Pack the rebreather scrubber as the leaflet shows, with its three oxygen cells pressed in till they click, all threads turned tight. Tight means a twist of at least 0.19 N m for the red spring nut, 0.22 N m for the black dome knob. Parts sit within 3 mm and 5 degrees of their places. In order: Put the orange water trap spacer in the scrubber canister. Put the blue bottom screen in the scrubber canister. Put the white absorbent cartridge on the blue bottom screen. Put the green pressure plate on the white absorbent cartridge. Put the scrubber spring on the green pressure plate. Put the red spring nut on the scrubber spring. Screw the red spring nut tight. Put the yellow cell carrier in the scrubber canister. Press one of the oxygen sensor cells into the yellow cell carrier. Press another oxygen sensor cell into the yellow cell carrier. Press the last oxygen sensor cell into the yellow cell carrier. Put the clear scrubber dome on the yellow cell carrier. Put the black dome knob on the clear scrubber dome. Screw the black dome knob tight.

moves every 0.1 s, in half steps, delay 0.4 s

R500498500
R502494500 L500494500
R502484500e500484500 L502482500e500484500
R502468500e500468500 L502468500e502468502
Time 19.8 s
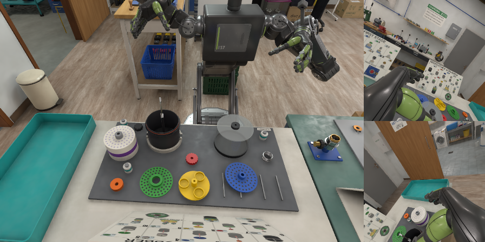C546 R472577431510554417401507493096t515488623i521606624m504606625r487607622l472604602e441565526 L589595413417534457460516590096t515512623i521394624m504394625r487393622l472396602e670639464

R500454500e500458500 L502456500e500456500
R500446500e502454502 L500448500e498452494
R500448502e502454502 L500446500e498452494
R502456502e500458500 L500456502e500456500
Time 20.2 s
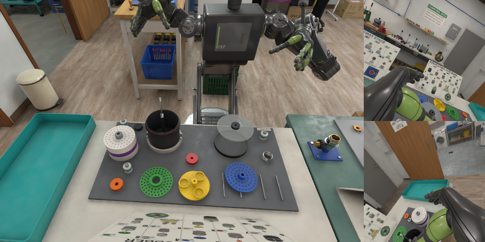C546 R472575431510554417401507493096t515488623i521606624m504606625r487607622l472604602e441564526 L589592413417534457460516590096t515512623i521394624m504394625r487393622l472396602e669638464

R502458500e500458500 L502458502e500458500
R500458500e500460500 L502458500e500460500
R500458500e500460500 L502458500e500460500
R500460502e500460500 L500460502e500462502
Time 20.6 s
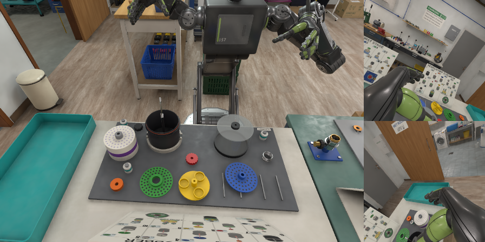C546 R472564431510554417401507493096t515488623i521606624m504606625r487607622l472604602e442554526 L589581413416534457460516590096t515512623i521394624m504394625r487393622l472396602e669628463

R502458502e500458500 L500458502e500460502
R502462502e498460498 L500464500e502462506
R500474500e496470496 L502476500e503474510
L502490502
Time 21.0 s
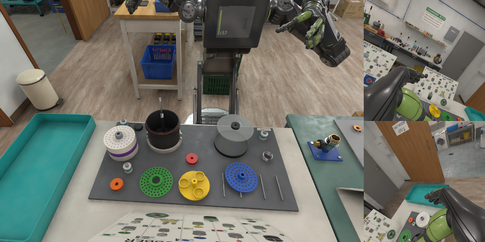C546 R472556431510554417401508493096t515488623i521606624m504606625r487607622l472604602e442545526 L589574413417535457460516590096t515512623i521394624m504394625r487393622l472396602e669619463

hold
R502498504
R502496504
hold
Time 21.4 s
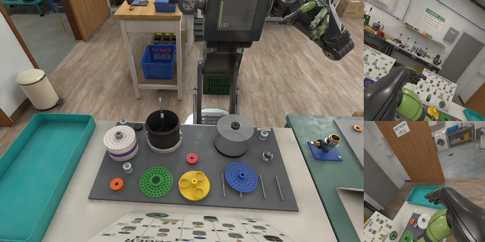C546 R472549431510554417401508493096t515488623i521606624m504606625r487607622l472604602e441537526 L589567413417535457460516590096t515512623i521394624m504394625r487393622l472396602e669611464

B501499500
B503493500
B507483500
B512473500
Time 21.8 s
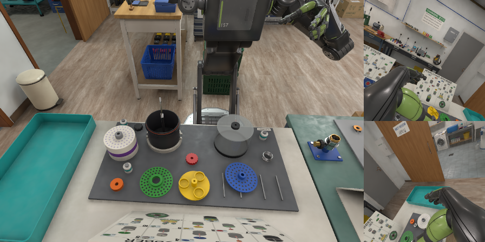C546 R472549431510554417401508493096t515488623i521606624m504606625r487607622l472604602e441537526 L589567413417535457460516590096t515512623i521394624m504394625r487393622l472396602e669611464

B517463500
B521455499
B524449499
B526444500
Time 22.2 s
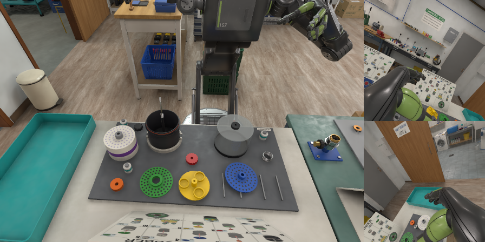C546 R471548430509554416400507493096t515488623i521606624m504606625r487607622l472604602e438537524 L587566412416534457460516590096t515512623i521394624m504394625r487393622l472396602e666611463

B527442500
B527441500
B527442500
B525446500
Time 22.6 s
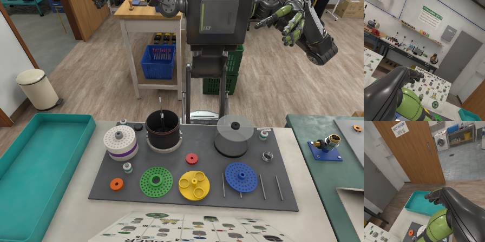C546 R447549421510554416401508493096t515488623i521606624m504606625r487607622l472604602e419537517 L563566402416534457461516590096t515512623i521394624m504394625r487393622l472396602e647611454

B523451499
B520457499
B516465500
B511474500
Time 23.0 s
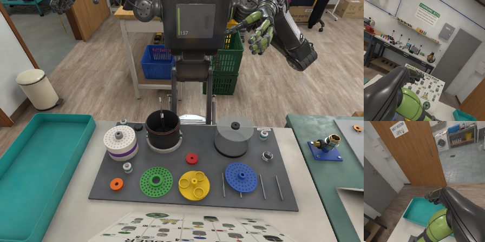C546 R421549409510554417401508493096t515488623i521606624m504606625r487607622l472604602e393537505 L537567391417535457460516590096t515512623i521394624m504394625r487393622l472396602e622611443

B507485500
hold
hold
hold
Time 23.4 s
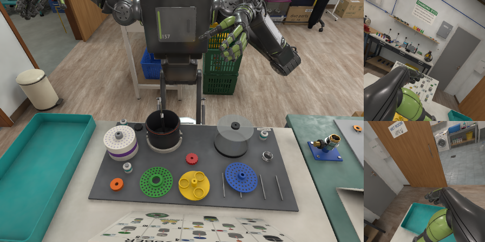C546 R403549401510554417401508493096t515488623i521606624m504606625r487607622l472604602e374536497 L519567383417535457461516590096t515512623i521394624m504394625r487393622l472396602e603611435

hold
hold
hold
hold
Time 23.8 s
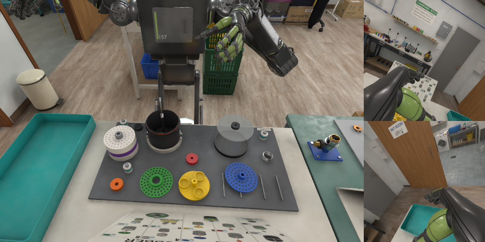C546 R402549401509554416400507493096t515488623i521606624m504606625r487607622l472604602e371536496 L518566382416534457460516590096t515512623i521394624m504394625r487393622l472396602e599611434

hold
hold
hold
Ri499500500m500490500r500497501
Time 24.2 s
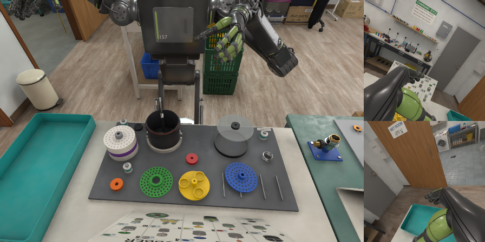C546 R401549401510554417401508493096t515488623i521606624m504606625r487607622l472604602e370537495 L517567382416535457461516590096t515512623i521394624m504394625r487393622l472396602e599611433

Ri497500500m500466493r500476499l501488505
Ri495500500m501445471r501442481l505457504
Ri495500500m502450457r502439455l507437481
Rm502471460r503460449l506449455
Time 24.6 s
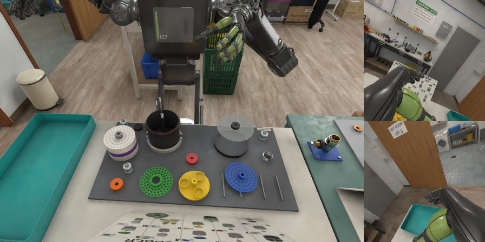C546 R401549401510554417400507493096t515488623i521606624m504606625r487607622l472604602e370537495 L518566382416534457461516590096t515512623i521394624m504394625r487393622l472396602e599611433

Rm501491479l502476457
Rm501497493r501499487l500498476
Rm500500495l501500494
Rm500500495r500500496l501500496
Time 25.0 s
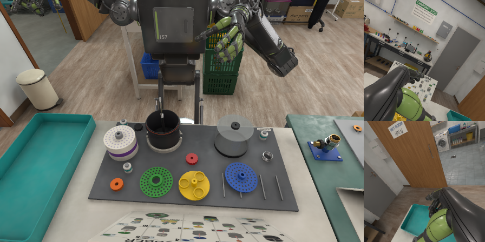C546 R401549401510554417400508493074t515488623i516605624m505548592r489544592l477550598e370537495 L518567382416535457461516590096t515512623i521394624m504394625r487393622l472396602e599611433

hold
Rr500500498
R500500502500500498500r500500499
R500506500501500492500
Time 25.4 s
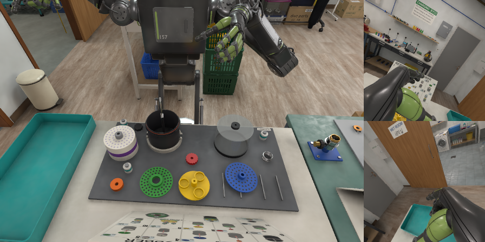C546 R401549401510554417400507493072t515488623i515605624m506544577r490540570l479538563e370537495 L518567382416535457461516590096t515512623i521394624m504394625r487393622l472396602e599611433

R500514498503500484500e492510503
R500522498504498476500e492514507
R500526498504498466500e489520509
R504532496503500458500e486526507
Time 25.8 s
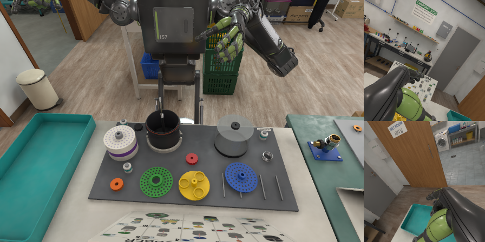C546 R401549401510554417401509493072t515488623i515605624m506544574r490540566l479539560e370537495 L518567382416534457461516590096t515512623i521394624m504394625r487393622l472396602e599611433

R508536495504500450500e484532505
R516538493506498439500e480538505
R522534492507498429500e480542503
R527532490509500423500e478546502
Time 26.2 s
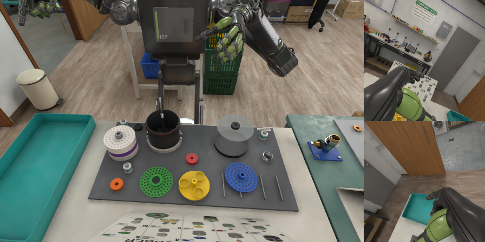C546 R402555400522553418405530493072t515488623i515605624m506544574r490540566l479539560e368540496 L518566382416534457461516590096t515512623i521394624m504394625r487393622l472396602e599611433

R531524488508502415500e480550497
R537512483507502407500e479556493
R539502479509504401500e479562487
R536490473515506395500e480562479
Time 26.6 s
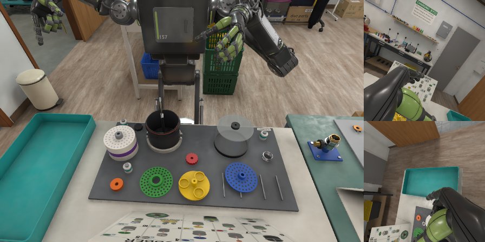C546 R406563398546540421430571496072t515488623i515605624m506544574r490540566l479539560e364548497 L518567382416535457461516590096t515512623i521394624m504394625r487393622l472396602e599611433

R532478468518508388500e484562473
R523472460522508386500e486566469
R513468451526508384500e489562461
R502470440534510385500e495558452
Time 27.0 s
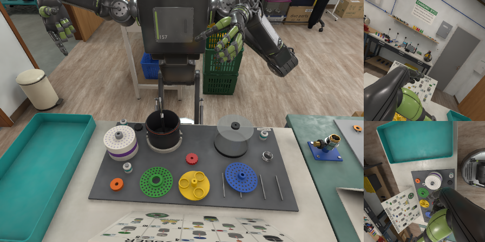C546 R415564394560506420495600504072t515488623i515605624m506544574r490540566l479539560e360560496 L518566382416535457461516590096t515512623i521394624m504394625r487393622l472396602e599611433

R495480428542510387500e498554446
R490494418548510388500e502548442 Le500498502
R488510411553510394500e506540437
R493528404559510400500e509532433
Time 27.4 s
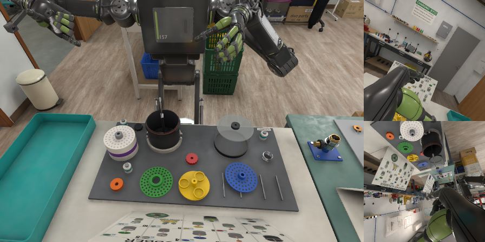C546 R418557384544475414572567518072t515488623i515605624m506544574r490540566l479539560e357573489 L518566382416535457461516590096t515512623i521394624m504394625r487393622l472396602e599611433

R503550402565508403500e515526429
R515566403570508411500e519522428
R526586408575508420500e523510426
R538596417575510430500
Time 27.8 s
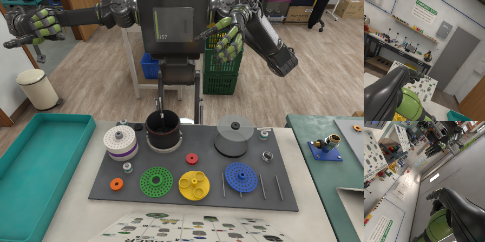C546 R414558364518487403596483521072t515488623i515605624m506544574r490540566l479539560e357584476 L518567382416535457461516590096t515512623i521394624m504394625r487393622l472396602e599611433

R547604430576510440500
R552608446577512448500
R553608460575514457500e532484438
R552604476572514465500e532484444
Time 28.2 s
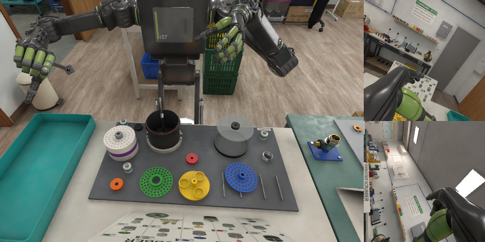C546 R417576343517530406566426488072t515488623i515605624m506544574r490540566l479539560e361588461 L518567382416535457460516590096t515512623i521394624m504394625r487393622l472396602e599611433

R547598489568514471500e532478448
R540586499565516479500e531472454
R533578508559518486500e531470458 Le500502500
R527566514553518488500e529470464 Le500502500
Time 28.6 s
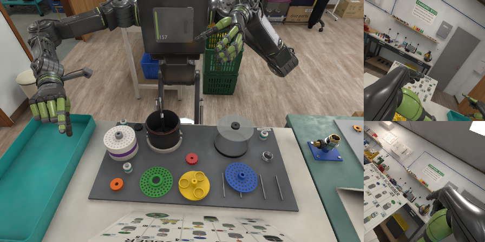C546 R429602333528570434534428439072t515488623i515605624m506544574r490540566l479539560e368586446 L518567382416535457460516590096t515512623i521394624m504394625r487393622l472396602e599611433

R519554517546518493500e528468470
R513544519540516495500e526476472
R507534518534514498500e523478478
R505528516528512500500e521476482
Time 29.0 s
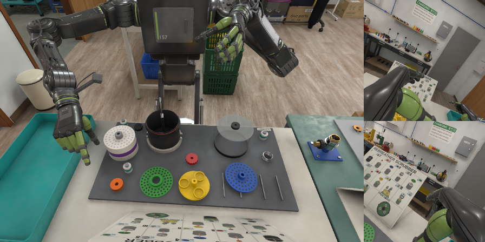C546 R437622334534588468516461409072t515488623i515605624m506544574r490540566l479539560e375581436 L518567382416534457460516590096t515512623i521394624m504394625r487393622l472396602e599611433

R501520514522512500500e517484485
R501512512518510501500e513488489
R501508510512506499500e509494491
Re506496496
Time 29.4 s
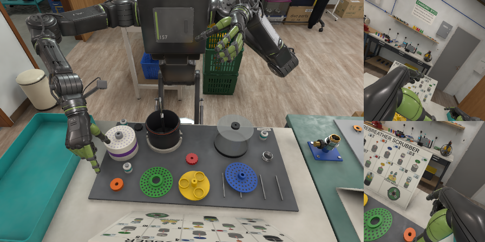C546 R440631338535593488505486401072t515488623i515605624m506544574r490540566l479539560e380575431 L518566382416534457461516590096t515512623i521394624m504394625r487393622l472396602e599611433

hold
hold
hold
hold
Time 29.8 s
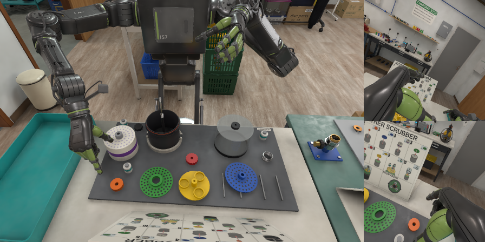C546 R440635341535594499497500400072t515488623i515605624m506544574r490540566l479539560e382572429 L518567382416534457461516590096t515512623i521394624m504394625r487393622l472396602e599611433

hold
R500496504
R500494504
hold
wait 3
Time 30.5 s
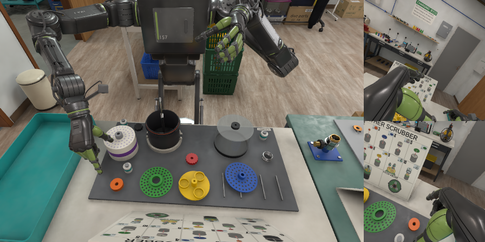C546 R440635341535594499498500400072t515488623i515605624m506544574r490540566l479539560e382572429 L518567382416534457461516590096t515512623i521394624m504394625r487393622l472396602e599611433

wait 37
R500512504t500503501i500494501
R502528506500500502500t500512502i500483502
R502536506t500511501i500483501
R502536504t500513500i500493500
R500542500t500509500i500496500
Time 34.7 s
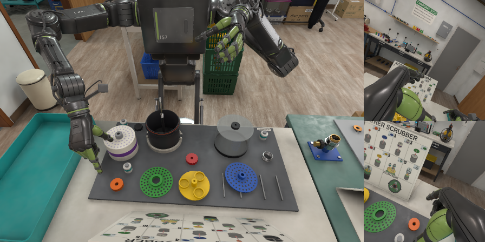C546 R440634341535594499498500400072t515488623i515605624m506544574r490540566l479539560e382572429 L518567382416534457461516590096t515512623i521394624m504394625r487393622l472396602e599611433

R500544496t500507500i500490500m500500499r500501499l500501499
R502544496t500502500i500498500m500500501r500501500
R502542496t500509500i500492500m500500499r500501499
R502538496t499500500i500505500m500500501r500500501l500500501
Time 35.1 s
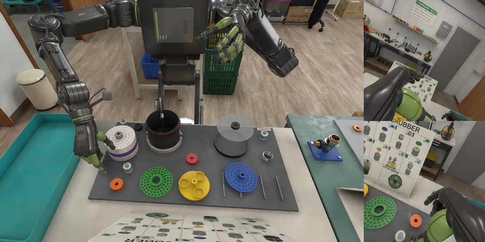C546 R440643342534594499498500400050t515502624i515589625m506544574r490540566l479539560e383575428 L518567382416535457461516590096t515512623i521394624m504394625r487393622l472396602e599611433

R500534496t500499500e513514489
R500530498
R500526500
R500522500
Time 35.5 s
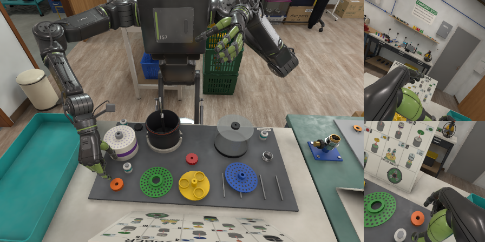C546 R440653340534594499498500400039t515509625i515583625m506544574r490541566l479540559e385580426 L518567382416535457461516590096t515512623i521394624m504394625r487393622l472396602e599611433

R500518498
hold
R502502502
hold
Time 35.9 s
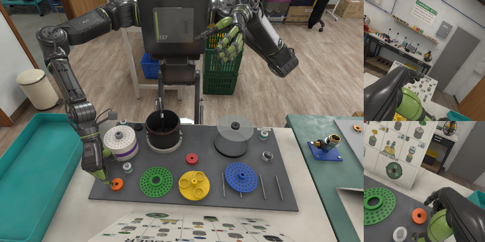C546 R440660340534594499498500400044t515506625i515587625m506544575r490540567l479539560e387583424 L518567382416534457461516590096t515512623i521394624m504394625r487393622l472396602e599611433

hold
R501512492t500504500i500495500
R503526482
R505530482i500495500
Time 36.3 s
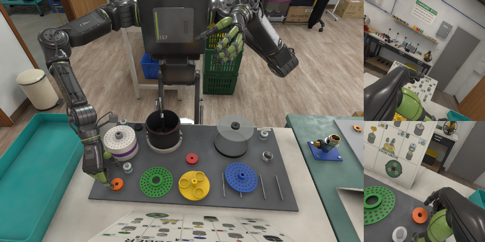C546 R440662339534594499498500400045t515506625i515587625m506544575r490540567l479539560e388585424 L518567382416534457461516590096t515512623i521394624m504394625r487393622l472396602e599611433

R503526488t500503500i500495500
R500518496t500503500i500495500
R500508500t500503500i500495500
Rt500503500i500495500
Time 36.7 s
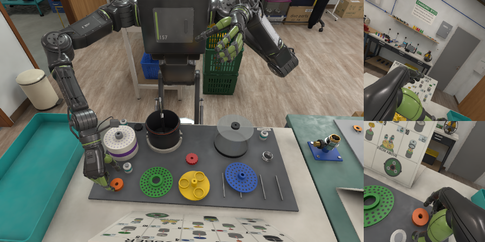C546 R441666336534594499498500400039t515509625i515583625m506544575r490540567l479539560e390587422 L518567382416535457461516590096t515512623i521394624m504394625r487393622l472396602e599611433

Rt500504500i500495500
Rt500504500i500495500
Rt500504500i500495500
Rt500504500i500495500
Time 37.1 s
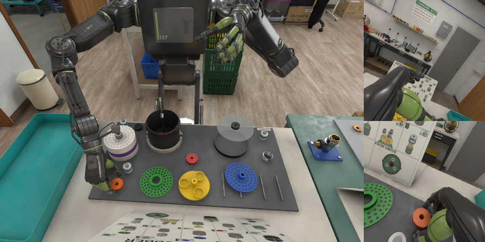C546 R441669335534594499498500400034t515512625i515578625m506544575r490540567l479539560e393591421 L518567382416534457461516590096t515512623i521394624m504394625r487393622l472396602e599611433

Rt500505500i500499500
Rt500505499i500495499m500500499r500500499l500500499
Rt501510499i501490498m500500497r500500497l500500497
Rt501514497i502484496
Rm500500497r500500497l501500497
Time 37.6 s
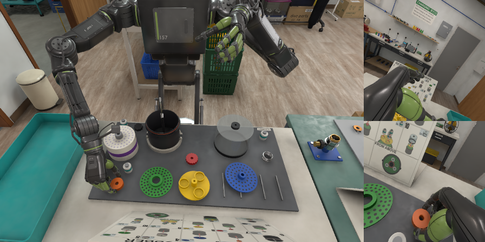C546 R441669335534594499498500400027t515517625i515573626m506544575r490540567l479539560e393591421 L518567382416534457461516590096t515512623i521394624m504394625r487393622l472396602e599611433

R500496502t501515497i502485496m500500497r500500497l501501498
R500482504500500498500i501485497m500500497l501501498
R502462504m500500497r500500497l500500498e494478500
R502440506m500500497r499500497l500500498e488460505
R507424510
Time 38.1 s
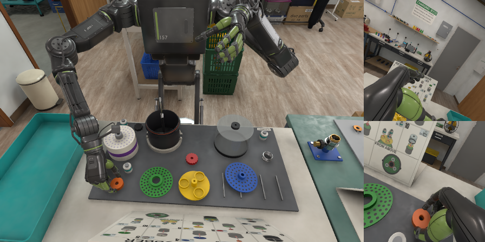C546 R441669335534594499498500400025t515518624i516571625m506544571r491540563l479539557e393591421 L518567382416534457461516590096t515512623i521394624m504394625r487393622l472396602e599611433

R511410519m500500497r500501497l500501498
R518406529
R527406538m500500497r500501498l500501498
R533412546e485446517
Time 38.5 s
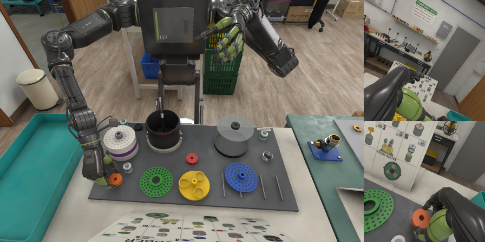C546 R441660335535594499497500400025t515518624i515571625m506544567r490540560l479540554e391586421 L518567382416534457461516590096t515512623i521394624m504394625r487393622l472396602e599611433

R540418553e487452517
R544422561m500501499r500501499l500501499e487458519 L500498502
R547430565e491462517
R549434567
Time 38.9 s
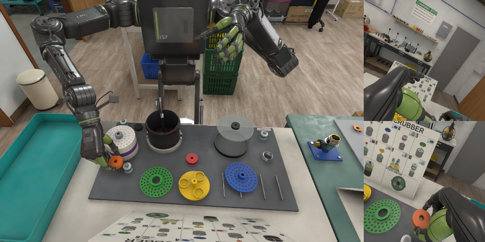C546 R445643340534594499497500400025t515518624i515571625m506544565r490541558l479541552e386576425 L518567382416534457461516590096t515512623i521394624m504394625r487393622l472396602e599611433

R551440571r499501499
R553444572
R555448574
R558452576e514462501
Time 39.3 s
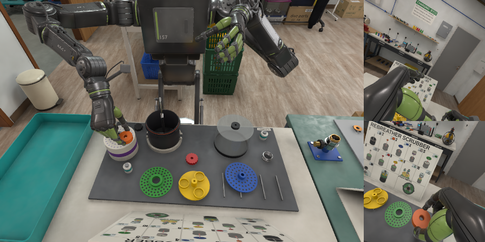C546 R454627353534594499497499400025t515518624i515571625m506545563r490542556l478542551e383566430 L518567382416534457461516590096t515512623i521394624m504394625r487393622l472396602e599611433

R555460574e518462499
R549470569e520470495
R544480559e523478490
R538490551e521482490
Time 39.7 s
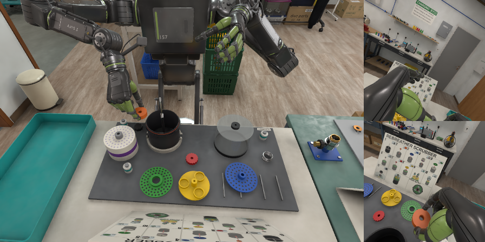C546 R467613370534594499497500400025t515518624i515571625m506545563r490542556l478542551e383559432 L518567382416534457461516590096t515512623i521394624m504394625r487393622l472396602e599611433

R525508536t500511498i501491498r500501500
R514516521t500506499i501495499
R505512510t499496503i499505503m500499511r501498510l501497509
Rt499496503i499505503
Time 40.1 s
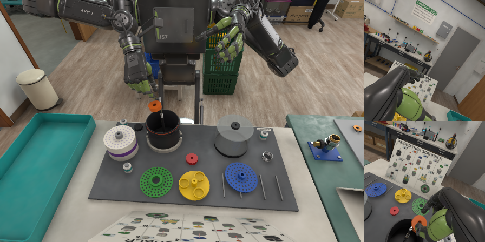C546 R477608384534594499497500400009t516529622i516559623m506545563r490542556l478542551e387552431 L518567382416534457461516590096t515512623i521394624m504394625r487393622l472396602e599611433

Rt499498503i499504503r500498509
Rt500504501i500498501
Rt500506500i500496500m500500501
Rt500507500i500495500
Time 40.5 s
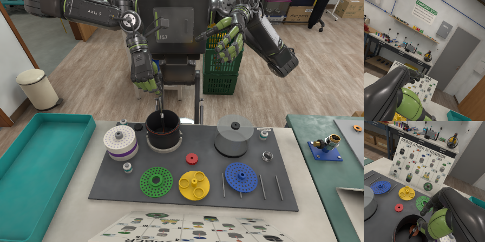C546 R480610387534594499497500400003t515532623i516558624m506543568r490541560l479540555e390552429 L518567382416534457461516590096t515512623i521394624m504394625r487393622l472396602e599611433

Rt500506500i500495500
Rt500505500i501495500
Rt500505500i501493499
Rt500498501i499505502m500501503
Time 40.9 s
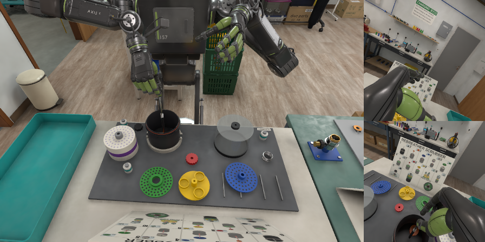C546 R480610387534594499497500400001t515535625i516557626m506544574r490540566l479539560e390552429 L518567382416534457461516590096t515512623i521394624m504394625r487393622l472396602e599611433

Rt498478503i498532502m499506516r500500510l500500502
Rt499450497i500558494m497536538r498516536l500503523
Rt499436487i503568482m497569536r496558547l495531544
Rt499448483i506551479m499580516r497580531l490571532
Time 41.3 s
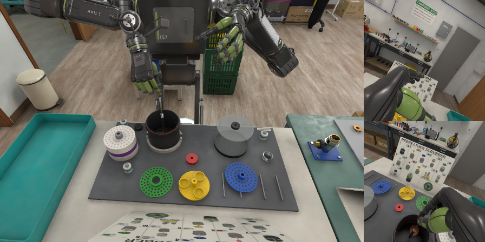C546 R480610387534594499497500400000t515540625i517553626m506543574r490540566l479539560e390552429 L518567382416534457461516590096t515512623i521394624m504394625r487393622l472396602e599611433

Rt500469485r499575503l489580504
Rt501485489m501523492r501542489l495555484
Ri501503497m500507497l501521485
Rm500502499r501505497l501508491
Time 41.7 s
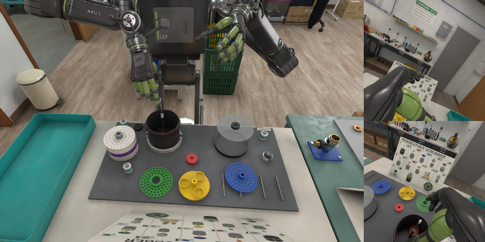C546 R480610387534594499497500400096t514487622i517613620m503590616r487570612l476551595e390552429 L518567382416534457461516590096t515512623i521394624m504394625r487393622l472396602e599611433

Rt500499498r500502499
R496506502499502488500
R492514505498502474500
R488520505498504468500
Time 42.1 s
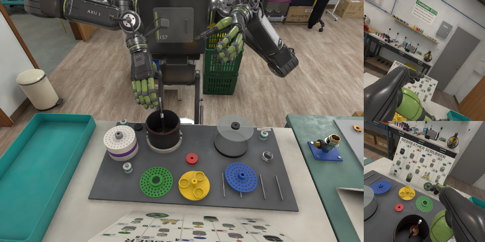C546 R480610387534594499497500400096t515465608i521629608m504629609r487629605l469621588e390552429 L518567382416534457461516590096t515512623i521394624m504394625r487393622l472396602e599611433

R486522507498504466500
R489524509498506466500
R487524511498508466500
R489524511498510468500
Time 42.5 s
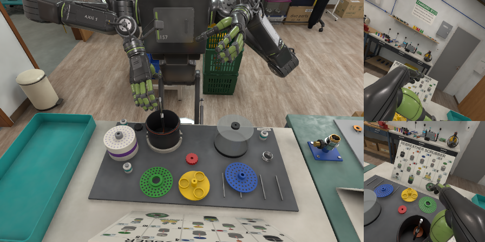C546 R480612388545589498496500400096t515464606i521630607m504630608r487631604l469625583e386556430 L518567382416534457461516590096t515512623i521394624m504394625r487393622l472396602e599611433

R489526511496510468500
R489526511496512468500e472560530
R489526511496512468500
R491526511494514470500
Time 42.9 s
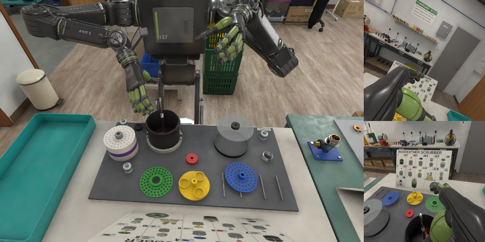C546 R478617389566575494491500400096t515464606i521630607m504630608r487631604l469625583e376570436 L518567382416535457461516590096t515512623i521394624m504394625r487393622l472396602e599611433

R493524511494514470500
R495524508492514471500
R496526506492516471500
R498526504492518472500e506576526
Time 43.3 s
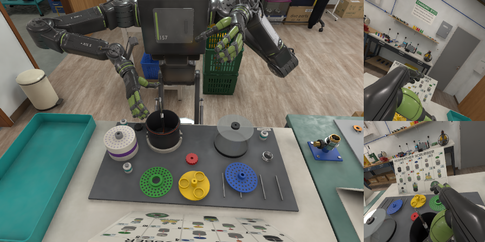C546 R476622390580558485482500402096t515464606i521630607m504630608r487631604l469625583e370583442 L518567382416534457461516590096t515512623i521394624m504394625r487393622l472396602e599611433

R500526504490518473500e512582529
R500526506488518473500e517586535
R502524506488518475500e523586536
R500516504493514482500e518558527
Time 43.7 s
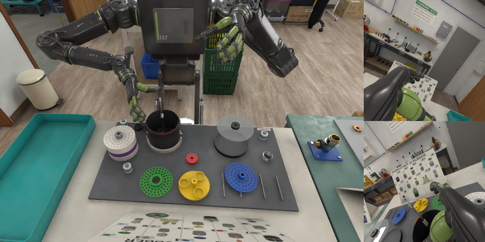C546 R475627391588538473470500404096t515464606i521630607m504630608r487631604l469625583e369598448 L518567382416535457461516590096t515512623i521394624m504394625r487393622l472396602e599611433

Re509524511
hold
hold
R502516504500504500500
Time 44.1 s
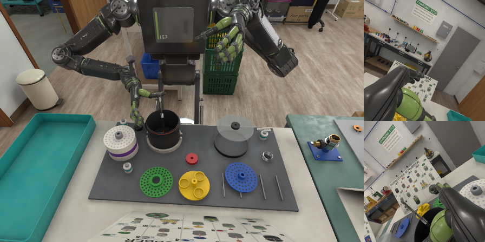C546 R475632391589519459458500409096t515464606i521630607m504630608r487631604l469625583e372615455 L518567382416535457461516590096t515512623i521394624m504394625r487393622l472396602e599611433

R504534504500508500500e517538513
R506544504500514500500e530558522
R508546503500520500500e540566525
R508544503500520500500e542562529
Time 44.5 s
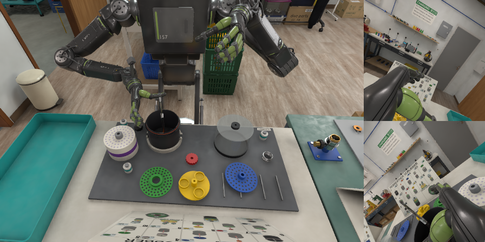C546 R475632391589517457456500410096t515464606i521630607m504630608r487631604l469625583e373618457 L518567382416535457461516590096t515512623i521394624m504394625r487393622l472396602e599611433

R506542504500516500500e536554531
R502536502500510500500e528542532
R500532502e520530531
R502526502e516522525
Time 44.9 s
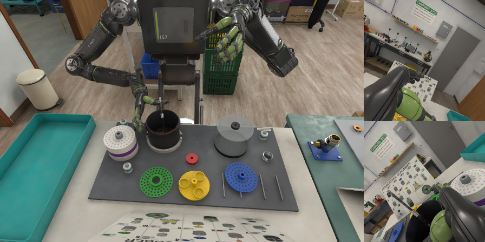C546 R476641391584517449448500415096t515464606i521630607m504630608r487631604l469625583e379629461 L518566382416534457461516590096t515512623i521394624m504394625r487393622l472396602e599611433

R506520502e515518519
R506516500e515516515
R506514500e515514513
R508510499e515514511
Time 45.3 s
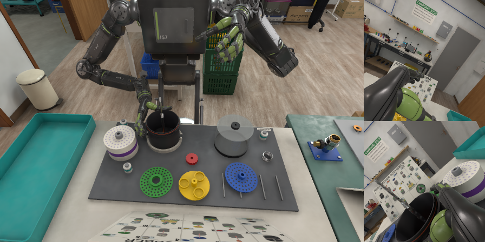C546 R477650391580517442441500419096t515464606i521630607m504630608r487631604l469625583e385638468 L518567382416534457461516590096t515512623i521394624m504394625r487393622l472396602e599611433

R508504499e515512509
R504502502
hold
hold
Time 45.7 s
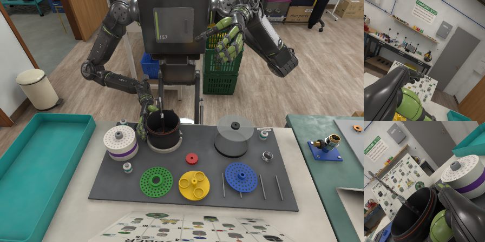C546 R478654390580517442441500419096t515464606i521630607m504630608r487631604l469625583e388642471 L518567382416534457461516590096t515512623i521394624m504394625r487393622l472396602e599611433

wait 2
Rt500504505i500495504m500495504r500495504l502496505
hold
Ri500495504m500496504r500495504l502496505
Rt500503503i500496504m500496504r500496504l501495505
Rt500503502i500501499m500496504r500496504l501495505
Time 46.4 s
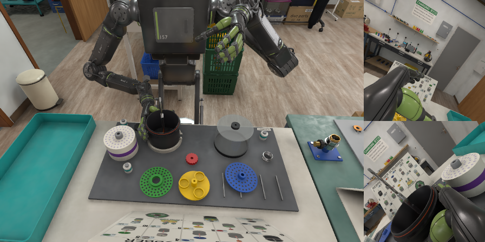C546 R479654390580517442441500419096t515464606i521630607m504630608r487631604l469625583e390644473 L518567382416534457461516590096t515512623i521394624m504394625r487393622l472396602e599611433

Rt500503502m500495504r500496504l501496504
Rt500503502m500495504r500495504l500497503
Rt500503502m500499500r500494504l500496504
Rt500503501i500501499m500500499r500494504l500495504
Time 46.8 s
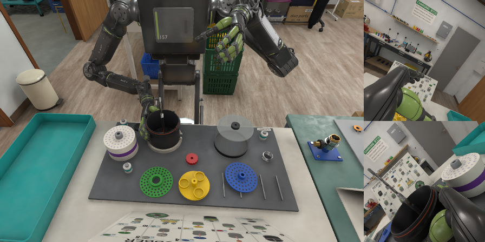C546 R479654390580517442441500419096t515468611i521624611m504625613r487625609l471620589e390644473 L518567382416534457461516590096t515512623i521394624m504394625r487393622l472396602e599611433

R502498502500500500500t500503502r500499500l500495504
Rt500503502l500495504
Rt500504502i500501499l500495504
Ri500501499l501500500
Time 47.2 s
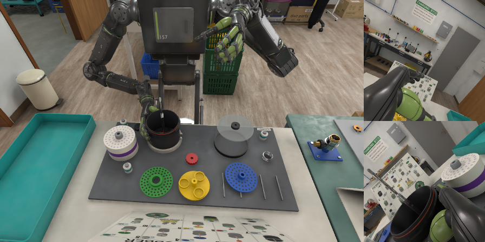C546 R479654390579517442441500419096t515472614i521626610m504622616r487620614l471615594e390644473 L518567382416534457461516590096t515512623i521394624m504394625r487393622l472396602e599611433

Rt500502501i500501499
Ri500502499l500501499
hold
Rt500501500
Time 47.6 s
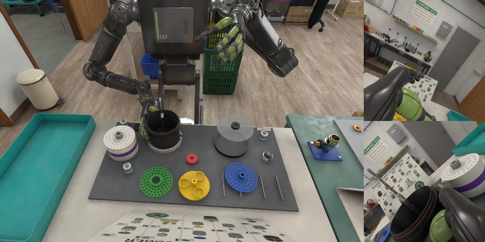C546 R479654390579517442441500419096t515476616i521627609m504623615r487620613l471611598e390644473 L518567382416534457461516590096t515512623i521394624m504394625r487393622l472396602e599611433

Ri500499501m500499501r501500500l500506495
Rt500503501i500497502m500498501r500499500
hold
Rt500503501m500497501
Rt500503501i500498501r500499500
Rt500503501m500497501
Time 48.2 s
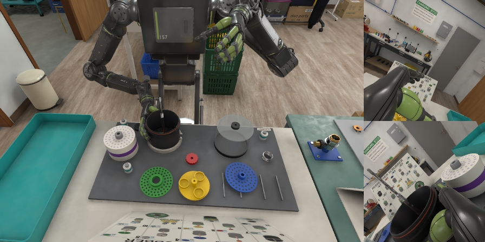C546 R479654390579517442441500419096t515479617i521629608m504623615r488621613l472613596e390644473 L518567382416535457461516590096t515512623i521394624m504394625r487393622l472396602e599611433

Rt500504502i500498501
Rm500496501
Rt501505502i500498501
Rt501505502
Rt501506502i500498501m500495502
Rt501506502i500498501r500498501
Rt501507502m500494502
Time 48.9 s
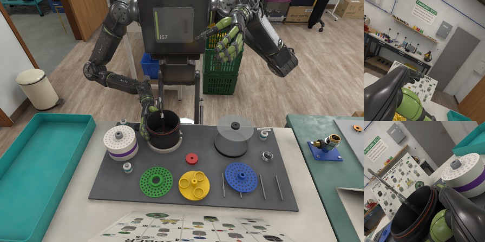C546 R479654390579517442441500419096t515483619i521625610m504622615r487621612l472617593e390644473 L518567382416534457461516590096t515512623i521394624m504394625r487393622l472396602e599611433

Rt501508503i500497502
Rt500509503m500493503r500497501l500499501
Rt500510503i500496502
Rt501511503i500496502m500492503r500497502
Rt501512504i500495503
Rt501513504m500491503
Rt500514504i500494503r501496502
Rt501516504m500490503r501495502l500499501
Rt501517504i500493503
R502498502t501518504r500495502
Rt501519504i500493503m500490503
R502496502t501520504i500492503m501489503
R502494502t501521505i500491504e504504506
R504490502e507506512
R502486502e505506510
R502482502e505504508
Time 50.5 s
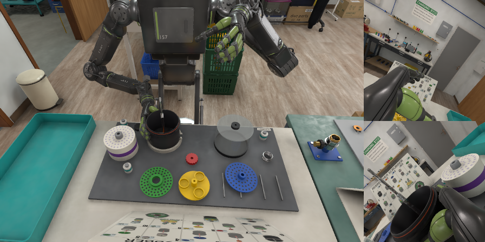C546 R479654390579517441441500420096t515486620i521622612m504621616r487620613l472615594e390644473 L518567382416534457461516590096t515512623i521394624m504394625r487393622l472396602e599611433

R500482502t504522505m501488504r501494503e505504508
R498480504e503504508
R498480504e503504508
R498480504t508522505r501493503e503502508
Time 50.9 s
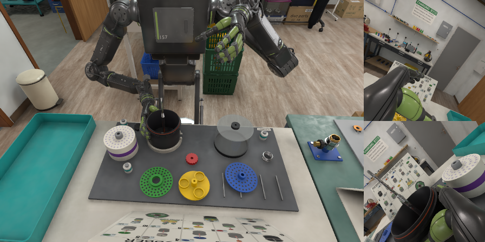C546 R480653390579518442441500419096t512486620i520621612m503621616r487620613l472615594e391645475 L518567382416535457461516590096t515512623i521394624m504394625r487393622l472396602e599611433

R498480504e503502508
R498480504e503502508
R500480504t510522505i500492504e502502506
R500480504e500500504
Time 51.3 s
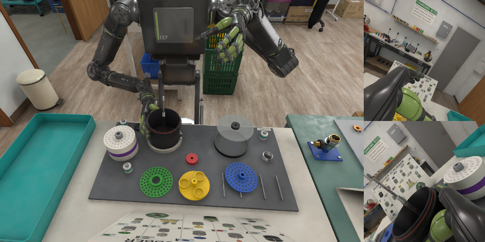C546 R480651390579518441441500420096t510486620i520621613m503621616r487620613l472615594e392646477 L518567382416534457461516590096t515512623i521394624m504394625r487393622l472396602e599611433

R498482504
R498482502
R498480500
R498480500t505524505r501494503l500499501
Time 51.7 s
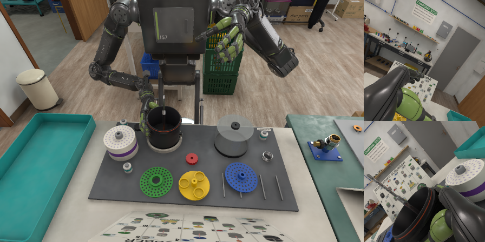C546 R480648390579518442441500419096t514486620i520620613m503621617r486619614l472615594e394647479 L518567382416534457461516590096t515512623i521394624m504394625r487393622l472396602e599611433

R498482502
hold
Rt504523504r501493503
R498494502
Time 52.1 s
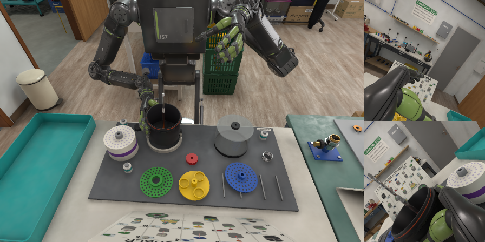C546 R480645390579518442441500419096t515486620i520620613m503620617r486619614l472615594e393647478 L518567382416535457461516590096t515512623i521394624m504394625r487393622l472396602e599611433

hold
hold
R502482502506498498500t504524505
R506470502512498495500
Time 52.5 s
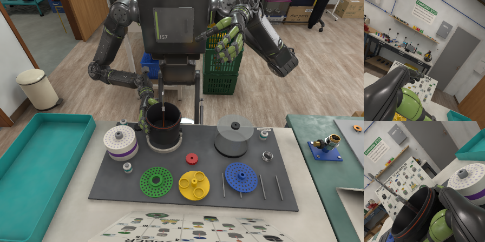C546 R479644390579518442441500419096t515486620i520621613m503620617r486619614l472614595e393647478 L518567382416534457461516590096t515512623i521394624m504394625r487393622l472396602e599611433

R508470501516496493500
R510476503520496493500
R512478503522496492500
R514480503522494492500e501490458
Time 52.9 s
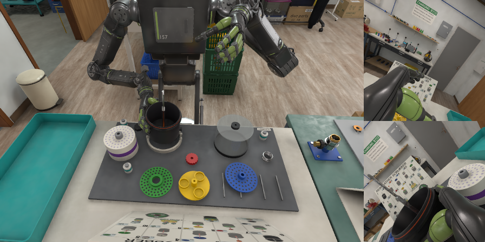C546 R480643390580518443441502419096t514486620i520620613m502620617r486619614l472614595e393646477 L518567382416534457461516590096t515512623i521394624m504394625r487393622l472396602e599611433

R516482503524494492500e501490456
R518484505526494492500e507490459
R520486505526494492500e511492461
R520486505527494490500e513492461
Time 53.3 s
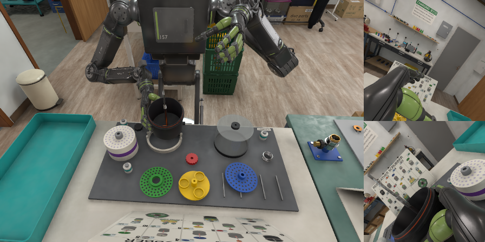C546 R483638391583522449445519419096t514486620i520620613m502620617r486619614l472614595e393645470 L518567382416534457461516590096t515512623i521394624m504394625r487393622l472396602e599611433

R522488504529494490500e515494461
R524490504529492490500e517494461
R524494504529492490500e517494463
R525494506529492490500e520494465
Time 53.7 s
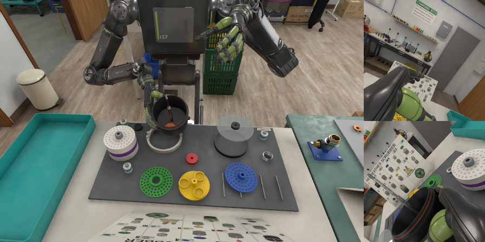C546 R487636391586527457450538422096t513486620i520620613m503620617r486619614l472614595e394643462 L518567382416534457461516590096t515512623i521394624m504394625r487393622l472396602e599611433

R525496506531494490500e522494466
R527498506531494490500e524494470
R526498504531492490500e522494472
R524500504531492490500t504524505i499493503m502487503r501491504e520496476
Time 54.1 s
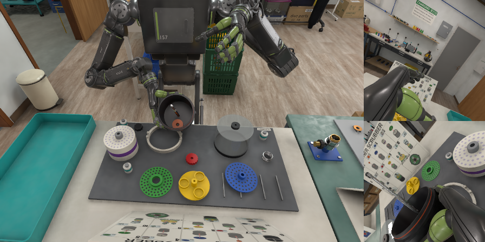C546 R493636392590528468457558430096t514486620i520621613m503621617r486619614l472614595e398642454 L518567382416534457461516590096t515512623i521394624m504394625r487393622l472396602e599611433

R522502504531494490500e521498478
R520500505529494490500e519498481
R518500505529494490500e517498483
R516504505529494490500t502522504i500492504m502486504r501490504
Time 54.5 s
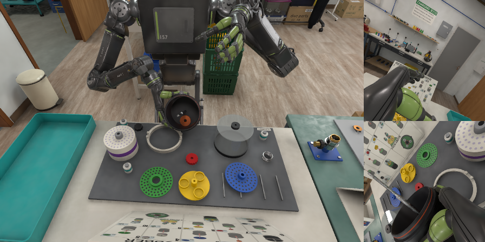C546 R498636393593528478465574442096t514487620i520621613m503621617r486619614l472614595e403641448 L518567382416534457461516590096t515512623i521394624m504394625r487393622l472396602e599611433

R516504503527492490500
R512504503525494490500
R510504503525494490500
R508504503526494492500
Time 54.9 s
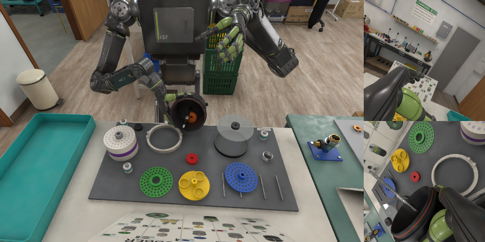C546 R503637394596525489472587459096t515487621i520622612m503621616r486620614l472614595e407641444 L518567382416534457460516590096t515512623i521394624m504394625r487393622l472396602e599611433

R506504502524494492500
R504504502522496492500
R502504500520496493500
R500502500518496495500
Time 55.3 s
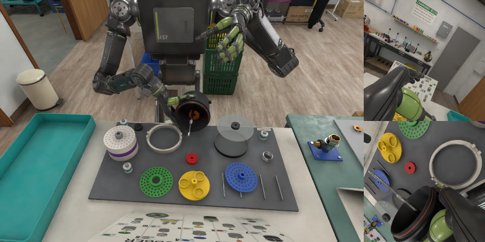C546 R507639395598519499481596478096t515488621i520622612m504622616r487620614l472614595e411641442 L518567382416534457460516590096t515512623i521394624m504394625r487393622l472396602e599611433

R498500502512498497500
Rt500521504i499491504r501489504
hold
hold
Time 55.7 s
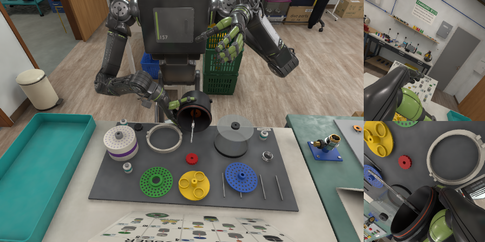C546 R508641395599514505486599493096t515488620i520622612m504622616r487620614l472614595e413641441 L518567382416534457461516590096t515512623i521394624m504394625r487393622l472396602e599611433

hold
hold
hold
hold
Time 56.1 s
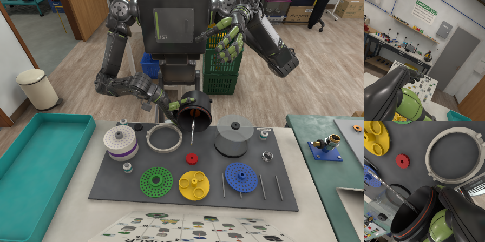C546 R508641395599513506487599496096t515488620i520622612m504622616r487620614l472614595e413641441 L518567382416534457461516590096t515512623i521394624m504394625r487393622l472396602e599611433

R496498502508498495500
R496502502516494493500
R498504500522492492500
R500502500522490492500
R498502500524490492500
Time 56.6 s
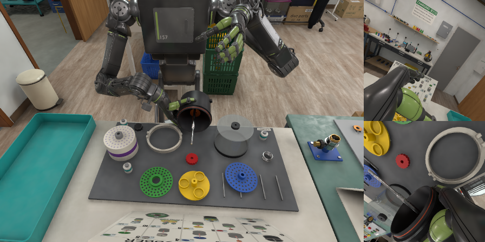C546 R508642395599513506487599495096t515488620i520622612m504622616r487620614l472614595e413641441 L518567382416534457461516590096t515512623i521394624m504394625r487393622l472396602e599611433

R498504502524488492500
R498504502523490490500
R498504502521490490500t499521504i500491504
R498506502522490492500
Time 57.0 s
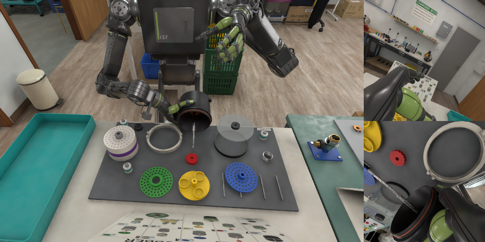C546 R508643395599508512491599508096t515488620i520622612m504622616r487620614l472614595e415641440 L518567382416534457461516590096t515512623i521394624m504394625r487393622l472396602e599611433

R500504502520492495500
R500502502518494495500
R500502500516494495500
R498502502514494495500e505492488
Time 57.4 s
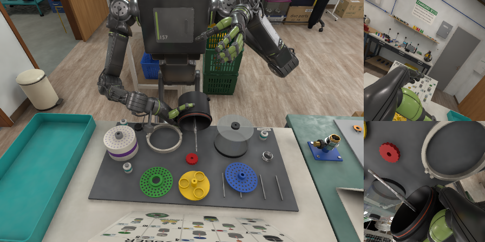C546 R508645395598499521496597524096t516488620i521622612m504622616r488620614l472614595e418641438 L518567382416534457461516590096t515512623i521394624m504394625r487393622l472396602e599611433

R500500502512494495500
R498500502514494495500e501488486
R500500502514494495500
R498500500512496495500e501488488
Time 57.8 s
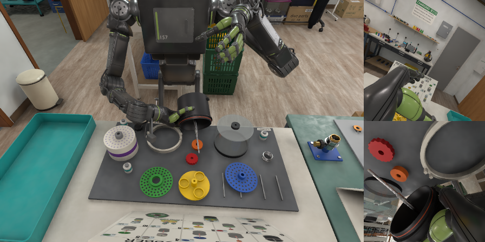C546 R508646395596492526498593536096t516487620i521622612m505622616r488620614l472614595e421640436 L518567382416534457461516590096t515512623i521394624m504394625r487393622l472396602e599611433

R500498502510496495500
R498500502510496497500e499488488
hold
R498496502504498500500t497521504m500485504
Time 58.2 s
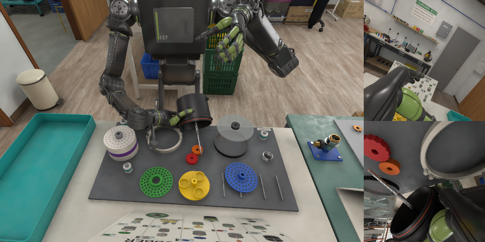C546 R508647395595487529499590544096t516487620i521622612m505622616r488620614l472614595e421638434 L518567382416534457461516590096t515512623i521394624m504394625r487393622l472396602e599611433

hold
hold
R498492502494504500500
R498488502488506503500
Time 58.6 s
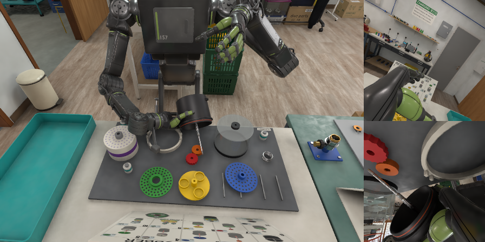C546 R508648395594483530500587549096t516487620i521622612m505622617r488620614l472614595e421636432 L518567382416534457461516590096t515512623i521394624m504394625r487393622l472396602e599611433

R496486504484506505500
R496486504482506505500
R496486504482506505500
R498486504480506505500
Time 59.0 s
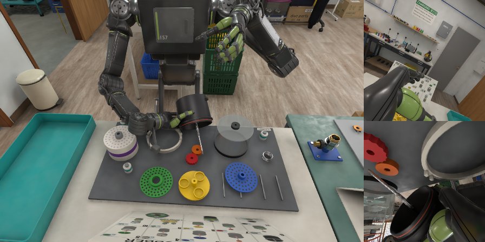C546 R508647395594484530500588548096t516487620i521622613m505622617r488620614l472614595e421636432 L518567382416534457461516590096t515512623i521394624m504394625r487393622l472396602e599611433

R498486502478508508500
R498484504478508508500
R496482504476508506500
R496482504476508506500
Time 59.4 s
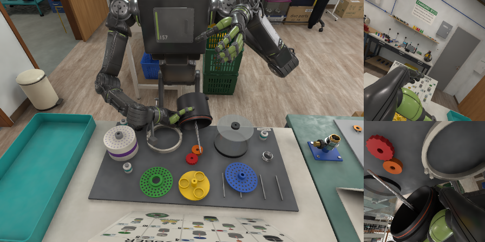C546 R508646395596492528498594535096t515487620i521622613m505622617r488620614l472614595e417637434 L518567382416534457461516590096t515512623i521394624m504394625r487393622l472396602e599611433

R496484504476510508500
R498484504474510508500
R496482506472510508500t500521505i499492504
R496482506472510506500
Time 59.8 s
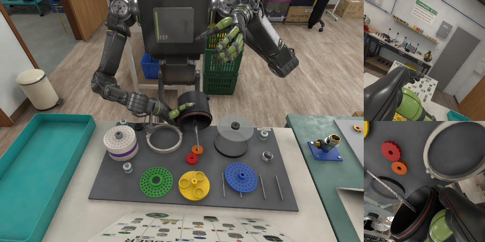C546 R508644395597501523494598518096t514487620i521622613m505622617r488620614l472614595e412636435 L518567382416534457461516590096t515512623i521394624m504394625r487393622l472396602e599611433

R492484507472510506500e478492506
R490484505471510508500t502521504
R486482503471510508500
R484482501471510508500
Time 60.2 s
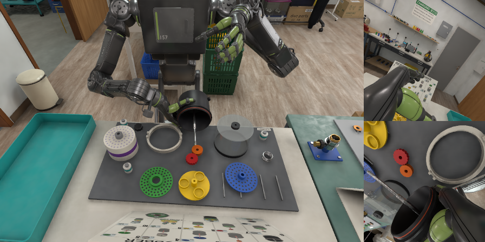C546 R508642396598512514489599498096t513487620i521622613m504622617r488620614l472614595e408635436 L518567382416534457461516590096t515512623i521394624m504394625r487393622l472396602e599611433

R482484501470510506500
R480486501468510506500
R478486502469510508500t503521504i499492503
R476486500469510508500
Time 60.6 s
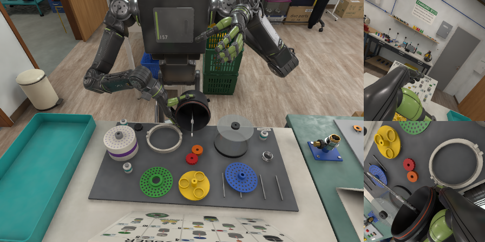C546 R506639396598520503482595477096t514487620i521622613m504621617r487620614l472614595e404634438 L518567382416534457461516590096t515512623i521394624m504394625r487393622l472396602e599611433

R474488500470510506500
R474490500470510506500
R472490500468510506500
R472492500468510506500
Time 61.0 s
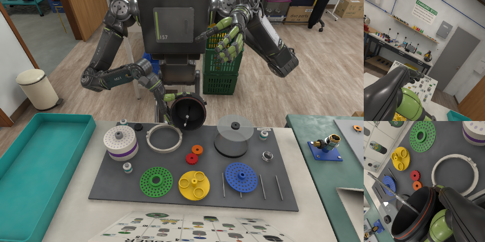C546 R502638395597524492475587458096t513487620i521621613m504621617r487620614l472614595e400635441 L518567382416534457461516590096t515512623i521394624m504394625r487393622l472396602e599611433

R472494498471510508500t505522504m501486503e480508528
R472494498470510506500e482506529
R472494498470510506500e482506533
R474498500470508506500e484508535
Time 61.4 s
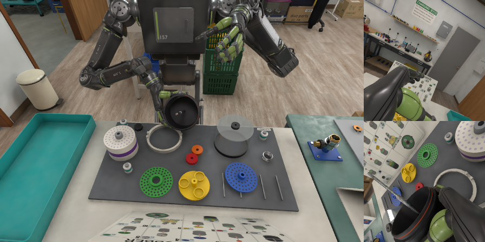C546 R496636394594526477465571439096t513486620i520621613m503621617r487619614l472614595e396636446 L518567382416534457461516590096t515512623i521394624m504394625r487393622l472396602e599611433

R474498500470508506500e487510537
R476500502472508506500e489510537
R478500502472508506500e491510539
R478504500472508506500e499518546
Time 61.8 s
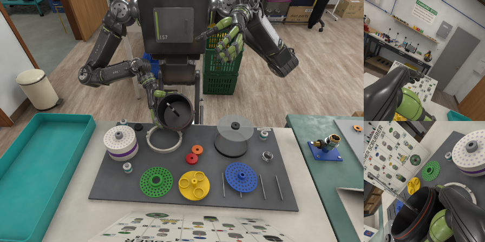C546 R490636392590525465457554427096t514486620i520621613m503621617r486619614l472614595e393638453 L518567382416534457461516590096t515512623i521394624m504394625r487393622l472396602e599611433

R480504499474508506500e506524554
R482506501476508506500e510522551
R484508501476506506500e512522551
R486508501478506506500e518526555
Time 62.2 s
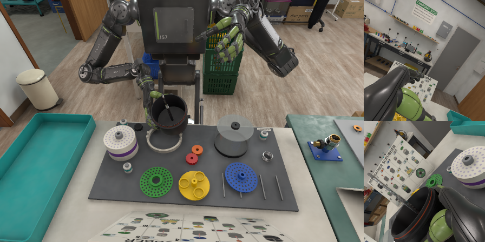C546 R485636392587520455450535420096t514486620i520620613m503620617r486619614l472614595e390640462 L518567382416534457461516590096t515512623i521394624m504394625r487393622l472396602e599611433

R488510503480506505500e526526558
R490512503480506505500e532526562
R490520503480506503500t503524505i500495502m502489503r502491504e539526563
R492522503484504503500e542524561
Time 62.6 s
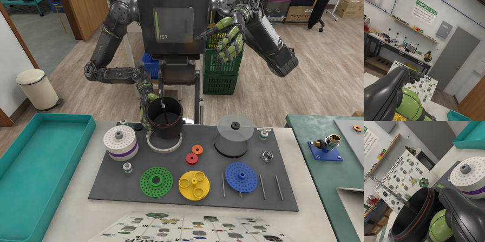C546 R481638391584515447445517418096t514486620i520620613m503620617r486618615l472614595e391645473 L518567382416534457461516590096t515512623i521394624m504394625r487393622l472396602e599611433

R496514504490502503500e529514538
R498500502496502500500e511504513
Re502500502
Rt505525505
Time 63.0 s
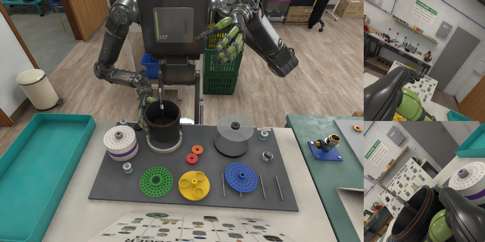C546 R479642390581510442441503419096t514485620i520620613m503620617r486618615l472614595e398650486 L518567382416534457461516590096t515512623i521394624m504394625r487393622l472396602e599611433

R498496502498500500500
R500496504496502498500
R500496502496504494500e528512522
R500496502495504492500
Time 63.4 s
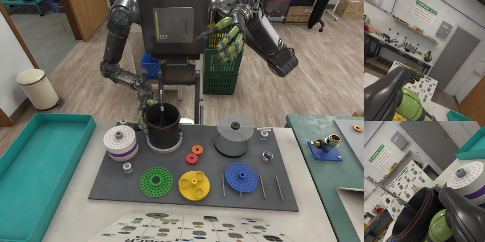C546 R478644390580509441440499420096t513485620i519619613m503619617r486618615l472614595e402652491 L518567382416534457461516590096t515512623i521394624m504394625r487393622l472396602e599611433

R500498502496504494500i500496502l500499501e538512529
R500500502496502496500
R498504502e530508522
R498506502
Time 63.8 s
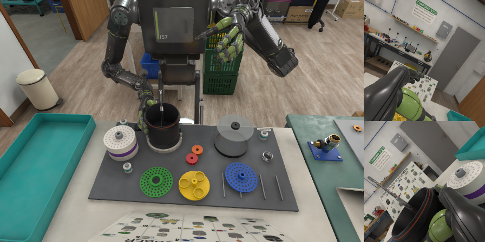C546 R478644390579507439439498421096t514485620i519620613m503619617r486618615l472614595e405653493 L518567382416534457461516590096t515512623i521394624m504394625r487393622l472396602e599611433

R500508502l499501499
R498506502e527504518
R498506504t504526505l499500500e530504522
Rl499501499e523502514
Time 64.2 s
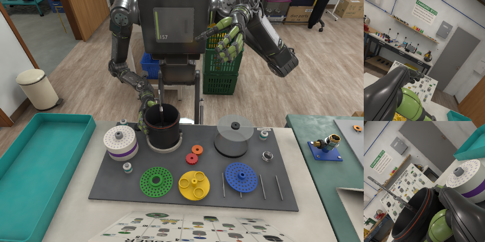C546 R478645390578503438438498422096t514485620i519620613m503619617r486618615l472613596e412655499 L518567382416534457461516590096t515512623i521394624m504394625r487393622l472396602e599611433

R500498502498502500500i501496502
hold
hold
hold
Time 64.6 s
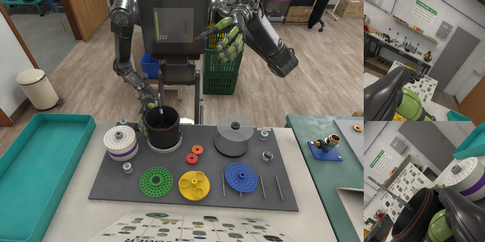C546 R478648390578503438438498422096t514485620i519620613m503619617r486618615l472613596e417656502 L518567382416534457461516590096t515512623i521394624m504394625r487393622l472396602e599611433

R498498504t503526505m503489503
R498500504
R498504504l498501499e517500511
R498506502t503527505e525500514
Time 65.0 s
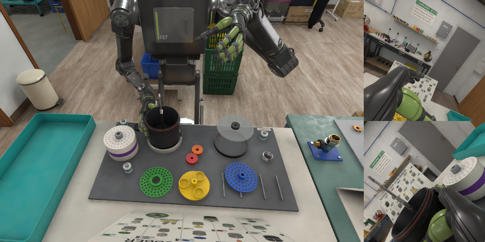C546 R478648390578503437437498422096t514485620i519620613m503619617r486618615l472612597e419656504 L518567382416534457461516590096t515512623i521394624m504394625r487393622l472396602e599611433

R498506502e523500512
R500504502
R500506502r503492503
R498506502
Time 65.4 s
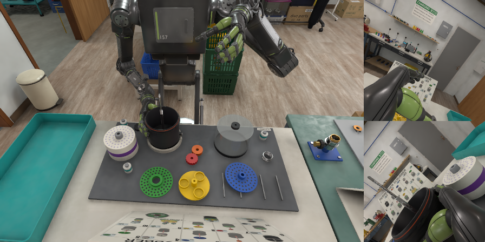C546 R478649390578503437437498422096t514485620i520620614m503619617r486618615l472612597e421656505 L518567382416534457461516590096t515512623i521394624m504394625r487393622l472396602e599611433

R498504502
R498502502
R500500502
R500500502
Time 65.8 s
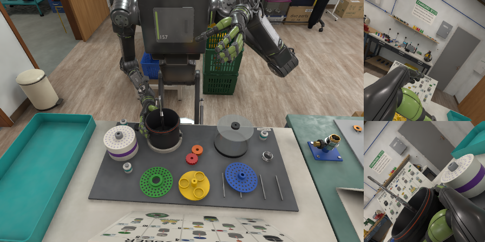C546 R478652390578503437437498422096t514485620i520620614m503619618r486618615l471612597e425656507 L518567382416534457461516590096t515512623i521394624m504394625r487393622l472396602e599611433

R498502502
R498504502
R498504502
R498496502t501527505l497501499
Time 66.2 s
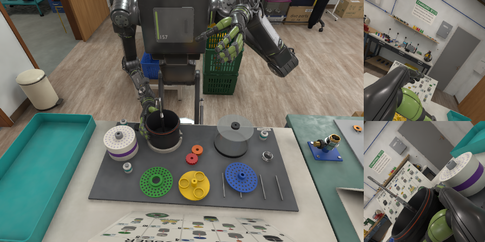C546 R478653390578503437437498422096t514485620i520620614m503619618r486618615l471612597e428656508 L518567382416534457461516590096t515512623i521394624m504394625r487393622l472396602e599611433

hold
hold
Ri500497502
hold
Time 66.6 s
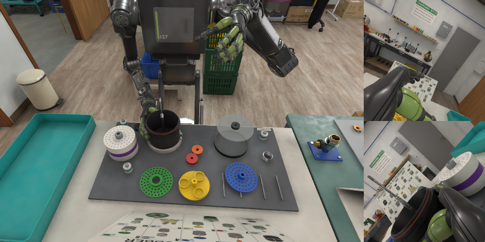C546 R478654390578503437437497422096t516485620i520620614m504619618r487618615l473612597e429656509 L518567382416534457461516590096t515512623i521394624m504394625r487393622l472396602e599611433

hold
R498496502500500500500
Rt501527505i501497501
Rl497501499
hold
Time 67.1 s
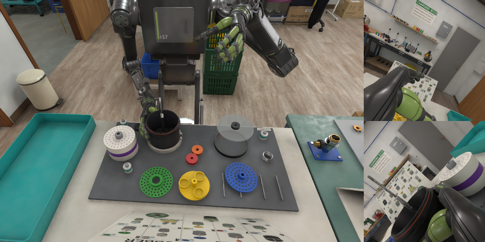C546 R478654390578503437437497422096t515485620i520620614m504619618r487618615l472612597e428656508 L518567382416534457461516590096t515512623i521394624m504394625r487393622l472396602e599611433

R498498502t500525504m501490502r502493503l498499501
Rt500511503i500499501m501496501r501497501l499501500
Rt500499500i500501500m500501500r500501500l500501499
Rt502497499i500503498m500502498r500502498l500502499
Rt500496498i500504496m500504496r500503497l500502499
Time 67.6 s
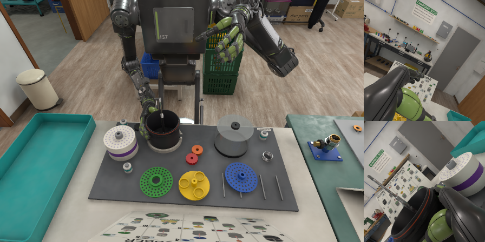C546 R478654390578504437437497422096t515485620i520620614m504619618r487618615l472611597e427656508 L518567382416534457461516590096t515512623i521394624m504394625r487393622l472396602e599611433

Rt503487492i500506495m500508492r501511491l497515484
Rt497484489i500505496m501509492r501509493l497515483
Rt498486490i501504497r501508493l497512486
Rt499493494i501503499l499504495
Rt501496496i501502499l500501499
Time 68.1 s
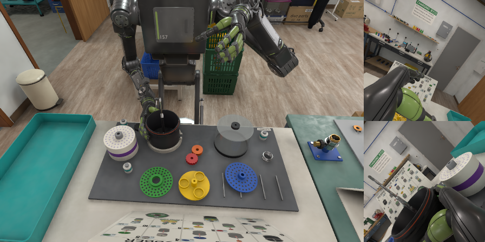C546 R478653390578504437437497422096t516483619i520623612m503622616r487620613l473612596e427656508 L518567382416534457461516590096t515512623i521394624m504394625r487393622l472396602e599611433

hold
hold
hold
hold
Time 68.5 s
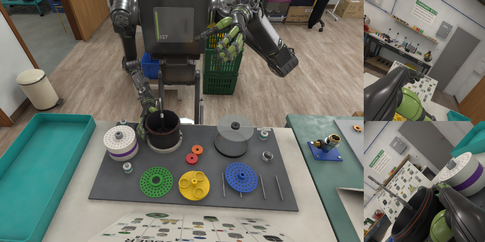C546 R478653390578504437437497422096t514466609i521628607m504631608r488630605l469625583e428656508 L518567382416534457461516590096t515512623i521394624m504394625r487393622l472396602e599611433

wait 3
R496494502
R492490505504500500500
R488484507506500502500
R488478507508500503500
R492472505509500507500
R498466500509500509500e432490449
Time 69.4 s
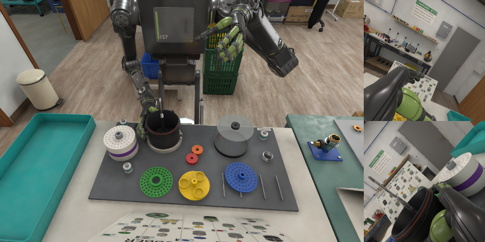C546 R478653390578504437437498422096t515464606i521629607m504631608r488631604l469625583e427656508 L518567382416534457461516590096t515512623i521394624m504394625r487393622l472396602e599611433

R498458500509496509500e434486443
R494452500507490508500
R492448499507484508500
R490442497507476512500
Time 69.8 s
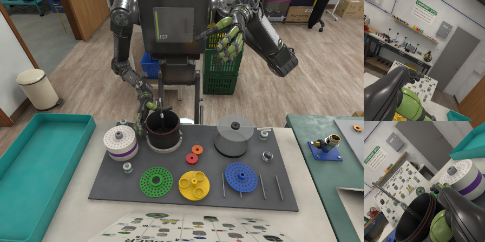C546 R476649392577511437437500422096t515464606i521629607m504631608r488631604l469625583e413655503 L518567382416534457461516590096t515512623i521394624m504394625r487393622l472396602e599611433

R486442497507472516500
R484444497509472517500
R480444497509472519500
R476442496507472520500e415388432
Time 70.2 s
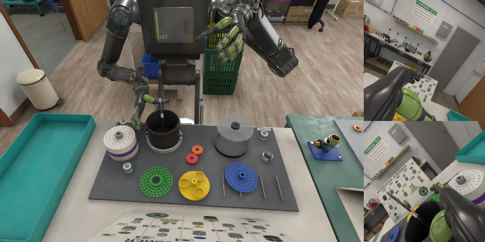C546 R475639391581519445444501417096t515464606i521629607m504631608r488631604l469625583e399651490 L518567382416534457461516590096t515512623i521394624m504394625r487393622l472396602e599611433

R471440490507474520500
R471434486508476522500
R473432486506478522500
R479434487503482520500
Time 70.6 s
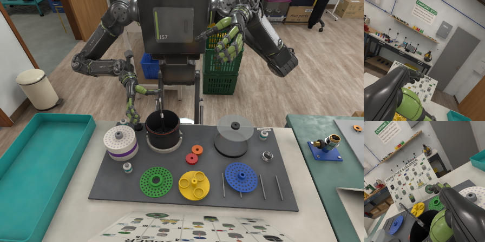C546 R472628391587534465463500407096t515464606i521629607m504631608r488631604l469625583e379634472 L518567382416534457460516590096t515512623i521394624m504394625r487393622l472396602e599611433

R489442491503488516500
R498454496503492514500
R500472500
R500486502
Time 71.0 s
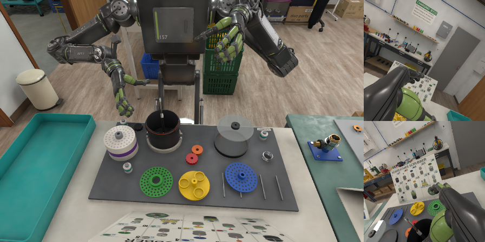C546 R466615389585549482479500402096t515464606i521629607m504631608r488631604l469625583e367610461 L518567382416534457461516590096t515512623i521394624m504394625r487393622l472396602e599611433

R500496502500500500500
hold
hold
hold
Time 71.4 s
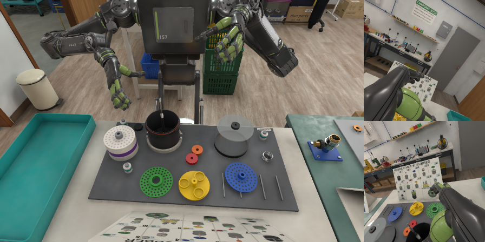C546 R464607388582556487484500401096t515464606i521629607m504631608r488631604l469625583e366602456 L518567382416534457461516590096t515512623i521394624m504394625r487393622l472396602e599611433

R502498502
R504498500
hold
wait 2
Rm500499501
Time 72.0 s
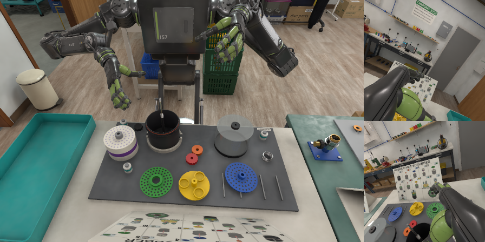C546 R464607387582556487484500401096t515464606i521629607m504631608r488631604l469625583e366602456 L518567382416535457461516590096t515512623i521394624m504394625r487393622l472396602e599611433

Rt500503503i498496504m499489505r500496502l500499501
Rt500509509i496488511m499453506r499472510l501488512
Rt500517514i495482514m501424485r500427497l504451522
Rt500521514i496482512m502429466r502418471l508421501
Ri498485507m500458462r503441453l508429468
Rm500485477l505460459
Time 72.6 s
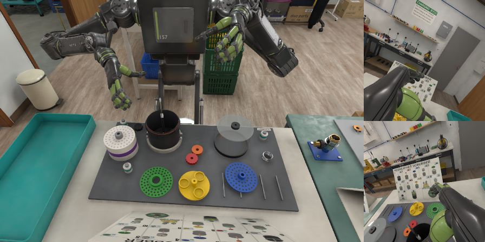C546 R465607387582556487484500401096t515465607i520628609m504625611r488628606l469625584e366602456 L518567382416535457461516590096t515512623i521394624m504394625r487393622l472396602e599611433

Ri499497501m501498493
Rm501499497
Rr500500498l501500498
Rl501500498
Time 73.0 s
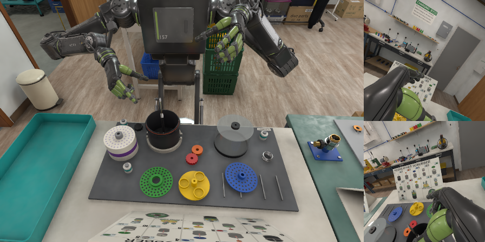C546 R465607387582556487484500401075t515486622i516607623m505546580r489542576l477541578e366602456 L518567382416535457461516590096t515512623i521394624m504394625r487393622l472396602e599611433

hold
Rl500500498
R510496495500496502500t500512501i499482502l500500497
R529492482500490506500
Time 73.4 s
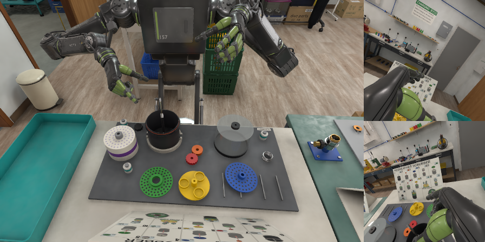C546 R465607387582556487484500401073t515488623i516606623m506544575r490540566l479539563e366602456 L518567382416535457461516590096t515512623i521394624m504394625r487393622l472396602e599611433

R548490469501482510500t500513501i500485501
R563494461501474512500t500505500i500496500
R567498461501468514500t500506500i500499500
R566504467499468516500t500504500i500497500
R560510472497468516500t500509500i501491500m500500498r500500498l500501498e556488436
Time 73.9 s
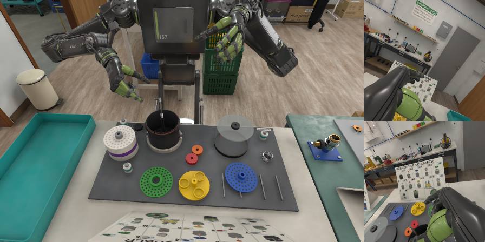C546 R469607385581558491489500401054t515498624i515590626m506544574r490540566l479539560e369603452 L518566382416535457461516590096t515512623i521394624m504394625r487393622l472396602e599611433

R554514474497468514500t500503500i500497500m500500499r501500500l500501500e552490446
R550518474495468514500t500501500i500502500m500500501r500500501e553494452
R550524476495468514500t500498500m500500501r500500501l501500501
R547528481495470514500
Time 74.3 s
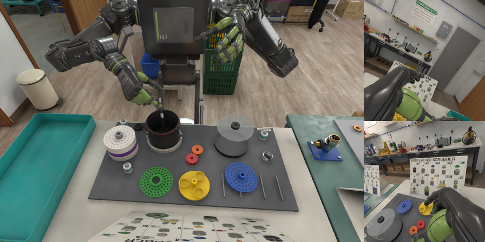C546 R483608377574567510513500401046t515505624i515587625m506544574r490540566l479539560e380604435 L518567382416535457461516590096t515512623i521394624m504394625r487393622l472396602e599611433

R543534485493470513500
R539538487491468513500i500501500
R535542489491468513500
R532542494491468513500
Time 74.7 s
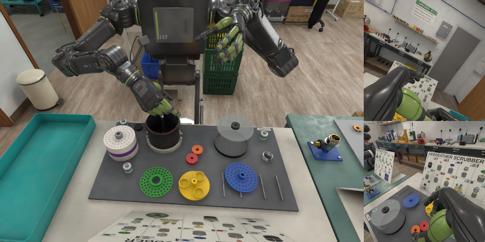C546 R492612372563574523534500406043t515507624i515586625m506544574r490540566l479540560e392602424 L518567382416534457460516590096t515512623i521394624m504394625r487393622l472396602e599611433

R528546496491468513500
R524550498489468513500
R520554501489468511500
R518556505489468509500
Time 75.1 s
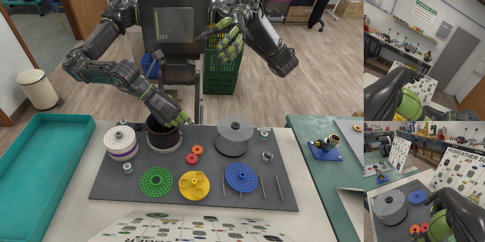C546 R501622369547581534558500418044t515506624i515587625m506544574r490540566l479539560e404603417 L518567382416534457460516590096t515512623i521394624m504394625r487393622l472396602e599611433

R517558507489470509500
R515564507487468509500
R511570509487468509500
R509570511486472507500e530516500
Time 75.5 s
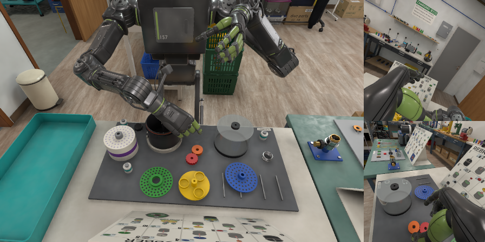C546 R506634369531587537576500435044t515506624i515587625m506544574r490540566l479539560e414605414 L518567382416534457460516590096t515512623i521394624m504394625r487393622l472396602e599611433

R507566514488476505500
R503556512492484503500
R501544510
R500528506
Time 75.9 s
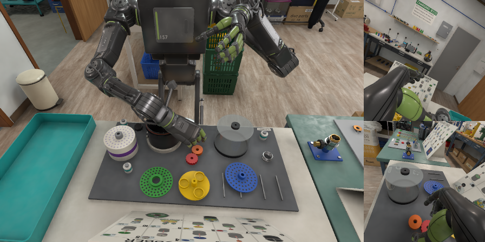C546 R509649370517592535589501455044t515506624i515587625m506544574r490540566l479539560e423609414 L518567382416534457460516590096t515512623i521394624m504394625r487393622l472396602e599611433

R500510504
R498500502
hold
hold
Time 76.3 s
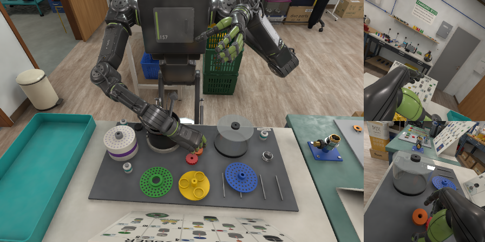C546 R510661372512594532593500464044t515506624i515587625m506544574r490540566l479539560e426614415 L518567382416534457460516590096t515512623i521394624m504394625r487393622l472396602e599611433

hold
hold
R496496502
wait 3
R508512499t500505500i500495500
R518526497
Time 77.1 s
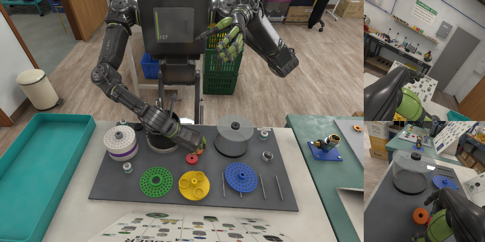C546 R510661372512594532593500463044t515506624i515587625m506544574r490540566l479539560e426614415 L518567382416534457461516590096t515512623i521394624m504394625r487393622l472396602e599611433

R518530497
R510524497t500504500i500495500
R502516500t500504500i500495500
R500510500i500495500
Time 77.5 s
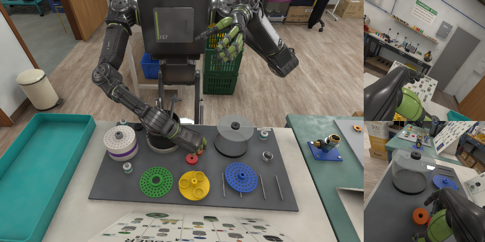C546 R511663372513594532593500463041t515508624i515585625m506544574r490540566l479539560e427615415 L518567382416534457461516590096t515512623i521394624m504394625r487393622l472396602e599611433

Rt500503500i500495500
R498498502500498500500t500504500i500495500
Rt500504500i500495500
R498498502t500504500i500495500
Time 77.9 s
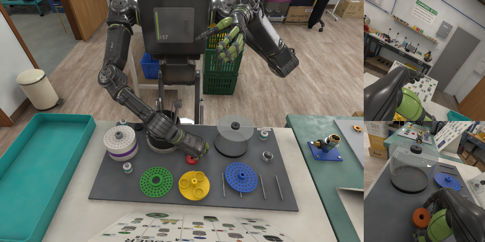C546 R513668371512594532593500463033t515513624i515579625m506544574r490540566l479539560e432617416 L518567382416534457460516590096t515512623i521394624m504394625r487393622l472396602e599611433

Rt500504500i500495500
Rt500503499i500496499
Rt500508499i501491498m500500498r500500498l500500498
Rt501514498i502486497m500500497r500500497
R498494502t501515498m500500497l500500497
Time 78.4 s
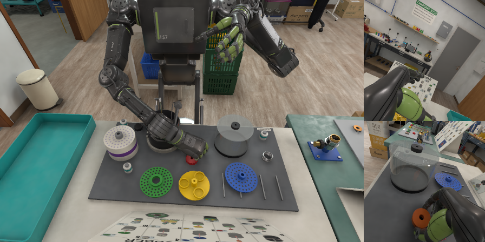C546 R513669371512594532593500464027t515517624i515574626m506544574r490540566l479539560e433617416 L518567382416534457461516590096t515512623i521394624m504394625r487393622l472396602e599611433

R498478502500502500500t501516497i501486497m500500497r500500497
R498458502m500500497r500500497l501501498
R498436502i501485497m500500497l501501498
R498418504m500500497r500500497l501501498
R494404504e479456485
R488396507t501514498m500500497r500501497l500500498e477450484
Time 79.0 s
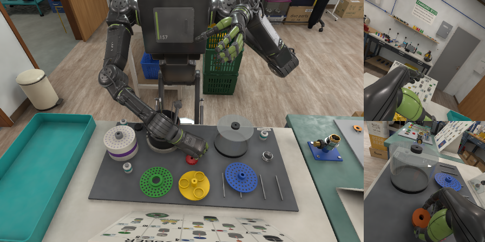C546 R513667371512594532593500464024t515519624i516572625m506544571r490540563l479540557e432616416 L518567382416534457461516590096t515512623i521394624m504394625r487393622l472396602e599611433

R483392511e473452488
R475394514500500500500m500500497r500501498l500500498e471454490
R465396519e464456495
R456402525t501515497m500501498r500501498l500501498e458460499
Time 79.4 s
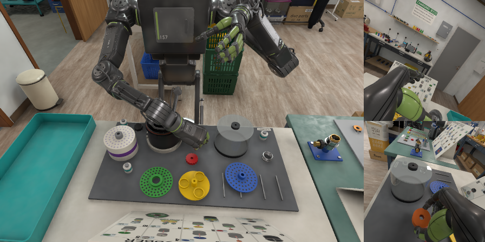C546 R513654371512594532593500463024t515519624i515572625m506544568r490540560l479541555e428610413 L518567382416534457461516590096t515512623i521394624m504394625r487393622l472396602e599611433

R444412530e448464506
R434422535
R426438537r499501499
R424456537
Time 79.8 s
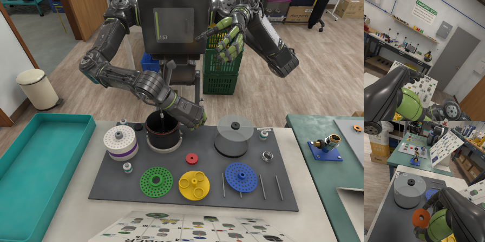C546 R508629373512594531593500463025t515518624i515572625m506544564r490541557l479541552e421599411 L518567382416534457461516590096t515512623i521394624m504394625r487393622l472396602e599611433

R430472535
R440486530
R456500525
R469510518
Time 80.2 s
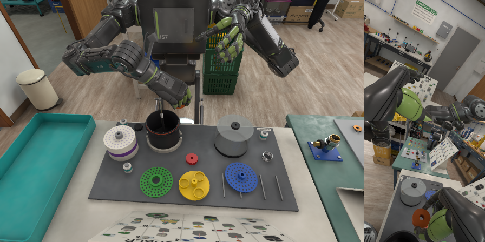C546 R494612380512594531593500463025t515519624i515572625m506545563r490542556l478542551e408593413 L518567382416534457461516590096t515512623i521394624m504394625r487393622l472396602e599611433

R485508509
hold
R500498502
hold
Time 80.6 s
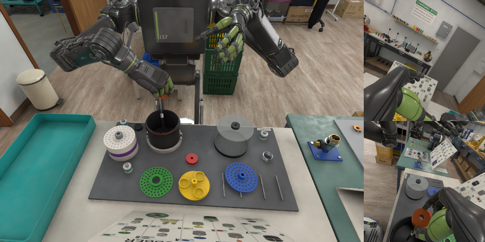C546 R482609386512594531593500463025t515519624i515572625m506545563r490543556l478542551e397593419 L518567382416534457461516590096t515512623i521394624m504394625r487393622l472396602e599611433

hold
hold
hold
R500498502500500498500
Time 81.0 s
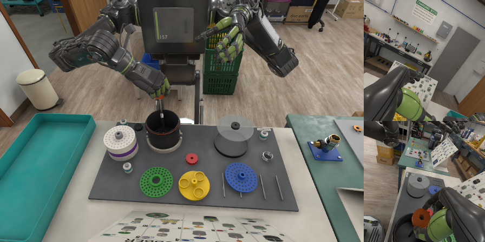C546 R480610387512594532593500463025t515519624i515572625m506545563r490543556l478542551e395594420 L518567382416534457461516590096t515512623i521394624m504394625r487393622l472396602e599611433

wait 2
R500504500
R502508498
R502514500t500515497
R500518502
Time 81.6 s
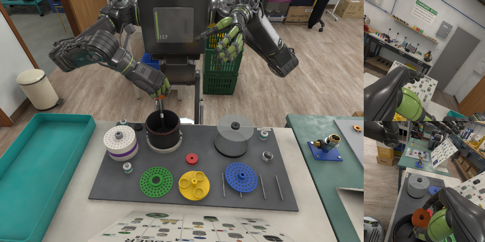C546 R480610387513594532593500463025t515519624i515572625m506545563r490543556l478542551e395595420 L518567382416534457461516590096t515512623i521394624m504394625r487393622l472396602e599611433

R498528502
R498536502
R498546502
R500552502e493520511
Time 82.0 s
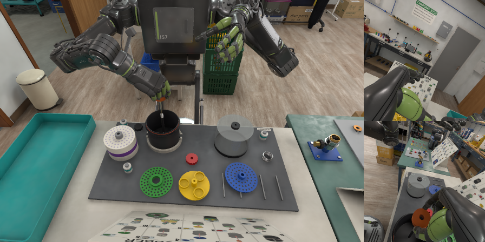C546 R480613387513594532593500463025t515519624i515572625m506545563r490543556l478542551e395596420 L518567382416534457461516590096t515512623i521394624m504394625r487393622l472396602e599611433

R498550502
R498542502
R500540502
R500540502
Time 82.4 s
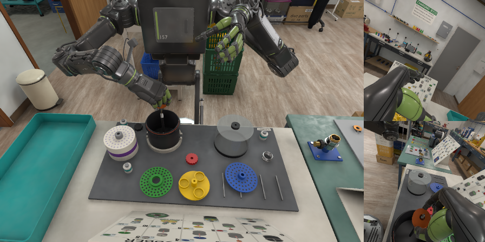C546 R480622387513594532593500463025t514519624i515572625m506545563r490543556l478542551e395600422 L518567382416534457461516590096t515512623i521394624m504394625r487393622l472396602e599611433

R500548502
R498556502
R498554502
R500550502
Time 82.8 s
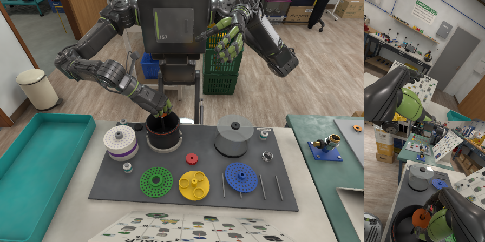C546 R480632387513594532593500463025t514519624i515572625m506545563r490543556l478542551e394604424 L518567382416534457461516590096t515512623i521394624m504394625r487393622l472396602e599611433

R500538502
R500524502
R498512502
hold
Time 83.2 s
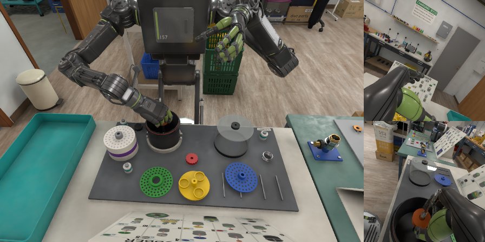C546 R480643387513594532593500463025t514519624i515572625m506545563r490543556l478542551e394610426 L518567382416534457461516590096t515512623i521394624m504394625r487393622l472396602e599611433

hold
R500496502
hold
hold
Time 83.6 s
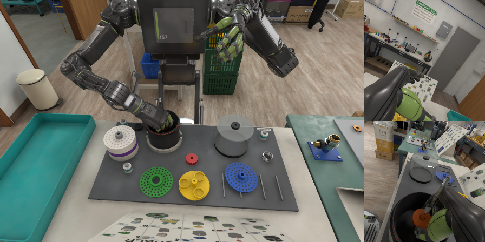C546 R480649387513594532593500463025t514519624i515572625m506545563r490543556l478542551e394613427 L518567382416534457461516590096t515512623i521394624m504394625r487393622l472396602e599611433

Lm500501500
Li498500500m500515500r500508501l500501501
Li496500500m500547485r500538496l502520507
Li495500500m501556465r502563471l505552499
Li496500500m502544453r502555450l507563472
Lm502519463r502529451l505544452
Lr501506471l502515459
Ll500500480
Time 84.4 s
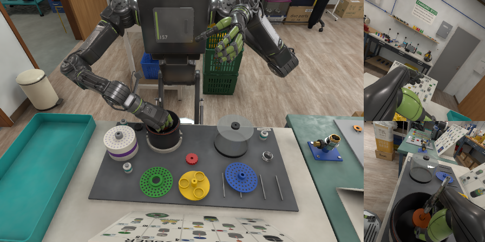C546 R480648387513594532593500463025t514519624i515572625m506545563r490543556l478542551e394612427 L518567382416534457461516590094t515512623i519394624m504412624r487405623l472400604e599611433

Lm500500498r501499497
Rt501508499i501493499 L506506496500502498500t500489501i500517501m500500499r500500498l501500498
Rt499500500i500499500 L519522485502504496500
Rt500498500i500502500 L532540474506508494500t500487501i500515501
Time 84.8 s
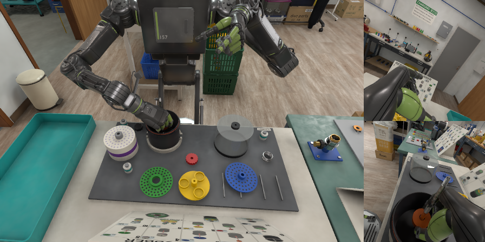C546 R480648387513594532593500463025t514519624i515572625m506545563r490543556l478542551e394612427 L518567382416534457461516590072t515512623i515395624m506456576r489460570l478462565e599611433

R500496502t500496500i500504500 L541556463507514489500t500488500i500512500
R496484496t500494500i500508500m500499503r500499502l500499501 L547566457507516485500t500487500i500506500
R489464489t501495500m500500506r500498506l501497503 L549572452509518481500t500487500i500505500
R477450482502506500500t501499500i500504500m500500506r500499505l501498505 L547574451509520479500t500495500i500505500
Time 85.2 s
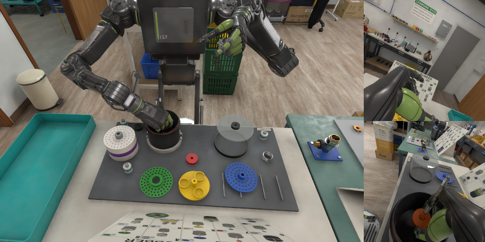C546 R480648387513594532593500463026t514518624i515573626m506545563r490543556l478542551e394612427 L520569380416536459462516591057t515504624i515409625m506456574r490460566l479461560e601612436

R461444483508518497500m500500506r500499503 L545576451508522477500t500494500i500510500m500500499l500500499
R449444486510528495500m500499505r500500505l500500502 L543576453508524475500t500498500i500504500m500501500l500499500
R445452492512532493500m500499504r500499505l500500502e456476525 L541576455506524473500t500497500m500501500l500499500
R448462496511532491500m500500503 L539578455504524472500m500500501l500500501
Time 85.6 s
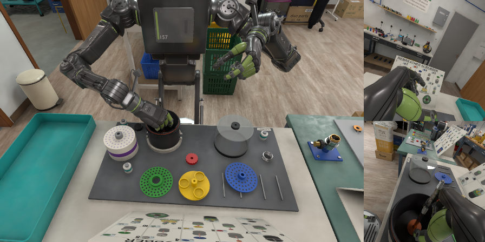C546 R479645386513594532593500463035t514512624i514580626m506544566r490541558l478540552e394611426 L530584371417547471475514596037t515490624i515418625m506456574r490460566l479461560e608614447

R448468498511534489500 L539582455502524472500
R450472500511534489500l501500502 L537582457502524472500t500499500
R450474502511534489500 L533584460500524472500
R452476503511532489500 L529588462498522474500
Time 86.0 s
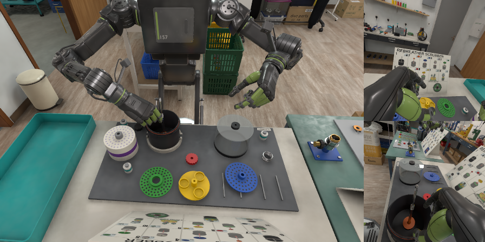C546 R470634382522591535585500447034t515513624i514581626m506543573r490540564l478539556e387606429 L540602361423563489494510599030t515485624i515424625m506457574r490460566l479461559e609613448

R452478503509532489500l500500501 L528592464498522474500
R452480503509532487500l500500501 L524590470496520476500
R450480506507534487500 L518590475496518478500
R452480505507534487500 L513582481497514482500
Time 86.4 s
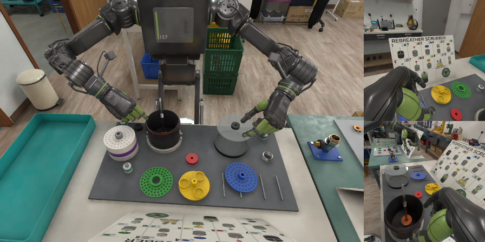C546 R460627381538586535568499427034t515513624i514581626m506544574r490540566l479539558e378604438 L548621352436577504515507599029t515484624i515423625m506457575r490460566l478461560e604614442

R452480505505532486500 L507572489497510488500
R452482507505532486500 L504560496497506492500
R451482510505532486500 L500548498498502496500
R451482510503532486500 L500530500
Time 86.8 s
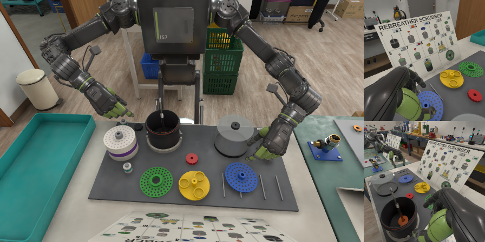C546 R452624381551581530551500414034t515513624i514581626m506544574r490540566l479539559e369601449 L553640346450586511530505595029t515484624i515423625m506457575r490460566l478461560e597616435

R448484508503534486500
R448484508501534486500
R447482510499532486500
R443484512499532486500
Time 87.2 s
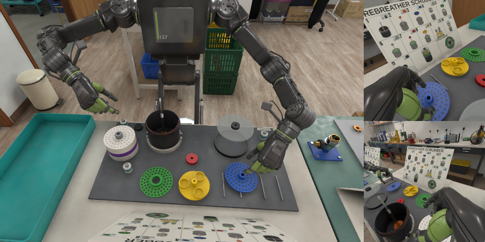C546 R440619382566573517525500403034t515513624i514581626m506544574r490540566l479539559e363597461 L555657344458590514537503593029t515484624i515423625m506457575r490460566l478461560e593620434

R441486512499530486500
R447492510499524488500
R456502507499518492500
R472504506500510496500
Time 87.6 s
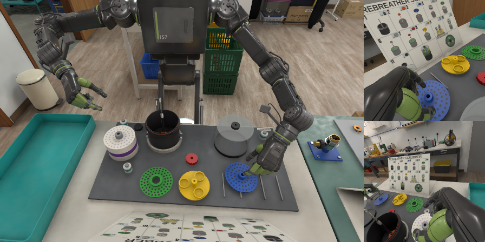C546 R429615383576565500500499400034t515513624i514581626m506544574r490540566l479539559e358588475 L555659344458590513537503593029t515484624i515423625m506457575r490460566l478461560e593620434

R488502503
hold
hold
hold
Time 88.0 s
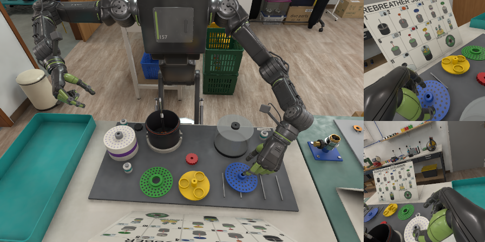C546 R418614384580558485481500402034t515513624i514581626m506544574r490540566l479539559e357578486 L555658344458590513537503593029t515484624i515423625m506457575r490460566l478461560e593620434

hold
R502498504
R504498504 L502498504
hold
L502496502
hold
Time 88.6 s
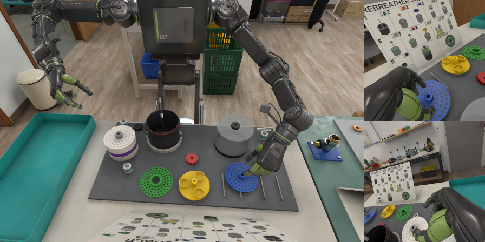C546 R416614384580558483480500402034t515513624i514581626m506544574r490540566l479539559e357578487 L555658344458590513537503593029t515484624i515423625m506457575r490460566l478461560e593620434

hold
L494518494t500495500i500505500
L489536485
L489540485t500495500
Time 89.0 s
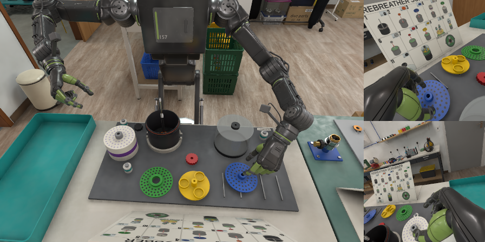C546 R417614384580558483480500402034t515513624i514581626m506544574r490540566l479539559e357578487 L555658344458590513537503593029t515484624i515423625m506457575r490460566l478461560e593620434

L493532490t500496500i500505500
R502496502 L498522498t500496500
L502512500t500496500i500505500
L502504502t500496500i500505500
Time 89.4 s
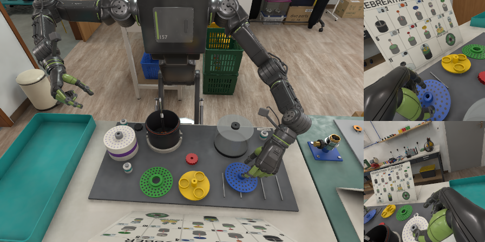C546 R417614384580558483480500402034t515513624i514581626m506544574r490540566l479539559e357578487 L554662342458590514537503593024t515481624i516426625m506457575r490460566l478461560e590621432

Lt500495500i500505500
Lt500495500i500505500
Lt499495500i499500500
Lt500498499i500503499m500500499l501500499
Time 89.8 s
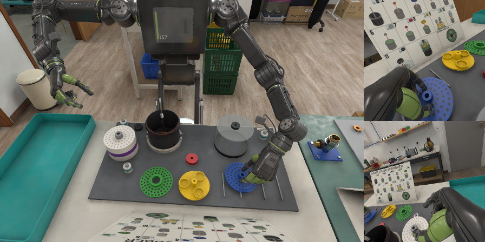C546 R417614384580558483480500402034t515513624i514581626m506544574r490540566l479539559e357578487 L553668341458590514537503593017t515476625i516431625m506457575r490460566l478461560e587623431

Lt501493498i501508498m500500498r500499499l501500498
Lt501489496i502513496m500500497r500500497l501500497
Lt501488497i502513496m500500497
Lt501488497m500500497r500500497l501500497
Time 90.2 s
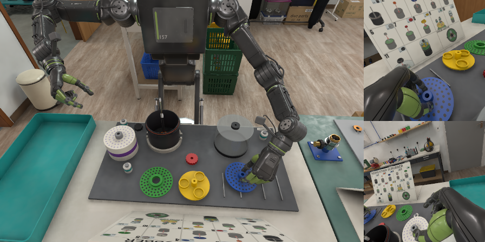C546 R417614384580558483480500402034t515513624i514581626m506544574r490540566l479539559e357578487 L553668341458590513537503593012t515472625i515434626m506456574r490460566l479461560e587623431

Lm500500497r500500497
L500494502m500500497l501500498
L500476502498498500500m500500497r500500497l500500498
L498456502
L496434506t501487497m500500497r500499497l500500498
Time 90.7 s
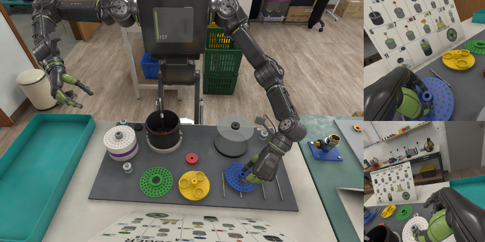C546 R417614384580558483480500402034t515513624i514581626m506544574r490540566l479539559e357578487 L553668341458590513537503593011t515472624i516436625m506456571r490460562l479461556e587623431

L493418509e524472498
L483408515500500498500m500500497r500499498l500499498
L470402524
L456408533502502496500m500499498r500499499
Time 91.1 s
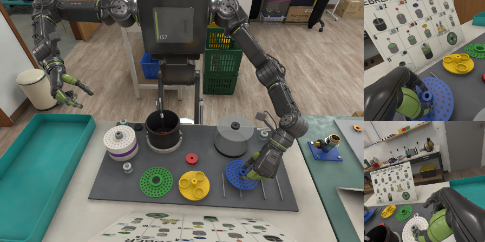C546 R417614384580558484480500402034t515513624i514581626m506544574r490540566l479539559e357578487 L552664341458590512536504593011t515472624i516436625m506456568r490460560l479461554e589622432

L447414538
L437422543500500498500m500499498r500499499l500499499
L431428547500500496500
L425436551
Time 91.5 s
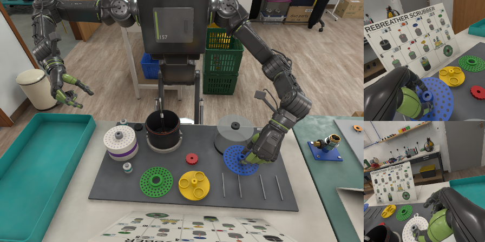C546 R417614384580558484480500402034t515513624i514581626m506544574r490540566l479539559e357578487 L547642344459590512536504593011t515472624i516436625m506456564r490459557l478460552e594616432

L422444554502500496500r499499499l500499500
L420450556
L418454556500502498500
L416460556500502496500
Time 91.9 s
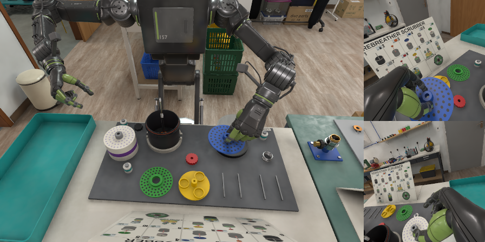C546 R417614384580558484480500402034t515513624i514581626m506544574r490540566l479539559e357578487 L533626353462592512536503593011t515472624i516436625m506455562r490458556l478459551e596612431

L416462556500500496500
L416466558500500496500
L416472558
L418478556500500498500
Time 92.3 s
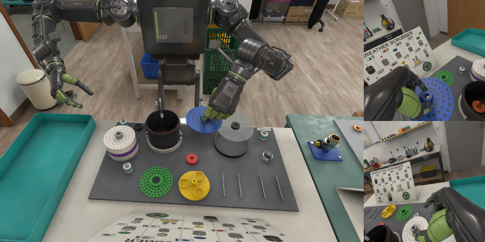C546 R417614384580558483480500402034t515513624i514581626m506544574r490540566l479539559e357578487 L515615365464593512536502593011t515472624i516436625m506455562r490458556l478458551e592610426

L424484554502500498500
L433490547502502498500
L447500538
L466512527
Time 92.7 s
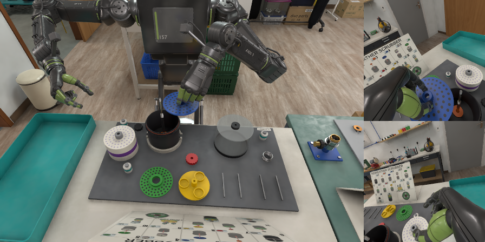C546 R417614384580558483480500402034t515513624i514581626m506544574r490540566l479539559e357578487 L496609377467594512536501593011t515472624i516436625m506455562r490458556l478458551e582608418

L481520515500500500500e490506499
L493514509
hold
hold
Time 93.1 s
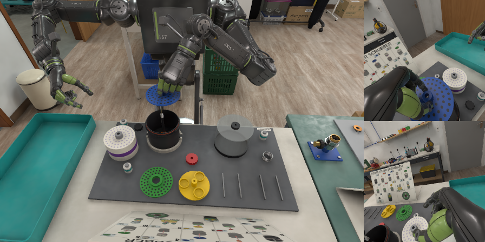C546 R416614384580558483480500402034t515513624i514581626m506544574r490540566l479539559e357578487 L482608386468594512537500593011t515472624i516436625m506455562r490458556l478458551e571606413

hold
L502500496
L501504492
L502512496
L502520500
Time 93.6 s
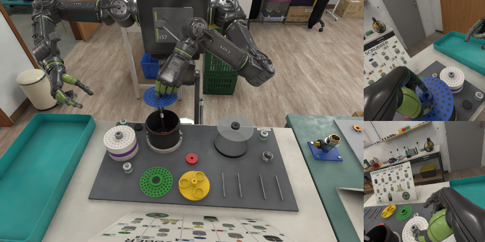C546 R417614384580558484480500402034t515513624i514581626m506544574r490540566l479539559e357578487 L480611387468594512536500593011t515472624i516436625m506455562r490458556l478458551e569607413

L502532502
L502542502
L502550502
L502550502
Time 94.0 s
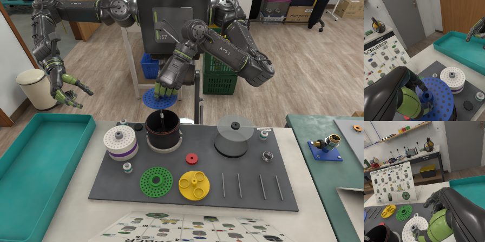C546 R417614384580558483480500402034t515513624i514581626m506544574r490540566l479539559e357578487 L480612386468594513537500593011t515472624i516436625m506455562r490458556l478458551e569608413

L502542502
L502536502
L502536502
L502540502
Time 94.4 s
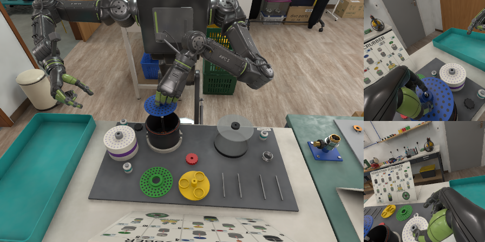C546 R417614384580558483480500402034t515513624i514581626m506544574r490540566l479539559e357578487 L480621386468594513537500593011t515472624i516436625m506455562r490458556l478458551e571613416

L502550502
L504556502
L504552502
L502544502
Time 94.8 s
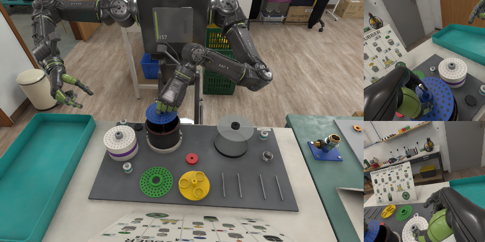C546 R417614384580558483480500402034t515513624i514581626m506544574r490540566l479539559e357578487 L480631385468594512536500593011t515472624i516436625m506455562r490458556l478458551e573618419

L502534502
L502524502
L502510502
Lt502487496i501511497r500499500
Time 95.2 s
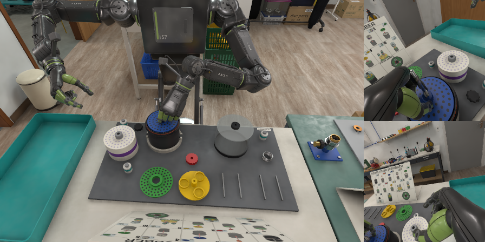C546 R417614384580558483480500402034t515513624i514581626m506544574r490540566l479539559e357578487 L480642385468594512536500593011t515472624i516436625m506455562r490458556l478458551e574624424

hold
hold
R522512496500494506500t500503500i500497500 Lt501494499i501506499
R539528489501486512500t500508499i501493499m500500498r500500499l500500499 Lt499501500i500501500r500501500
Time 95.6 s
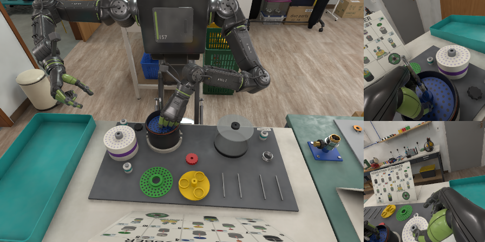C546 R417614384580558483480500402034t515513624i514581626m506544574r490540566l479539559e357578487 L480648386469594512536500593011t515472624i516436625m506455562r490458556l478458551e575627426

R551538484503478518500t500503500i500497500m499500500r500501500l501500500 L502496500t499503501i500498500
R555542482502474522500t500499500i501500500 L502492500t499505500i500497499
R555548482500474524500t500497500i500502500m500500501r500500501l500500501e515554435 L510476501500498502500t500503500
R549552484500474524500t500498500i500501500e518544439 L520458501500498504500m500501502r500500502l500501501
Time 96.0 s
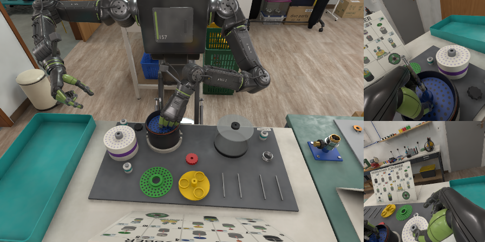C546 R418615384579559485482500402033t515514624i515580626m506544574r490540566l479539559e357579485 L480648386468594512536500593011t516471624i515435625m506455562r490457556l478458551e575627426

R543554489500474522500 L542446499503492508500i500498501m500501507l501502503e536476501
R533556492499480518500 L562444498505488514500m500501509r500501506l501502506e557478516
R522548494499488510500 L578446496507484520500m500501507r500501504l500501504e571482533
R512538497 L586450496508480524500m500500505l500500502
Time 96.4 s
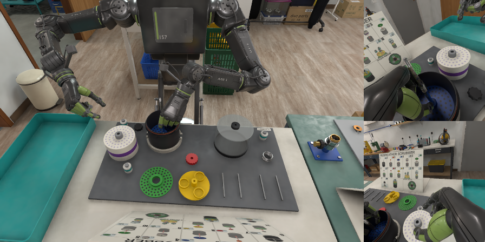C546 R429626380571570499500500400030t515516624i515577625m506544574r490541566l479539559e359592472 L481646385468594512536500593017t515476624i515433625m506455562r490458556l478458551e575626426

R504520500 L586454496506478526500r500500502l500500502
L582460496506478526500m500500502
R500498502 L582464496504478526500m500500502r500500502
L582466496504478528500r500500502l501500502
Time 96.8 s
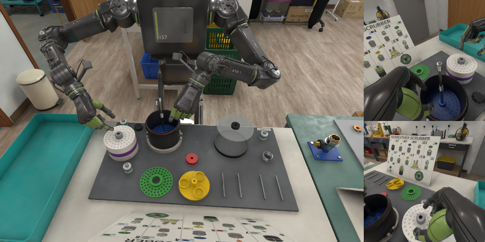C546 R435638378561579509515500401030t515516624i515578625m506544574r490540566l478539560e363599463 L493635384458590512528500596018t515476624i515430626m507457570r490459561l478460556e586621429

L584466498502478528500r500500502
L584466498502478526500
L584468498500480524500r500501501
L582472498500482522500r500501501l500501500
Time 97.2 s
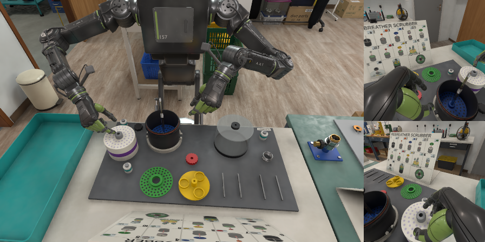C546 R436641378561579509515500401030t515516624i515578625m506544574r490540566l478539560e363601463 L508626383442581507513500599018t515476624i515430626m507457573r490459563l478460558e602618442

L572476497499486518500
L562482498499488514500
L548494499499492510500
L534502500
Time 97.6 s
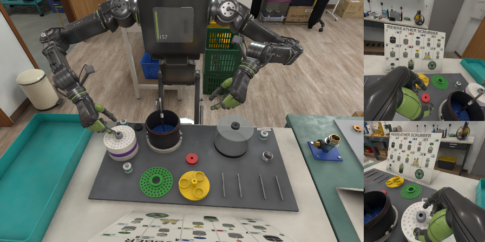C546 R436641378561579509515500401030t515516624i515578625m506544574r490540566l478539560e363601463 L526619381427568497496500600018t515476624i515430626m507457574r490459565l479460559e615611459

L518502499500498502500
hold
hold
hold
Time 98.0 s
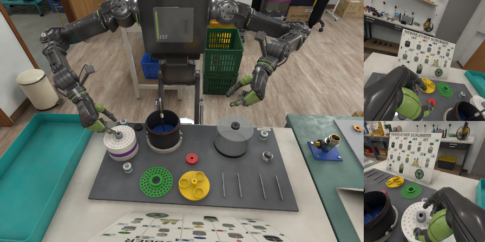C546 R436641378561579509515500401030t515516624i515578625m506544574r490540566l478539560e363601463 L542614380419558488486500599018t515476624i515430626m507457574r490460566l478461559e622598472

hold
hold
L498500504
R498498502
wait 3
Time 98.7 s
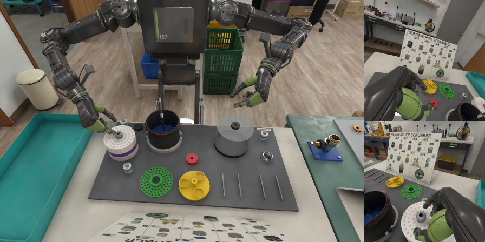C546 R436641378561579509515500401030t515516624i515578625m506544574r490540566l478539560e363601463 L544615380419557488485500599018t515476624i515430626m507457574r490460566l478461559e623596473

R507514491t500505500i500495500
R515530483
R515534485t500505500i500495500
R509528489t500504500i500495500
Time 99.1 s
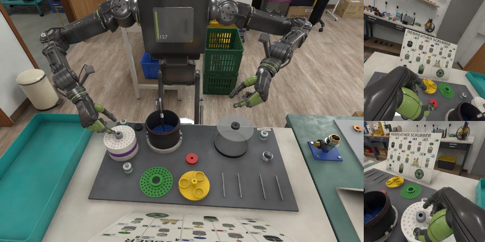C546 R436641378561579509515500401030t515516624i515578625m506544574r490540566l478539560e363601463 L544615380419557488485500599018t515476624i515430626m507457574r490460566l478461559e623596473

R504518496t500504500i500495500
R502510502i500495500
Rt500504500i500495500
R500500502t500504500i500495500
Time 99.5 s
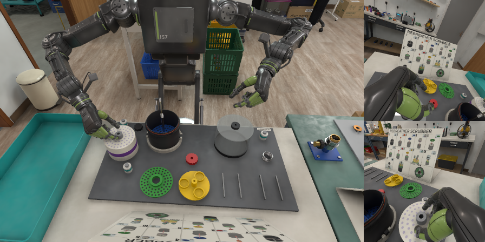C546 R438647375561579510515500401023t515520624i515573625m506544574r490540566l478539560e365604460 L544615380419557488485500599018t515476624i515430626m507457574r490460566l478461559e623596473

Ri500497500
Rt500504500i500500499
Rt500501500i500497499
Rt501510498i502487497m500500499r500500498l501500499
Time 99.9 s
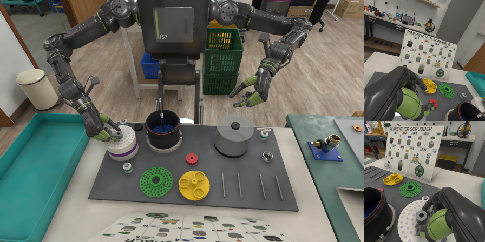C546 R439649374561579509515500401016t515524624i515568626m506544574r490540566l478539560e366606459 L544615380419557488485500599018t515476624i515430626m507457574r490460566l478461559e623596473

Rt502520494i504477493m500500497r500500497l501500497
R500496502t503527490i505471488
R500482502m500500497r500500497
R500464502t502527490i504472488m500500497r500500497l501501497
R500440502498502500500t504527490i505472489m500500497
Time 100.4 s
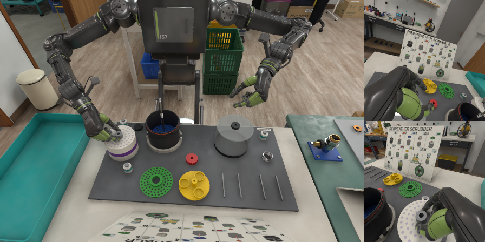C546 R439649374561579509515500401013t515527624i516566625m506544574r490540566l479539559e366606459 L544615380419557488485500599018t515476624i515430626m507457574r490460566l478461559e623596473

R500422502m500500497r500500497
R502404502t506527490m500500497r500500497l500500498
R504396502
R508396503t508527490m500500497r500501497l500500498
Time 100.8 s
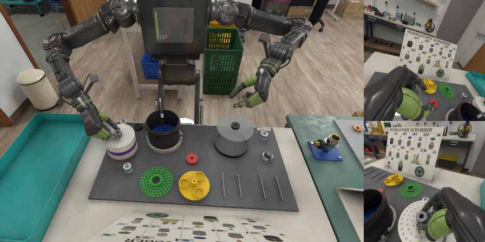C546 R439646374561579510515500401011t513528624i515564625m506544570r490540562l479540556e366605459 L544615380419557488485500599018t515476624i515430626m507457574r490460566l478461559e623596473

R513400507
R519398509m500500497l500501498
R525400510
R533404514t508527490m500501498r500501499e510474467
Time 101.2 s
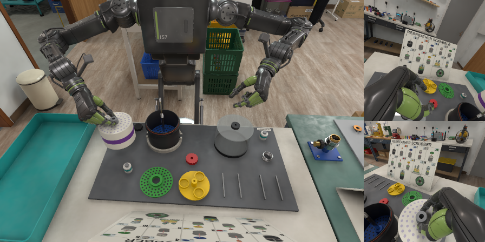C546 R439627374560579509514500401011t512528624i518564626m506544566r490540559l479540553e365600458 L544615380419557488485500599018t515476624i515430626m507457574r490460566l478461559e623596473

R543410515e513476463
R553418518e521478454
R564428522500498498500t508527490r499501499l500501500e527478450
R574444527e528482450
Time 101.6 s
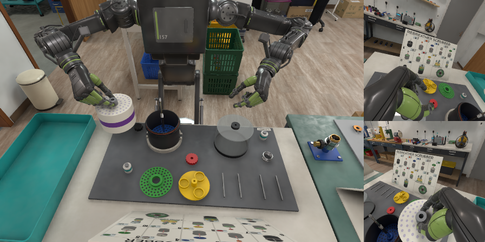C546 R444607376560579509514500401011t513528624i518564626m507544563r490541557l478541551e365595453 L544615380419557488485500599018t515476624i515430626m507457574r490460566l478461559e623596473

R580454528e534482447
R578468527e536486449
R572482525e533488458
R560494522
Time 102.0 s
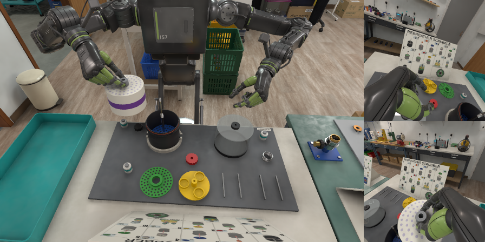C546 R456592380561579509515500401012t515528624i518564626m506545562r490542556l478542551e370590444 L544615380419557488485500599018t515476624i515430626m507457574r490460566l478461559e623596473

R547500519
R531506514
R517508511
R504504506
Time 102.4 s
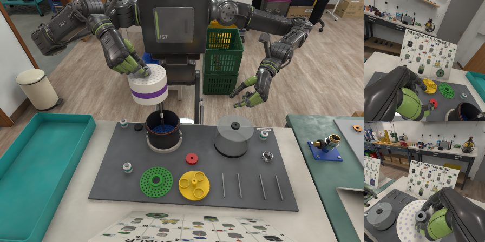C546 R471587384561579509515500401012t516528624i518564626m506545562r490542556l478542551e377587434 L544615380419557488485500599018t515476624i515430626m507457574r490460566l478461559e623596473

hold
hold
hold
hold
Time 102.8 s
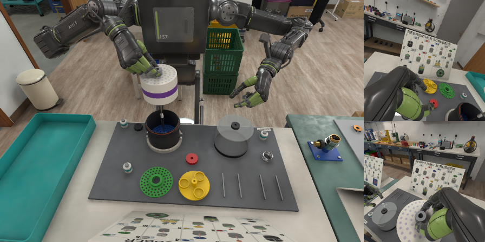C546 R479590387561579509515500401012t516528624i518564626m506545562r490542556l478542551e381587430 L544615380419557488485500599018t515476624i515430626m507457574r490460566l478461559e623596473

hold
hold
Rt506528489r500501500
hold
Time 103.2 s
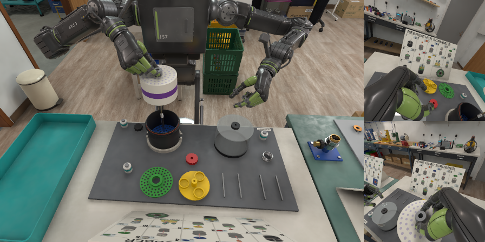C546 R479590387561579509515500401012t516528624i518564626m506545562r490542556l478542551e381587429 L544615380419557488485500599018t515476624i515430626m507457574r490460566l478461559e623596473

hold
R494498502
R492502503
R494508504
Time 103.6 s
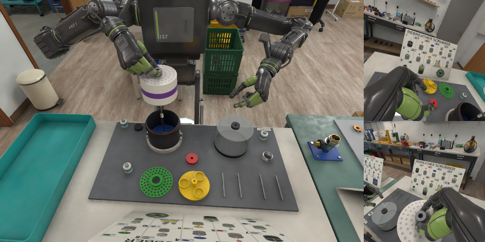C546 R479590387561579509515500401012t516528624i518564626m506545562r490543556l478542551e381587429 L544615380419557488485500599018t515476624i515430626m507457574r490460566l478461559e623596473

R496514504
R496518504
R498518502
R498528502
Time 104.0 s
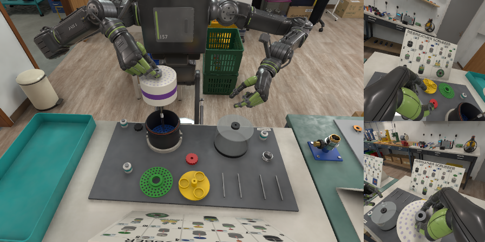C546 R479591387561579509515500401012t517528624i518564626m506545562r490543556l478542551e381588430 L544615380419557488485500599018t515476624i515430626m507457574r490460566l478461559e623596473

R498536502
R496544502
R498544502
R498540502
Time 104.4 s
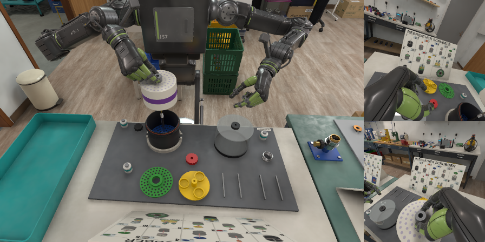C546 R479596387561579509515500401012t517528624i518564626m506545562r490543556l478542551e380590431 L544615380419557488485500599018t515476624i515430626m507457574r490460566l478461559e623596473

R498532502
R496530502
R498534502
R498544502
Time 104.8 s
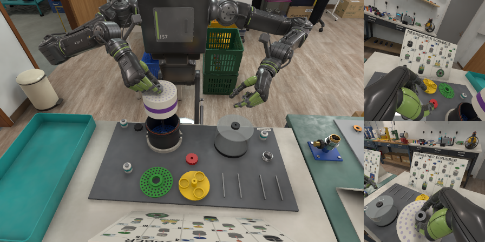C546 R479607387561579509515500401012t517528624i518564626m506545562r490543556l478542551e379596434 L544615380419557488485500599018t515476624i515430626m507457574r490460566l478461559e623596473

R498552502e497522512
R498560502e497524514
R498560502e497526516
R496560502e501528516
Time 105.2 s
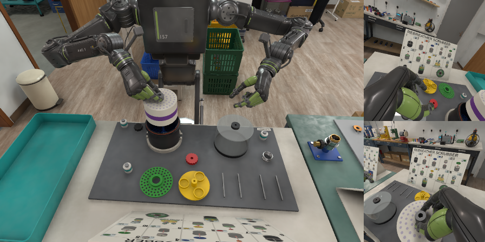C546 R479615387561579509515500401012t517528624i518564626m506545562r490543556l478542551e378600436 L544615380419557488485500599018t515476624i515430626m507457574r490460566l478461559e623596473

R496558502e501526514
R498550504e501522512
R498538504e503518510
R498526502e504512506
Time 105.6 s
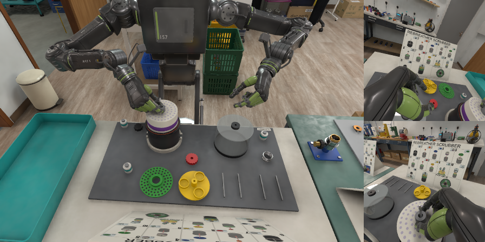C546 R479629387561579509515500401012t517528624i518564626m506545562r490543556l478542551e378606439 L544615380419557488485500599018t515476624i515430626m507457574r490460566l478461559e623596473

R498516502e502508504
R498504502e502504502
Re502500500
R498494502
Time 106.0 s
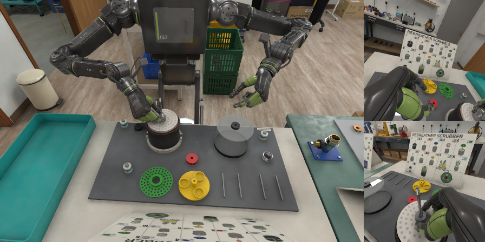C546 R479641387561579509515500401012t517528624i518564626m506545562r490543556l478542551e378611442 L544615380419557488485500599018t515476624i515430626m507457574r490460566l478461559e623596473

hold
R500498502t505521493i502478492
Rt502507498i500492498
Rt500499500i500501500
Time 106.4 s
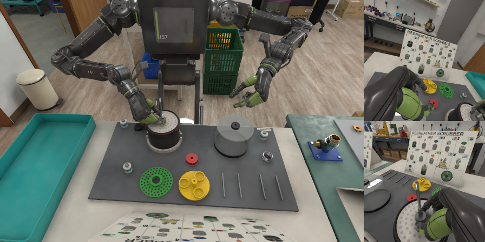C546 R479643387561579509515500401012t517528624i518564626m506545562r490543556l478542551e378613443 L544615380419557488485500599018t515476624i515430626m507457574r490460566l478461559e623596473

Rt500497500i500503500
R498496502t500496500i500505500
Rt500485499i500517499m500499505r500498503l501498503
Rt499483500i499517500m500498507r500497504l500499503
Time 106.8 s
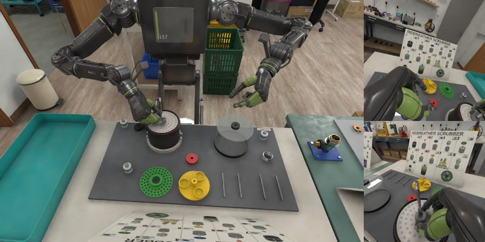C546 R479643387561579509515500401013t517527624i518565626m506545562r490543556l478542551e378613443 L544615380419557488485500599018t515476624i515430626m507457574r490460566l478461559e623596473

Rt498488500i498513499m500498508r500498506l501498505
Ri498504500m500500506l500499503
Rt499500500m500500505l500500502
Rr500500502l500500502
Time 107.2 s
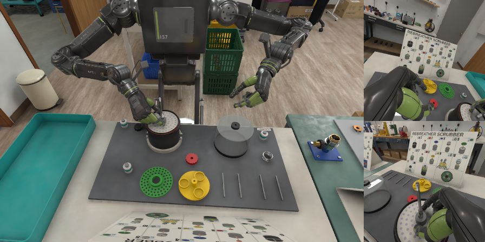C546 R479642387561579509515500401027t517518624i518575626m506544565r490542558l478541552e378613443 L544615380419557488485500599018t515476624i515430626m507457574r490460566l478461559e623596473

Rm500500502r500500502
R498494500
R489478493r500500502l501500502
R478464477r500500502
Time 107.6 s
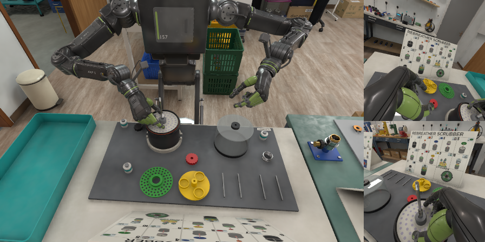C546 R479643387561579509515500401039t515510624i516584626m506543573r490540563l478540556e378613443 L544615380419557488485500599018t515476624i515430626m507457574r490460566l478461559e623596473

R474468450
R476482423500500498500l500499501
R479498407500500496500
R481512399500500494500e528494464
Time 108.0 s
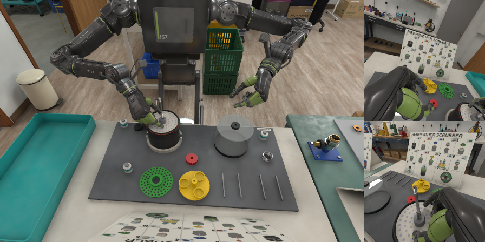C546 R477640386561579509515500401039t515510624i515583626m506543574r490540565l478540559e378612443 L544615380419557488485500599018t515476624i515430626m507457574r490460566l478461559e623596473

R485526401
R487536405500502496500
R492550418502502496500
R493560432500502496500
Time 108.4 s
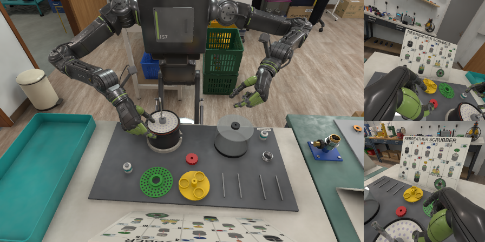C546 R473638368563577510515500401039t515510624i515583626m506543574r490540566l478539560e380608438 L544615380419557488485500599018t515476624i515430626m507457574r490460566l478461559e623596473

R497564452
R498562472
R499552488
R500540498
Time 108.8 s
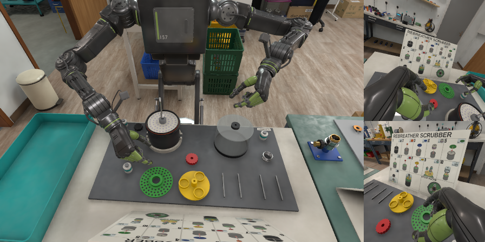C546 R471647348565575511515501401039t515510624i515583626m506543574r490540566l478539560e389610430 L544615380419557488485500599018t515476624i515430626m507457574r490460566l478461559e623596473

R500524502
hold
hold
hold
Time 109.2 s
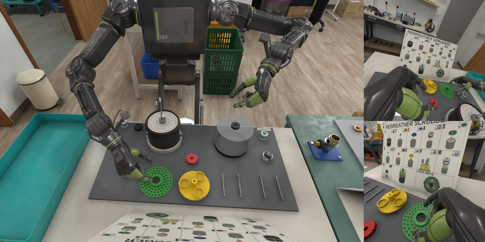C546 R471659342566575510515500401039t515510624i515583626m506543574r490540566l478539560e397616427 L544615380419557488485500599018t515476624i515430626m507457574r490460566l478461559e623596473

R509514491502500498500
R519528481
R519532483
R509526489500500500500
R504520496
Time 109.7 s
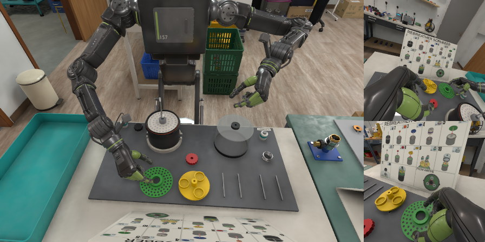C546 R471661342566575509514500401039t515510624i515583626m506543574r490540566l478539560e398618428 L544615380419557488485500599018t515476624i515430626m507457574r490460566l478461559e623596473

R500510500
R498502502
hold
hold
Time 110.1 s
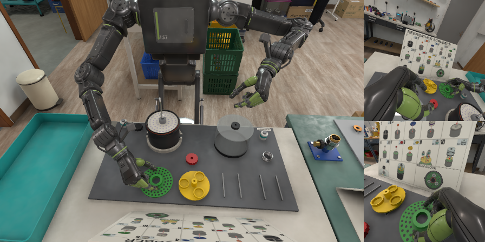C546 R474667339566574510515501401039t515510624i515583626m506543574r490540566l478539560e406621425 L544615380419557488485500599018t515476624i515430626m507457574r490460566l478461559e623596473

R498504502t498505500i499496499 L498498502
R500506502498498500500t499505500
Ri499495500
Rt498505500i500495500
Ri500495500
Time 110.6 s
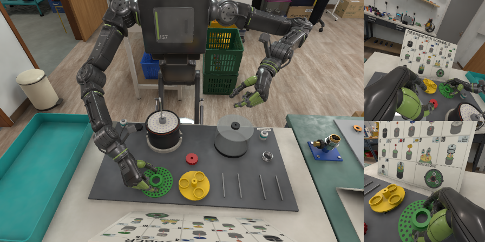C546 R475669338567574510515501401039t516510624i516583626m506543574r490540566l478539560e407621425 L544615380419557488485500599018t515476624i515430626m507457574r490460566l478461559e623596473

R498506504t498504500i500495500
Rt498499500i500495500
hold
Ri500495500
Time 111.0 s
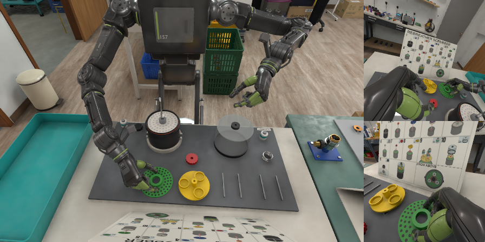C546 R475669338567574510515500401034t517513624i515580625m506543574r490540566l478539560e408622425 L544615380419557488485500599018t515476624i515430626m507457574r490460566l478461559e623596473

hold
Ri499495500
hold
Ri500495500
R499508508502500502500i500494500
R499508510502502504500t498502500i500498500
Rt498506500i500493499m500500499r500500499l501500499
Rt499511499i501488497m500500497r500500497l501500497
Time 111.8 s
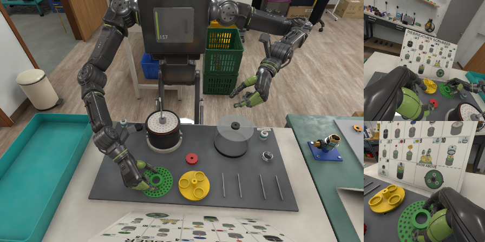C546 R475669337567574510515499401031t517513624i515574626m506543574r490540566l478539560e408622425 L544615380419557488485500599018t515476624i515430626m507457574r490460566l478461559e623596473

Rt499513498i501485496
Rm500500497r500500497
Rt498511498i501485497m500500497r500500497l501501497
Rm500500497
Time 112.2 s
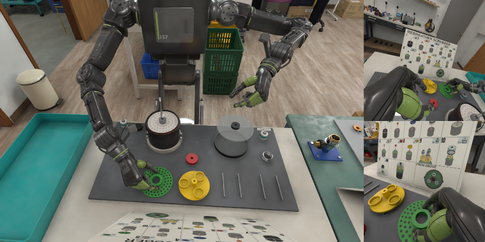C546 R475669338566575509514499401031t517514625i515575626m506543574r490540566l478539560e407621425 L544615380419557488485500599018t515476624i515430626m507457574r490460566l478461559e623596473

R496506506m500500497r500500497
R496492506502498500500m500500497r500501497l500500498
R497474508
R498448504t500511499m500500497r500501497l500500498e479472493
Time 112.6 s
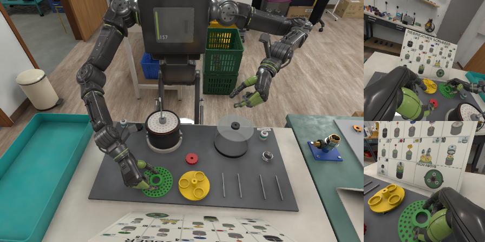C546 R475669338566575509514500401026t517518624i515574625m507543570r490540562l479539556e407621425 L544615380419557488485500599018t515476624i515430626m507457574r490460566l478461559e623596473

R498428504
R499412508
R499404512t502513498m500501498r500501499l500501499
R499400518
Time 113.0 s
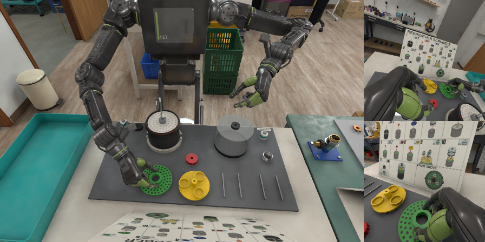C546 R475667339566575510515500401026t515517624i515572625m507543566r490541559l479540554e406621425 L544615380419557488485500599018t515476624i515430626m507457574r490460566l478461559e623596473

R502402528
R503406538m500501499r499501499l500501499e466460504
R503410546e464456507
R504416554
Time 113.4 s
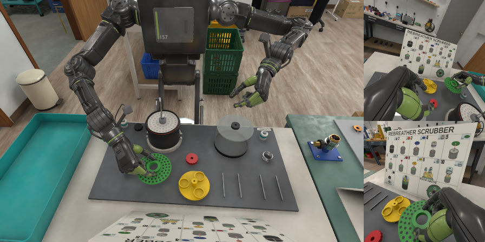C546 R475647340566575510515500401027t516516624i515572625m507544564r490542557l479540552e399612424 L544615380419557488485500599018t515476624i515430626m507457574r490460566l478461559e623596473

R504424562
R505430572502498498500
R506436578
R506444582
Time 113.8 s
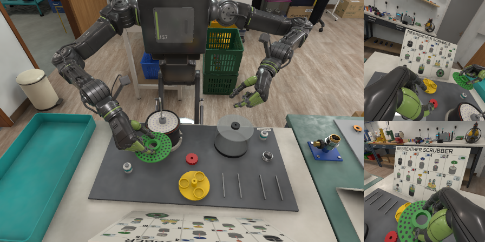C546 R476628348566575510515500401027t516516624i515572625m507545562r490542556l478542551e391603425 L544615380419557488485500599018t515476624i515430626m507457574r490460566l478461559e623596473

R506452586
R506466586
R506476580e475484522
R505492568
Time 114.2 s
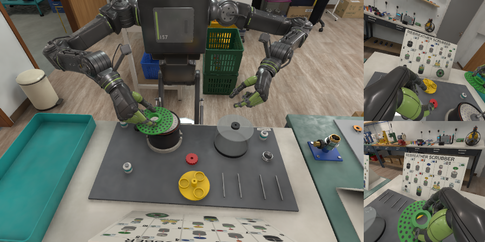C546 R477613364566574510515501401028t516516624i515572625m507545562r489542556l478542551e384597429 L544615380419557488485500599018t515476624i515430626m507457574r490460566l478461559e623596473

R504506554
R502516534t500511498i501490498
R501518516t500507499i500493499
R498512506t500506499i500495499m500499502r500500501l501500501
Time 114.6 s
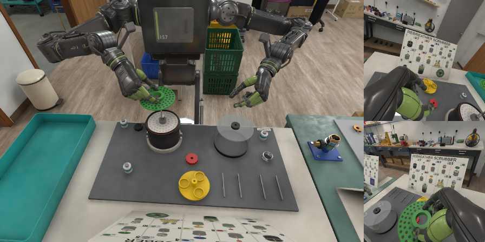C546 R478607379566574510515501401028t516516624i515572625m507545562r489542556l478542551e378594434 L544615380419557488485500599018t515476624i515430626m507457574r490460566l478461559e623596473

Rt501507499i501493499
Rt500506499i501494499
Rt500507499i501493499m500500501r500500501l500499501
Rt500509499i501491499
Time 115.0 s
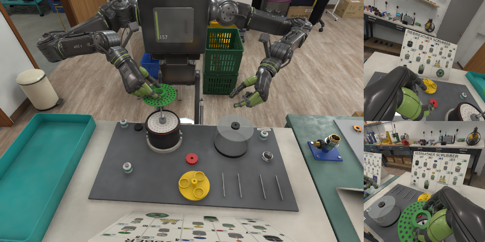C546 R479611387566574511515501401028t516516624i514572625m507545562r489542556l478542551e376595437 L544615380419557488485500599018t515476624i515430626m507457574r490460566l478461559e623596473

R502500498t501511499i502490498m500500499r500500499l500500499
R504504496t501512499i502488498
R502512498t500511499i501490498r500501498
R500520500t500507499i500494499r500501500
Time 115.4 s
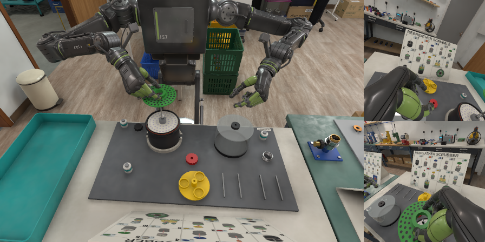C546 R479611387566574511515501401028t516516624i515572625m507544564r490542557l478541552e375595437 L544615380419557488485500599018t515476624i515430626m507457574r490460566l478461559e623596473

R498530502t500506499m500500501r500500501l501500501
R498540504m500500502r500499502l501500502
R498548502
R498552502m500500502l500499501
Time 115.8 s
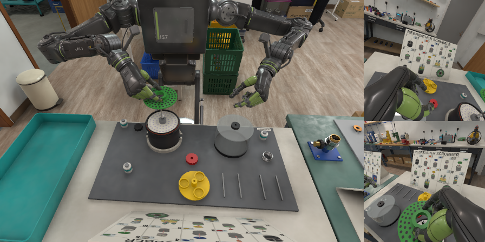C546 R480613386566574511515501401027t516516624i515572625m507544563r490543556l478541551e376596437 L544615380419557488485500599018t515476624i515430626m507457574r490460566l478461559e623596473

R498548502
R498540502r500500501
R498540502t500508499i501492499r500501500
R498542502t500510499i501491498m500500499r500501499l501501499e502512506
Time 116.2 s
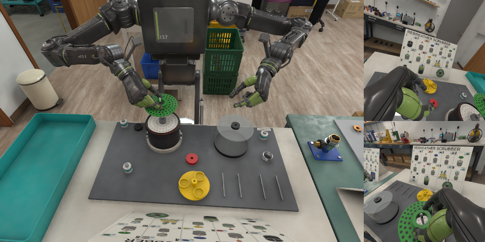C546 R480622387566574511515501401028t516516624i514572625m507544565r490542558l479541553e376600439 L544615380419557488485500599018t515476624i515430626m507457574r490460566l478461559e623596473

R500544502t501511499i502490498m500500498r500501498
R498544502t500507500i501493499l500501499
R498538502t500506499i501494499r500499500
R498526502m500500501r500499501l500500501
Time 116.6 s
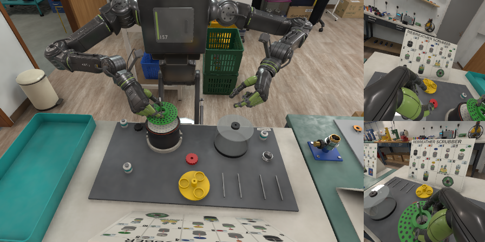C546 R479631387566574511515501401028t516516624i514572625m506544566r490542559l478540553e376605441 L544615380419557488485500599018t515476624i515430626m507457574r490460566l478461559e623596473

R498512502t500506499
Rt500507499l501499501
Rt501509499i501492499
Rt501510499m500500499r500501499l500500499
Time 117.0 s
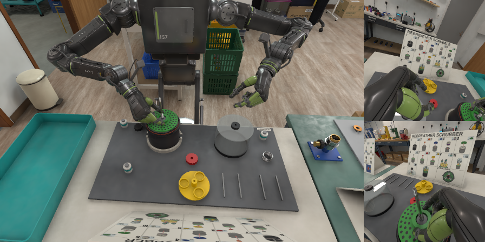C546 R480641387566574511515501401028t516516624i515572625m507544564r490542557l478541552e376609442 L544615380419557488485500599018t515476624i515430626m507457574r490460566l478461559e623596473

Rt501508499i501493499 L502500502t500505500i500495500
Rt500502500i500498500r500500499l500501500 L518506497t500515500i500485500
R500496502t500498500i500501500m500500501r500499501l500500501 L536516493500498498500
Rt500496500i500503500m500500501 L551530488500494498500
R498492502t500495500i500505500 L561540484500494498500
R488476501t499493500i500510500m500499504r500499503l501498502 L569548481500492496500
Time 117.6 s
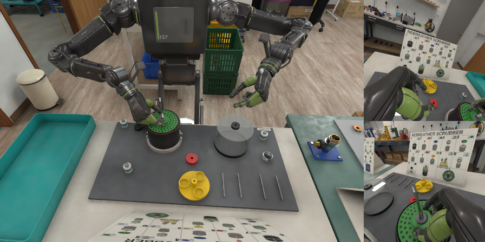C546 R479642387566574511515501401027t516516624i515572626m507544565r490543558l478541552e377609443 L544615380419557488485500599019t515477624i515430626m507457574r490460566l478461559e623596473

R472460500500502498500t499498500i500508500m500500506r500499505l501499504 L573554481500492496500
R448452502500506496500m500500506l500500503 L571558481500492496500
R428450501500510494500t500502500m500500505r500500504l500500503 L567562481500490494500
R414450500499514490500 L563562481500490494500
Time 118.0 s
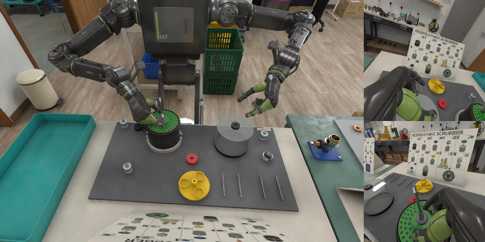C546 R480641387566574511515501401032t516512624i515575626m506544565r490542559l478541553e377609443 L555622377420558486482500598040t515491624i515416626m507457574r490460566l478461559e624590476

R406454501499516488500t500501500r500500502l500500502 L559566484502490494500
R402458501501518488500m500500501l500500502 L551566484502492496500
R400460501501518488500 L541566487500494496500
R400462501499518488500r500500501 L527560488500494496500
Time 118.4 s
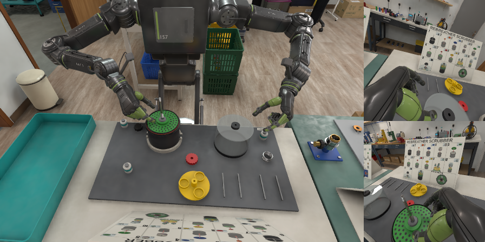C546 R470632386568573508511501401038t515510624i515583626m506544572r490541564l478540557e370602449 L571635373423561480476500597040t515491624i515416626m507457574r490460566l478461559e624594478

R400464501497518488500 L518554493
R404468501497516490500l501499500 L508544495
R410472500499514490500 L502534498
R422478500499512492500 L500518500
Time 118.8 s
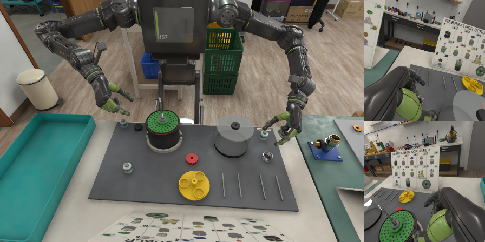C546 R449623385575566499498501400037t515511624i515583626m506543574r490541565l478540559e360592466 L582651369426563477470500595040t515491624i515416626m507457574r490460566l478461559e620608478

R434484501498510494500
R450494502 L500498500
R464504501500502498500
R482504499
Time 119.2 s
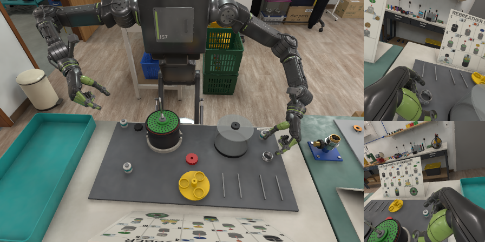C546 R429616385579560488485500401037t515511624i515583626m506543574r490541566l479539559e357583481 L585661368427564476469500595040t515491624i515416626m507457574r490460566l478461559e616616477

hold
hold
R500498502
hold
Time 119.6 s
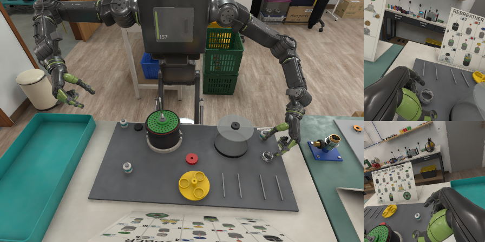C546 R417614384580558484480499402037t515511624i515583626m506543574r490541566l479539559e357579487 L585662368427564476468500595040t515491624i515416626m507457574r490460566l478461559e616617476

hold
L500496500
hold
L500498500
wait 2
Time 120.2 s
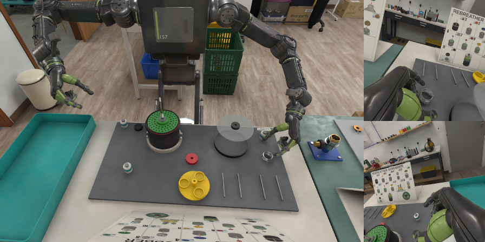C546 R416615384580557484480499402037t515511624i515583626m506543574r490541566l479539559e357579487 L585662368427564476468500595040t515491624i515416626m507457574r490460566l478461559e616617476

L495514486t500494500i500503500
L490530475
L488534475i500503500
L493528484t500496500i500504500
L498520494t500497500i500504500
L500512500t500497500i500505500
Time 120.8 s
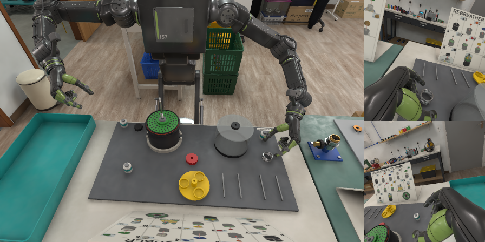C546 R416614384580557484480499402037t515511624i515583626m506543574r490540566l479539559e357579487 L584663367427564476468500595039t515491624i515416626m507457574r490460566l478461559e615618475

Lt500497500i500505500
L500500500t500496500i500506500
Lt500496500i500506499
Lt500496500i500507500
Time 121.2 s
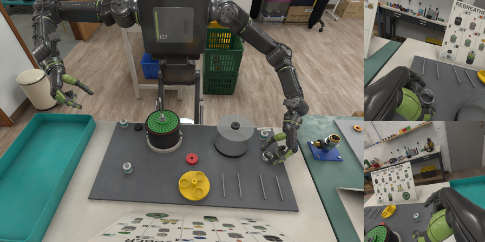C546 R416615384580557484480500402037t515511624i515583626m506543574r490541566l479539559e357579487 L583670363427564476469500595031t515484624i515421626m507457574r490460566l478461559e611624471

Lt500496500i500506500
Lt499500500i500501500
Lt500494499i500505498m500500499r500500499
L500494502t500489498i501510497m500500497r500500497l501499498
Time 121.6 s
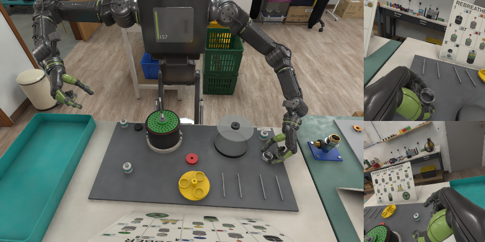C546 R416615384580557484480499402037t515511624i515583626m506543574r490541566l479539559e357579487 L583670362427564476469500595023t515481624i515427626m507457574r490460566l478461559e610625471

L500480502t501485497i501514497
L498462502i502513497m500500497r500500497l501499497
L494440504t502485497i502514497m500500497r500500497e528454504
L488426507m500500497l500500498
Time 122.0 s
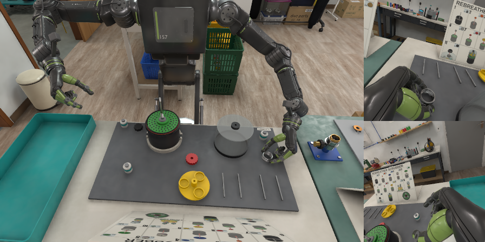C546 R416615384580557484480499402037t515511624i515583626m506543574r490541566l479539559e357579487 L583670362427564476468500595022t515480625i515429626m507457574r490460566l478461559e610625471

L472414508500502500500m500500497r500500497l500500498
L457412511500504500500m500500497l500500498
L443414516500504500500
L431422519500504500500m500500497r500499497l500499498
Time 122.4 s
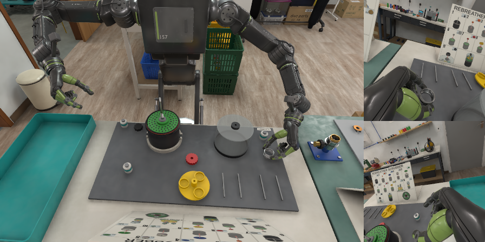C546 R417615384580557484480500402037t515511624i515583626m506543574r490541566l479539559e357579487 L582663362427564476468500595020t515478624i515430625m507457570r490460562l479460556e614619472

L423430522500504500500
L417438522500504500500
L413442522500506502500m500499498r500499499l500499498
L411446522502506502500
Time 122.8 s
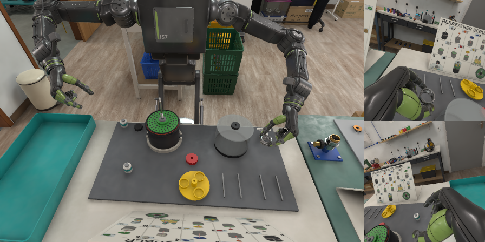C546 R417615384580557484480499402037t515511624i515583626m506543574r490541566l479539559e357579487 L573645364427565477470500595019t515478624i515430625m507457567r490460560l479460554e620606472

L411450522502506500500
L410454525500506500500m500499499r499499499
L408458525498506500500
L406460525500506500500
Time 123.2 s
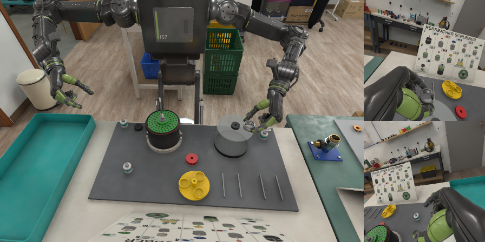C546 R416615384580557484480499402037t515511624i515583626m506543574r490541566l479539559e357579487 L556631368426564479474501596020t515478624i515430625m507456564r490459557l478459552e620604470

L406462525500506500500
L404464527500506500500
L404466527500506500500
L404468527
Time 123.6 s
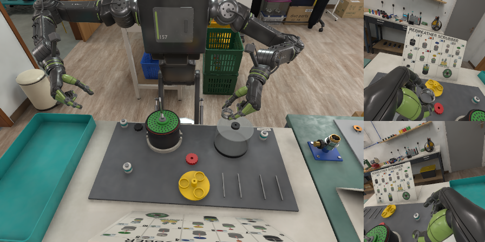C546 R416615384580557484480499402037t515511624i515583626m506543574r490541566l479539559e357579487 L536621373426565482477500597020t515478624i515430625m507455563r490458556l478458551e615612461

L404472527500504500500
L404476527498504500500
L408480525498504500500
L412486524500504500500e420502444
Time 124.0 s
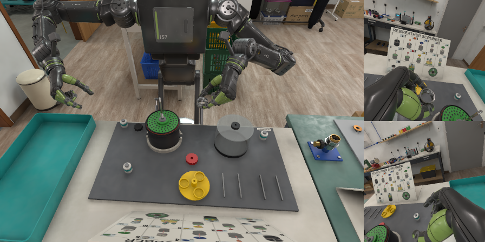C546 R416615384580557484480500402037t515511624i515583626m506543574r490541566l479539559e357579487 L515613378425564485481500598020t515478624i515430625m507455563r489458556l478458551e603620445

L429502521e437504462
L449520518500502500500
L475542510
L494558504
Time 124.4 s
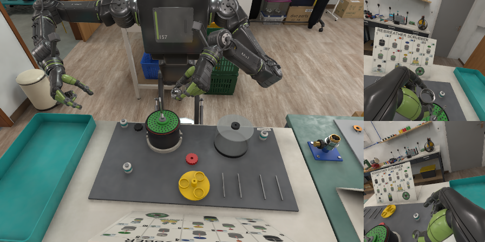C546 R416615384580557484480500402037t515511624i515583626m506543574r490541566l479539559e357579487 L493608383424564487484501599020t515478624i515430625m507455563r489458556l478458551e585623430

L504572502
L504576502500500502500
L502570504e517528541
L502558502e514518531
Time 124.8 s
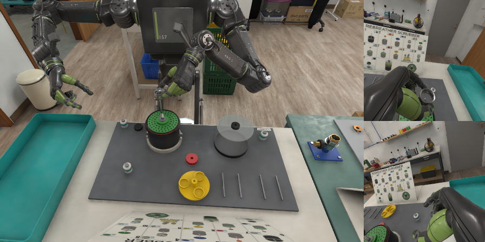C546 R416615384580557484480500402037t515511624i515583626m506543574r490541566l479539559e357579487 L481612387425565488485500599020t515478624i515430625m507455563r489458556l478458551e576626426

L502542502
L502530502
L502516502
hold
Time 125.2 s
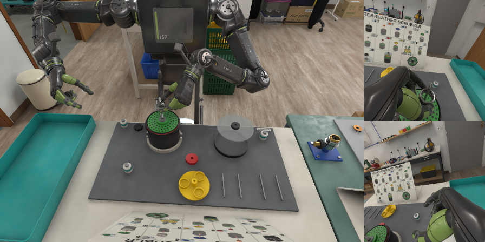C546 R416615384580557484480499402037t515511624i515583626m506543574r490540566l479539559e357579487 L481628387424564489485500599020t515478624i515430625m507455563r489458556l478458551e579634435

hold
hold
hold
hold
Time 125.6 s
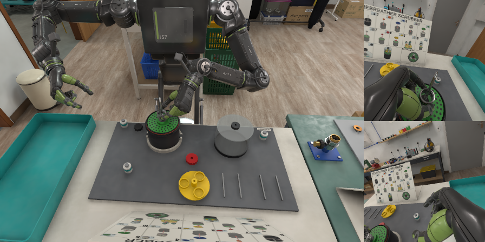C546 R416615384580557484480500402037t515511624i515583626m506543574r490541566l479539559e357579487 L481636387424564489485500599020t515478624i515430625m507455563r489458556l478458551e581636439

L504496502
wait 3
L502502500
L502508496
L502514498
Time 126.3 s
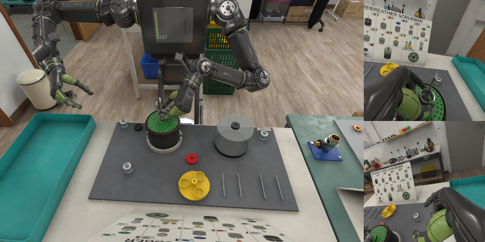C546 R416615384580557484480500402037t515511624i515583626m506543574r490541566l479539559e357579487 L481636387424564488485500599020t515478624i515430625m507455563r489458556l478458551e581636439

L502514502
L502508502
L504502502
hold
L502498502
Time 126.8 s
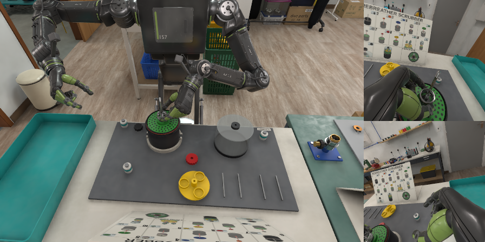C546 R416615384580557484480500402037t515511624i515583626m506543574r490541566l479539559e357579487 L481637386424564489485500599020t515478624i515430625m507455563r489458556l478458551e581637440

R506498500t500494500i501506499 Lt501489498i501511498r500499500
R521494490500498500500 Lt500496499i500504499r500499500
R543492481500494502500i500505500 L502496502t500501500i500499500r500501500
R564494471500488504500 Lt500503500i500497500r500501500
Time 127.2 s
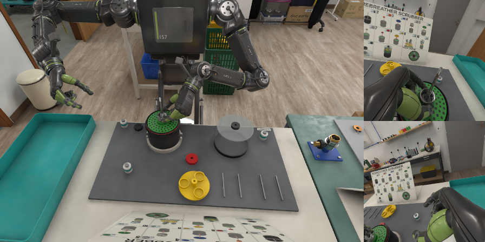C546 R416615384580557484480500402037t515511624i515583626m506543574r490541566l479539559e357579487 L481639386424564488485500599020t515478624i515430625m507455563r489458556l478458551e581637441

R578496464500484504500 L504492502t500505500i500495500
R589498460500482506500e518542411 L514478501t500507500i500492500m500501505r500501504l500501504
R595500459500480506500e527536402 L528462500t500504500i500494500m500502507l500501503
R597504459500476506500e535536401 L552454496500500502500m500501508r500501507l501502506
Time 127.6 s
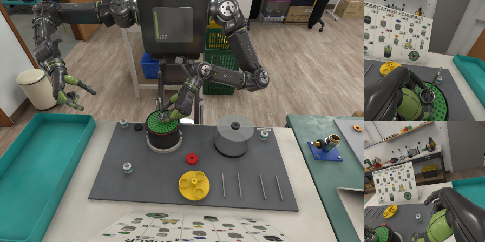C546 R421614382580558485482500402045t515506624i515589625m506543574r490540566l479539559e357582483 L481639386424564488485500599022t515479624i515429625m507455563r490457556l478458551e581637441

R597510461500474506500e543534403 L574454495m500500506l501501503
R598514463499474508500 L588456496498500504500m499500505r500500504l500500503
R596516465499474508500 L594458493498500506500l500500502
R594522467499474508500 L596462493500500506500r500500502
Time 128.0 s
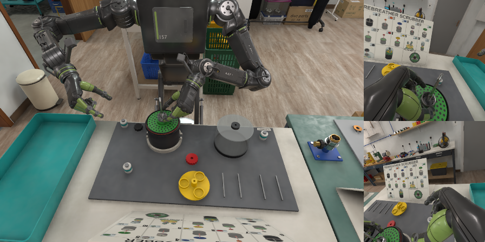C546 R438614374579561497496500400046t515505624i515589626m506544574r490541566l479539559e361591464 L484635386424564488485500599031t515485624i515422625m507456567r490459559l478459554e583635440

R594528469499474508500 L596464493500500506500e584424554
R592536471496474506500 L598466493l501500501
R588542476496474506500 L598466491500500504500
R583552482496474506500e580520444 L592470491500500506500
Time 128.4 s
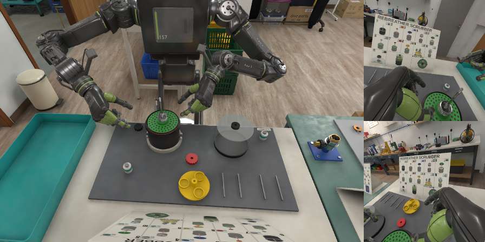C546 R459618366575565513516500401046t515505624i515589626m506543574r490541566l479539559e372598443 L502625384423562488485501599031t515485624i515421625m506457574r490459564l478460557e600625446

R579560486496474506500 L588474494
R570568493496476506500 L576480495498500504500
R560576502496478506500 L562488496
R547578507496482504500 L546496497
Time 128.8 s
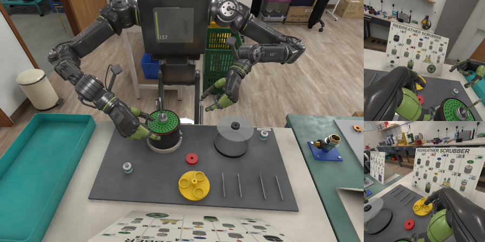C546 R479626359568569527536500407046t515505624i515589626m506544574r490541566l479539559e388603427 L523618382421560488485500599031t515485624i515421625m506457574r490460566l479461559e616607459

R537576511496484504500 L532502500
R527568512498488504500 L514504501
R521558513498492502500
R515546511498496500500
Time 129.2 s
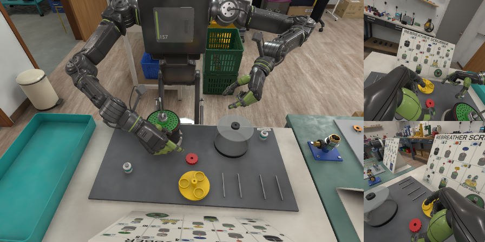C546 R493639358559572536552500415046t515505624i515589626m506544574r490541566l479539559e405609419 L539614380419557488485500599031t515485624i515421625m506457574r490460566l479460559e623591470

R509536511
R502516506
R500504504
hold
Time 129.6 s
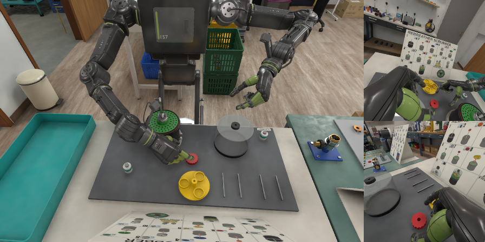C546 R501655360553574542561501421046t515505624i515589626m506544574r490541566l479539559e415616419 L545615380419557488485500599031t515485624i515421625m506457574r490460566l479460559e624588473

hold
hold
hold
hold
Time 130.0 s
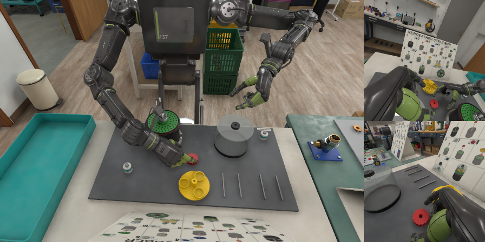C546 R503662362553574542562500422046t515505624i515589626m506544574r490541566l479539559e417619420 L545615380419557488485500599031t515485624i515421625m506457574r490460566l479460559e624588473

L494498504
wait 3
R510512497t499506500i500496500
R522526494
R522530498t500506500i500496500e534506494
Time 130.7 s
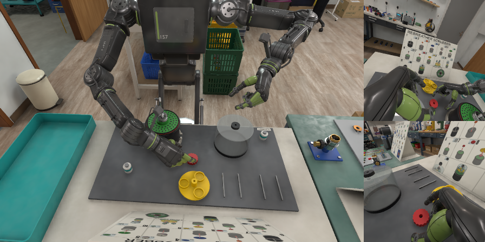C546 R503662362553574542562500422046t515505624i515589626m506543574r490540566l479539559e417619420 L544615380419557488485500599031t515485624i515421625m506457574r490460566l479460559e624588473

R514526499t500505500i500496500
R504516500498500500500i500496500
R500510502t500503500i500496500
Rt500503500i500495500 L496498502
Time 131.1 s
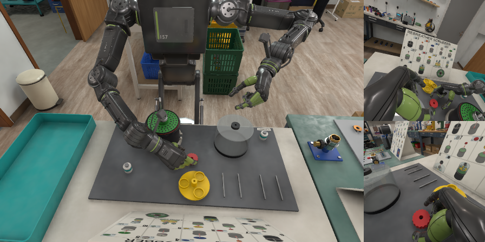C546 R506665361553574542562500422040t515510624i515586626m506544574r490540566l479539559e420620419 L544615380419557488485500599031t515485624i515421625m506457574r490460566l479460559e624588473

Rt500503500i500495500
Rt500504500i500495500
Ri500494500
Rt500499500i500494500
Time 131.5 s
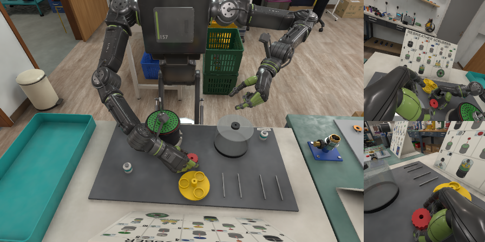C546 R507669360552574542562500422034t515514624i515582626m506543574r490540566l479539559e424621419 L544615380419557488485500599031t515485624i515421625m506457574r490460566l479460559e624588473

Rt501503500i501496500
Rt501509499i501492499m500500498r500500498l500501498
Rt501516498i501488498m500500497r500500497l500500497
Rt501516498i501487497m500500497l501500497
R498494502t501517498i502485497m500500497r500500497l501500497
R498478502i502484497m500500497r500500497
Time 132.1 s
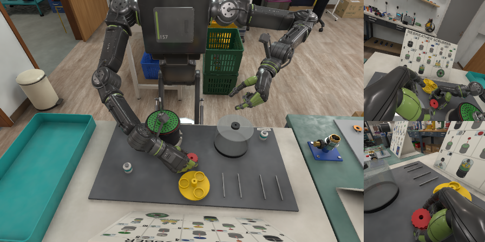C546 R507669360552574542562500422029t515515624i515575626m507543574r490540566l479539559e424621419 L544615380419557488485500599031t515485624i515421625m506457574r490460566l479460559e624588473

R498458502t501516497m500500497l500500498
R498436504m500500497r500500497l500500498
R496420504
R494404506m500500497r500500497l500501498e469454484
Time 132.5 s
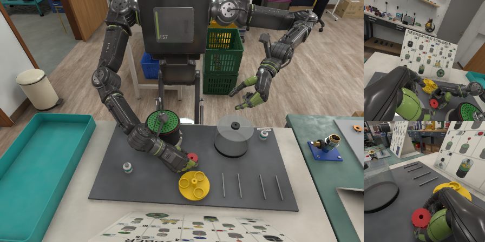C546 R507669360552574542562500422027t515517625i515575626m507544570r490540562l479539556e424621419 L544615380419557488485500599031t515485624i515421625m506457574r490460566l479460559e624588473

R491392509
R485390513m500500497r499501498l500501498
R479392520
R470398528
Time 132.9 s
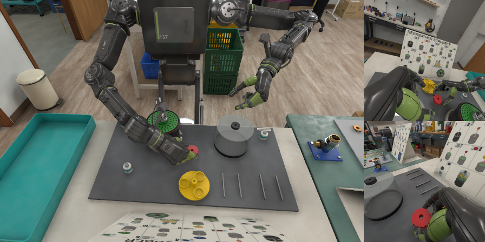C546 R507655361552574541562500422027t515518624i515575626m507544567r491540559l479539553e419616418 L544615380419557488485500599031t515485624i515421625m506457574r490460566l479460559e624588473

R463402537m500501499r500501499l500501499e448456508
R451412546e441456514
R444422554
R438438559r500502499
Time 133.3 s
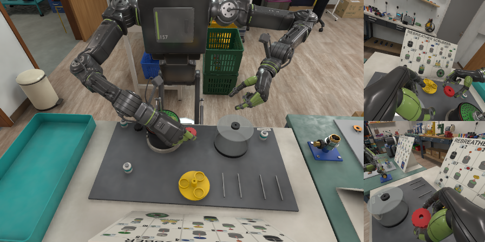C546 R504632364552575541562500422027t515518624i515575626m507544564r490541557l479540551e410606416 L544615380419557488485500599031t515485624i515421625m506457574r490460566l479460559e624588473

R438454559
R444472554
R451488548
R463502537
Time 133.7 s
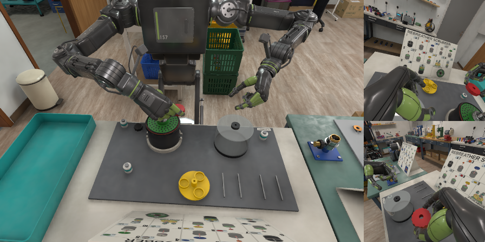C546 R493614374552575541562500421027t515518624i515575626m507545563r490542556l478541551e397597419 L544615380419557488485500599031t515485624i515421625m506457574r490460566l479460559e624588473

R474508526
R485506515
hold
hold
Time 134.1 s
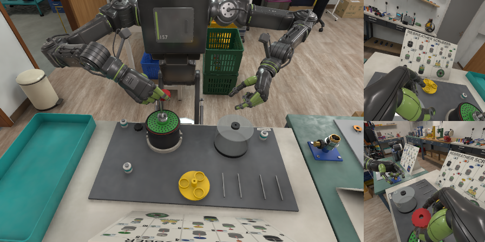C546 R482609384552575541562500421027t515518624i515575626m507545563r490543556l478541551e385595428 L544615380419557488485500599031t515485624i515421625m506457574r490460566l479460559e624588473

hold
R500502502
R500508500
R498514500
R498516502
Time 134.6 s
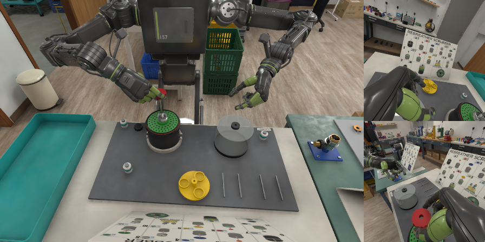C546 R479611387552574542562500422027t515518624i515575626m507545563r490543556l478541551e381595431 L544615380419557488485500599031t515485624i515421625m506457574r490460566l479460559e624588473

R498522502
R498528502
R498536502
R498542502
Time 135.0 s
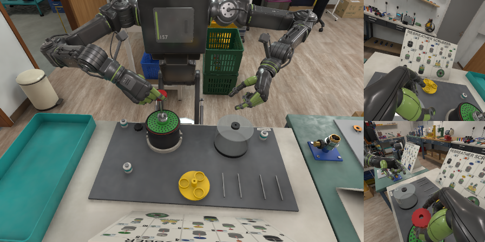C546 R479612386552574542562500422027t515518624i515575626m507545563r490543556l478541551e381596431 L544615380419557488485500599031t515485624i515421625m506457574r490460566l479460559e624588473

R498546502e498512506
R498546502e500516506
R498536502e500516506
R498530502
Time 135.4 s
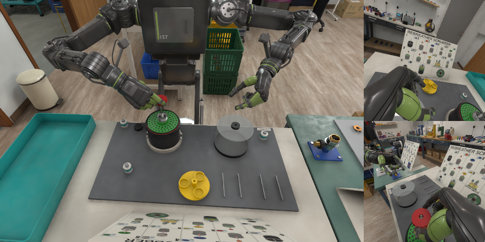C546 R479619387552574542562500422027t515518624i515575626m507545563r490543556l478541551e381599432 L544615380419557488485500599031t515485624i515421625m506457574r490460566l479460559e624588473

R498524502
R500518502
R500508502
hold
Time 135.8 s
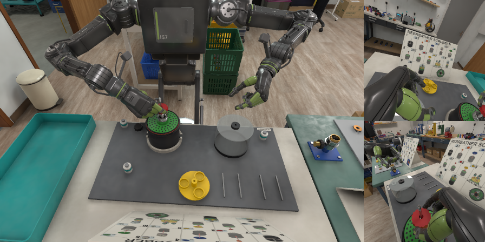C546 R479628387552574542562500422027t515518624i515575626m507545563r490543556l478541551e381603434 L544615380419557488485500599031t515485624i515421625m506457574r490460566l479460559e624588473

hold
hold
hold
R500498502500496500500t501508499i501492499
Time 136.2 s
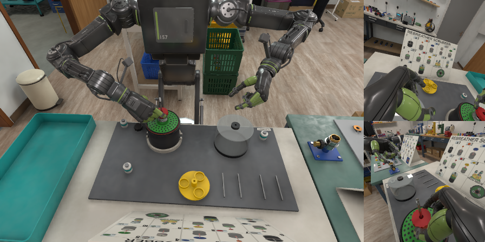C546 R479633387552574542562500422027t515517624i515574626m507545563r490543556l478541551e381605434 L544615380419557488485500599031t515485624i515421625m506457574r490460566l479460559e624588473

R500498502498494502500t501500500i500499500
R502496506491498511500t500498500i500502500
R505496508483504519500t500496500i500504500
R505496510480504524500t500495500i501507500m500499503r500499502l500499501
R503494508480502526500i500506500m500500506r500496504l500498505
R502494506480500526500t500499500i500503500m500500506r500499505l500499504
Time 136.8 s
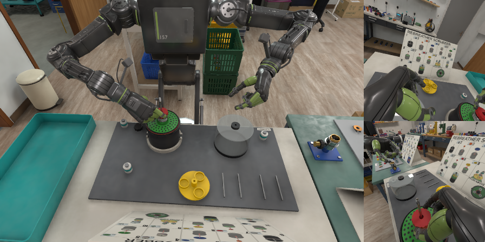C546 R479633387551574543564500423028t515517624i515575626m507545563r490543556l478541551e382605434 L544615380419557488485500599031t515485624i515421625m506457574r490460566l479460559e624588473

R502496504480500526500m500500506r500499503l500499503
R504496504480500526500i500499500m500500505r500501505l501499504
R504496506480500526500m500499504l501499504
R504496506480500526500m500500503l501500504
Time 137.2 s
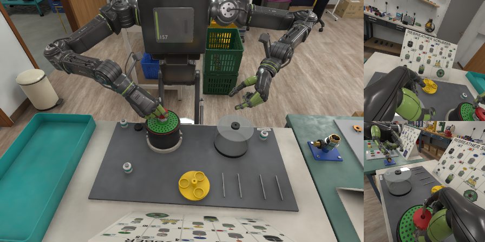C546 R480633387538587531562500422036t515512624i515581626m507544566r490542558l478540552e382600432 L544615380419557488485500599031t515485624i515421625m506457574r490460566l479460559e624588473

R502496506480494524500r500500502e515472481
R500496504487466513500
R500498502494434504500r500499501
R498500500500418502500r500499501
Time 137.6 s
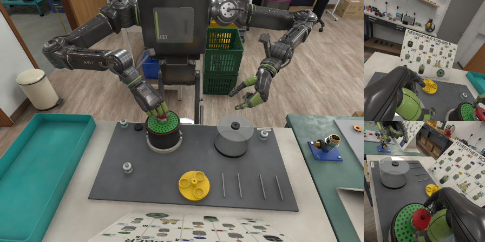C546 R480633387521596517563500422036t515512624i515582626m507544573r490541563l479539557e385595428 L544615380419557488485500599031t515485624i515421625m506457574r490460566l479460559e624588473

R500498500500416500500
R502498502500412500500
R502498504500404500500
R502498504500398500500e573502457
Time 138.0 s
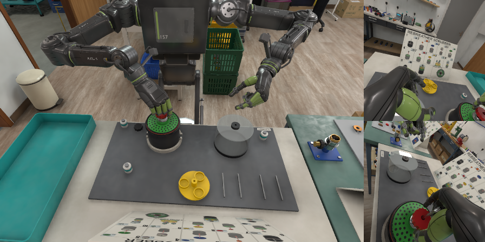C546 R480633388507599510580500440036t515512624i515581626m507544574r490541565l479539559e387592425 L544615380419557488485500599031t515485624i515421625m506457574r490460566l479460559e624588473

R500498504500394500500
R500498504498394500500e591482457
R500498504498394500500
R498498504498396502500e596470469
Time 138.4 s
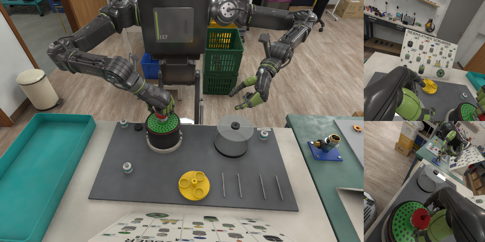C546 R480633388499599512600500502036t515512624i515581626m507544574r490540566l479539559e395594420 L544615380419557488485500599031t515485624i515421625m506457574r490460566l479460559e624588473

R498498504500394502500e594446475
R498498504498394502500e589428482
R498498504498394502500e582420494
R496498502498404502500e568434499
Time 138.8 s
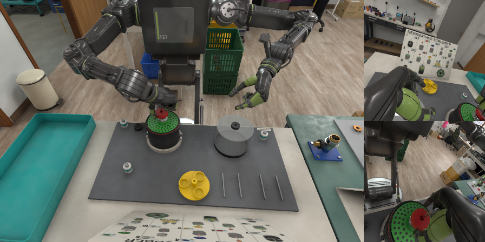C546 R481632388492599508569500572036t515512624i515581626m507544574r490540566l479539559e414591411 L544615380419557488485500599031t515485624i515421625m506457574r490460566l479460559e624588473

R494498502500444502500
R496496502500482500500
hold
hold
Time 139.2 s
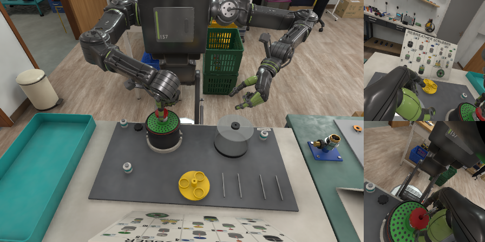C546 R481632388488599500497500600036t515512624i515581626m507544574r490540566l479539559e432577407 L544615380419557488485500599031t515485624i515421625m506457574r490460566l479460559e624588473

hold
hold
hold
hold
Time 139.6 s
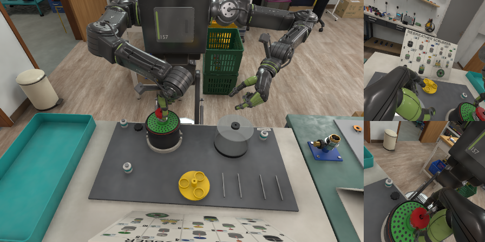C546 R480633388488599497472500596036t515512624i515581626m507544574r490540566l479539559e437574407 L544615380419557488485500599031t515485624i515421625m506457574r490460566l479460559e624588472

R498498502t500501500i500499500
R496498502498504500500t500505500i500495500
R496496502498508500500
R496496502500510500500i500495500e498492502
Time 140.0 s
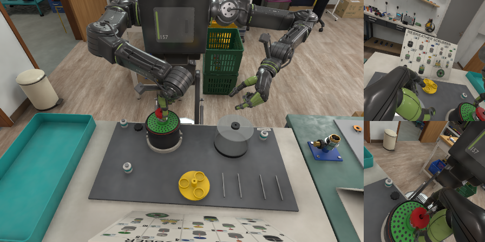C546 R480633388488599497472500596036t515512624i515581626m507544574r490540566l479539559e437574407 L544615380419557488485500599031t515485624i515421625m506457574r490460566l479460559e624588473

R496498502500508498500t500499500i500494500e500492500
R496498502500508500500i500494500e498502500
R498496502500510500500t501501500i500498500e498504500
R498498500500514500500t501510499i501492498m500500499r500500499l500500499
R498498500500524498500t502517497i502484496m500500497r500500497l500500497
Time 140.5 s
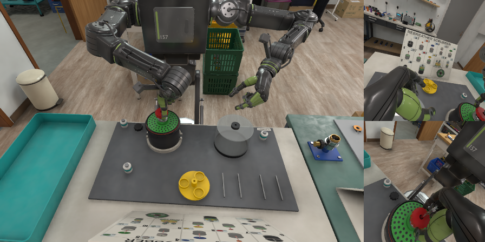C546 R480632388488599497477500597030t514515625i515577626m507544574r490540566l479539559e436573407 L544615380419557488485500599031t515485624i515421625m506457574r490460566l479460559e624588473

R498498500500554498500t502521496i503479494
R498498500500586498500i502479495m500500497r500500497e442506504
R498498500500604498500t502520496i502478494m500500497r500500497l501501498
R496498500500608498500i502479495m500500497l501501498e409496517
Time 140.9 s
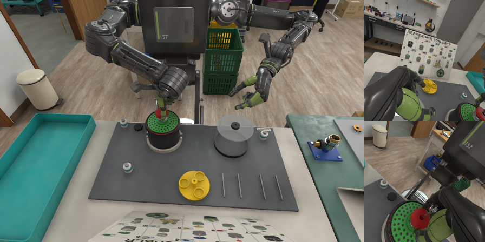C546 R480632388488599498485500599029t514515624i515574626m507544574r490540566l479539559e435573407 L544615380419557488485500599031t515485624i515421625m506457574r490460566l479460559e624588473

R496498500500608498500t503521496m500500497r500500497l501501498
R496498500500606498500m500500497r500500497l500500498e404484533
R496498500500606498500
R496498502500606498500m500500497r500501497l500500498e421468542
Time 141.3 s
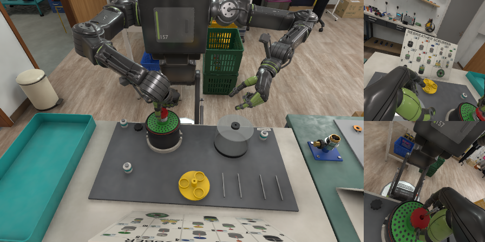C546 R480633388489599504539501592027t514516624i515573625m507544570r490540562l479539556e423574408 L544615380419557488485500599031t515485624i515421625m506457574r490460566l479460559e624588473

R496498502500602496500
R496498502500596496500m500500497l500501498e459436539
R496498504500580498500
R498498504498562498500m500501498r499501499
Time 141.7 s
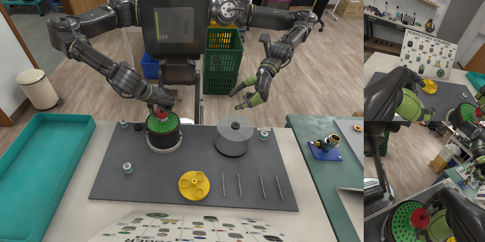C546 R480633387495599511593501536027t513517624i516573625m507544567r491540559l479540554e403571415 L544615380419557488485500599031t515485624i515421625m506457574r490460566l479460559e624588473

R500498504498552498500
R500498506498550498500e578382519
R498498504500542500500e596384519
R498498504500530500500t506521496r500501499l500501500e569430515
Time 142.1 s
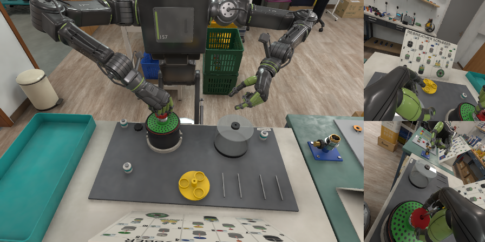C546 R480633387504599512595500467027t513517624i516574625m507544563r491541557l479541552e394558423 L544615380419557488485500599031t515485624i515421625m506457574r490460566l479460559e624588473

R499500508500522500500
R498498506500518500500
R498498504500518500500
R500498504498520500500
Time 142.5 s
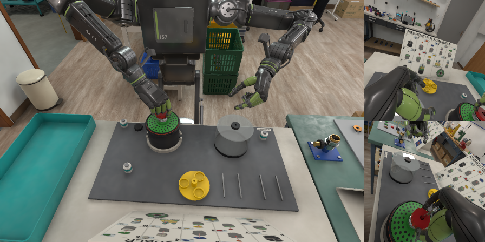C546 R480633387508599509576500435028t513516624i516573625m507545562r490542556l478541551e407537427 L544615380419557488485500599031t515485624i515421625m506457574r490460566l479460559e624588473

R500498506498520500500
R500498506500518500500
R500498506500518500500
R500498506498518500500
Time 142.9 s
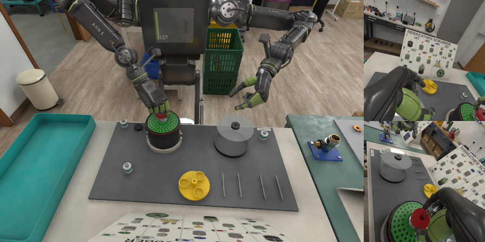C546 R480633387509599509565500424028t514517624i515573626m507545562r490543556l478542551e406537427 L544615380419557488485500599031t515485624i515421625m506457574r490460566l479460559e624588473

R500498504498518500500
R500498506500538498500
R500498506500574498500e530512476
R500498506500598498500
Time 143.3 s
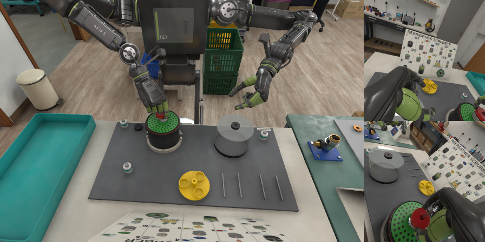C546 R480633387510599507554500416028t514517624i515573626m507545562r490543556l478542551e402542426 L544615380419557488485500599031t515485624i515421625m506457574r490460566l479460559e624588473

R502498506500604500500e590494466
R504498506500606500500
R504498506498606500500e583538458
R504498506498584500500e551560460
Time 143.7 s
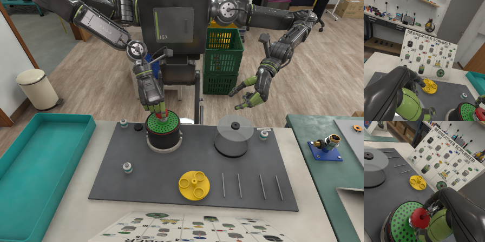C546 R479633387512599503523500403028t514517624i516573626m507545562r490543556l478542551e403545423 L544615380419558488485500599031t515485624i515421625m506457574r490460566l479460559e624588473

R502498504500540502500
R502498504500510502500
hold
hold
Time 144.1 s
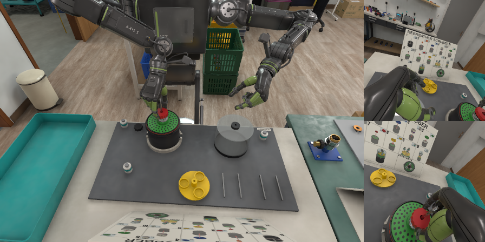C546 R479633387511599493448500415028t514517624i515574626m507545562r490543556l478542551e421548416 L544615380419557488485500599031t515485624i515421625m506457574r490460566l479460559e624588473

R502496502500494500500t503510499i501489498
R504496502502484500500t499500500i500499500
R502496502500452500500t499498500i500502500
R502496500498418500500t500495500i501503500
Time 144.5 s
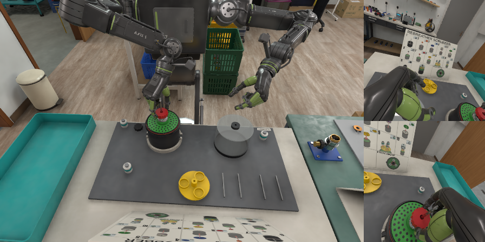C546 R479633387509599491433500426027t514517624i515574626m507545562r490543556l478542551e424552413 L544615380419557488485500599031t515485624i515421625m506457574r490460566l479460559e624588473

R498496500498402502500t501494500i501505500m500499503r500499502l500499501e412498528
R496498500500400502500t501496500m500499506r500498506l501498505
R498498500500398500500t501499500m500500507r500499505l500499503e416506538
R500500500498402500500m500500506r500499503l501498505
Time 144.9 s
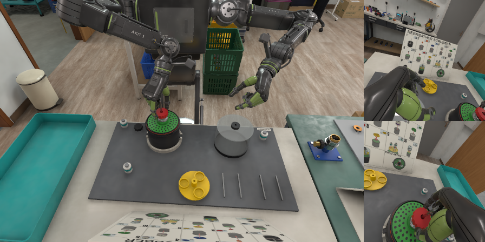C546 R480633387511599494446500416029t514517624i515577626m507545562r490543556l478542551e419552414 L544615380419557488485500599031t515485624i515421625m506457574r490460566l479460559e624588473

R500498500498418500500m500500506r500500502l500499504
R498498500500436500500i499499499r500500502e489474519
R498498500500446500500r500500502
R500496500498450500500m500500501r500500502l501500501
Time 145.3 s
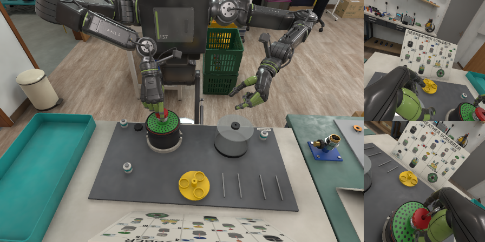C546 R480633387512599503516501401036t515512624i516582626m507544568r490541560l478540555e401552421 L544615380419557488485500599031t515485624i515421625m506457574r490460566l479460559e624588473

R500498500498452500500r500500502l501500501e490516499
R498498498498454500500r500500502e471556492
R496498500500454500500r500500502e465584488
R498498502500454500500e473588488
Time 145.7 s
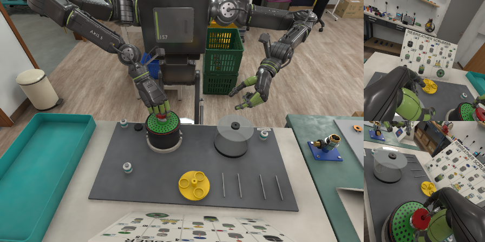C546 R480633388509599509563501422035t515512624i515581625m507544573r490541563l478539558e397548425 L544615380419557488485500599031t515485624i515421625m506457574r490460566l479460559e624588473

R500500504500442500500e489598483
R500498504500428500500e506596477
R500498502500418500500
R500500502500406500500
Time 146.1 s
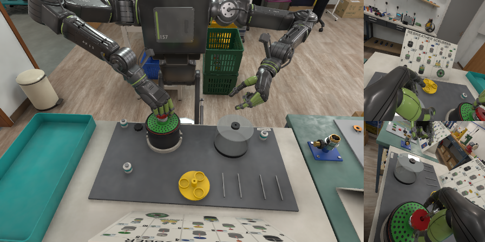C546 R481633387506599510586500449035t515512624i515581625m507544574r490541565l479539559e392558424 L544615380419557488485500599031t515485624i515421625m506457574r490460566l479460559e624588473

R502500504500400500500
R502498506500400500500e587514458
R500498506498400502500
R498498504498400502500e598492467
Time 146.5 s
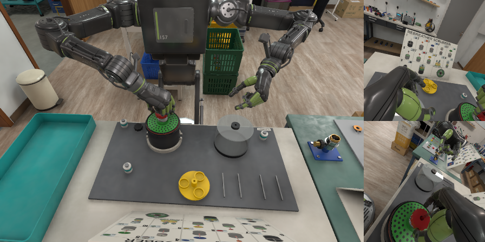C546 R481633387500599512600500497035t515512624i515581625m507544574r490541566l479539559e394576420 L544615380419557488485500599031t515485624i515421625m506457574r490460566l479460559e624588473

R498500504498400502500
R498498504498398502500e597484483
R498500504498398502500
R496498502496400504500e578464496
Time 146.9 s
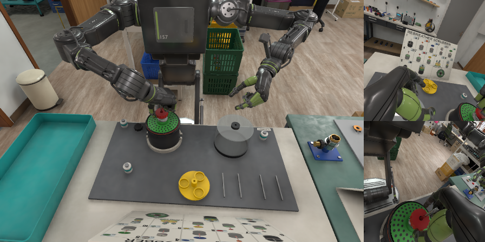C546 R481632388493599510576499565036t515512624i515581625m507544574r490541566l479539559e411581411 L544615380419557488485500599031t515485624i515421625m506457574r490460566l479460559e624588473

R496496502496414504500e562448502
R494496502496452502500
hold
hold
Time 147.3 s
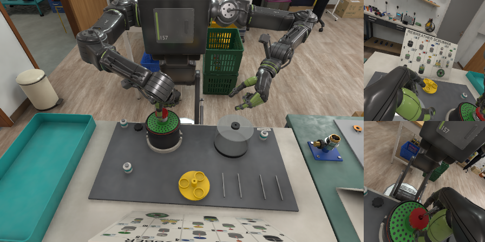C546 R481633388490599503511499599035t515512624i515581625m507544574r490541566l479539559e430579407 L544616380419557488485500599031t515485624i515421625m506457574r490460566l479460559e624589473

R498498500
R498498500500502502500t500505500i500495500
R494498500500506502500
R492498501500508500500t500505500
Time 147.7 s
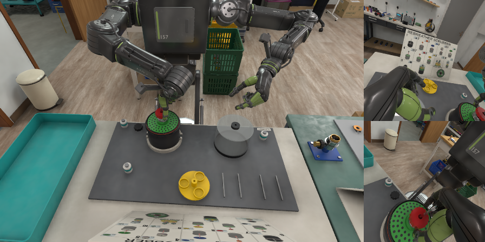C546 R481633388489599497471500596035t515512624i515581625m507544574r490541566l479539559e437572407 L544615380419557488485500599031t515485624i515421625m506457574r490460566l479460559e624588473

R492498501500510500500t500504500i501496500
R494498500500510500500t500502500i501498500
R496498502498510500500t501510499i501490499m500500498r500500498l500500499
R498498502498510500500t502517497i502483497m500500497r500500497l500500497
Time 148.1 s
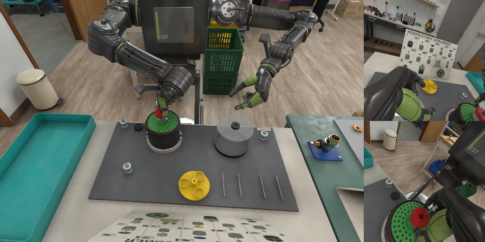C546 R480633388488599497473500596031t515515624i515577625m507544574r490541566l479539559e437573407 L544615380419557488485500599031t515485624i515421625m506457574r490460566l479460559e624588473

R498498502500514500500t502520496i502481496
R498498500500532498500t502521496i502480496m500500497r500500497e490500499
R498498500500566498500t503521496m500500497r500500497l501501498
R498498500498594498500t503520496m500500497l501501498e436500505
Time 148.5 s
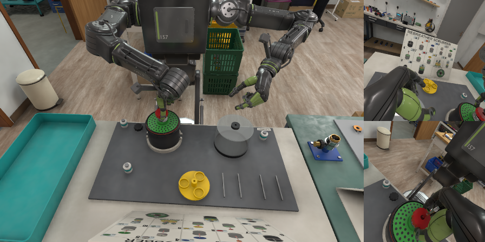C546 R479633387487599498480500598029t514517624i515576625m507544573r490541565l479539559e436573407 L544615380419557488485500599031t515485624i515421625m506457574r490460566l479460559e624588473

R498500500500604498500m500500497r500500497l501501498
R498500500500608498500m500500497l500500498e409498517
R498500498498608498500
R498498498498606498500m500500497r500501497l500500498e404480535
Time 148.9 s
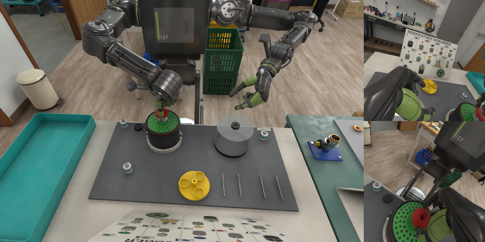C546 R480633387487599501508500600026t514518624i515575625m507544569r490541562l479540556e431573408 L544615380419557488485500599031t515485624i515421625m506457574r490460566l479460559e624588473

R498498500498606498500
R496500500498606498500e423462544
R496500498498602498500m500501498r499501499l500501499
R496498500498594498500e471426538
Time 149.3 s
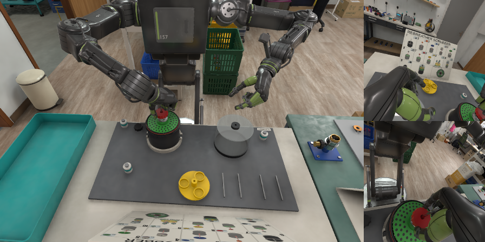C546 R480633387491599509576501565026t515518624i515575625m507544566r490540559l479540554e412573411 L544615380419557488485500599031t515485624i515421625m506457574r490460566l479460559e624588473

R498500500498580498500
R498500500498568498500e536394524
R500500502500562498500
R496500500500550498500e598384521
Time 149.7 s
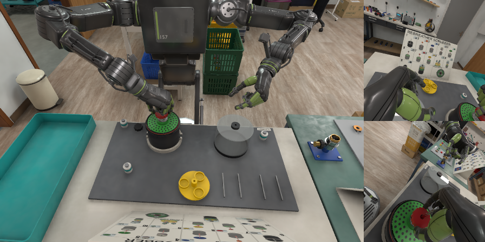C546 R480633387499599512600502492027t516518624i515575625m507544563r490541557l479541552e396564420 L544615380419557488485500599031t515485624i515421625m506457574r490460566l479460559e624588473

R496498500500532500500e563436516
R496498502500520500500e523480506
R496500500500518500500e500500500 L494496502500500500500
R498500500500518500500e486514495
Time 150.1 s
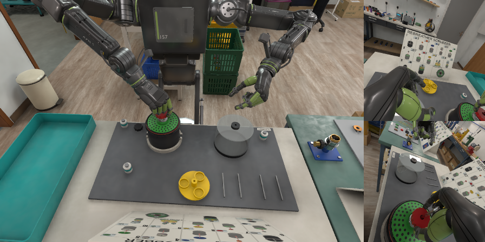C546 R480633387506599510581501442027t516517624i515574625m507545562r490542556l478541551e403541426 L544615380419557488485500599031t515485624i515421625m506457574r490460566l479460559e624588472

R498500500500520500500
R496500500500520500500
R496500500500518500500
R498500500500518500500 L500498500
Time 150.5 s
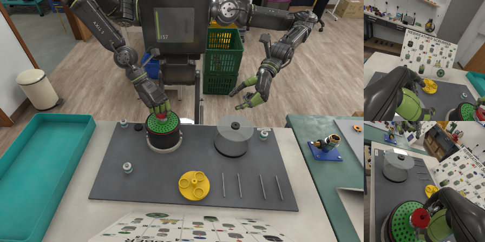C546 R480633387508599509569501428027t516518624i515574625m507545562r490542556l478541551e410533428 L544615380419557488485500599031t515485624i515421625m506457574r490460566l479460559e624588472

R496500500498520500500
R496500500498518500500
R496500500500518498500
R496500500500542500500
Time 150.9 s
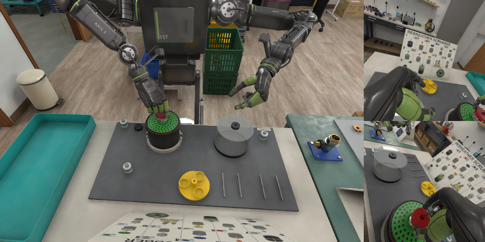C546 R480633387509599508559501419027t516518624i515574625m507545562r490542556l478541551e405538427 L544615380419557488485500599031t515485624i515421625m506457574r490460566l479460559e624588472

R498500500500578500500e532516474 L496498502
R498500502500600498500e566504467
R498498502500608498500t499521496r500501499
R498498502500608500500
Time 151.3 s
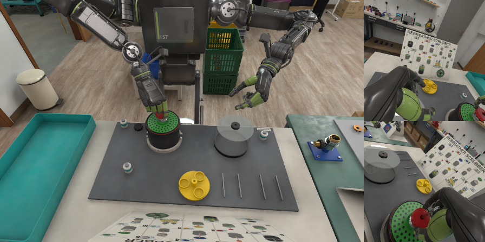C546 R480633387510599506547500412027t516518624i515574625m507545562r490542556l478541551e403542426 L544615380419557488485500599031t515485624i515421625m506457574r490460566l479460559e624588472

R498498502498608500500e569554455
R496498504500580500500e539568461
R496500504502538502500t505521496
R496500504500510502500
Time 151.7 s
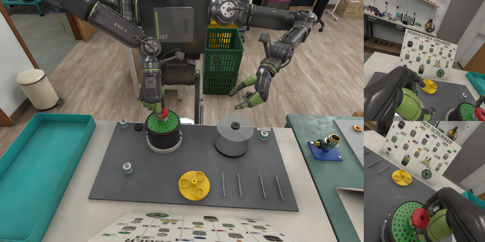C546 R479633387512599498483501401027t515517624i515574625m507545562r490542556l478541551e414543420 L544615380419557488485500599031t515485624i515421625m506457574r490460566l479460559e624588472

hold
Ri502482496
R498500502500498500500t501510499i501491499
R498500504500494500500t499500500i500501500
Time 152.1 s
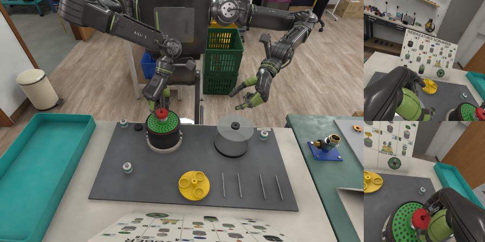C546 R479633387509599492433500426028t513517624i515574625m507545562r490543556l478541551e423552413 L544615380419557488485500599031t515485624i515421625m506457574r490460566l479460559e624588472

R498500502500468500500t499497500i500502500
R498500500500430500500t499495500i500504500
R496498500500408500500t499495500i500505500m500499503r500499502l500499502
R496498502500400500500m500498507r500499504l501497503e408500535
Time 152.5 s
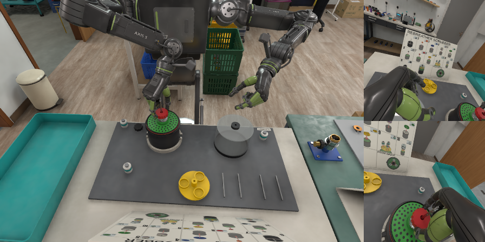C546 R479633387509599492433499425028t515517624i515574625m507545562r490543556l478541551e423552413 L544615380419557488485500599031t515485624i515421625m506457574r490460566l479460559e624588472

R498498502500400500500t500499500m500499508r500497505l501498505
R500496502500398500500m500499507r500499506l500500504e426502537
R500496500498410500500t501501500m500500505l500500503
R500496498498430498500m500500504r500500504
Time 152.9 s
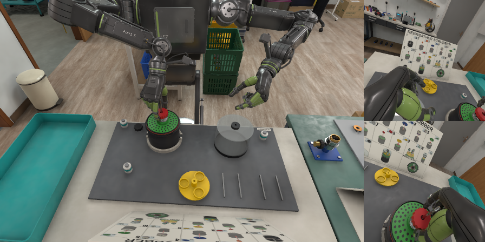C546 R479633387511599497471500404034t514513624i515578625m507545563r490542556l478541552e411553416 L544615380419557488485500599031t515485624i515421625m506457574r490460566l479460559e624588472

R500498500500444498500l501499502e499472514
R500496502500450500500r500500502l501500502
R500496500500452500500e504490504
R498496500500454500500r500500501e480540495
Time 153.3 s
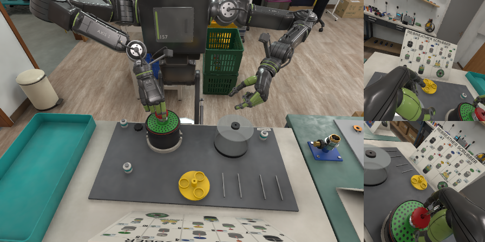C546 R480634388510599505541501409036t514511624i515581625m507543572r490540563l478540557e397552424 L544615380419557488485500599031t515485624i515421625m506457574r490460566l479460559e624588473

R498498500500456500500e463574491
R496498502500456500500e465584490
R498500504500450500500e477594488
R500500504500434500500e497600480
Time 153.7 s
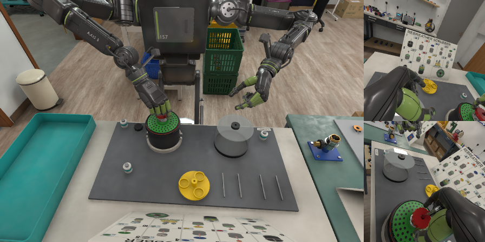C546 R480633387507599509573501432035t515512624i515581625m507543574r490540565l479539559e397548426 L544615380419557488485500599031t515485624i515421625m506457574r490460566l479460559e624588473

R500498502500422500500
R500498502500412500500
R502498502498404500500
R500500504500400500500
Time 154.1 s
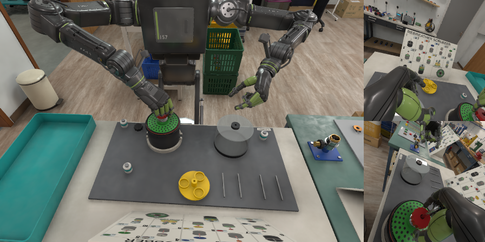C546 R480633387504599512592501461035t515512624i515581625m507543574r490540566l479539559e390565423 L544615380419557488485500599031t515485624i515421625m506457574r490460566l479460559e624588472

R500500506500398500500e589514460
R498498504500398502500
R498498504498400502500e600488471 Le500502500
R498500504498400502500
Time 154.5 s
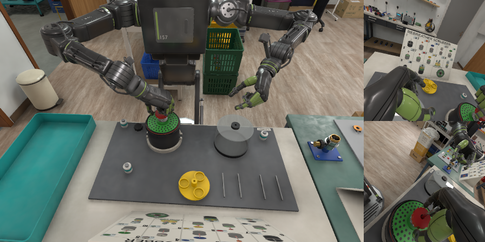C546 R480633387497599512597500523035t515512624i515581625m507543574r490540566l479539559e399579417 L544615380419557488485500599031t515485624i515421625m506457574r490460566l479460559e624588473

R496498504498400502500e589484486
R496498504498400502500e578482492
R496496502496402502500e568464497
R496498502498432502500e546466501
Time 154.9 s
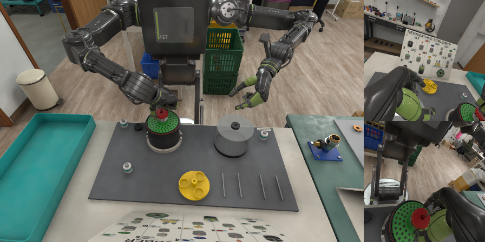C546 R480633388491599507555499584035t515512624i515581625m507543574r490540566l479539559e418580409 L544615380419557488485500599031t515485624i515421625m506457574r490460566l479460559e624588473

R496496500498472502500
hold
R496500502
hold
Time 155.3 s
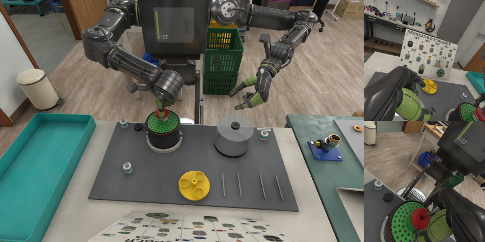C546 R480633388489599499484500599035t515512624i515581625m507543574r490540566l479539559e434576407 L544615380419557488485500599031t515485624i515421625m506457574r490460566l479460559e624588473

Rt500503500i500496500
R498498502500504502500t500505500i500495500
R498498502500508502500i500495500
R498500504500510500500t500504500i501495500
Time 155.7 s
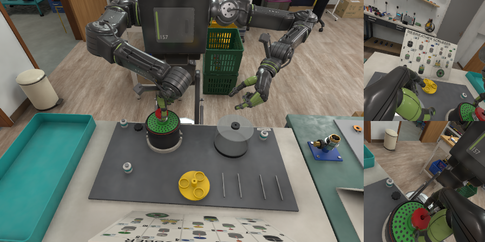C546 R479633387489599497472500596035t515512624i515581625m507543574r490540566l479539559e436573407 L544615380419557488485500599031t515485624i515421625m506457574r490460566l479460559e624589472

R498498504500510498500t500499500i500495500
R498498502500508500500i500495500
R498498502500508500500t500507499i500494499
R498498502500512500500t501516498i501488498m500500497r500500497l500500498
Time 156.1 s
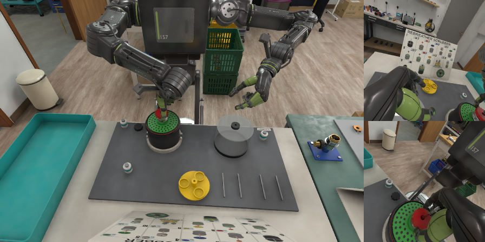C546 R479633388487599497475500597030t515515624i515577625m507543574r490540566l479539559e436574407 L544615380419557488485500599031t515485624i515421625m506457574r490460566l479460559e624588473

R498498500500520500500t502522496i503480495
R498498500498548500500m500500497r500500497l501500497e474500502
R498498500498582498500t502522496i502479495m500500497r500500497l501501497
R498498500500602498500t502521496m500500497r500500497e426502507
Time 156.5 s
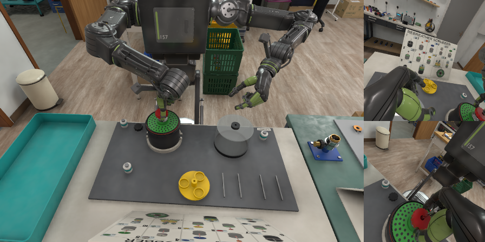C546 R480633388487599498481500598030t515514624i515574626m507543574r490540566l479539559e435574407 L544615380419557488485500599031t515485624i515421625m506457574r490460566l479460559e624588473

R498498500500606498500m500500497l500500498
R498498500498606498500i503479495m500500497r500500497l500500498e403496523
R498498500498606498500e402488531
R496498498498606498500m500500497r500501497l500501498
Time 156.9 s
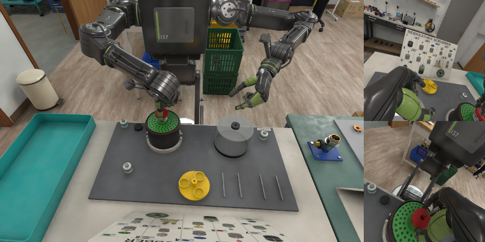C546 R480633388487599501508500600027t514517624i516574625m507543571r490540563l479539557e429575408 L544615380419557488485500599031t515485624i515421625m506457574r490460566l479460559e624588473

R496500500498606498500e413470544
R496500500498602498500t503521496m500500497l500501498
R494498500498598496500m500501498r500501499e451438542
R494498500498584498500
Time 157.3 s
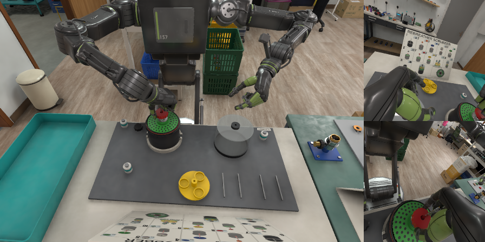C546 R480633388492599510582501557027t514516624i515573625m507543567r490540559l479540553e409573412 L544615380419557488485500599031t515485624i515421625m506457574r490460566l479460559e624589473

R496498502498564498500
R496500502498548498500t503520496m500501499r499501499l500501500
R496500502500544500500e545412513
R498500502500544500500
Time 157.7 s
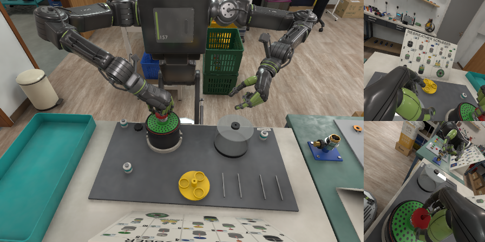C546 R480633388501599512599501484027t514517624i516574626m507544564r490541557l478541551e394564421 L544615380419557488485500599031t515485624i515421625m506457574r490460566l479460559e624588473

R496498502498538500500e583402516
R496498504500528500500
R496500506502522500500
R496500504502522500500
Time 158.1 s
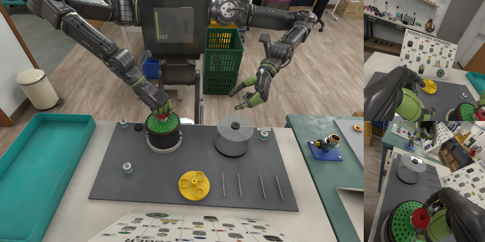C546 R480634387506599510584500445028t515517624i516574626m507545563r490542556l478542551e398548425 L544615380419557488485500599031t515485624i515421625m506457574r490460566l479460559e624588473

R496498502500524498500
R496498502500524500500
R498498504500522500500
R498500504500522500500
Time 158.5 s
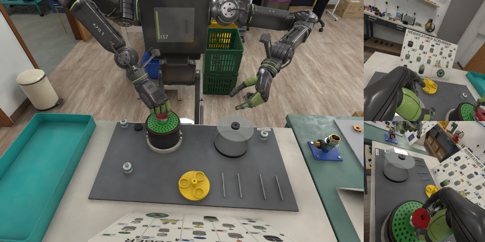C546 R480634387508599509569501428028t514517624i516574626m507545562r489542556l478542551e408536427 L544615380419557488485500599031t515485624i515421625m506457574r490460566l479460559e624588472

R496500502500522500500
R496498502500528500500
R496498504500558500500t504520496r500501499e517516483
R496498504500590498500e548508472
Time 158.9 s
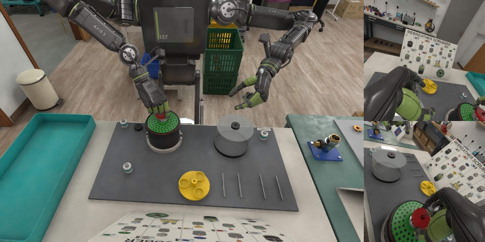C546 R480634387509599507557501418028t515517624i516574626m507545562r489542556l478542551e402542426 L544615380419557488485500599031t515485624i515421625m506457574r490460566l479460559e624588473

R498498504500604498500
R498498506500608500500e596498465
R498498506500608500500e594514465
R500498506500600500500e567554459
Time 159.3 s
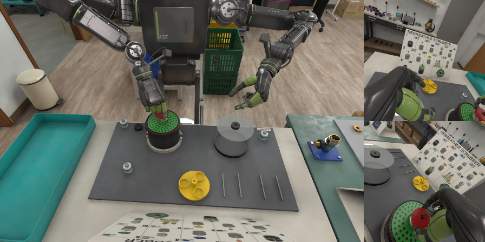C546 R480634387511599504532501405028t516517624i516574626m507545562r489542556l478542551e402545424 L544615380419557488485500599031t515485624i515421625m506457574r490460566l479460559e624588473

R498498506500564500500
R498498504e515522489
Re504510496
hold
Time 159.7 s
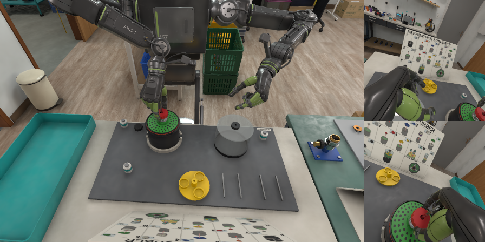C546 R479634387511599495456500410028t516517624i516574626m507545562r490543556l478542551e420546417 L544615380419557488485500599031t515485624i515421625m506457574r490460566l479460559e624588473

hold
R500498504502496500500t501515498i501484497
R500496504502486500500t500505499i500494499
R500496502500454500500t500499500i500501500
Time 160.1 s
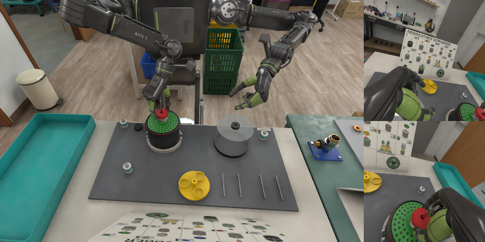C546 R479634387509599491433500426028t517517624i516574626m507545562r490543556l478542551e423553413 L544615380419557488485500599031t515485624i515421625m506457574r490460566l479460559e624589473

R500498500500420500500t500496500i501503500e429492521
R498498500500402500500t500494500i501504500
R498496500500398500500t499494500i501506500m500499505r500498504l501498503e406504535
R498498500500400500500t499498500i500504500m500498507r500499504l500499503
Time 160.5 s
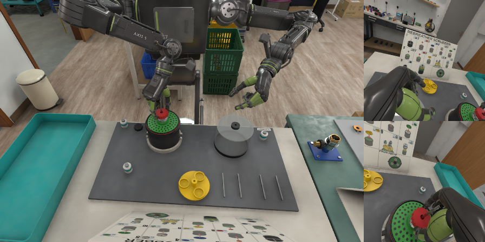C546 R479634387509599493436500423028t517517624i515575626m507545562r490543556l478542551e422553413 L544615380419557488485500599031t515485624i515421625m506457574r490460566l479460559e624588473

R498498500500404498500t499500500m500499508r500498507l500499504e432498537
R498498500500420498500i499500500m500500506r500500504l500499502
R498496500500436498500t499501500m500500505r500500504l501498504
R498498500500446500500r500500502l501499504e505470512
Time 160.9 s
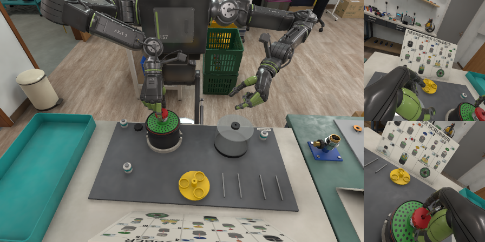C546 R480634387511599501498501400036t516512624i516580626m507545563r490543556l478542551e405552419 L544615380419557488485500599031t515485624i515421625m506457574r490460566l479460559e624589473

R498498500500450500500r500500502
R500496500498454498500r500500502e492512499
R500496500498456498500l500500501e467560492
R496498500500456500500r500499501e463584491
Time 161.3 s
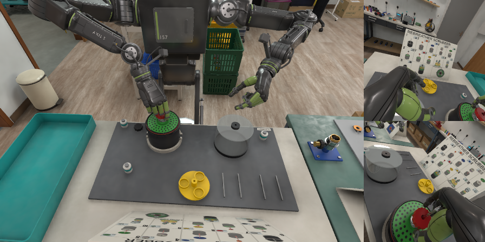C546 R480634388509599508556501417036t515512624i515582626m507544572r490541563l478540556e396551425 L544615380419557488485500599031t515485624i515421625m506457574r490460566l479460559e624589473

R496500502500454500500e473586490
R500500504500442500500e485598485
R500498504500428500500e508596475
R498498502500416500500
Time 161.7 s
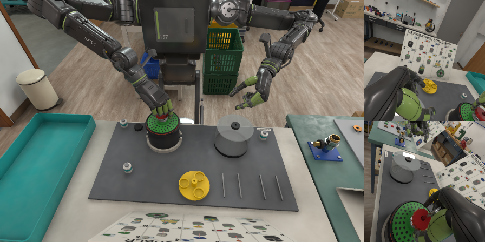C546 R481633388507599510581500441035t515512624i515582626m507543574r490541565l479539559e394553425 L544615380419557488485500599031t515485624i515421625m506457574r490460566l479460559e624588473

R500498502500406500500
R502500504500402500500
R502500504498400500500e585516458
R500498504498398500500
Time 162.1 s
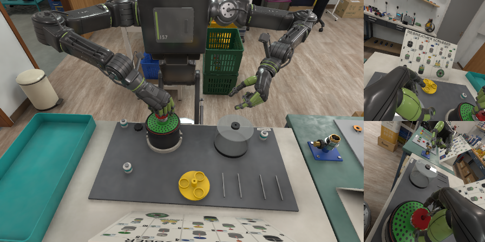C546 R480633388502599513598501480035t515512624i515582626m507543574r490540566l478539559e391573421 L544615380419557488485500599031t515485624i515421625m506457574r490460566l479460559e624588473

R498498504498400502500e598496467
R496498504498400502500e600486473
R496498504498400502500
R496498504498400502500e585490488
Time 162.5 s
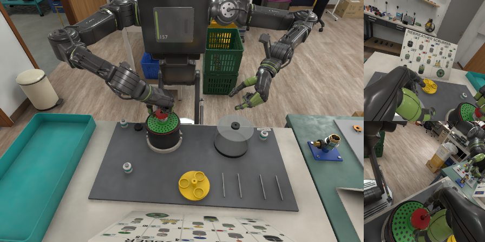C546 R480633388494599511587499550035t515512624i515582626m507543574r490540566l478539559e406581413 L544615380419557488485500599031t515485624i515421625m506457574r490460566l479460559e624588473

R496498502498398504500e578470496
R496496502496414504500e560458500
R496498500498452502500
R494498500
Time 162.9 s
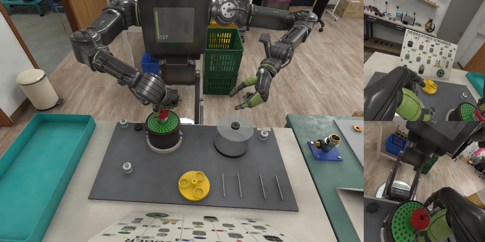C546 R480633388490599506539499592035t515512624i515582626m507543574r490540566l478539559e425580408 L544615380419557488485500599031t515485624i515421625m506457574r490460566l479460559e624588473

hold
hold
hold
R500498502496504502500t500503500i500497499
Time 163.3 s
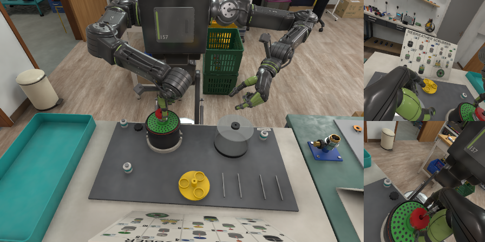C546 R480633388489599498473499596035t515512624i515582626m507543574r490540566l478539559e436574407 L544615380419557488485500599031t515485624i515421625m506457574r490460566l479460559e624588473

R500498502496508500500t500505500i500495499
R498498502496510500500i500495500
R496498502498510500500t500504500i500495500
R496498502500510500500t500499500i500496500
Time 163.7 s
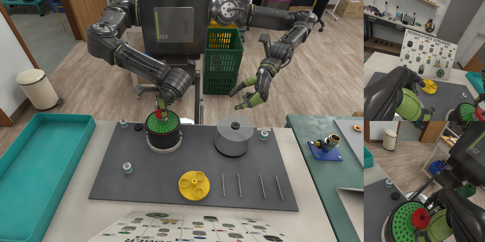C546 R480633388488599498472499596035t515512624i515582626m507543574r490540566l478539559e436574407 L544615380419557488485500599031t515485624i515421625m506457574r490460566l479460559e624588473

R498498502500510500500i500499500e498496502
R498498502500512500500t501508499i501493499m500500499l501500499e500498500
R498498502500522498500t502516498i502485498m500500497r500500497l501500497
R498498502500556498500t502521496i502480495e470504500
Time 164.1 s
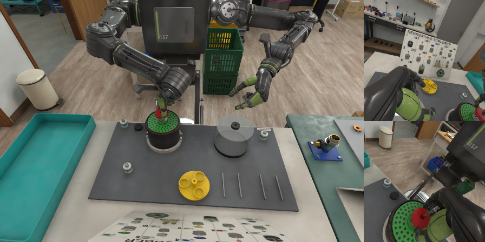C546 R480633388487599496478501598030t515516624i515577625m507543574r490540566l478539559e435574407 L544615380419557488485500599031t515485624i515421625m506457574r490460566l479460559e624588473

R498498500500588498500i502481496m500500497r500500497
R498498500500602498500t502522496i502480495m500500497r500500497l501500498e422506510
R498498500500606496500m500500497l501501498
R498498500498606496500m500500497r500500497l501501498e405492523
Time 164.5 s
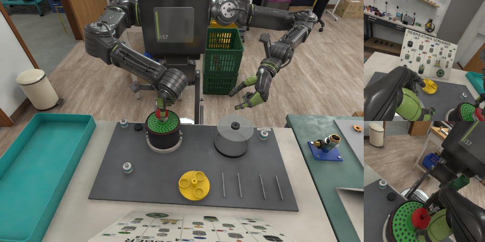C546 R480633388487599498490501599028t514516624i515575625m507543573r490540565l479539558e434574407 L544615380419557488485500599031t515485624i515421625m506457574r490460566l479460559e624588473

R498498500498608496500t503521496m500500497r500501497l500500498
R498498500498608496500e405478541
R496498500500604496500m500500497r500501497l500500498
R496498500500598496500e439456540
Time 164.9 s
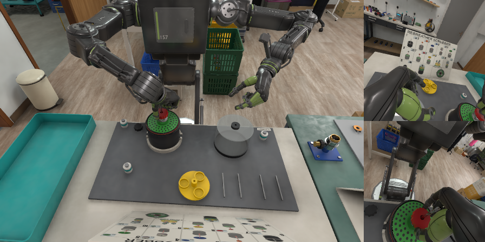C546 R480633388489599506557501582027t514517624i516574625m507544569r490540561l479539555e418575409 L544615380419557488485500599031t515485624i515421625m506457574r490460566l479460559e624588473

R496498502498592496500
R498498502498578498500t504521496m500501498r500501499l500501499
R498498502500558498500e503432520
R498498502500546498500
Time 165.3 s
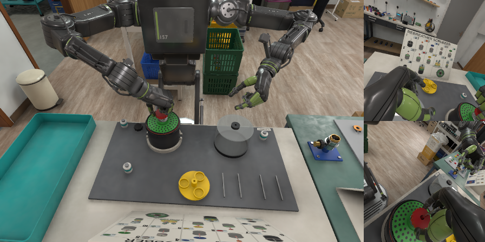C546 R480633388497599511599501516027t514517624i516574625m507544566r490541558l479540553e398570417 L544615380419557488485500599031t515485624i515421625m506457574r490460566l479460559e624588473

R500498502498544498500r499501499l500501499e545412513
R502500504498542498500e589382516
R498498504500536498500e589400518
R498498504502526500500
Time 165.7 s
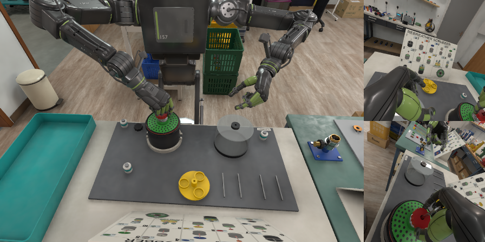C546 R480634387503599510593501464027t514517624i516574625m507544563r490541557l479541552e394556424 L544615380419557488485500599031t515485624i515421625m506457574r490460566l479460559e624588473

R498500504502520500500
R496498502500520498500
R496498502498522498500t506521496r500501500
R498498502498522498500
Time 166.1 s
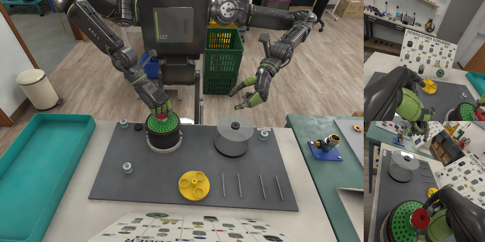C546 R480634387507599508575500434027t514517624i516574625m507545563r490542556l478542551e408536427 L544615380419557488485500599031t515485624i515421625m506457574r490460566l479460559e624588473

R500498502498520500500
R500498502500520500500
R500498502500520498500
R500498502498520498500
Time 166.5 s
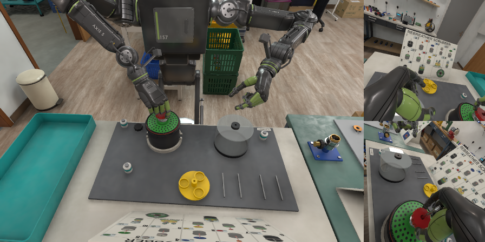C546 R480634387509599507565500424027t514518624i516575625m507545563r490543556l478542551e404539427 L544615380419557488485500599031t515485624i515421625m506457574r490460566l479460559e624589473

R500498502498522500500
R500498502500526500500
R500498502500532498500
R500498502498536498500e513506489
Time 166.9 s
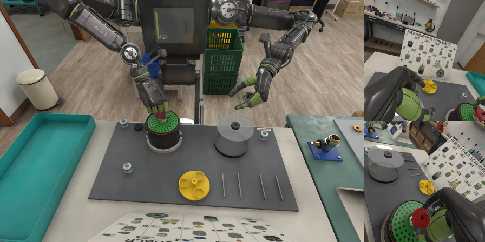C546 R480634387510599506553500415027t515517624i515574625m507545563r490543556l478542551e401543426 L544615380419557488485500599031t515485624i515421625m506457574r490460566l479460559e624588473

R500498502498536500500
R500498502498536500500
R500498502500540498500
R500498502500562498500e552500476
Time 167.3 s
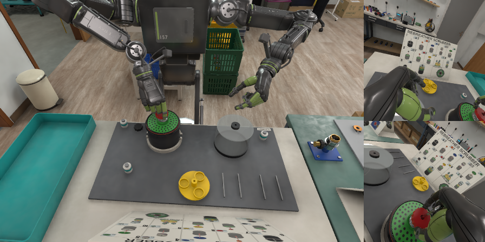C546 R480634387511599504536500407027t515517624i515574625m507545563r490543556l478542551e401546424 L544615380419557488485500599031t515485624i515421625m506457574r490460566l479460559e624588473

R500498504500590498500
R500498504498604500500
R502498504498604500500e573554459
R500498504500568500500e538558469
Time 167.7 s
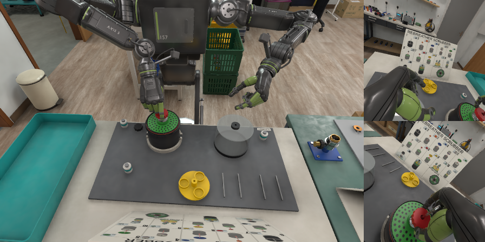C546 R480634387512599501513499401027t515517624i515574625m507545563r490543556l478542551e406546422 L544615380419557488485500599031t515485624i515421625m506457574r490460566l479460559e624589473

R498498504500528500500
hold
hold
R500496500502496502500t502516497i501483496
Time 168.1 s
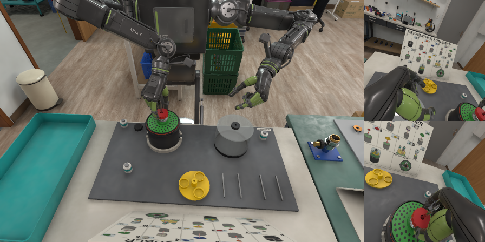C546 R479634387510599493450499413027t515518624i515575625m507545563r490543556l478542551e422551414 L544615380419557488485500599031t515485624i515421625m506457574r490460566l479460559e624589473

R500496500504486500500t500506499i500493499
R500496500502454500500t500499500i500501500
R498496498500418500500t500497500i501503500
R498498500500402500500t500495500i501504500e410498529
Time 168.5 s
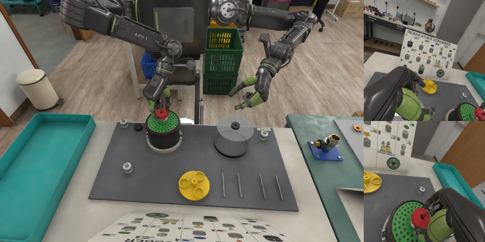C546 R479634387509599491433499426027t516518624i515575625m507545563r490543556l478542551e423554413 L544615380419557488485500599031t515485624i515421625m506457574r490460566l479460559e624589473

R496498502500400500500i501504500
R496498500500400500500m500500501r500499501l500500501e418504538
R496500500500402500500m500499506r500498503l500498504
R498498500498418500500i500501500m500498507r500499503l500499503e460494527
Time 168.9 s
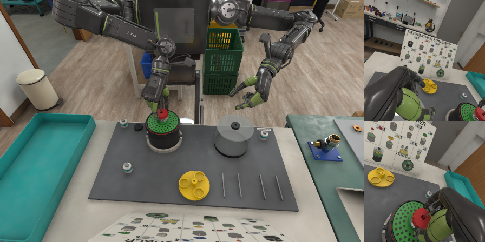C546 R480633387511599496461501408030t516516624i515577625m507545563r490543556l478542551e414554415 L544615380419557488485500599031t515485624i515421625m506457574r490460566l479460559e624589473

R500498500500436498500m500499507r500498506l501498505e487474519
R500498500500446498500t499500500m500500506r500500504l501500503
R500496500500448500500r500500504l500500503
R498496500500450500500r500500502l500500502e486522499
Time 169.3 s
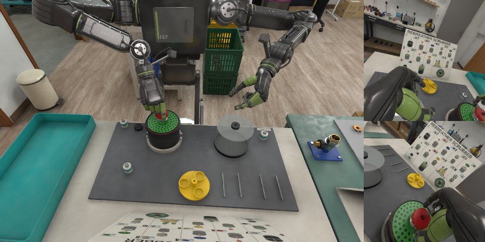C546 R480634387510599505534502406035t516513624i516581625m507544564r490542557l478541552e397554422 L544615380419557488485500599031t515485624i515421625m506457574r490460566l479460559e624589473

R498498500498452500500m499500501r500500502e467566492
R496500502500452500500r500500502l501500501e465588490
R498498502500448500500r500500502l501500501e479592487
R500500504500434500500e495602482
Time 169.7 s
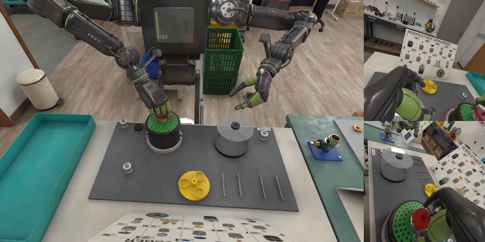C546 R480634388508599510571501430035t515512624i516581625m507543573r490541563l478540557e397549425 L544615380419557488485500599031t515485624i515421625m506457574r490460566l479460559e624589473

R500500502500420500500r500499501
R500500502500410500500l500499501
R502498504500404500500
R500498504500400500500
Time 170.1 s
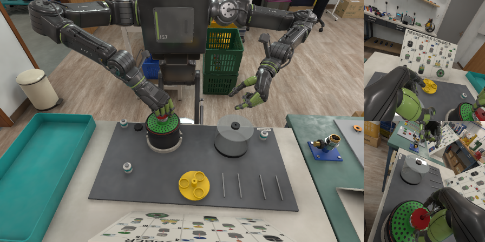C546 R480633387504599512592501460035t515512624i516581625m506543574r490541565l478540558e391566423 L544615380419557488485500599031t515485624i515421625m506457574r490460566l479460559e624589473

R498498504500398500500e591510459
R498500504500398502500
R498498504498400502500e600490469
R498498504498400502500
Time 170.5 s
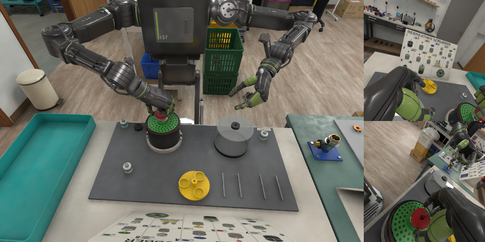C546 R480633387497599512597500523035t515512624i516581625m506543574r490540566l478539559e399580416 L544615380419557488485500599031t515485624i515421625m506457574r490460566l479460559e624589473

R496498504498400502500e591482485
R496500504498398502500e582474492
R496498502496402502500e572456497
R496496500498434502500e546458503
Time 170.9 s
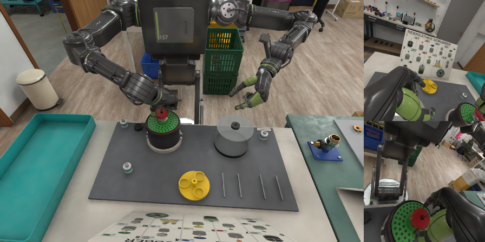C546 R480633388490599508555499584035t515512624i516581625m506543574r490540566l478539560e418581409 L544615380419557488485500599031t515485624i515421625m506457574r490460566l479460559e624588473

R494496500498472502500
hold
hold
hold
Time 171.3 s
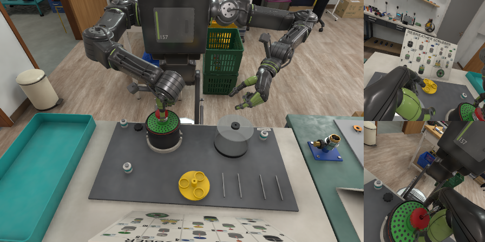C546 R480633388489599500493499600035t515512624i516581625m506543574r490540566l478539560e435575407 L544615380419557488485500599031t515485624i515421625m506457574r490460566l479460559e624588473

hold
R498500504500504500500t500505500i499495500
R498500504498508500500
R498500504498510500500t500505500i500495500
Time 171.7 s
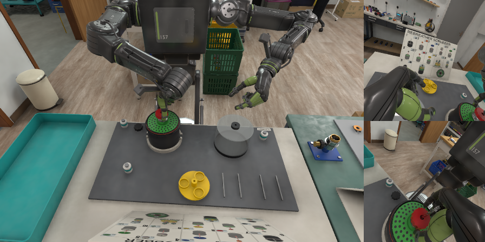C546 R480633387488599497472499596035t515512624i516581625m506543574r490540566l478539560e437573407 L544615380419557488485500599031t515485624i515421625m506457574r490460566l479460559e624589472

R498498502500510500500t500499500i500495500
R498498502500510500500i500495500
R498498504500510500500t501500500i500499500
R498498502500512500500t501509499i501493499m500500499r500500499l501500499
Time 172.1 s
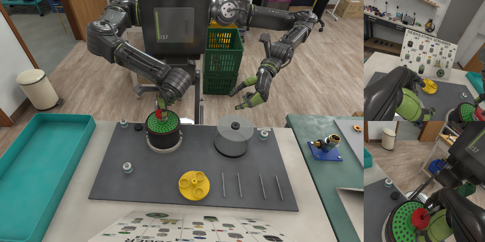C546 R480634388488599497475500597031t515515624i515578625m506543574r490540566l478539560e436573407 L544615380419557488485500599031t515485624i515421625m506457574r490460566l479460559e624589473

R498498500500522498500t502517498i502486497m501500497r500500497l501500497
R498500500500556498500t502521497i502481496e470504500
R498500500500588498500i502481496m500500497r500500497
R496498500498602498500t502521496i502480495m500500497r500500497l501501497e418502510
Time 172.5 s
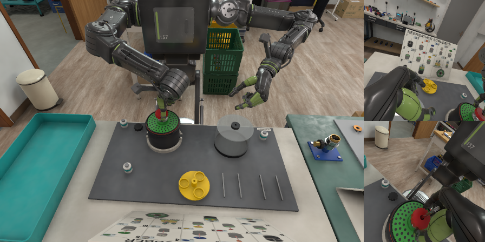C546 R480633388487599498481500598030t515514624i515575625m506543574r490540566l478539560e435573407 L544615380419557488485500599031t515485624i515421625m506457574r490460566l479460559e624589473

R496498500500608498500m500500497
R496500500500608498500m500500497r500500497e404490525
R498500502500606498500t504520496m500500497r500500497l500500498
R496498502500608498500e405476541
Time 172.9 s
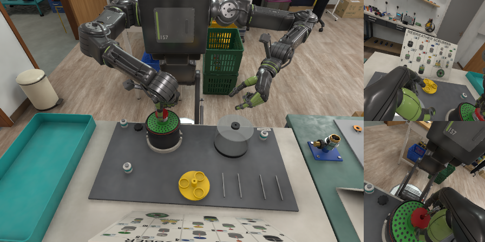C546 R480634388488599502521500598027t514517624i516574625m507543571r490540563l479539557e428574408 L544615380419557488485500599031t515485624i515421625m506457574r490460566l479460559e624589473

R496498502500606498500m500500497r500501497l500500498
R496498502498602498500e437452543
R496498502498596496500
R496498504498576496500m500501499r500501499l500501499e488428529
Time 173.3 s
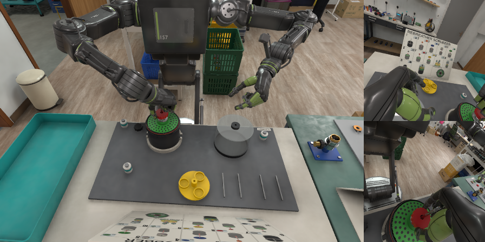C546 R480634387492599509579501562027t513517624i516574625m506543567r490540560l479540554e408572413 L544615380419557488485500599031t515485624i515421625m506457574r490460566l479460559e624589473

R498498504500556498500
R498500504500544500500
R500500504498540500500t504521496m500501499r499501499l500501499
R500498504498540500500
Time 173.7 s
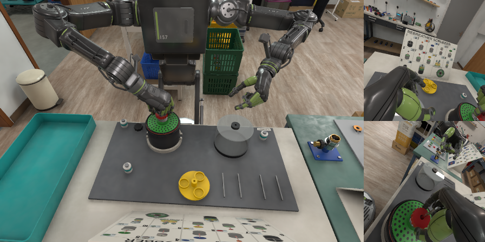C546 R480634387501599512598501481027t514517624i516574625m506543564r490541557l479540552e394563421 L544615380419557488485500599031t515485624i515421625m506457574r490460566l479460559e624588473

R498498506500536500500e583408516
R498500506500526500500e551450510
R498500506500518500500
R498500506500516498500
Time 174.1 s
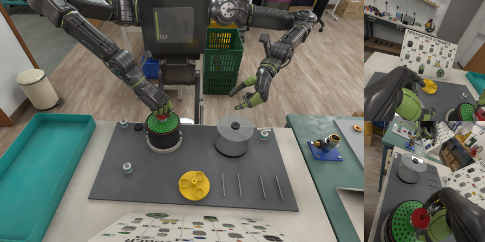C546 R480634387506599510584501446027t514517624i516574625m506544563r490542557l478541551e399546425 L544615380419557488485500599031t515485624i515421625m506457574r490460566l479460559e624588473

R498500504498518498500
R498498504498518500500t506521496i502481496r500501500
R498500504498518500500
R500500504500518500500
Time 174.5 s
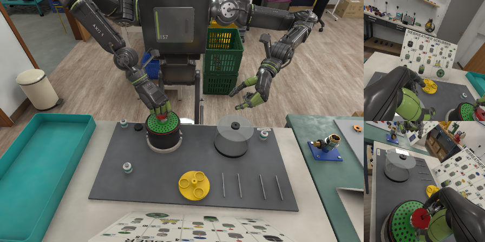C546 R480634387508599509571501429028t513517624i515574625m506545563r490542556l478541551e409535427 L544615380419557488485500599031t515485624i515421625m506457574r490460566l479460559e624588473

R500500504500518500500
R500500504498516500500
R500500504498516500500
R500500504500518500500
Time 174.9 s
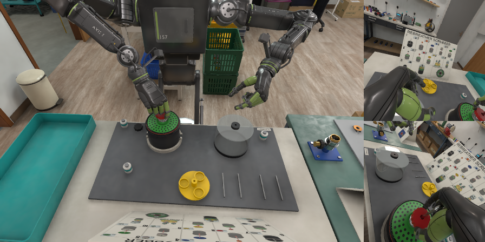C546 R480634387509599508562500421027t515517624i515574625m506545563r490542556l478541551e402542426 L544615380419557488485500599031t515485624i515421625m506457574r490460566l479460559e624588473

R500500504500540500500e511510487
R498500504500576500500
R500500506498598500500e566506465
R500498506498606500500e592498463
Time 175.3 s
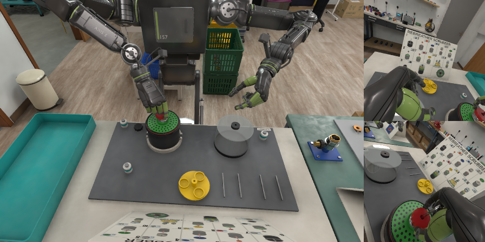C546 R480634387510599506551500414027t515517624i515574625m506545563r490543556l478541551e401545425 L544615380419557488485500599031t515485624i515421625m506457574r490460566l479460559e624588473

R502498504498608500500t502520496i502479495
R502498504498608500500e579544458
R500498504498580500500e546560465
R498498504500536500500i503480496
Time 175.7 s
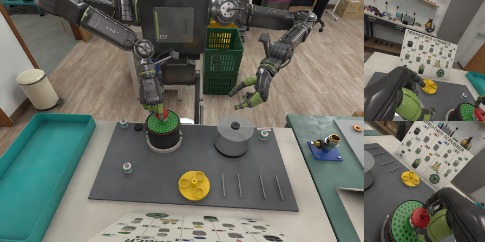C546 R479634387512599501503501400027t516517624i515574625m506545563r490543556l478541551e407547421 L544615380419557488485500599031t515485624i515421625m506457574r490460566l479460559e624588473

hold
hold
R500498502t502519497
R500498500500496502500t501509499i501490499
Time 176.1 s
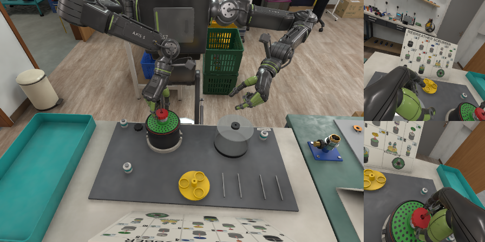C546 R479634387509599492436500423027t515517624i514574625m506545563r490543556l478541551e422553413 L544615380419557488485500599031t515485624i515421625m506457574r490460566l479460559e624589472

R502498500500486500500t500499500i499500500
R500498500500454500500t500497500i500502500
R500498498500420500500t500495500i501504500e429492521
R498498500500402500500t500495500i501505500m500499503r500499502l500499502
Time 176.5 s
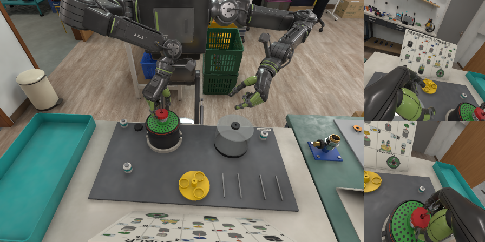C546 R479634387509599492433500426027t515518624i515575625m506545563r490543556l478541551e423554413 L544615380419557488485500599031t515485624i515421625m506457574r490460566l479460559e624588473

R496498502500398500500m500499506r501497504l500499503e408504535
R496498500500400500500t500499500i500502500r500498506l501498506
R498496500498404500500m500500506r500499504l500500504e434498537
R498498500498418500500m500500506r500500502l500500502
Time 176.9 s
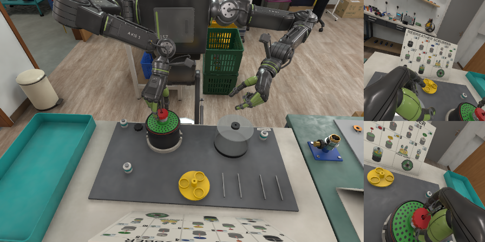C546 R480634387511599496460500408031t515515624i515577626m506545563r490543556l478541551e415553415 L544615380419557488485500599031t515485624i515421625m506457574r490460566l479460559e624589473

R500498502500434500500r500500502l500500502e485478519
R500498502502444500500m500500503r500500502e507466512
R500496500500448500500r500500502
R498496498498452498500m500500501r500500502l500500502e490516499
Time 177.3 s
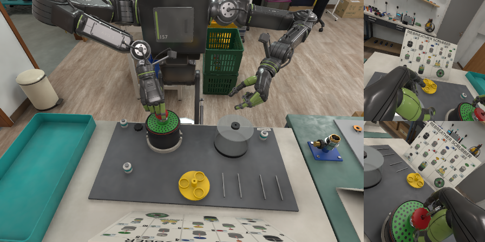C546 R480634387510599504533501406036t515512624i515581626m506544569r490540562l478540556e398554422 L544615380419557488485500599031t515485624i515421625m506457574r490460566l479460559e624589473

R498498498498454498500r500500502e467562492
R496500500500454500500r500500502l501500501e463584491
R498500504500454500500l501500501e473588490
R500498504500440500500l501499501e491600483
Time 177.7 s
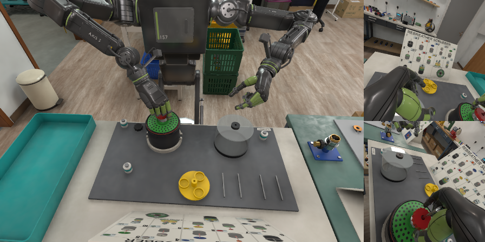C546 R480634388507599509571501429036t515512624i515581626m506544574r490540564l478540558e398548425 L544615380419557488485500599031t515485624i515421625m506457574r490460566l479460559e624589473

R500498504500426502500e512594475
R498500502500414502500
R500498502500406500500
R500498504500400500500e577526456
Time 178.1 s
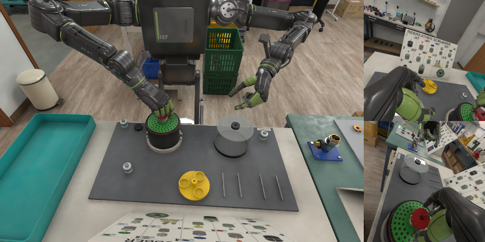C546 R480634387505599511589500453036t515512624i515581626m506544574r490540566l478540559e391564423 L544615380419557488485500599031t515485624i515421625m506457574r490460566l479460559e624589473

R500498506500398502500
R500498504500400502500e596504463
R498500504500400502500e598494469
R496498504498398502500e597486477
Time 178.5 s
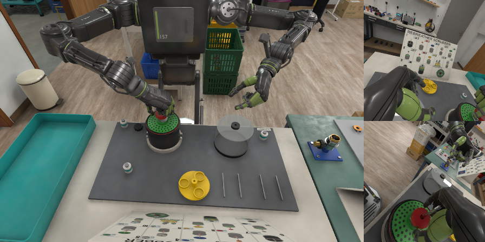C546 R480634387497599512598501518036t515512624i515581626m506544574r490540566l479539560e398579417 L544615380419557488485500599031t515485624i515421625m506457574r490460566l479460559e624588473

R496498504498398502500
R496498504498400502500e582488490
R496498502498400504500e576466497
R496498500498422504500e560458500
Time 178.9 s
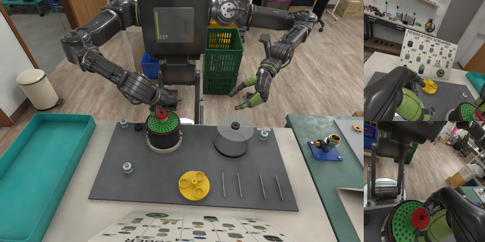C546 R480634387491599509568500574036t515512624i515581626m506544574r490540566l479539560e417581410 L544615380419557488485500599031t515485624i515421625m506457574r490460566l479460559e624588473

R496498500498460502500
hold
hold
hold
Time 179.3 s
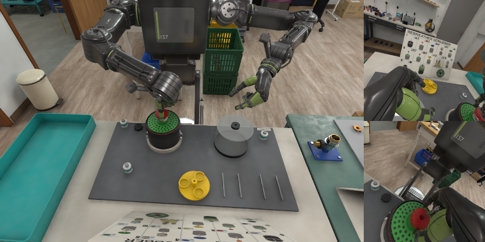C546 R480634388488599499489499599036t515512624i515581626m506544574r490540566l479539560e434577407 L544615380419557488485500599031t515485624i515421625m506457574r490460566l479460559e624588473

hold
R500496504498504500500t500505500i500495500
R498496504498508500500
R496496504500510500500t500505500i500495500
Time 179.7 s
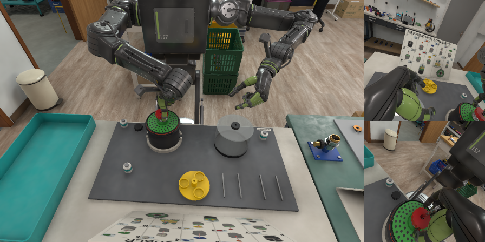C546 R480634387488599497472500596036t515512624i515581626m506544574r490540566l479539560e437574407 L544615380419557488485500599031t515485624i515421625m506457574r490460566l479460559e624589472

R496498504500510500500t500504500i500494500
R498498502500508500500t500499500i500494500
R498498502500510498500t500501500i500498500
R498498502500514498500t501508499i501492498m500500499r500500499l500500499
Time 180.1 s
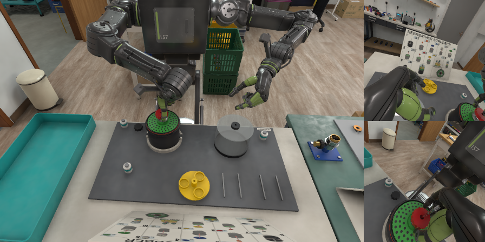C546 R480634387488599496475500597031t515515624i515578626m506544574r490540566l479539560e436574407 L544615380419557488485500599031t515485624i515421625m506457574r490460566l479460559e624588473

R498500502500522500500t502517497i502485496m500500497r500500497l500500497
R498500500500554500500t502522496i502480495l501500497e472502502
R498498500500588498500m500500497r500500497
R498498500500604498500t502522496m500500497r500500497l501501497
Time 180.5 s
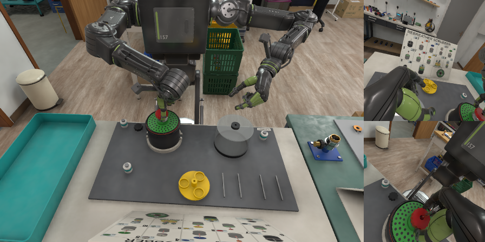C546 R480633388487599498481500598030t515515624i515575626m506544574r490540566l479539560e435574407 L544615380419557488485500599031t515485624i515421625m506457574r490460566l479460559e624588473

R498498500500606498500t503521496i502480495m500500497e411498516
R498498500500608498500m500500497r500500497
R498498500498608498500m500500497r500500497l500500498e402484533
R496498500498606498500
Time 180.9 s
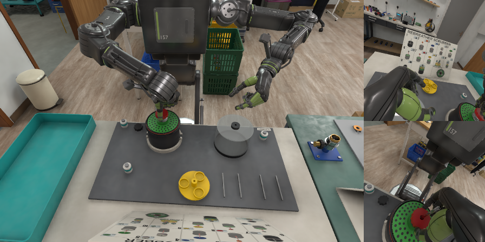C546 R480634388488599502521500598027t514517624i515573625m506544571r490540563l479539557e428575408 L544615380419557488485500599031t515485624i515421625m506457574r490460566l479460559e624589473

R496498500500606496500m500500497r500501497l500500498e415470544
R496498500500600496500
R496498502498596498500m500500497l500501498e457436539
R496498502498578498500
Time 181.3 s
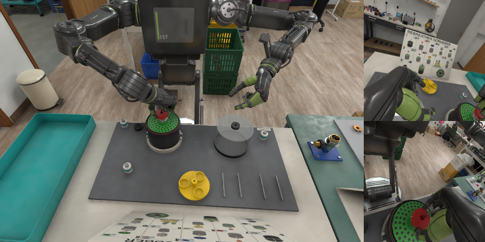C546 R480634388492599510585501553027t514517624i515573625m506544568r490540560l479540554e408573413 L544615380419557488485500599031t515485624i515421625m506457574r490460566l479460559e624588473

R498498504498558498500m500501498r499501499e505428520
R498498504498546498500e525422514
R498498504498542498500r499501499l500501500
R500500502500540498500e579392516
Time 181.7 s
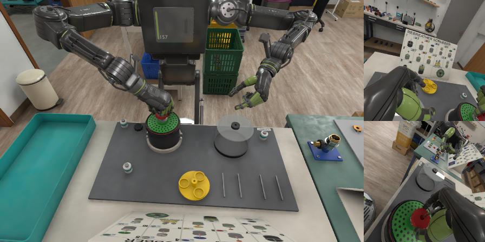C546 R480634387501599512598501481027t515517624i515573625m506544564r490541557l479540552e394564421 L544615380419557488485500599031t515485624i515421625m506457574r490460566l479460559e624588473

R498498504500534500500e581410514
R496498504500526500500e543456509
R498500504500522500500
R498500504500522500500
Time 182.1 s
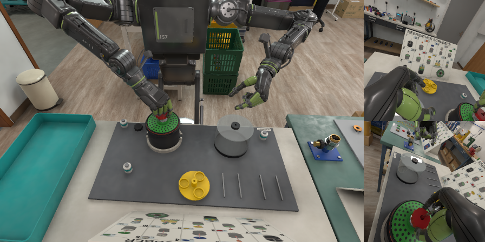C546 R480634387506599510583500445028t514517624i515573625m506545563r490542556l478541551e398547425 L544615380419557488485500599031t515485624i515421625m506457574r490460566l479460559e624588473

R496498502500522498500
R498498502498522500500t505521496r500501499
R498498504498522500500
R498498504500522500500
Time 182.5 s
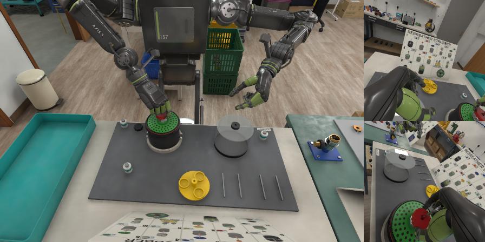C546 R480634387508599509570501428027t513517624i515574625m506545563r490542556l478542551e407536427 L544615380419557488485500599031t515485624i515421625m506457574r490460566l479460559e624588473

R498500502500522500500
R498498502498522500500
R498498504498544500500e509516487
R498498504500578498500
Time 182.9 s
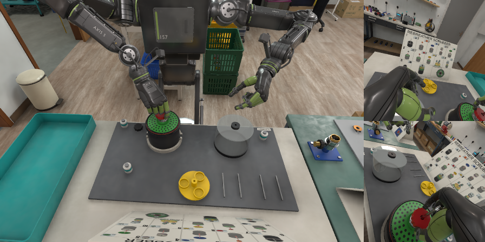C546 R480634387510599507557500418027t514517624i515574625m506545563r490543556l478542551e402543426 L544615380419557488485500599031t515485624i515421625m506457574r490460566l479460559e624588473

R500498504500598498500
R500498504500604498500
R500498506500608500500e598504463
R500498506498608500500e589530462
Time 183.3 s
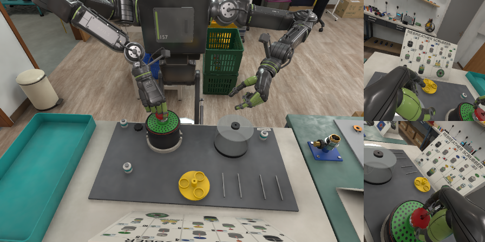C546 R480634387511599505538500407027t515517624i515574625m506545563r490543556l478542551e402546424 L544615380419557488485500599031t515485624i515421625m506457574r490460566l479460559e624588473

R500498506498580500500e554548468
R500498504500538500500
hold
hold
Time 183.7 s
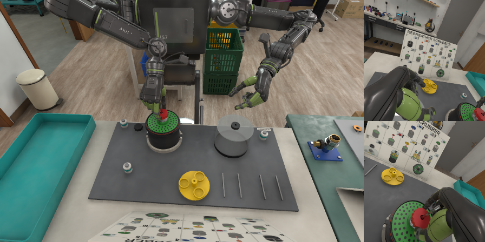C546 R479634387512599497473501404027t515517624i515574625m506545563r490543556l478542551e416548417 L544615380419557488485500599031t515485624i515421625m506457574r490460566l479460559e624588473

R500498502500498502500t504519497i502480496
R500498502502496502500t502509499i501490499
R500498502502486502500t499500500i501500500
R498498500500454502500t499497500i500502500
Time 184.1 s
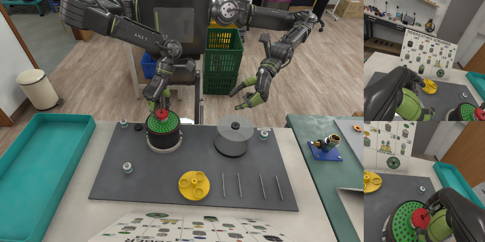C546 R479634387509599491433500426027t514518624i515574625m506545563r490543556l478542551e423554413 L544615380419557488485500599031t515485624i515421625m506457574r490460566l479460559e624589473

R498498500500418500500t499495500i500503500
R496498500500402500500t500495500i500504500m500499503r500499502l500499502e410500529
R496498500500400500500i500504500m500499506r500499504l501497503
R498498500500400500500t501499500r501497505l501498505e418502538
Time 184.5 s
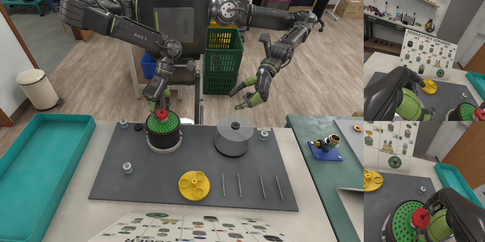C546 R480634387509599493436500423028t515518624i514576626m506545563r490543556l478542551e422554413 L544615380419557488485500599031t515485624i515421625m506457574r490460566l479460559e624589473

R498498502500402500500m500500506r500499506l500499503
R498498500500418500500m500500506l500500502
R498498500500436500500m500500505r500500504l500500502e487474519
R498498500500444500500r500500502
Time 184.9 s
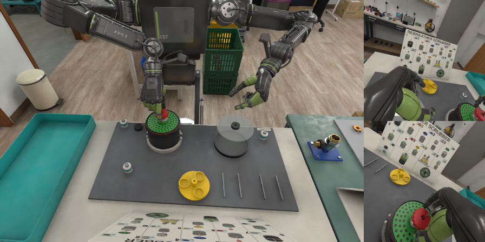C546 R480634387511599500497501400035t514512624i515580626m506544565r490542558l478540553e405554418 L544615380419557488485500599031t515485624i515421625m506457574r490460566l479460559e624588473

R500496500500448498500r500500502l501500502
R500496500500452498500m500500501l501500502e486520499
R498498500498452500500r500500501e469562492
R496500502500454500500e465584490
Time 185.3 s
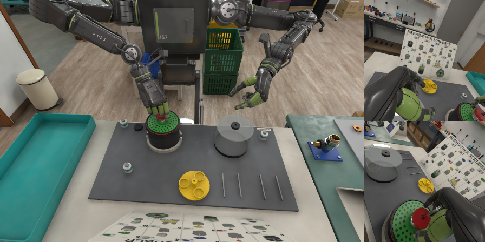C546 R480634388509599508556502417035t515512624i515581626m506544573r490541564l478539556e396552424 L544615380419557488485500599031t515485624i515421625m506457574r490460566l479460559e624589473

R498500502500452500500l500500501e477590488
R500498502500438500500e493602482
R500498504500422500500
R498500504500412500500
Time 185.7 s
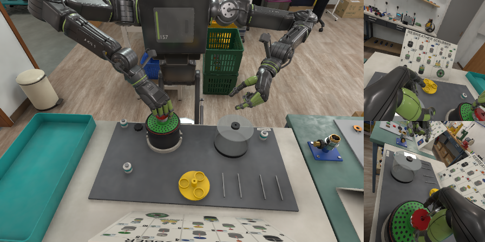C546 R481634387506599510582501443035t515512624i515581626m506544574r490540566l479539559e394555424 L544615380419557488485500599031t515485624i515421625m506457574r490460566l479460559e624588473

R500498502500406500500
R500498504500400502500
R500498504500400502500e591510457
R500500504500400502500
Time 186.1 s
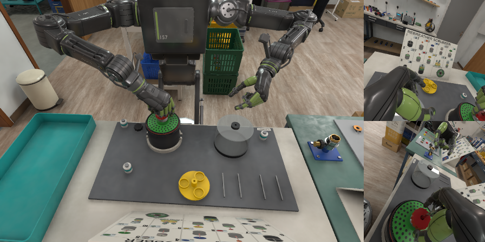C546 R480634388501599513599501485035t515512624i515581626m506544574r490540566l479539560e392575421 L544615380419557488485500599031t515485624i515421625m506457574r490460566l479460559e624589473

R498498504500400502500e598494469
R496500504500398502500e601484477
R496498502498398502500
R496498504498400502500e582490490
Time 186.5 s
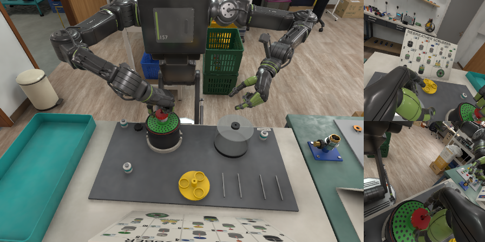C546 R480634388494599511588500547035t515512624i515581626m506544574r490540566l479539560e407581413 L544615380419557488485500599031t515485624i515421625m506457574r490460566l479460559e624588473

R496498504498400502500e574460497
R496498502498424502500e558450500
R496496500498464502500
hold
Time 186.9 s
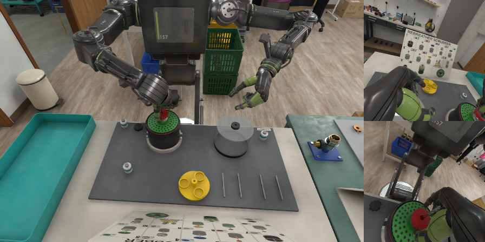C546 R480634388489599504524499597035t515512624i515581626m506544574r490540566l479539560e427580408 L544615380419557488485500599031t515485624i515421625m506457574r490460566l479460559e624588473

hold
hold
hold
hold
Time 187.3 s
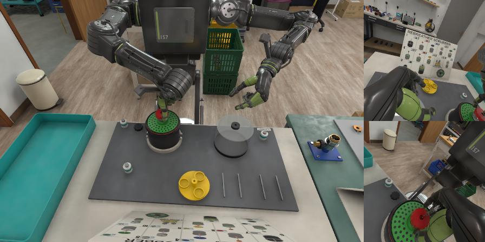C546 R480634388488599498473499596035t515512624i515581626m506544574r490540566l479539560e437573407 L544615380419557488485500599031t515485624i515421625m506457574r490460566l479460559e624588473

R498498502
R496498500
hold
hold
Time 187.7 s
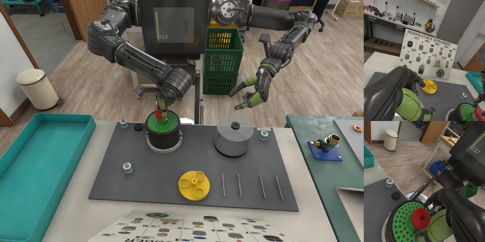C546 R480634388488599497472499596035t515512624i515581626m506544574r490540566l479539560e437573407 L544615380419557488485500599031t515485624i515421625m506457574r490460566l479460559e624589473

hold
R498498504498504500500t500505500i500495500
R498498504498508500500
R498498504500510498500t500505500i500495500
R498498502500510498500t500499500i500494500
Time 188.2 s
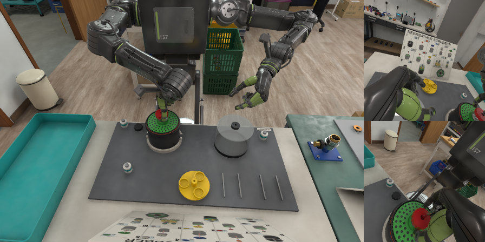C546 R480634387488599497472499596035t515512624i515581626m506544574r490540566l479539560e437573407 L544615380419557488485500599031t515485624i515421625m506457574r490460566l479460559e624588473

R498498502500510500500i500494500
R498498504500510500500t500501500i500498500
R498498502500512500500t501509499i501491498m500500499r500500499l500500499
R498500500500522500500t501517498i502485497m500500497r500500497l501500497
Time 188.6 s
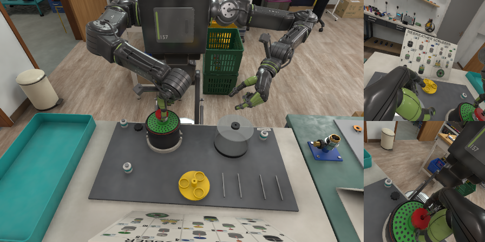C546 R480634388488599497476500597030t515515624i515577626m506544574r490540566l479539560e436573407 L544615380419557488485500599031t515485624i515421625m506457574r490460566l479460559e624588473

R498500500500556498500t502521496i503480495e470504500
R498498500498588498500m500500497r500500497
R498498500500602498500t503521496i502479495m500500497r500500497l501500497e420504510
R498498500500608498500m500500497
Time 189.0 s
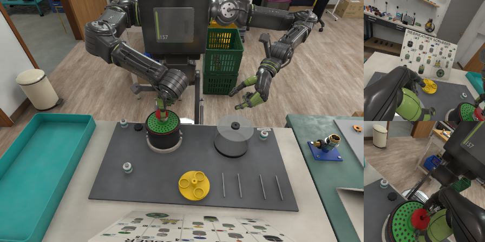C546 R480634388488599498484500599030t515515624i515574626m506544574r490540566l479539560e435573407 L544615380419557488485500599031t515485624i515421625m506457574r490460566l479460559e624588473

R496498500500608498500m500500497r500500497e402492525
R496498500500602498500m500500497r500500497l500500498
R498498500500578498500e432486527
R498498502500552498500m500500497r500501497l500501498
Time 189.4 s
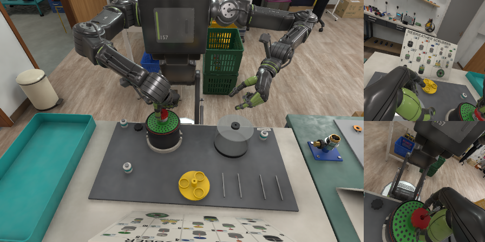C546 R480634388488599504539500592027t514517624i516574625m506544570r490540562l479539556e424574408 L544615380419557488485500599031t515485624i515421625m506457574r490460566l479460559e624589473

R498498502498538498500
R496498502498534498500t504521496m500500497l500501499
R496498502500534498500e475482516
R496498502500540500500i502480495m500501498r499501499l500501499
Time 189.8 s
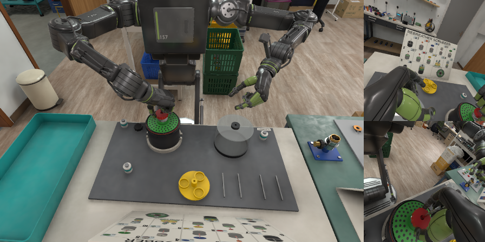C546 R480634388494599511590500544027t514517624i515574625m506544567r490540559l479539553e405572414 L544615380419557488485500599031t515485624i515421625m506457574r490460566l479460559e624588473

R496500502498560500500
R496500502498580500500e474442530
R496498502500572498500
R496498502500552498500r500502499l500501500e509434517
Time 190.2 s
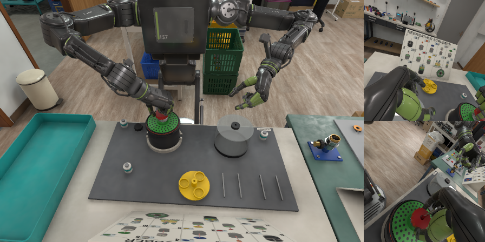C546 R480634388498599512598500518027t514517624i515573625m506544564r491541557l479540552e399569417 L544615380419557488485500599031t515485624i515421625m506457574r490460566l479460559e624588473

R496500502500540498500
R498500504500536500500
R498498504500536500500
R498498502498534500500e579410514
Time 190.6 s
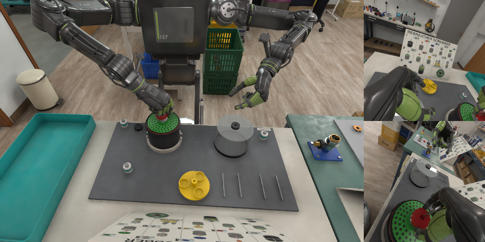C546 R480634387503599511595500469027t515517624i515574625m506545563r490542556l478541551e394558423 L544615380419557488485500599031t515485624i515421625m506457574r490460566l479460559e624588473

R496500504500528500500e563436512
R496500504500522500500e527474506
R496500506502520500500
R496500504500518500500
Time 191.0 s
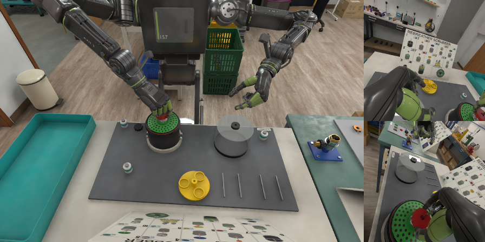C546 R480634387507599510582500443027t515517624i515574625m506545563r490543556l478542551e402543425 L544615380419557488485500599031t515485624i515421625m506457574r490460566l479460559e624588473

R496500502500518500500
R496498502500520500500
R498500502500520500500
R498500502500518498500
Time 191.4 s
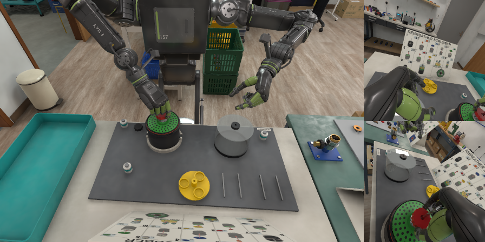C546 R480634387508599509571501429027t514518624i514574625m506545563r490543556l478542551e409535427 L544615380419557488485500599031t515485624i515421625m506457574r490460566l479460559e624589473

R496498502500518498500
R498500502500518500500
R498500502500518500500
R496500502500520500500
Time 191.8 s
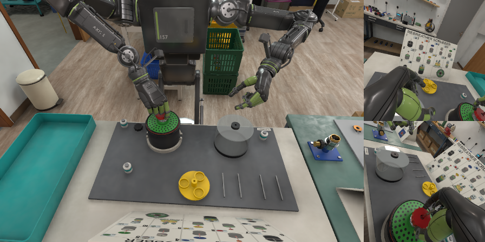C546 R480634387509599508561501420027t515518624i515574625m506545563r490543556l478542551e403541426 L544615380419557488485500599031t515485624i515421625m506457574r490460566l479460559e624588473

R496500502500546500500
R496500502500580500500e536514473
R496500502500602498500t501519496
R496498504498606498500e588496466
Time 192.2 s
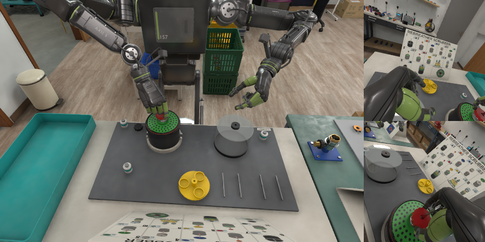C546 R480634387510599506550500413027t515518624i515575625m506545563r490543556l478542551e401545425 L544615380419557488485500599031t515485624i515421625m506457574r490460566l479460559e624588473

R496498504498608500500
R498498504500606500500e584534462
R496498504500576500500e546550469
R496498502500532502500
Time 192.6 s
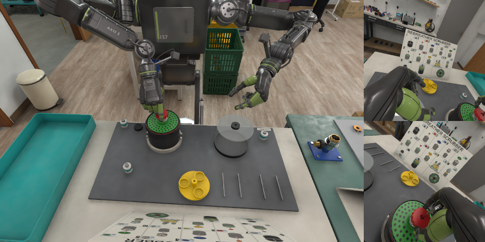C546 R479634387512599502511501401027t516518624i515574625m506545563r490543556l478542551e407547420 L544615380419557488485500599031t515485624i515421625m506457574r490460566l479460559e624588473

R496498502
hold
R496498502500500500500t501519496i502481496
Rt501518497i502483497m500500501
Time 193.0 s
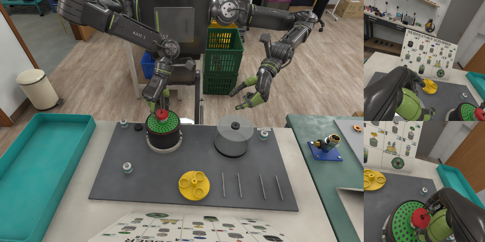C546 R479634387510599492435500424027t515517624i515574625m506545563r490543556l478542551e423552413 L544615380419557488485500599031t515485624i515421625m506457574r490460566l479460559e624589472

Rt500506501i502497501m499497516r500499501
Rt500493502i503515502m498511545r500500503l500499501
Rt500479501i507527500m499541559r500499504l501498503
Rt500477499i505525499m499558545r500498508l501499505
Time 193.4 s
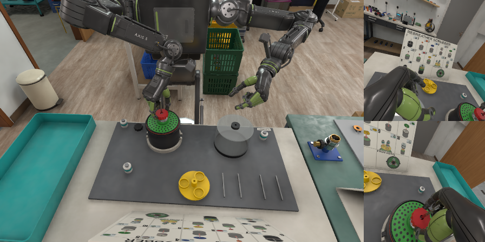C546 R479634387509599491433499426028t515517624i515574625m506545563r490543556l478542551e423553413 L544615380419557488485500599031t515485624i515421625m506457574r490460566l479460559e624589473

Rt500482498i506518497m501549520l501498507
Rt500488497i503508497m502536507
Rm502515500r500500502
Rm501507500r500500502
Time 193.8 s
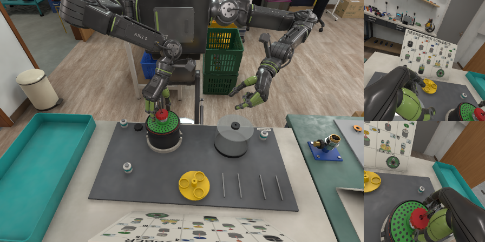C546 R479634387509599491433499426059t515504626i519593627m505562615r490542559l478541553e423553413 L544615380419557488485500599031t515485624i515421625m506457574r490460566l479460559e624589472

Rl500500501
Rt500504501i501500500m500498500
R500498502500484500500t500516502i500491500m500488500
R500498502500462500500t500516501
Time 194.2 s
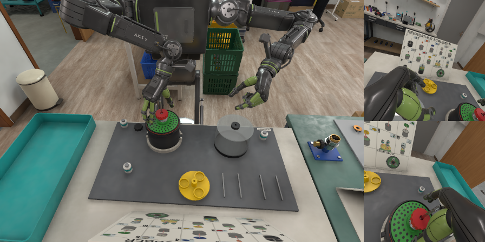C546 R479634387508599492433499426096t515489623i523602625m507605625r490541565l479539559e423553413 L544615380419557488485500599031t515485624i515421625m506457574r490460566l479460559e624589472

R500498502500450498500t500512500i500493499m500488500
R500498502500446498500t499508499i500493499m500488500
R500498500500430500500t499505500i500490500m500488500e437498521
R500498500500408500500t500507500i500490500m500494500e420496532
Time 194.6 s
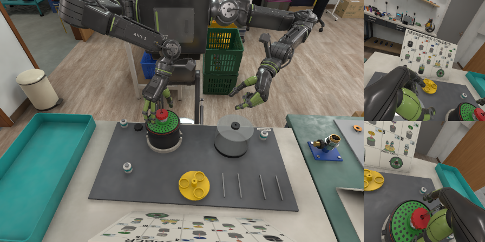C546 R479634387509599492437499423093t515493624i524599626m507603625r490541566l479539560e422553413 L544615380419557488485500599031t515485624i515421625m506457574r490460566l479460559e624589473

R498498500498398500500t500508500i501500500m500500499r500500499l500500499
R496498500498398500500t501500500i501500500m500499500r500499500l501500500e427498539
R496498500500416500500t500502500i500498500m500497500
R500496500500440498500t500508499i499492499m500492499r500500498l500500498
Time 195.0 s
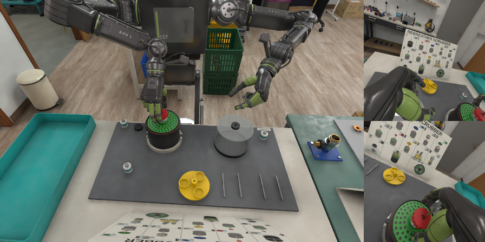C546 R480635387512599499484501401062t515508624i523585626m507585626r490541566l479539560e411553416 L544615380419557488485500599031t515485624i515421625m506457574r490460566l479460559e624589472

R500496500500456498500t500503500i499500500m500499500r500501500l499500500e505476510
R498498502500462500500t500499500i500501500m500499500l500500501e517462509
R498496502498464500500i500502500r500500501l500500501
R498496500498464500500e508494499
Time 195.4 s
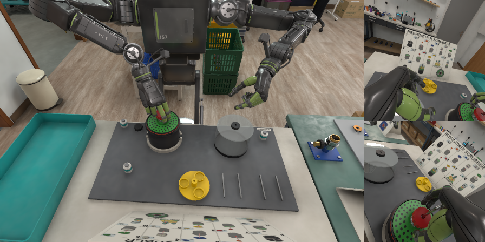C546 R480635388510599507550501413056t515512624i524583626m507583625r490540566l479539560e397552424 L544615380419557488485500599031t515485624i515421625m506457574r490460566l479460559e624589473

R498498498498462500500i500499500e477536494
R498500500500456500500m500501500e457578489
R498500502500454500500e459594489
R498498504500454500500e471590490
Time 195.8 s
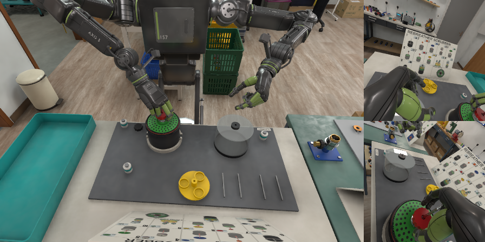C546 R480635388508599509572500431053t515513624i523582625m507581625r490541566l479539560e399546426 L544615380419557488485500599031t515485624i515421625m506457574r490460566l479460559e624589473

R500498504500450500500e485590487
R500498502500430500500e508592477
R498500502500410500500
R500500502500398500500
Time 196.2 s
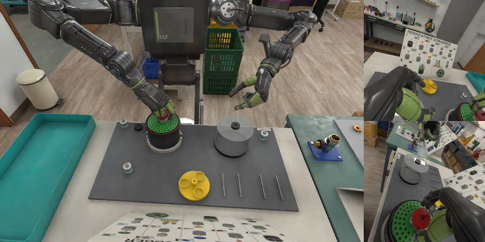C546 R480635387505599511590500457054t515513624i523581625m507581625r490540566l478539559e392559424 L544615380419557488485500599031t515485624i515421625m506457574r490460566l479460559e624589472

R500498502498392500500
R500498504498390500500e597512455
R500498506498390502500
R500496504498392502500e608488468
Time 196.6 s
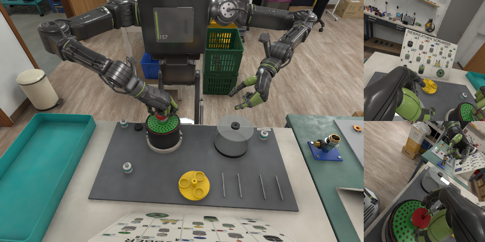C546 R480634388499599513599500512054t515513624i523581625m507582625r490540566l478539559e394577419 L544615380419557488485500599031t515485624i515421625m506457574r490460566l479460559e624588473

R498498504498396502500
R496498502498432504500
R496500502498472504500
hold
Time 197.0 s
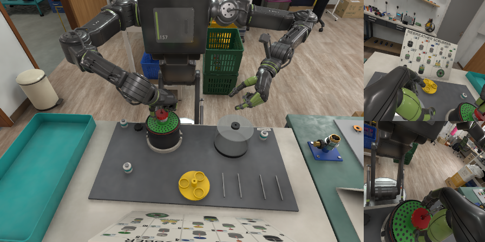C546 R480634388492599508559499580054t515513624i523581625m507582625r490540566l478539559e413581410 L544615380419557488485500599031t515485624i515421625m506457574r490460566l479460559e624588473

R496498500
Rt500505500i500495500m500495500
R498498500498502502500
R498496500t500505500i500495500m500495500
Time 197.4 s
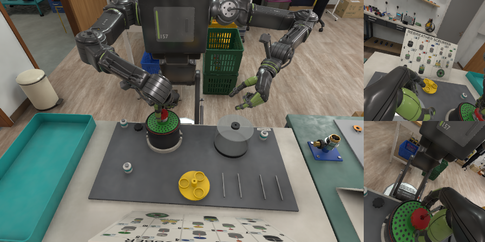C546 R480634388489599504523499597054t515513624i523581625m507582625r490540566l478539559e427580408 L544615380419557488485500599031t515485624i515421625m506457574r490460566l479460559e624588473

R496496500498504500500t500504500i500495500m500495500e498490502
R496496502498504500500t500504500i500495500m500499500
R496496502498504500500t500510499i500495499m500495499r500500499
R498498500500504500500t502522495i499489498m499490497r500500497l501500497
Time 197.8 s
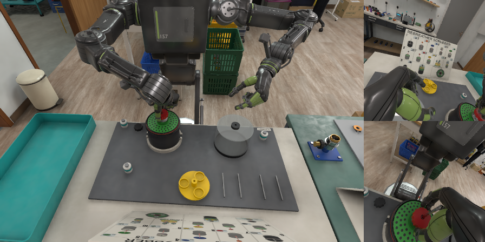C546 R480634387488599503523500597046t515516624i523577625m507577625r490540566l478539559e427580408 L544615380419557488485500599031t515485624i515421625m506457574r490460566l479460559e624588473

R498498500500506500500t504534490i498484496m499484495
R498498502500510500500i498483496r500500497
R498498502500528498500t504533489i498481495m500481494r500500497l501501497
R498496502498550498500
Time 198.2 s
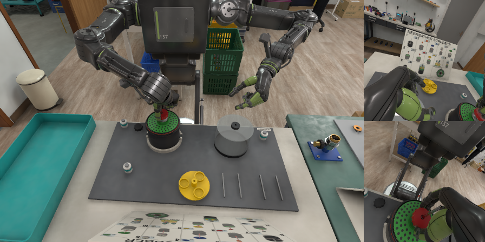C546 R479634387488599502526501597043t515518625i524575626m507576625r490540566l478539559e426578408 L544615380419557488485500599031t515485624i515421625m506457574r490460566l479460559e624588473

R498498502498562500500t503531491i498482496m500483495r500500497e447498512
R498498500500564498500t502525493i498486497m499486496r500500497l500500498
R498498500500564498500l500500498
R498498500500562498500t503529492i498484497m499484496r500501497l500500498e439496522
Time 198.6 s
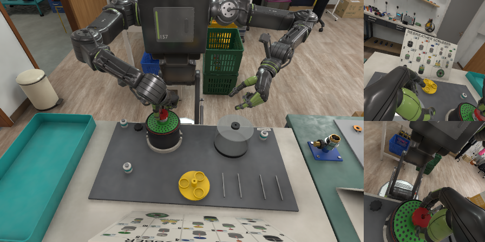C546 R479634387489599504541501591040t515520624i524574625m507576625r490540562l479540555e424579408 L544615380419557488485500599031t515485624i515421625m506457574r490460566l479460559e624588473

R498498500500562498500t503532490i498482496m499483495l500501498
R498498500500564498500t503529492i498484497m499484496
R498498500498564498500t503532490i498483496m499483495r499501499e448484526
R498498500498564498500t502529491i498484496m500485495l500501499
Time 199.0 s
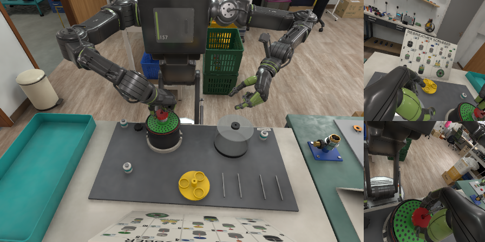C546 R480634387492599509578501562041t515519624i524574625m506576625r490540559l479540553e411579411 L544615380419557488485500599031t515485624i515421625m506457574r490460566l479460559e624589473

R498500500498564498500t503532490i498483496m500483495r499501499
R498500498500564498500t503534489i498482495m500482494r500502499
R498500498500564498500e472458524
R498498498498564498500i497483496
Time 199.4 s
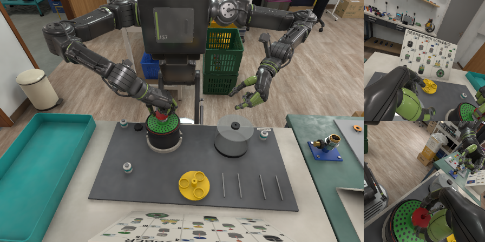C546 R480634388497599511598501520040t516519624i524574625m506575625r490541557l479541551e399577416 L544615380419557488485500599031t515485624i515421625m506457574r490460566l479460559e624589473

R498498498498562498500
R496500498500560498500
R496498498500548498500t508535489
R496498496498532500500
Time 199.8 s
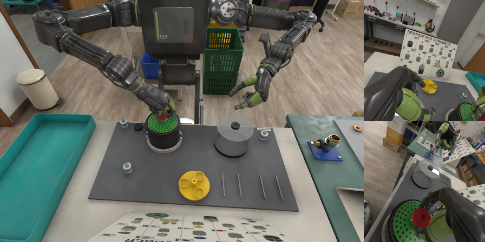C546 R480634388503599511596501473040t514519624i525573625m507575625r490543556l478542551e391571422 L544615380419557488485500599031t515485624i515421625m506457574r490460566l479460559e624589473

R498500500500490500500t512534490
Rt513535489
hold
hold
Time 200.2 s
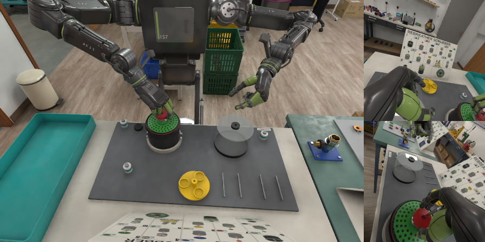C546 R480634388507599510580500440040t509519624i525572625m508576626r490543556l478542551e391559425 L544615380419557488485500599031t515485624i515421625m506457574r490460566l479460559e624589472

hold
R498500500500506500500
R496500498500512498500t511535489
R496500498498510498500
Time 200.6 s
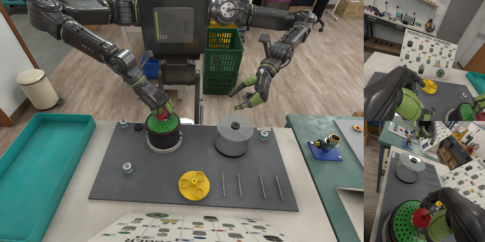C546 R480634388506599510584500446040t513519624i524573625m507575625r490543556l478542551e391560424 L544615380419557488485500599031t515485624i515421625m506457574r490460566l479460559e624589472

hold
hold
R496500496500500500500t510527493i498487497m498486496
R496500494500498500500t503509499i499496499m499495499
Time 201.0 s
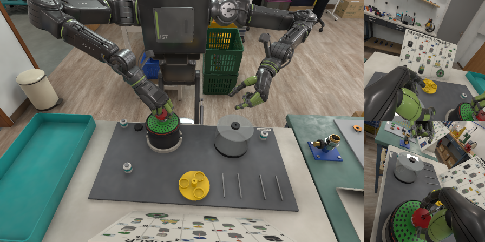C546 R480634388507599510582500442040t512519624i524573625m507575625r490543556l478542551e391559425 L544615380419557488485500599031t515485624i515421625m506457574r490460566l479460559e624588473

R496500496500498500500t499499500i500501500m500501500
R496500496500498500500t499497500i499503500m501504500
R496500496500498500500t499496500i499505500m501506500
R498500498500496500500t500493500i499508500m500508500r500498504l500499504
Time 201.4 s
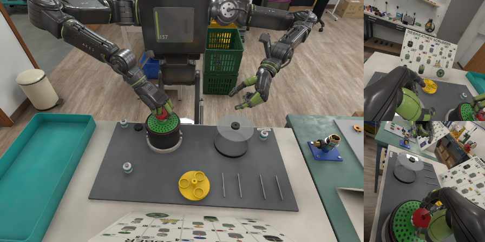C546 R480634388507599510582500443040t514519624i525573625m507575625r490543556l478542551e391559425 L544615380419557488485500599031t515485624i515421625m506457574r490460566l479460559e624589472

R498498502t501494500m499503500r500499503l500499503
Rt502498500i500503500r500498507l501498506
Rr500499504l500499503
Rt501502500r500500504
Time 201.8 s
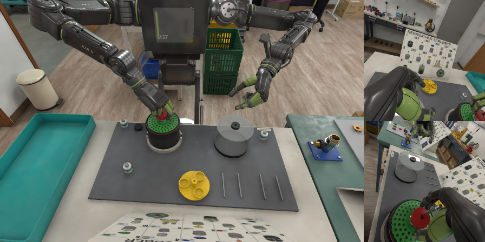C546 R480635387506599510584500445047t513515624i524576626m507579626r490543556l478542551e391560424 L544615380419557488485500599031t515485624i515421625m506457574r490460566l479460559e624589472

R496496502500502500500t501500500i500501500m500501500r500500502l500500502 L496500498i500501500
R484480501502506498500r500500502 L489506483500502498500t500495500i500505500
R470464498504512496500r500500502 L477514466500506496500t500497500i500503500
R456462497506520494500r500500502l500500502 L464524448500510494500t500494500i500505500
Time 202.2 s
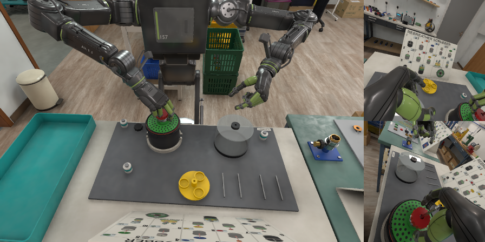C546 R480635387506599511584501446056t514511624i524582626m506582626r490541562l478540556e391561424 L544615380419557488485500599031t515485624i515421625m506457574r490460566l479460559e624588473

R450468498509528491500r500499501 L455534437499512492500t500499500i500501500
R448476500511532491500r500499501 L449540429501514490500t500501500i500500499
R450478500509532489500l501499501 L447542426499516488500t500502500i500499500
R452482499509532489500 L447544428499518488500
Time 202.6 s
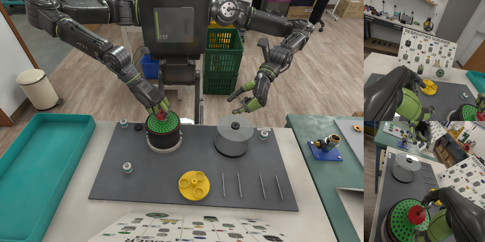C546 R476630387509599512580500441057t515511624i524583626m506583626r490541565l478540558e388560427 L541618375420559490488500599027t515482624i515424625m506457574r490460566l479460559e622596468

R454484499509532489500 L447548428499518486500
R456486501507532489500e473496538 L449552429497516486500
R458486501507532487500 L453554433497516488500
R460486503505532488500 L460556441497514490500
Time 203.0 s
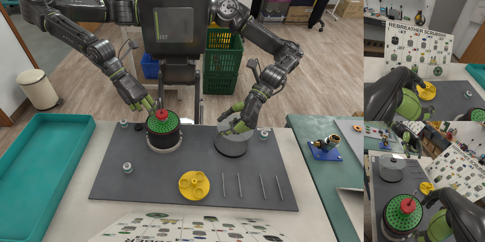C546 R467625386518597515567500426057t515511624i524583626m506583626r490540566l478539560e379559436 L532626361423563499498500600026t515482624i515425625m506457574r490460566l479460559e610612449

R458488503505532488500 L464558448497512490500
R460488503505532488500 L473558462497508492500
R460486503505532486500e473530540 L482554473498504494500
R462488505503532486500 L491546487
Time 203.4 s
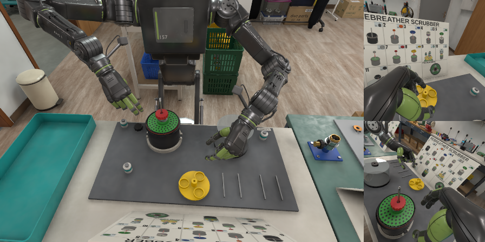C546 R458622385530594515546500411057t515511624i524583626m506583626r490540566l479539560e372559444 L521638346429570509512500599027t515482624i515424626m506457574r490460566l479460559e594617433

R460490503501532486500 L498536496
R462488503501532486500 L502520500
R462488503501532488500
R460488505499530488500
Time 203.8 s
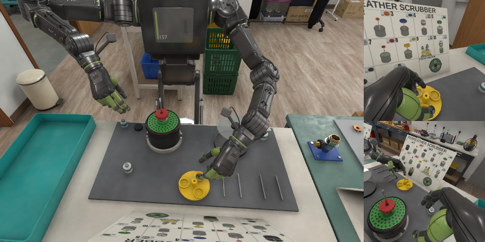C546 R448619385544589509520500402057t515511624i524583626m506583626r490540566l479539560e366564454 L514653337435574514520499598027t515482624i515424626m506457574r490460566l479460559e581620425

R458488505499532486500
R458490505499532486500
R458490503497532486500
R456490503495532486500
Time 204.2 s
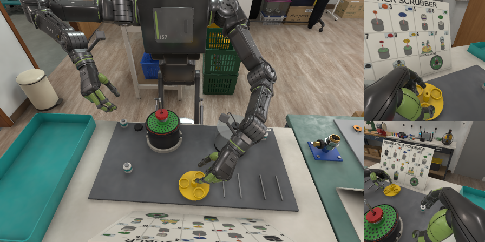C546 R440617385554584498496500400057t515511624i524583626m506583626r490540566l479539560e361569464 L513657337435574513520500598027t515482624i515424626m506457574r490460566l479460559e579622425

R454490505495530488500
R452492505495530488500
R450494504495530488500
R458500503495522492500
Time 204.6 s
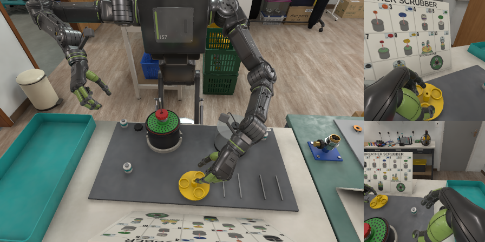C546 R430615385560578482472500404057t515511624i524583626m506583626r490540566l479539560e358575474 L513657337435575513520500598027t515482624i515424626m506457574r490460566l479460559e579622425

R468506502498514496500
R484504503
R498500502500502500500
hold
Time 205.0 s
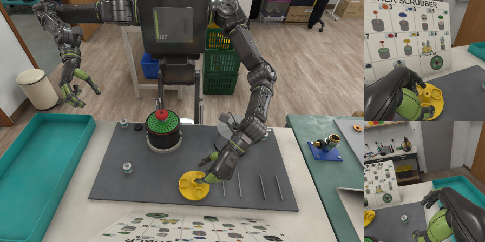C546 R421614385561572467453500412057t515511624i524583626m506583626r490540566l479539560e357580484 L513657337435575513520500598027t515482624i515424626m506457574r490460566l479460559e579622425

hold
hold
hold
L504498502
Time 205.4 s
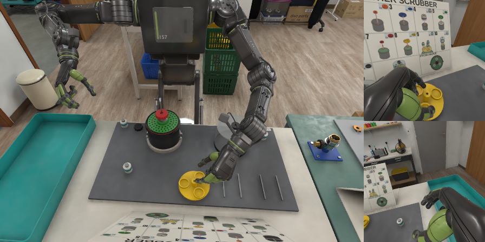C546 R416615384560571463447500415057t515511624i524583626m506583626r490540566l479539560e357582487 L513657337435575513520500598027t515482624i515424626m506457574r490460566l479460559e579622424

R504496502 L506498502
hold
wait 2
L491514493t500495500i500505500
L483528483498502502500
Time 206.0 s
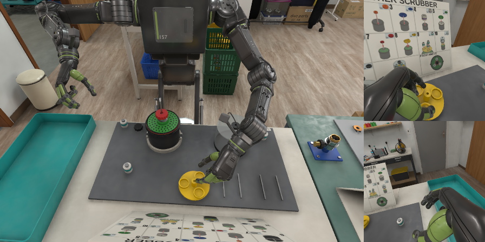C546 R416615384560571463448500415057t515511624i524583626m506583626r490540566l479539560e357582487 L514657337435575513520500598027t515482624i515424626m506457574r490460566l479460559e579621425

L483530483t500495500i500505500
L489526489t500496500i500505500
L496518496t500496500i500505500
L500510500t500496500i500506500
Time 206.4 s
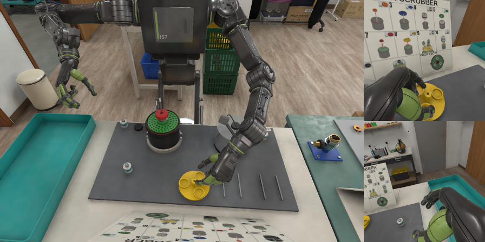C546 R417614385560571463448500415057t515511624i524583626m506583626r490540566l479539560e357582486 L513659336435574514520500598024t515480624i515426626m506457574r490460566l479460559e578622424

Lt500496500i500506500
Lt500496500i500506500
R502498502 Lt500496500i500506500
Lt500496500i500502500
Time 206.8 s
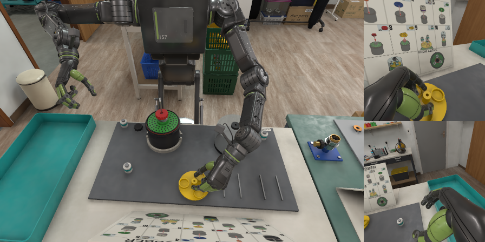C546 R417615384560571463448500415057t515511624i524583626m506583626r490540566l479539560e357582486 L510665333434574514521500598016t515475624i516432626m506457574r490460566l479460559e572623422

Lt500496500
L500496502t500498500i500505499
L502480502t500493498i501511497m500500499r500500499l500500499e510490497
L500462504t501487496i502517495m501500497r500500497l500500497e518482495
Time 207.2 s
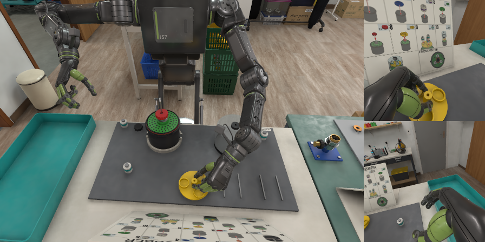C546 R417615384560571463448500415057t515511624i524583626m506583626r490540566l479539560e357582486 L510665333434574513520500598009t515471624i516438626m506457574r490460566l479460559e571623422

L502442504500502500500t502484495i503517494
L500426506500504500500t502482494i503517494m500500497r500500497
L497412512500508500500m500500497r500500497l501499498
L489404521500514500500m500500497l501499498
L486404529500516500500t502484495m500500497r500500497l501499498
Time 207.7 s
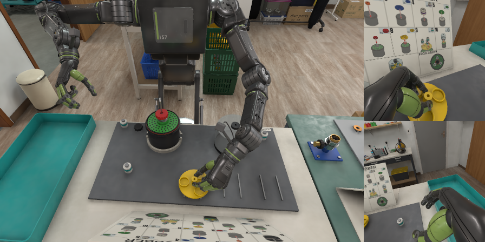C546 R417615384560571463448500415057t515511624i524583626m506583626r490540566l479539560e357582486 L510661333434574513520500598007t515470625i516440626m506456573r490460565l479460558e573621422

L481406539500518500500m500500497r500499497l500500498
L475412550500518500500
L470418558500520500500m500500497r500499497l500500498
L467426565502520500500
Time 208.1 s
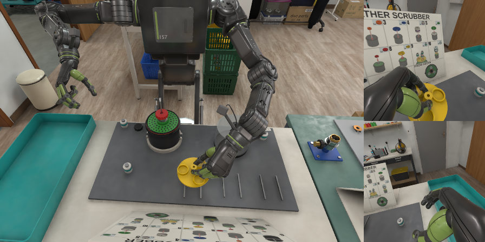C546 R417615384560571463448500415057t515511624i524583626m506583626r490540566l479539560e357582486 L509644335435574517526500597006t515469624i516440626m506456569r490460561l479460555e577615420

L465434569502520500500m500500497r500499498l500499498e508476493
L461440573500522500500e508480495
L459444577500520500500
L460454579502520500500t502483495m500499499r500499499
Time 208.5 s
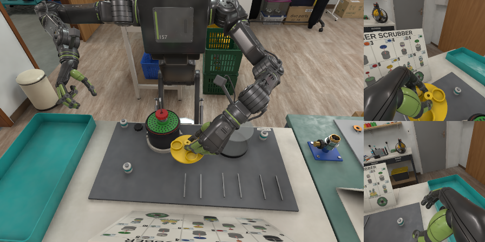C546 R417615384560571463448500415057t515511624i524583626m506583626r490540566l479539560e357582487 L503625345438575525539501592006t515469624i516440626m507456566r490459558l479460553e580610419

L458458581500518500500
L459466577500516502500
L463474575500514502500
L469486564502510500500
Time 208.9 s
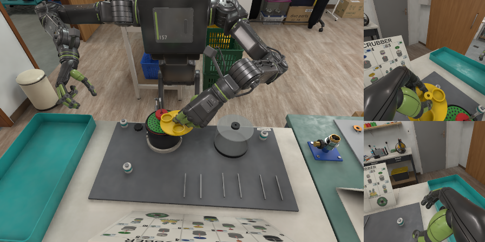C546 R417615384560571463448500415057t515511624i524583626m506583626r490540566l479539560e357582486 L496613359442575533550501586006t515469624i516440626m507456564r490458556l478459551e582605418

L474498554502508500500
L483510537
L491520521
L499514508
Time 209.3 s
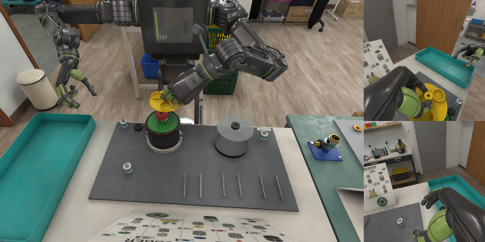C546 R417615384560571463448500415057t515511624i524583626m506583626r490540566l479539560e357582486 L486604377447574540562501579006t515469624i516440626m507455563r490457556l478459551e581605417

hold
L502498502
hold
L502498502500502500500
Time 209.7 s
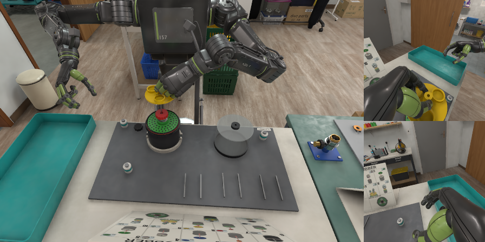C546 R417615384560571463448500415057t515511624i524583626m506583626r490540566l479539560e357582486 L481606386449574543564500577006t515469624i516440626m507455563r490457556l478459551e581607417

L502500498502504502500
L502502496502504506500
L500502496502504506500
L500502496502504506500
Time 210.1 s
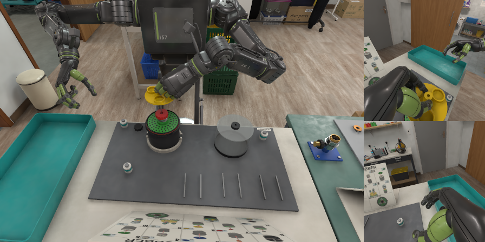C546 R417615384560571463448500415057t515511624i524583626m506583626r490540566l479539560e357582486 L481607386448574543564500577006t515469624i516440626m507455563r490457556l478459551e581607417

L502506498
L502516502
L502524502
L502532502
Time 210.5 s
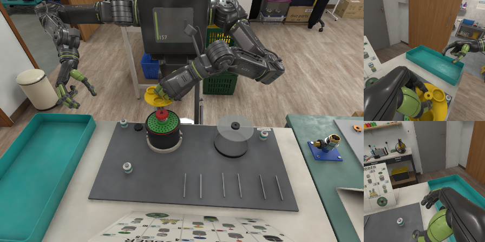C546 R417615384560571463448500415057t515511624i524583626m506583626r490540566l479539560e357582486 L481608385448572546566501575006t515469624i516440626m507455563r490457556l478459551e580608417

L504542502
L502550502
L502550502e505518514
L502544502
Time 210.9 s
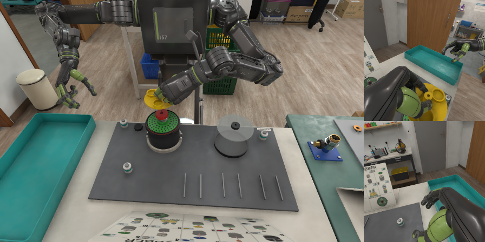C546 R417615384560571463448500415057t515511624i524583626m506583626r490540566l479539560e357582486 L480611384447571547567501574006t515469624i516440626m507455563r490457556l478459551e580611418

L504534502
L502524504
L502510504
L502502502
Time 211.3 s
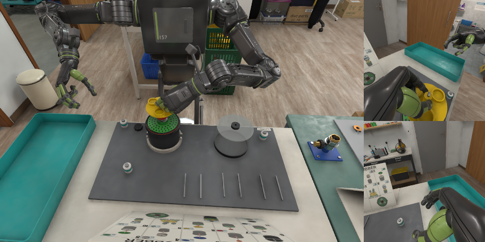C546 R417615384560571463448500415057t515511624i524583626m506583626r490540566l479539560e357582486 L480621384447571547567501574006t515469624i516440626m507455563r490457556l478459551e580615421

hold
hold
L502498502500502500500t502487496i502512496
L502496502t501496499i501504499
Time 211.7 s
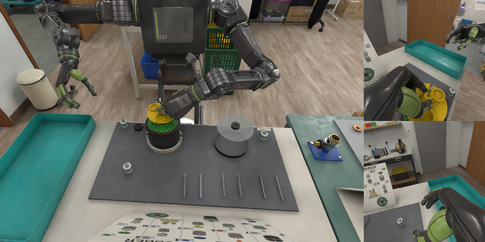C546 R417615384560571463448500415057t515511624i524583626m506583626r490540566l479539560e357582486 L481627385447571547567501574006t515469624i516440626m507455563r490457556l478459551e581618423

L502496502500500500500t500501500i500499500
Lt500503500i500497500
Lt500505500i499495500
Lt500516500i499482499m500501505r500500503l500501504
Li499482500m500501504r500501503l500501503
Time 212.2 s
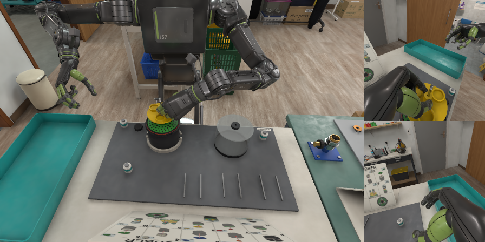C546 R417615384560571463448500415057t515511624i524583626m506583626r490540566l479539560e357582486 L481627384448571547568501574007t515470624i516440626m507455563r490457556l478459551e581618423

Lt500511500m500501508r500502507l501502506
Li500496500m500500506r500501503l500500503
Lm500500506l500500503
Lr500500502l500500502
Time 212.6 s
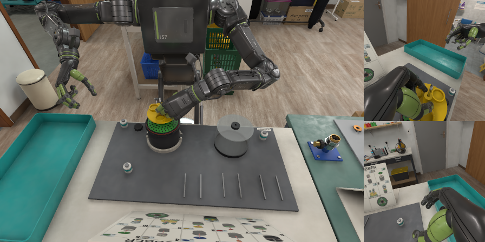C546 R417615384560571463448500415057t515511624i524583626m506583626r490540566l479539560e357582486 L481627384448571547567501574017t515476625i515433626m507455564r490457556l478459551e581618423

Lm500500502
Lt500499500
L502496502r500500502l501500501
L500492502
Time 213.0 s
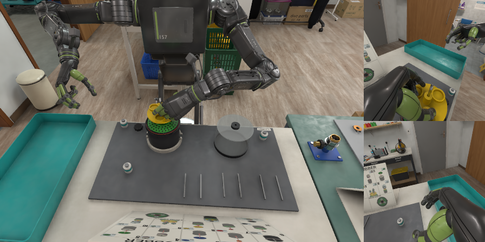C546 R417615384560571463448500415057t515511624i524583626m506583626r490540566l479539560e357582486 L481627384448571547567501574034t515487625i515420626m507456572r490459561l478460556e581618423

L500474504r500500502l500500501
L498454506
L487438515500496500500r500501501
L470434528500492500500
L451448544500486498500
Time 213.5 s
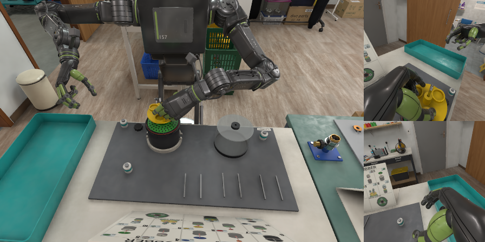C546 R417615384560571463448500415057t515511624i524583626m506583626r490540566l479539560e357582486 L481627384448571547567501574033t515486625i515420626m507456574r490459564l479460559e581618423

L434468557500482498500
L426494561498480498500
L426514559498478498500
L428532557500476498500
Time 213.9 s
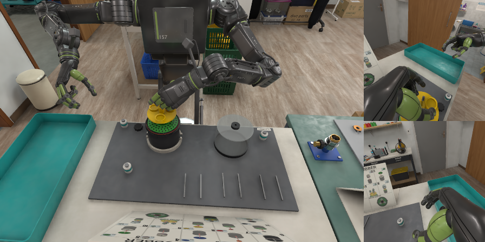C546 R417615384560571463448500415057t515511624i524583626m506583626r490540566l479539560e357582486 L477615387446571545565501576033t515486625i515420626m507456574r490460566l478460559e579613419

L433548551500476498500
L439560544498476500500
L445570538498476500500
L456578527500478498500
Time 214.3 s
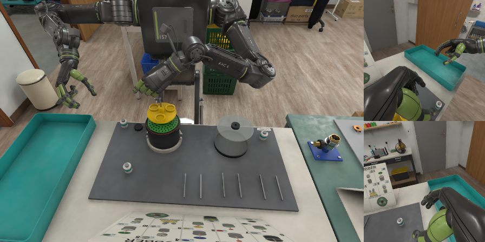C546 R417615385560571463448500415057t515511624i524583626m506583626r490540566l479539560e357582486 L461613399442573536553500585033t515486625i515420626m507456574r490460566l478460559e571612415

L463586519500478498500
L475586510498480498500e472552536
L482582505498484500500e482542533
L488570501500488500500
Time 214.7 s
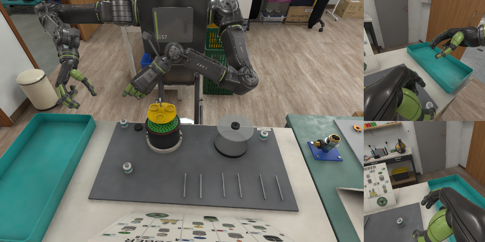C546 R417615384560571463448500415057t515511624i524583626m506583626r490540566l479539560e357582486 L447626408437573526538500593033t515486625i515420626m507456574r490460566l478460559e558623417

L492560499500492500500
L496548496
L498536498
L502518500
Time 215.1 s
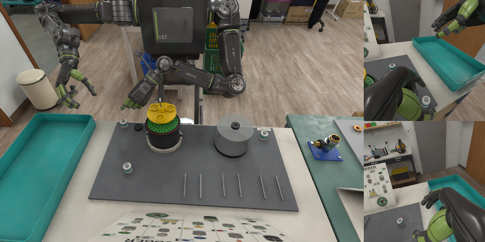C546 R417615384560571463448500415057t515511624i524583626m506583626r490540566l479539560e357582486 L440644410435574516524500597033t515486625i515420626m507456574r490460566l478460559e551634425

L502504500
hold
hold
L493516490500498500500t500495500i500505500
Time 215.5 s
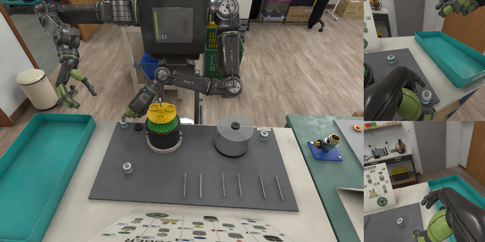C546 R417615384560571463448500415057t515511624i524583626m506583626r490540566l479539560e357582486 L438656410434574514521500598033t515486625i515420626m507456574r490460566l478460559e551639430

L483534481
L483538483t500495500i500505500e484502503
L491530489t500496500i500506500e490502503
L498520494498498500500t500496500i500506500e494504504
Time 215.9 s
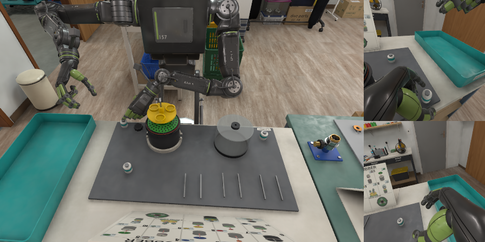C546 R417615384560571463448500415057t515511624i524583626m506583626r490540566l479539560e357582486 L438657409434574514521500598033t515486625i515420626m507456574r490460566l478460559e551639430

L500512498t500496500i500506500
L500504502t500495500i500506500
L502500502t500495500i500506500
Lt499495500i500506500
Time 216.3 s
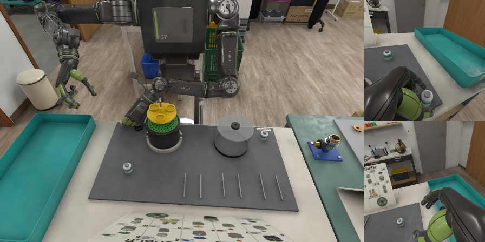C546 R417615384560571463448500415057t515511624i524583626m506583626r490540566l479539560e357582486 L435665405435574514520500598023t515480625i515427626m507456574r490460566l478460559e548640431

Lt500495500i500502500
Lt500496499i501505499
L502496502t501492498i502510497m500500498r500499498l501500499
L502480502t501488496i502515495m500500497r500500497l501500497
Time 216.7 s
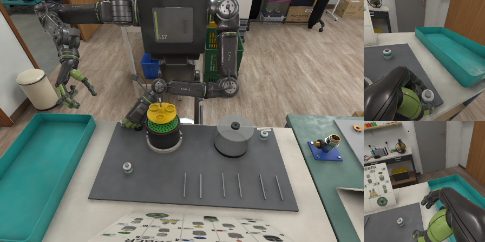C546 R417615384560571463448500415057t515511624i524583626m506583626r490540566l479539560e357582486 L435666405434574513519500598016t515476625i515433626m507456574r490460566l478460559e548641432

L502460500t501487497i502513496
L502438500500504500500t501486496i501513496m500500497r500500497
L504422500500506500500m500500497r500500497l500500498e497466464
L510408495500510500500m500500497l500500498e503454456
L517400491500514500500t501486497m500500497r500500497l500499498e509446453
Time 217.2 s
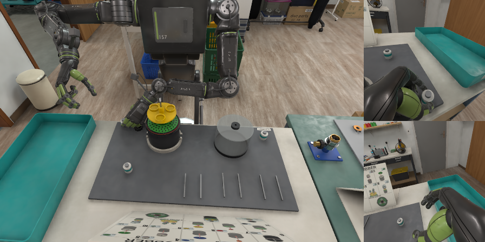C546 R417615384560571463448500415057t515511624i524583626m506583626r490540566l479539560e357582486 L435665405434574513519500598014t515475625i516436625m507456572r490459564l479460558e548640431

L527398484500516500500e519438453
L535402479500518500500m500500497r499499497l500499498
L544404473500520500500
L552412468500522500500m500500497l500499498
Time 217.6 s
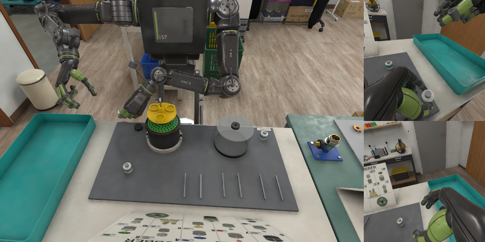C546 R417615384560571463448500415057t515511624i524583626m506583626r490540566l479539560e357582486 L435649404435574515523500597013t515475624i515436625m507456569r491460561l479460555e548634425

L560420464500522500500
L567426459502522500500m500499498r500499499l500499498
L573436455502520500500
L577446454500520500500
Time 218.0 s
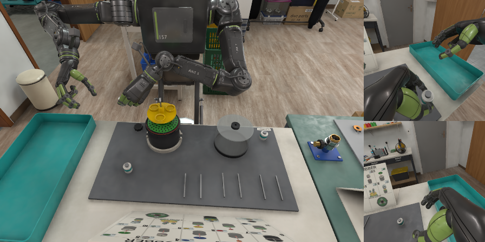C546 R417615384560571463448500415057t515511624i524583626m506583626r490540566l479539560e357582486 L441630401437574523534500594013t515475624i515436625m507456566r490459558l479459553e554620415

L583462452500520500500r500498499
L585478450500520502500
L577506454500516502500
L565532461500514500500
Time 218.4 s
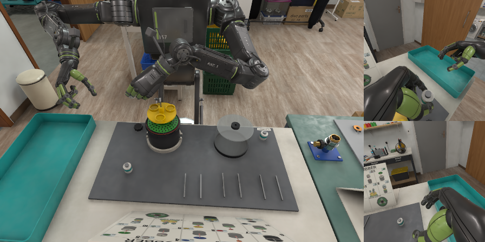C546 R417615384560571463448500415057t515511624i524583626m506583626r490540566l479539560e357582486 L457613391442575533550500587014t515475624i515436625m507455563r490459557l478458551e566608412

L542550475500510500500
L521556488500508500500
L508548499
L504534502
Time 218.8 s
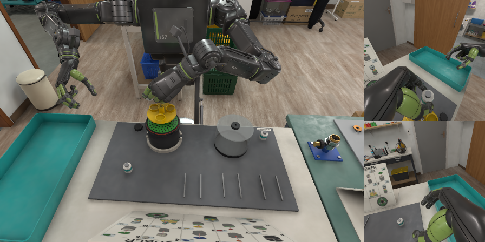C546 R417615384560571463448500415057t515511624i524583626m506583626r490540566l479539560e357582486 L474609380447574541561500579014t515475624i515436625m507455563r490457556l478458551e575606414

L502520502
hold
hold
hold
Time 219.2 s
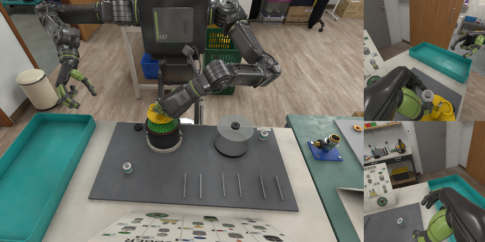C546 R417615384560571463448500415057t515511624i524583626m506583626r490540566l479539560e357582486 L480620377450574544566500575014t515475624i515436625m507455563r490457556l478458550e577611418

L502498502t503477493i504520493m499500501r500500501l501501501
L500502498t504467487i506530487
L498506496t504465486i506532485
L498508500m500500499r500500499
L500508502l500499500
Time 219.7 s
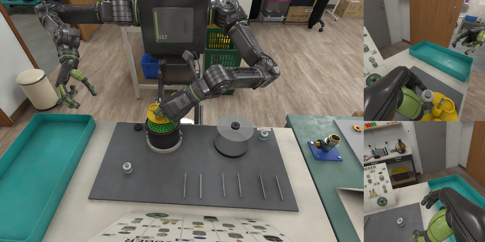C546 R417615384560571463448500415057t515511624i524583626m506583626r490540566l479539560e357582486 L480623377450574544566500575014t515475624i515436625m507455563r490457556l478458550e577612418

L502508504i506533485
L502510502
L502510502
L502510502
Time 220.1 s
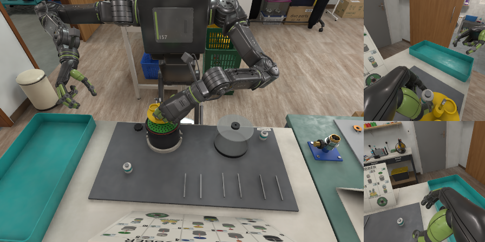C546 R417615384560571463448500415057t515511624i524583626m506583626r490540566l479539560e357582486 L479624376450574544566500575012t516473624i515436625m506455564r490457557l479459551e577613418

L502510502
L502510502
L502514504
L502518504
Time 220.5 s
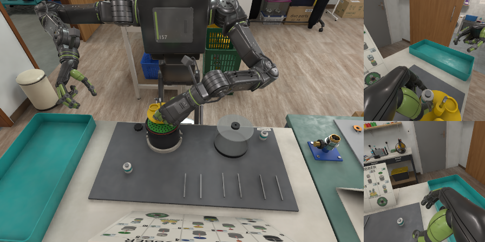C546 R417615384560571463448500415057t515511624i524583626m506583626r490540566l479539560e357582486 L479627376450574544566500575012t516473624i515436625m506455563r490457556l478458551e577614419

L502522504
L502526504
L502530504e504504504
L502532504
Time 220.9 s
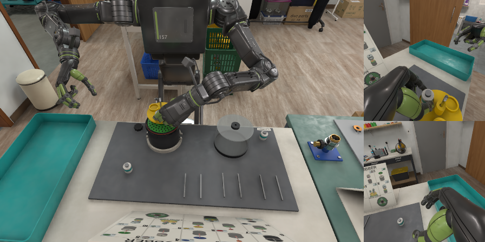C546 R417615385560571463448500415057t515511624i524583626m506583626r490540566l479539560e357582486 L479628376449574544566501575012t517473624i515436625m506455563r490457556l478458551e577615419

L500498502500500498500
L500498502502500498500
L500502502
hold
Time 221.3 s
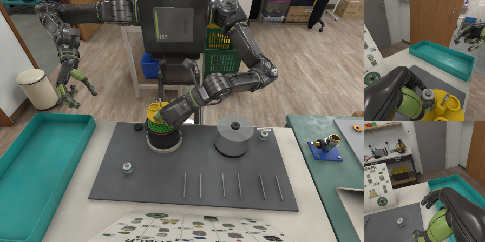C546 R417615385560571463448500415057t515511624i524583626m506583626r490540566l479539560e357582486 L480628376449574543566502575012t520473624i516436625m506455563r490457556l478458551e577615419

hold
hold
L502498504502500498500
L502496504
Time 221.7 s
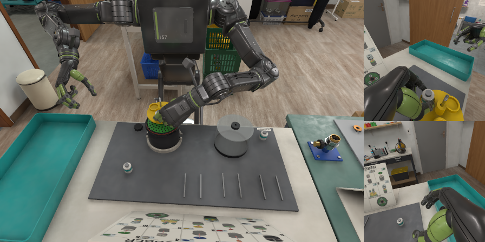C546 R417615384560571463448500415057t515511624i524583626m506583626r490540566l479539560e357582486 L479628376449574544566501575012t518473624i515436625m506455563r490457556l478458551e577614419

L502496504
L502496504t503467487
hold
hold
Rt500499500i499501500m500499499
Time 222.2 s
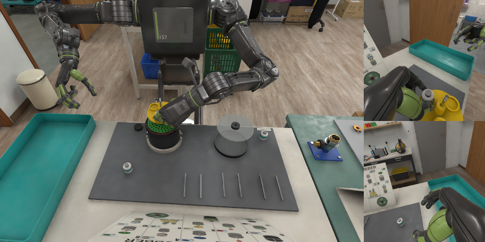C546 R417615384560571463448500415057t515511624i524583626m506583626r490540566l479539560e357582486 L479628376450574544566500575012t518473624i515436625m506455563r490457556l478458551e577614419

Rt500494501i498507501m499489496
Rt500486501i495515501m498470480
Rt500481499i494517499m499464462
Rt500483498i494515497m501473458
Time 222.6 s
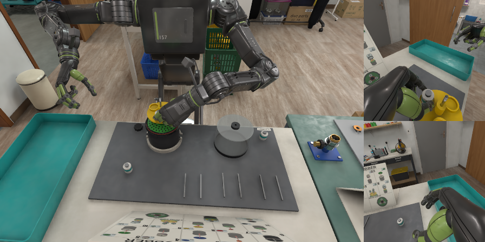C546 R417615384560571463448500415057t515511624i524583626m506583626r490540566l479539560e357582486 L479628376450574544566500575012t518473624i515436625m506455563r490457556l478458551e577614419

Ri496509497
hold
Rm500499494 Lt504467487
Rm500500496
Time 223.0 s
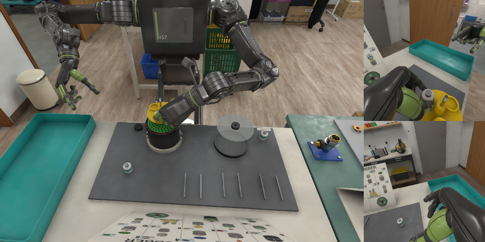C546 R417615384560571463448500415063t515495625i519599626m505549597r490540566l479539560e357582486 L479628376450574544566500575012t518473624i515436625m506455563r490457556l478458551e577614419

hold
hold
hold
hold
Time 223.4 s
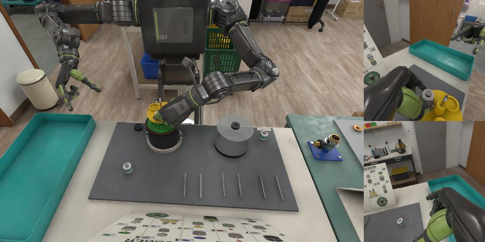C546 R417615384560571463448500415071t515488623i516606624m506543578r490540566l479539560e357582486 L479628376450574544566500575012t518473624i515436625m506455563r490457556l478458551e577614419

R513508491t500511501i499488502 Lt503476492i504524491
R525518480498500498500t500516501i499482502 L502496502t501493498i501507498
R534526471498500496500 L502496502t500501500i500499500
R540532467498500496500t500512500i500489500 L504494502500498500500t500503500i500497500
R544536465498500496500t500508500i500496500 L518482503500496500500t500505500i500495500m500500501r500500501
R545542463496500496500t500511500i501492500m500500499r500500499l500501499 L536468501500492500500t499508500i500491500m500500502r500500503l500500503
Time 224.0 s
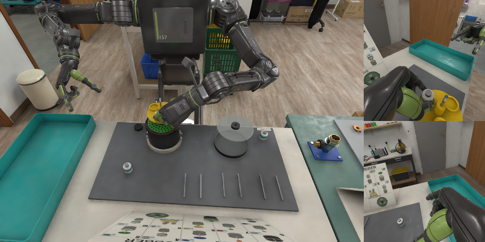C546 R417615384560571463447500415069t515490624i515604624m506543575r490540566l479539560e357581485 L479628376450574544566500575012t518473624i515436625m506455563r490457556l478458551e577614419

R549546460496500494500t500505500i500497500r499500500 L560466504502482504500t498505500i500491500m500502507r500501504l501502505
R549548460495500492500t500504500i500496500r500500501 L579472506504474506500i500495500m500501509r500502507l501503504
R549550460495500492500t500507499i500492499r500500499 L587476510505470508500t498499500i500499500m500501508l501502504
R545552463496500494500t501518497i502481497m500500497r500500497l500500498 L583478510505468508500t499499500i500502500m500500505r500500503l500500503
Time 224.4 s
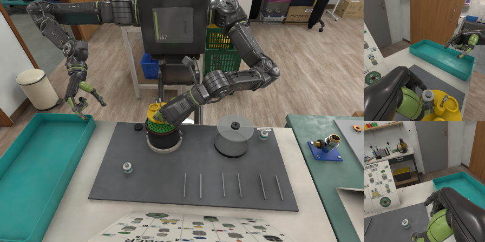C546 R424621377562569462448500415044t515506624i515586626m506543575r490540566l479539560e358577472 L480627376449574544566500576016t518476624i515433626m506455563r490457556l478458551e578613419

R540554465496500494500t500504500i500495500m500501500r500500499l500499500 L579482510505468508500r500500502l500500503
R534554470496500494500t500494501i500506501m500500501r500500501e527552456 L573484509505468508500r500500502
R528552474i499511501l500500501e524564470 L573486509505468508500
R523550480498502496500l500500501e521566482 L573486511503468510500r500501501
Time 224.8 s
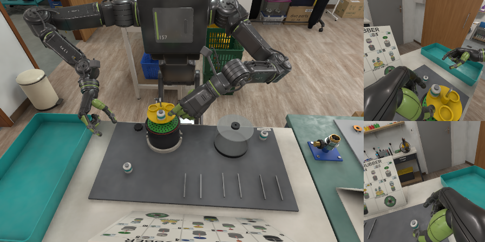C546 R436634367566564460448500415032t515514624i515580626m506543574r490540566l479540559e363579455 L496620376439571535551501586025t516481624i515425626m506457571r490459563l479461556e592612427

R515546485e519558489 L575488511503466510500r500501501
R511540491498500498500e516548495 L575488511501466508500
R506534496l501500500e512542501 L577488511501468508500
R502528498e508534503 L577490511501470508500
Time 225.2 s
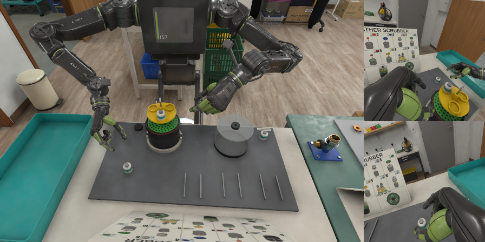C546 R444646360568561459448500414030t515516624i515578626m506543574r490540565l478539559e369590446 L512616377428567521528500596024t515480624i515426626m506457574r490459565l479461559e606609441

R500516498e506522502 L571492511501474508500
L561496510500478506500
L549504507500486504500
R498498502 L532510506500492502500
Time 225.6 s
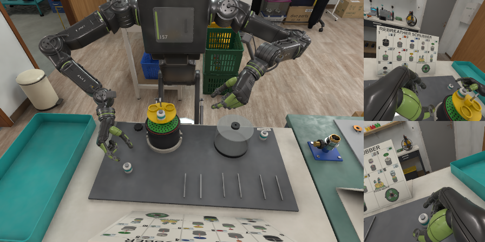C546 R446655357569559458448500414033t515514625i515579625m506543574r490540566l478539560e372601444 L529614379421561502503500600024t515480624i515426626m506457574r490460566l479461559e618601458

L516508503
hold
hold
hold
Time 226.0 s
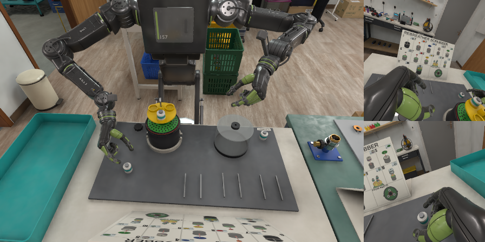C546 R447657357569559458448500415033t515513625i515579625m506543574r490540566l479539559e373604445 L542613380419558489487500599024t515480624i515426626m506457574r490460566l479461559e624589471

hold
hold
R496498502 L498498502
L496498502
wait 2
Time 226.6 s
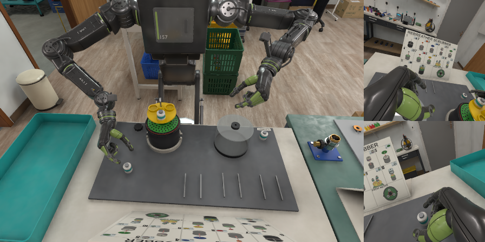C546 R446657357569559458448500415033t515513625i515579625m506543574r490540566l479539559e373604445 L544614380419558488485500599024t515480624i515426626m506457574r490460566l479461559e624587473

L500498502
R502500498t500505500i500495500
R505516486e514522493
R506532473t500505500e523536488
R504538476t500505500i500496500
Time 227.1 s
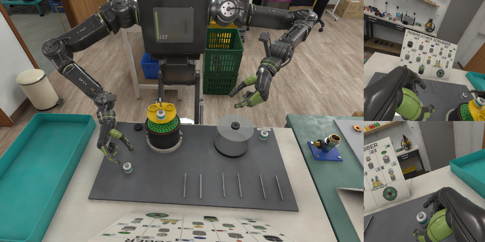C546 R446657357569559458448500415033t515513625i515579625m506543574r490540566l479539559e372604445 L544614380419558488485500599024t515480624i515426626m506457574r490460566l479461559e624588472

R503530484t500504500i500496500
R501522492t500504500e514528501
R500512498t500504500i500496500
Rt500505500i500496500
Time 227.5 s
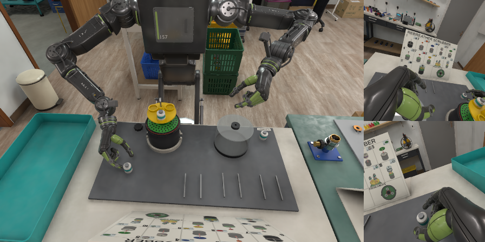C546 R447662353569559458448500414026t515518625i515575625m506543574r490540566l479539559e375608444 L544614380419558488485500599024t515480624i515426626m506457574r490460566l479461559e624587472

Rt500505500
Rt500505500i500496500
Rt500505500i500496500
Rt499500500
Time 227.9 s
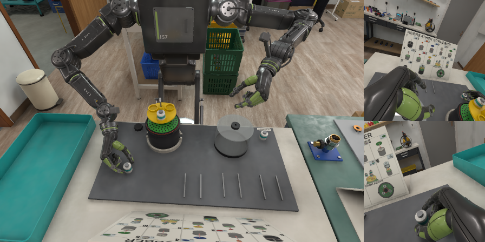C546 R448667351569559458448500414019t515523625i516571625m506543574r490540566l479539559e378613443 L544614380419558488485500599024t515480624i515426626m506457574r490460566l479461559e624587473

R500496502t500503499i500498499
R500482502t500508497i500494498m500500498r500500498l500500499
R500462502t501514496i501490497m500500497r500500497l500500497
R500442504500498500500i501489498m500500497l501500497
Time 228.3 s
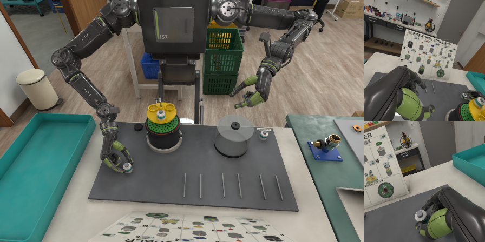C546 R448667351569559458448500415014t515527625i516568626m506543574r490540566l479539559e378613443 L544614380419558488485500599024t515480624i515426626m506457574r490460566l479461559e624587473

R503430510500494500500t501511497i501489497m500500497r500500497
R507416518500486500500m500500497r500500497l501501497
R514408527500480498500m500500497e472434506
R521412541500478498500m500500497r500500497e475436510
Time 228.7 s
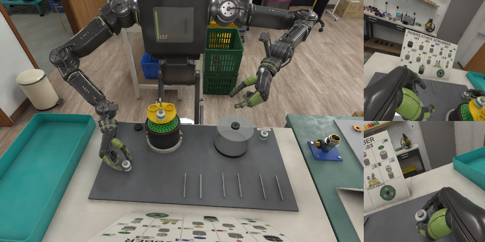C546 R448662351569559458448500415012t515529624i515567625m506543572r490540564l479539558e377611443 L544614380419558488485500599024t515480624i515426626m506457574r490460566l479461559e624587473

R528418550500474500500m500500497r500501497l500500498e477440514
R534426560500472500500e481446515
R539434565500472500500m500500497r500501498l500500498e485452515
R541444571500472500500e487456515
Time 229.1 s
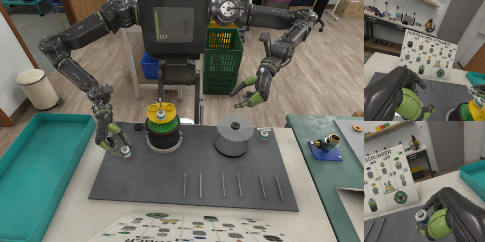C546 R450646354573559464456500410012t515529624i515567625m506543569r490540561l479540555e372600444 L544614380419558488485500599024t515480624i515426626m506457574r490460566l479461559e624587473

R543452573500472500500m500501498r499501498l500501499
R541460571500476500500
R539468567500480500500
R534482560500484500500m500501499r500502499l500501499
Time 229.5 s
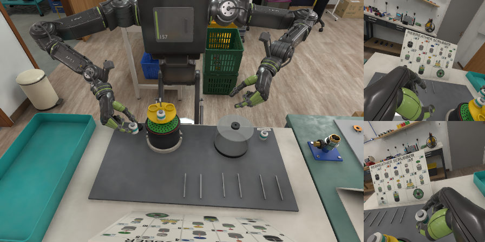C546 R458629369579559481476500403012t515529624i515567625m506543565r490541558l479540552e367588448 L544614380419558488485500599024t515480624i515426626m506457574r490460566l479461559e624587473

R530492552500488500500
R521506537500492500500
R512514521
R505510512
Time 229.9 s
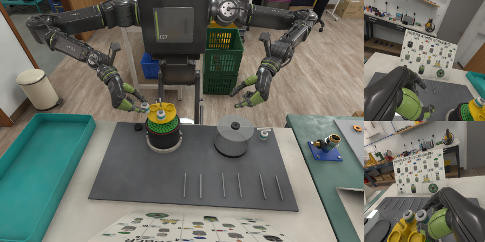C546 R467621384581559494493500400012t515529624i515567625m506544564r490542556l478541552e365583451 L544614380419558488485500599024t515480624i515426626m506457574r490460566l479461559e624588472

hold
hold
hold
R500500502t502519494i503481494m500500501r500500501l500500501
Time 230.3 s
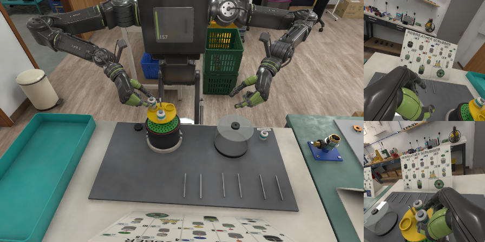C546 R471623391581559498497500400012t515529624i515567625m506545563r490543556l478542551e365584451 L544614380419558488485500599024t515480624i515426626m506457574r490460566l479461559e624588472

R500504504t503529489i505471489
R500506504t504531487i506469487
R500508504r500500499
R500508504t506531487m500500499l501500499
R500508504
R502508506
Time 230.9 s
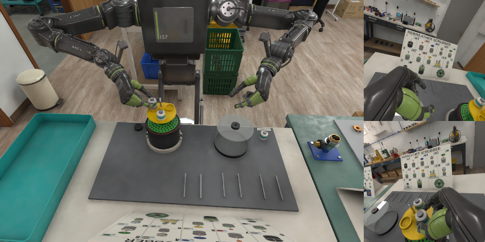C546 R471624391581559498497500400011t514529624i519566625m506545564r490543557l478542551e365585451 L544614380419558488485500599024t515480624i515426626m506457574r490460566l479461559e624588472

R502508506
R500510506
R500510504
R500512504
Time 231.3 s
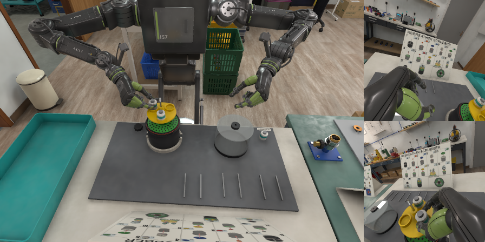C546 R471626392581559498497500400011t515529624i515566625m506545563r490543556l478542551e365586451 L544614380419558488485500599024t515480624i515426626m506457574r490460566l479461559e624588472

R500516504
R500520502
R500522502
R500524502
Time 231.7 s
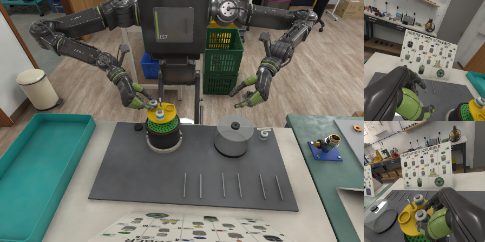C546 R472627392581559497497499400011t516529624i515566625m506545563r490543556l478542551e366588451 L544614380419558488485500599024t515480624i515426626m506457574r490460566l479461559e624588472

R502528502e502504494
R500498500502500500500e500498500
R502496500504500502500
hold
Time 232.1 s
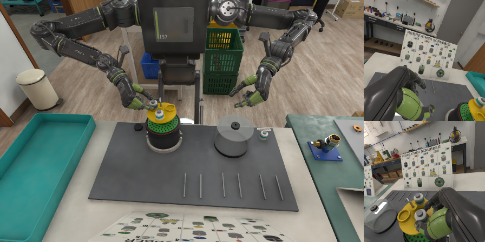C546 R471628392581558497497498400011t519529624i515565624m506545563r490543556l478542551e366589451 L544614380419558488485500599024t515480624i515426626m506457574r490460566l479461559e624588472

hold
hold
hold
R502498504502500500500
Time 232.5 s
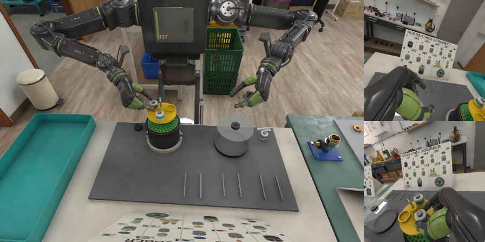C546 R472628392581558497498499400011t518529624i515565624m506545563r490543556l478542551e366589451 L544614380419558488485500599024t515480624i515426626m506457574r490460566l479461559e624588472

R502494504
hold
R500496502t503532487
R500496502500500500500
hold
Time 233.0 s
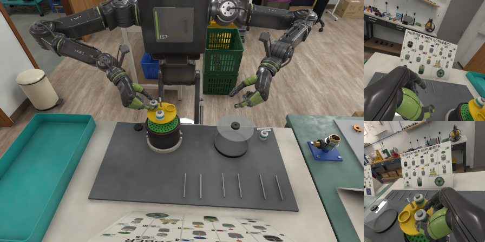C546 R472628392581559498497499400011t518529624i515566624m506545563r490543556l478542551e366589451 L544614380419558488485500599024t515480624i515426626m506457574r490460566l479461559e624588472

hold
Rt502525491i504478492 L519506507500504498500t500506500i500494500
R500496502t500509498i501492498 L541516511500508496500
Rt500499500i500501500 L559526512501512492500
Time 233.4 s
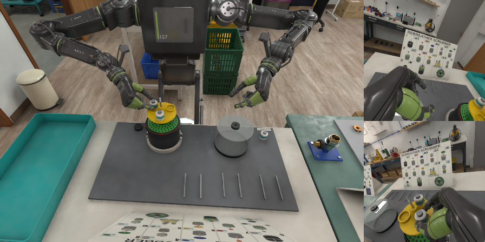C546 R472627392581559498497500400011t518529624i515566624m506545563r490543556l478542551e366588451 L544614380419558488485500599024t515480624i515426626m506457574r490460566l479461559e624588472

R498494502t500497500i500503500 L567536513501518488500
R486482501500504500500t500495500i500505500 L575542515499522486500
R470468500500508502500t499491500i500508500m500499505r500498504l500499503 L575544517499526484500
R450464498500518504500t498492500i500506501m500499506r500499504 L575548517499530484500
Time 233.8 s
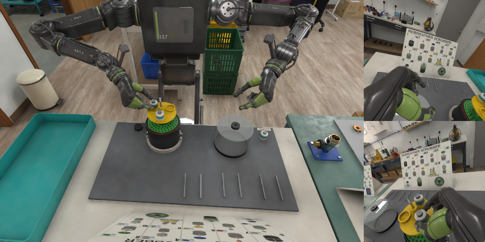C546 R472627392581559498497500400013t518528624i515566625m506545563r490543556l478542551e366588451 L550617381420560491489500599031t515485624i515421626m506457574r490460566l479461559e625584475

R436470497500526504500t498496500i500502501m500500506r500498507l501498506 L571550517497530482500
R432474497500530504500m500500506l500499503 L569556517495528482500
R434476497500532506500t499501500m500500505r500500504 L565560515495528482500
R438480496502534506500m500500502r500500502l500500502 L557562512495526484500
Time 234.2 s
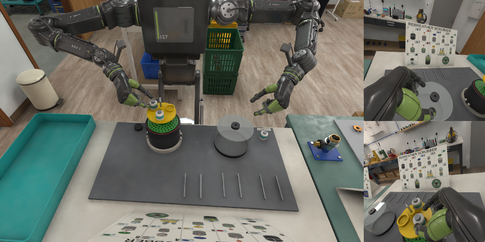C546 R469624392580559495494500400020t518523624i515571625m506545563r490543556l478541551e364586454 L564626384426567503503500600032t515486624i515420626m506457574r490460566l479461559e625579478

R442484496502534506500m500500502r500500502 L547562509497520486500
R442486496502534506500 L533560508497514490500
R444486496502532506500r500500502l500500502 L518554505498510494500
R442486496502532504500m500500501 L508546503
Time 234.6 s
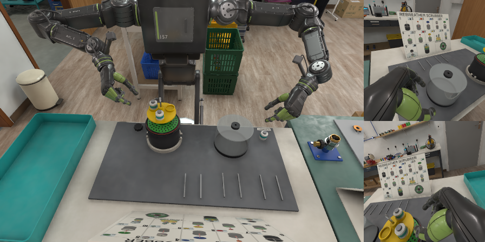C546 R453618390574563477470500405025t516519624i515574626m506544572r490541563l478540556e360583464 L582641389438577517527501596033t515486624i515420626m506457574r490460566l479461559e625584476

R440486496502532504500 L500534500500502498500
R435486495504534506500m500500501 L498518500
R435488493504532504500r500499500
R437492492504528504500
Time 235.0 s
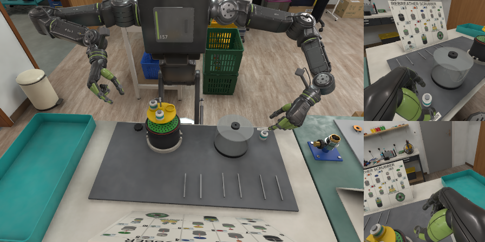C546 R440615388563566460447500415024t515520624i515574626m506544573r490541566l478539558e359582470 L588654390444580521536500593033t515486624i515420626m506457574r490460566l479461559e624591473

R441496494502522504500
R456504495502516502500
R470510498
R484508499500504500500
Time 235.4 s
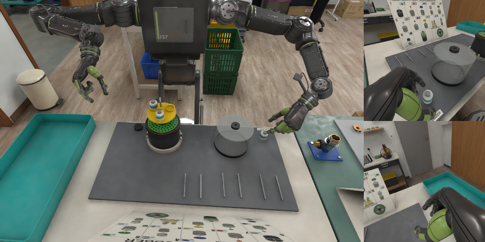C546 R426613386550569449429500430024t515520624i515574626m506544574r490540566l478539559e358581473 L589658390445581522537500593033t515486624i515420626m506457574r490460566l479461559e623594472

hold
hold
R500498502
hold
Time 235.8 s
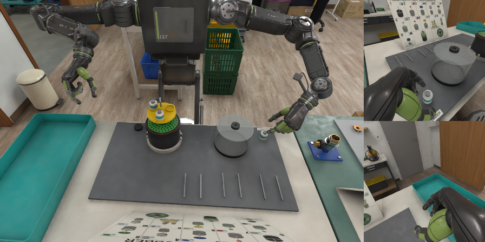C546 R418614385544571445422500437024t515520624i515574626m506544574r490540566l478539559e357581476 L589658390445581522537500593033t515486624i515420626m506457574r490460566l479461559e623594472

hold
hold
L500498500
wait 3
L487516493t500494500i500505500
L479536485
L481540485t500494500i500505500
L487532491t500496500i500506500
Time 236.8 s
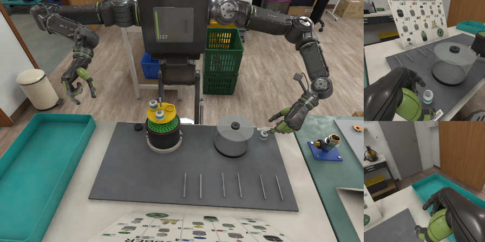C546 R417614385544571444422500438024t515520624i515574626m506544574r490540566l478539559e357581476 L589658390445581522537500593033t515486624i515420626m506457574r490460566l479461559e623595471

L494522496498500498500t500496500i500506500
L498514500i500506500
Lt500496500i500506500
Lt500496500i500506500
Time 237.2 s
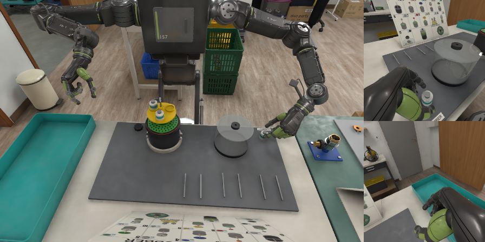C546 R417614385544571444422500438024t515520624i515574626m506544574r490540566l478539559e357581476 L586663388445581522537500593026t515481624i515424626m506457574r490460566l479461559e621600469

Lt499496500i500506500
L498498502t499496500i500507500
Lt500498500i500505499
L498496502t501493498i501508497m500500499r500500498l500500499
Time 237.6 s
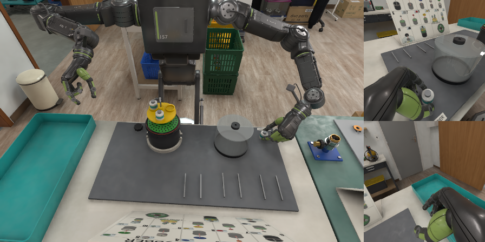C546 R417614385544571444422500438024t515520624i515574626m506544574r490540566l478539559e357581476 L585668387445581521537500593018t516477624i515431626m506457574r490460566l479461559e620602468

L500480502t501488497i502512496m500500497r500500497l500500497
L500460502t501486496i502512496l501500497
L496438500i502512497m500500497r500500497
L490424501m500500497r500500497l501499498
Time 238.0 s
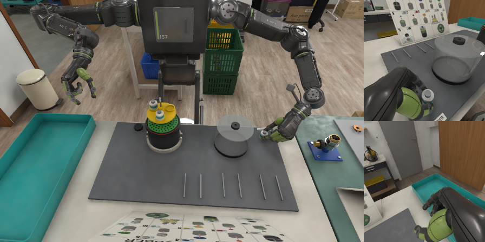C546 R417614385544571444422500438024t515520624i515574626m506544574r490540566l478539559e357581476 L585668387445581521537500593014t515475625i515435626m506457574r490460566l479461559e620602468

L478412502t501487497m500500497l500500498
L464406505i502513496m500500497r500500497l500500498
L448410506m500500497r500500497l500500498
L434420505
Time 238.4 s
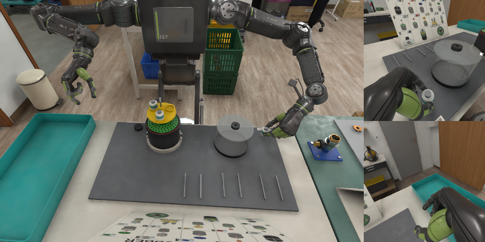C546 R417614385544571444422500438024t515520624i515574626m506544574r490540566l478539559e357581476 L585660387446581521537500593013t515474624i515436625m506457571r490460563l479461556e622598469

L422432504502500500500m500500497r500499498l500499498
L414440504
L408450505500500502500
L404458505t502488497m500499498r499499499l500499499e492518471
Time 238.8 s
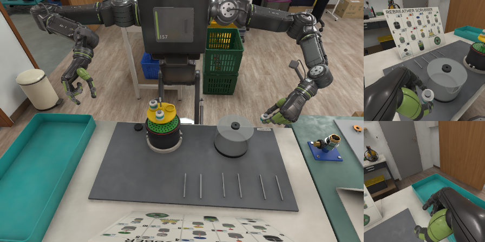C546 R417614385544571444422500438024t515520624i515574626m506544574r490540566l478539559e357581476 L577641387446581521537501593012t515474624i515436626m507457567r491460560l479460554e624590472

L400464505e487522459
L400470505e482528451
L398476505500500500500r500499499e476532442
L398478505e469532434
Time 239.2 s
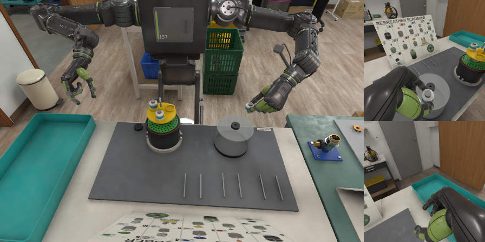C546 R417614385544571444422500438024t515520624i515574626m506544574r490540566l478539559e357581476 L559628387446581521537500593013t515474624i515436626m507457564r491459558l479459552e623590469

L398482505e463530430
L396486505e455530425
L396490505500500500500
L398494507
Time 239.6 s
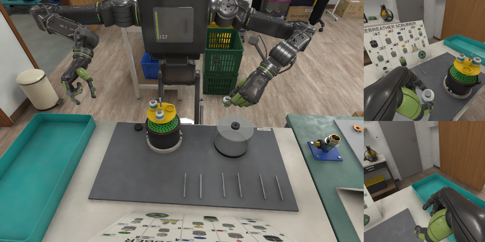C546 R417614385544571444422500438024t515520624i515574626m506544574r490540566l478539559e357581476 L537622388445581521537500593013t516474624i515436626m507456563r490458557l478458551e620596459

L406498507
L412500506
L424504505
L440510504
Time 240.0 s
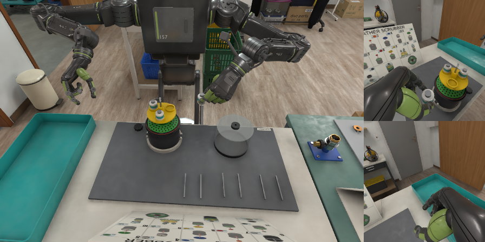C546 R417614385544571445422500438024t515520624i515574626m506544574r490540566l478539559e357581476 L514619388445581522537500593013t516474624i515436626m507456563r490458556l478458551e610603443

L458516505
L476518504
L490512503
hold
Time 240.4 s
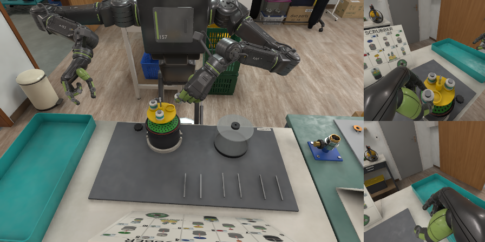C546 R417614385544571445422500438024t515520624i515574626m506544574r490540566l478539559e357581476 L495619389445581522537500593013t516474624i515436626m507456563r490458556l478458551e597608430

hold
hold
hold
hold
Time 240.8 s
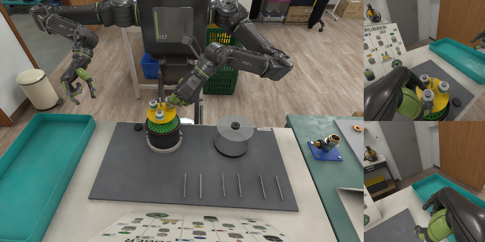C546 R417614385544571444422500438024t515520624i515574626m506544574r490540566l478539559e357581476 L488623389445581522537500593013t516474624i515436626m507456563r490458556l478458551e592611427

L504498502
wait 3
L504498502t501479494i503520493m500500501
L506502500t503468488i506531486
L504506500t503466487i506532485r500499500
L502508500i506533485m500499500
L502508502
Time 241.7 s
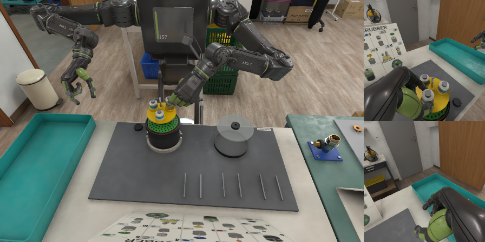C546 R417614385544571444422500438024t515520624i515574626m506544574r490540566l478539559e357581476 L488623389445581522537500593013t516474624i515436626m507456563r490458556l478458551e592611427

L502510502
L502510502
L502510502
L502510502
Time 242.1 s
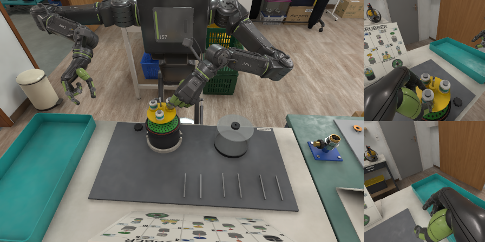C546 R417614385544571444422500438024t515520624i515574626m506544574r490540566l478539559e357581476 L489624389445581522537500593012t516473624i515436625m507456563r490457556l478458551e592612428

L502510502
L504512502
L502516502500500498500
L502520502
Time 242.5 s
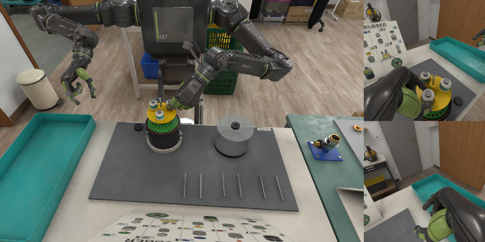C546 R417614385544571444422500438024t515520624i515574626m506544574r490540566l478539559e357581476 L489627389445581522537500593012t516473624i516437626m507455563r490457556l478458551e593613428

L502524502
L502526502
L502530504
L502498500502500498500
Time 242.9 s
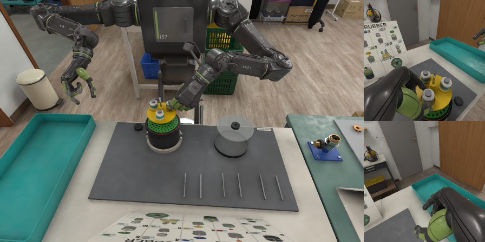C546 R417614385544571444422500438024t515520624i515574626m506544574r490540566l478539559e357581476 L489627389445581521537501593012t517473624i517437626m507455563r490457556l478458551e593613429

hold
L500502500
hold
hold
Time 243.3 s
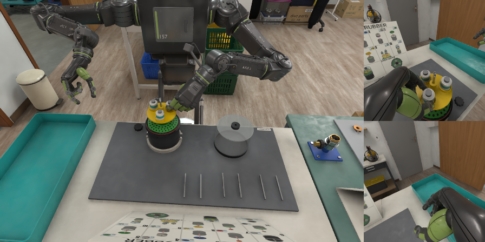C546 R417614385544570444422500438024t515520624i515574626m506544574r490540566l478539559e357581476 L489628389444580520537502593012t518473624i517437626m507455563r490457556l478458551e593614430

hold
L502498502500500500500
hold
hold
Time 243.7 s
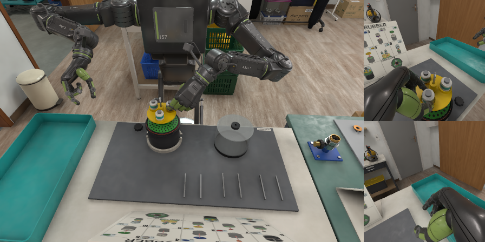C546 R417614385544571445422500438024t515520624i515574626m506544574r490540566l478539559e357581476 L489627389445581521537501593012t516473624i517437626m507455563r490457556l478458551e593613429

hold
L502498502t504467487i505533484m500500499r499500499
hold
hold
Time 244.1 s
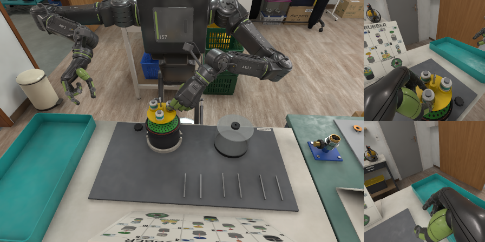C546 R417614385544571444422500438024t515520624i515574626m506544574r490540566l478539559e357581476 L489627389445581521537501593012t516473624i516437626m507455563r490457556l478458551e593613429

hold
Lt503473491i504527489
L502500504t501489498i501511497
L502502506502498498500t500501500i500499500
Lt500503500i499497500
Lt500505500i500495500
Lt499509499i500490499m500501505r500502503l500501503
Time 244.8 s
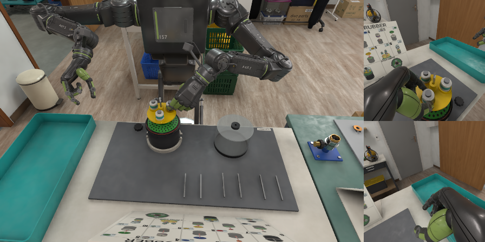C546 R417614385544571444422500438024t515520624i515574626m506544574r490540566l478539559e357581476 L489627389445581521537501593012t516473624i516437626m507455562r489457556l478458551e593613429

Lt499506500i500490499m500501506r500502506
Lt499502500i499495500r500501504l501502506
Lm500500506r500500503
Lm499500506r500500502l500500503
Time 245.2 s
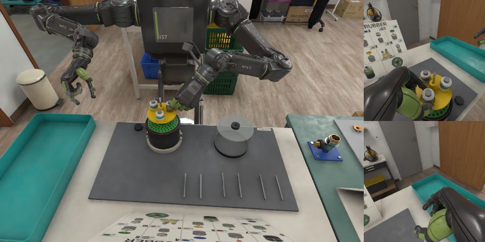C546 R417614385544571445422500438024t515520624i515574626m506544574r490540566l478539559e357581476 L489628389446581521536500593017t517476624i516433626m507455562r489457556l478458551e593613429

Li500501500l500500502
Lm500500503r500500502
L504498502r500500502
L522496500498504500500l501500501
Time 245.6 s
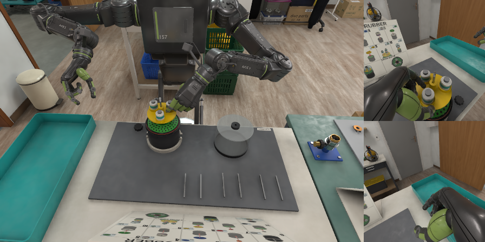C546 R417614385544571444422500438024t515520624i515574626m506544574r490540566l478539559e357581476 L489628389446581521536500593026t516481624i515425626m507456569r490459561l478461556e592613429

L540496497498506498500r500500502l501500501
L532496498500504498500
L514496501500502498500
Lr500501501
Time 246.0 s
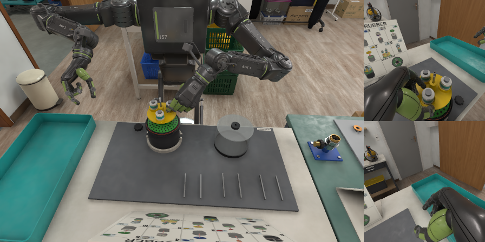C546 R417614385544571444422500438024t515520624i515574626m506544574r490540566l478539559e357581476 L489628389446581521537500593025t516481624i515426626m506456574r490459564l478461558e593613429

hold
hold
hold
Li500499500
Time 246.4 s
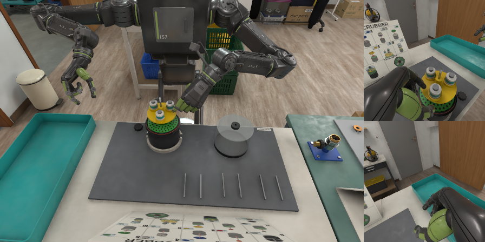C546 R417614385544571444422500438024t515520624i515574626m506544574r490540566l478539559e357581476 L495627388447582522539500592025t516481624i515426626m507456574r490459565l479461559e597611431

Lt499506501i499492501
Lt499517502i499481501
Lt500525500i500477499
Lt500525498i501477497
Lt500517497
Lt500509498
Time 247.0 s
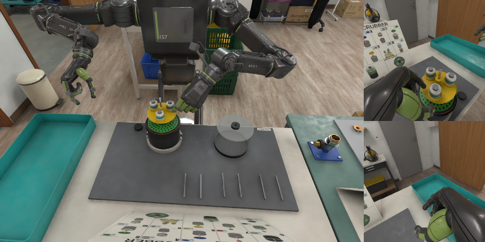C546 R417614385544571444422500438024t515520624i515574626m506544574r490540566l478539559e357581476 L495627389448582522539500592027t515482625i515424626m507456574r490460566l479461559e597611431

hold
hold
L522498498498506498500t500489502i500510502
L544498495496510496500t500484501i500511502
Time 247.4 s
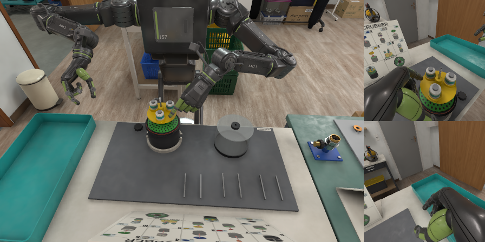C546 R417614385544571444422500438024t515520624i515574626m506544574r490540566l478539559e357581476 L495627388448582522539500592068t515509624i515396624m507456574r490460566l479461559e597611431

L554498492496512494500t500485499i500512501
L554500494496512494500t500490495i500511494
L556500494496514494500t500490489i500511490
L556502496495516492500t501489484i501513483
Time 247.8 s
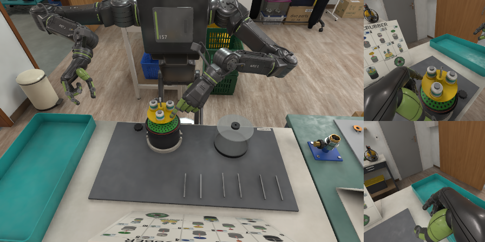C546 R417614385544571445422500438024t515520624i515574626m506544574r490540566l478539559e357581476 L497628388449583523542500591064t515507624i515400625m507456574r490460566l479461559e598611432

L558502496495516490500t501490487i501510487
L558502496495516490500t500495498i500505498m500500499r500500499
L558502496493516490500t500498497i500502498m500501500r500499500
L556504496493516492500t500494498i501506497m500500499r500500499l500500499
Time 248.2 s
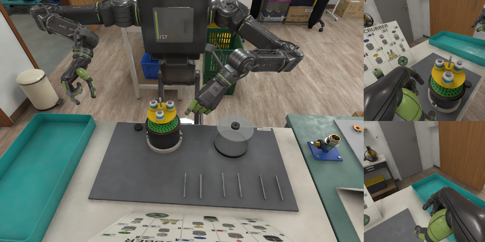C546 R417614385544571444422500438024t515520624i515574626m506544574r490540566l478539559e357581476 L508628387455586524549501587042t515492620i515414621m507456574r490460566l479461559e604607437

L556504496493516492500t501488494i502512492m500500497r500500497l500500497
L556506496493514490500t500501499i500499499m499500500r500500501l500500501
L554506496493514490500t500504500m500500501r500500501l500500501
L554506496493516492500
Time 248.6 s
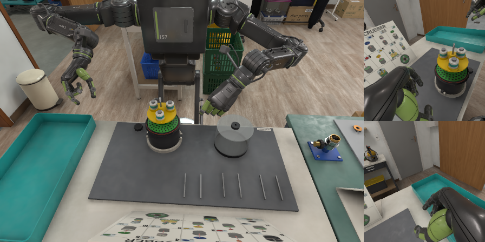C546 R417614385544571444422500438024t515520624i515574626m506544574r490540566l478539559e357581476 L522629385465590525561501579027t516483609i516424610m507456574r490460566l479461559e609604441

L552506496496514494500m500500501
L548508497496512494500
L544510497496510494500
L542512497496508496500
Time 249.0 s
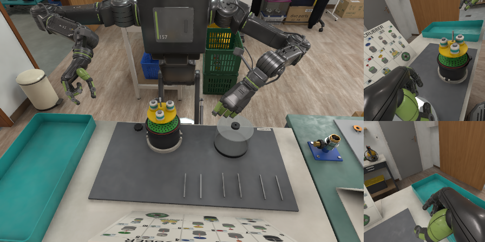C546 R417614385544571444422500438024t515520624i515574626m506544574r490540566l478539559e357581476 L534631384474593524569501572024t516481607i516426607m506456574r490460566l478461559e612602445

L536512497496508496500
L530512498496506496500
L522514498498504498500
L516516499498502498500
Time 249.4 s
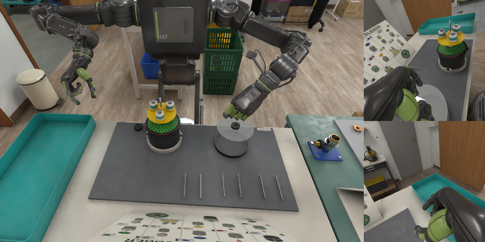C546 R417614385544571445422500438024t515520624i515574626m506544574r490540566l478539559e357581476 L545634383480595523575500566026t516482607i516425608m506456574r490460566l478461559e614601448

L510516501e502498504
L506516502e502496502
L502508500
hold
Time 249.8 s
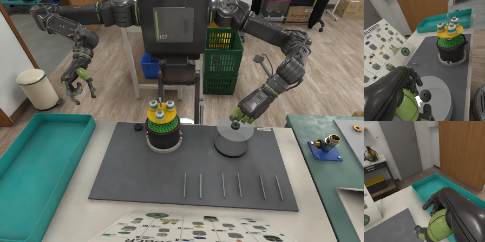C546 R417614385544571445422500438024t515520624i515574626m506544574r490540566l478539559e357581476 L551637382482596522578500563026t516482607i516425608m506456574r490460566l478461559e615601450

L500498502
L500498502500502500500
hold
hold
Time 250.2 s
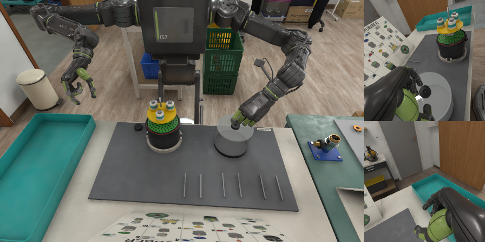C546 R417614385544571445422500438024t515520624i515574626m506544574r490540566l478539559e357581476 L552640382483596522578500563026t516482607i516424608m506456574r490460566l478461559e615601451

hold
hold
L498498502
hold
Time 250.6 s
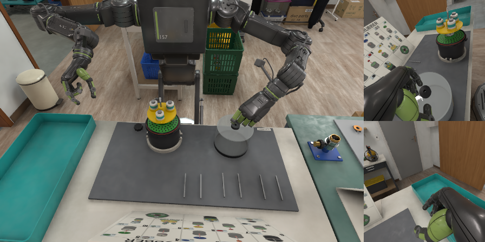C546 R417614385544571445422500438024t515520624i515574626m506544574r490540566l478539559e357581476 L552640382483596522579500562026t516482607i516424608m506456574r490460566l478461559e615601451

L498498502
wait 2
L498500502
L496502500
L496506498
L496508496
L494508496
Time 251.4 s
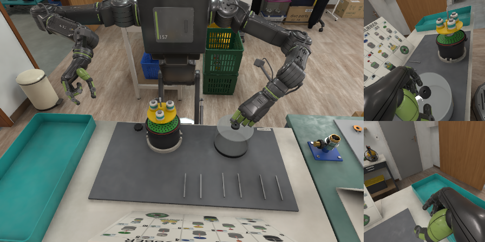C546 R417614385544571445422500438024t515520624i515574626m506544574r490540566l478539559e357581476 L552640382483596522579500562026t516482607i516424608m506456574r490460566l478461559e615601451

L494506498
L496506498
L496506496
L494508496498498500500
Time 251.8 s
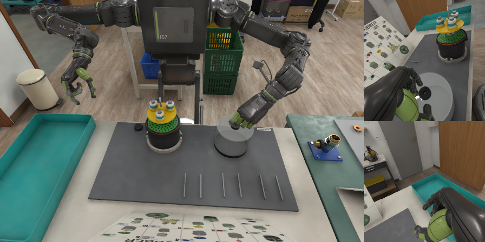C546 R417614385544571445422500438024t515520624i515574626m506544574r490540566l478539559e357581476 L551642381483596522579500562026t516482607i516424608m506456574r490460566l478461559e614602450

L494508498
L496508498
L496508498
L496508498
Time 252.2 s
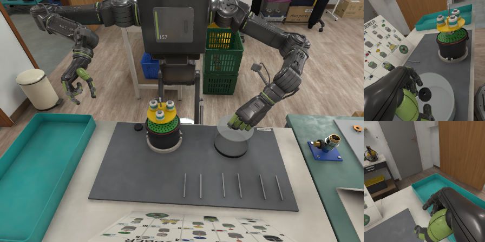C546 R417614385544571444422500438024t515520624i515574626m506544574r490540566l478539559e357581476 L550644380483596522578500562026t516482607i516424608m506456574r490460566l478461559e613603449

L498506500
L500506502
L500506502
L500506500
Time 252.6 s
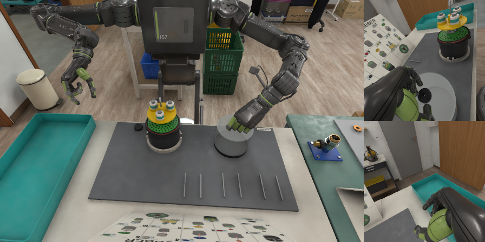C546 R417614385544571444422500438024t515520624i515574626m506544574r490540566l478539559e357581476 L548646379483596521578500563026t516482607i516424608m506456574r490460566l478461559e613604448

L500504500
L500498502
hold
hold
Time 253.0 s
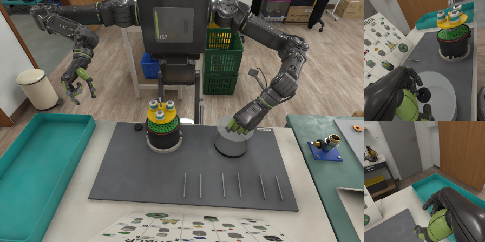C546 R417614385544571444422500438024t515520624i515574626m506544574r490540566l478539559e357581476 L548648379483596521578500563026t516482607i516424608m506456574r490460566l478461559e612605448

hold
hold
hold
Lt500496500i500505500
Lt500495500
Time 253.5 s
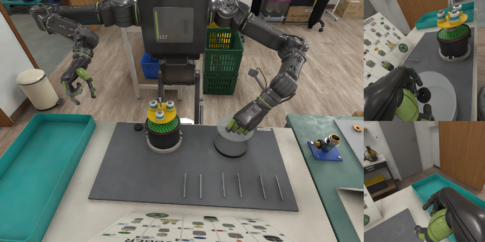C546 R417614385544571445422500438024t515520624i515574626m506544574r490540566l478539559e357581476 L548648379483596521578500563026t516482606i516424608m506456574r490460566l478461559e612605448

L500500502
Li501505500
L500500502i500505500
Lt500499500
Lt501497500i500499500
Lt501496500i500499500
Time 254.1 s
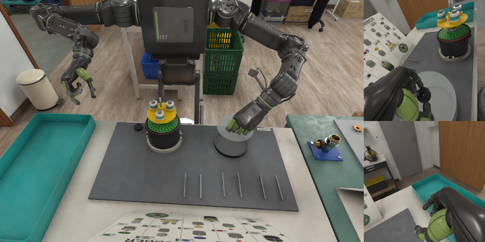C546 R417614385544571445422500438024t515520624i515574626m506544574r490540566l478539559e357581476 L548648379483596521578500563020t517478606i517429608m506456574r490460566l478461559e612605448

Lt500499500i500501500
L500502502t500497499i501506498m500500499r500500499
Lt500493498i502511496m500500497r500500497l501500497
Lt500489497i502513495
Lm500500497r500500497
Lt500488497m500500497r500500497l501499498
Lm500500497l501499498
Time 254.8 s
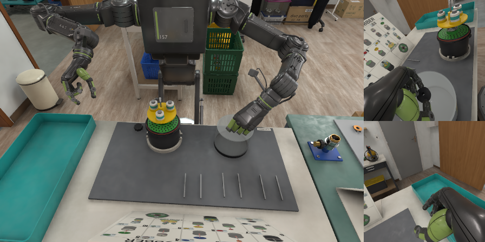C546 R417614385544571444422500438024t515520624i515574626m506544574r490540566l478539559e357581476 L548648379483596521578500563016t517476606i517432608m506457574r490460565l478461559e612605448

L500500502m500500497r500500497l500500498
Li502513494m500500497r500499497l500500498
hold
Lm500500497r500499497l500499498
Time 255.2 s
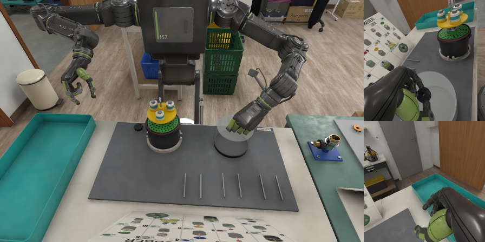C546 R417614385544571444422500438024t515520624i515574626m506544574r490540566l478539559e357581476 L548648379483596521578500563015t517475606i517433608m506456570r490460562l479460556e612605448

hold
hold
Lm500499498r500499499l500499499
hold
hold
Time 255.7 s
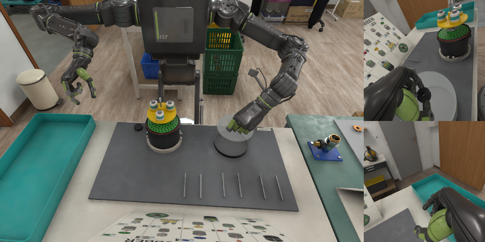C546 R417614385544571444422500438024t515520624i515574626m506544574r490540566l478539559e357581476 L548648379483596521578500563015t517475607i517433608m506456565r490459558l478459553e612605448

L500484502r500499499l500500499
L498468502
L494444502
L486426505t501490496i502511495r499499500
L472412506t501489495i502512494
L458410507t501488495
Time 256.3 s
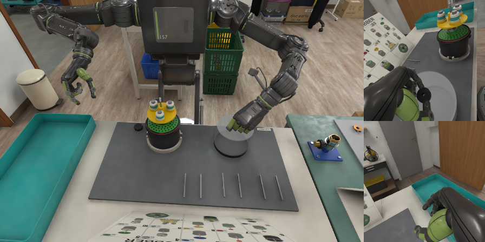C546 R417614385544571445422500438024t515520624i515574626m506544574r490540566l478539559e357581476 L548646379483596521578500563016t517475607i517433608m506455563r490458556l478458551e612605448

L448414508
L440416508
L436420509
L433424511e466472448
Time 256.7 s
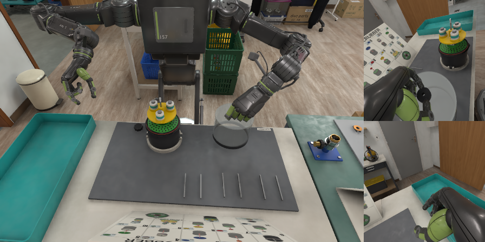C546 R417614385544571444422500438024t515520624i515574626m506544574r490540566l478539559e357581476 L544630379482596521578501563016t517475607i517433608m506455563r490457556l478458551e612601445

L429426511
L427428511
L425432511
L423434512
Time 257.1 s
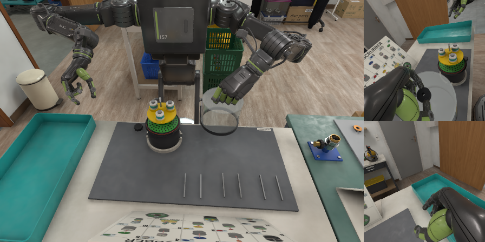C546 R417614385544571444422500438024t515520624i515574626m506544574r490540566l478539559e357581476 L531613380482596521578501563016t517475607i517433608m506455563r489457556l478458551e607597436

L423438512
L421438512500500500500
L419442514
L417448514
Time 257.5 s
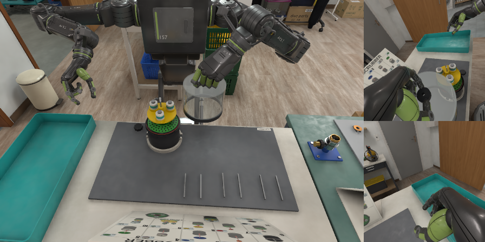C546 R417614385544571444422500438024t515520624i515574626m506544574r490540566l478539559e357581476 L514598382482596521578501563016t517475607i517433608m506455563r489457556l478458551e598591425

L419460514e438460470
L425472513
L441496510
L460518507
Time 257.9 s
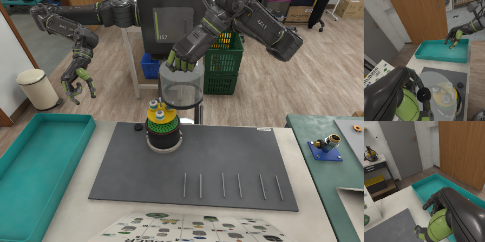C546 R417614385544571444422500438024t515520624i515574626m506544574r490540566l478539559e357581476 L496586385483596522578500562016t517475607i517433608m506455563r489457556l478458551e584583414

L482526505
L496522504
L502512502
hold
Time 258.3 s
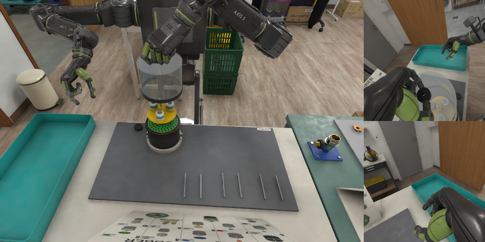C546 R416614385544571444422500438024t515520624i515574626m506544574r490540566l478539559e357581476 L480583387483596522578500562016t517475607i517433608m506455563r489457556l478458551e572576409

hold
hold
hold
hold
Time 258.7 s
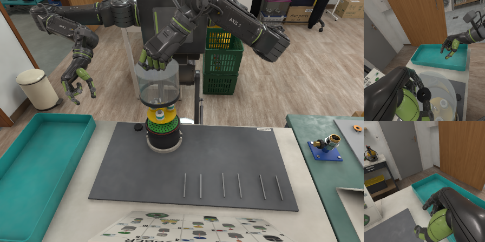C546 R417614385544571445422500438024t515520624i515574626m506544574r490540566l478539559e357581476 L479587387482596522578500562016t517475607i517433608m506455563r489457556l478458551e571579408

L506496502
hold
hold
hold
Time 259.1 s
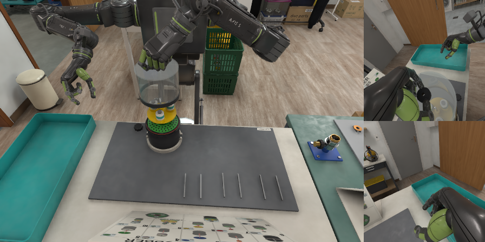C546 R417614385544571444422500438024t515520624i515574626m506544574r490540566l478539559e357581476 L479587387482596522578500562016t517475607i517433608m506455563r489457556l478458551e571579408

L502502502
L502508500
L504516500
L504526500
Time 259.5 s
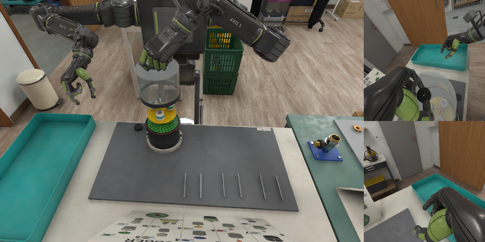C546 R417614385544571444422500438024t515520624i515574626m506544574r490540566l478539559e357581476 L479587387482596522578500562016t517475607i517433608m506455563r489457556l478458551e571580408

L502540502
L502550504
L502558502
L502564502
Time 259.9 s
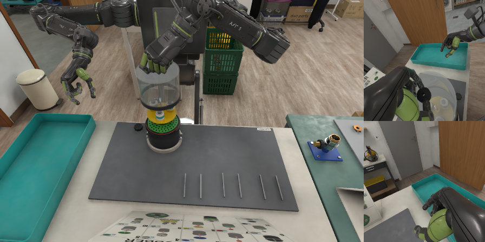C546 R417614385544571445422500438024t515520624i515574626m506544574r490540566l478539559e357581476 L479591386482596522578500562016t517475607i517433608m506455563r489457556l478458551e571581409

L502560504
L504548502
L504536500
L502524502
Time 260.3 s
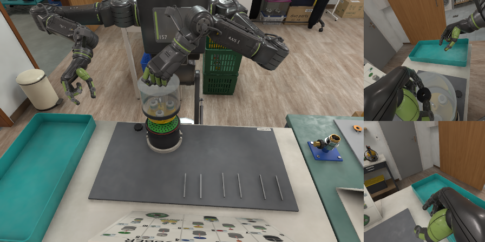C546 R417614385544571445422500438024t515520624i515574626m506544574r490540566l478539559e357581476 L479603386482596522578500563016t517475607i517433608m506455563r489457556l478458551e573588410

L502510502
hold
hold
L502496502
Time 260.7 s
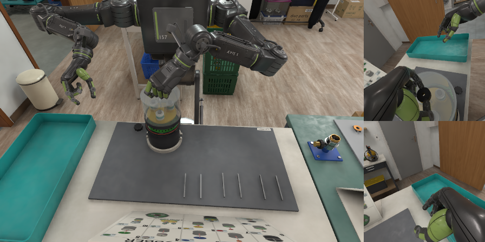C546 R417614385544571445422500438024t515520624i515574626m506544574r490540566l478539559e357581476 L479613386482596522578500562016t517475607i517433608m506455563r489457556l478458551e575595411

hold
L500500502
L498506500
L500508502
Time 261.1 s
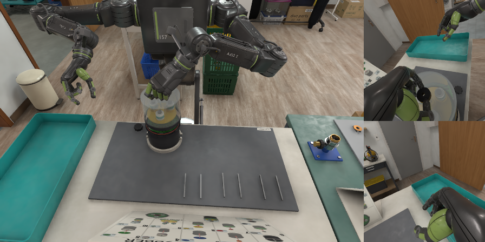C546 R417614385544571444422500438024t515520624i515574626m506544574r490540566l478539559e357581476 L479614386482596521578500563016t517475607i517433608m506455563r489457556l478458551e576596412

L502508502
L502508502
L502508502
L502508502
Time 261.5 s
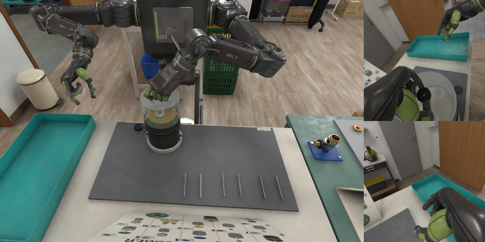C546 R417614385544571444422500438024t515520624i515574626m506544574r490540566l478539559e357581476 L479616386482596522578500563016t517475607i517433608m506455563r489457556l478458551e575596412

L502508502
L502508502
L502506502
L502506502
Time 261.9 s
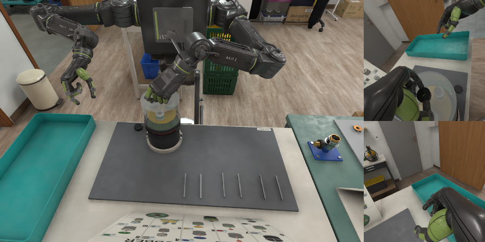C546 R417614385544571445422500438024t515520624i515574626m506544574r490540566l478539559e357581476 L479618386482596522578500563016t517475607i517433608m506455563r489457556l478458551e575598412

L502508502
L504506502
hold
hold
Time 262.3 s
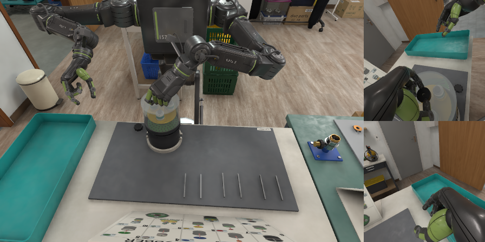C546 R417614385544571445422500438024t515520624i515574626m506544574r490540566l478539559e357581476 L479620386482596522578500563016t517475607i517433608m506455563r489457556l478458551e576599413

R513510515500490500500t499498500i500502500 L502496502t500489496i502511496
R526524526500478500500t499488500i500512500 Lt500495498i501505498
R530532528500470500500t500489500 Lt500501500i500499500
R530532524498466500500t500491500 L504492500t500503500i500497500
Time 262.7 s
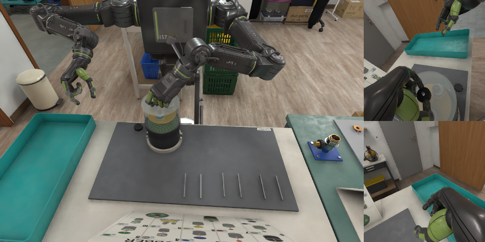C546 R417614385544571445422500438024t515520624i515574626m506544574r490540566l478539559e357581476 L479622386482596521578500562016t517475607i517433608m506455563r489457556l478458551e576600413

R528532522498464500500 L515480491t499505500i499495499
R526530520500464500500 L533468484502496502500t499508500i499492499m500501504r500501502l500501501e518478503
R525528518500464500500 L555468482508486505500t499505500m500500506r500500504l501502505
R523526518500464500500 L569472485513476511500t500502500i500497500m500500506r500501504l500501504
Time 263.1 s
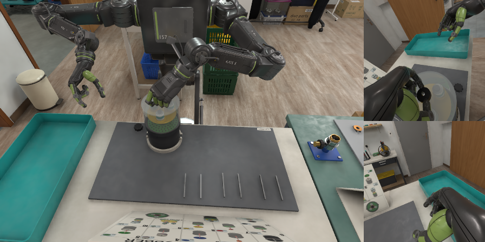C546 R421619389551571451431500428037t515512624i515583626m506544574r490540566l478539559e357581481 L479622386482596521578500563016t517475607i517432608m506455563r489457556l478458551e576600413

R523528516500466500500 L572480491513472513500m500500506r500502506l501501503
R523528514500466498500 L568486495513470515500m500501505l501502503
R521528515500464498500 L564490497513470515500m500501504r500500503l501502503
R521528515500464500500 L560492498511470515500r500500502
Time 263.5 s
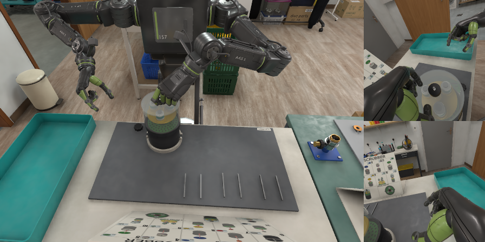C546 R428627394564570468456500410042t515508624i515586626m506544574r490540566l478539559e357581486 L487616382478595524573500568028t516483607i516424608m506456567r490458559l478460553e581597414

R521528513500466500500 L556494500511472515500m500500501r500500502l501500502
R521528513500466500500 L554494500509472517500
R521528513500466500500 L552496500507472518500r500500502
R521530513498466500500 L554496502507470518500l500499501
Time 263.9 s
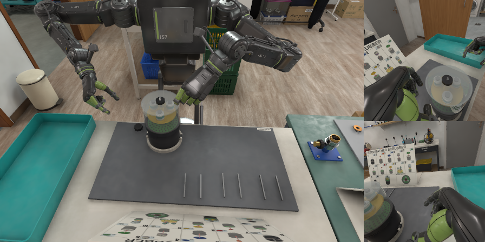C546 R432633397570569484478500403042t515508624i515586626m506544574r490540566l478539559e357581486 L499613381464590526558500581026t516482607i517425608m506457573r490460563l479462557e594599423

R523532512498466502500 L554498502507472518500
R523534510500464500500 L554498502507472518500
R523540510500464500500 L556498502505470520500
R523542510500464500500 L558500502503470520500
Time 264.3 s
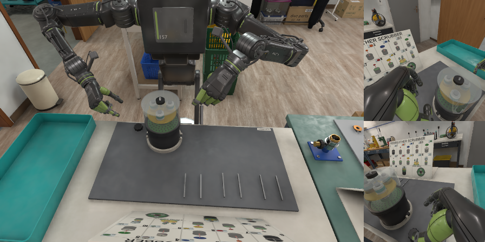C546 R437640401572569505506500400042t515508624i515586626m506544574r490540566l478539559e357583481 L512612380446581521537500593026t516482607i517425608m506457574r490459566l479462559e604600434

R521548509500468500500e513526453 L560500504501470520500
R517552507500472500500 L562500504501470520500
R512548503498482500500 L564504503501472518500
R506540504500492500500 L564506503499474516500
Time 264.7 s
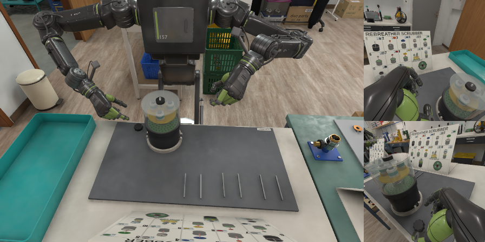C546 R441647403570569521529500404042t515508624i515586626m506544574r490540566l478539559e358588473 L522612380433573512518500598026t516482607i517425608m506457574r490459566l479461559e614599447

R502524504 L552510504499480512500
R500508502 L536514505499488508500
L520512503500494504500
hold
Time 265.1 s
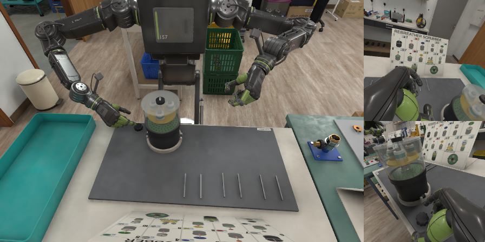C546 R445659405564568535548500412042t515508624i515586626m506544574r490540566l478539559e361594464 L537612380422562495494500600026t516482607i517425608m506457574r490459566l479461559e622593464

hold
L498498502500500500500
hold
R500498502t500504500i500498500
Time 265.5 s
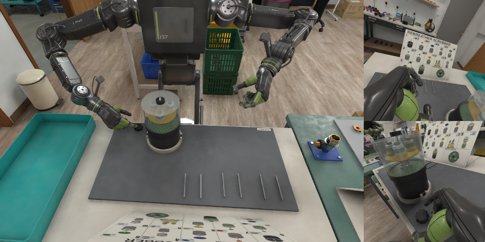C546 R445661405564568535548500412042t515508624i515586626m506544574r490540566l478539559e362596463 L544615380419558488485500599026t516482607i517425608m506457574r490459566l479461559e624586472

R512510497t500506500i500497500
R523526490i500497500
R523532490t500504500i500496500
R518528493t500503500i500496500
R510518497t500503500i500496500 L500498502
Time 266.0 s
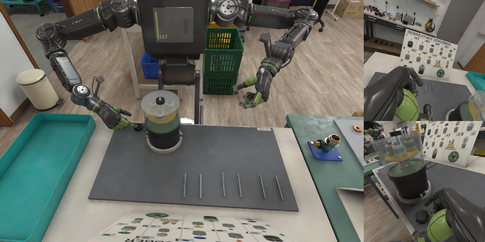C546 R445662405564568535548500412040t515510624i515585626m506544574r490540566l478539559e362596463 L544615380419558488485500599026t516482607i517425608m506457574r490459566l479461559e624586472

R504510500498502500500t500503500i500495500
Rt500503500i500495500
R500500502t500504500i500494500
Rt500504500i500494500
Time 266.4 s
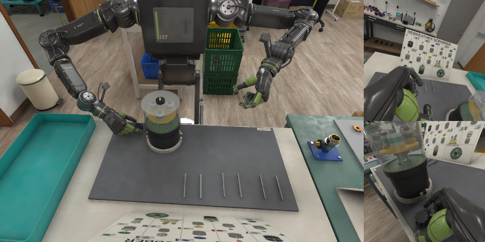C546 R449668403564568536548500412032t515515624i515580626m506544574r490540566l478539559e365601458 L544615380419558488485500599026t516482607i517425608m506457574r490459566l479461559e624586472

Rt500504500i500493500
Rt500504500i500493500
Rt500502500i500496499
Rt501507499i501492498m500500498r500501498l501500499
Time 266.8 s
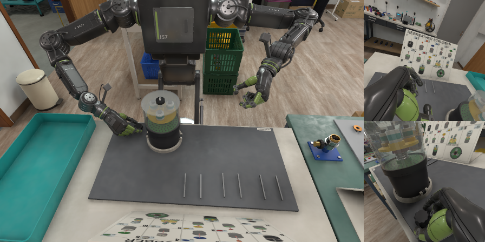C546 R450669403564568534547500412026t515519624i515574626m506544574r490540566l478539559e365602458 L544615380419558488485500599026t516482607i517425608m506457574r490459566l479461559e624586472

Rt501513497i502487496m500500497r500500497l501500497
Rt501515497i502486497
Rt501516497i502485497m500500497r500500497
Rm500500497r500500497l500500498
R498484502m500500497l501501498
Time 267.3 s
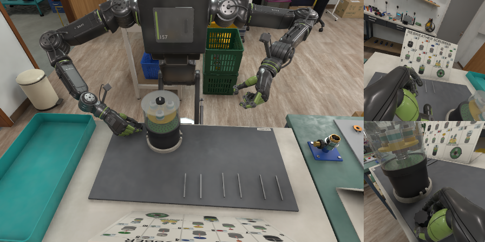C546 R450669402564568534547500412023t515520625i515571626m506544574r490540566l478539559e365602458 L544615380419558488485500599026t516482607i517425608m506457574r490459566l479461559e624586472

R498466502500498498500m500500497r500500497l501501498
R500448502m500500497r500500497l500501498
R500432502
R502416502m500500497r500501497l500500498e487452509
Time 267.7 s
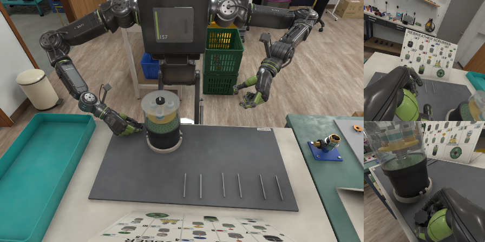C546 R450669402564568534547500412022t515521624i515570626m506544570r490540562l479540556e365602458 L544615380419558488485500599026t516482607i517425608m506457574r490459566l479461559e624586472

R504406500e489454509
R506400498m500500497l500501498e491460511
R506400498
R512400495m500501498r499501499
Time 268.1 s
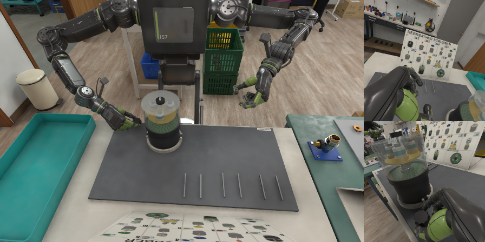C546 R449659402564568535548499412022t515521624i515570626m506544566r491540559l479541553e363597460 L544615380419558488485500599026t516482607i517425608m506457574r490459566l479461559e624586472

R518402493
R525402490
R533406486t502515497r500502499
R547416479
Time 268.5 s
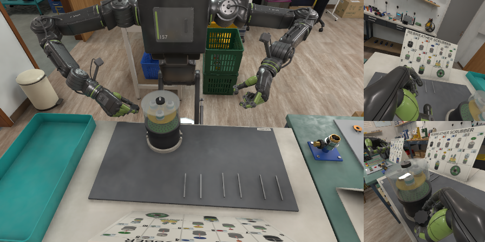C546 R451638402564568535548499412022t515521624i515570626m507544563r491541557l478541551e361588462 L544615380419558488485500599026t516482607i517425608m506457574r490459566l479461559e624586472

R558430472e526472440 Le500502500
R566450467e531474434
R568470465e539480431
R564490469e540488437
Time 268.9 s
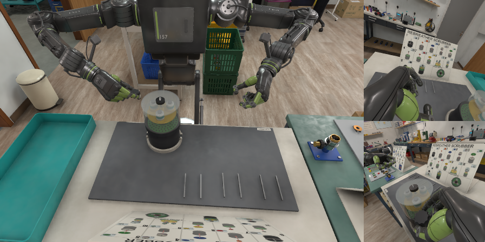C546 R456618399564568535548500412022t515521624i515570626m506545562r490542556l478542551e362583459 L544615380419558488485500599026t516482607i517425608m506457574r490459566l479461559e624586472

R554506476e534492449
R537514483e524502466
R521518488e518506477
R510512495
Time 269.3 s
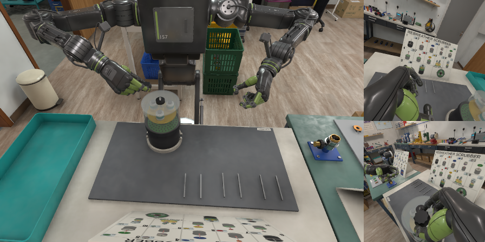C546 R469607392564568535549500413022t515521624i515570626m506545562r490543556l478542551e368577445 L544615380419558488485500599026t516482607i517425608m506457574r490459566l479461559e624587472

hold
hold
R498500502
hold
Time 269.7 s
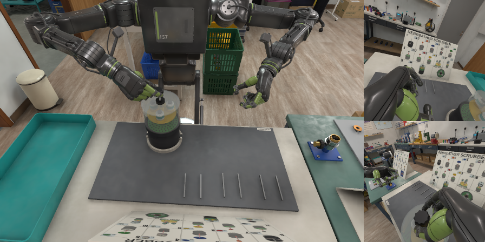C546 R478610387564568535549500413022t515521624i515570626m506545562r490543556l478542551e374577437 L544615380419558488485500599026t516482607i517425608m506457574r490459566l479461559e624586472

R500502502
R502506500
R502508500
R500510502
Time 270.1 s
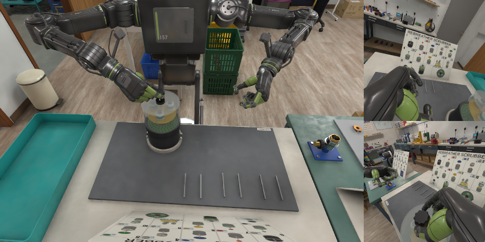C546 R479611387564568535548500412022t515521624i515570626m506545562r490543556l478542551e374577437 L544615380419558488485500599026t516482607i517425608m506457574r490459566l479461559e624587472

R498510504
R498510504
hold
hold
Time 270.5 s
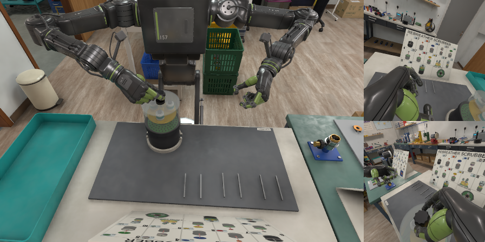C546 R479612387564568535548500412022t515521624i515570626m506545562r490543556l478542551e375578436 L544615380419558488485500599026t516482607i517425608m506457574r490459566l479461559e624587472

R498498502
hold
Rt501513498i501487497
R498498502500498500500t500505499i500494499
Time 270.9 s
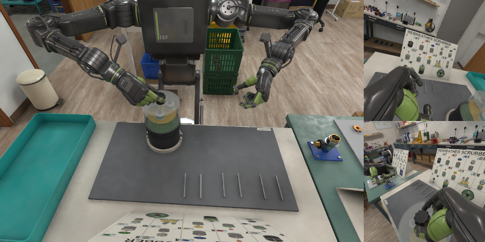C546 R479614387564568535548500412022t515521624i515570626m506545562r490543556l478542551e375579436 L544615380419558488485500599026t516482607i517425608m506457574r490459566l479461559e624587472

R500496502500496500500t500499500i500501500
R500496504495498508500t500497500i501503500
R500494506489502519500t500496500i501505500
R501494508486504525500t500494500i501507500m500499504r500498504l500499503
R502494506484502527500t500497500i500505500m500499506
R502494504486502527500m500501507r500498507l501498506
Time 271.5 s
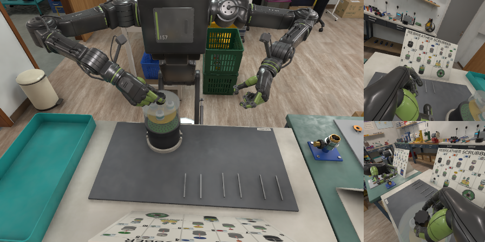C546 R479614387563568536550500413023t515520624i515571626m506545562r490543556l478542551e375579436 L544615380419558488485500599026t516482607i517425608m506457574r490459566l479461559e624587472

R504494504486500527500i499500500m500500506r500500504e521454486
R504496504486500527500m500500506r500500503l500500503
R504496504484500527500r500500502l500500502
R502496506484500527500r500500502l500500502
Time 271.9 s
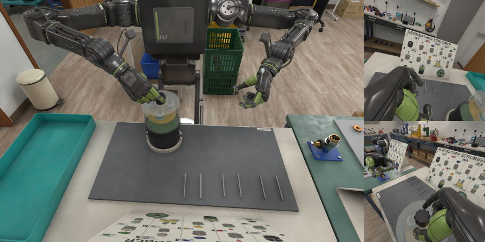C546 R479614387551581528548500412031t515515624i516578626m506544566r490541558l478541553e377571434 L544615380419558488485500599026t516482607i517425608m506457574r490459566l479461559e624587472

R502496506486500527500r500500502
R504496506486500527500r500500502
R504496504484498527500
R502496504487476519500r500499501
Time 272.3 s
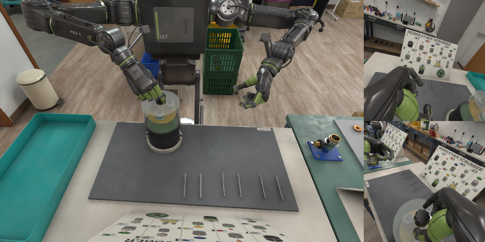C546 R480614387534592519548500412031t515515624i515578626m506544573r490541563l478540557e382562432 L544615380419558488485500599026t516482607i517425608m506457574r490459566l479461559e624586472

R500498504494446506500l500499501
R498498500500428500500
R498498500500424500500e493562484
R500498500500420500500e506588472
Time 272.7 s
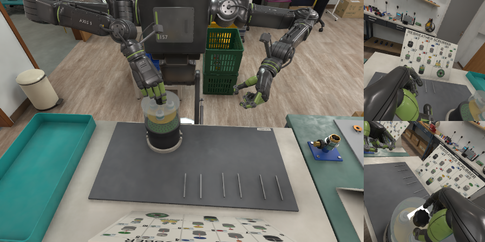C546 R480614387514599508549500413031t515515624i515578626m506544574r490541565l479540559e388555428 L544615380419558488485500599026t516482607i517425608m506457574r490459566l479461559e624586472

R500500502500416500500e527588462
R500500502500408500500
R500498502498400500500
R502498504498398500500
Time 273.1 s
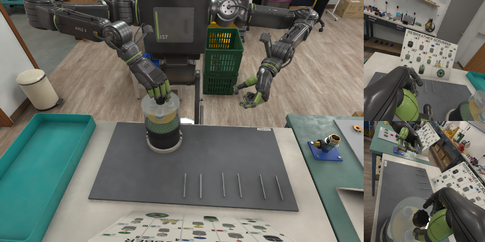C546 R480614388507599511583500444031t515515624i515578626m506544574r490540566l478539560e387563427 L544615380419558488485500599026t516482607i517425608m506457574r490459566l479461559e624586472

R502498504498396500500e591508455
R500500504498394500500e599488459
R498498504498394502500
R498498504498396502500e599474477
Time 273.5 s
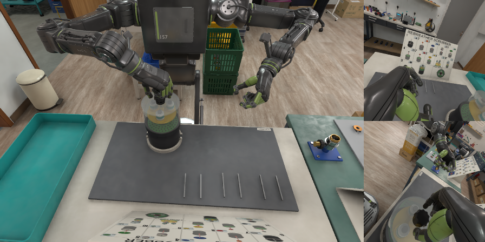C546 R480614387499599513600500509031t515515624i515578626m506544574r490540566l478539560e396577418 L544615380419558488485500599026t516482607i517425608m506457574r490459566l479461559e624586472

R498500504498410502500e581462488
R496496502498450502500
hold
hold
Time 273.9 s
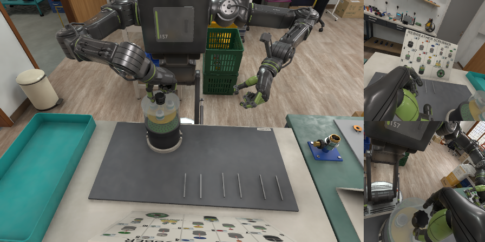C546 R480613388492599508564499576031t515515624i515578626m506544574r490540566l478539560e415577410 L544615380419558488485500599026t516482607i517425608m506457574r490459566l479461559e624586472

hold
hold
R500498500498504502500t499504500i500495499
R500500500498508502500t499505500i500494499
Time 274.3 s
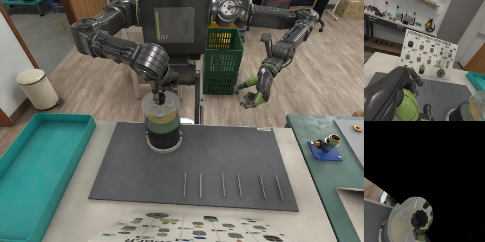C546 R480613388489599504528499596031t515515624i515578626m506544574r490540566l478539560e426572408 L545615380419558488485500599026t516482607i517425608m506457574r490459566l479461559e624586472

R498500500498510500500t500505500i500494500
R496498502500510500500t500504500i500495500
R496498502500508500500t500504500i500499500
R498498502500510500500t500501500i500498500
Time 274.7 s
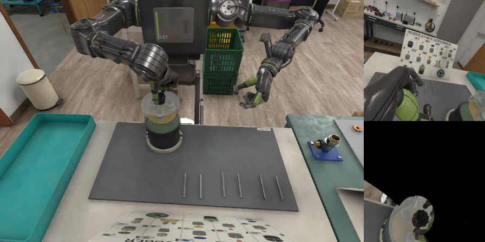C546 R480614387488599504529500596030t515516624i515577626m506544574r490540566l478539560e426572408 L544615380419558488485500599026t516482607i517425608m506457574r490459566l479461559e624586472

R498498502500514500500t501508498i501491498m500499499r500500499l501501499
R498498502500522500500t502515497i502483496m500500497r500500497l501500497e484496503
R498498502498554498500t503520495i503479494
R496498500498588498500m500500497r500500497l501500497e417500520
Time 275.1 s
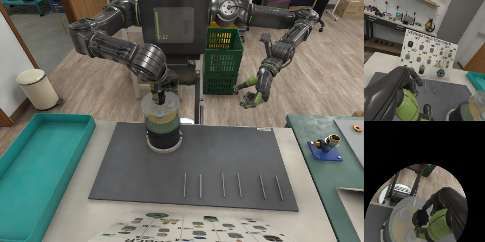C546 R480614387488599504536500593023t514520625i515573626m507544574r490540566l478539560e425572408 L544615380419558488485500599026t516482607i517425608m506457574r490459566l479461559e624586472

R496498500500604498500t502521495m500500497r500500497l501500497
R496496500500606498500t503520495m500500497e405490539
R496496502500606496500m500500497r500500497l500500498
R496496502498606496500m500500497r500500497l500500498e419470550
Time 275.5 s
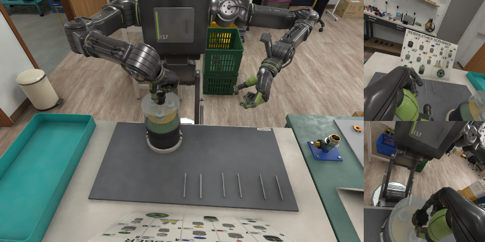C546 R480614387489599506556501583021t514521624i515570625m507544571r490540564l479539558e419572409 L545615380419558488485500599026t516482607i517425608m506457574r490459566l479461559e624586472

R498496502500598498500
R498496504500590496500t504520495m500500497r500501498l500501498e461440543
R498496504498582496500
R498496504498576498500
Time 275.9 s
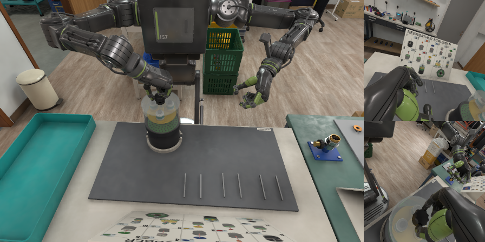C546 R480614387496599512598501520021t514522624i516570625m507544568r491540561l479539555e398570417 L544615380419558488485500599026t516482607i517425608m506457574r490459566l479461559e624586472

R498496504500572498500t505520495m500501498r499501499l500501499
R500496504500572498500
R500496504498572500500e522464500
R500496504498572500500i502481495r500501499l500501499
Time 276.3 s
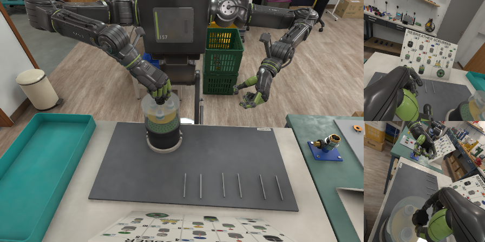C546 R480614387505599511589501454021t514521624i516570625m507544564r491540558l479540552e389559427 L544615380419558488485500599026t516482607i517425608m506457574r490459566l479461559e624586472

R500496504498578500500
R500496504498590500500
R502496504498598500500e588462470
R502496502498604500500
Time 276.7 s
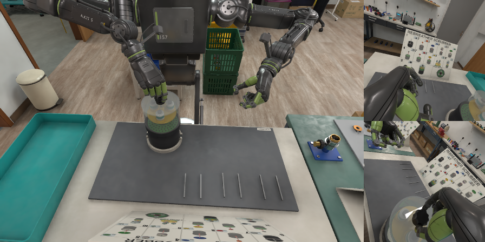C546 R480614387510599507552501415021t514522624i516570625m507545563r490541557l479541552e391548430 L544615380419558488485500599026t516482607i517425608m506457574r490459566l479461559e624586472

R502496502498606500500e612470474
R502496502498606500500
R502496502500608500500
R502496502500608500500e593506481
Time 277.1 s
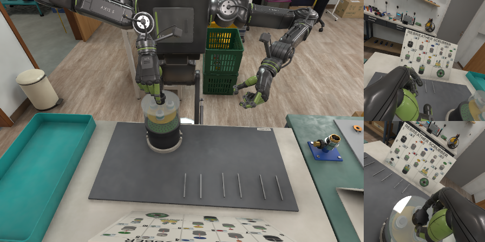C546 R479614387512599499490500400021t514522624i515571625m507545563r490542556l478542551e404542425 L544615380419558488485500599026t516482607i517425608m506457574r490459566l479461559e624586472

R500496502500588500500
R500496502498544502500
hold
R498496500500502500500
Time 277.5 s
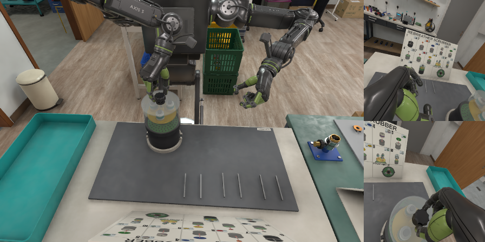C546 R479614387508599491422500437021t514522624i515571625m507545563r490542556l478542551e425539420 L544615380419558488485500599026t516482607i517425608m506457574r490459566l479461559e624587472

hold
R500496500
R500496500500498502500t502511498i501489498r500501500
R498494498500494502500t500501500i500499500r500500499
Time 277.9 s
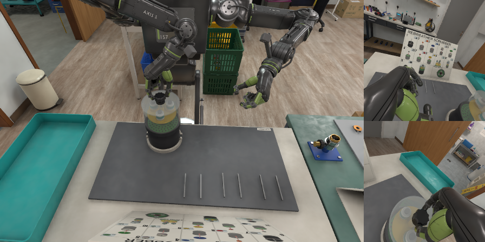C546 R479614387503599488404500472021t515522624i515571625m507545563r490542556l478542551e434540418 L544615380419558488485500599026t516482607i517425608m506457574r490459566l479461559e624587472

R498494498498474500500t500498500i500502500r500499500
R496494498498438500500t500496500i500504500r500499500
R496496498500410502500t501496500i501504500e433488515
R496498500500400502500
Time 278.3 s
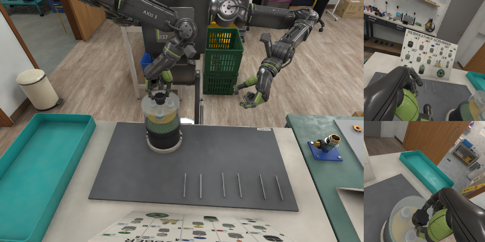C546 R479614387503599489404500472022t515522624i515571625m507545563r490542556l478542551e434540418 L544615380419558488485500599026t516482607i517425608m506457574r490459566l479461559e624587472

R496498502500400500500t500498500r500501500e409504521
R496498502500400500500i500501500m500499505r500500503l500499501
R498496500498400500500m500498507r500499503l501498505
R500498500498400500500m500499508r500499507l500499504e408536527
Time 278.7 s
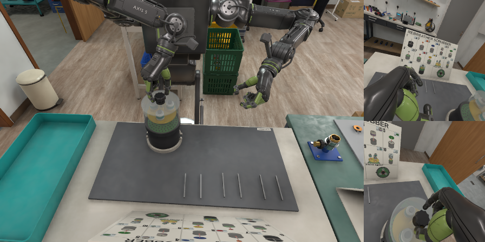C546 R480614387508599492429500430028t515518624i515576625m507545563r490541556l478542551e425539420 L544615380419558488485500599026t516482607i517425608m506457574r490459566l479461559e624587472

R498498498500406500500m500500506r500499505l500499503
R498498500500414500500m500500505l501498503e444524524
R498498500500420500500r500500502l501498503
R500498500500426500500r500500502
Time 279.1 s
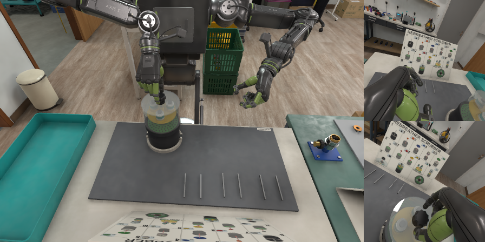C546 R480614387512599500497500400029t515516624i515577626m507543568r490541559l479540553e404542425 L544615380419558488485500599026t516482607i517425608m506457574r490459566l479461559e624586472

R500498498500428500500
R500498500500428500500r500500502l500501501e484580479
R500500502500422500500e494612466
R496500502500416500500l500501501e513600463
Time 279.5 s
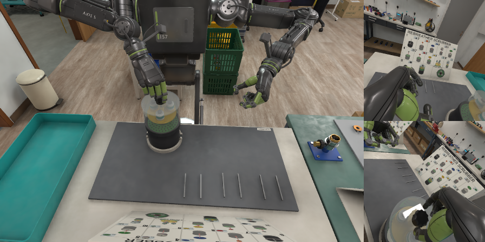C546 R480614387509599507557501418029t515516624i515577625m507543574r490540564l479538557e391548429 L544615380419558488485500599026t516482607i517425608m506457574r490459566l479461559e624586472

R498498502500408500500l500500501
R500498502500404500500l500500501
R502500504500400500500
R502500504500398502500
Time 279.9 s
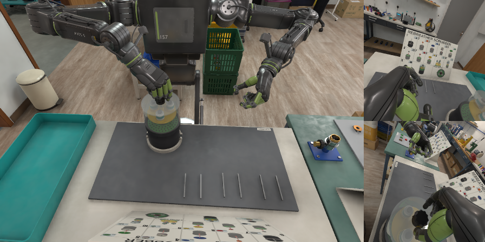C546 R480614387505599511588501453029t515516624i515577625m507543574r490540566l479539558e388564425 L544615380419558488485500599026t516482607i517425608m506457574r490459566l479461559e624586472

R500498504498398502500e593498459
R500498504498400502500e596484467
R498498504498400502500
R498498504498402502500e597478479
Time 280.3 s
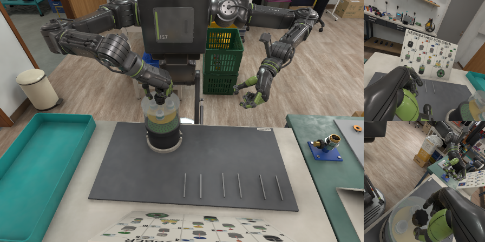C546 R480614387496599512595500531029t515516624i515577625m507543574r490540566l479539559e399575417 L544615380419558488485500599026t516482607i517425608m506457574r490459566l479461559e624586472

R498498502500430502500e566470493
R496498502498470502500
R494498502498494502500
hold
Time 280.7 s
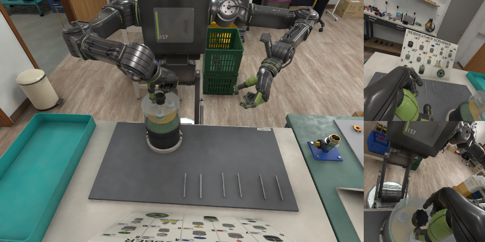C546 R480614387490599506548500588029t515516624i515577625m507543574r490540566l479539560e419575409 L544615380419558488485500599026t516482607i517425608m506457574r490459566l479461559e624586472

Rt500502500i500497500
R500500502500502502500t500505500i500495500
R498502502500506502500i500495500
R496502502500510500500t500504500i500495500
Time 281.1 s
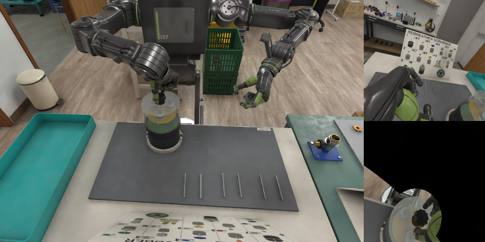C546 R480613387488599503527500596029t515516624i515577626m507543574r490540566l479539560e426571408 L544615380419558488485500599026t516482607i517425608m506457574r490459566l479461559e624586472

R496500502498510498500t500503500i500499500
R496498502498510500500t501504500i501494499
R496498502500510500500t501512498i501487497m500500497r500500497l500501498
R498498502500512500500t502518496i502480495l501500497
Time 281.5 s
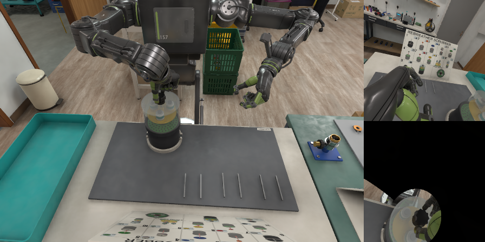C546 R480614387487599504530500595023t515520624i515573626m507543574r490540566l479539560e427571408 L544615380419558488485500599026t516482607i517425608m506457574r490459566l479461559e624586472

R498498502500516500500t502519496i502480495m500500497
R498498500500544498500t503520495i503479494m500500497r500500497l501501498
R496498500498580498500m500500497l500500498e425498517
R496498500498600498500m500500497r500500497l500500498
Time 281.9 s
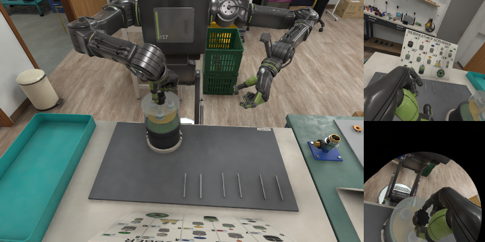C546 R480614387488599505537500593021t514522624i515572625m507543573r490540565l479539559e424571408 L544615380419558488485500599026t516482607i517425608m506457574r490459566l479461559e624586472

R496498500500606498500m500500497r499500497l500500498e402490537
R496498500500608498500
R496498500498608498500m500500497r500501497l500501498
R496498500498600496500e431464549
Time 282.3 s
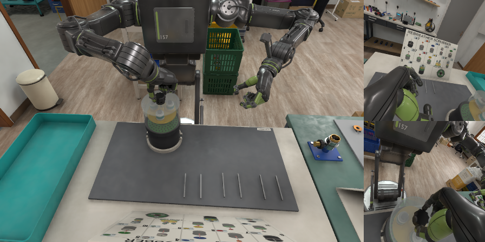C546 R480614387490599508572501569020t514522624i516571625m507543569r491540561l479540556e415572410 L544615380419558488485500599026t516482607i517425608m506457574r490459566l479461559e624586472

R496498500498592496500e451442548
R496498502500586498500m500501498r500501498l500501498
R496498502500578498500e488434533
R496498502500570498500
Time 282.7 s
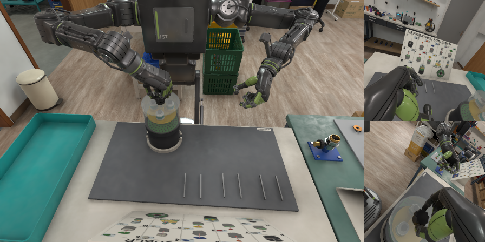C546 R480614387497599512600502507020t515522624i516571625m507543566r490540559l479540554e396568419 L544615380419558488485500599026t516482607i517425608m506457574r490459566l479461559e624586472

R496498502498568498500i502480495m500501499r499502499
R496498502500570498500e519462507
R496498502500572498500e524480494
R496498502500576498500
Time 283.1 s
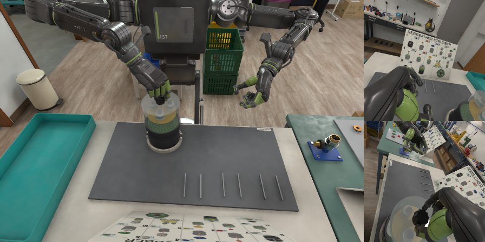C546 R480614387506599510580501440021t515522624i516571625m507544563r490542556l478541551e389555428 L544615380419558488485500599026t516482607i517425608m506457574r490459566l479461559e624586472

R498498502500586500500
R498498502500598500500e582462472
R498498502498604498500
R498498502498606498500e606468474
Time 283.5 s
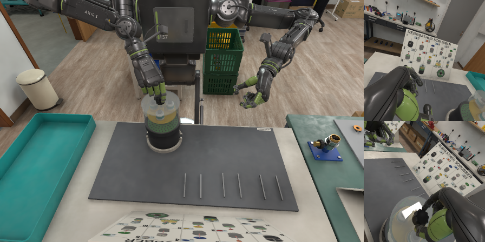C546 R480614387511599505540500408021t515522624i516571626m507545563r490543556l478541551e392547430 L544615380419558488485500599026t516482607i517425608m506457574r490459566l479461559e624586472

R498500502500606500500
R498500502500608500500e605490478
R498500504500608498500
R498500504500602498500t505521495
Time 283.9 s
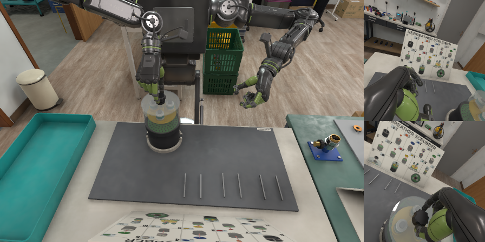C546 R479614387511599497478500402021t515522624i516570626m507545563r490543556l478541551e407540424 L544615380419558488485500599026t516482607i517425608m506457574r490459566l479461559e624586472

R498498502502562500500
R498498502502522500500
hold
hold
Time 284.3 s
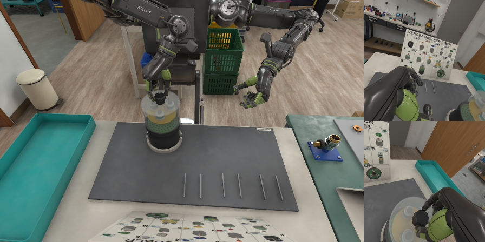C546 R479614387505599488411499455022t514521624i516570625m507545563r490543556l478541551e429538420 L545615380419558488485500599026t516482607i517425608m506457574r490459566l479461559e624587472

R498500502502498498500t503516497i501486497
R498500500502486498500t500505499i500495499
R498500500502448498500t499499500i500501500e467488510
R496500500502412500500t500497500i501503500
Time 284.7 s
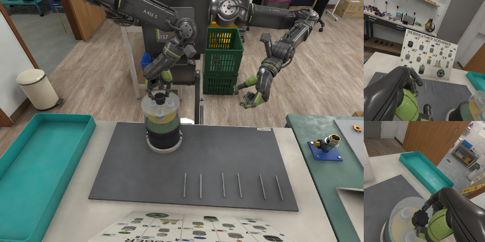C546 R479614387503599488404499472022t515521624i516570625m507545563r490543556l478541551e434539418 L544615380419558488485500599026t516482607i517425608m506457574r490459566l479461559e624587472

R496500500500394500500t500495500i501505500
R496500500500392500500t499495500i500507500m500499505r500498504l500500503e401506519
R498498502500390500500i499505500m500498507l500499503
R500498502500390500500t500499500m500499508r500498507l501498506e394528528
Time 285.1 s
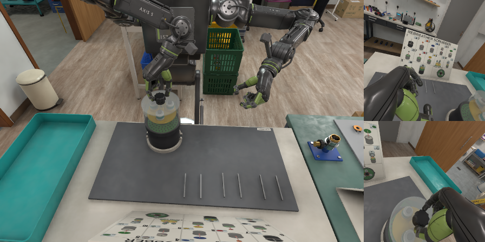C546 R479614387506599490415500448024t515519624i515571626m507545563r490543556l478541551e431538419 L544615380419558488485500599026t516482607i517425608m506457574r490459566l479461559e624587472

R500500502500396498500t500501500m500500506r500500504l500499504
R498498500498406498500m500500505r500500502l500500503e424530529
R498498500498414498500r500500502l500500502
R500498500500422498500r500500502
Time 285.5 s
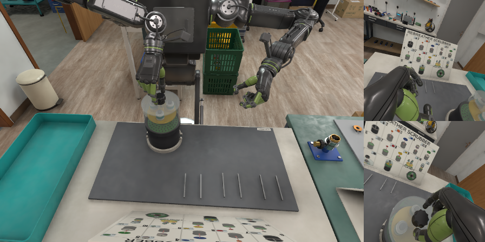C546 R479614387511599498479501402032t515514624i515578626m507543568r490541559l478541554e410539423 L544615380419558488485500599026t516482607i517425608m506457574r490459566l479461559e624586472

R500498500500430498500e472530504
R500496500500432498500r500500502l501500501
R500498500500434500500e489538489
R498500500500434500500
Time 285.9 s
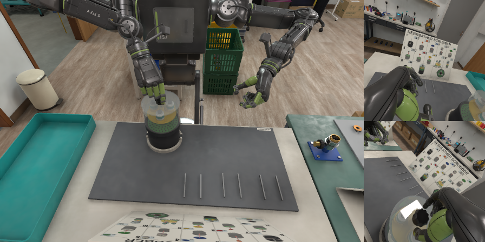C546 R480615387510599506546501411030t515515624i515578626m507543574r490541563l478540558e393546429 L544615380419558488485500599026t516482607i517425608m506457574r490459566l479461559e624586472

R498498502498430500500r500499501l500499501
R498498502500420500500
R500498502500408500500e541552457
R502500504500398500500
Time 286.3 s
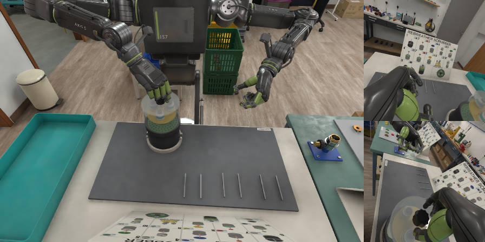C546 R480615387506599511583501444030t515515624i515578626m507543574r490541565l479540559e389553429 L544615380419558488485500599026t516482607i517425608m506457574r490459566l479461559e624586472

R502498504498392500500e583528448
R500498504498390500500
R498498504500390500500
R498500506500390502500e608504466
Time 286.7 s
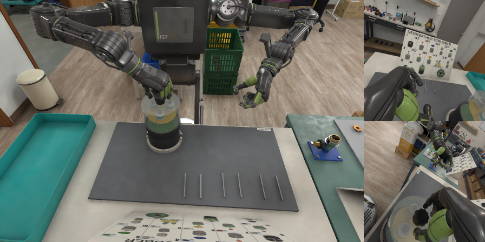C546 R480614387499599513600500504030t515515624i515578626m507543574r490540566l478539560e393565422 L544615380419558488485500599026t516482607i517425608m506457574r490459566l479461559e624586472

R498500504498394502500
R498498504498426502500
R496498502498470502500
hold
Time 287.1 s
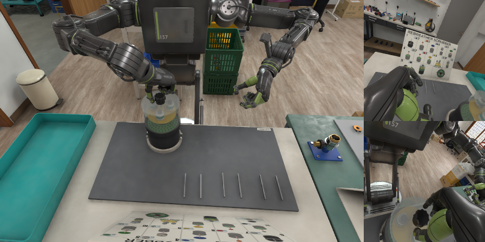C546 R480614387492599509566498575030t515515624i515578626m507543574r490540566l478539560e412571411 L544615380419558488485500599026t516482607i517425608m506457574r490459566l479461559e624586472

R494498500498500502500
Rt500504500i500496500
R500498502498502502500t500505500i500494500
R500498504498506502500
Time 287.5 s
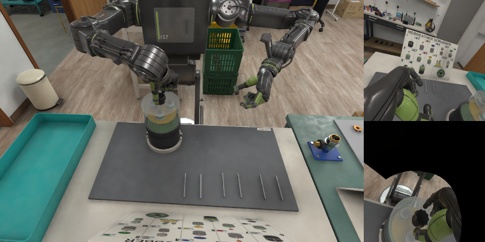C546 R480614387489599504528499596030t515515624i515578626m507543574r490540566l478539560e426571408 L545615380419558488485500599026t516482607i517425608m506457574r490459566l479461559e624586472

R498498504498510502500t500504500i500494500
R496498502498510500500t500501500i500494500
R496498502500510500500i500497500
R498500502500510500500t501508499i501490498m500500499r500500499l501501499
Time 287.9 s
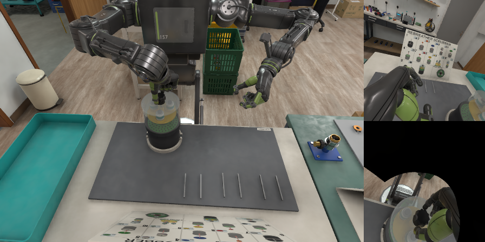C546 R480614387488599504529500596026t515518624i515575626m507543574r490540566l478539560e426571408 L544615380419558488485500599026t516482607i517425608m506457574r490459566l479461559e624586472

R498500500500512500500t502516496i502483495m500500497r500500497l501500497
R498498500500518498500t502519496i502481495e486494503
R498498500498548498500i503481495m500500497r500500497l501500497
R496498500498582498500t502519496i503480495m500500497r500500497l501500497
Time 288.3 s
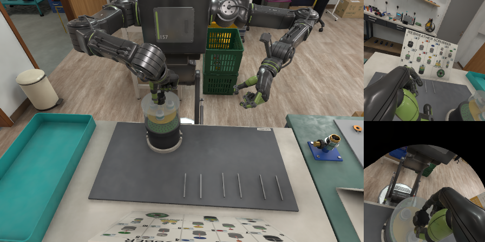C546 R480614387488599504536501593023t514519624i515572626m507543574r490540566l478539560e424571409 L544615380419558488485500599026t516482607i517425608m506457574r490459566l479461559e624586472

R496498500498602498500m500500497e404494531
R496498498500606498500i502480494m500500497r500500497l500500498
R496498500500608498500m500500497r500501497l500500498e407482547
R496498500498608498500
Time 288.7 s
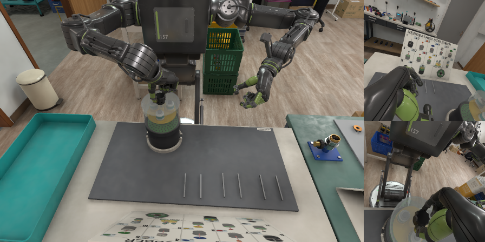C546 R480614388489599507560501580021t515521624i516570626m507543571r490540563l479539557e419570410 L544615380419558488485500599026t516482607i517425608m506457574r490459566l479461559e624586472

R494498500498600496500m500500497r500501497l500501498e433458551
R494498500498592496500e457438547
R494498500498584498500
R494498500498574498500m500501498r500501499l500501499e496426534
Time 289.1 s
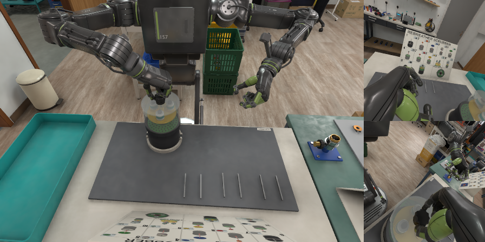C546 R480614388496599512599502514020t515522624i516571626m507543567r490540559l479539554e399568417 L544615380419558488485500599026t516482607i517425608m506457574r490459566l479461559e624586472

R494498500498566498500
R494498502498566498500
R494498502500566498500m500501499r499501499l500501499e519462509
R494498502500566500500e513496491
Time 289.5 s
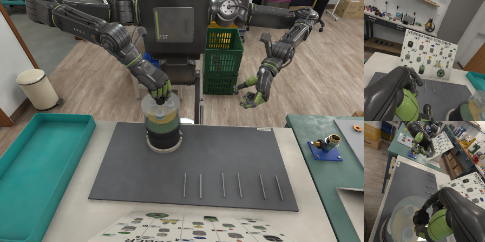C546 R480615387505599510587501450020t515522624i516571626m507543564r490541557l479540552e390556427 L544615380419558488485500599026t516482607i517425608m506457574r490459566l479461559e624586472

R494498502498568500500
R494498502498578498500
R496498504498592498500
R496498504500602500500e594466471
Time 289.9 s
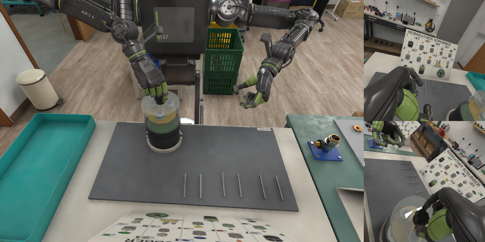C546 R480615387510599507553501415021t516522624i516571626m507545562r490542556l478541551e393544431 L545615380419558488485500599026t516482607i517425608m506457574r490459566l479461559e624586472

R496498504500604500500
R496498504498586500500e589478482
R496498504498558500500
R496498504500540500500t500518496i501481495r500501500
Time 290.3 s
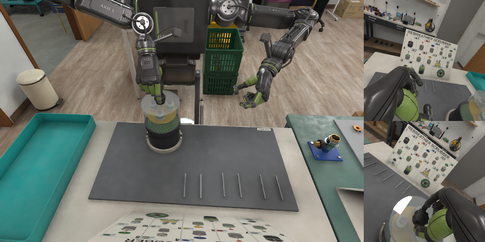C546 R479615387512599500503500400021t517522624i516571626m507545562r490542556l478542551e401541427 L544615380419558488485500599026t516482607i517425608m506457574r490459566l479461559e624586472

R496498502500534500500t500513497i501486496
R496498502500534500500t500515497i501484496
R496498504500536500500t500518496i502482495
R496498504500556498500t500520495i502481495e550500492
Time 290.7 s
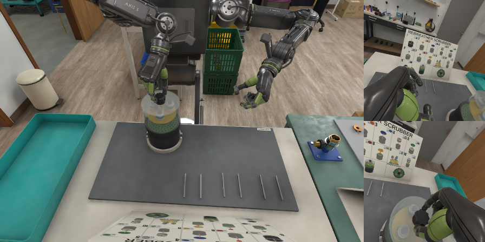C546 R479615387509599492442499419021t516522624i516570625m507545562r490542556l478542551e419536423 L545615380419558488485500599026t516482607i517425608m506457574r490459566l479461559e624587472

R498498504500584498500
R498498504500570500500
R498498504500530500500
R496498504500506500500t501518496i503482495
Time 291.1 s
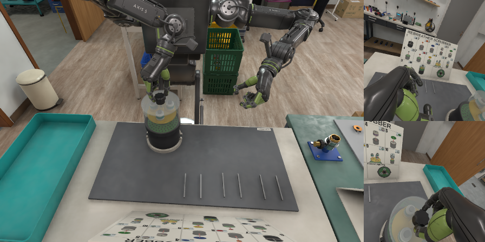C546 R479615387507599490422499438022t516521624i515570625m507545562r490543556l478542551e426536421 L544615380419558488485500599026t516482607i517425608m506457574r490459566l479461559e624587472

hold
Rt500517496i502483495
R496496504500496500500t500508499i500492499
R496496504500490500500t499500500i499500500
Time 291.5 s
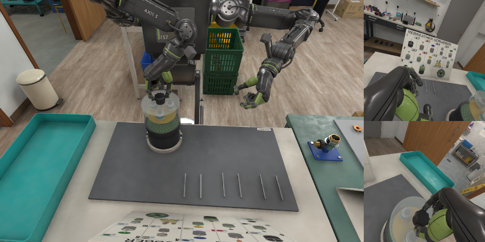C546 R479615387503599488404499472022t516521624i515570625m507545562r490543556l478542551e435538420 L545615379419558488485500599026t516482607i517425608m506457574r490459566l479461559e624586472

R496496504500460500500t500498500i500503500
R496496502500420500500t500496500i500504500
R496496502500396500500t499495500i500507500m500499504r500499502l500499501e419490518
R498498500500388500500m500499506r500500504l501498506
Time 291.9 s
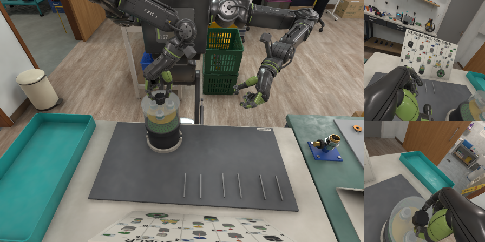C546 R479614387503599488404499471023t516520624i515570626m507545562r490543556l478542551e435538420 L544615380419558488485500599026t516482607i517425608m506457574r490459566l479461559e624586472

R498498500500388500500t499499500i500503500r500499504l500499504e395512524
R500498500500388500500m499500506r500498506l501499503
R500498500498396500500m499500506r500498505l501498503
R500498500498402500500r500500503l501498503e418530528
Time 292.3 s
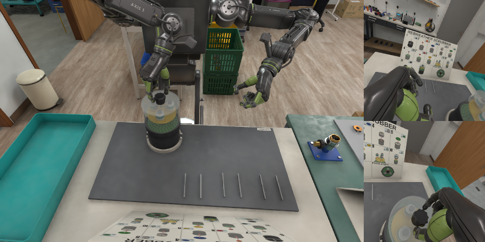C546 R479614387509599492437500423030t516516624i515576626m507545564r490542557l478541551e424536422 L544615380419558488485500599026t516482607i517425608m506457574r490459566l479461559e624586472

R500498500500410500500m500500503r500500502e440520526
R500496500500420500500r500500502l500500501
R500498500500428498500l500501501
R498498500500432498500e474534500
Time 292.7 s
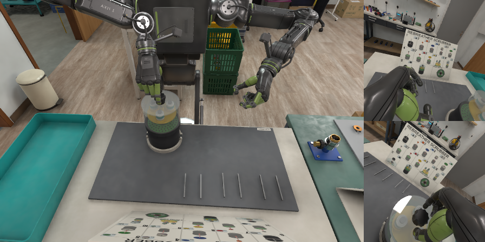C546 R479615388511599502511500401031t515515624i515578626m506544572r490540563l479539557e401541427 L544615380419558488485500599026t516482607i517425608m506457574r490459566l479461559e624586472

R498498500500434500500l500501501
R500496500498434500500
R500498502500434500500e496554478
R498498502500426500500
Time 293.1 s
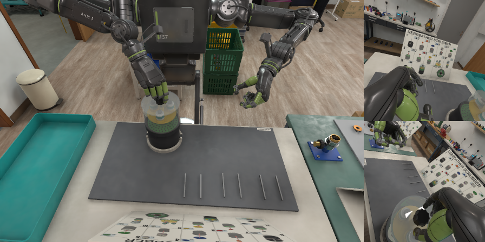C546 R480615388508599508564501423030t515516624i515578626m506544574r490541566l478539558e391547430 L544615380419558488485500599026t516482607i517425608m506457574r490459566l479461559e624586472

R500500502500412500500
R500500502500402500500e553546452
R500498504500396502500
R502498504500390502500
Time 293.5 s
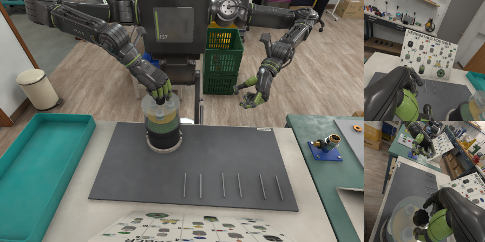C546 R480614388503599512593501463030t515516624i515578626m506544574r490541566l478539559e389557427 L544615380419558488485500599026t516482607i517425608m506457574r490459566l479461559e624586472

R500500506500388500500e601518453
R498498504500390500500
R498498504498390502500
R498500504498412504500e585496484
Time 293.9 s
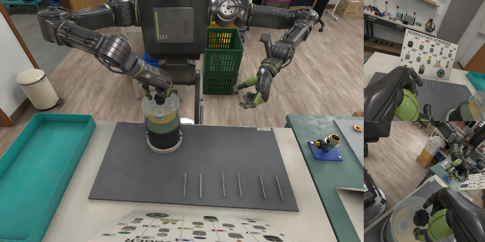C546 R480614388495599511593501536030t515516624i515578626m506544574r490541566l478539559e399567418 L544615380419558488485500599026t516482607i517425608m506457574r490459566l479461559e624586472

R498498504498454504500
R496498502498486502500
hold
hold
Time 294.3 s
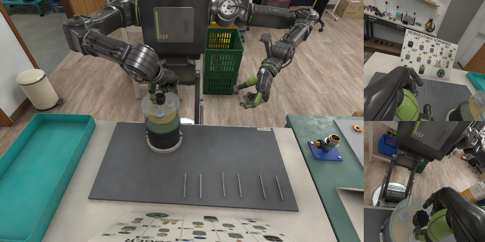C546 R480614388490599505539499592030t515516624i515578626m506544574r490541566l478539559e420570409 L544615380419558488485500599026t516482607i517425608m506457574r490459566l479461559e624586472

R498498500500506500500t500505500i500494500
R498498498500508500500
R496498500500510500500t500505500i500494500
R496498502498510500500t500504500i500494500
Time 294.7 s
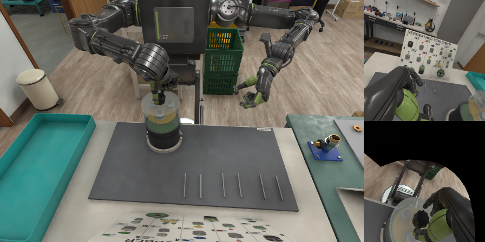C546 R480614388488599503527500596030t515516624i515578626m506544574r490541566l478539559e426569409 L544615380419558488485500599026t516482607i517425608m506457574r490459566l479461559e624586472

R496498502498510500500t500499500i500498500
R498498502500510500500t501507499i501491498r500500499
R498500502500512500500t502515497i502484496m500500497r500500497l501500497
R498500500500522500500t502520495i503479494
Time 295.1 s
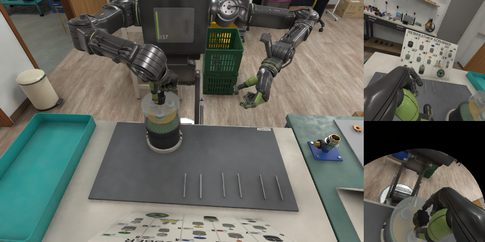C546 R479614387488599504533500594024t515520625i515573626m506544574r490541566l478539559e425569409 L544615380419558488485500599026t516482607i517425608m506457574r490459566l479461559e624586472

R498498500500556500500i502480494m500500497r500500497e455498509
R496498500500588498500t502520495i502479494m500500497r500500497l501501498
R496498498498604498500m500500497l501501498e402492533
R496498498498606498500m500500497r500500497l500501498
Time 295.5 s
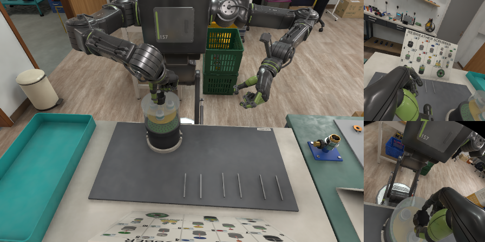C546 R480614388488599505541501591021t515521624i516571625m506544572r490541564l479539558e423570409 L544615380419558488485500599026t516482607i517425608m506457574r490459566l479461559e624586472

R496498498498608498500m500500497r500500497l500500498e409476549
R496498498498606496500
R494498498498598496500m500500497r500501497l500501498e439456550
R494498498498590496500e463434547
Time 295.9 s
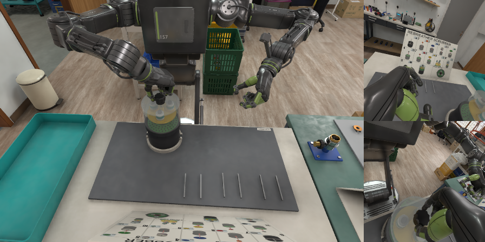C546 R480614388492599510583501556020t515522624i516571625m506544569r490541561l479540555e408569413 L544615380419558488485500599026t516482607i517425608m506457574r490459566l479461559e624586472

R494498500500580498500m500500497l500501498
R494498500500572498500e502422534
R494498500498568498500m500501498r500501499
R494498500498566500500e526430522
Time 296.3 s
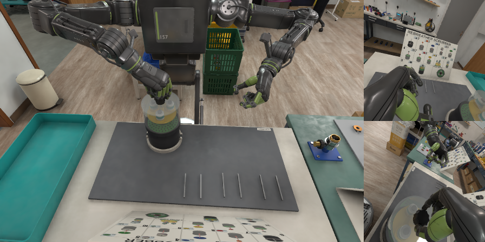C546 R480615388502599512597501475020t516522624i516571626m506544565r490541558l478541553e392562423 L544615380419558488485500599026t516482607i517425608m506457574r490459566l479461559e624587472

R494498500498564500500e521466507
R494498500498564500500e511498491
R494498500500568500500e512518477
R494500502500582500500e534512468
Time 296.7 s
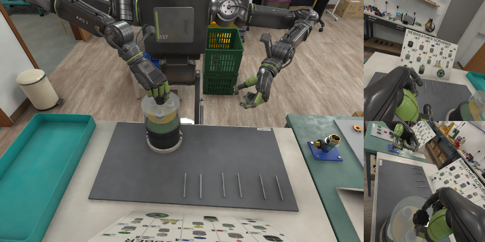C546 R480615387508599509570500429021t516522624i516571626m506545563r490542556l478541551e391546431 L544615380419558488485500599026t516482607i517425608m506457574r490459566l479461559e624587472

R494498502500598498500
R494498502498604498500e594468469
R496498502498608500500
R496498504500608500500t499520495r499501499e610478474
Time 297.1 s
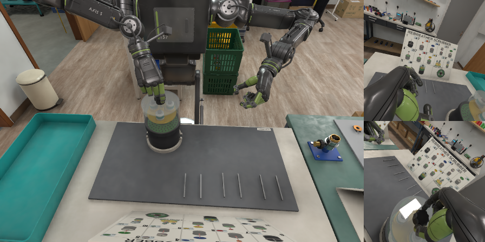C546 R480615387511599504528501404021t517522624i516571626m506545562r490542556l478541551e395543430 L544615380419558488485500599026t516482607i517425608m506457574r490459566l479461559e624586472

R496500504500606500500
R496500504500608500500e599498483
R496498504500602500500e590498492
R496498504500566500500
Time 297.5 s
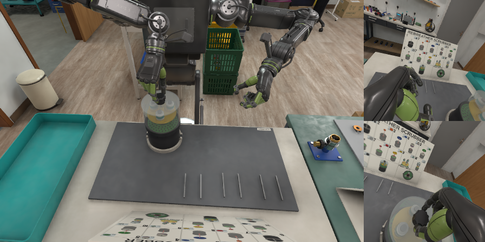C546 R479615387511599495461500408021t517521624i516570625m506545562r490542556l478541551e412539423 L545615380419558488485500599026t516482607i517425608m506457574r490459566l479461559e624586472

hold
R494498504500504500500
R496498504
hold
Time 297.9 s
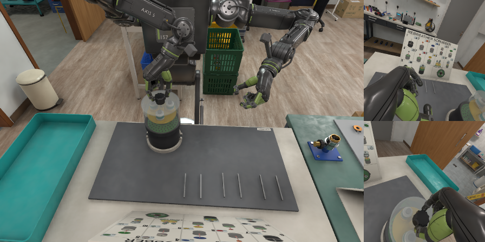C546 R479614387503599488405499469022t515521624i516569625m506545562r490543556l478541551e433538419 L544615380419558488485500599026t516482607i517425608m506457574r490459566l479461559e624587472

Rt501517497i501485496
R496498504502496500500t500506499i500494499
R498500506502488500500t500499500i500501500
R498500506502454500500t500497500i501503500
R498498504502418498500t499495500i500505500e443488512
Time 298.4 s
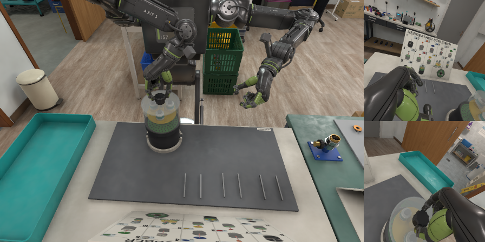C546 R479614387503599487404499474022t515520624i516569625m506545562r490543556l478541551e435538419 L544615380419558488485500599026t516482607i517425608m506457574r490459566l479461559e624587472

R496498502500402498500t499495500i500507500m500499505r500499502l501498502
R496498500500400500500t499498500i499506500m500499506r500498506l501498505
R498498498500400500500i499503500m500500506r500499505l500499504e405512521
R500498500500398500500t500501500m500500506r500499503l500499503
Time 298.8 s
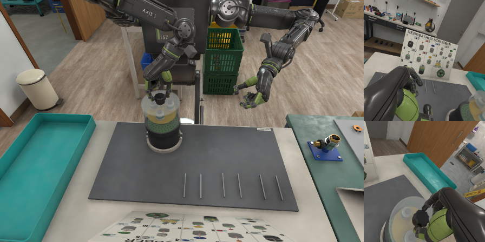C546 R479615387504599489408499460025t516519624i516572626m506545562r490543556l478541551e432538420 L544615380419558488485500599026t516482607i517425608m506457574r490459566l479461559e624587472

R500498502498400500500t500501500m500500505r501498503l500500502e404530525
R500498502498402498500m500499505r501498504
R498498500500410498500r500499503l501500502e430532525
R498498500500418498500r500500502e451520522
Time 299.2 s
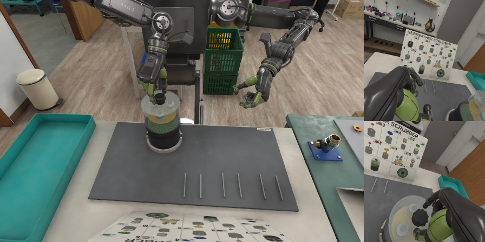C546 R479615387511599496459501409031t515515624i515578626m506544568r490541560l479539555e413538423 L544615380419558488485500599026t516482607i517425608m506457574r490459566l479461559e624587472

R500496500500424498500l500500502
R500498500500428498500r500501501l500500502
R500498500500430498500r500501501e475564488
R500498500498430500500e482592475
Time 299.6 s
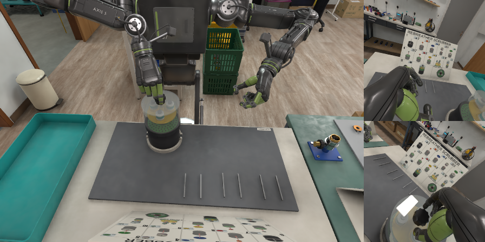C546 R479615388511599505530501404030t515516624i515578626m506543574r491539564l478539557e395545429 L544615380419558488485500599026t516482607i517425608m506457574r490459566l479461559e624586472

R498500502498424500500e496610466
R498500502500418500500
R500498502500408500500
R502498504500402500500
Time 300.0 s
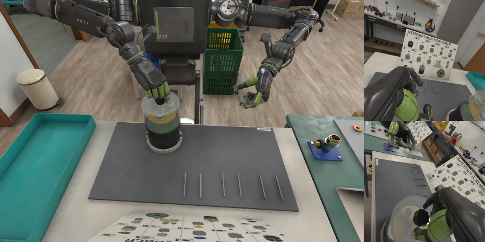C546 R480615388508599510575501434030t515516624i515578626m506543574r490540565l479539559e389553429 L544615380419558488485500599026t516482607i517425608m506457574r490459566l479461559e624586472

R502498504500400500500
R500498504500400500500
R498500504498398500500e593502459
R498500504498400502500e600488465
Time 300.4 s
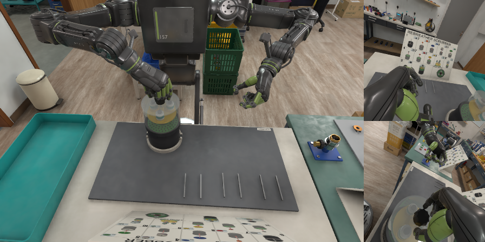C546 R480615387501599513599501489030t515516624i515578626m506543574r490540566l479539559e392571421 L544615380419558488485500599026t516482607i517425608m506457574r490459566l479461559e624586472

R498498504498400502500
R498498504498404502500e593472481
R498498502498436502500
hold
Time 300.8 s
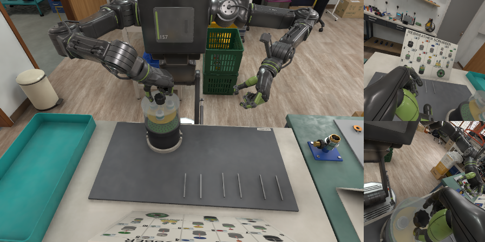C546 R480614388494599512586499552030t515516624i515578626m506543574r490540566l479539559e409576412 L544615380419558488485500599026t516482607i517425608m506457574r490459566l479461559e624586472

hold
hold
R496498502500500500500
hold
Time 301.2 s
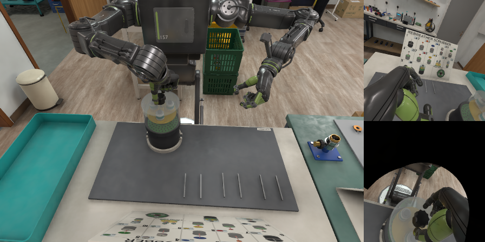C546 R480614388489599504529499596030t515516624i515578626m506543574r490540566l479539559e426571408 L545615380419558488485500599026t516482607i517425608m506457574r490459566l479461559e624586472

R500498502500502500500t500505500i500495500
R500498502498506500500
R500498502498508500500t500505500i500495500
R498498500498508500500t500499500i500494500
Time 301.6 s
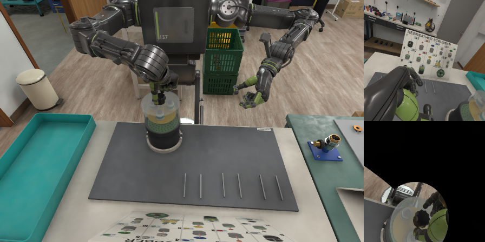C546 R479614388488599504527499596030t515516624i515578626m506543574r490540566l479539559e426571408 L544615380419558488485500599026t516482607i517425608m506457574r490459566l479461559e624586472

R498498502500510500500t500499500i500494500
R498498502500510500500t500501500i500498500
R498498502500512500500t501509499i501492498m500500499r500500499l500500499
R498498500500514500500t502517497i502485496m500500497r500500497l500500497e488494505
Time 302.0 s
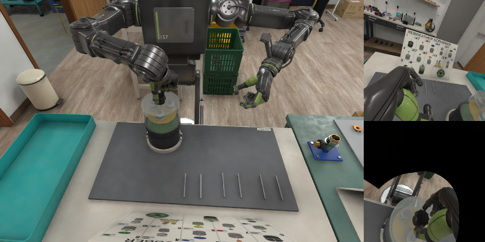C546 R480614387488599504530500595024t515519624i515573626m506543574r490540566l479539559e425571408 L544615380419558488485500599026t516482607i517425608m506457574r490459566l479461559e624586472

R498498500500534500500t502521495i503480494l501500497
R498498500498570498500i502481494m500500497r500500497
R496498500498596498500t502520495i502479494m500500497r500500497l501501498e410498525
R494498500500606498500m500500497l501501498
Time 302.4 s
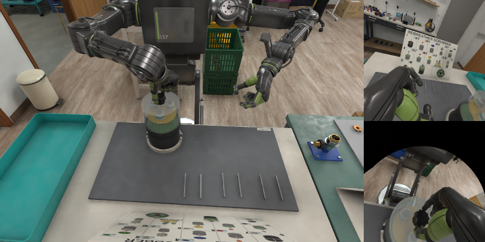C546 R480614388488599505538500593023t515519624i515571626m506543574r490540566l479539559e424572409 L544615380419558488485500599026t516482607i517425608m506457574r490459566l479461559e624586472

R496498500500606498500m500500497r500500497l500500498e403484545
R496498500500606498500m500500497r500500497l500500498
R496498500500602498500
R496498502498594498500m500500497r499501497l500501498e447446548
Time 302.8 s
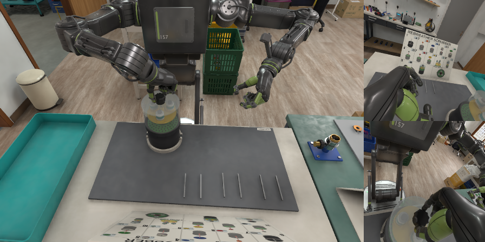C546 R480615387491599509575501566021t515521624i516570625m506543570r491540562l479539556e411571412 L544615380419558488485500599026t516482607i517425608m506457574r490459566l479461559e624586472

R496498502498588498500
R496498502498578498500e487428537
R496498502500570498500m500501498r500501499l500501499
R496498502500568498500
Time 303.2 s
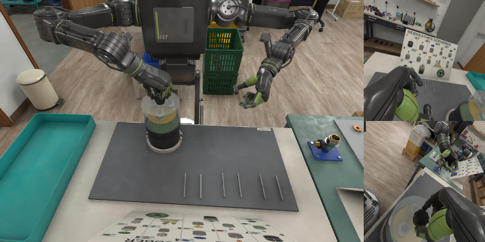C546 R480615387500599513600501494021t514521624i516570625m506543566r491540559l479540553e393567421 L544615380419558488485500599026t516482607i517425608m506457574r490459566l479461559e624586472

R496498502500568498500
R496498502500568500500t503520495m500501499r500502499e518474499
R496498502500570500500e515510481
R496498502500578498500e530510472
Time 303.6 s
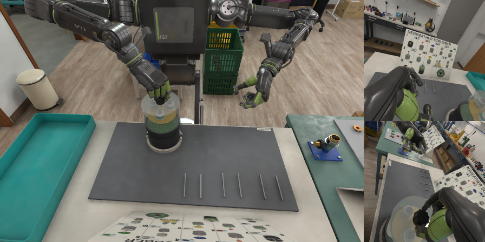C546 R480615387506599510583500444020t514522624i516570625m506543564r490541557l478541552e390552429 L544615380419558488485500599026t516482607i517425608m506457574r490459566l479461559e624587472

R496498504500592498500
R498498504500600498500
R500498504500606500500e604466469
R498498504500606500500
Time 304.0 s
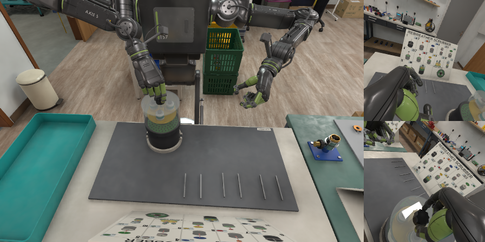C546 R480615387510599505540501408021t514522624i516571625m506545563r490543556l478542551e393546429 L544615380419558488485500599026t516482607i517425608m506457574r490459566l479461559e624586472

R498498504500606500500e607484476
R498498504500608498500
R498498504500608498500e597496489
R500498504502584500500
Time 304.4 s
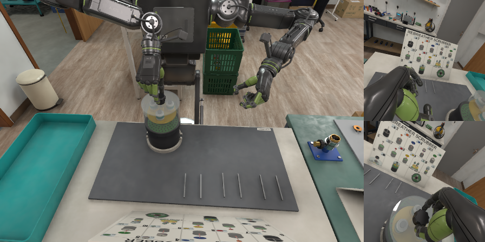C546 R479615387512599497469500405021t515522624i516570625m506545562r490543556l478542551e409542422 L544615380419558488485500599026t516482607i517425608m506457574r490459566l479461559e624586472

R500498504502542500500
hold
hold
hold
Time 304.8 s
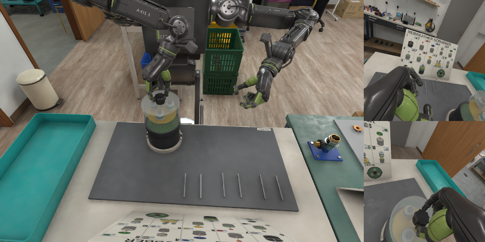C546 R479615387506599489411500455021t515521624i516570625m506545562r490543556l478542551e430540419 L544615380419558488485500599026t516482607i517425608m506457574r490459566l479461559e624586472

hold
R498496502500496500500t502515497i501484496
R498496502500486500500t501505499i500495499
R496496502498450500500t500499500i500501500
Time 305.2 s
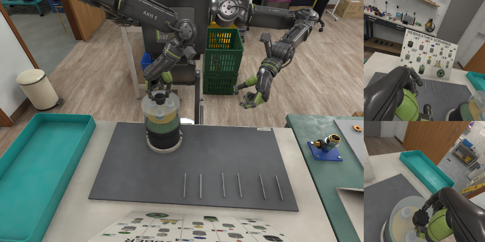C546 R479615387503599488404500472021t515522624i516570625m506545562r490543556l478542551e434540418 L544615380419558488485500599026t516482607i517425608m506457574r490459566l479461559e624587472

R496496502498412500500t500497500i501503500e435486515
R496496500500392500500t499495500i501504500
R496498500500390500500t499494500i500506500m500499505r500498504l500499501e401504521
R496500500500392500500t500497500i500504500m500498507r500499503l501498506
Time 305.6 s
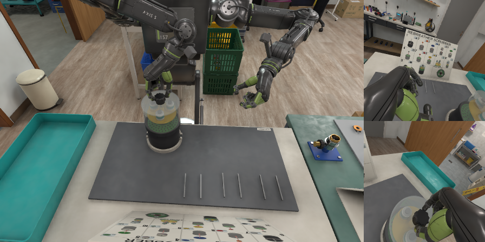C546 R479615387504599489405500468022t515521624i515571625m506545562r490543556l478542551e433540418 L544615380419558488485500599026t516482607i517425608m506457574r490459566l479461559e624586472

R498498500498392500500t500499500m500499508r500498507
R498498500498398500500m500500507r500500504l500499503e406536529
R498498500500404500500m500500505r500500504l500500502e426524531
R498498500500414500500r500500502l500500502
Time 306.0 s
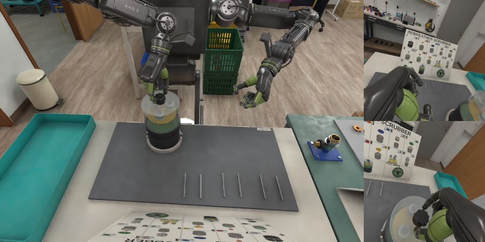C546 R479615387511599494451500413029t515517624i516576626m506545563r490543556l478541551e416539422 L544615380419558488485500599026t516482607i517425608m506457574r490459566l479461559e624586472

R498498500500424500500r500500502
R500500500500430500500r500500502l500500502e472532504
R500498498500432498500r500500502e484528499
R498498500500432498500r500499501
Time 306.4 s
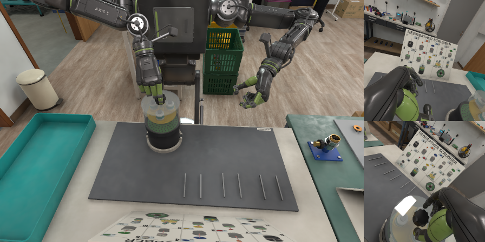C546 R480615387511599503525501403030t515516624i516578626m506544573r490541563l478539557e396545428 L544615380419558488485500599026t516482607i517425608m506457574r490459566l479461559e624586472

R498498502500432500500r500499501
R498500502498432502500
R500500502498420500500e520554467
R500498502500408500500
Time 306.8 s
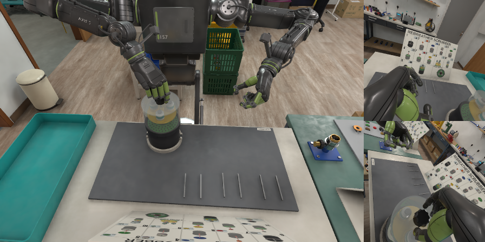C546 R480615387508599509572501430030t515516624i516578626m506543574r490541565l478539559e390551429 L544615380419558488485500599026t516482607i517425608m506457574r490459566l479461559e624586472

R500498502500398502500
R500500504500394502500e583528448
R500500504500390500500
R500498506500388500500
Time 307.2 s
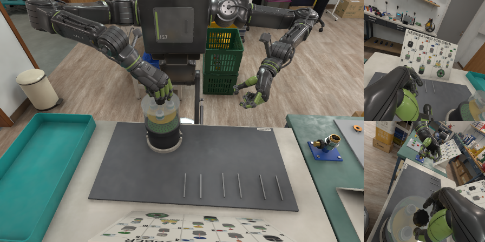C546 R480615387502599512597500477030t515516624i516578626m506543574r490540566l478539559e391562424 L544615380419558488485500599026t516482607i517425608m506457574r490459566l479461559e624586472

R498498506500390502500e608502466
R498498504498394504500
R498498504498426502500
R498498502498470502500
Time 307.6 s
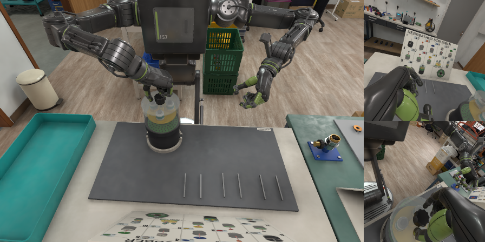C546 R480614387494599510585500552030t515516624i516578626m506543574r490540566l478539559e406570414 L544615380419558488485500599026t516482607i517425608m506457574r490459566l479461559e624586472

R494498500
hold
hold
hold
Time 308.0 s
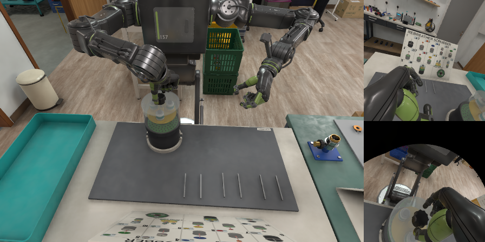C546 R480614388489599505530499595030t515516624i516578626m506543574r490540566l478539559e425571408 L545615380419558488485500599026t516482607i517425608m506457574r490459566l479461559e624586472

R500498502500504502500t500505500i499495500
R500498502500508500500
R498500502500508500500i500495500
R496500502500508500500t500500501i500494500
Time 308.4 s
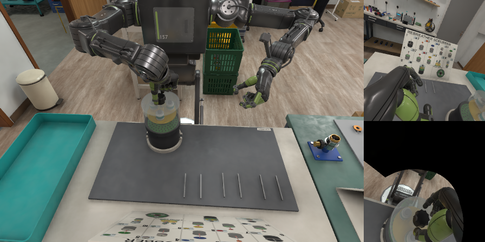C546 R480614387489599503528500596030t515516624i516578626m506543574r490540566l478539559e426571408 L544615380419558488485500599026t516482607i517425608m506457574r490459566l479461559e624586472

R498498502500510500500t500498500i500494500
R498498502498510500500i500494500
R498498502498514500500t501507498i501493498r500500499
R498498502500522500500t501516497i502486496m500500497r500500497l501500498e482492505
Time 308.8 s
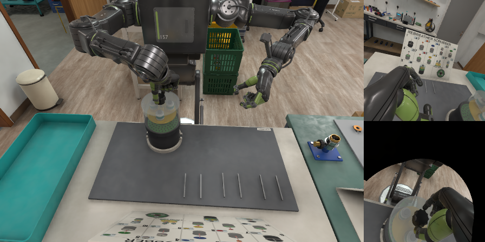C546 R480614387488599504532500595024t515519624i515574626m506543574r490540566l478539559e425571408 L544615380419558488485500599026t516482607i517425608m506457574r490459566l479461559e624586472

R496498500500554498500t502522496i503480494
R496498498498588498500m500500497r500500497l501501497
R496498500500604498500t502520496i502480494m500500497r500500497e404496531
R496498500500606498500i502480494m500500497l500500498
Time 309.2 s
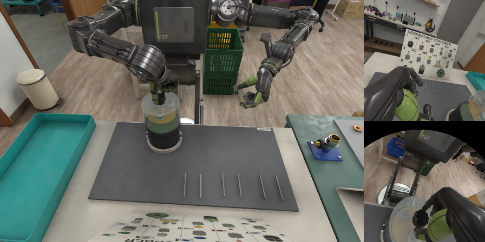C546 R480614388488599504540501592024t515518624i515570626m506543574r490540566l478539559e423571409 L544615380419558488485500599026t516482607i517425608m506457574r490459566l479461559e624586472

R496498500500608498500m500500497r500500497l500500498e409480547
R496498500498606496500
R496496502498598496500m500500497r500500497l500501498e437454551
R496496502498590496500e461432547
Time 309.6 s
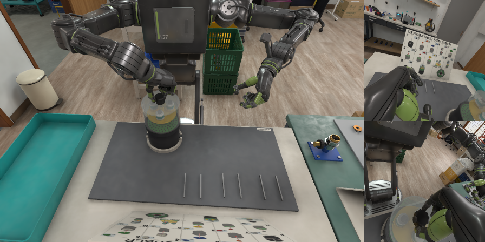C546 R480615387492599510582501557021t514521624i516570625m506543570r490540562l479540556e408570413 L544615380419558488485500599026t516482607i517425608m506457574r490459566l479461559e624586472

R496498502500582496500m500500497r500501498l500501498
R496498502500572498500
R496496504500566498500e516426527
R496498504498564498500t504519496m500501498r499501499l500501498e524432520
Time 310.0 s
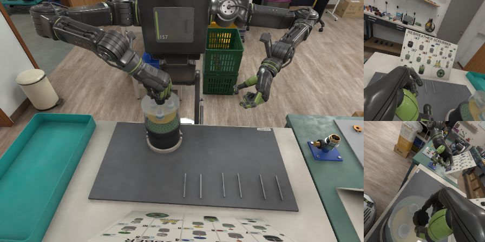C546 R480615387501599512599501484021t514521624i516570625m506544567r491540559l479540554e392563423 L544615380419558488485500599026t516482607i517425608m506457574r490459566l479461559e624586472

R496498504500566498500e519468507
R496498504500568500500e513502489
R496498504500570500500m500501500r500501499e516524475
R498498504500584498500e538512465
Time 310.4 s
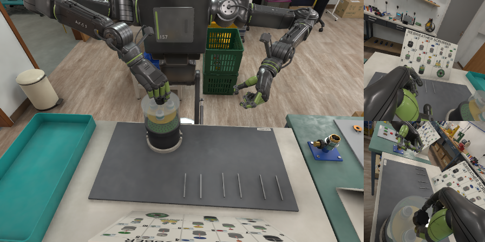C546 R480615387507599509575501434021t514521624i516570625m506544564r491541558l478541552e391547430 L544615380419558488485500599026t516482607i517425608m506457574r490459566l479461559e624586472

R498498504500600498500
R500498506498604500500
R500498506498608500500e608472468
R500498504500608500500
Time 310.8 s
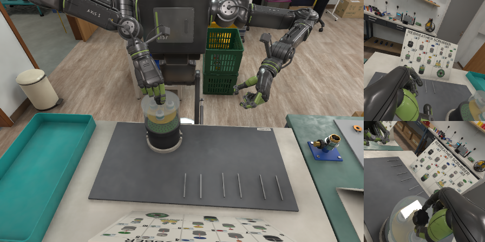C546 R480615387511599505534501406021t515521624i516570625m506545563r490542557l478542551e394545429 L544615380419558488485500599026t516482607i517425608m506457574r490459566l479461559e624587472

R500496504500608500500e607490476
R500498506502608500500e601492485
R500498504502600500500
R500496504500562502500
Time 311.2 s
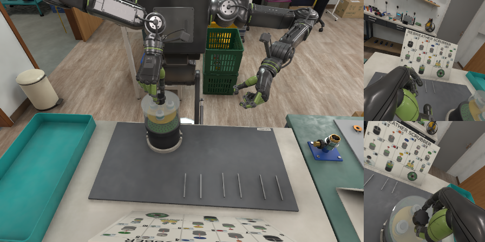C546 R479615387512599495460500408022t515521624i516570625m506545563r490542556l478542551e412541422 L544615380419558488485500599026t516482607i517425608m506457574r490459566l479461559e624586472

R500496504500524502500
R498498504
hold
Rt504519496i501484496r500501500
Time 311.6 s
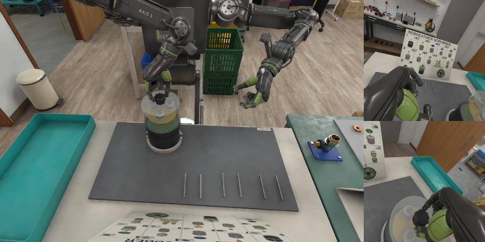C546 R479615387505599488407500463022t514521624i516570625m506545563r490542556l478542551e432540418 L544615380419558488485500599026t516482607i517425608m506457574r490459566l479461559e624586472

Rt503514498i501488498m500498504
Rt502499502i501504502m499498522r500500501l500499501
Rt500480502i503523502m498515550r500500503l501498502
Rt500471500i507528500m499547556r500498507l501499503
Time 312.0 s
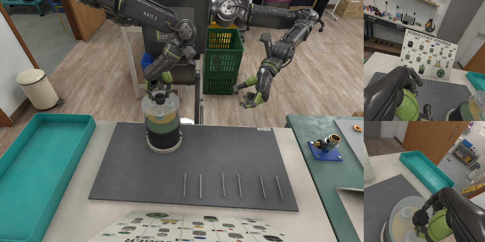C546 R479615387503599488404499473022t515521624i516570625m506545563r490542556l478542551e434541418 L544615380419558488485500599026t516482607i517425608m506457574r490459566l479461559e624586472

Rt499471497i507527497m499563540r500498508l501498507
Rt499482496i506516496m502550514
Rm502541506r500499503
Rm501511499r500500502l500500502
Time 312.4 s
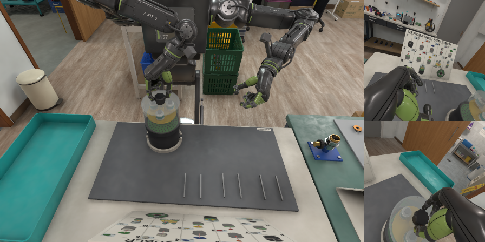C546 R479615387503599488404499473027t516518626i516577628m506542586r490543557l478541552e434541418 L544615380419558488485500599026t516482607i517425608m506457574r490459566l479461559e624586472

Rm500502500
Ri500502499r500500501l500500501
hold
R498496502500480500500t500516501i500490500m500488500e490490507
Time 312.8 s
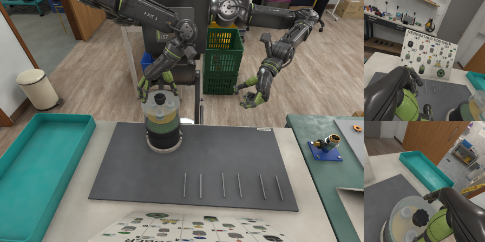C546 R479615387503599488404499473096t515489623i523603625m506605625r490541565l479539558e434541417 L544615380419558488485500599026t516482607i517425608m506457574r490459566l479461559e624587472

R496498500500440498500t500517501i500490500m500487500
R496498500500408498500t500515501m500488500
R496496500500398500500t500513500i500491499m500488500e415494518
R496496500498398500500t500508500i500489500m500488500
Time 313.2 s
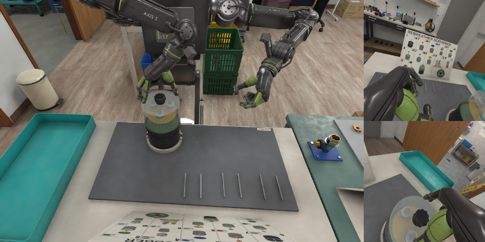C546 R479615387503599488404499473096t515488623i523602625m506607625r490540566l479539559e434541418 L544615380419558488485500599026t516482607i517425608m506457574r490459566l479461559e624586472

R498498500498398500500t500507500i500488500m500488500
R498498500500396500500t500505500i500495500m500494500e398528527
R498498500500398500500i500495500m500495500
R498498500498404500500t500503500m500496500e420532530
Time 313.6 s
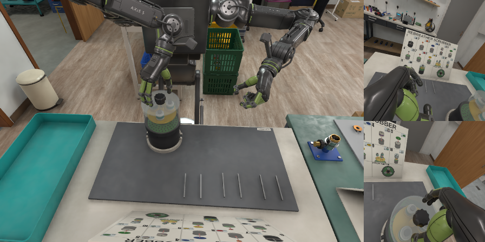C546 R479615387510599493435500424071t515506624i523591625m506592625r490540566l479539559e421539421 L544615380419558488485500599026t516482607i517425608m506457574r490459566l479461559e624587472

R498498500498414500500t500502500m500498500r500500499e444522526
R498498500500422498500m500498500
R500498500500428498500t501505500i500497500m500497500
R500498500500432498500t501511499i500494499m500494499r500500497l500500497
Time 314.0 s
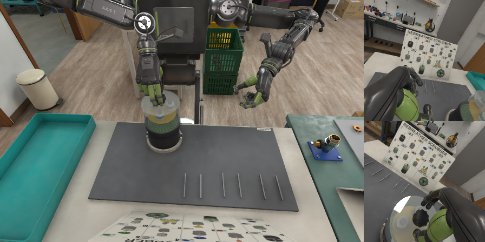C546 R480615387512599502507501400052t515514624i523581625m506581625r490540566l479539559e399544426 L544615380419558488485500599026t516482607i517425608m506457574r490459566l479461559e624586472

R498498500500432500500t500499500i501500500m501500500r500500501l501500500e487562483
R498498500498428500500t500497500m500502500r500500501l500500501
R498498500498424500500t499494500
R500500502500418500500t499497500
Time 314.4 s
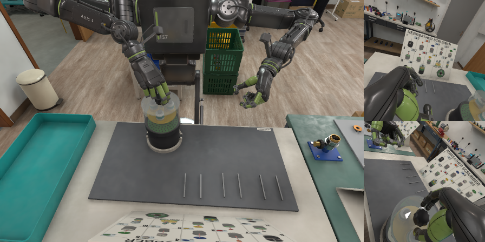C546 R480615388510599508563500422047t515516624i523577625m506578625r490540566l479539559e390550430 L544615380419558488485500599026t516482607i517425608m506457574r490459566l479461559e624586472

R500500502500410502500t500499500
R500498502498400502500e567534451
R500498502500396500500
R500498504500396500500e591514455
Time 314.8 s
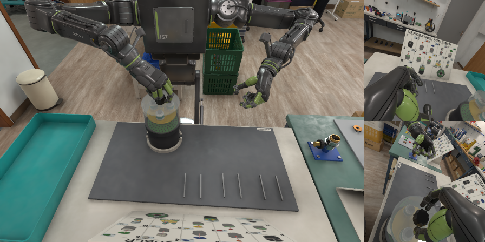C546 R480615387504599511594500465046t515517624i524577625m506577625r490540566l479539560e389563425 L544615380419558488485500599026t516482607i517425608m506457574r490459566l479461559e624586472

R498500504498396500500
R498498504498402502500
R498498502500438502500
R498498502500476502500
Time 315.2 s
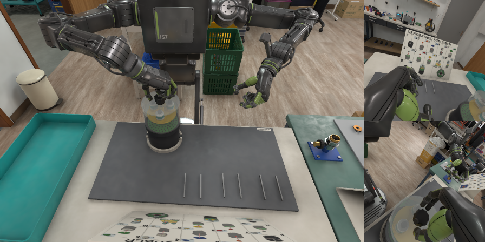C546 R480615387496599512594500535047t515516624i524577625m506578625r490540566l478539560e401571416 L544615380419558488485500599026t516482607i517425608m506457574r490459566l479461559e624586472

R494500502498496502500
hold
R496498502498502502500t500505500i499495500m500495500
R498498500498506502500e498490502
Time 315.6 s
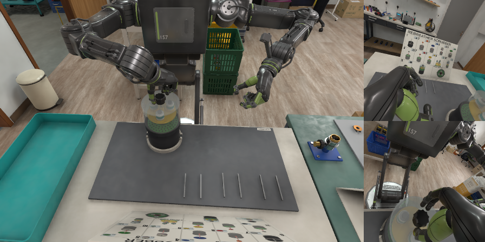C546 R480614387491599508553498584047t515516624i524577625m506578625r490540566l478539560e419573409 L545615380419558488485500599026t516482607i517425608m506457574r490459566l479461559e624586472

R498498500498508502500t500505500i500495500m500495500
R498498502498508502500t500504500i500495500m500495500
R496498502498510500500t500504500i500495500m501500500
R496498502500510500500t500499500i500494500m500501500
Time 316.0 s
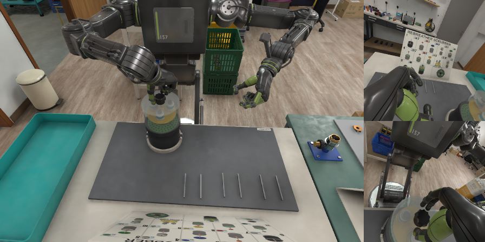C546 R479615387490599507552499585047t515516624i524577625m506578625r490540566l478539560e419573409 L544615380419558488485500599026t516482607i517425608m506457574r490459566l479461559e624586472

R496498502500510500500t500506499i500497499m500496499r500500499l500500499
R498498500500512498500t501513497i499494498m499491497r500500497l501500497
R498498500500522498500t502515497i499494498m500492498
R498498500498552498500t502516497i499492498m500492498r500500497
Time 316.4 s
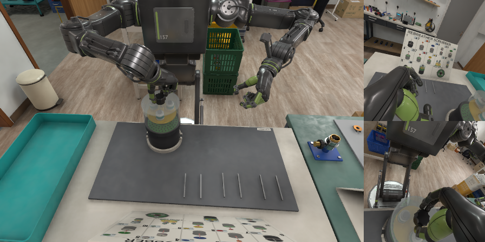C546 R479615387489599506557501582036t515521624i524571626m506573626r490540566l478539560e417572410 L544615380419558488485500599026t516482607i517425608m506457574r490459566l479461559e624586472

R498498500498582498500t502517496i499491498m500491497r500500497l501500497e422492530
R496498500500596498500t501514497m500492498
R496498500500598498500t501516496m499491497r500500497
R496498500498600498500t501517496i498490498m499490497r500500497l500500498e427468547
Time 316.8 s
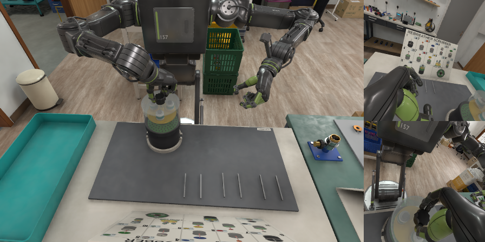C546 R479615387490599508566501575034t515523624i524570625m506572625r490540564l479539558e414572411 L544615380419558488485500599026t516482607i517425608m506457574r490459566l479461559e624586472

R496498500498594496500l500500498
R496496500500558496500r499501497l500500498
Rl500501498
hold
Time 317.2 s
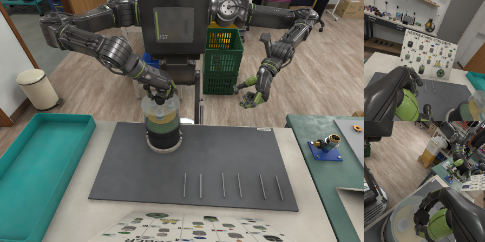C546 R480615388496599512598502519033t516523624i525570625m507572625r491540561l480539555e398570418 L544615380419558488485500599026t516482607i517425608m506457574r490459566l479461559e624586472

R498498500
R498498500498504500500t500521494i498488497m500489496r500502499l500501499
R498498500498516498500t501529490i498484495m500485495
R498498498498528498500t501531489i498483495m500485494
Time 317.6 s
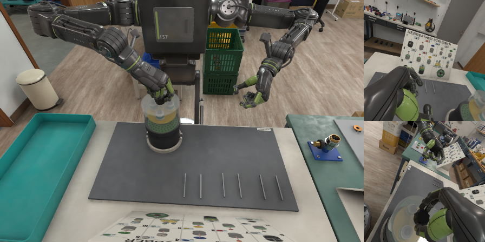C546 R480615388502599512597501475033t516523624i524570625m506572625r490541558l479540552e390565424 L544615380419558488485500599026t516482607i517425608m506457574r490459566l479461559e624586472

R498496498498534498500t502533488i498482494m500483494l500501500
R498496498498536498500i497482495e495468514
R498498498500538498500
R498498498498538498500
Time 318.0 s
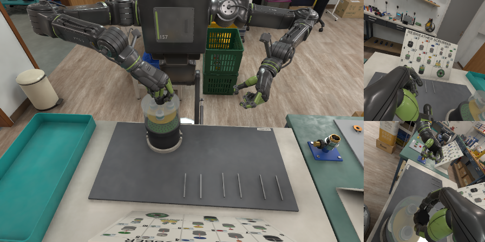C546 R480615388503599511595500470032t516523624i524570625m506571625r490542556l478541551e389564425 L544615380419558488485500599026t516482607i517425608m506457574r490459566l479461559e624586472

R496498498498536500500
R496498500498536500500
R496498498498538498500e509470507
R496498498500538498500
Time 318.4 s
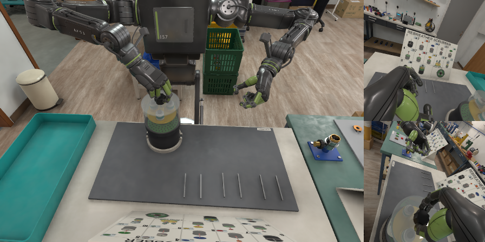C546 R480615388507599510584500446032t516524624i524569625m507571625r490543556l478542551e388558428 L544615380419558488485500599026t516482607i517425608m506457574r490459566l479461559e624586472

R496498500500536500500
R496498500498536500500
R496498500498538500500
R496498498498538500500
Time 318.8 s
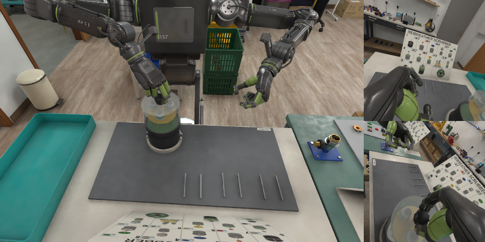C546 R480615388509599507566499425032t516523624i524569625m507571625r490543556l478542551e389552429 L544615380419558488485500599026t516482607i517425608m506457574r490459566l479461559e624587472

R496498498498538500500e524480492
R496498500498536500500
R496498500500536500500
R494498498500538500500
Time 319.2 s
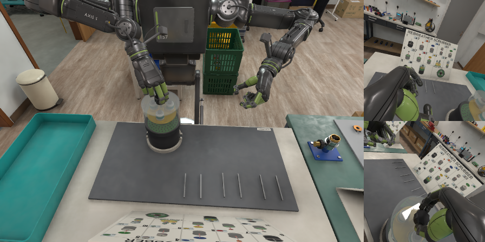C546 R480615388511599505543500410032t516524624i524569625m507571625r490543556l478542551e392549429 L544615380419558488485500599026t516482607i517425608m506457574r490459566l479461559e624587472

R494498500498538500500
R494498500498538500500e537482489
R494498500498538500500
R494498500500538500500
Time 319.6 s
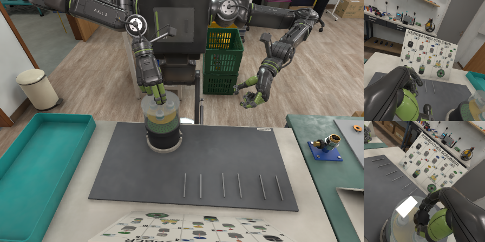C546 R480615387512599502518500402032t514524624i524569625m507571625r490543556l478542551e397546427 L544615380419558488485500599026t516482607i517425608m506457574r490459566l479461559e624586472

R494498500500538502500
R494498500500538502500t508533488m498482493
R492498501498538500500
R492498503498540500500e542486493
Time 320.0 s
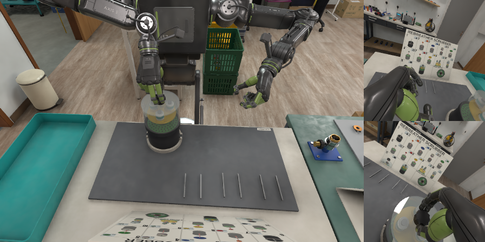C546 R480615387513599498490499400032t513523624i524568625m507572626r490543556l478542551e403542425 L544615380419558488485500599026t516482607i517425608m506457574r490459566l479461559e624586472

R492498503500540502500t511533488
R492498503500538502500
R492498503500528502500
R492498503500520502500t513534488m499481493
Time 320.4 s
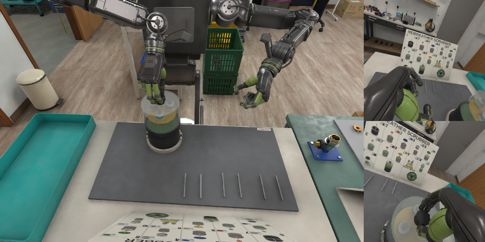C546 R480615387512599495464500407031t510523624i524568625m506572626r490543556l478542551e411541422 L545615380419558488485500599026t516482607i517425608m506457574r490459566l479461559e624586472

R492498503500516500500
R496498502500496500500
hold
Rt514534488
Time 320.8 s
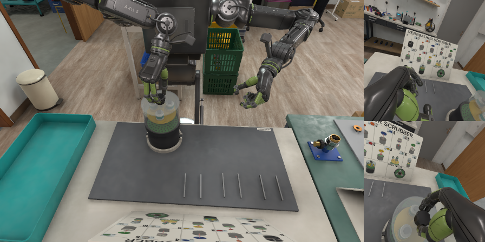C546 R480615387511599492443500418031t510524624i525567625m506572626r490543556l478542551e418539421 L545615380419558488485500599026t516482607i517425608m506457574r490459566l479461559e624587472

hold
hold
R494498504500500502500t509523494i498489497m500488496
R492498507500498502500t502506499i499497499m500497499
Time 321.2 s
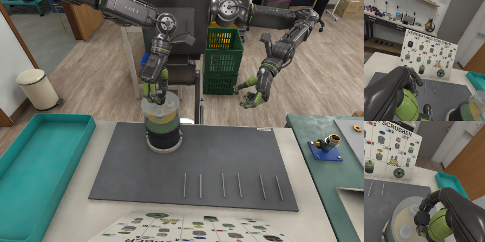C546 R480615387511599493443500418031t512523624i525567625m506571626r490543556l478542551e418540421 L544615380419558488485500599026t516482607i517425608m506457574r490459566l479461559e624587472

R492498505500496502500t500498500i500501500m500501500
R494498504500496502500t500496500i500503500m499503500
R494498504500496500500t500494500i499507500m500506500r500500501l500500501
Rt502493500i499510500m500508500r500499502l501498503
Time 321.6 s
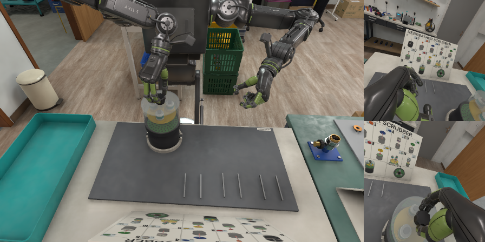C546 R480615387511599493443500418031t512523624i525567625m506571626r490543556l478542551e418540421 L544615380419558488485500599026t516482607i517425608m506457574r490459566l479461559e624586472

R498500502500498500500t502495500m500504499r500498506l501497504
R500500502t502499500i499503500m500500499r500499504l500499504
Rl500499502
Rt501501500r500500502l500500502
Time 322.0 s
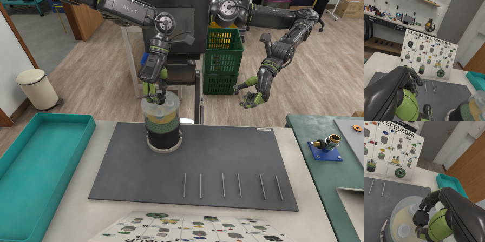C546 R479615387510599494447500415039t512519624i525572626m506575626r490543556l478542551e416540421 L544615380419558488485500599026t516482607i517425608m506457574r490459566l479461559e624586472

hold
Rr500500502l501500502
Rr500500502
R496498502r500500502l500500502
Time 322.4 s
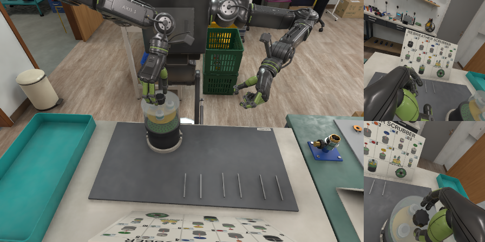C546 R479615387510599494447500415048t514515624i524579626m506578625r490541561l478540556e416540421 L544615380419558488485500599026t516482607i517425608m506457574r490459566l479461559e624586472

Rr500500502l500500502
hold
Rr500499501
Rr500499501
R492488505t500497500i500503500m500503500
R480472505
R460460505
R442458504e444482536
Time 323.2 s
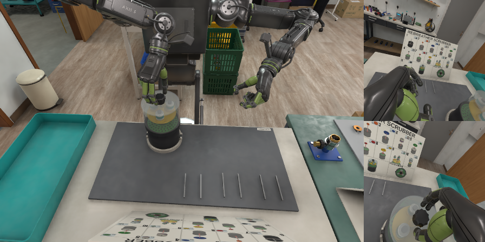C546 R479615387510599494447500415048t515515624i523578626m506578625r490541566l478539559e416540421 L544615380419558488485500599026t516482607i517425608m506457574r490459566l479461559e624586472

R426460505
R416460504
R408462505
R408466505
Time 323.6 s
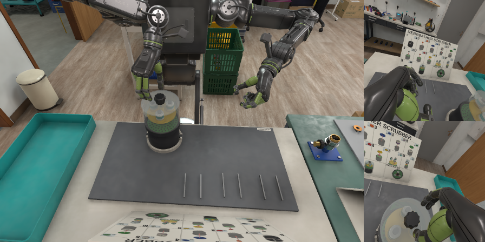C546 R474609388510599494447500415053t515513624i523581626m506581625r490540566l478539559e411538424 L544615380419558488485500599026t516482607i517425608m506457574r490459566l479461559e624586472

R412470504e428514557
R418474504e438516557
R426480503
R434486503
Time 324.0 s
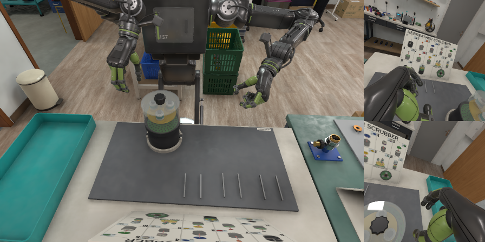C546 R458602388511599494447500415053t515513624i523581626m506581625r490540566l478539559e394538435 L544615380419558488485500599026t516482607i517425608m506457574r490459566l479461559e624587472

R448492504
R462502503
R478506502498500502500
R490504503
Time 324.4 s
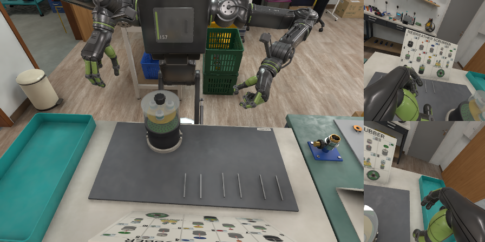C546 R439596389511599494448500415053t515513624i523581626m506581625r490540566l478539559e379542447 L544615380419558488485500599026t516482607i517425608m506457574r490459566l479461559e624587472

hold
R500498502
hold
hold
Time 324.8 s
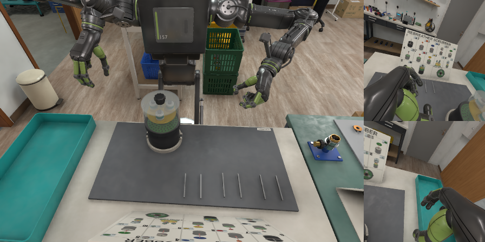C546 R432597389510599494448500415053t515513624i523581626m506581625r490540566l478539559e373546452 L544615380419558488485500599026t516482607i517425608m506457574r490459566l479461559e624587472

hold
R500498502
hold
hold
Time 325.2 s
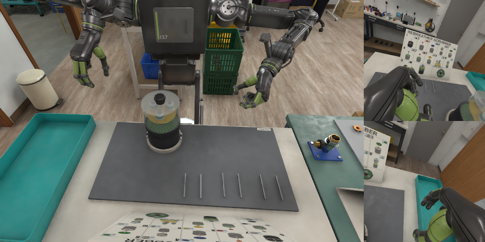C546 R432597389510599493448499415053t515513624i523581626m506581625r490540566l478539559e373547452 L544615380419558488485500599026t516482607i517425608m506457574r490459566l479461559e624587472

hold
hold
hold
hold
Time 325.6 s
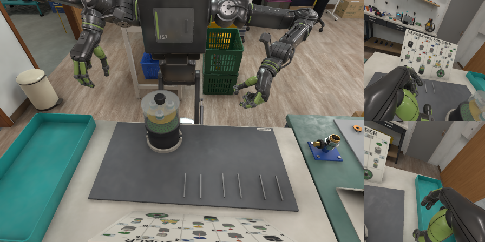C546 R432597388510599493448499415053t515513624i523581626m506581625r490540566l478539559e373546452 L544615380419558488485500599026t516482607i517425608m506457574r490459566l479461559e624587472

hold
hold
hold
hold
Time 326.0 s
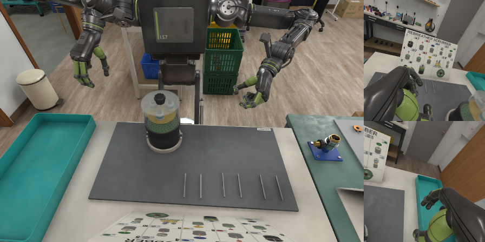C546 R432597388510599493448499415053t515513624i523581626m506581625r490540566l478539559e373546452 L544615380419558488485500599026t516482607i517425608m506457574r490459566l479461559e624587472

done
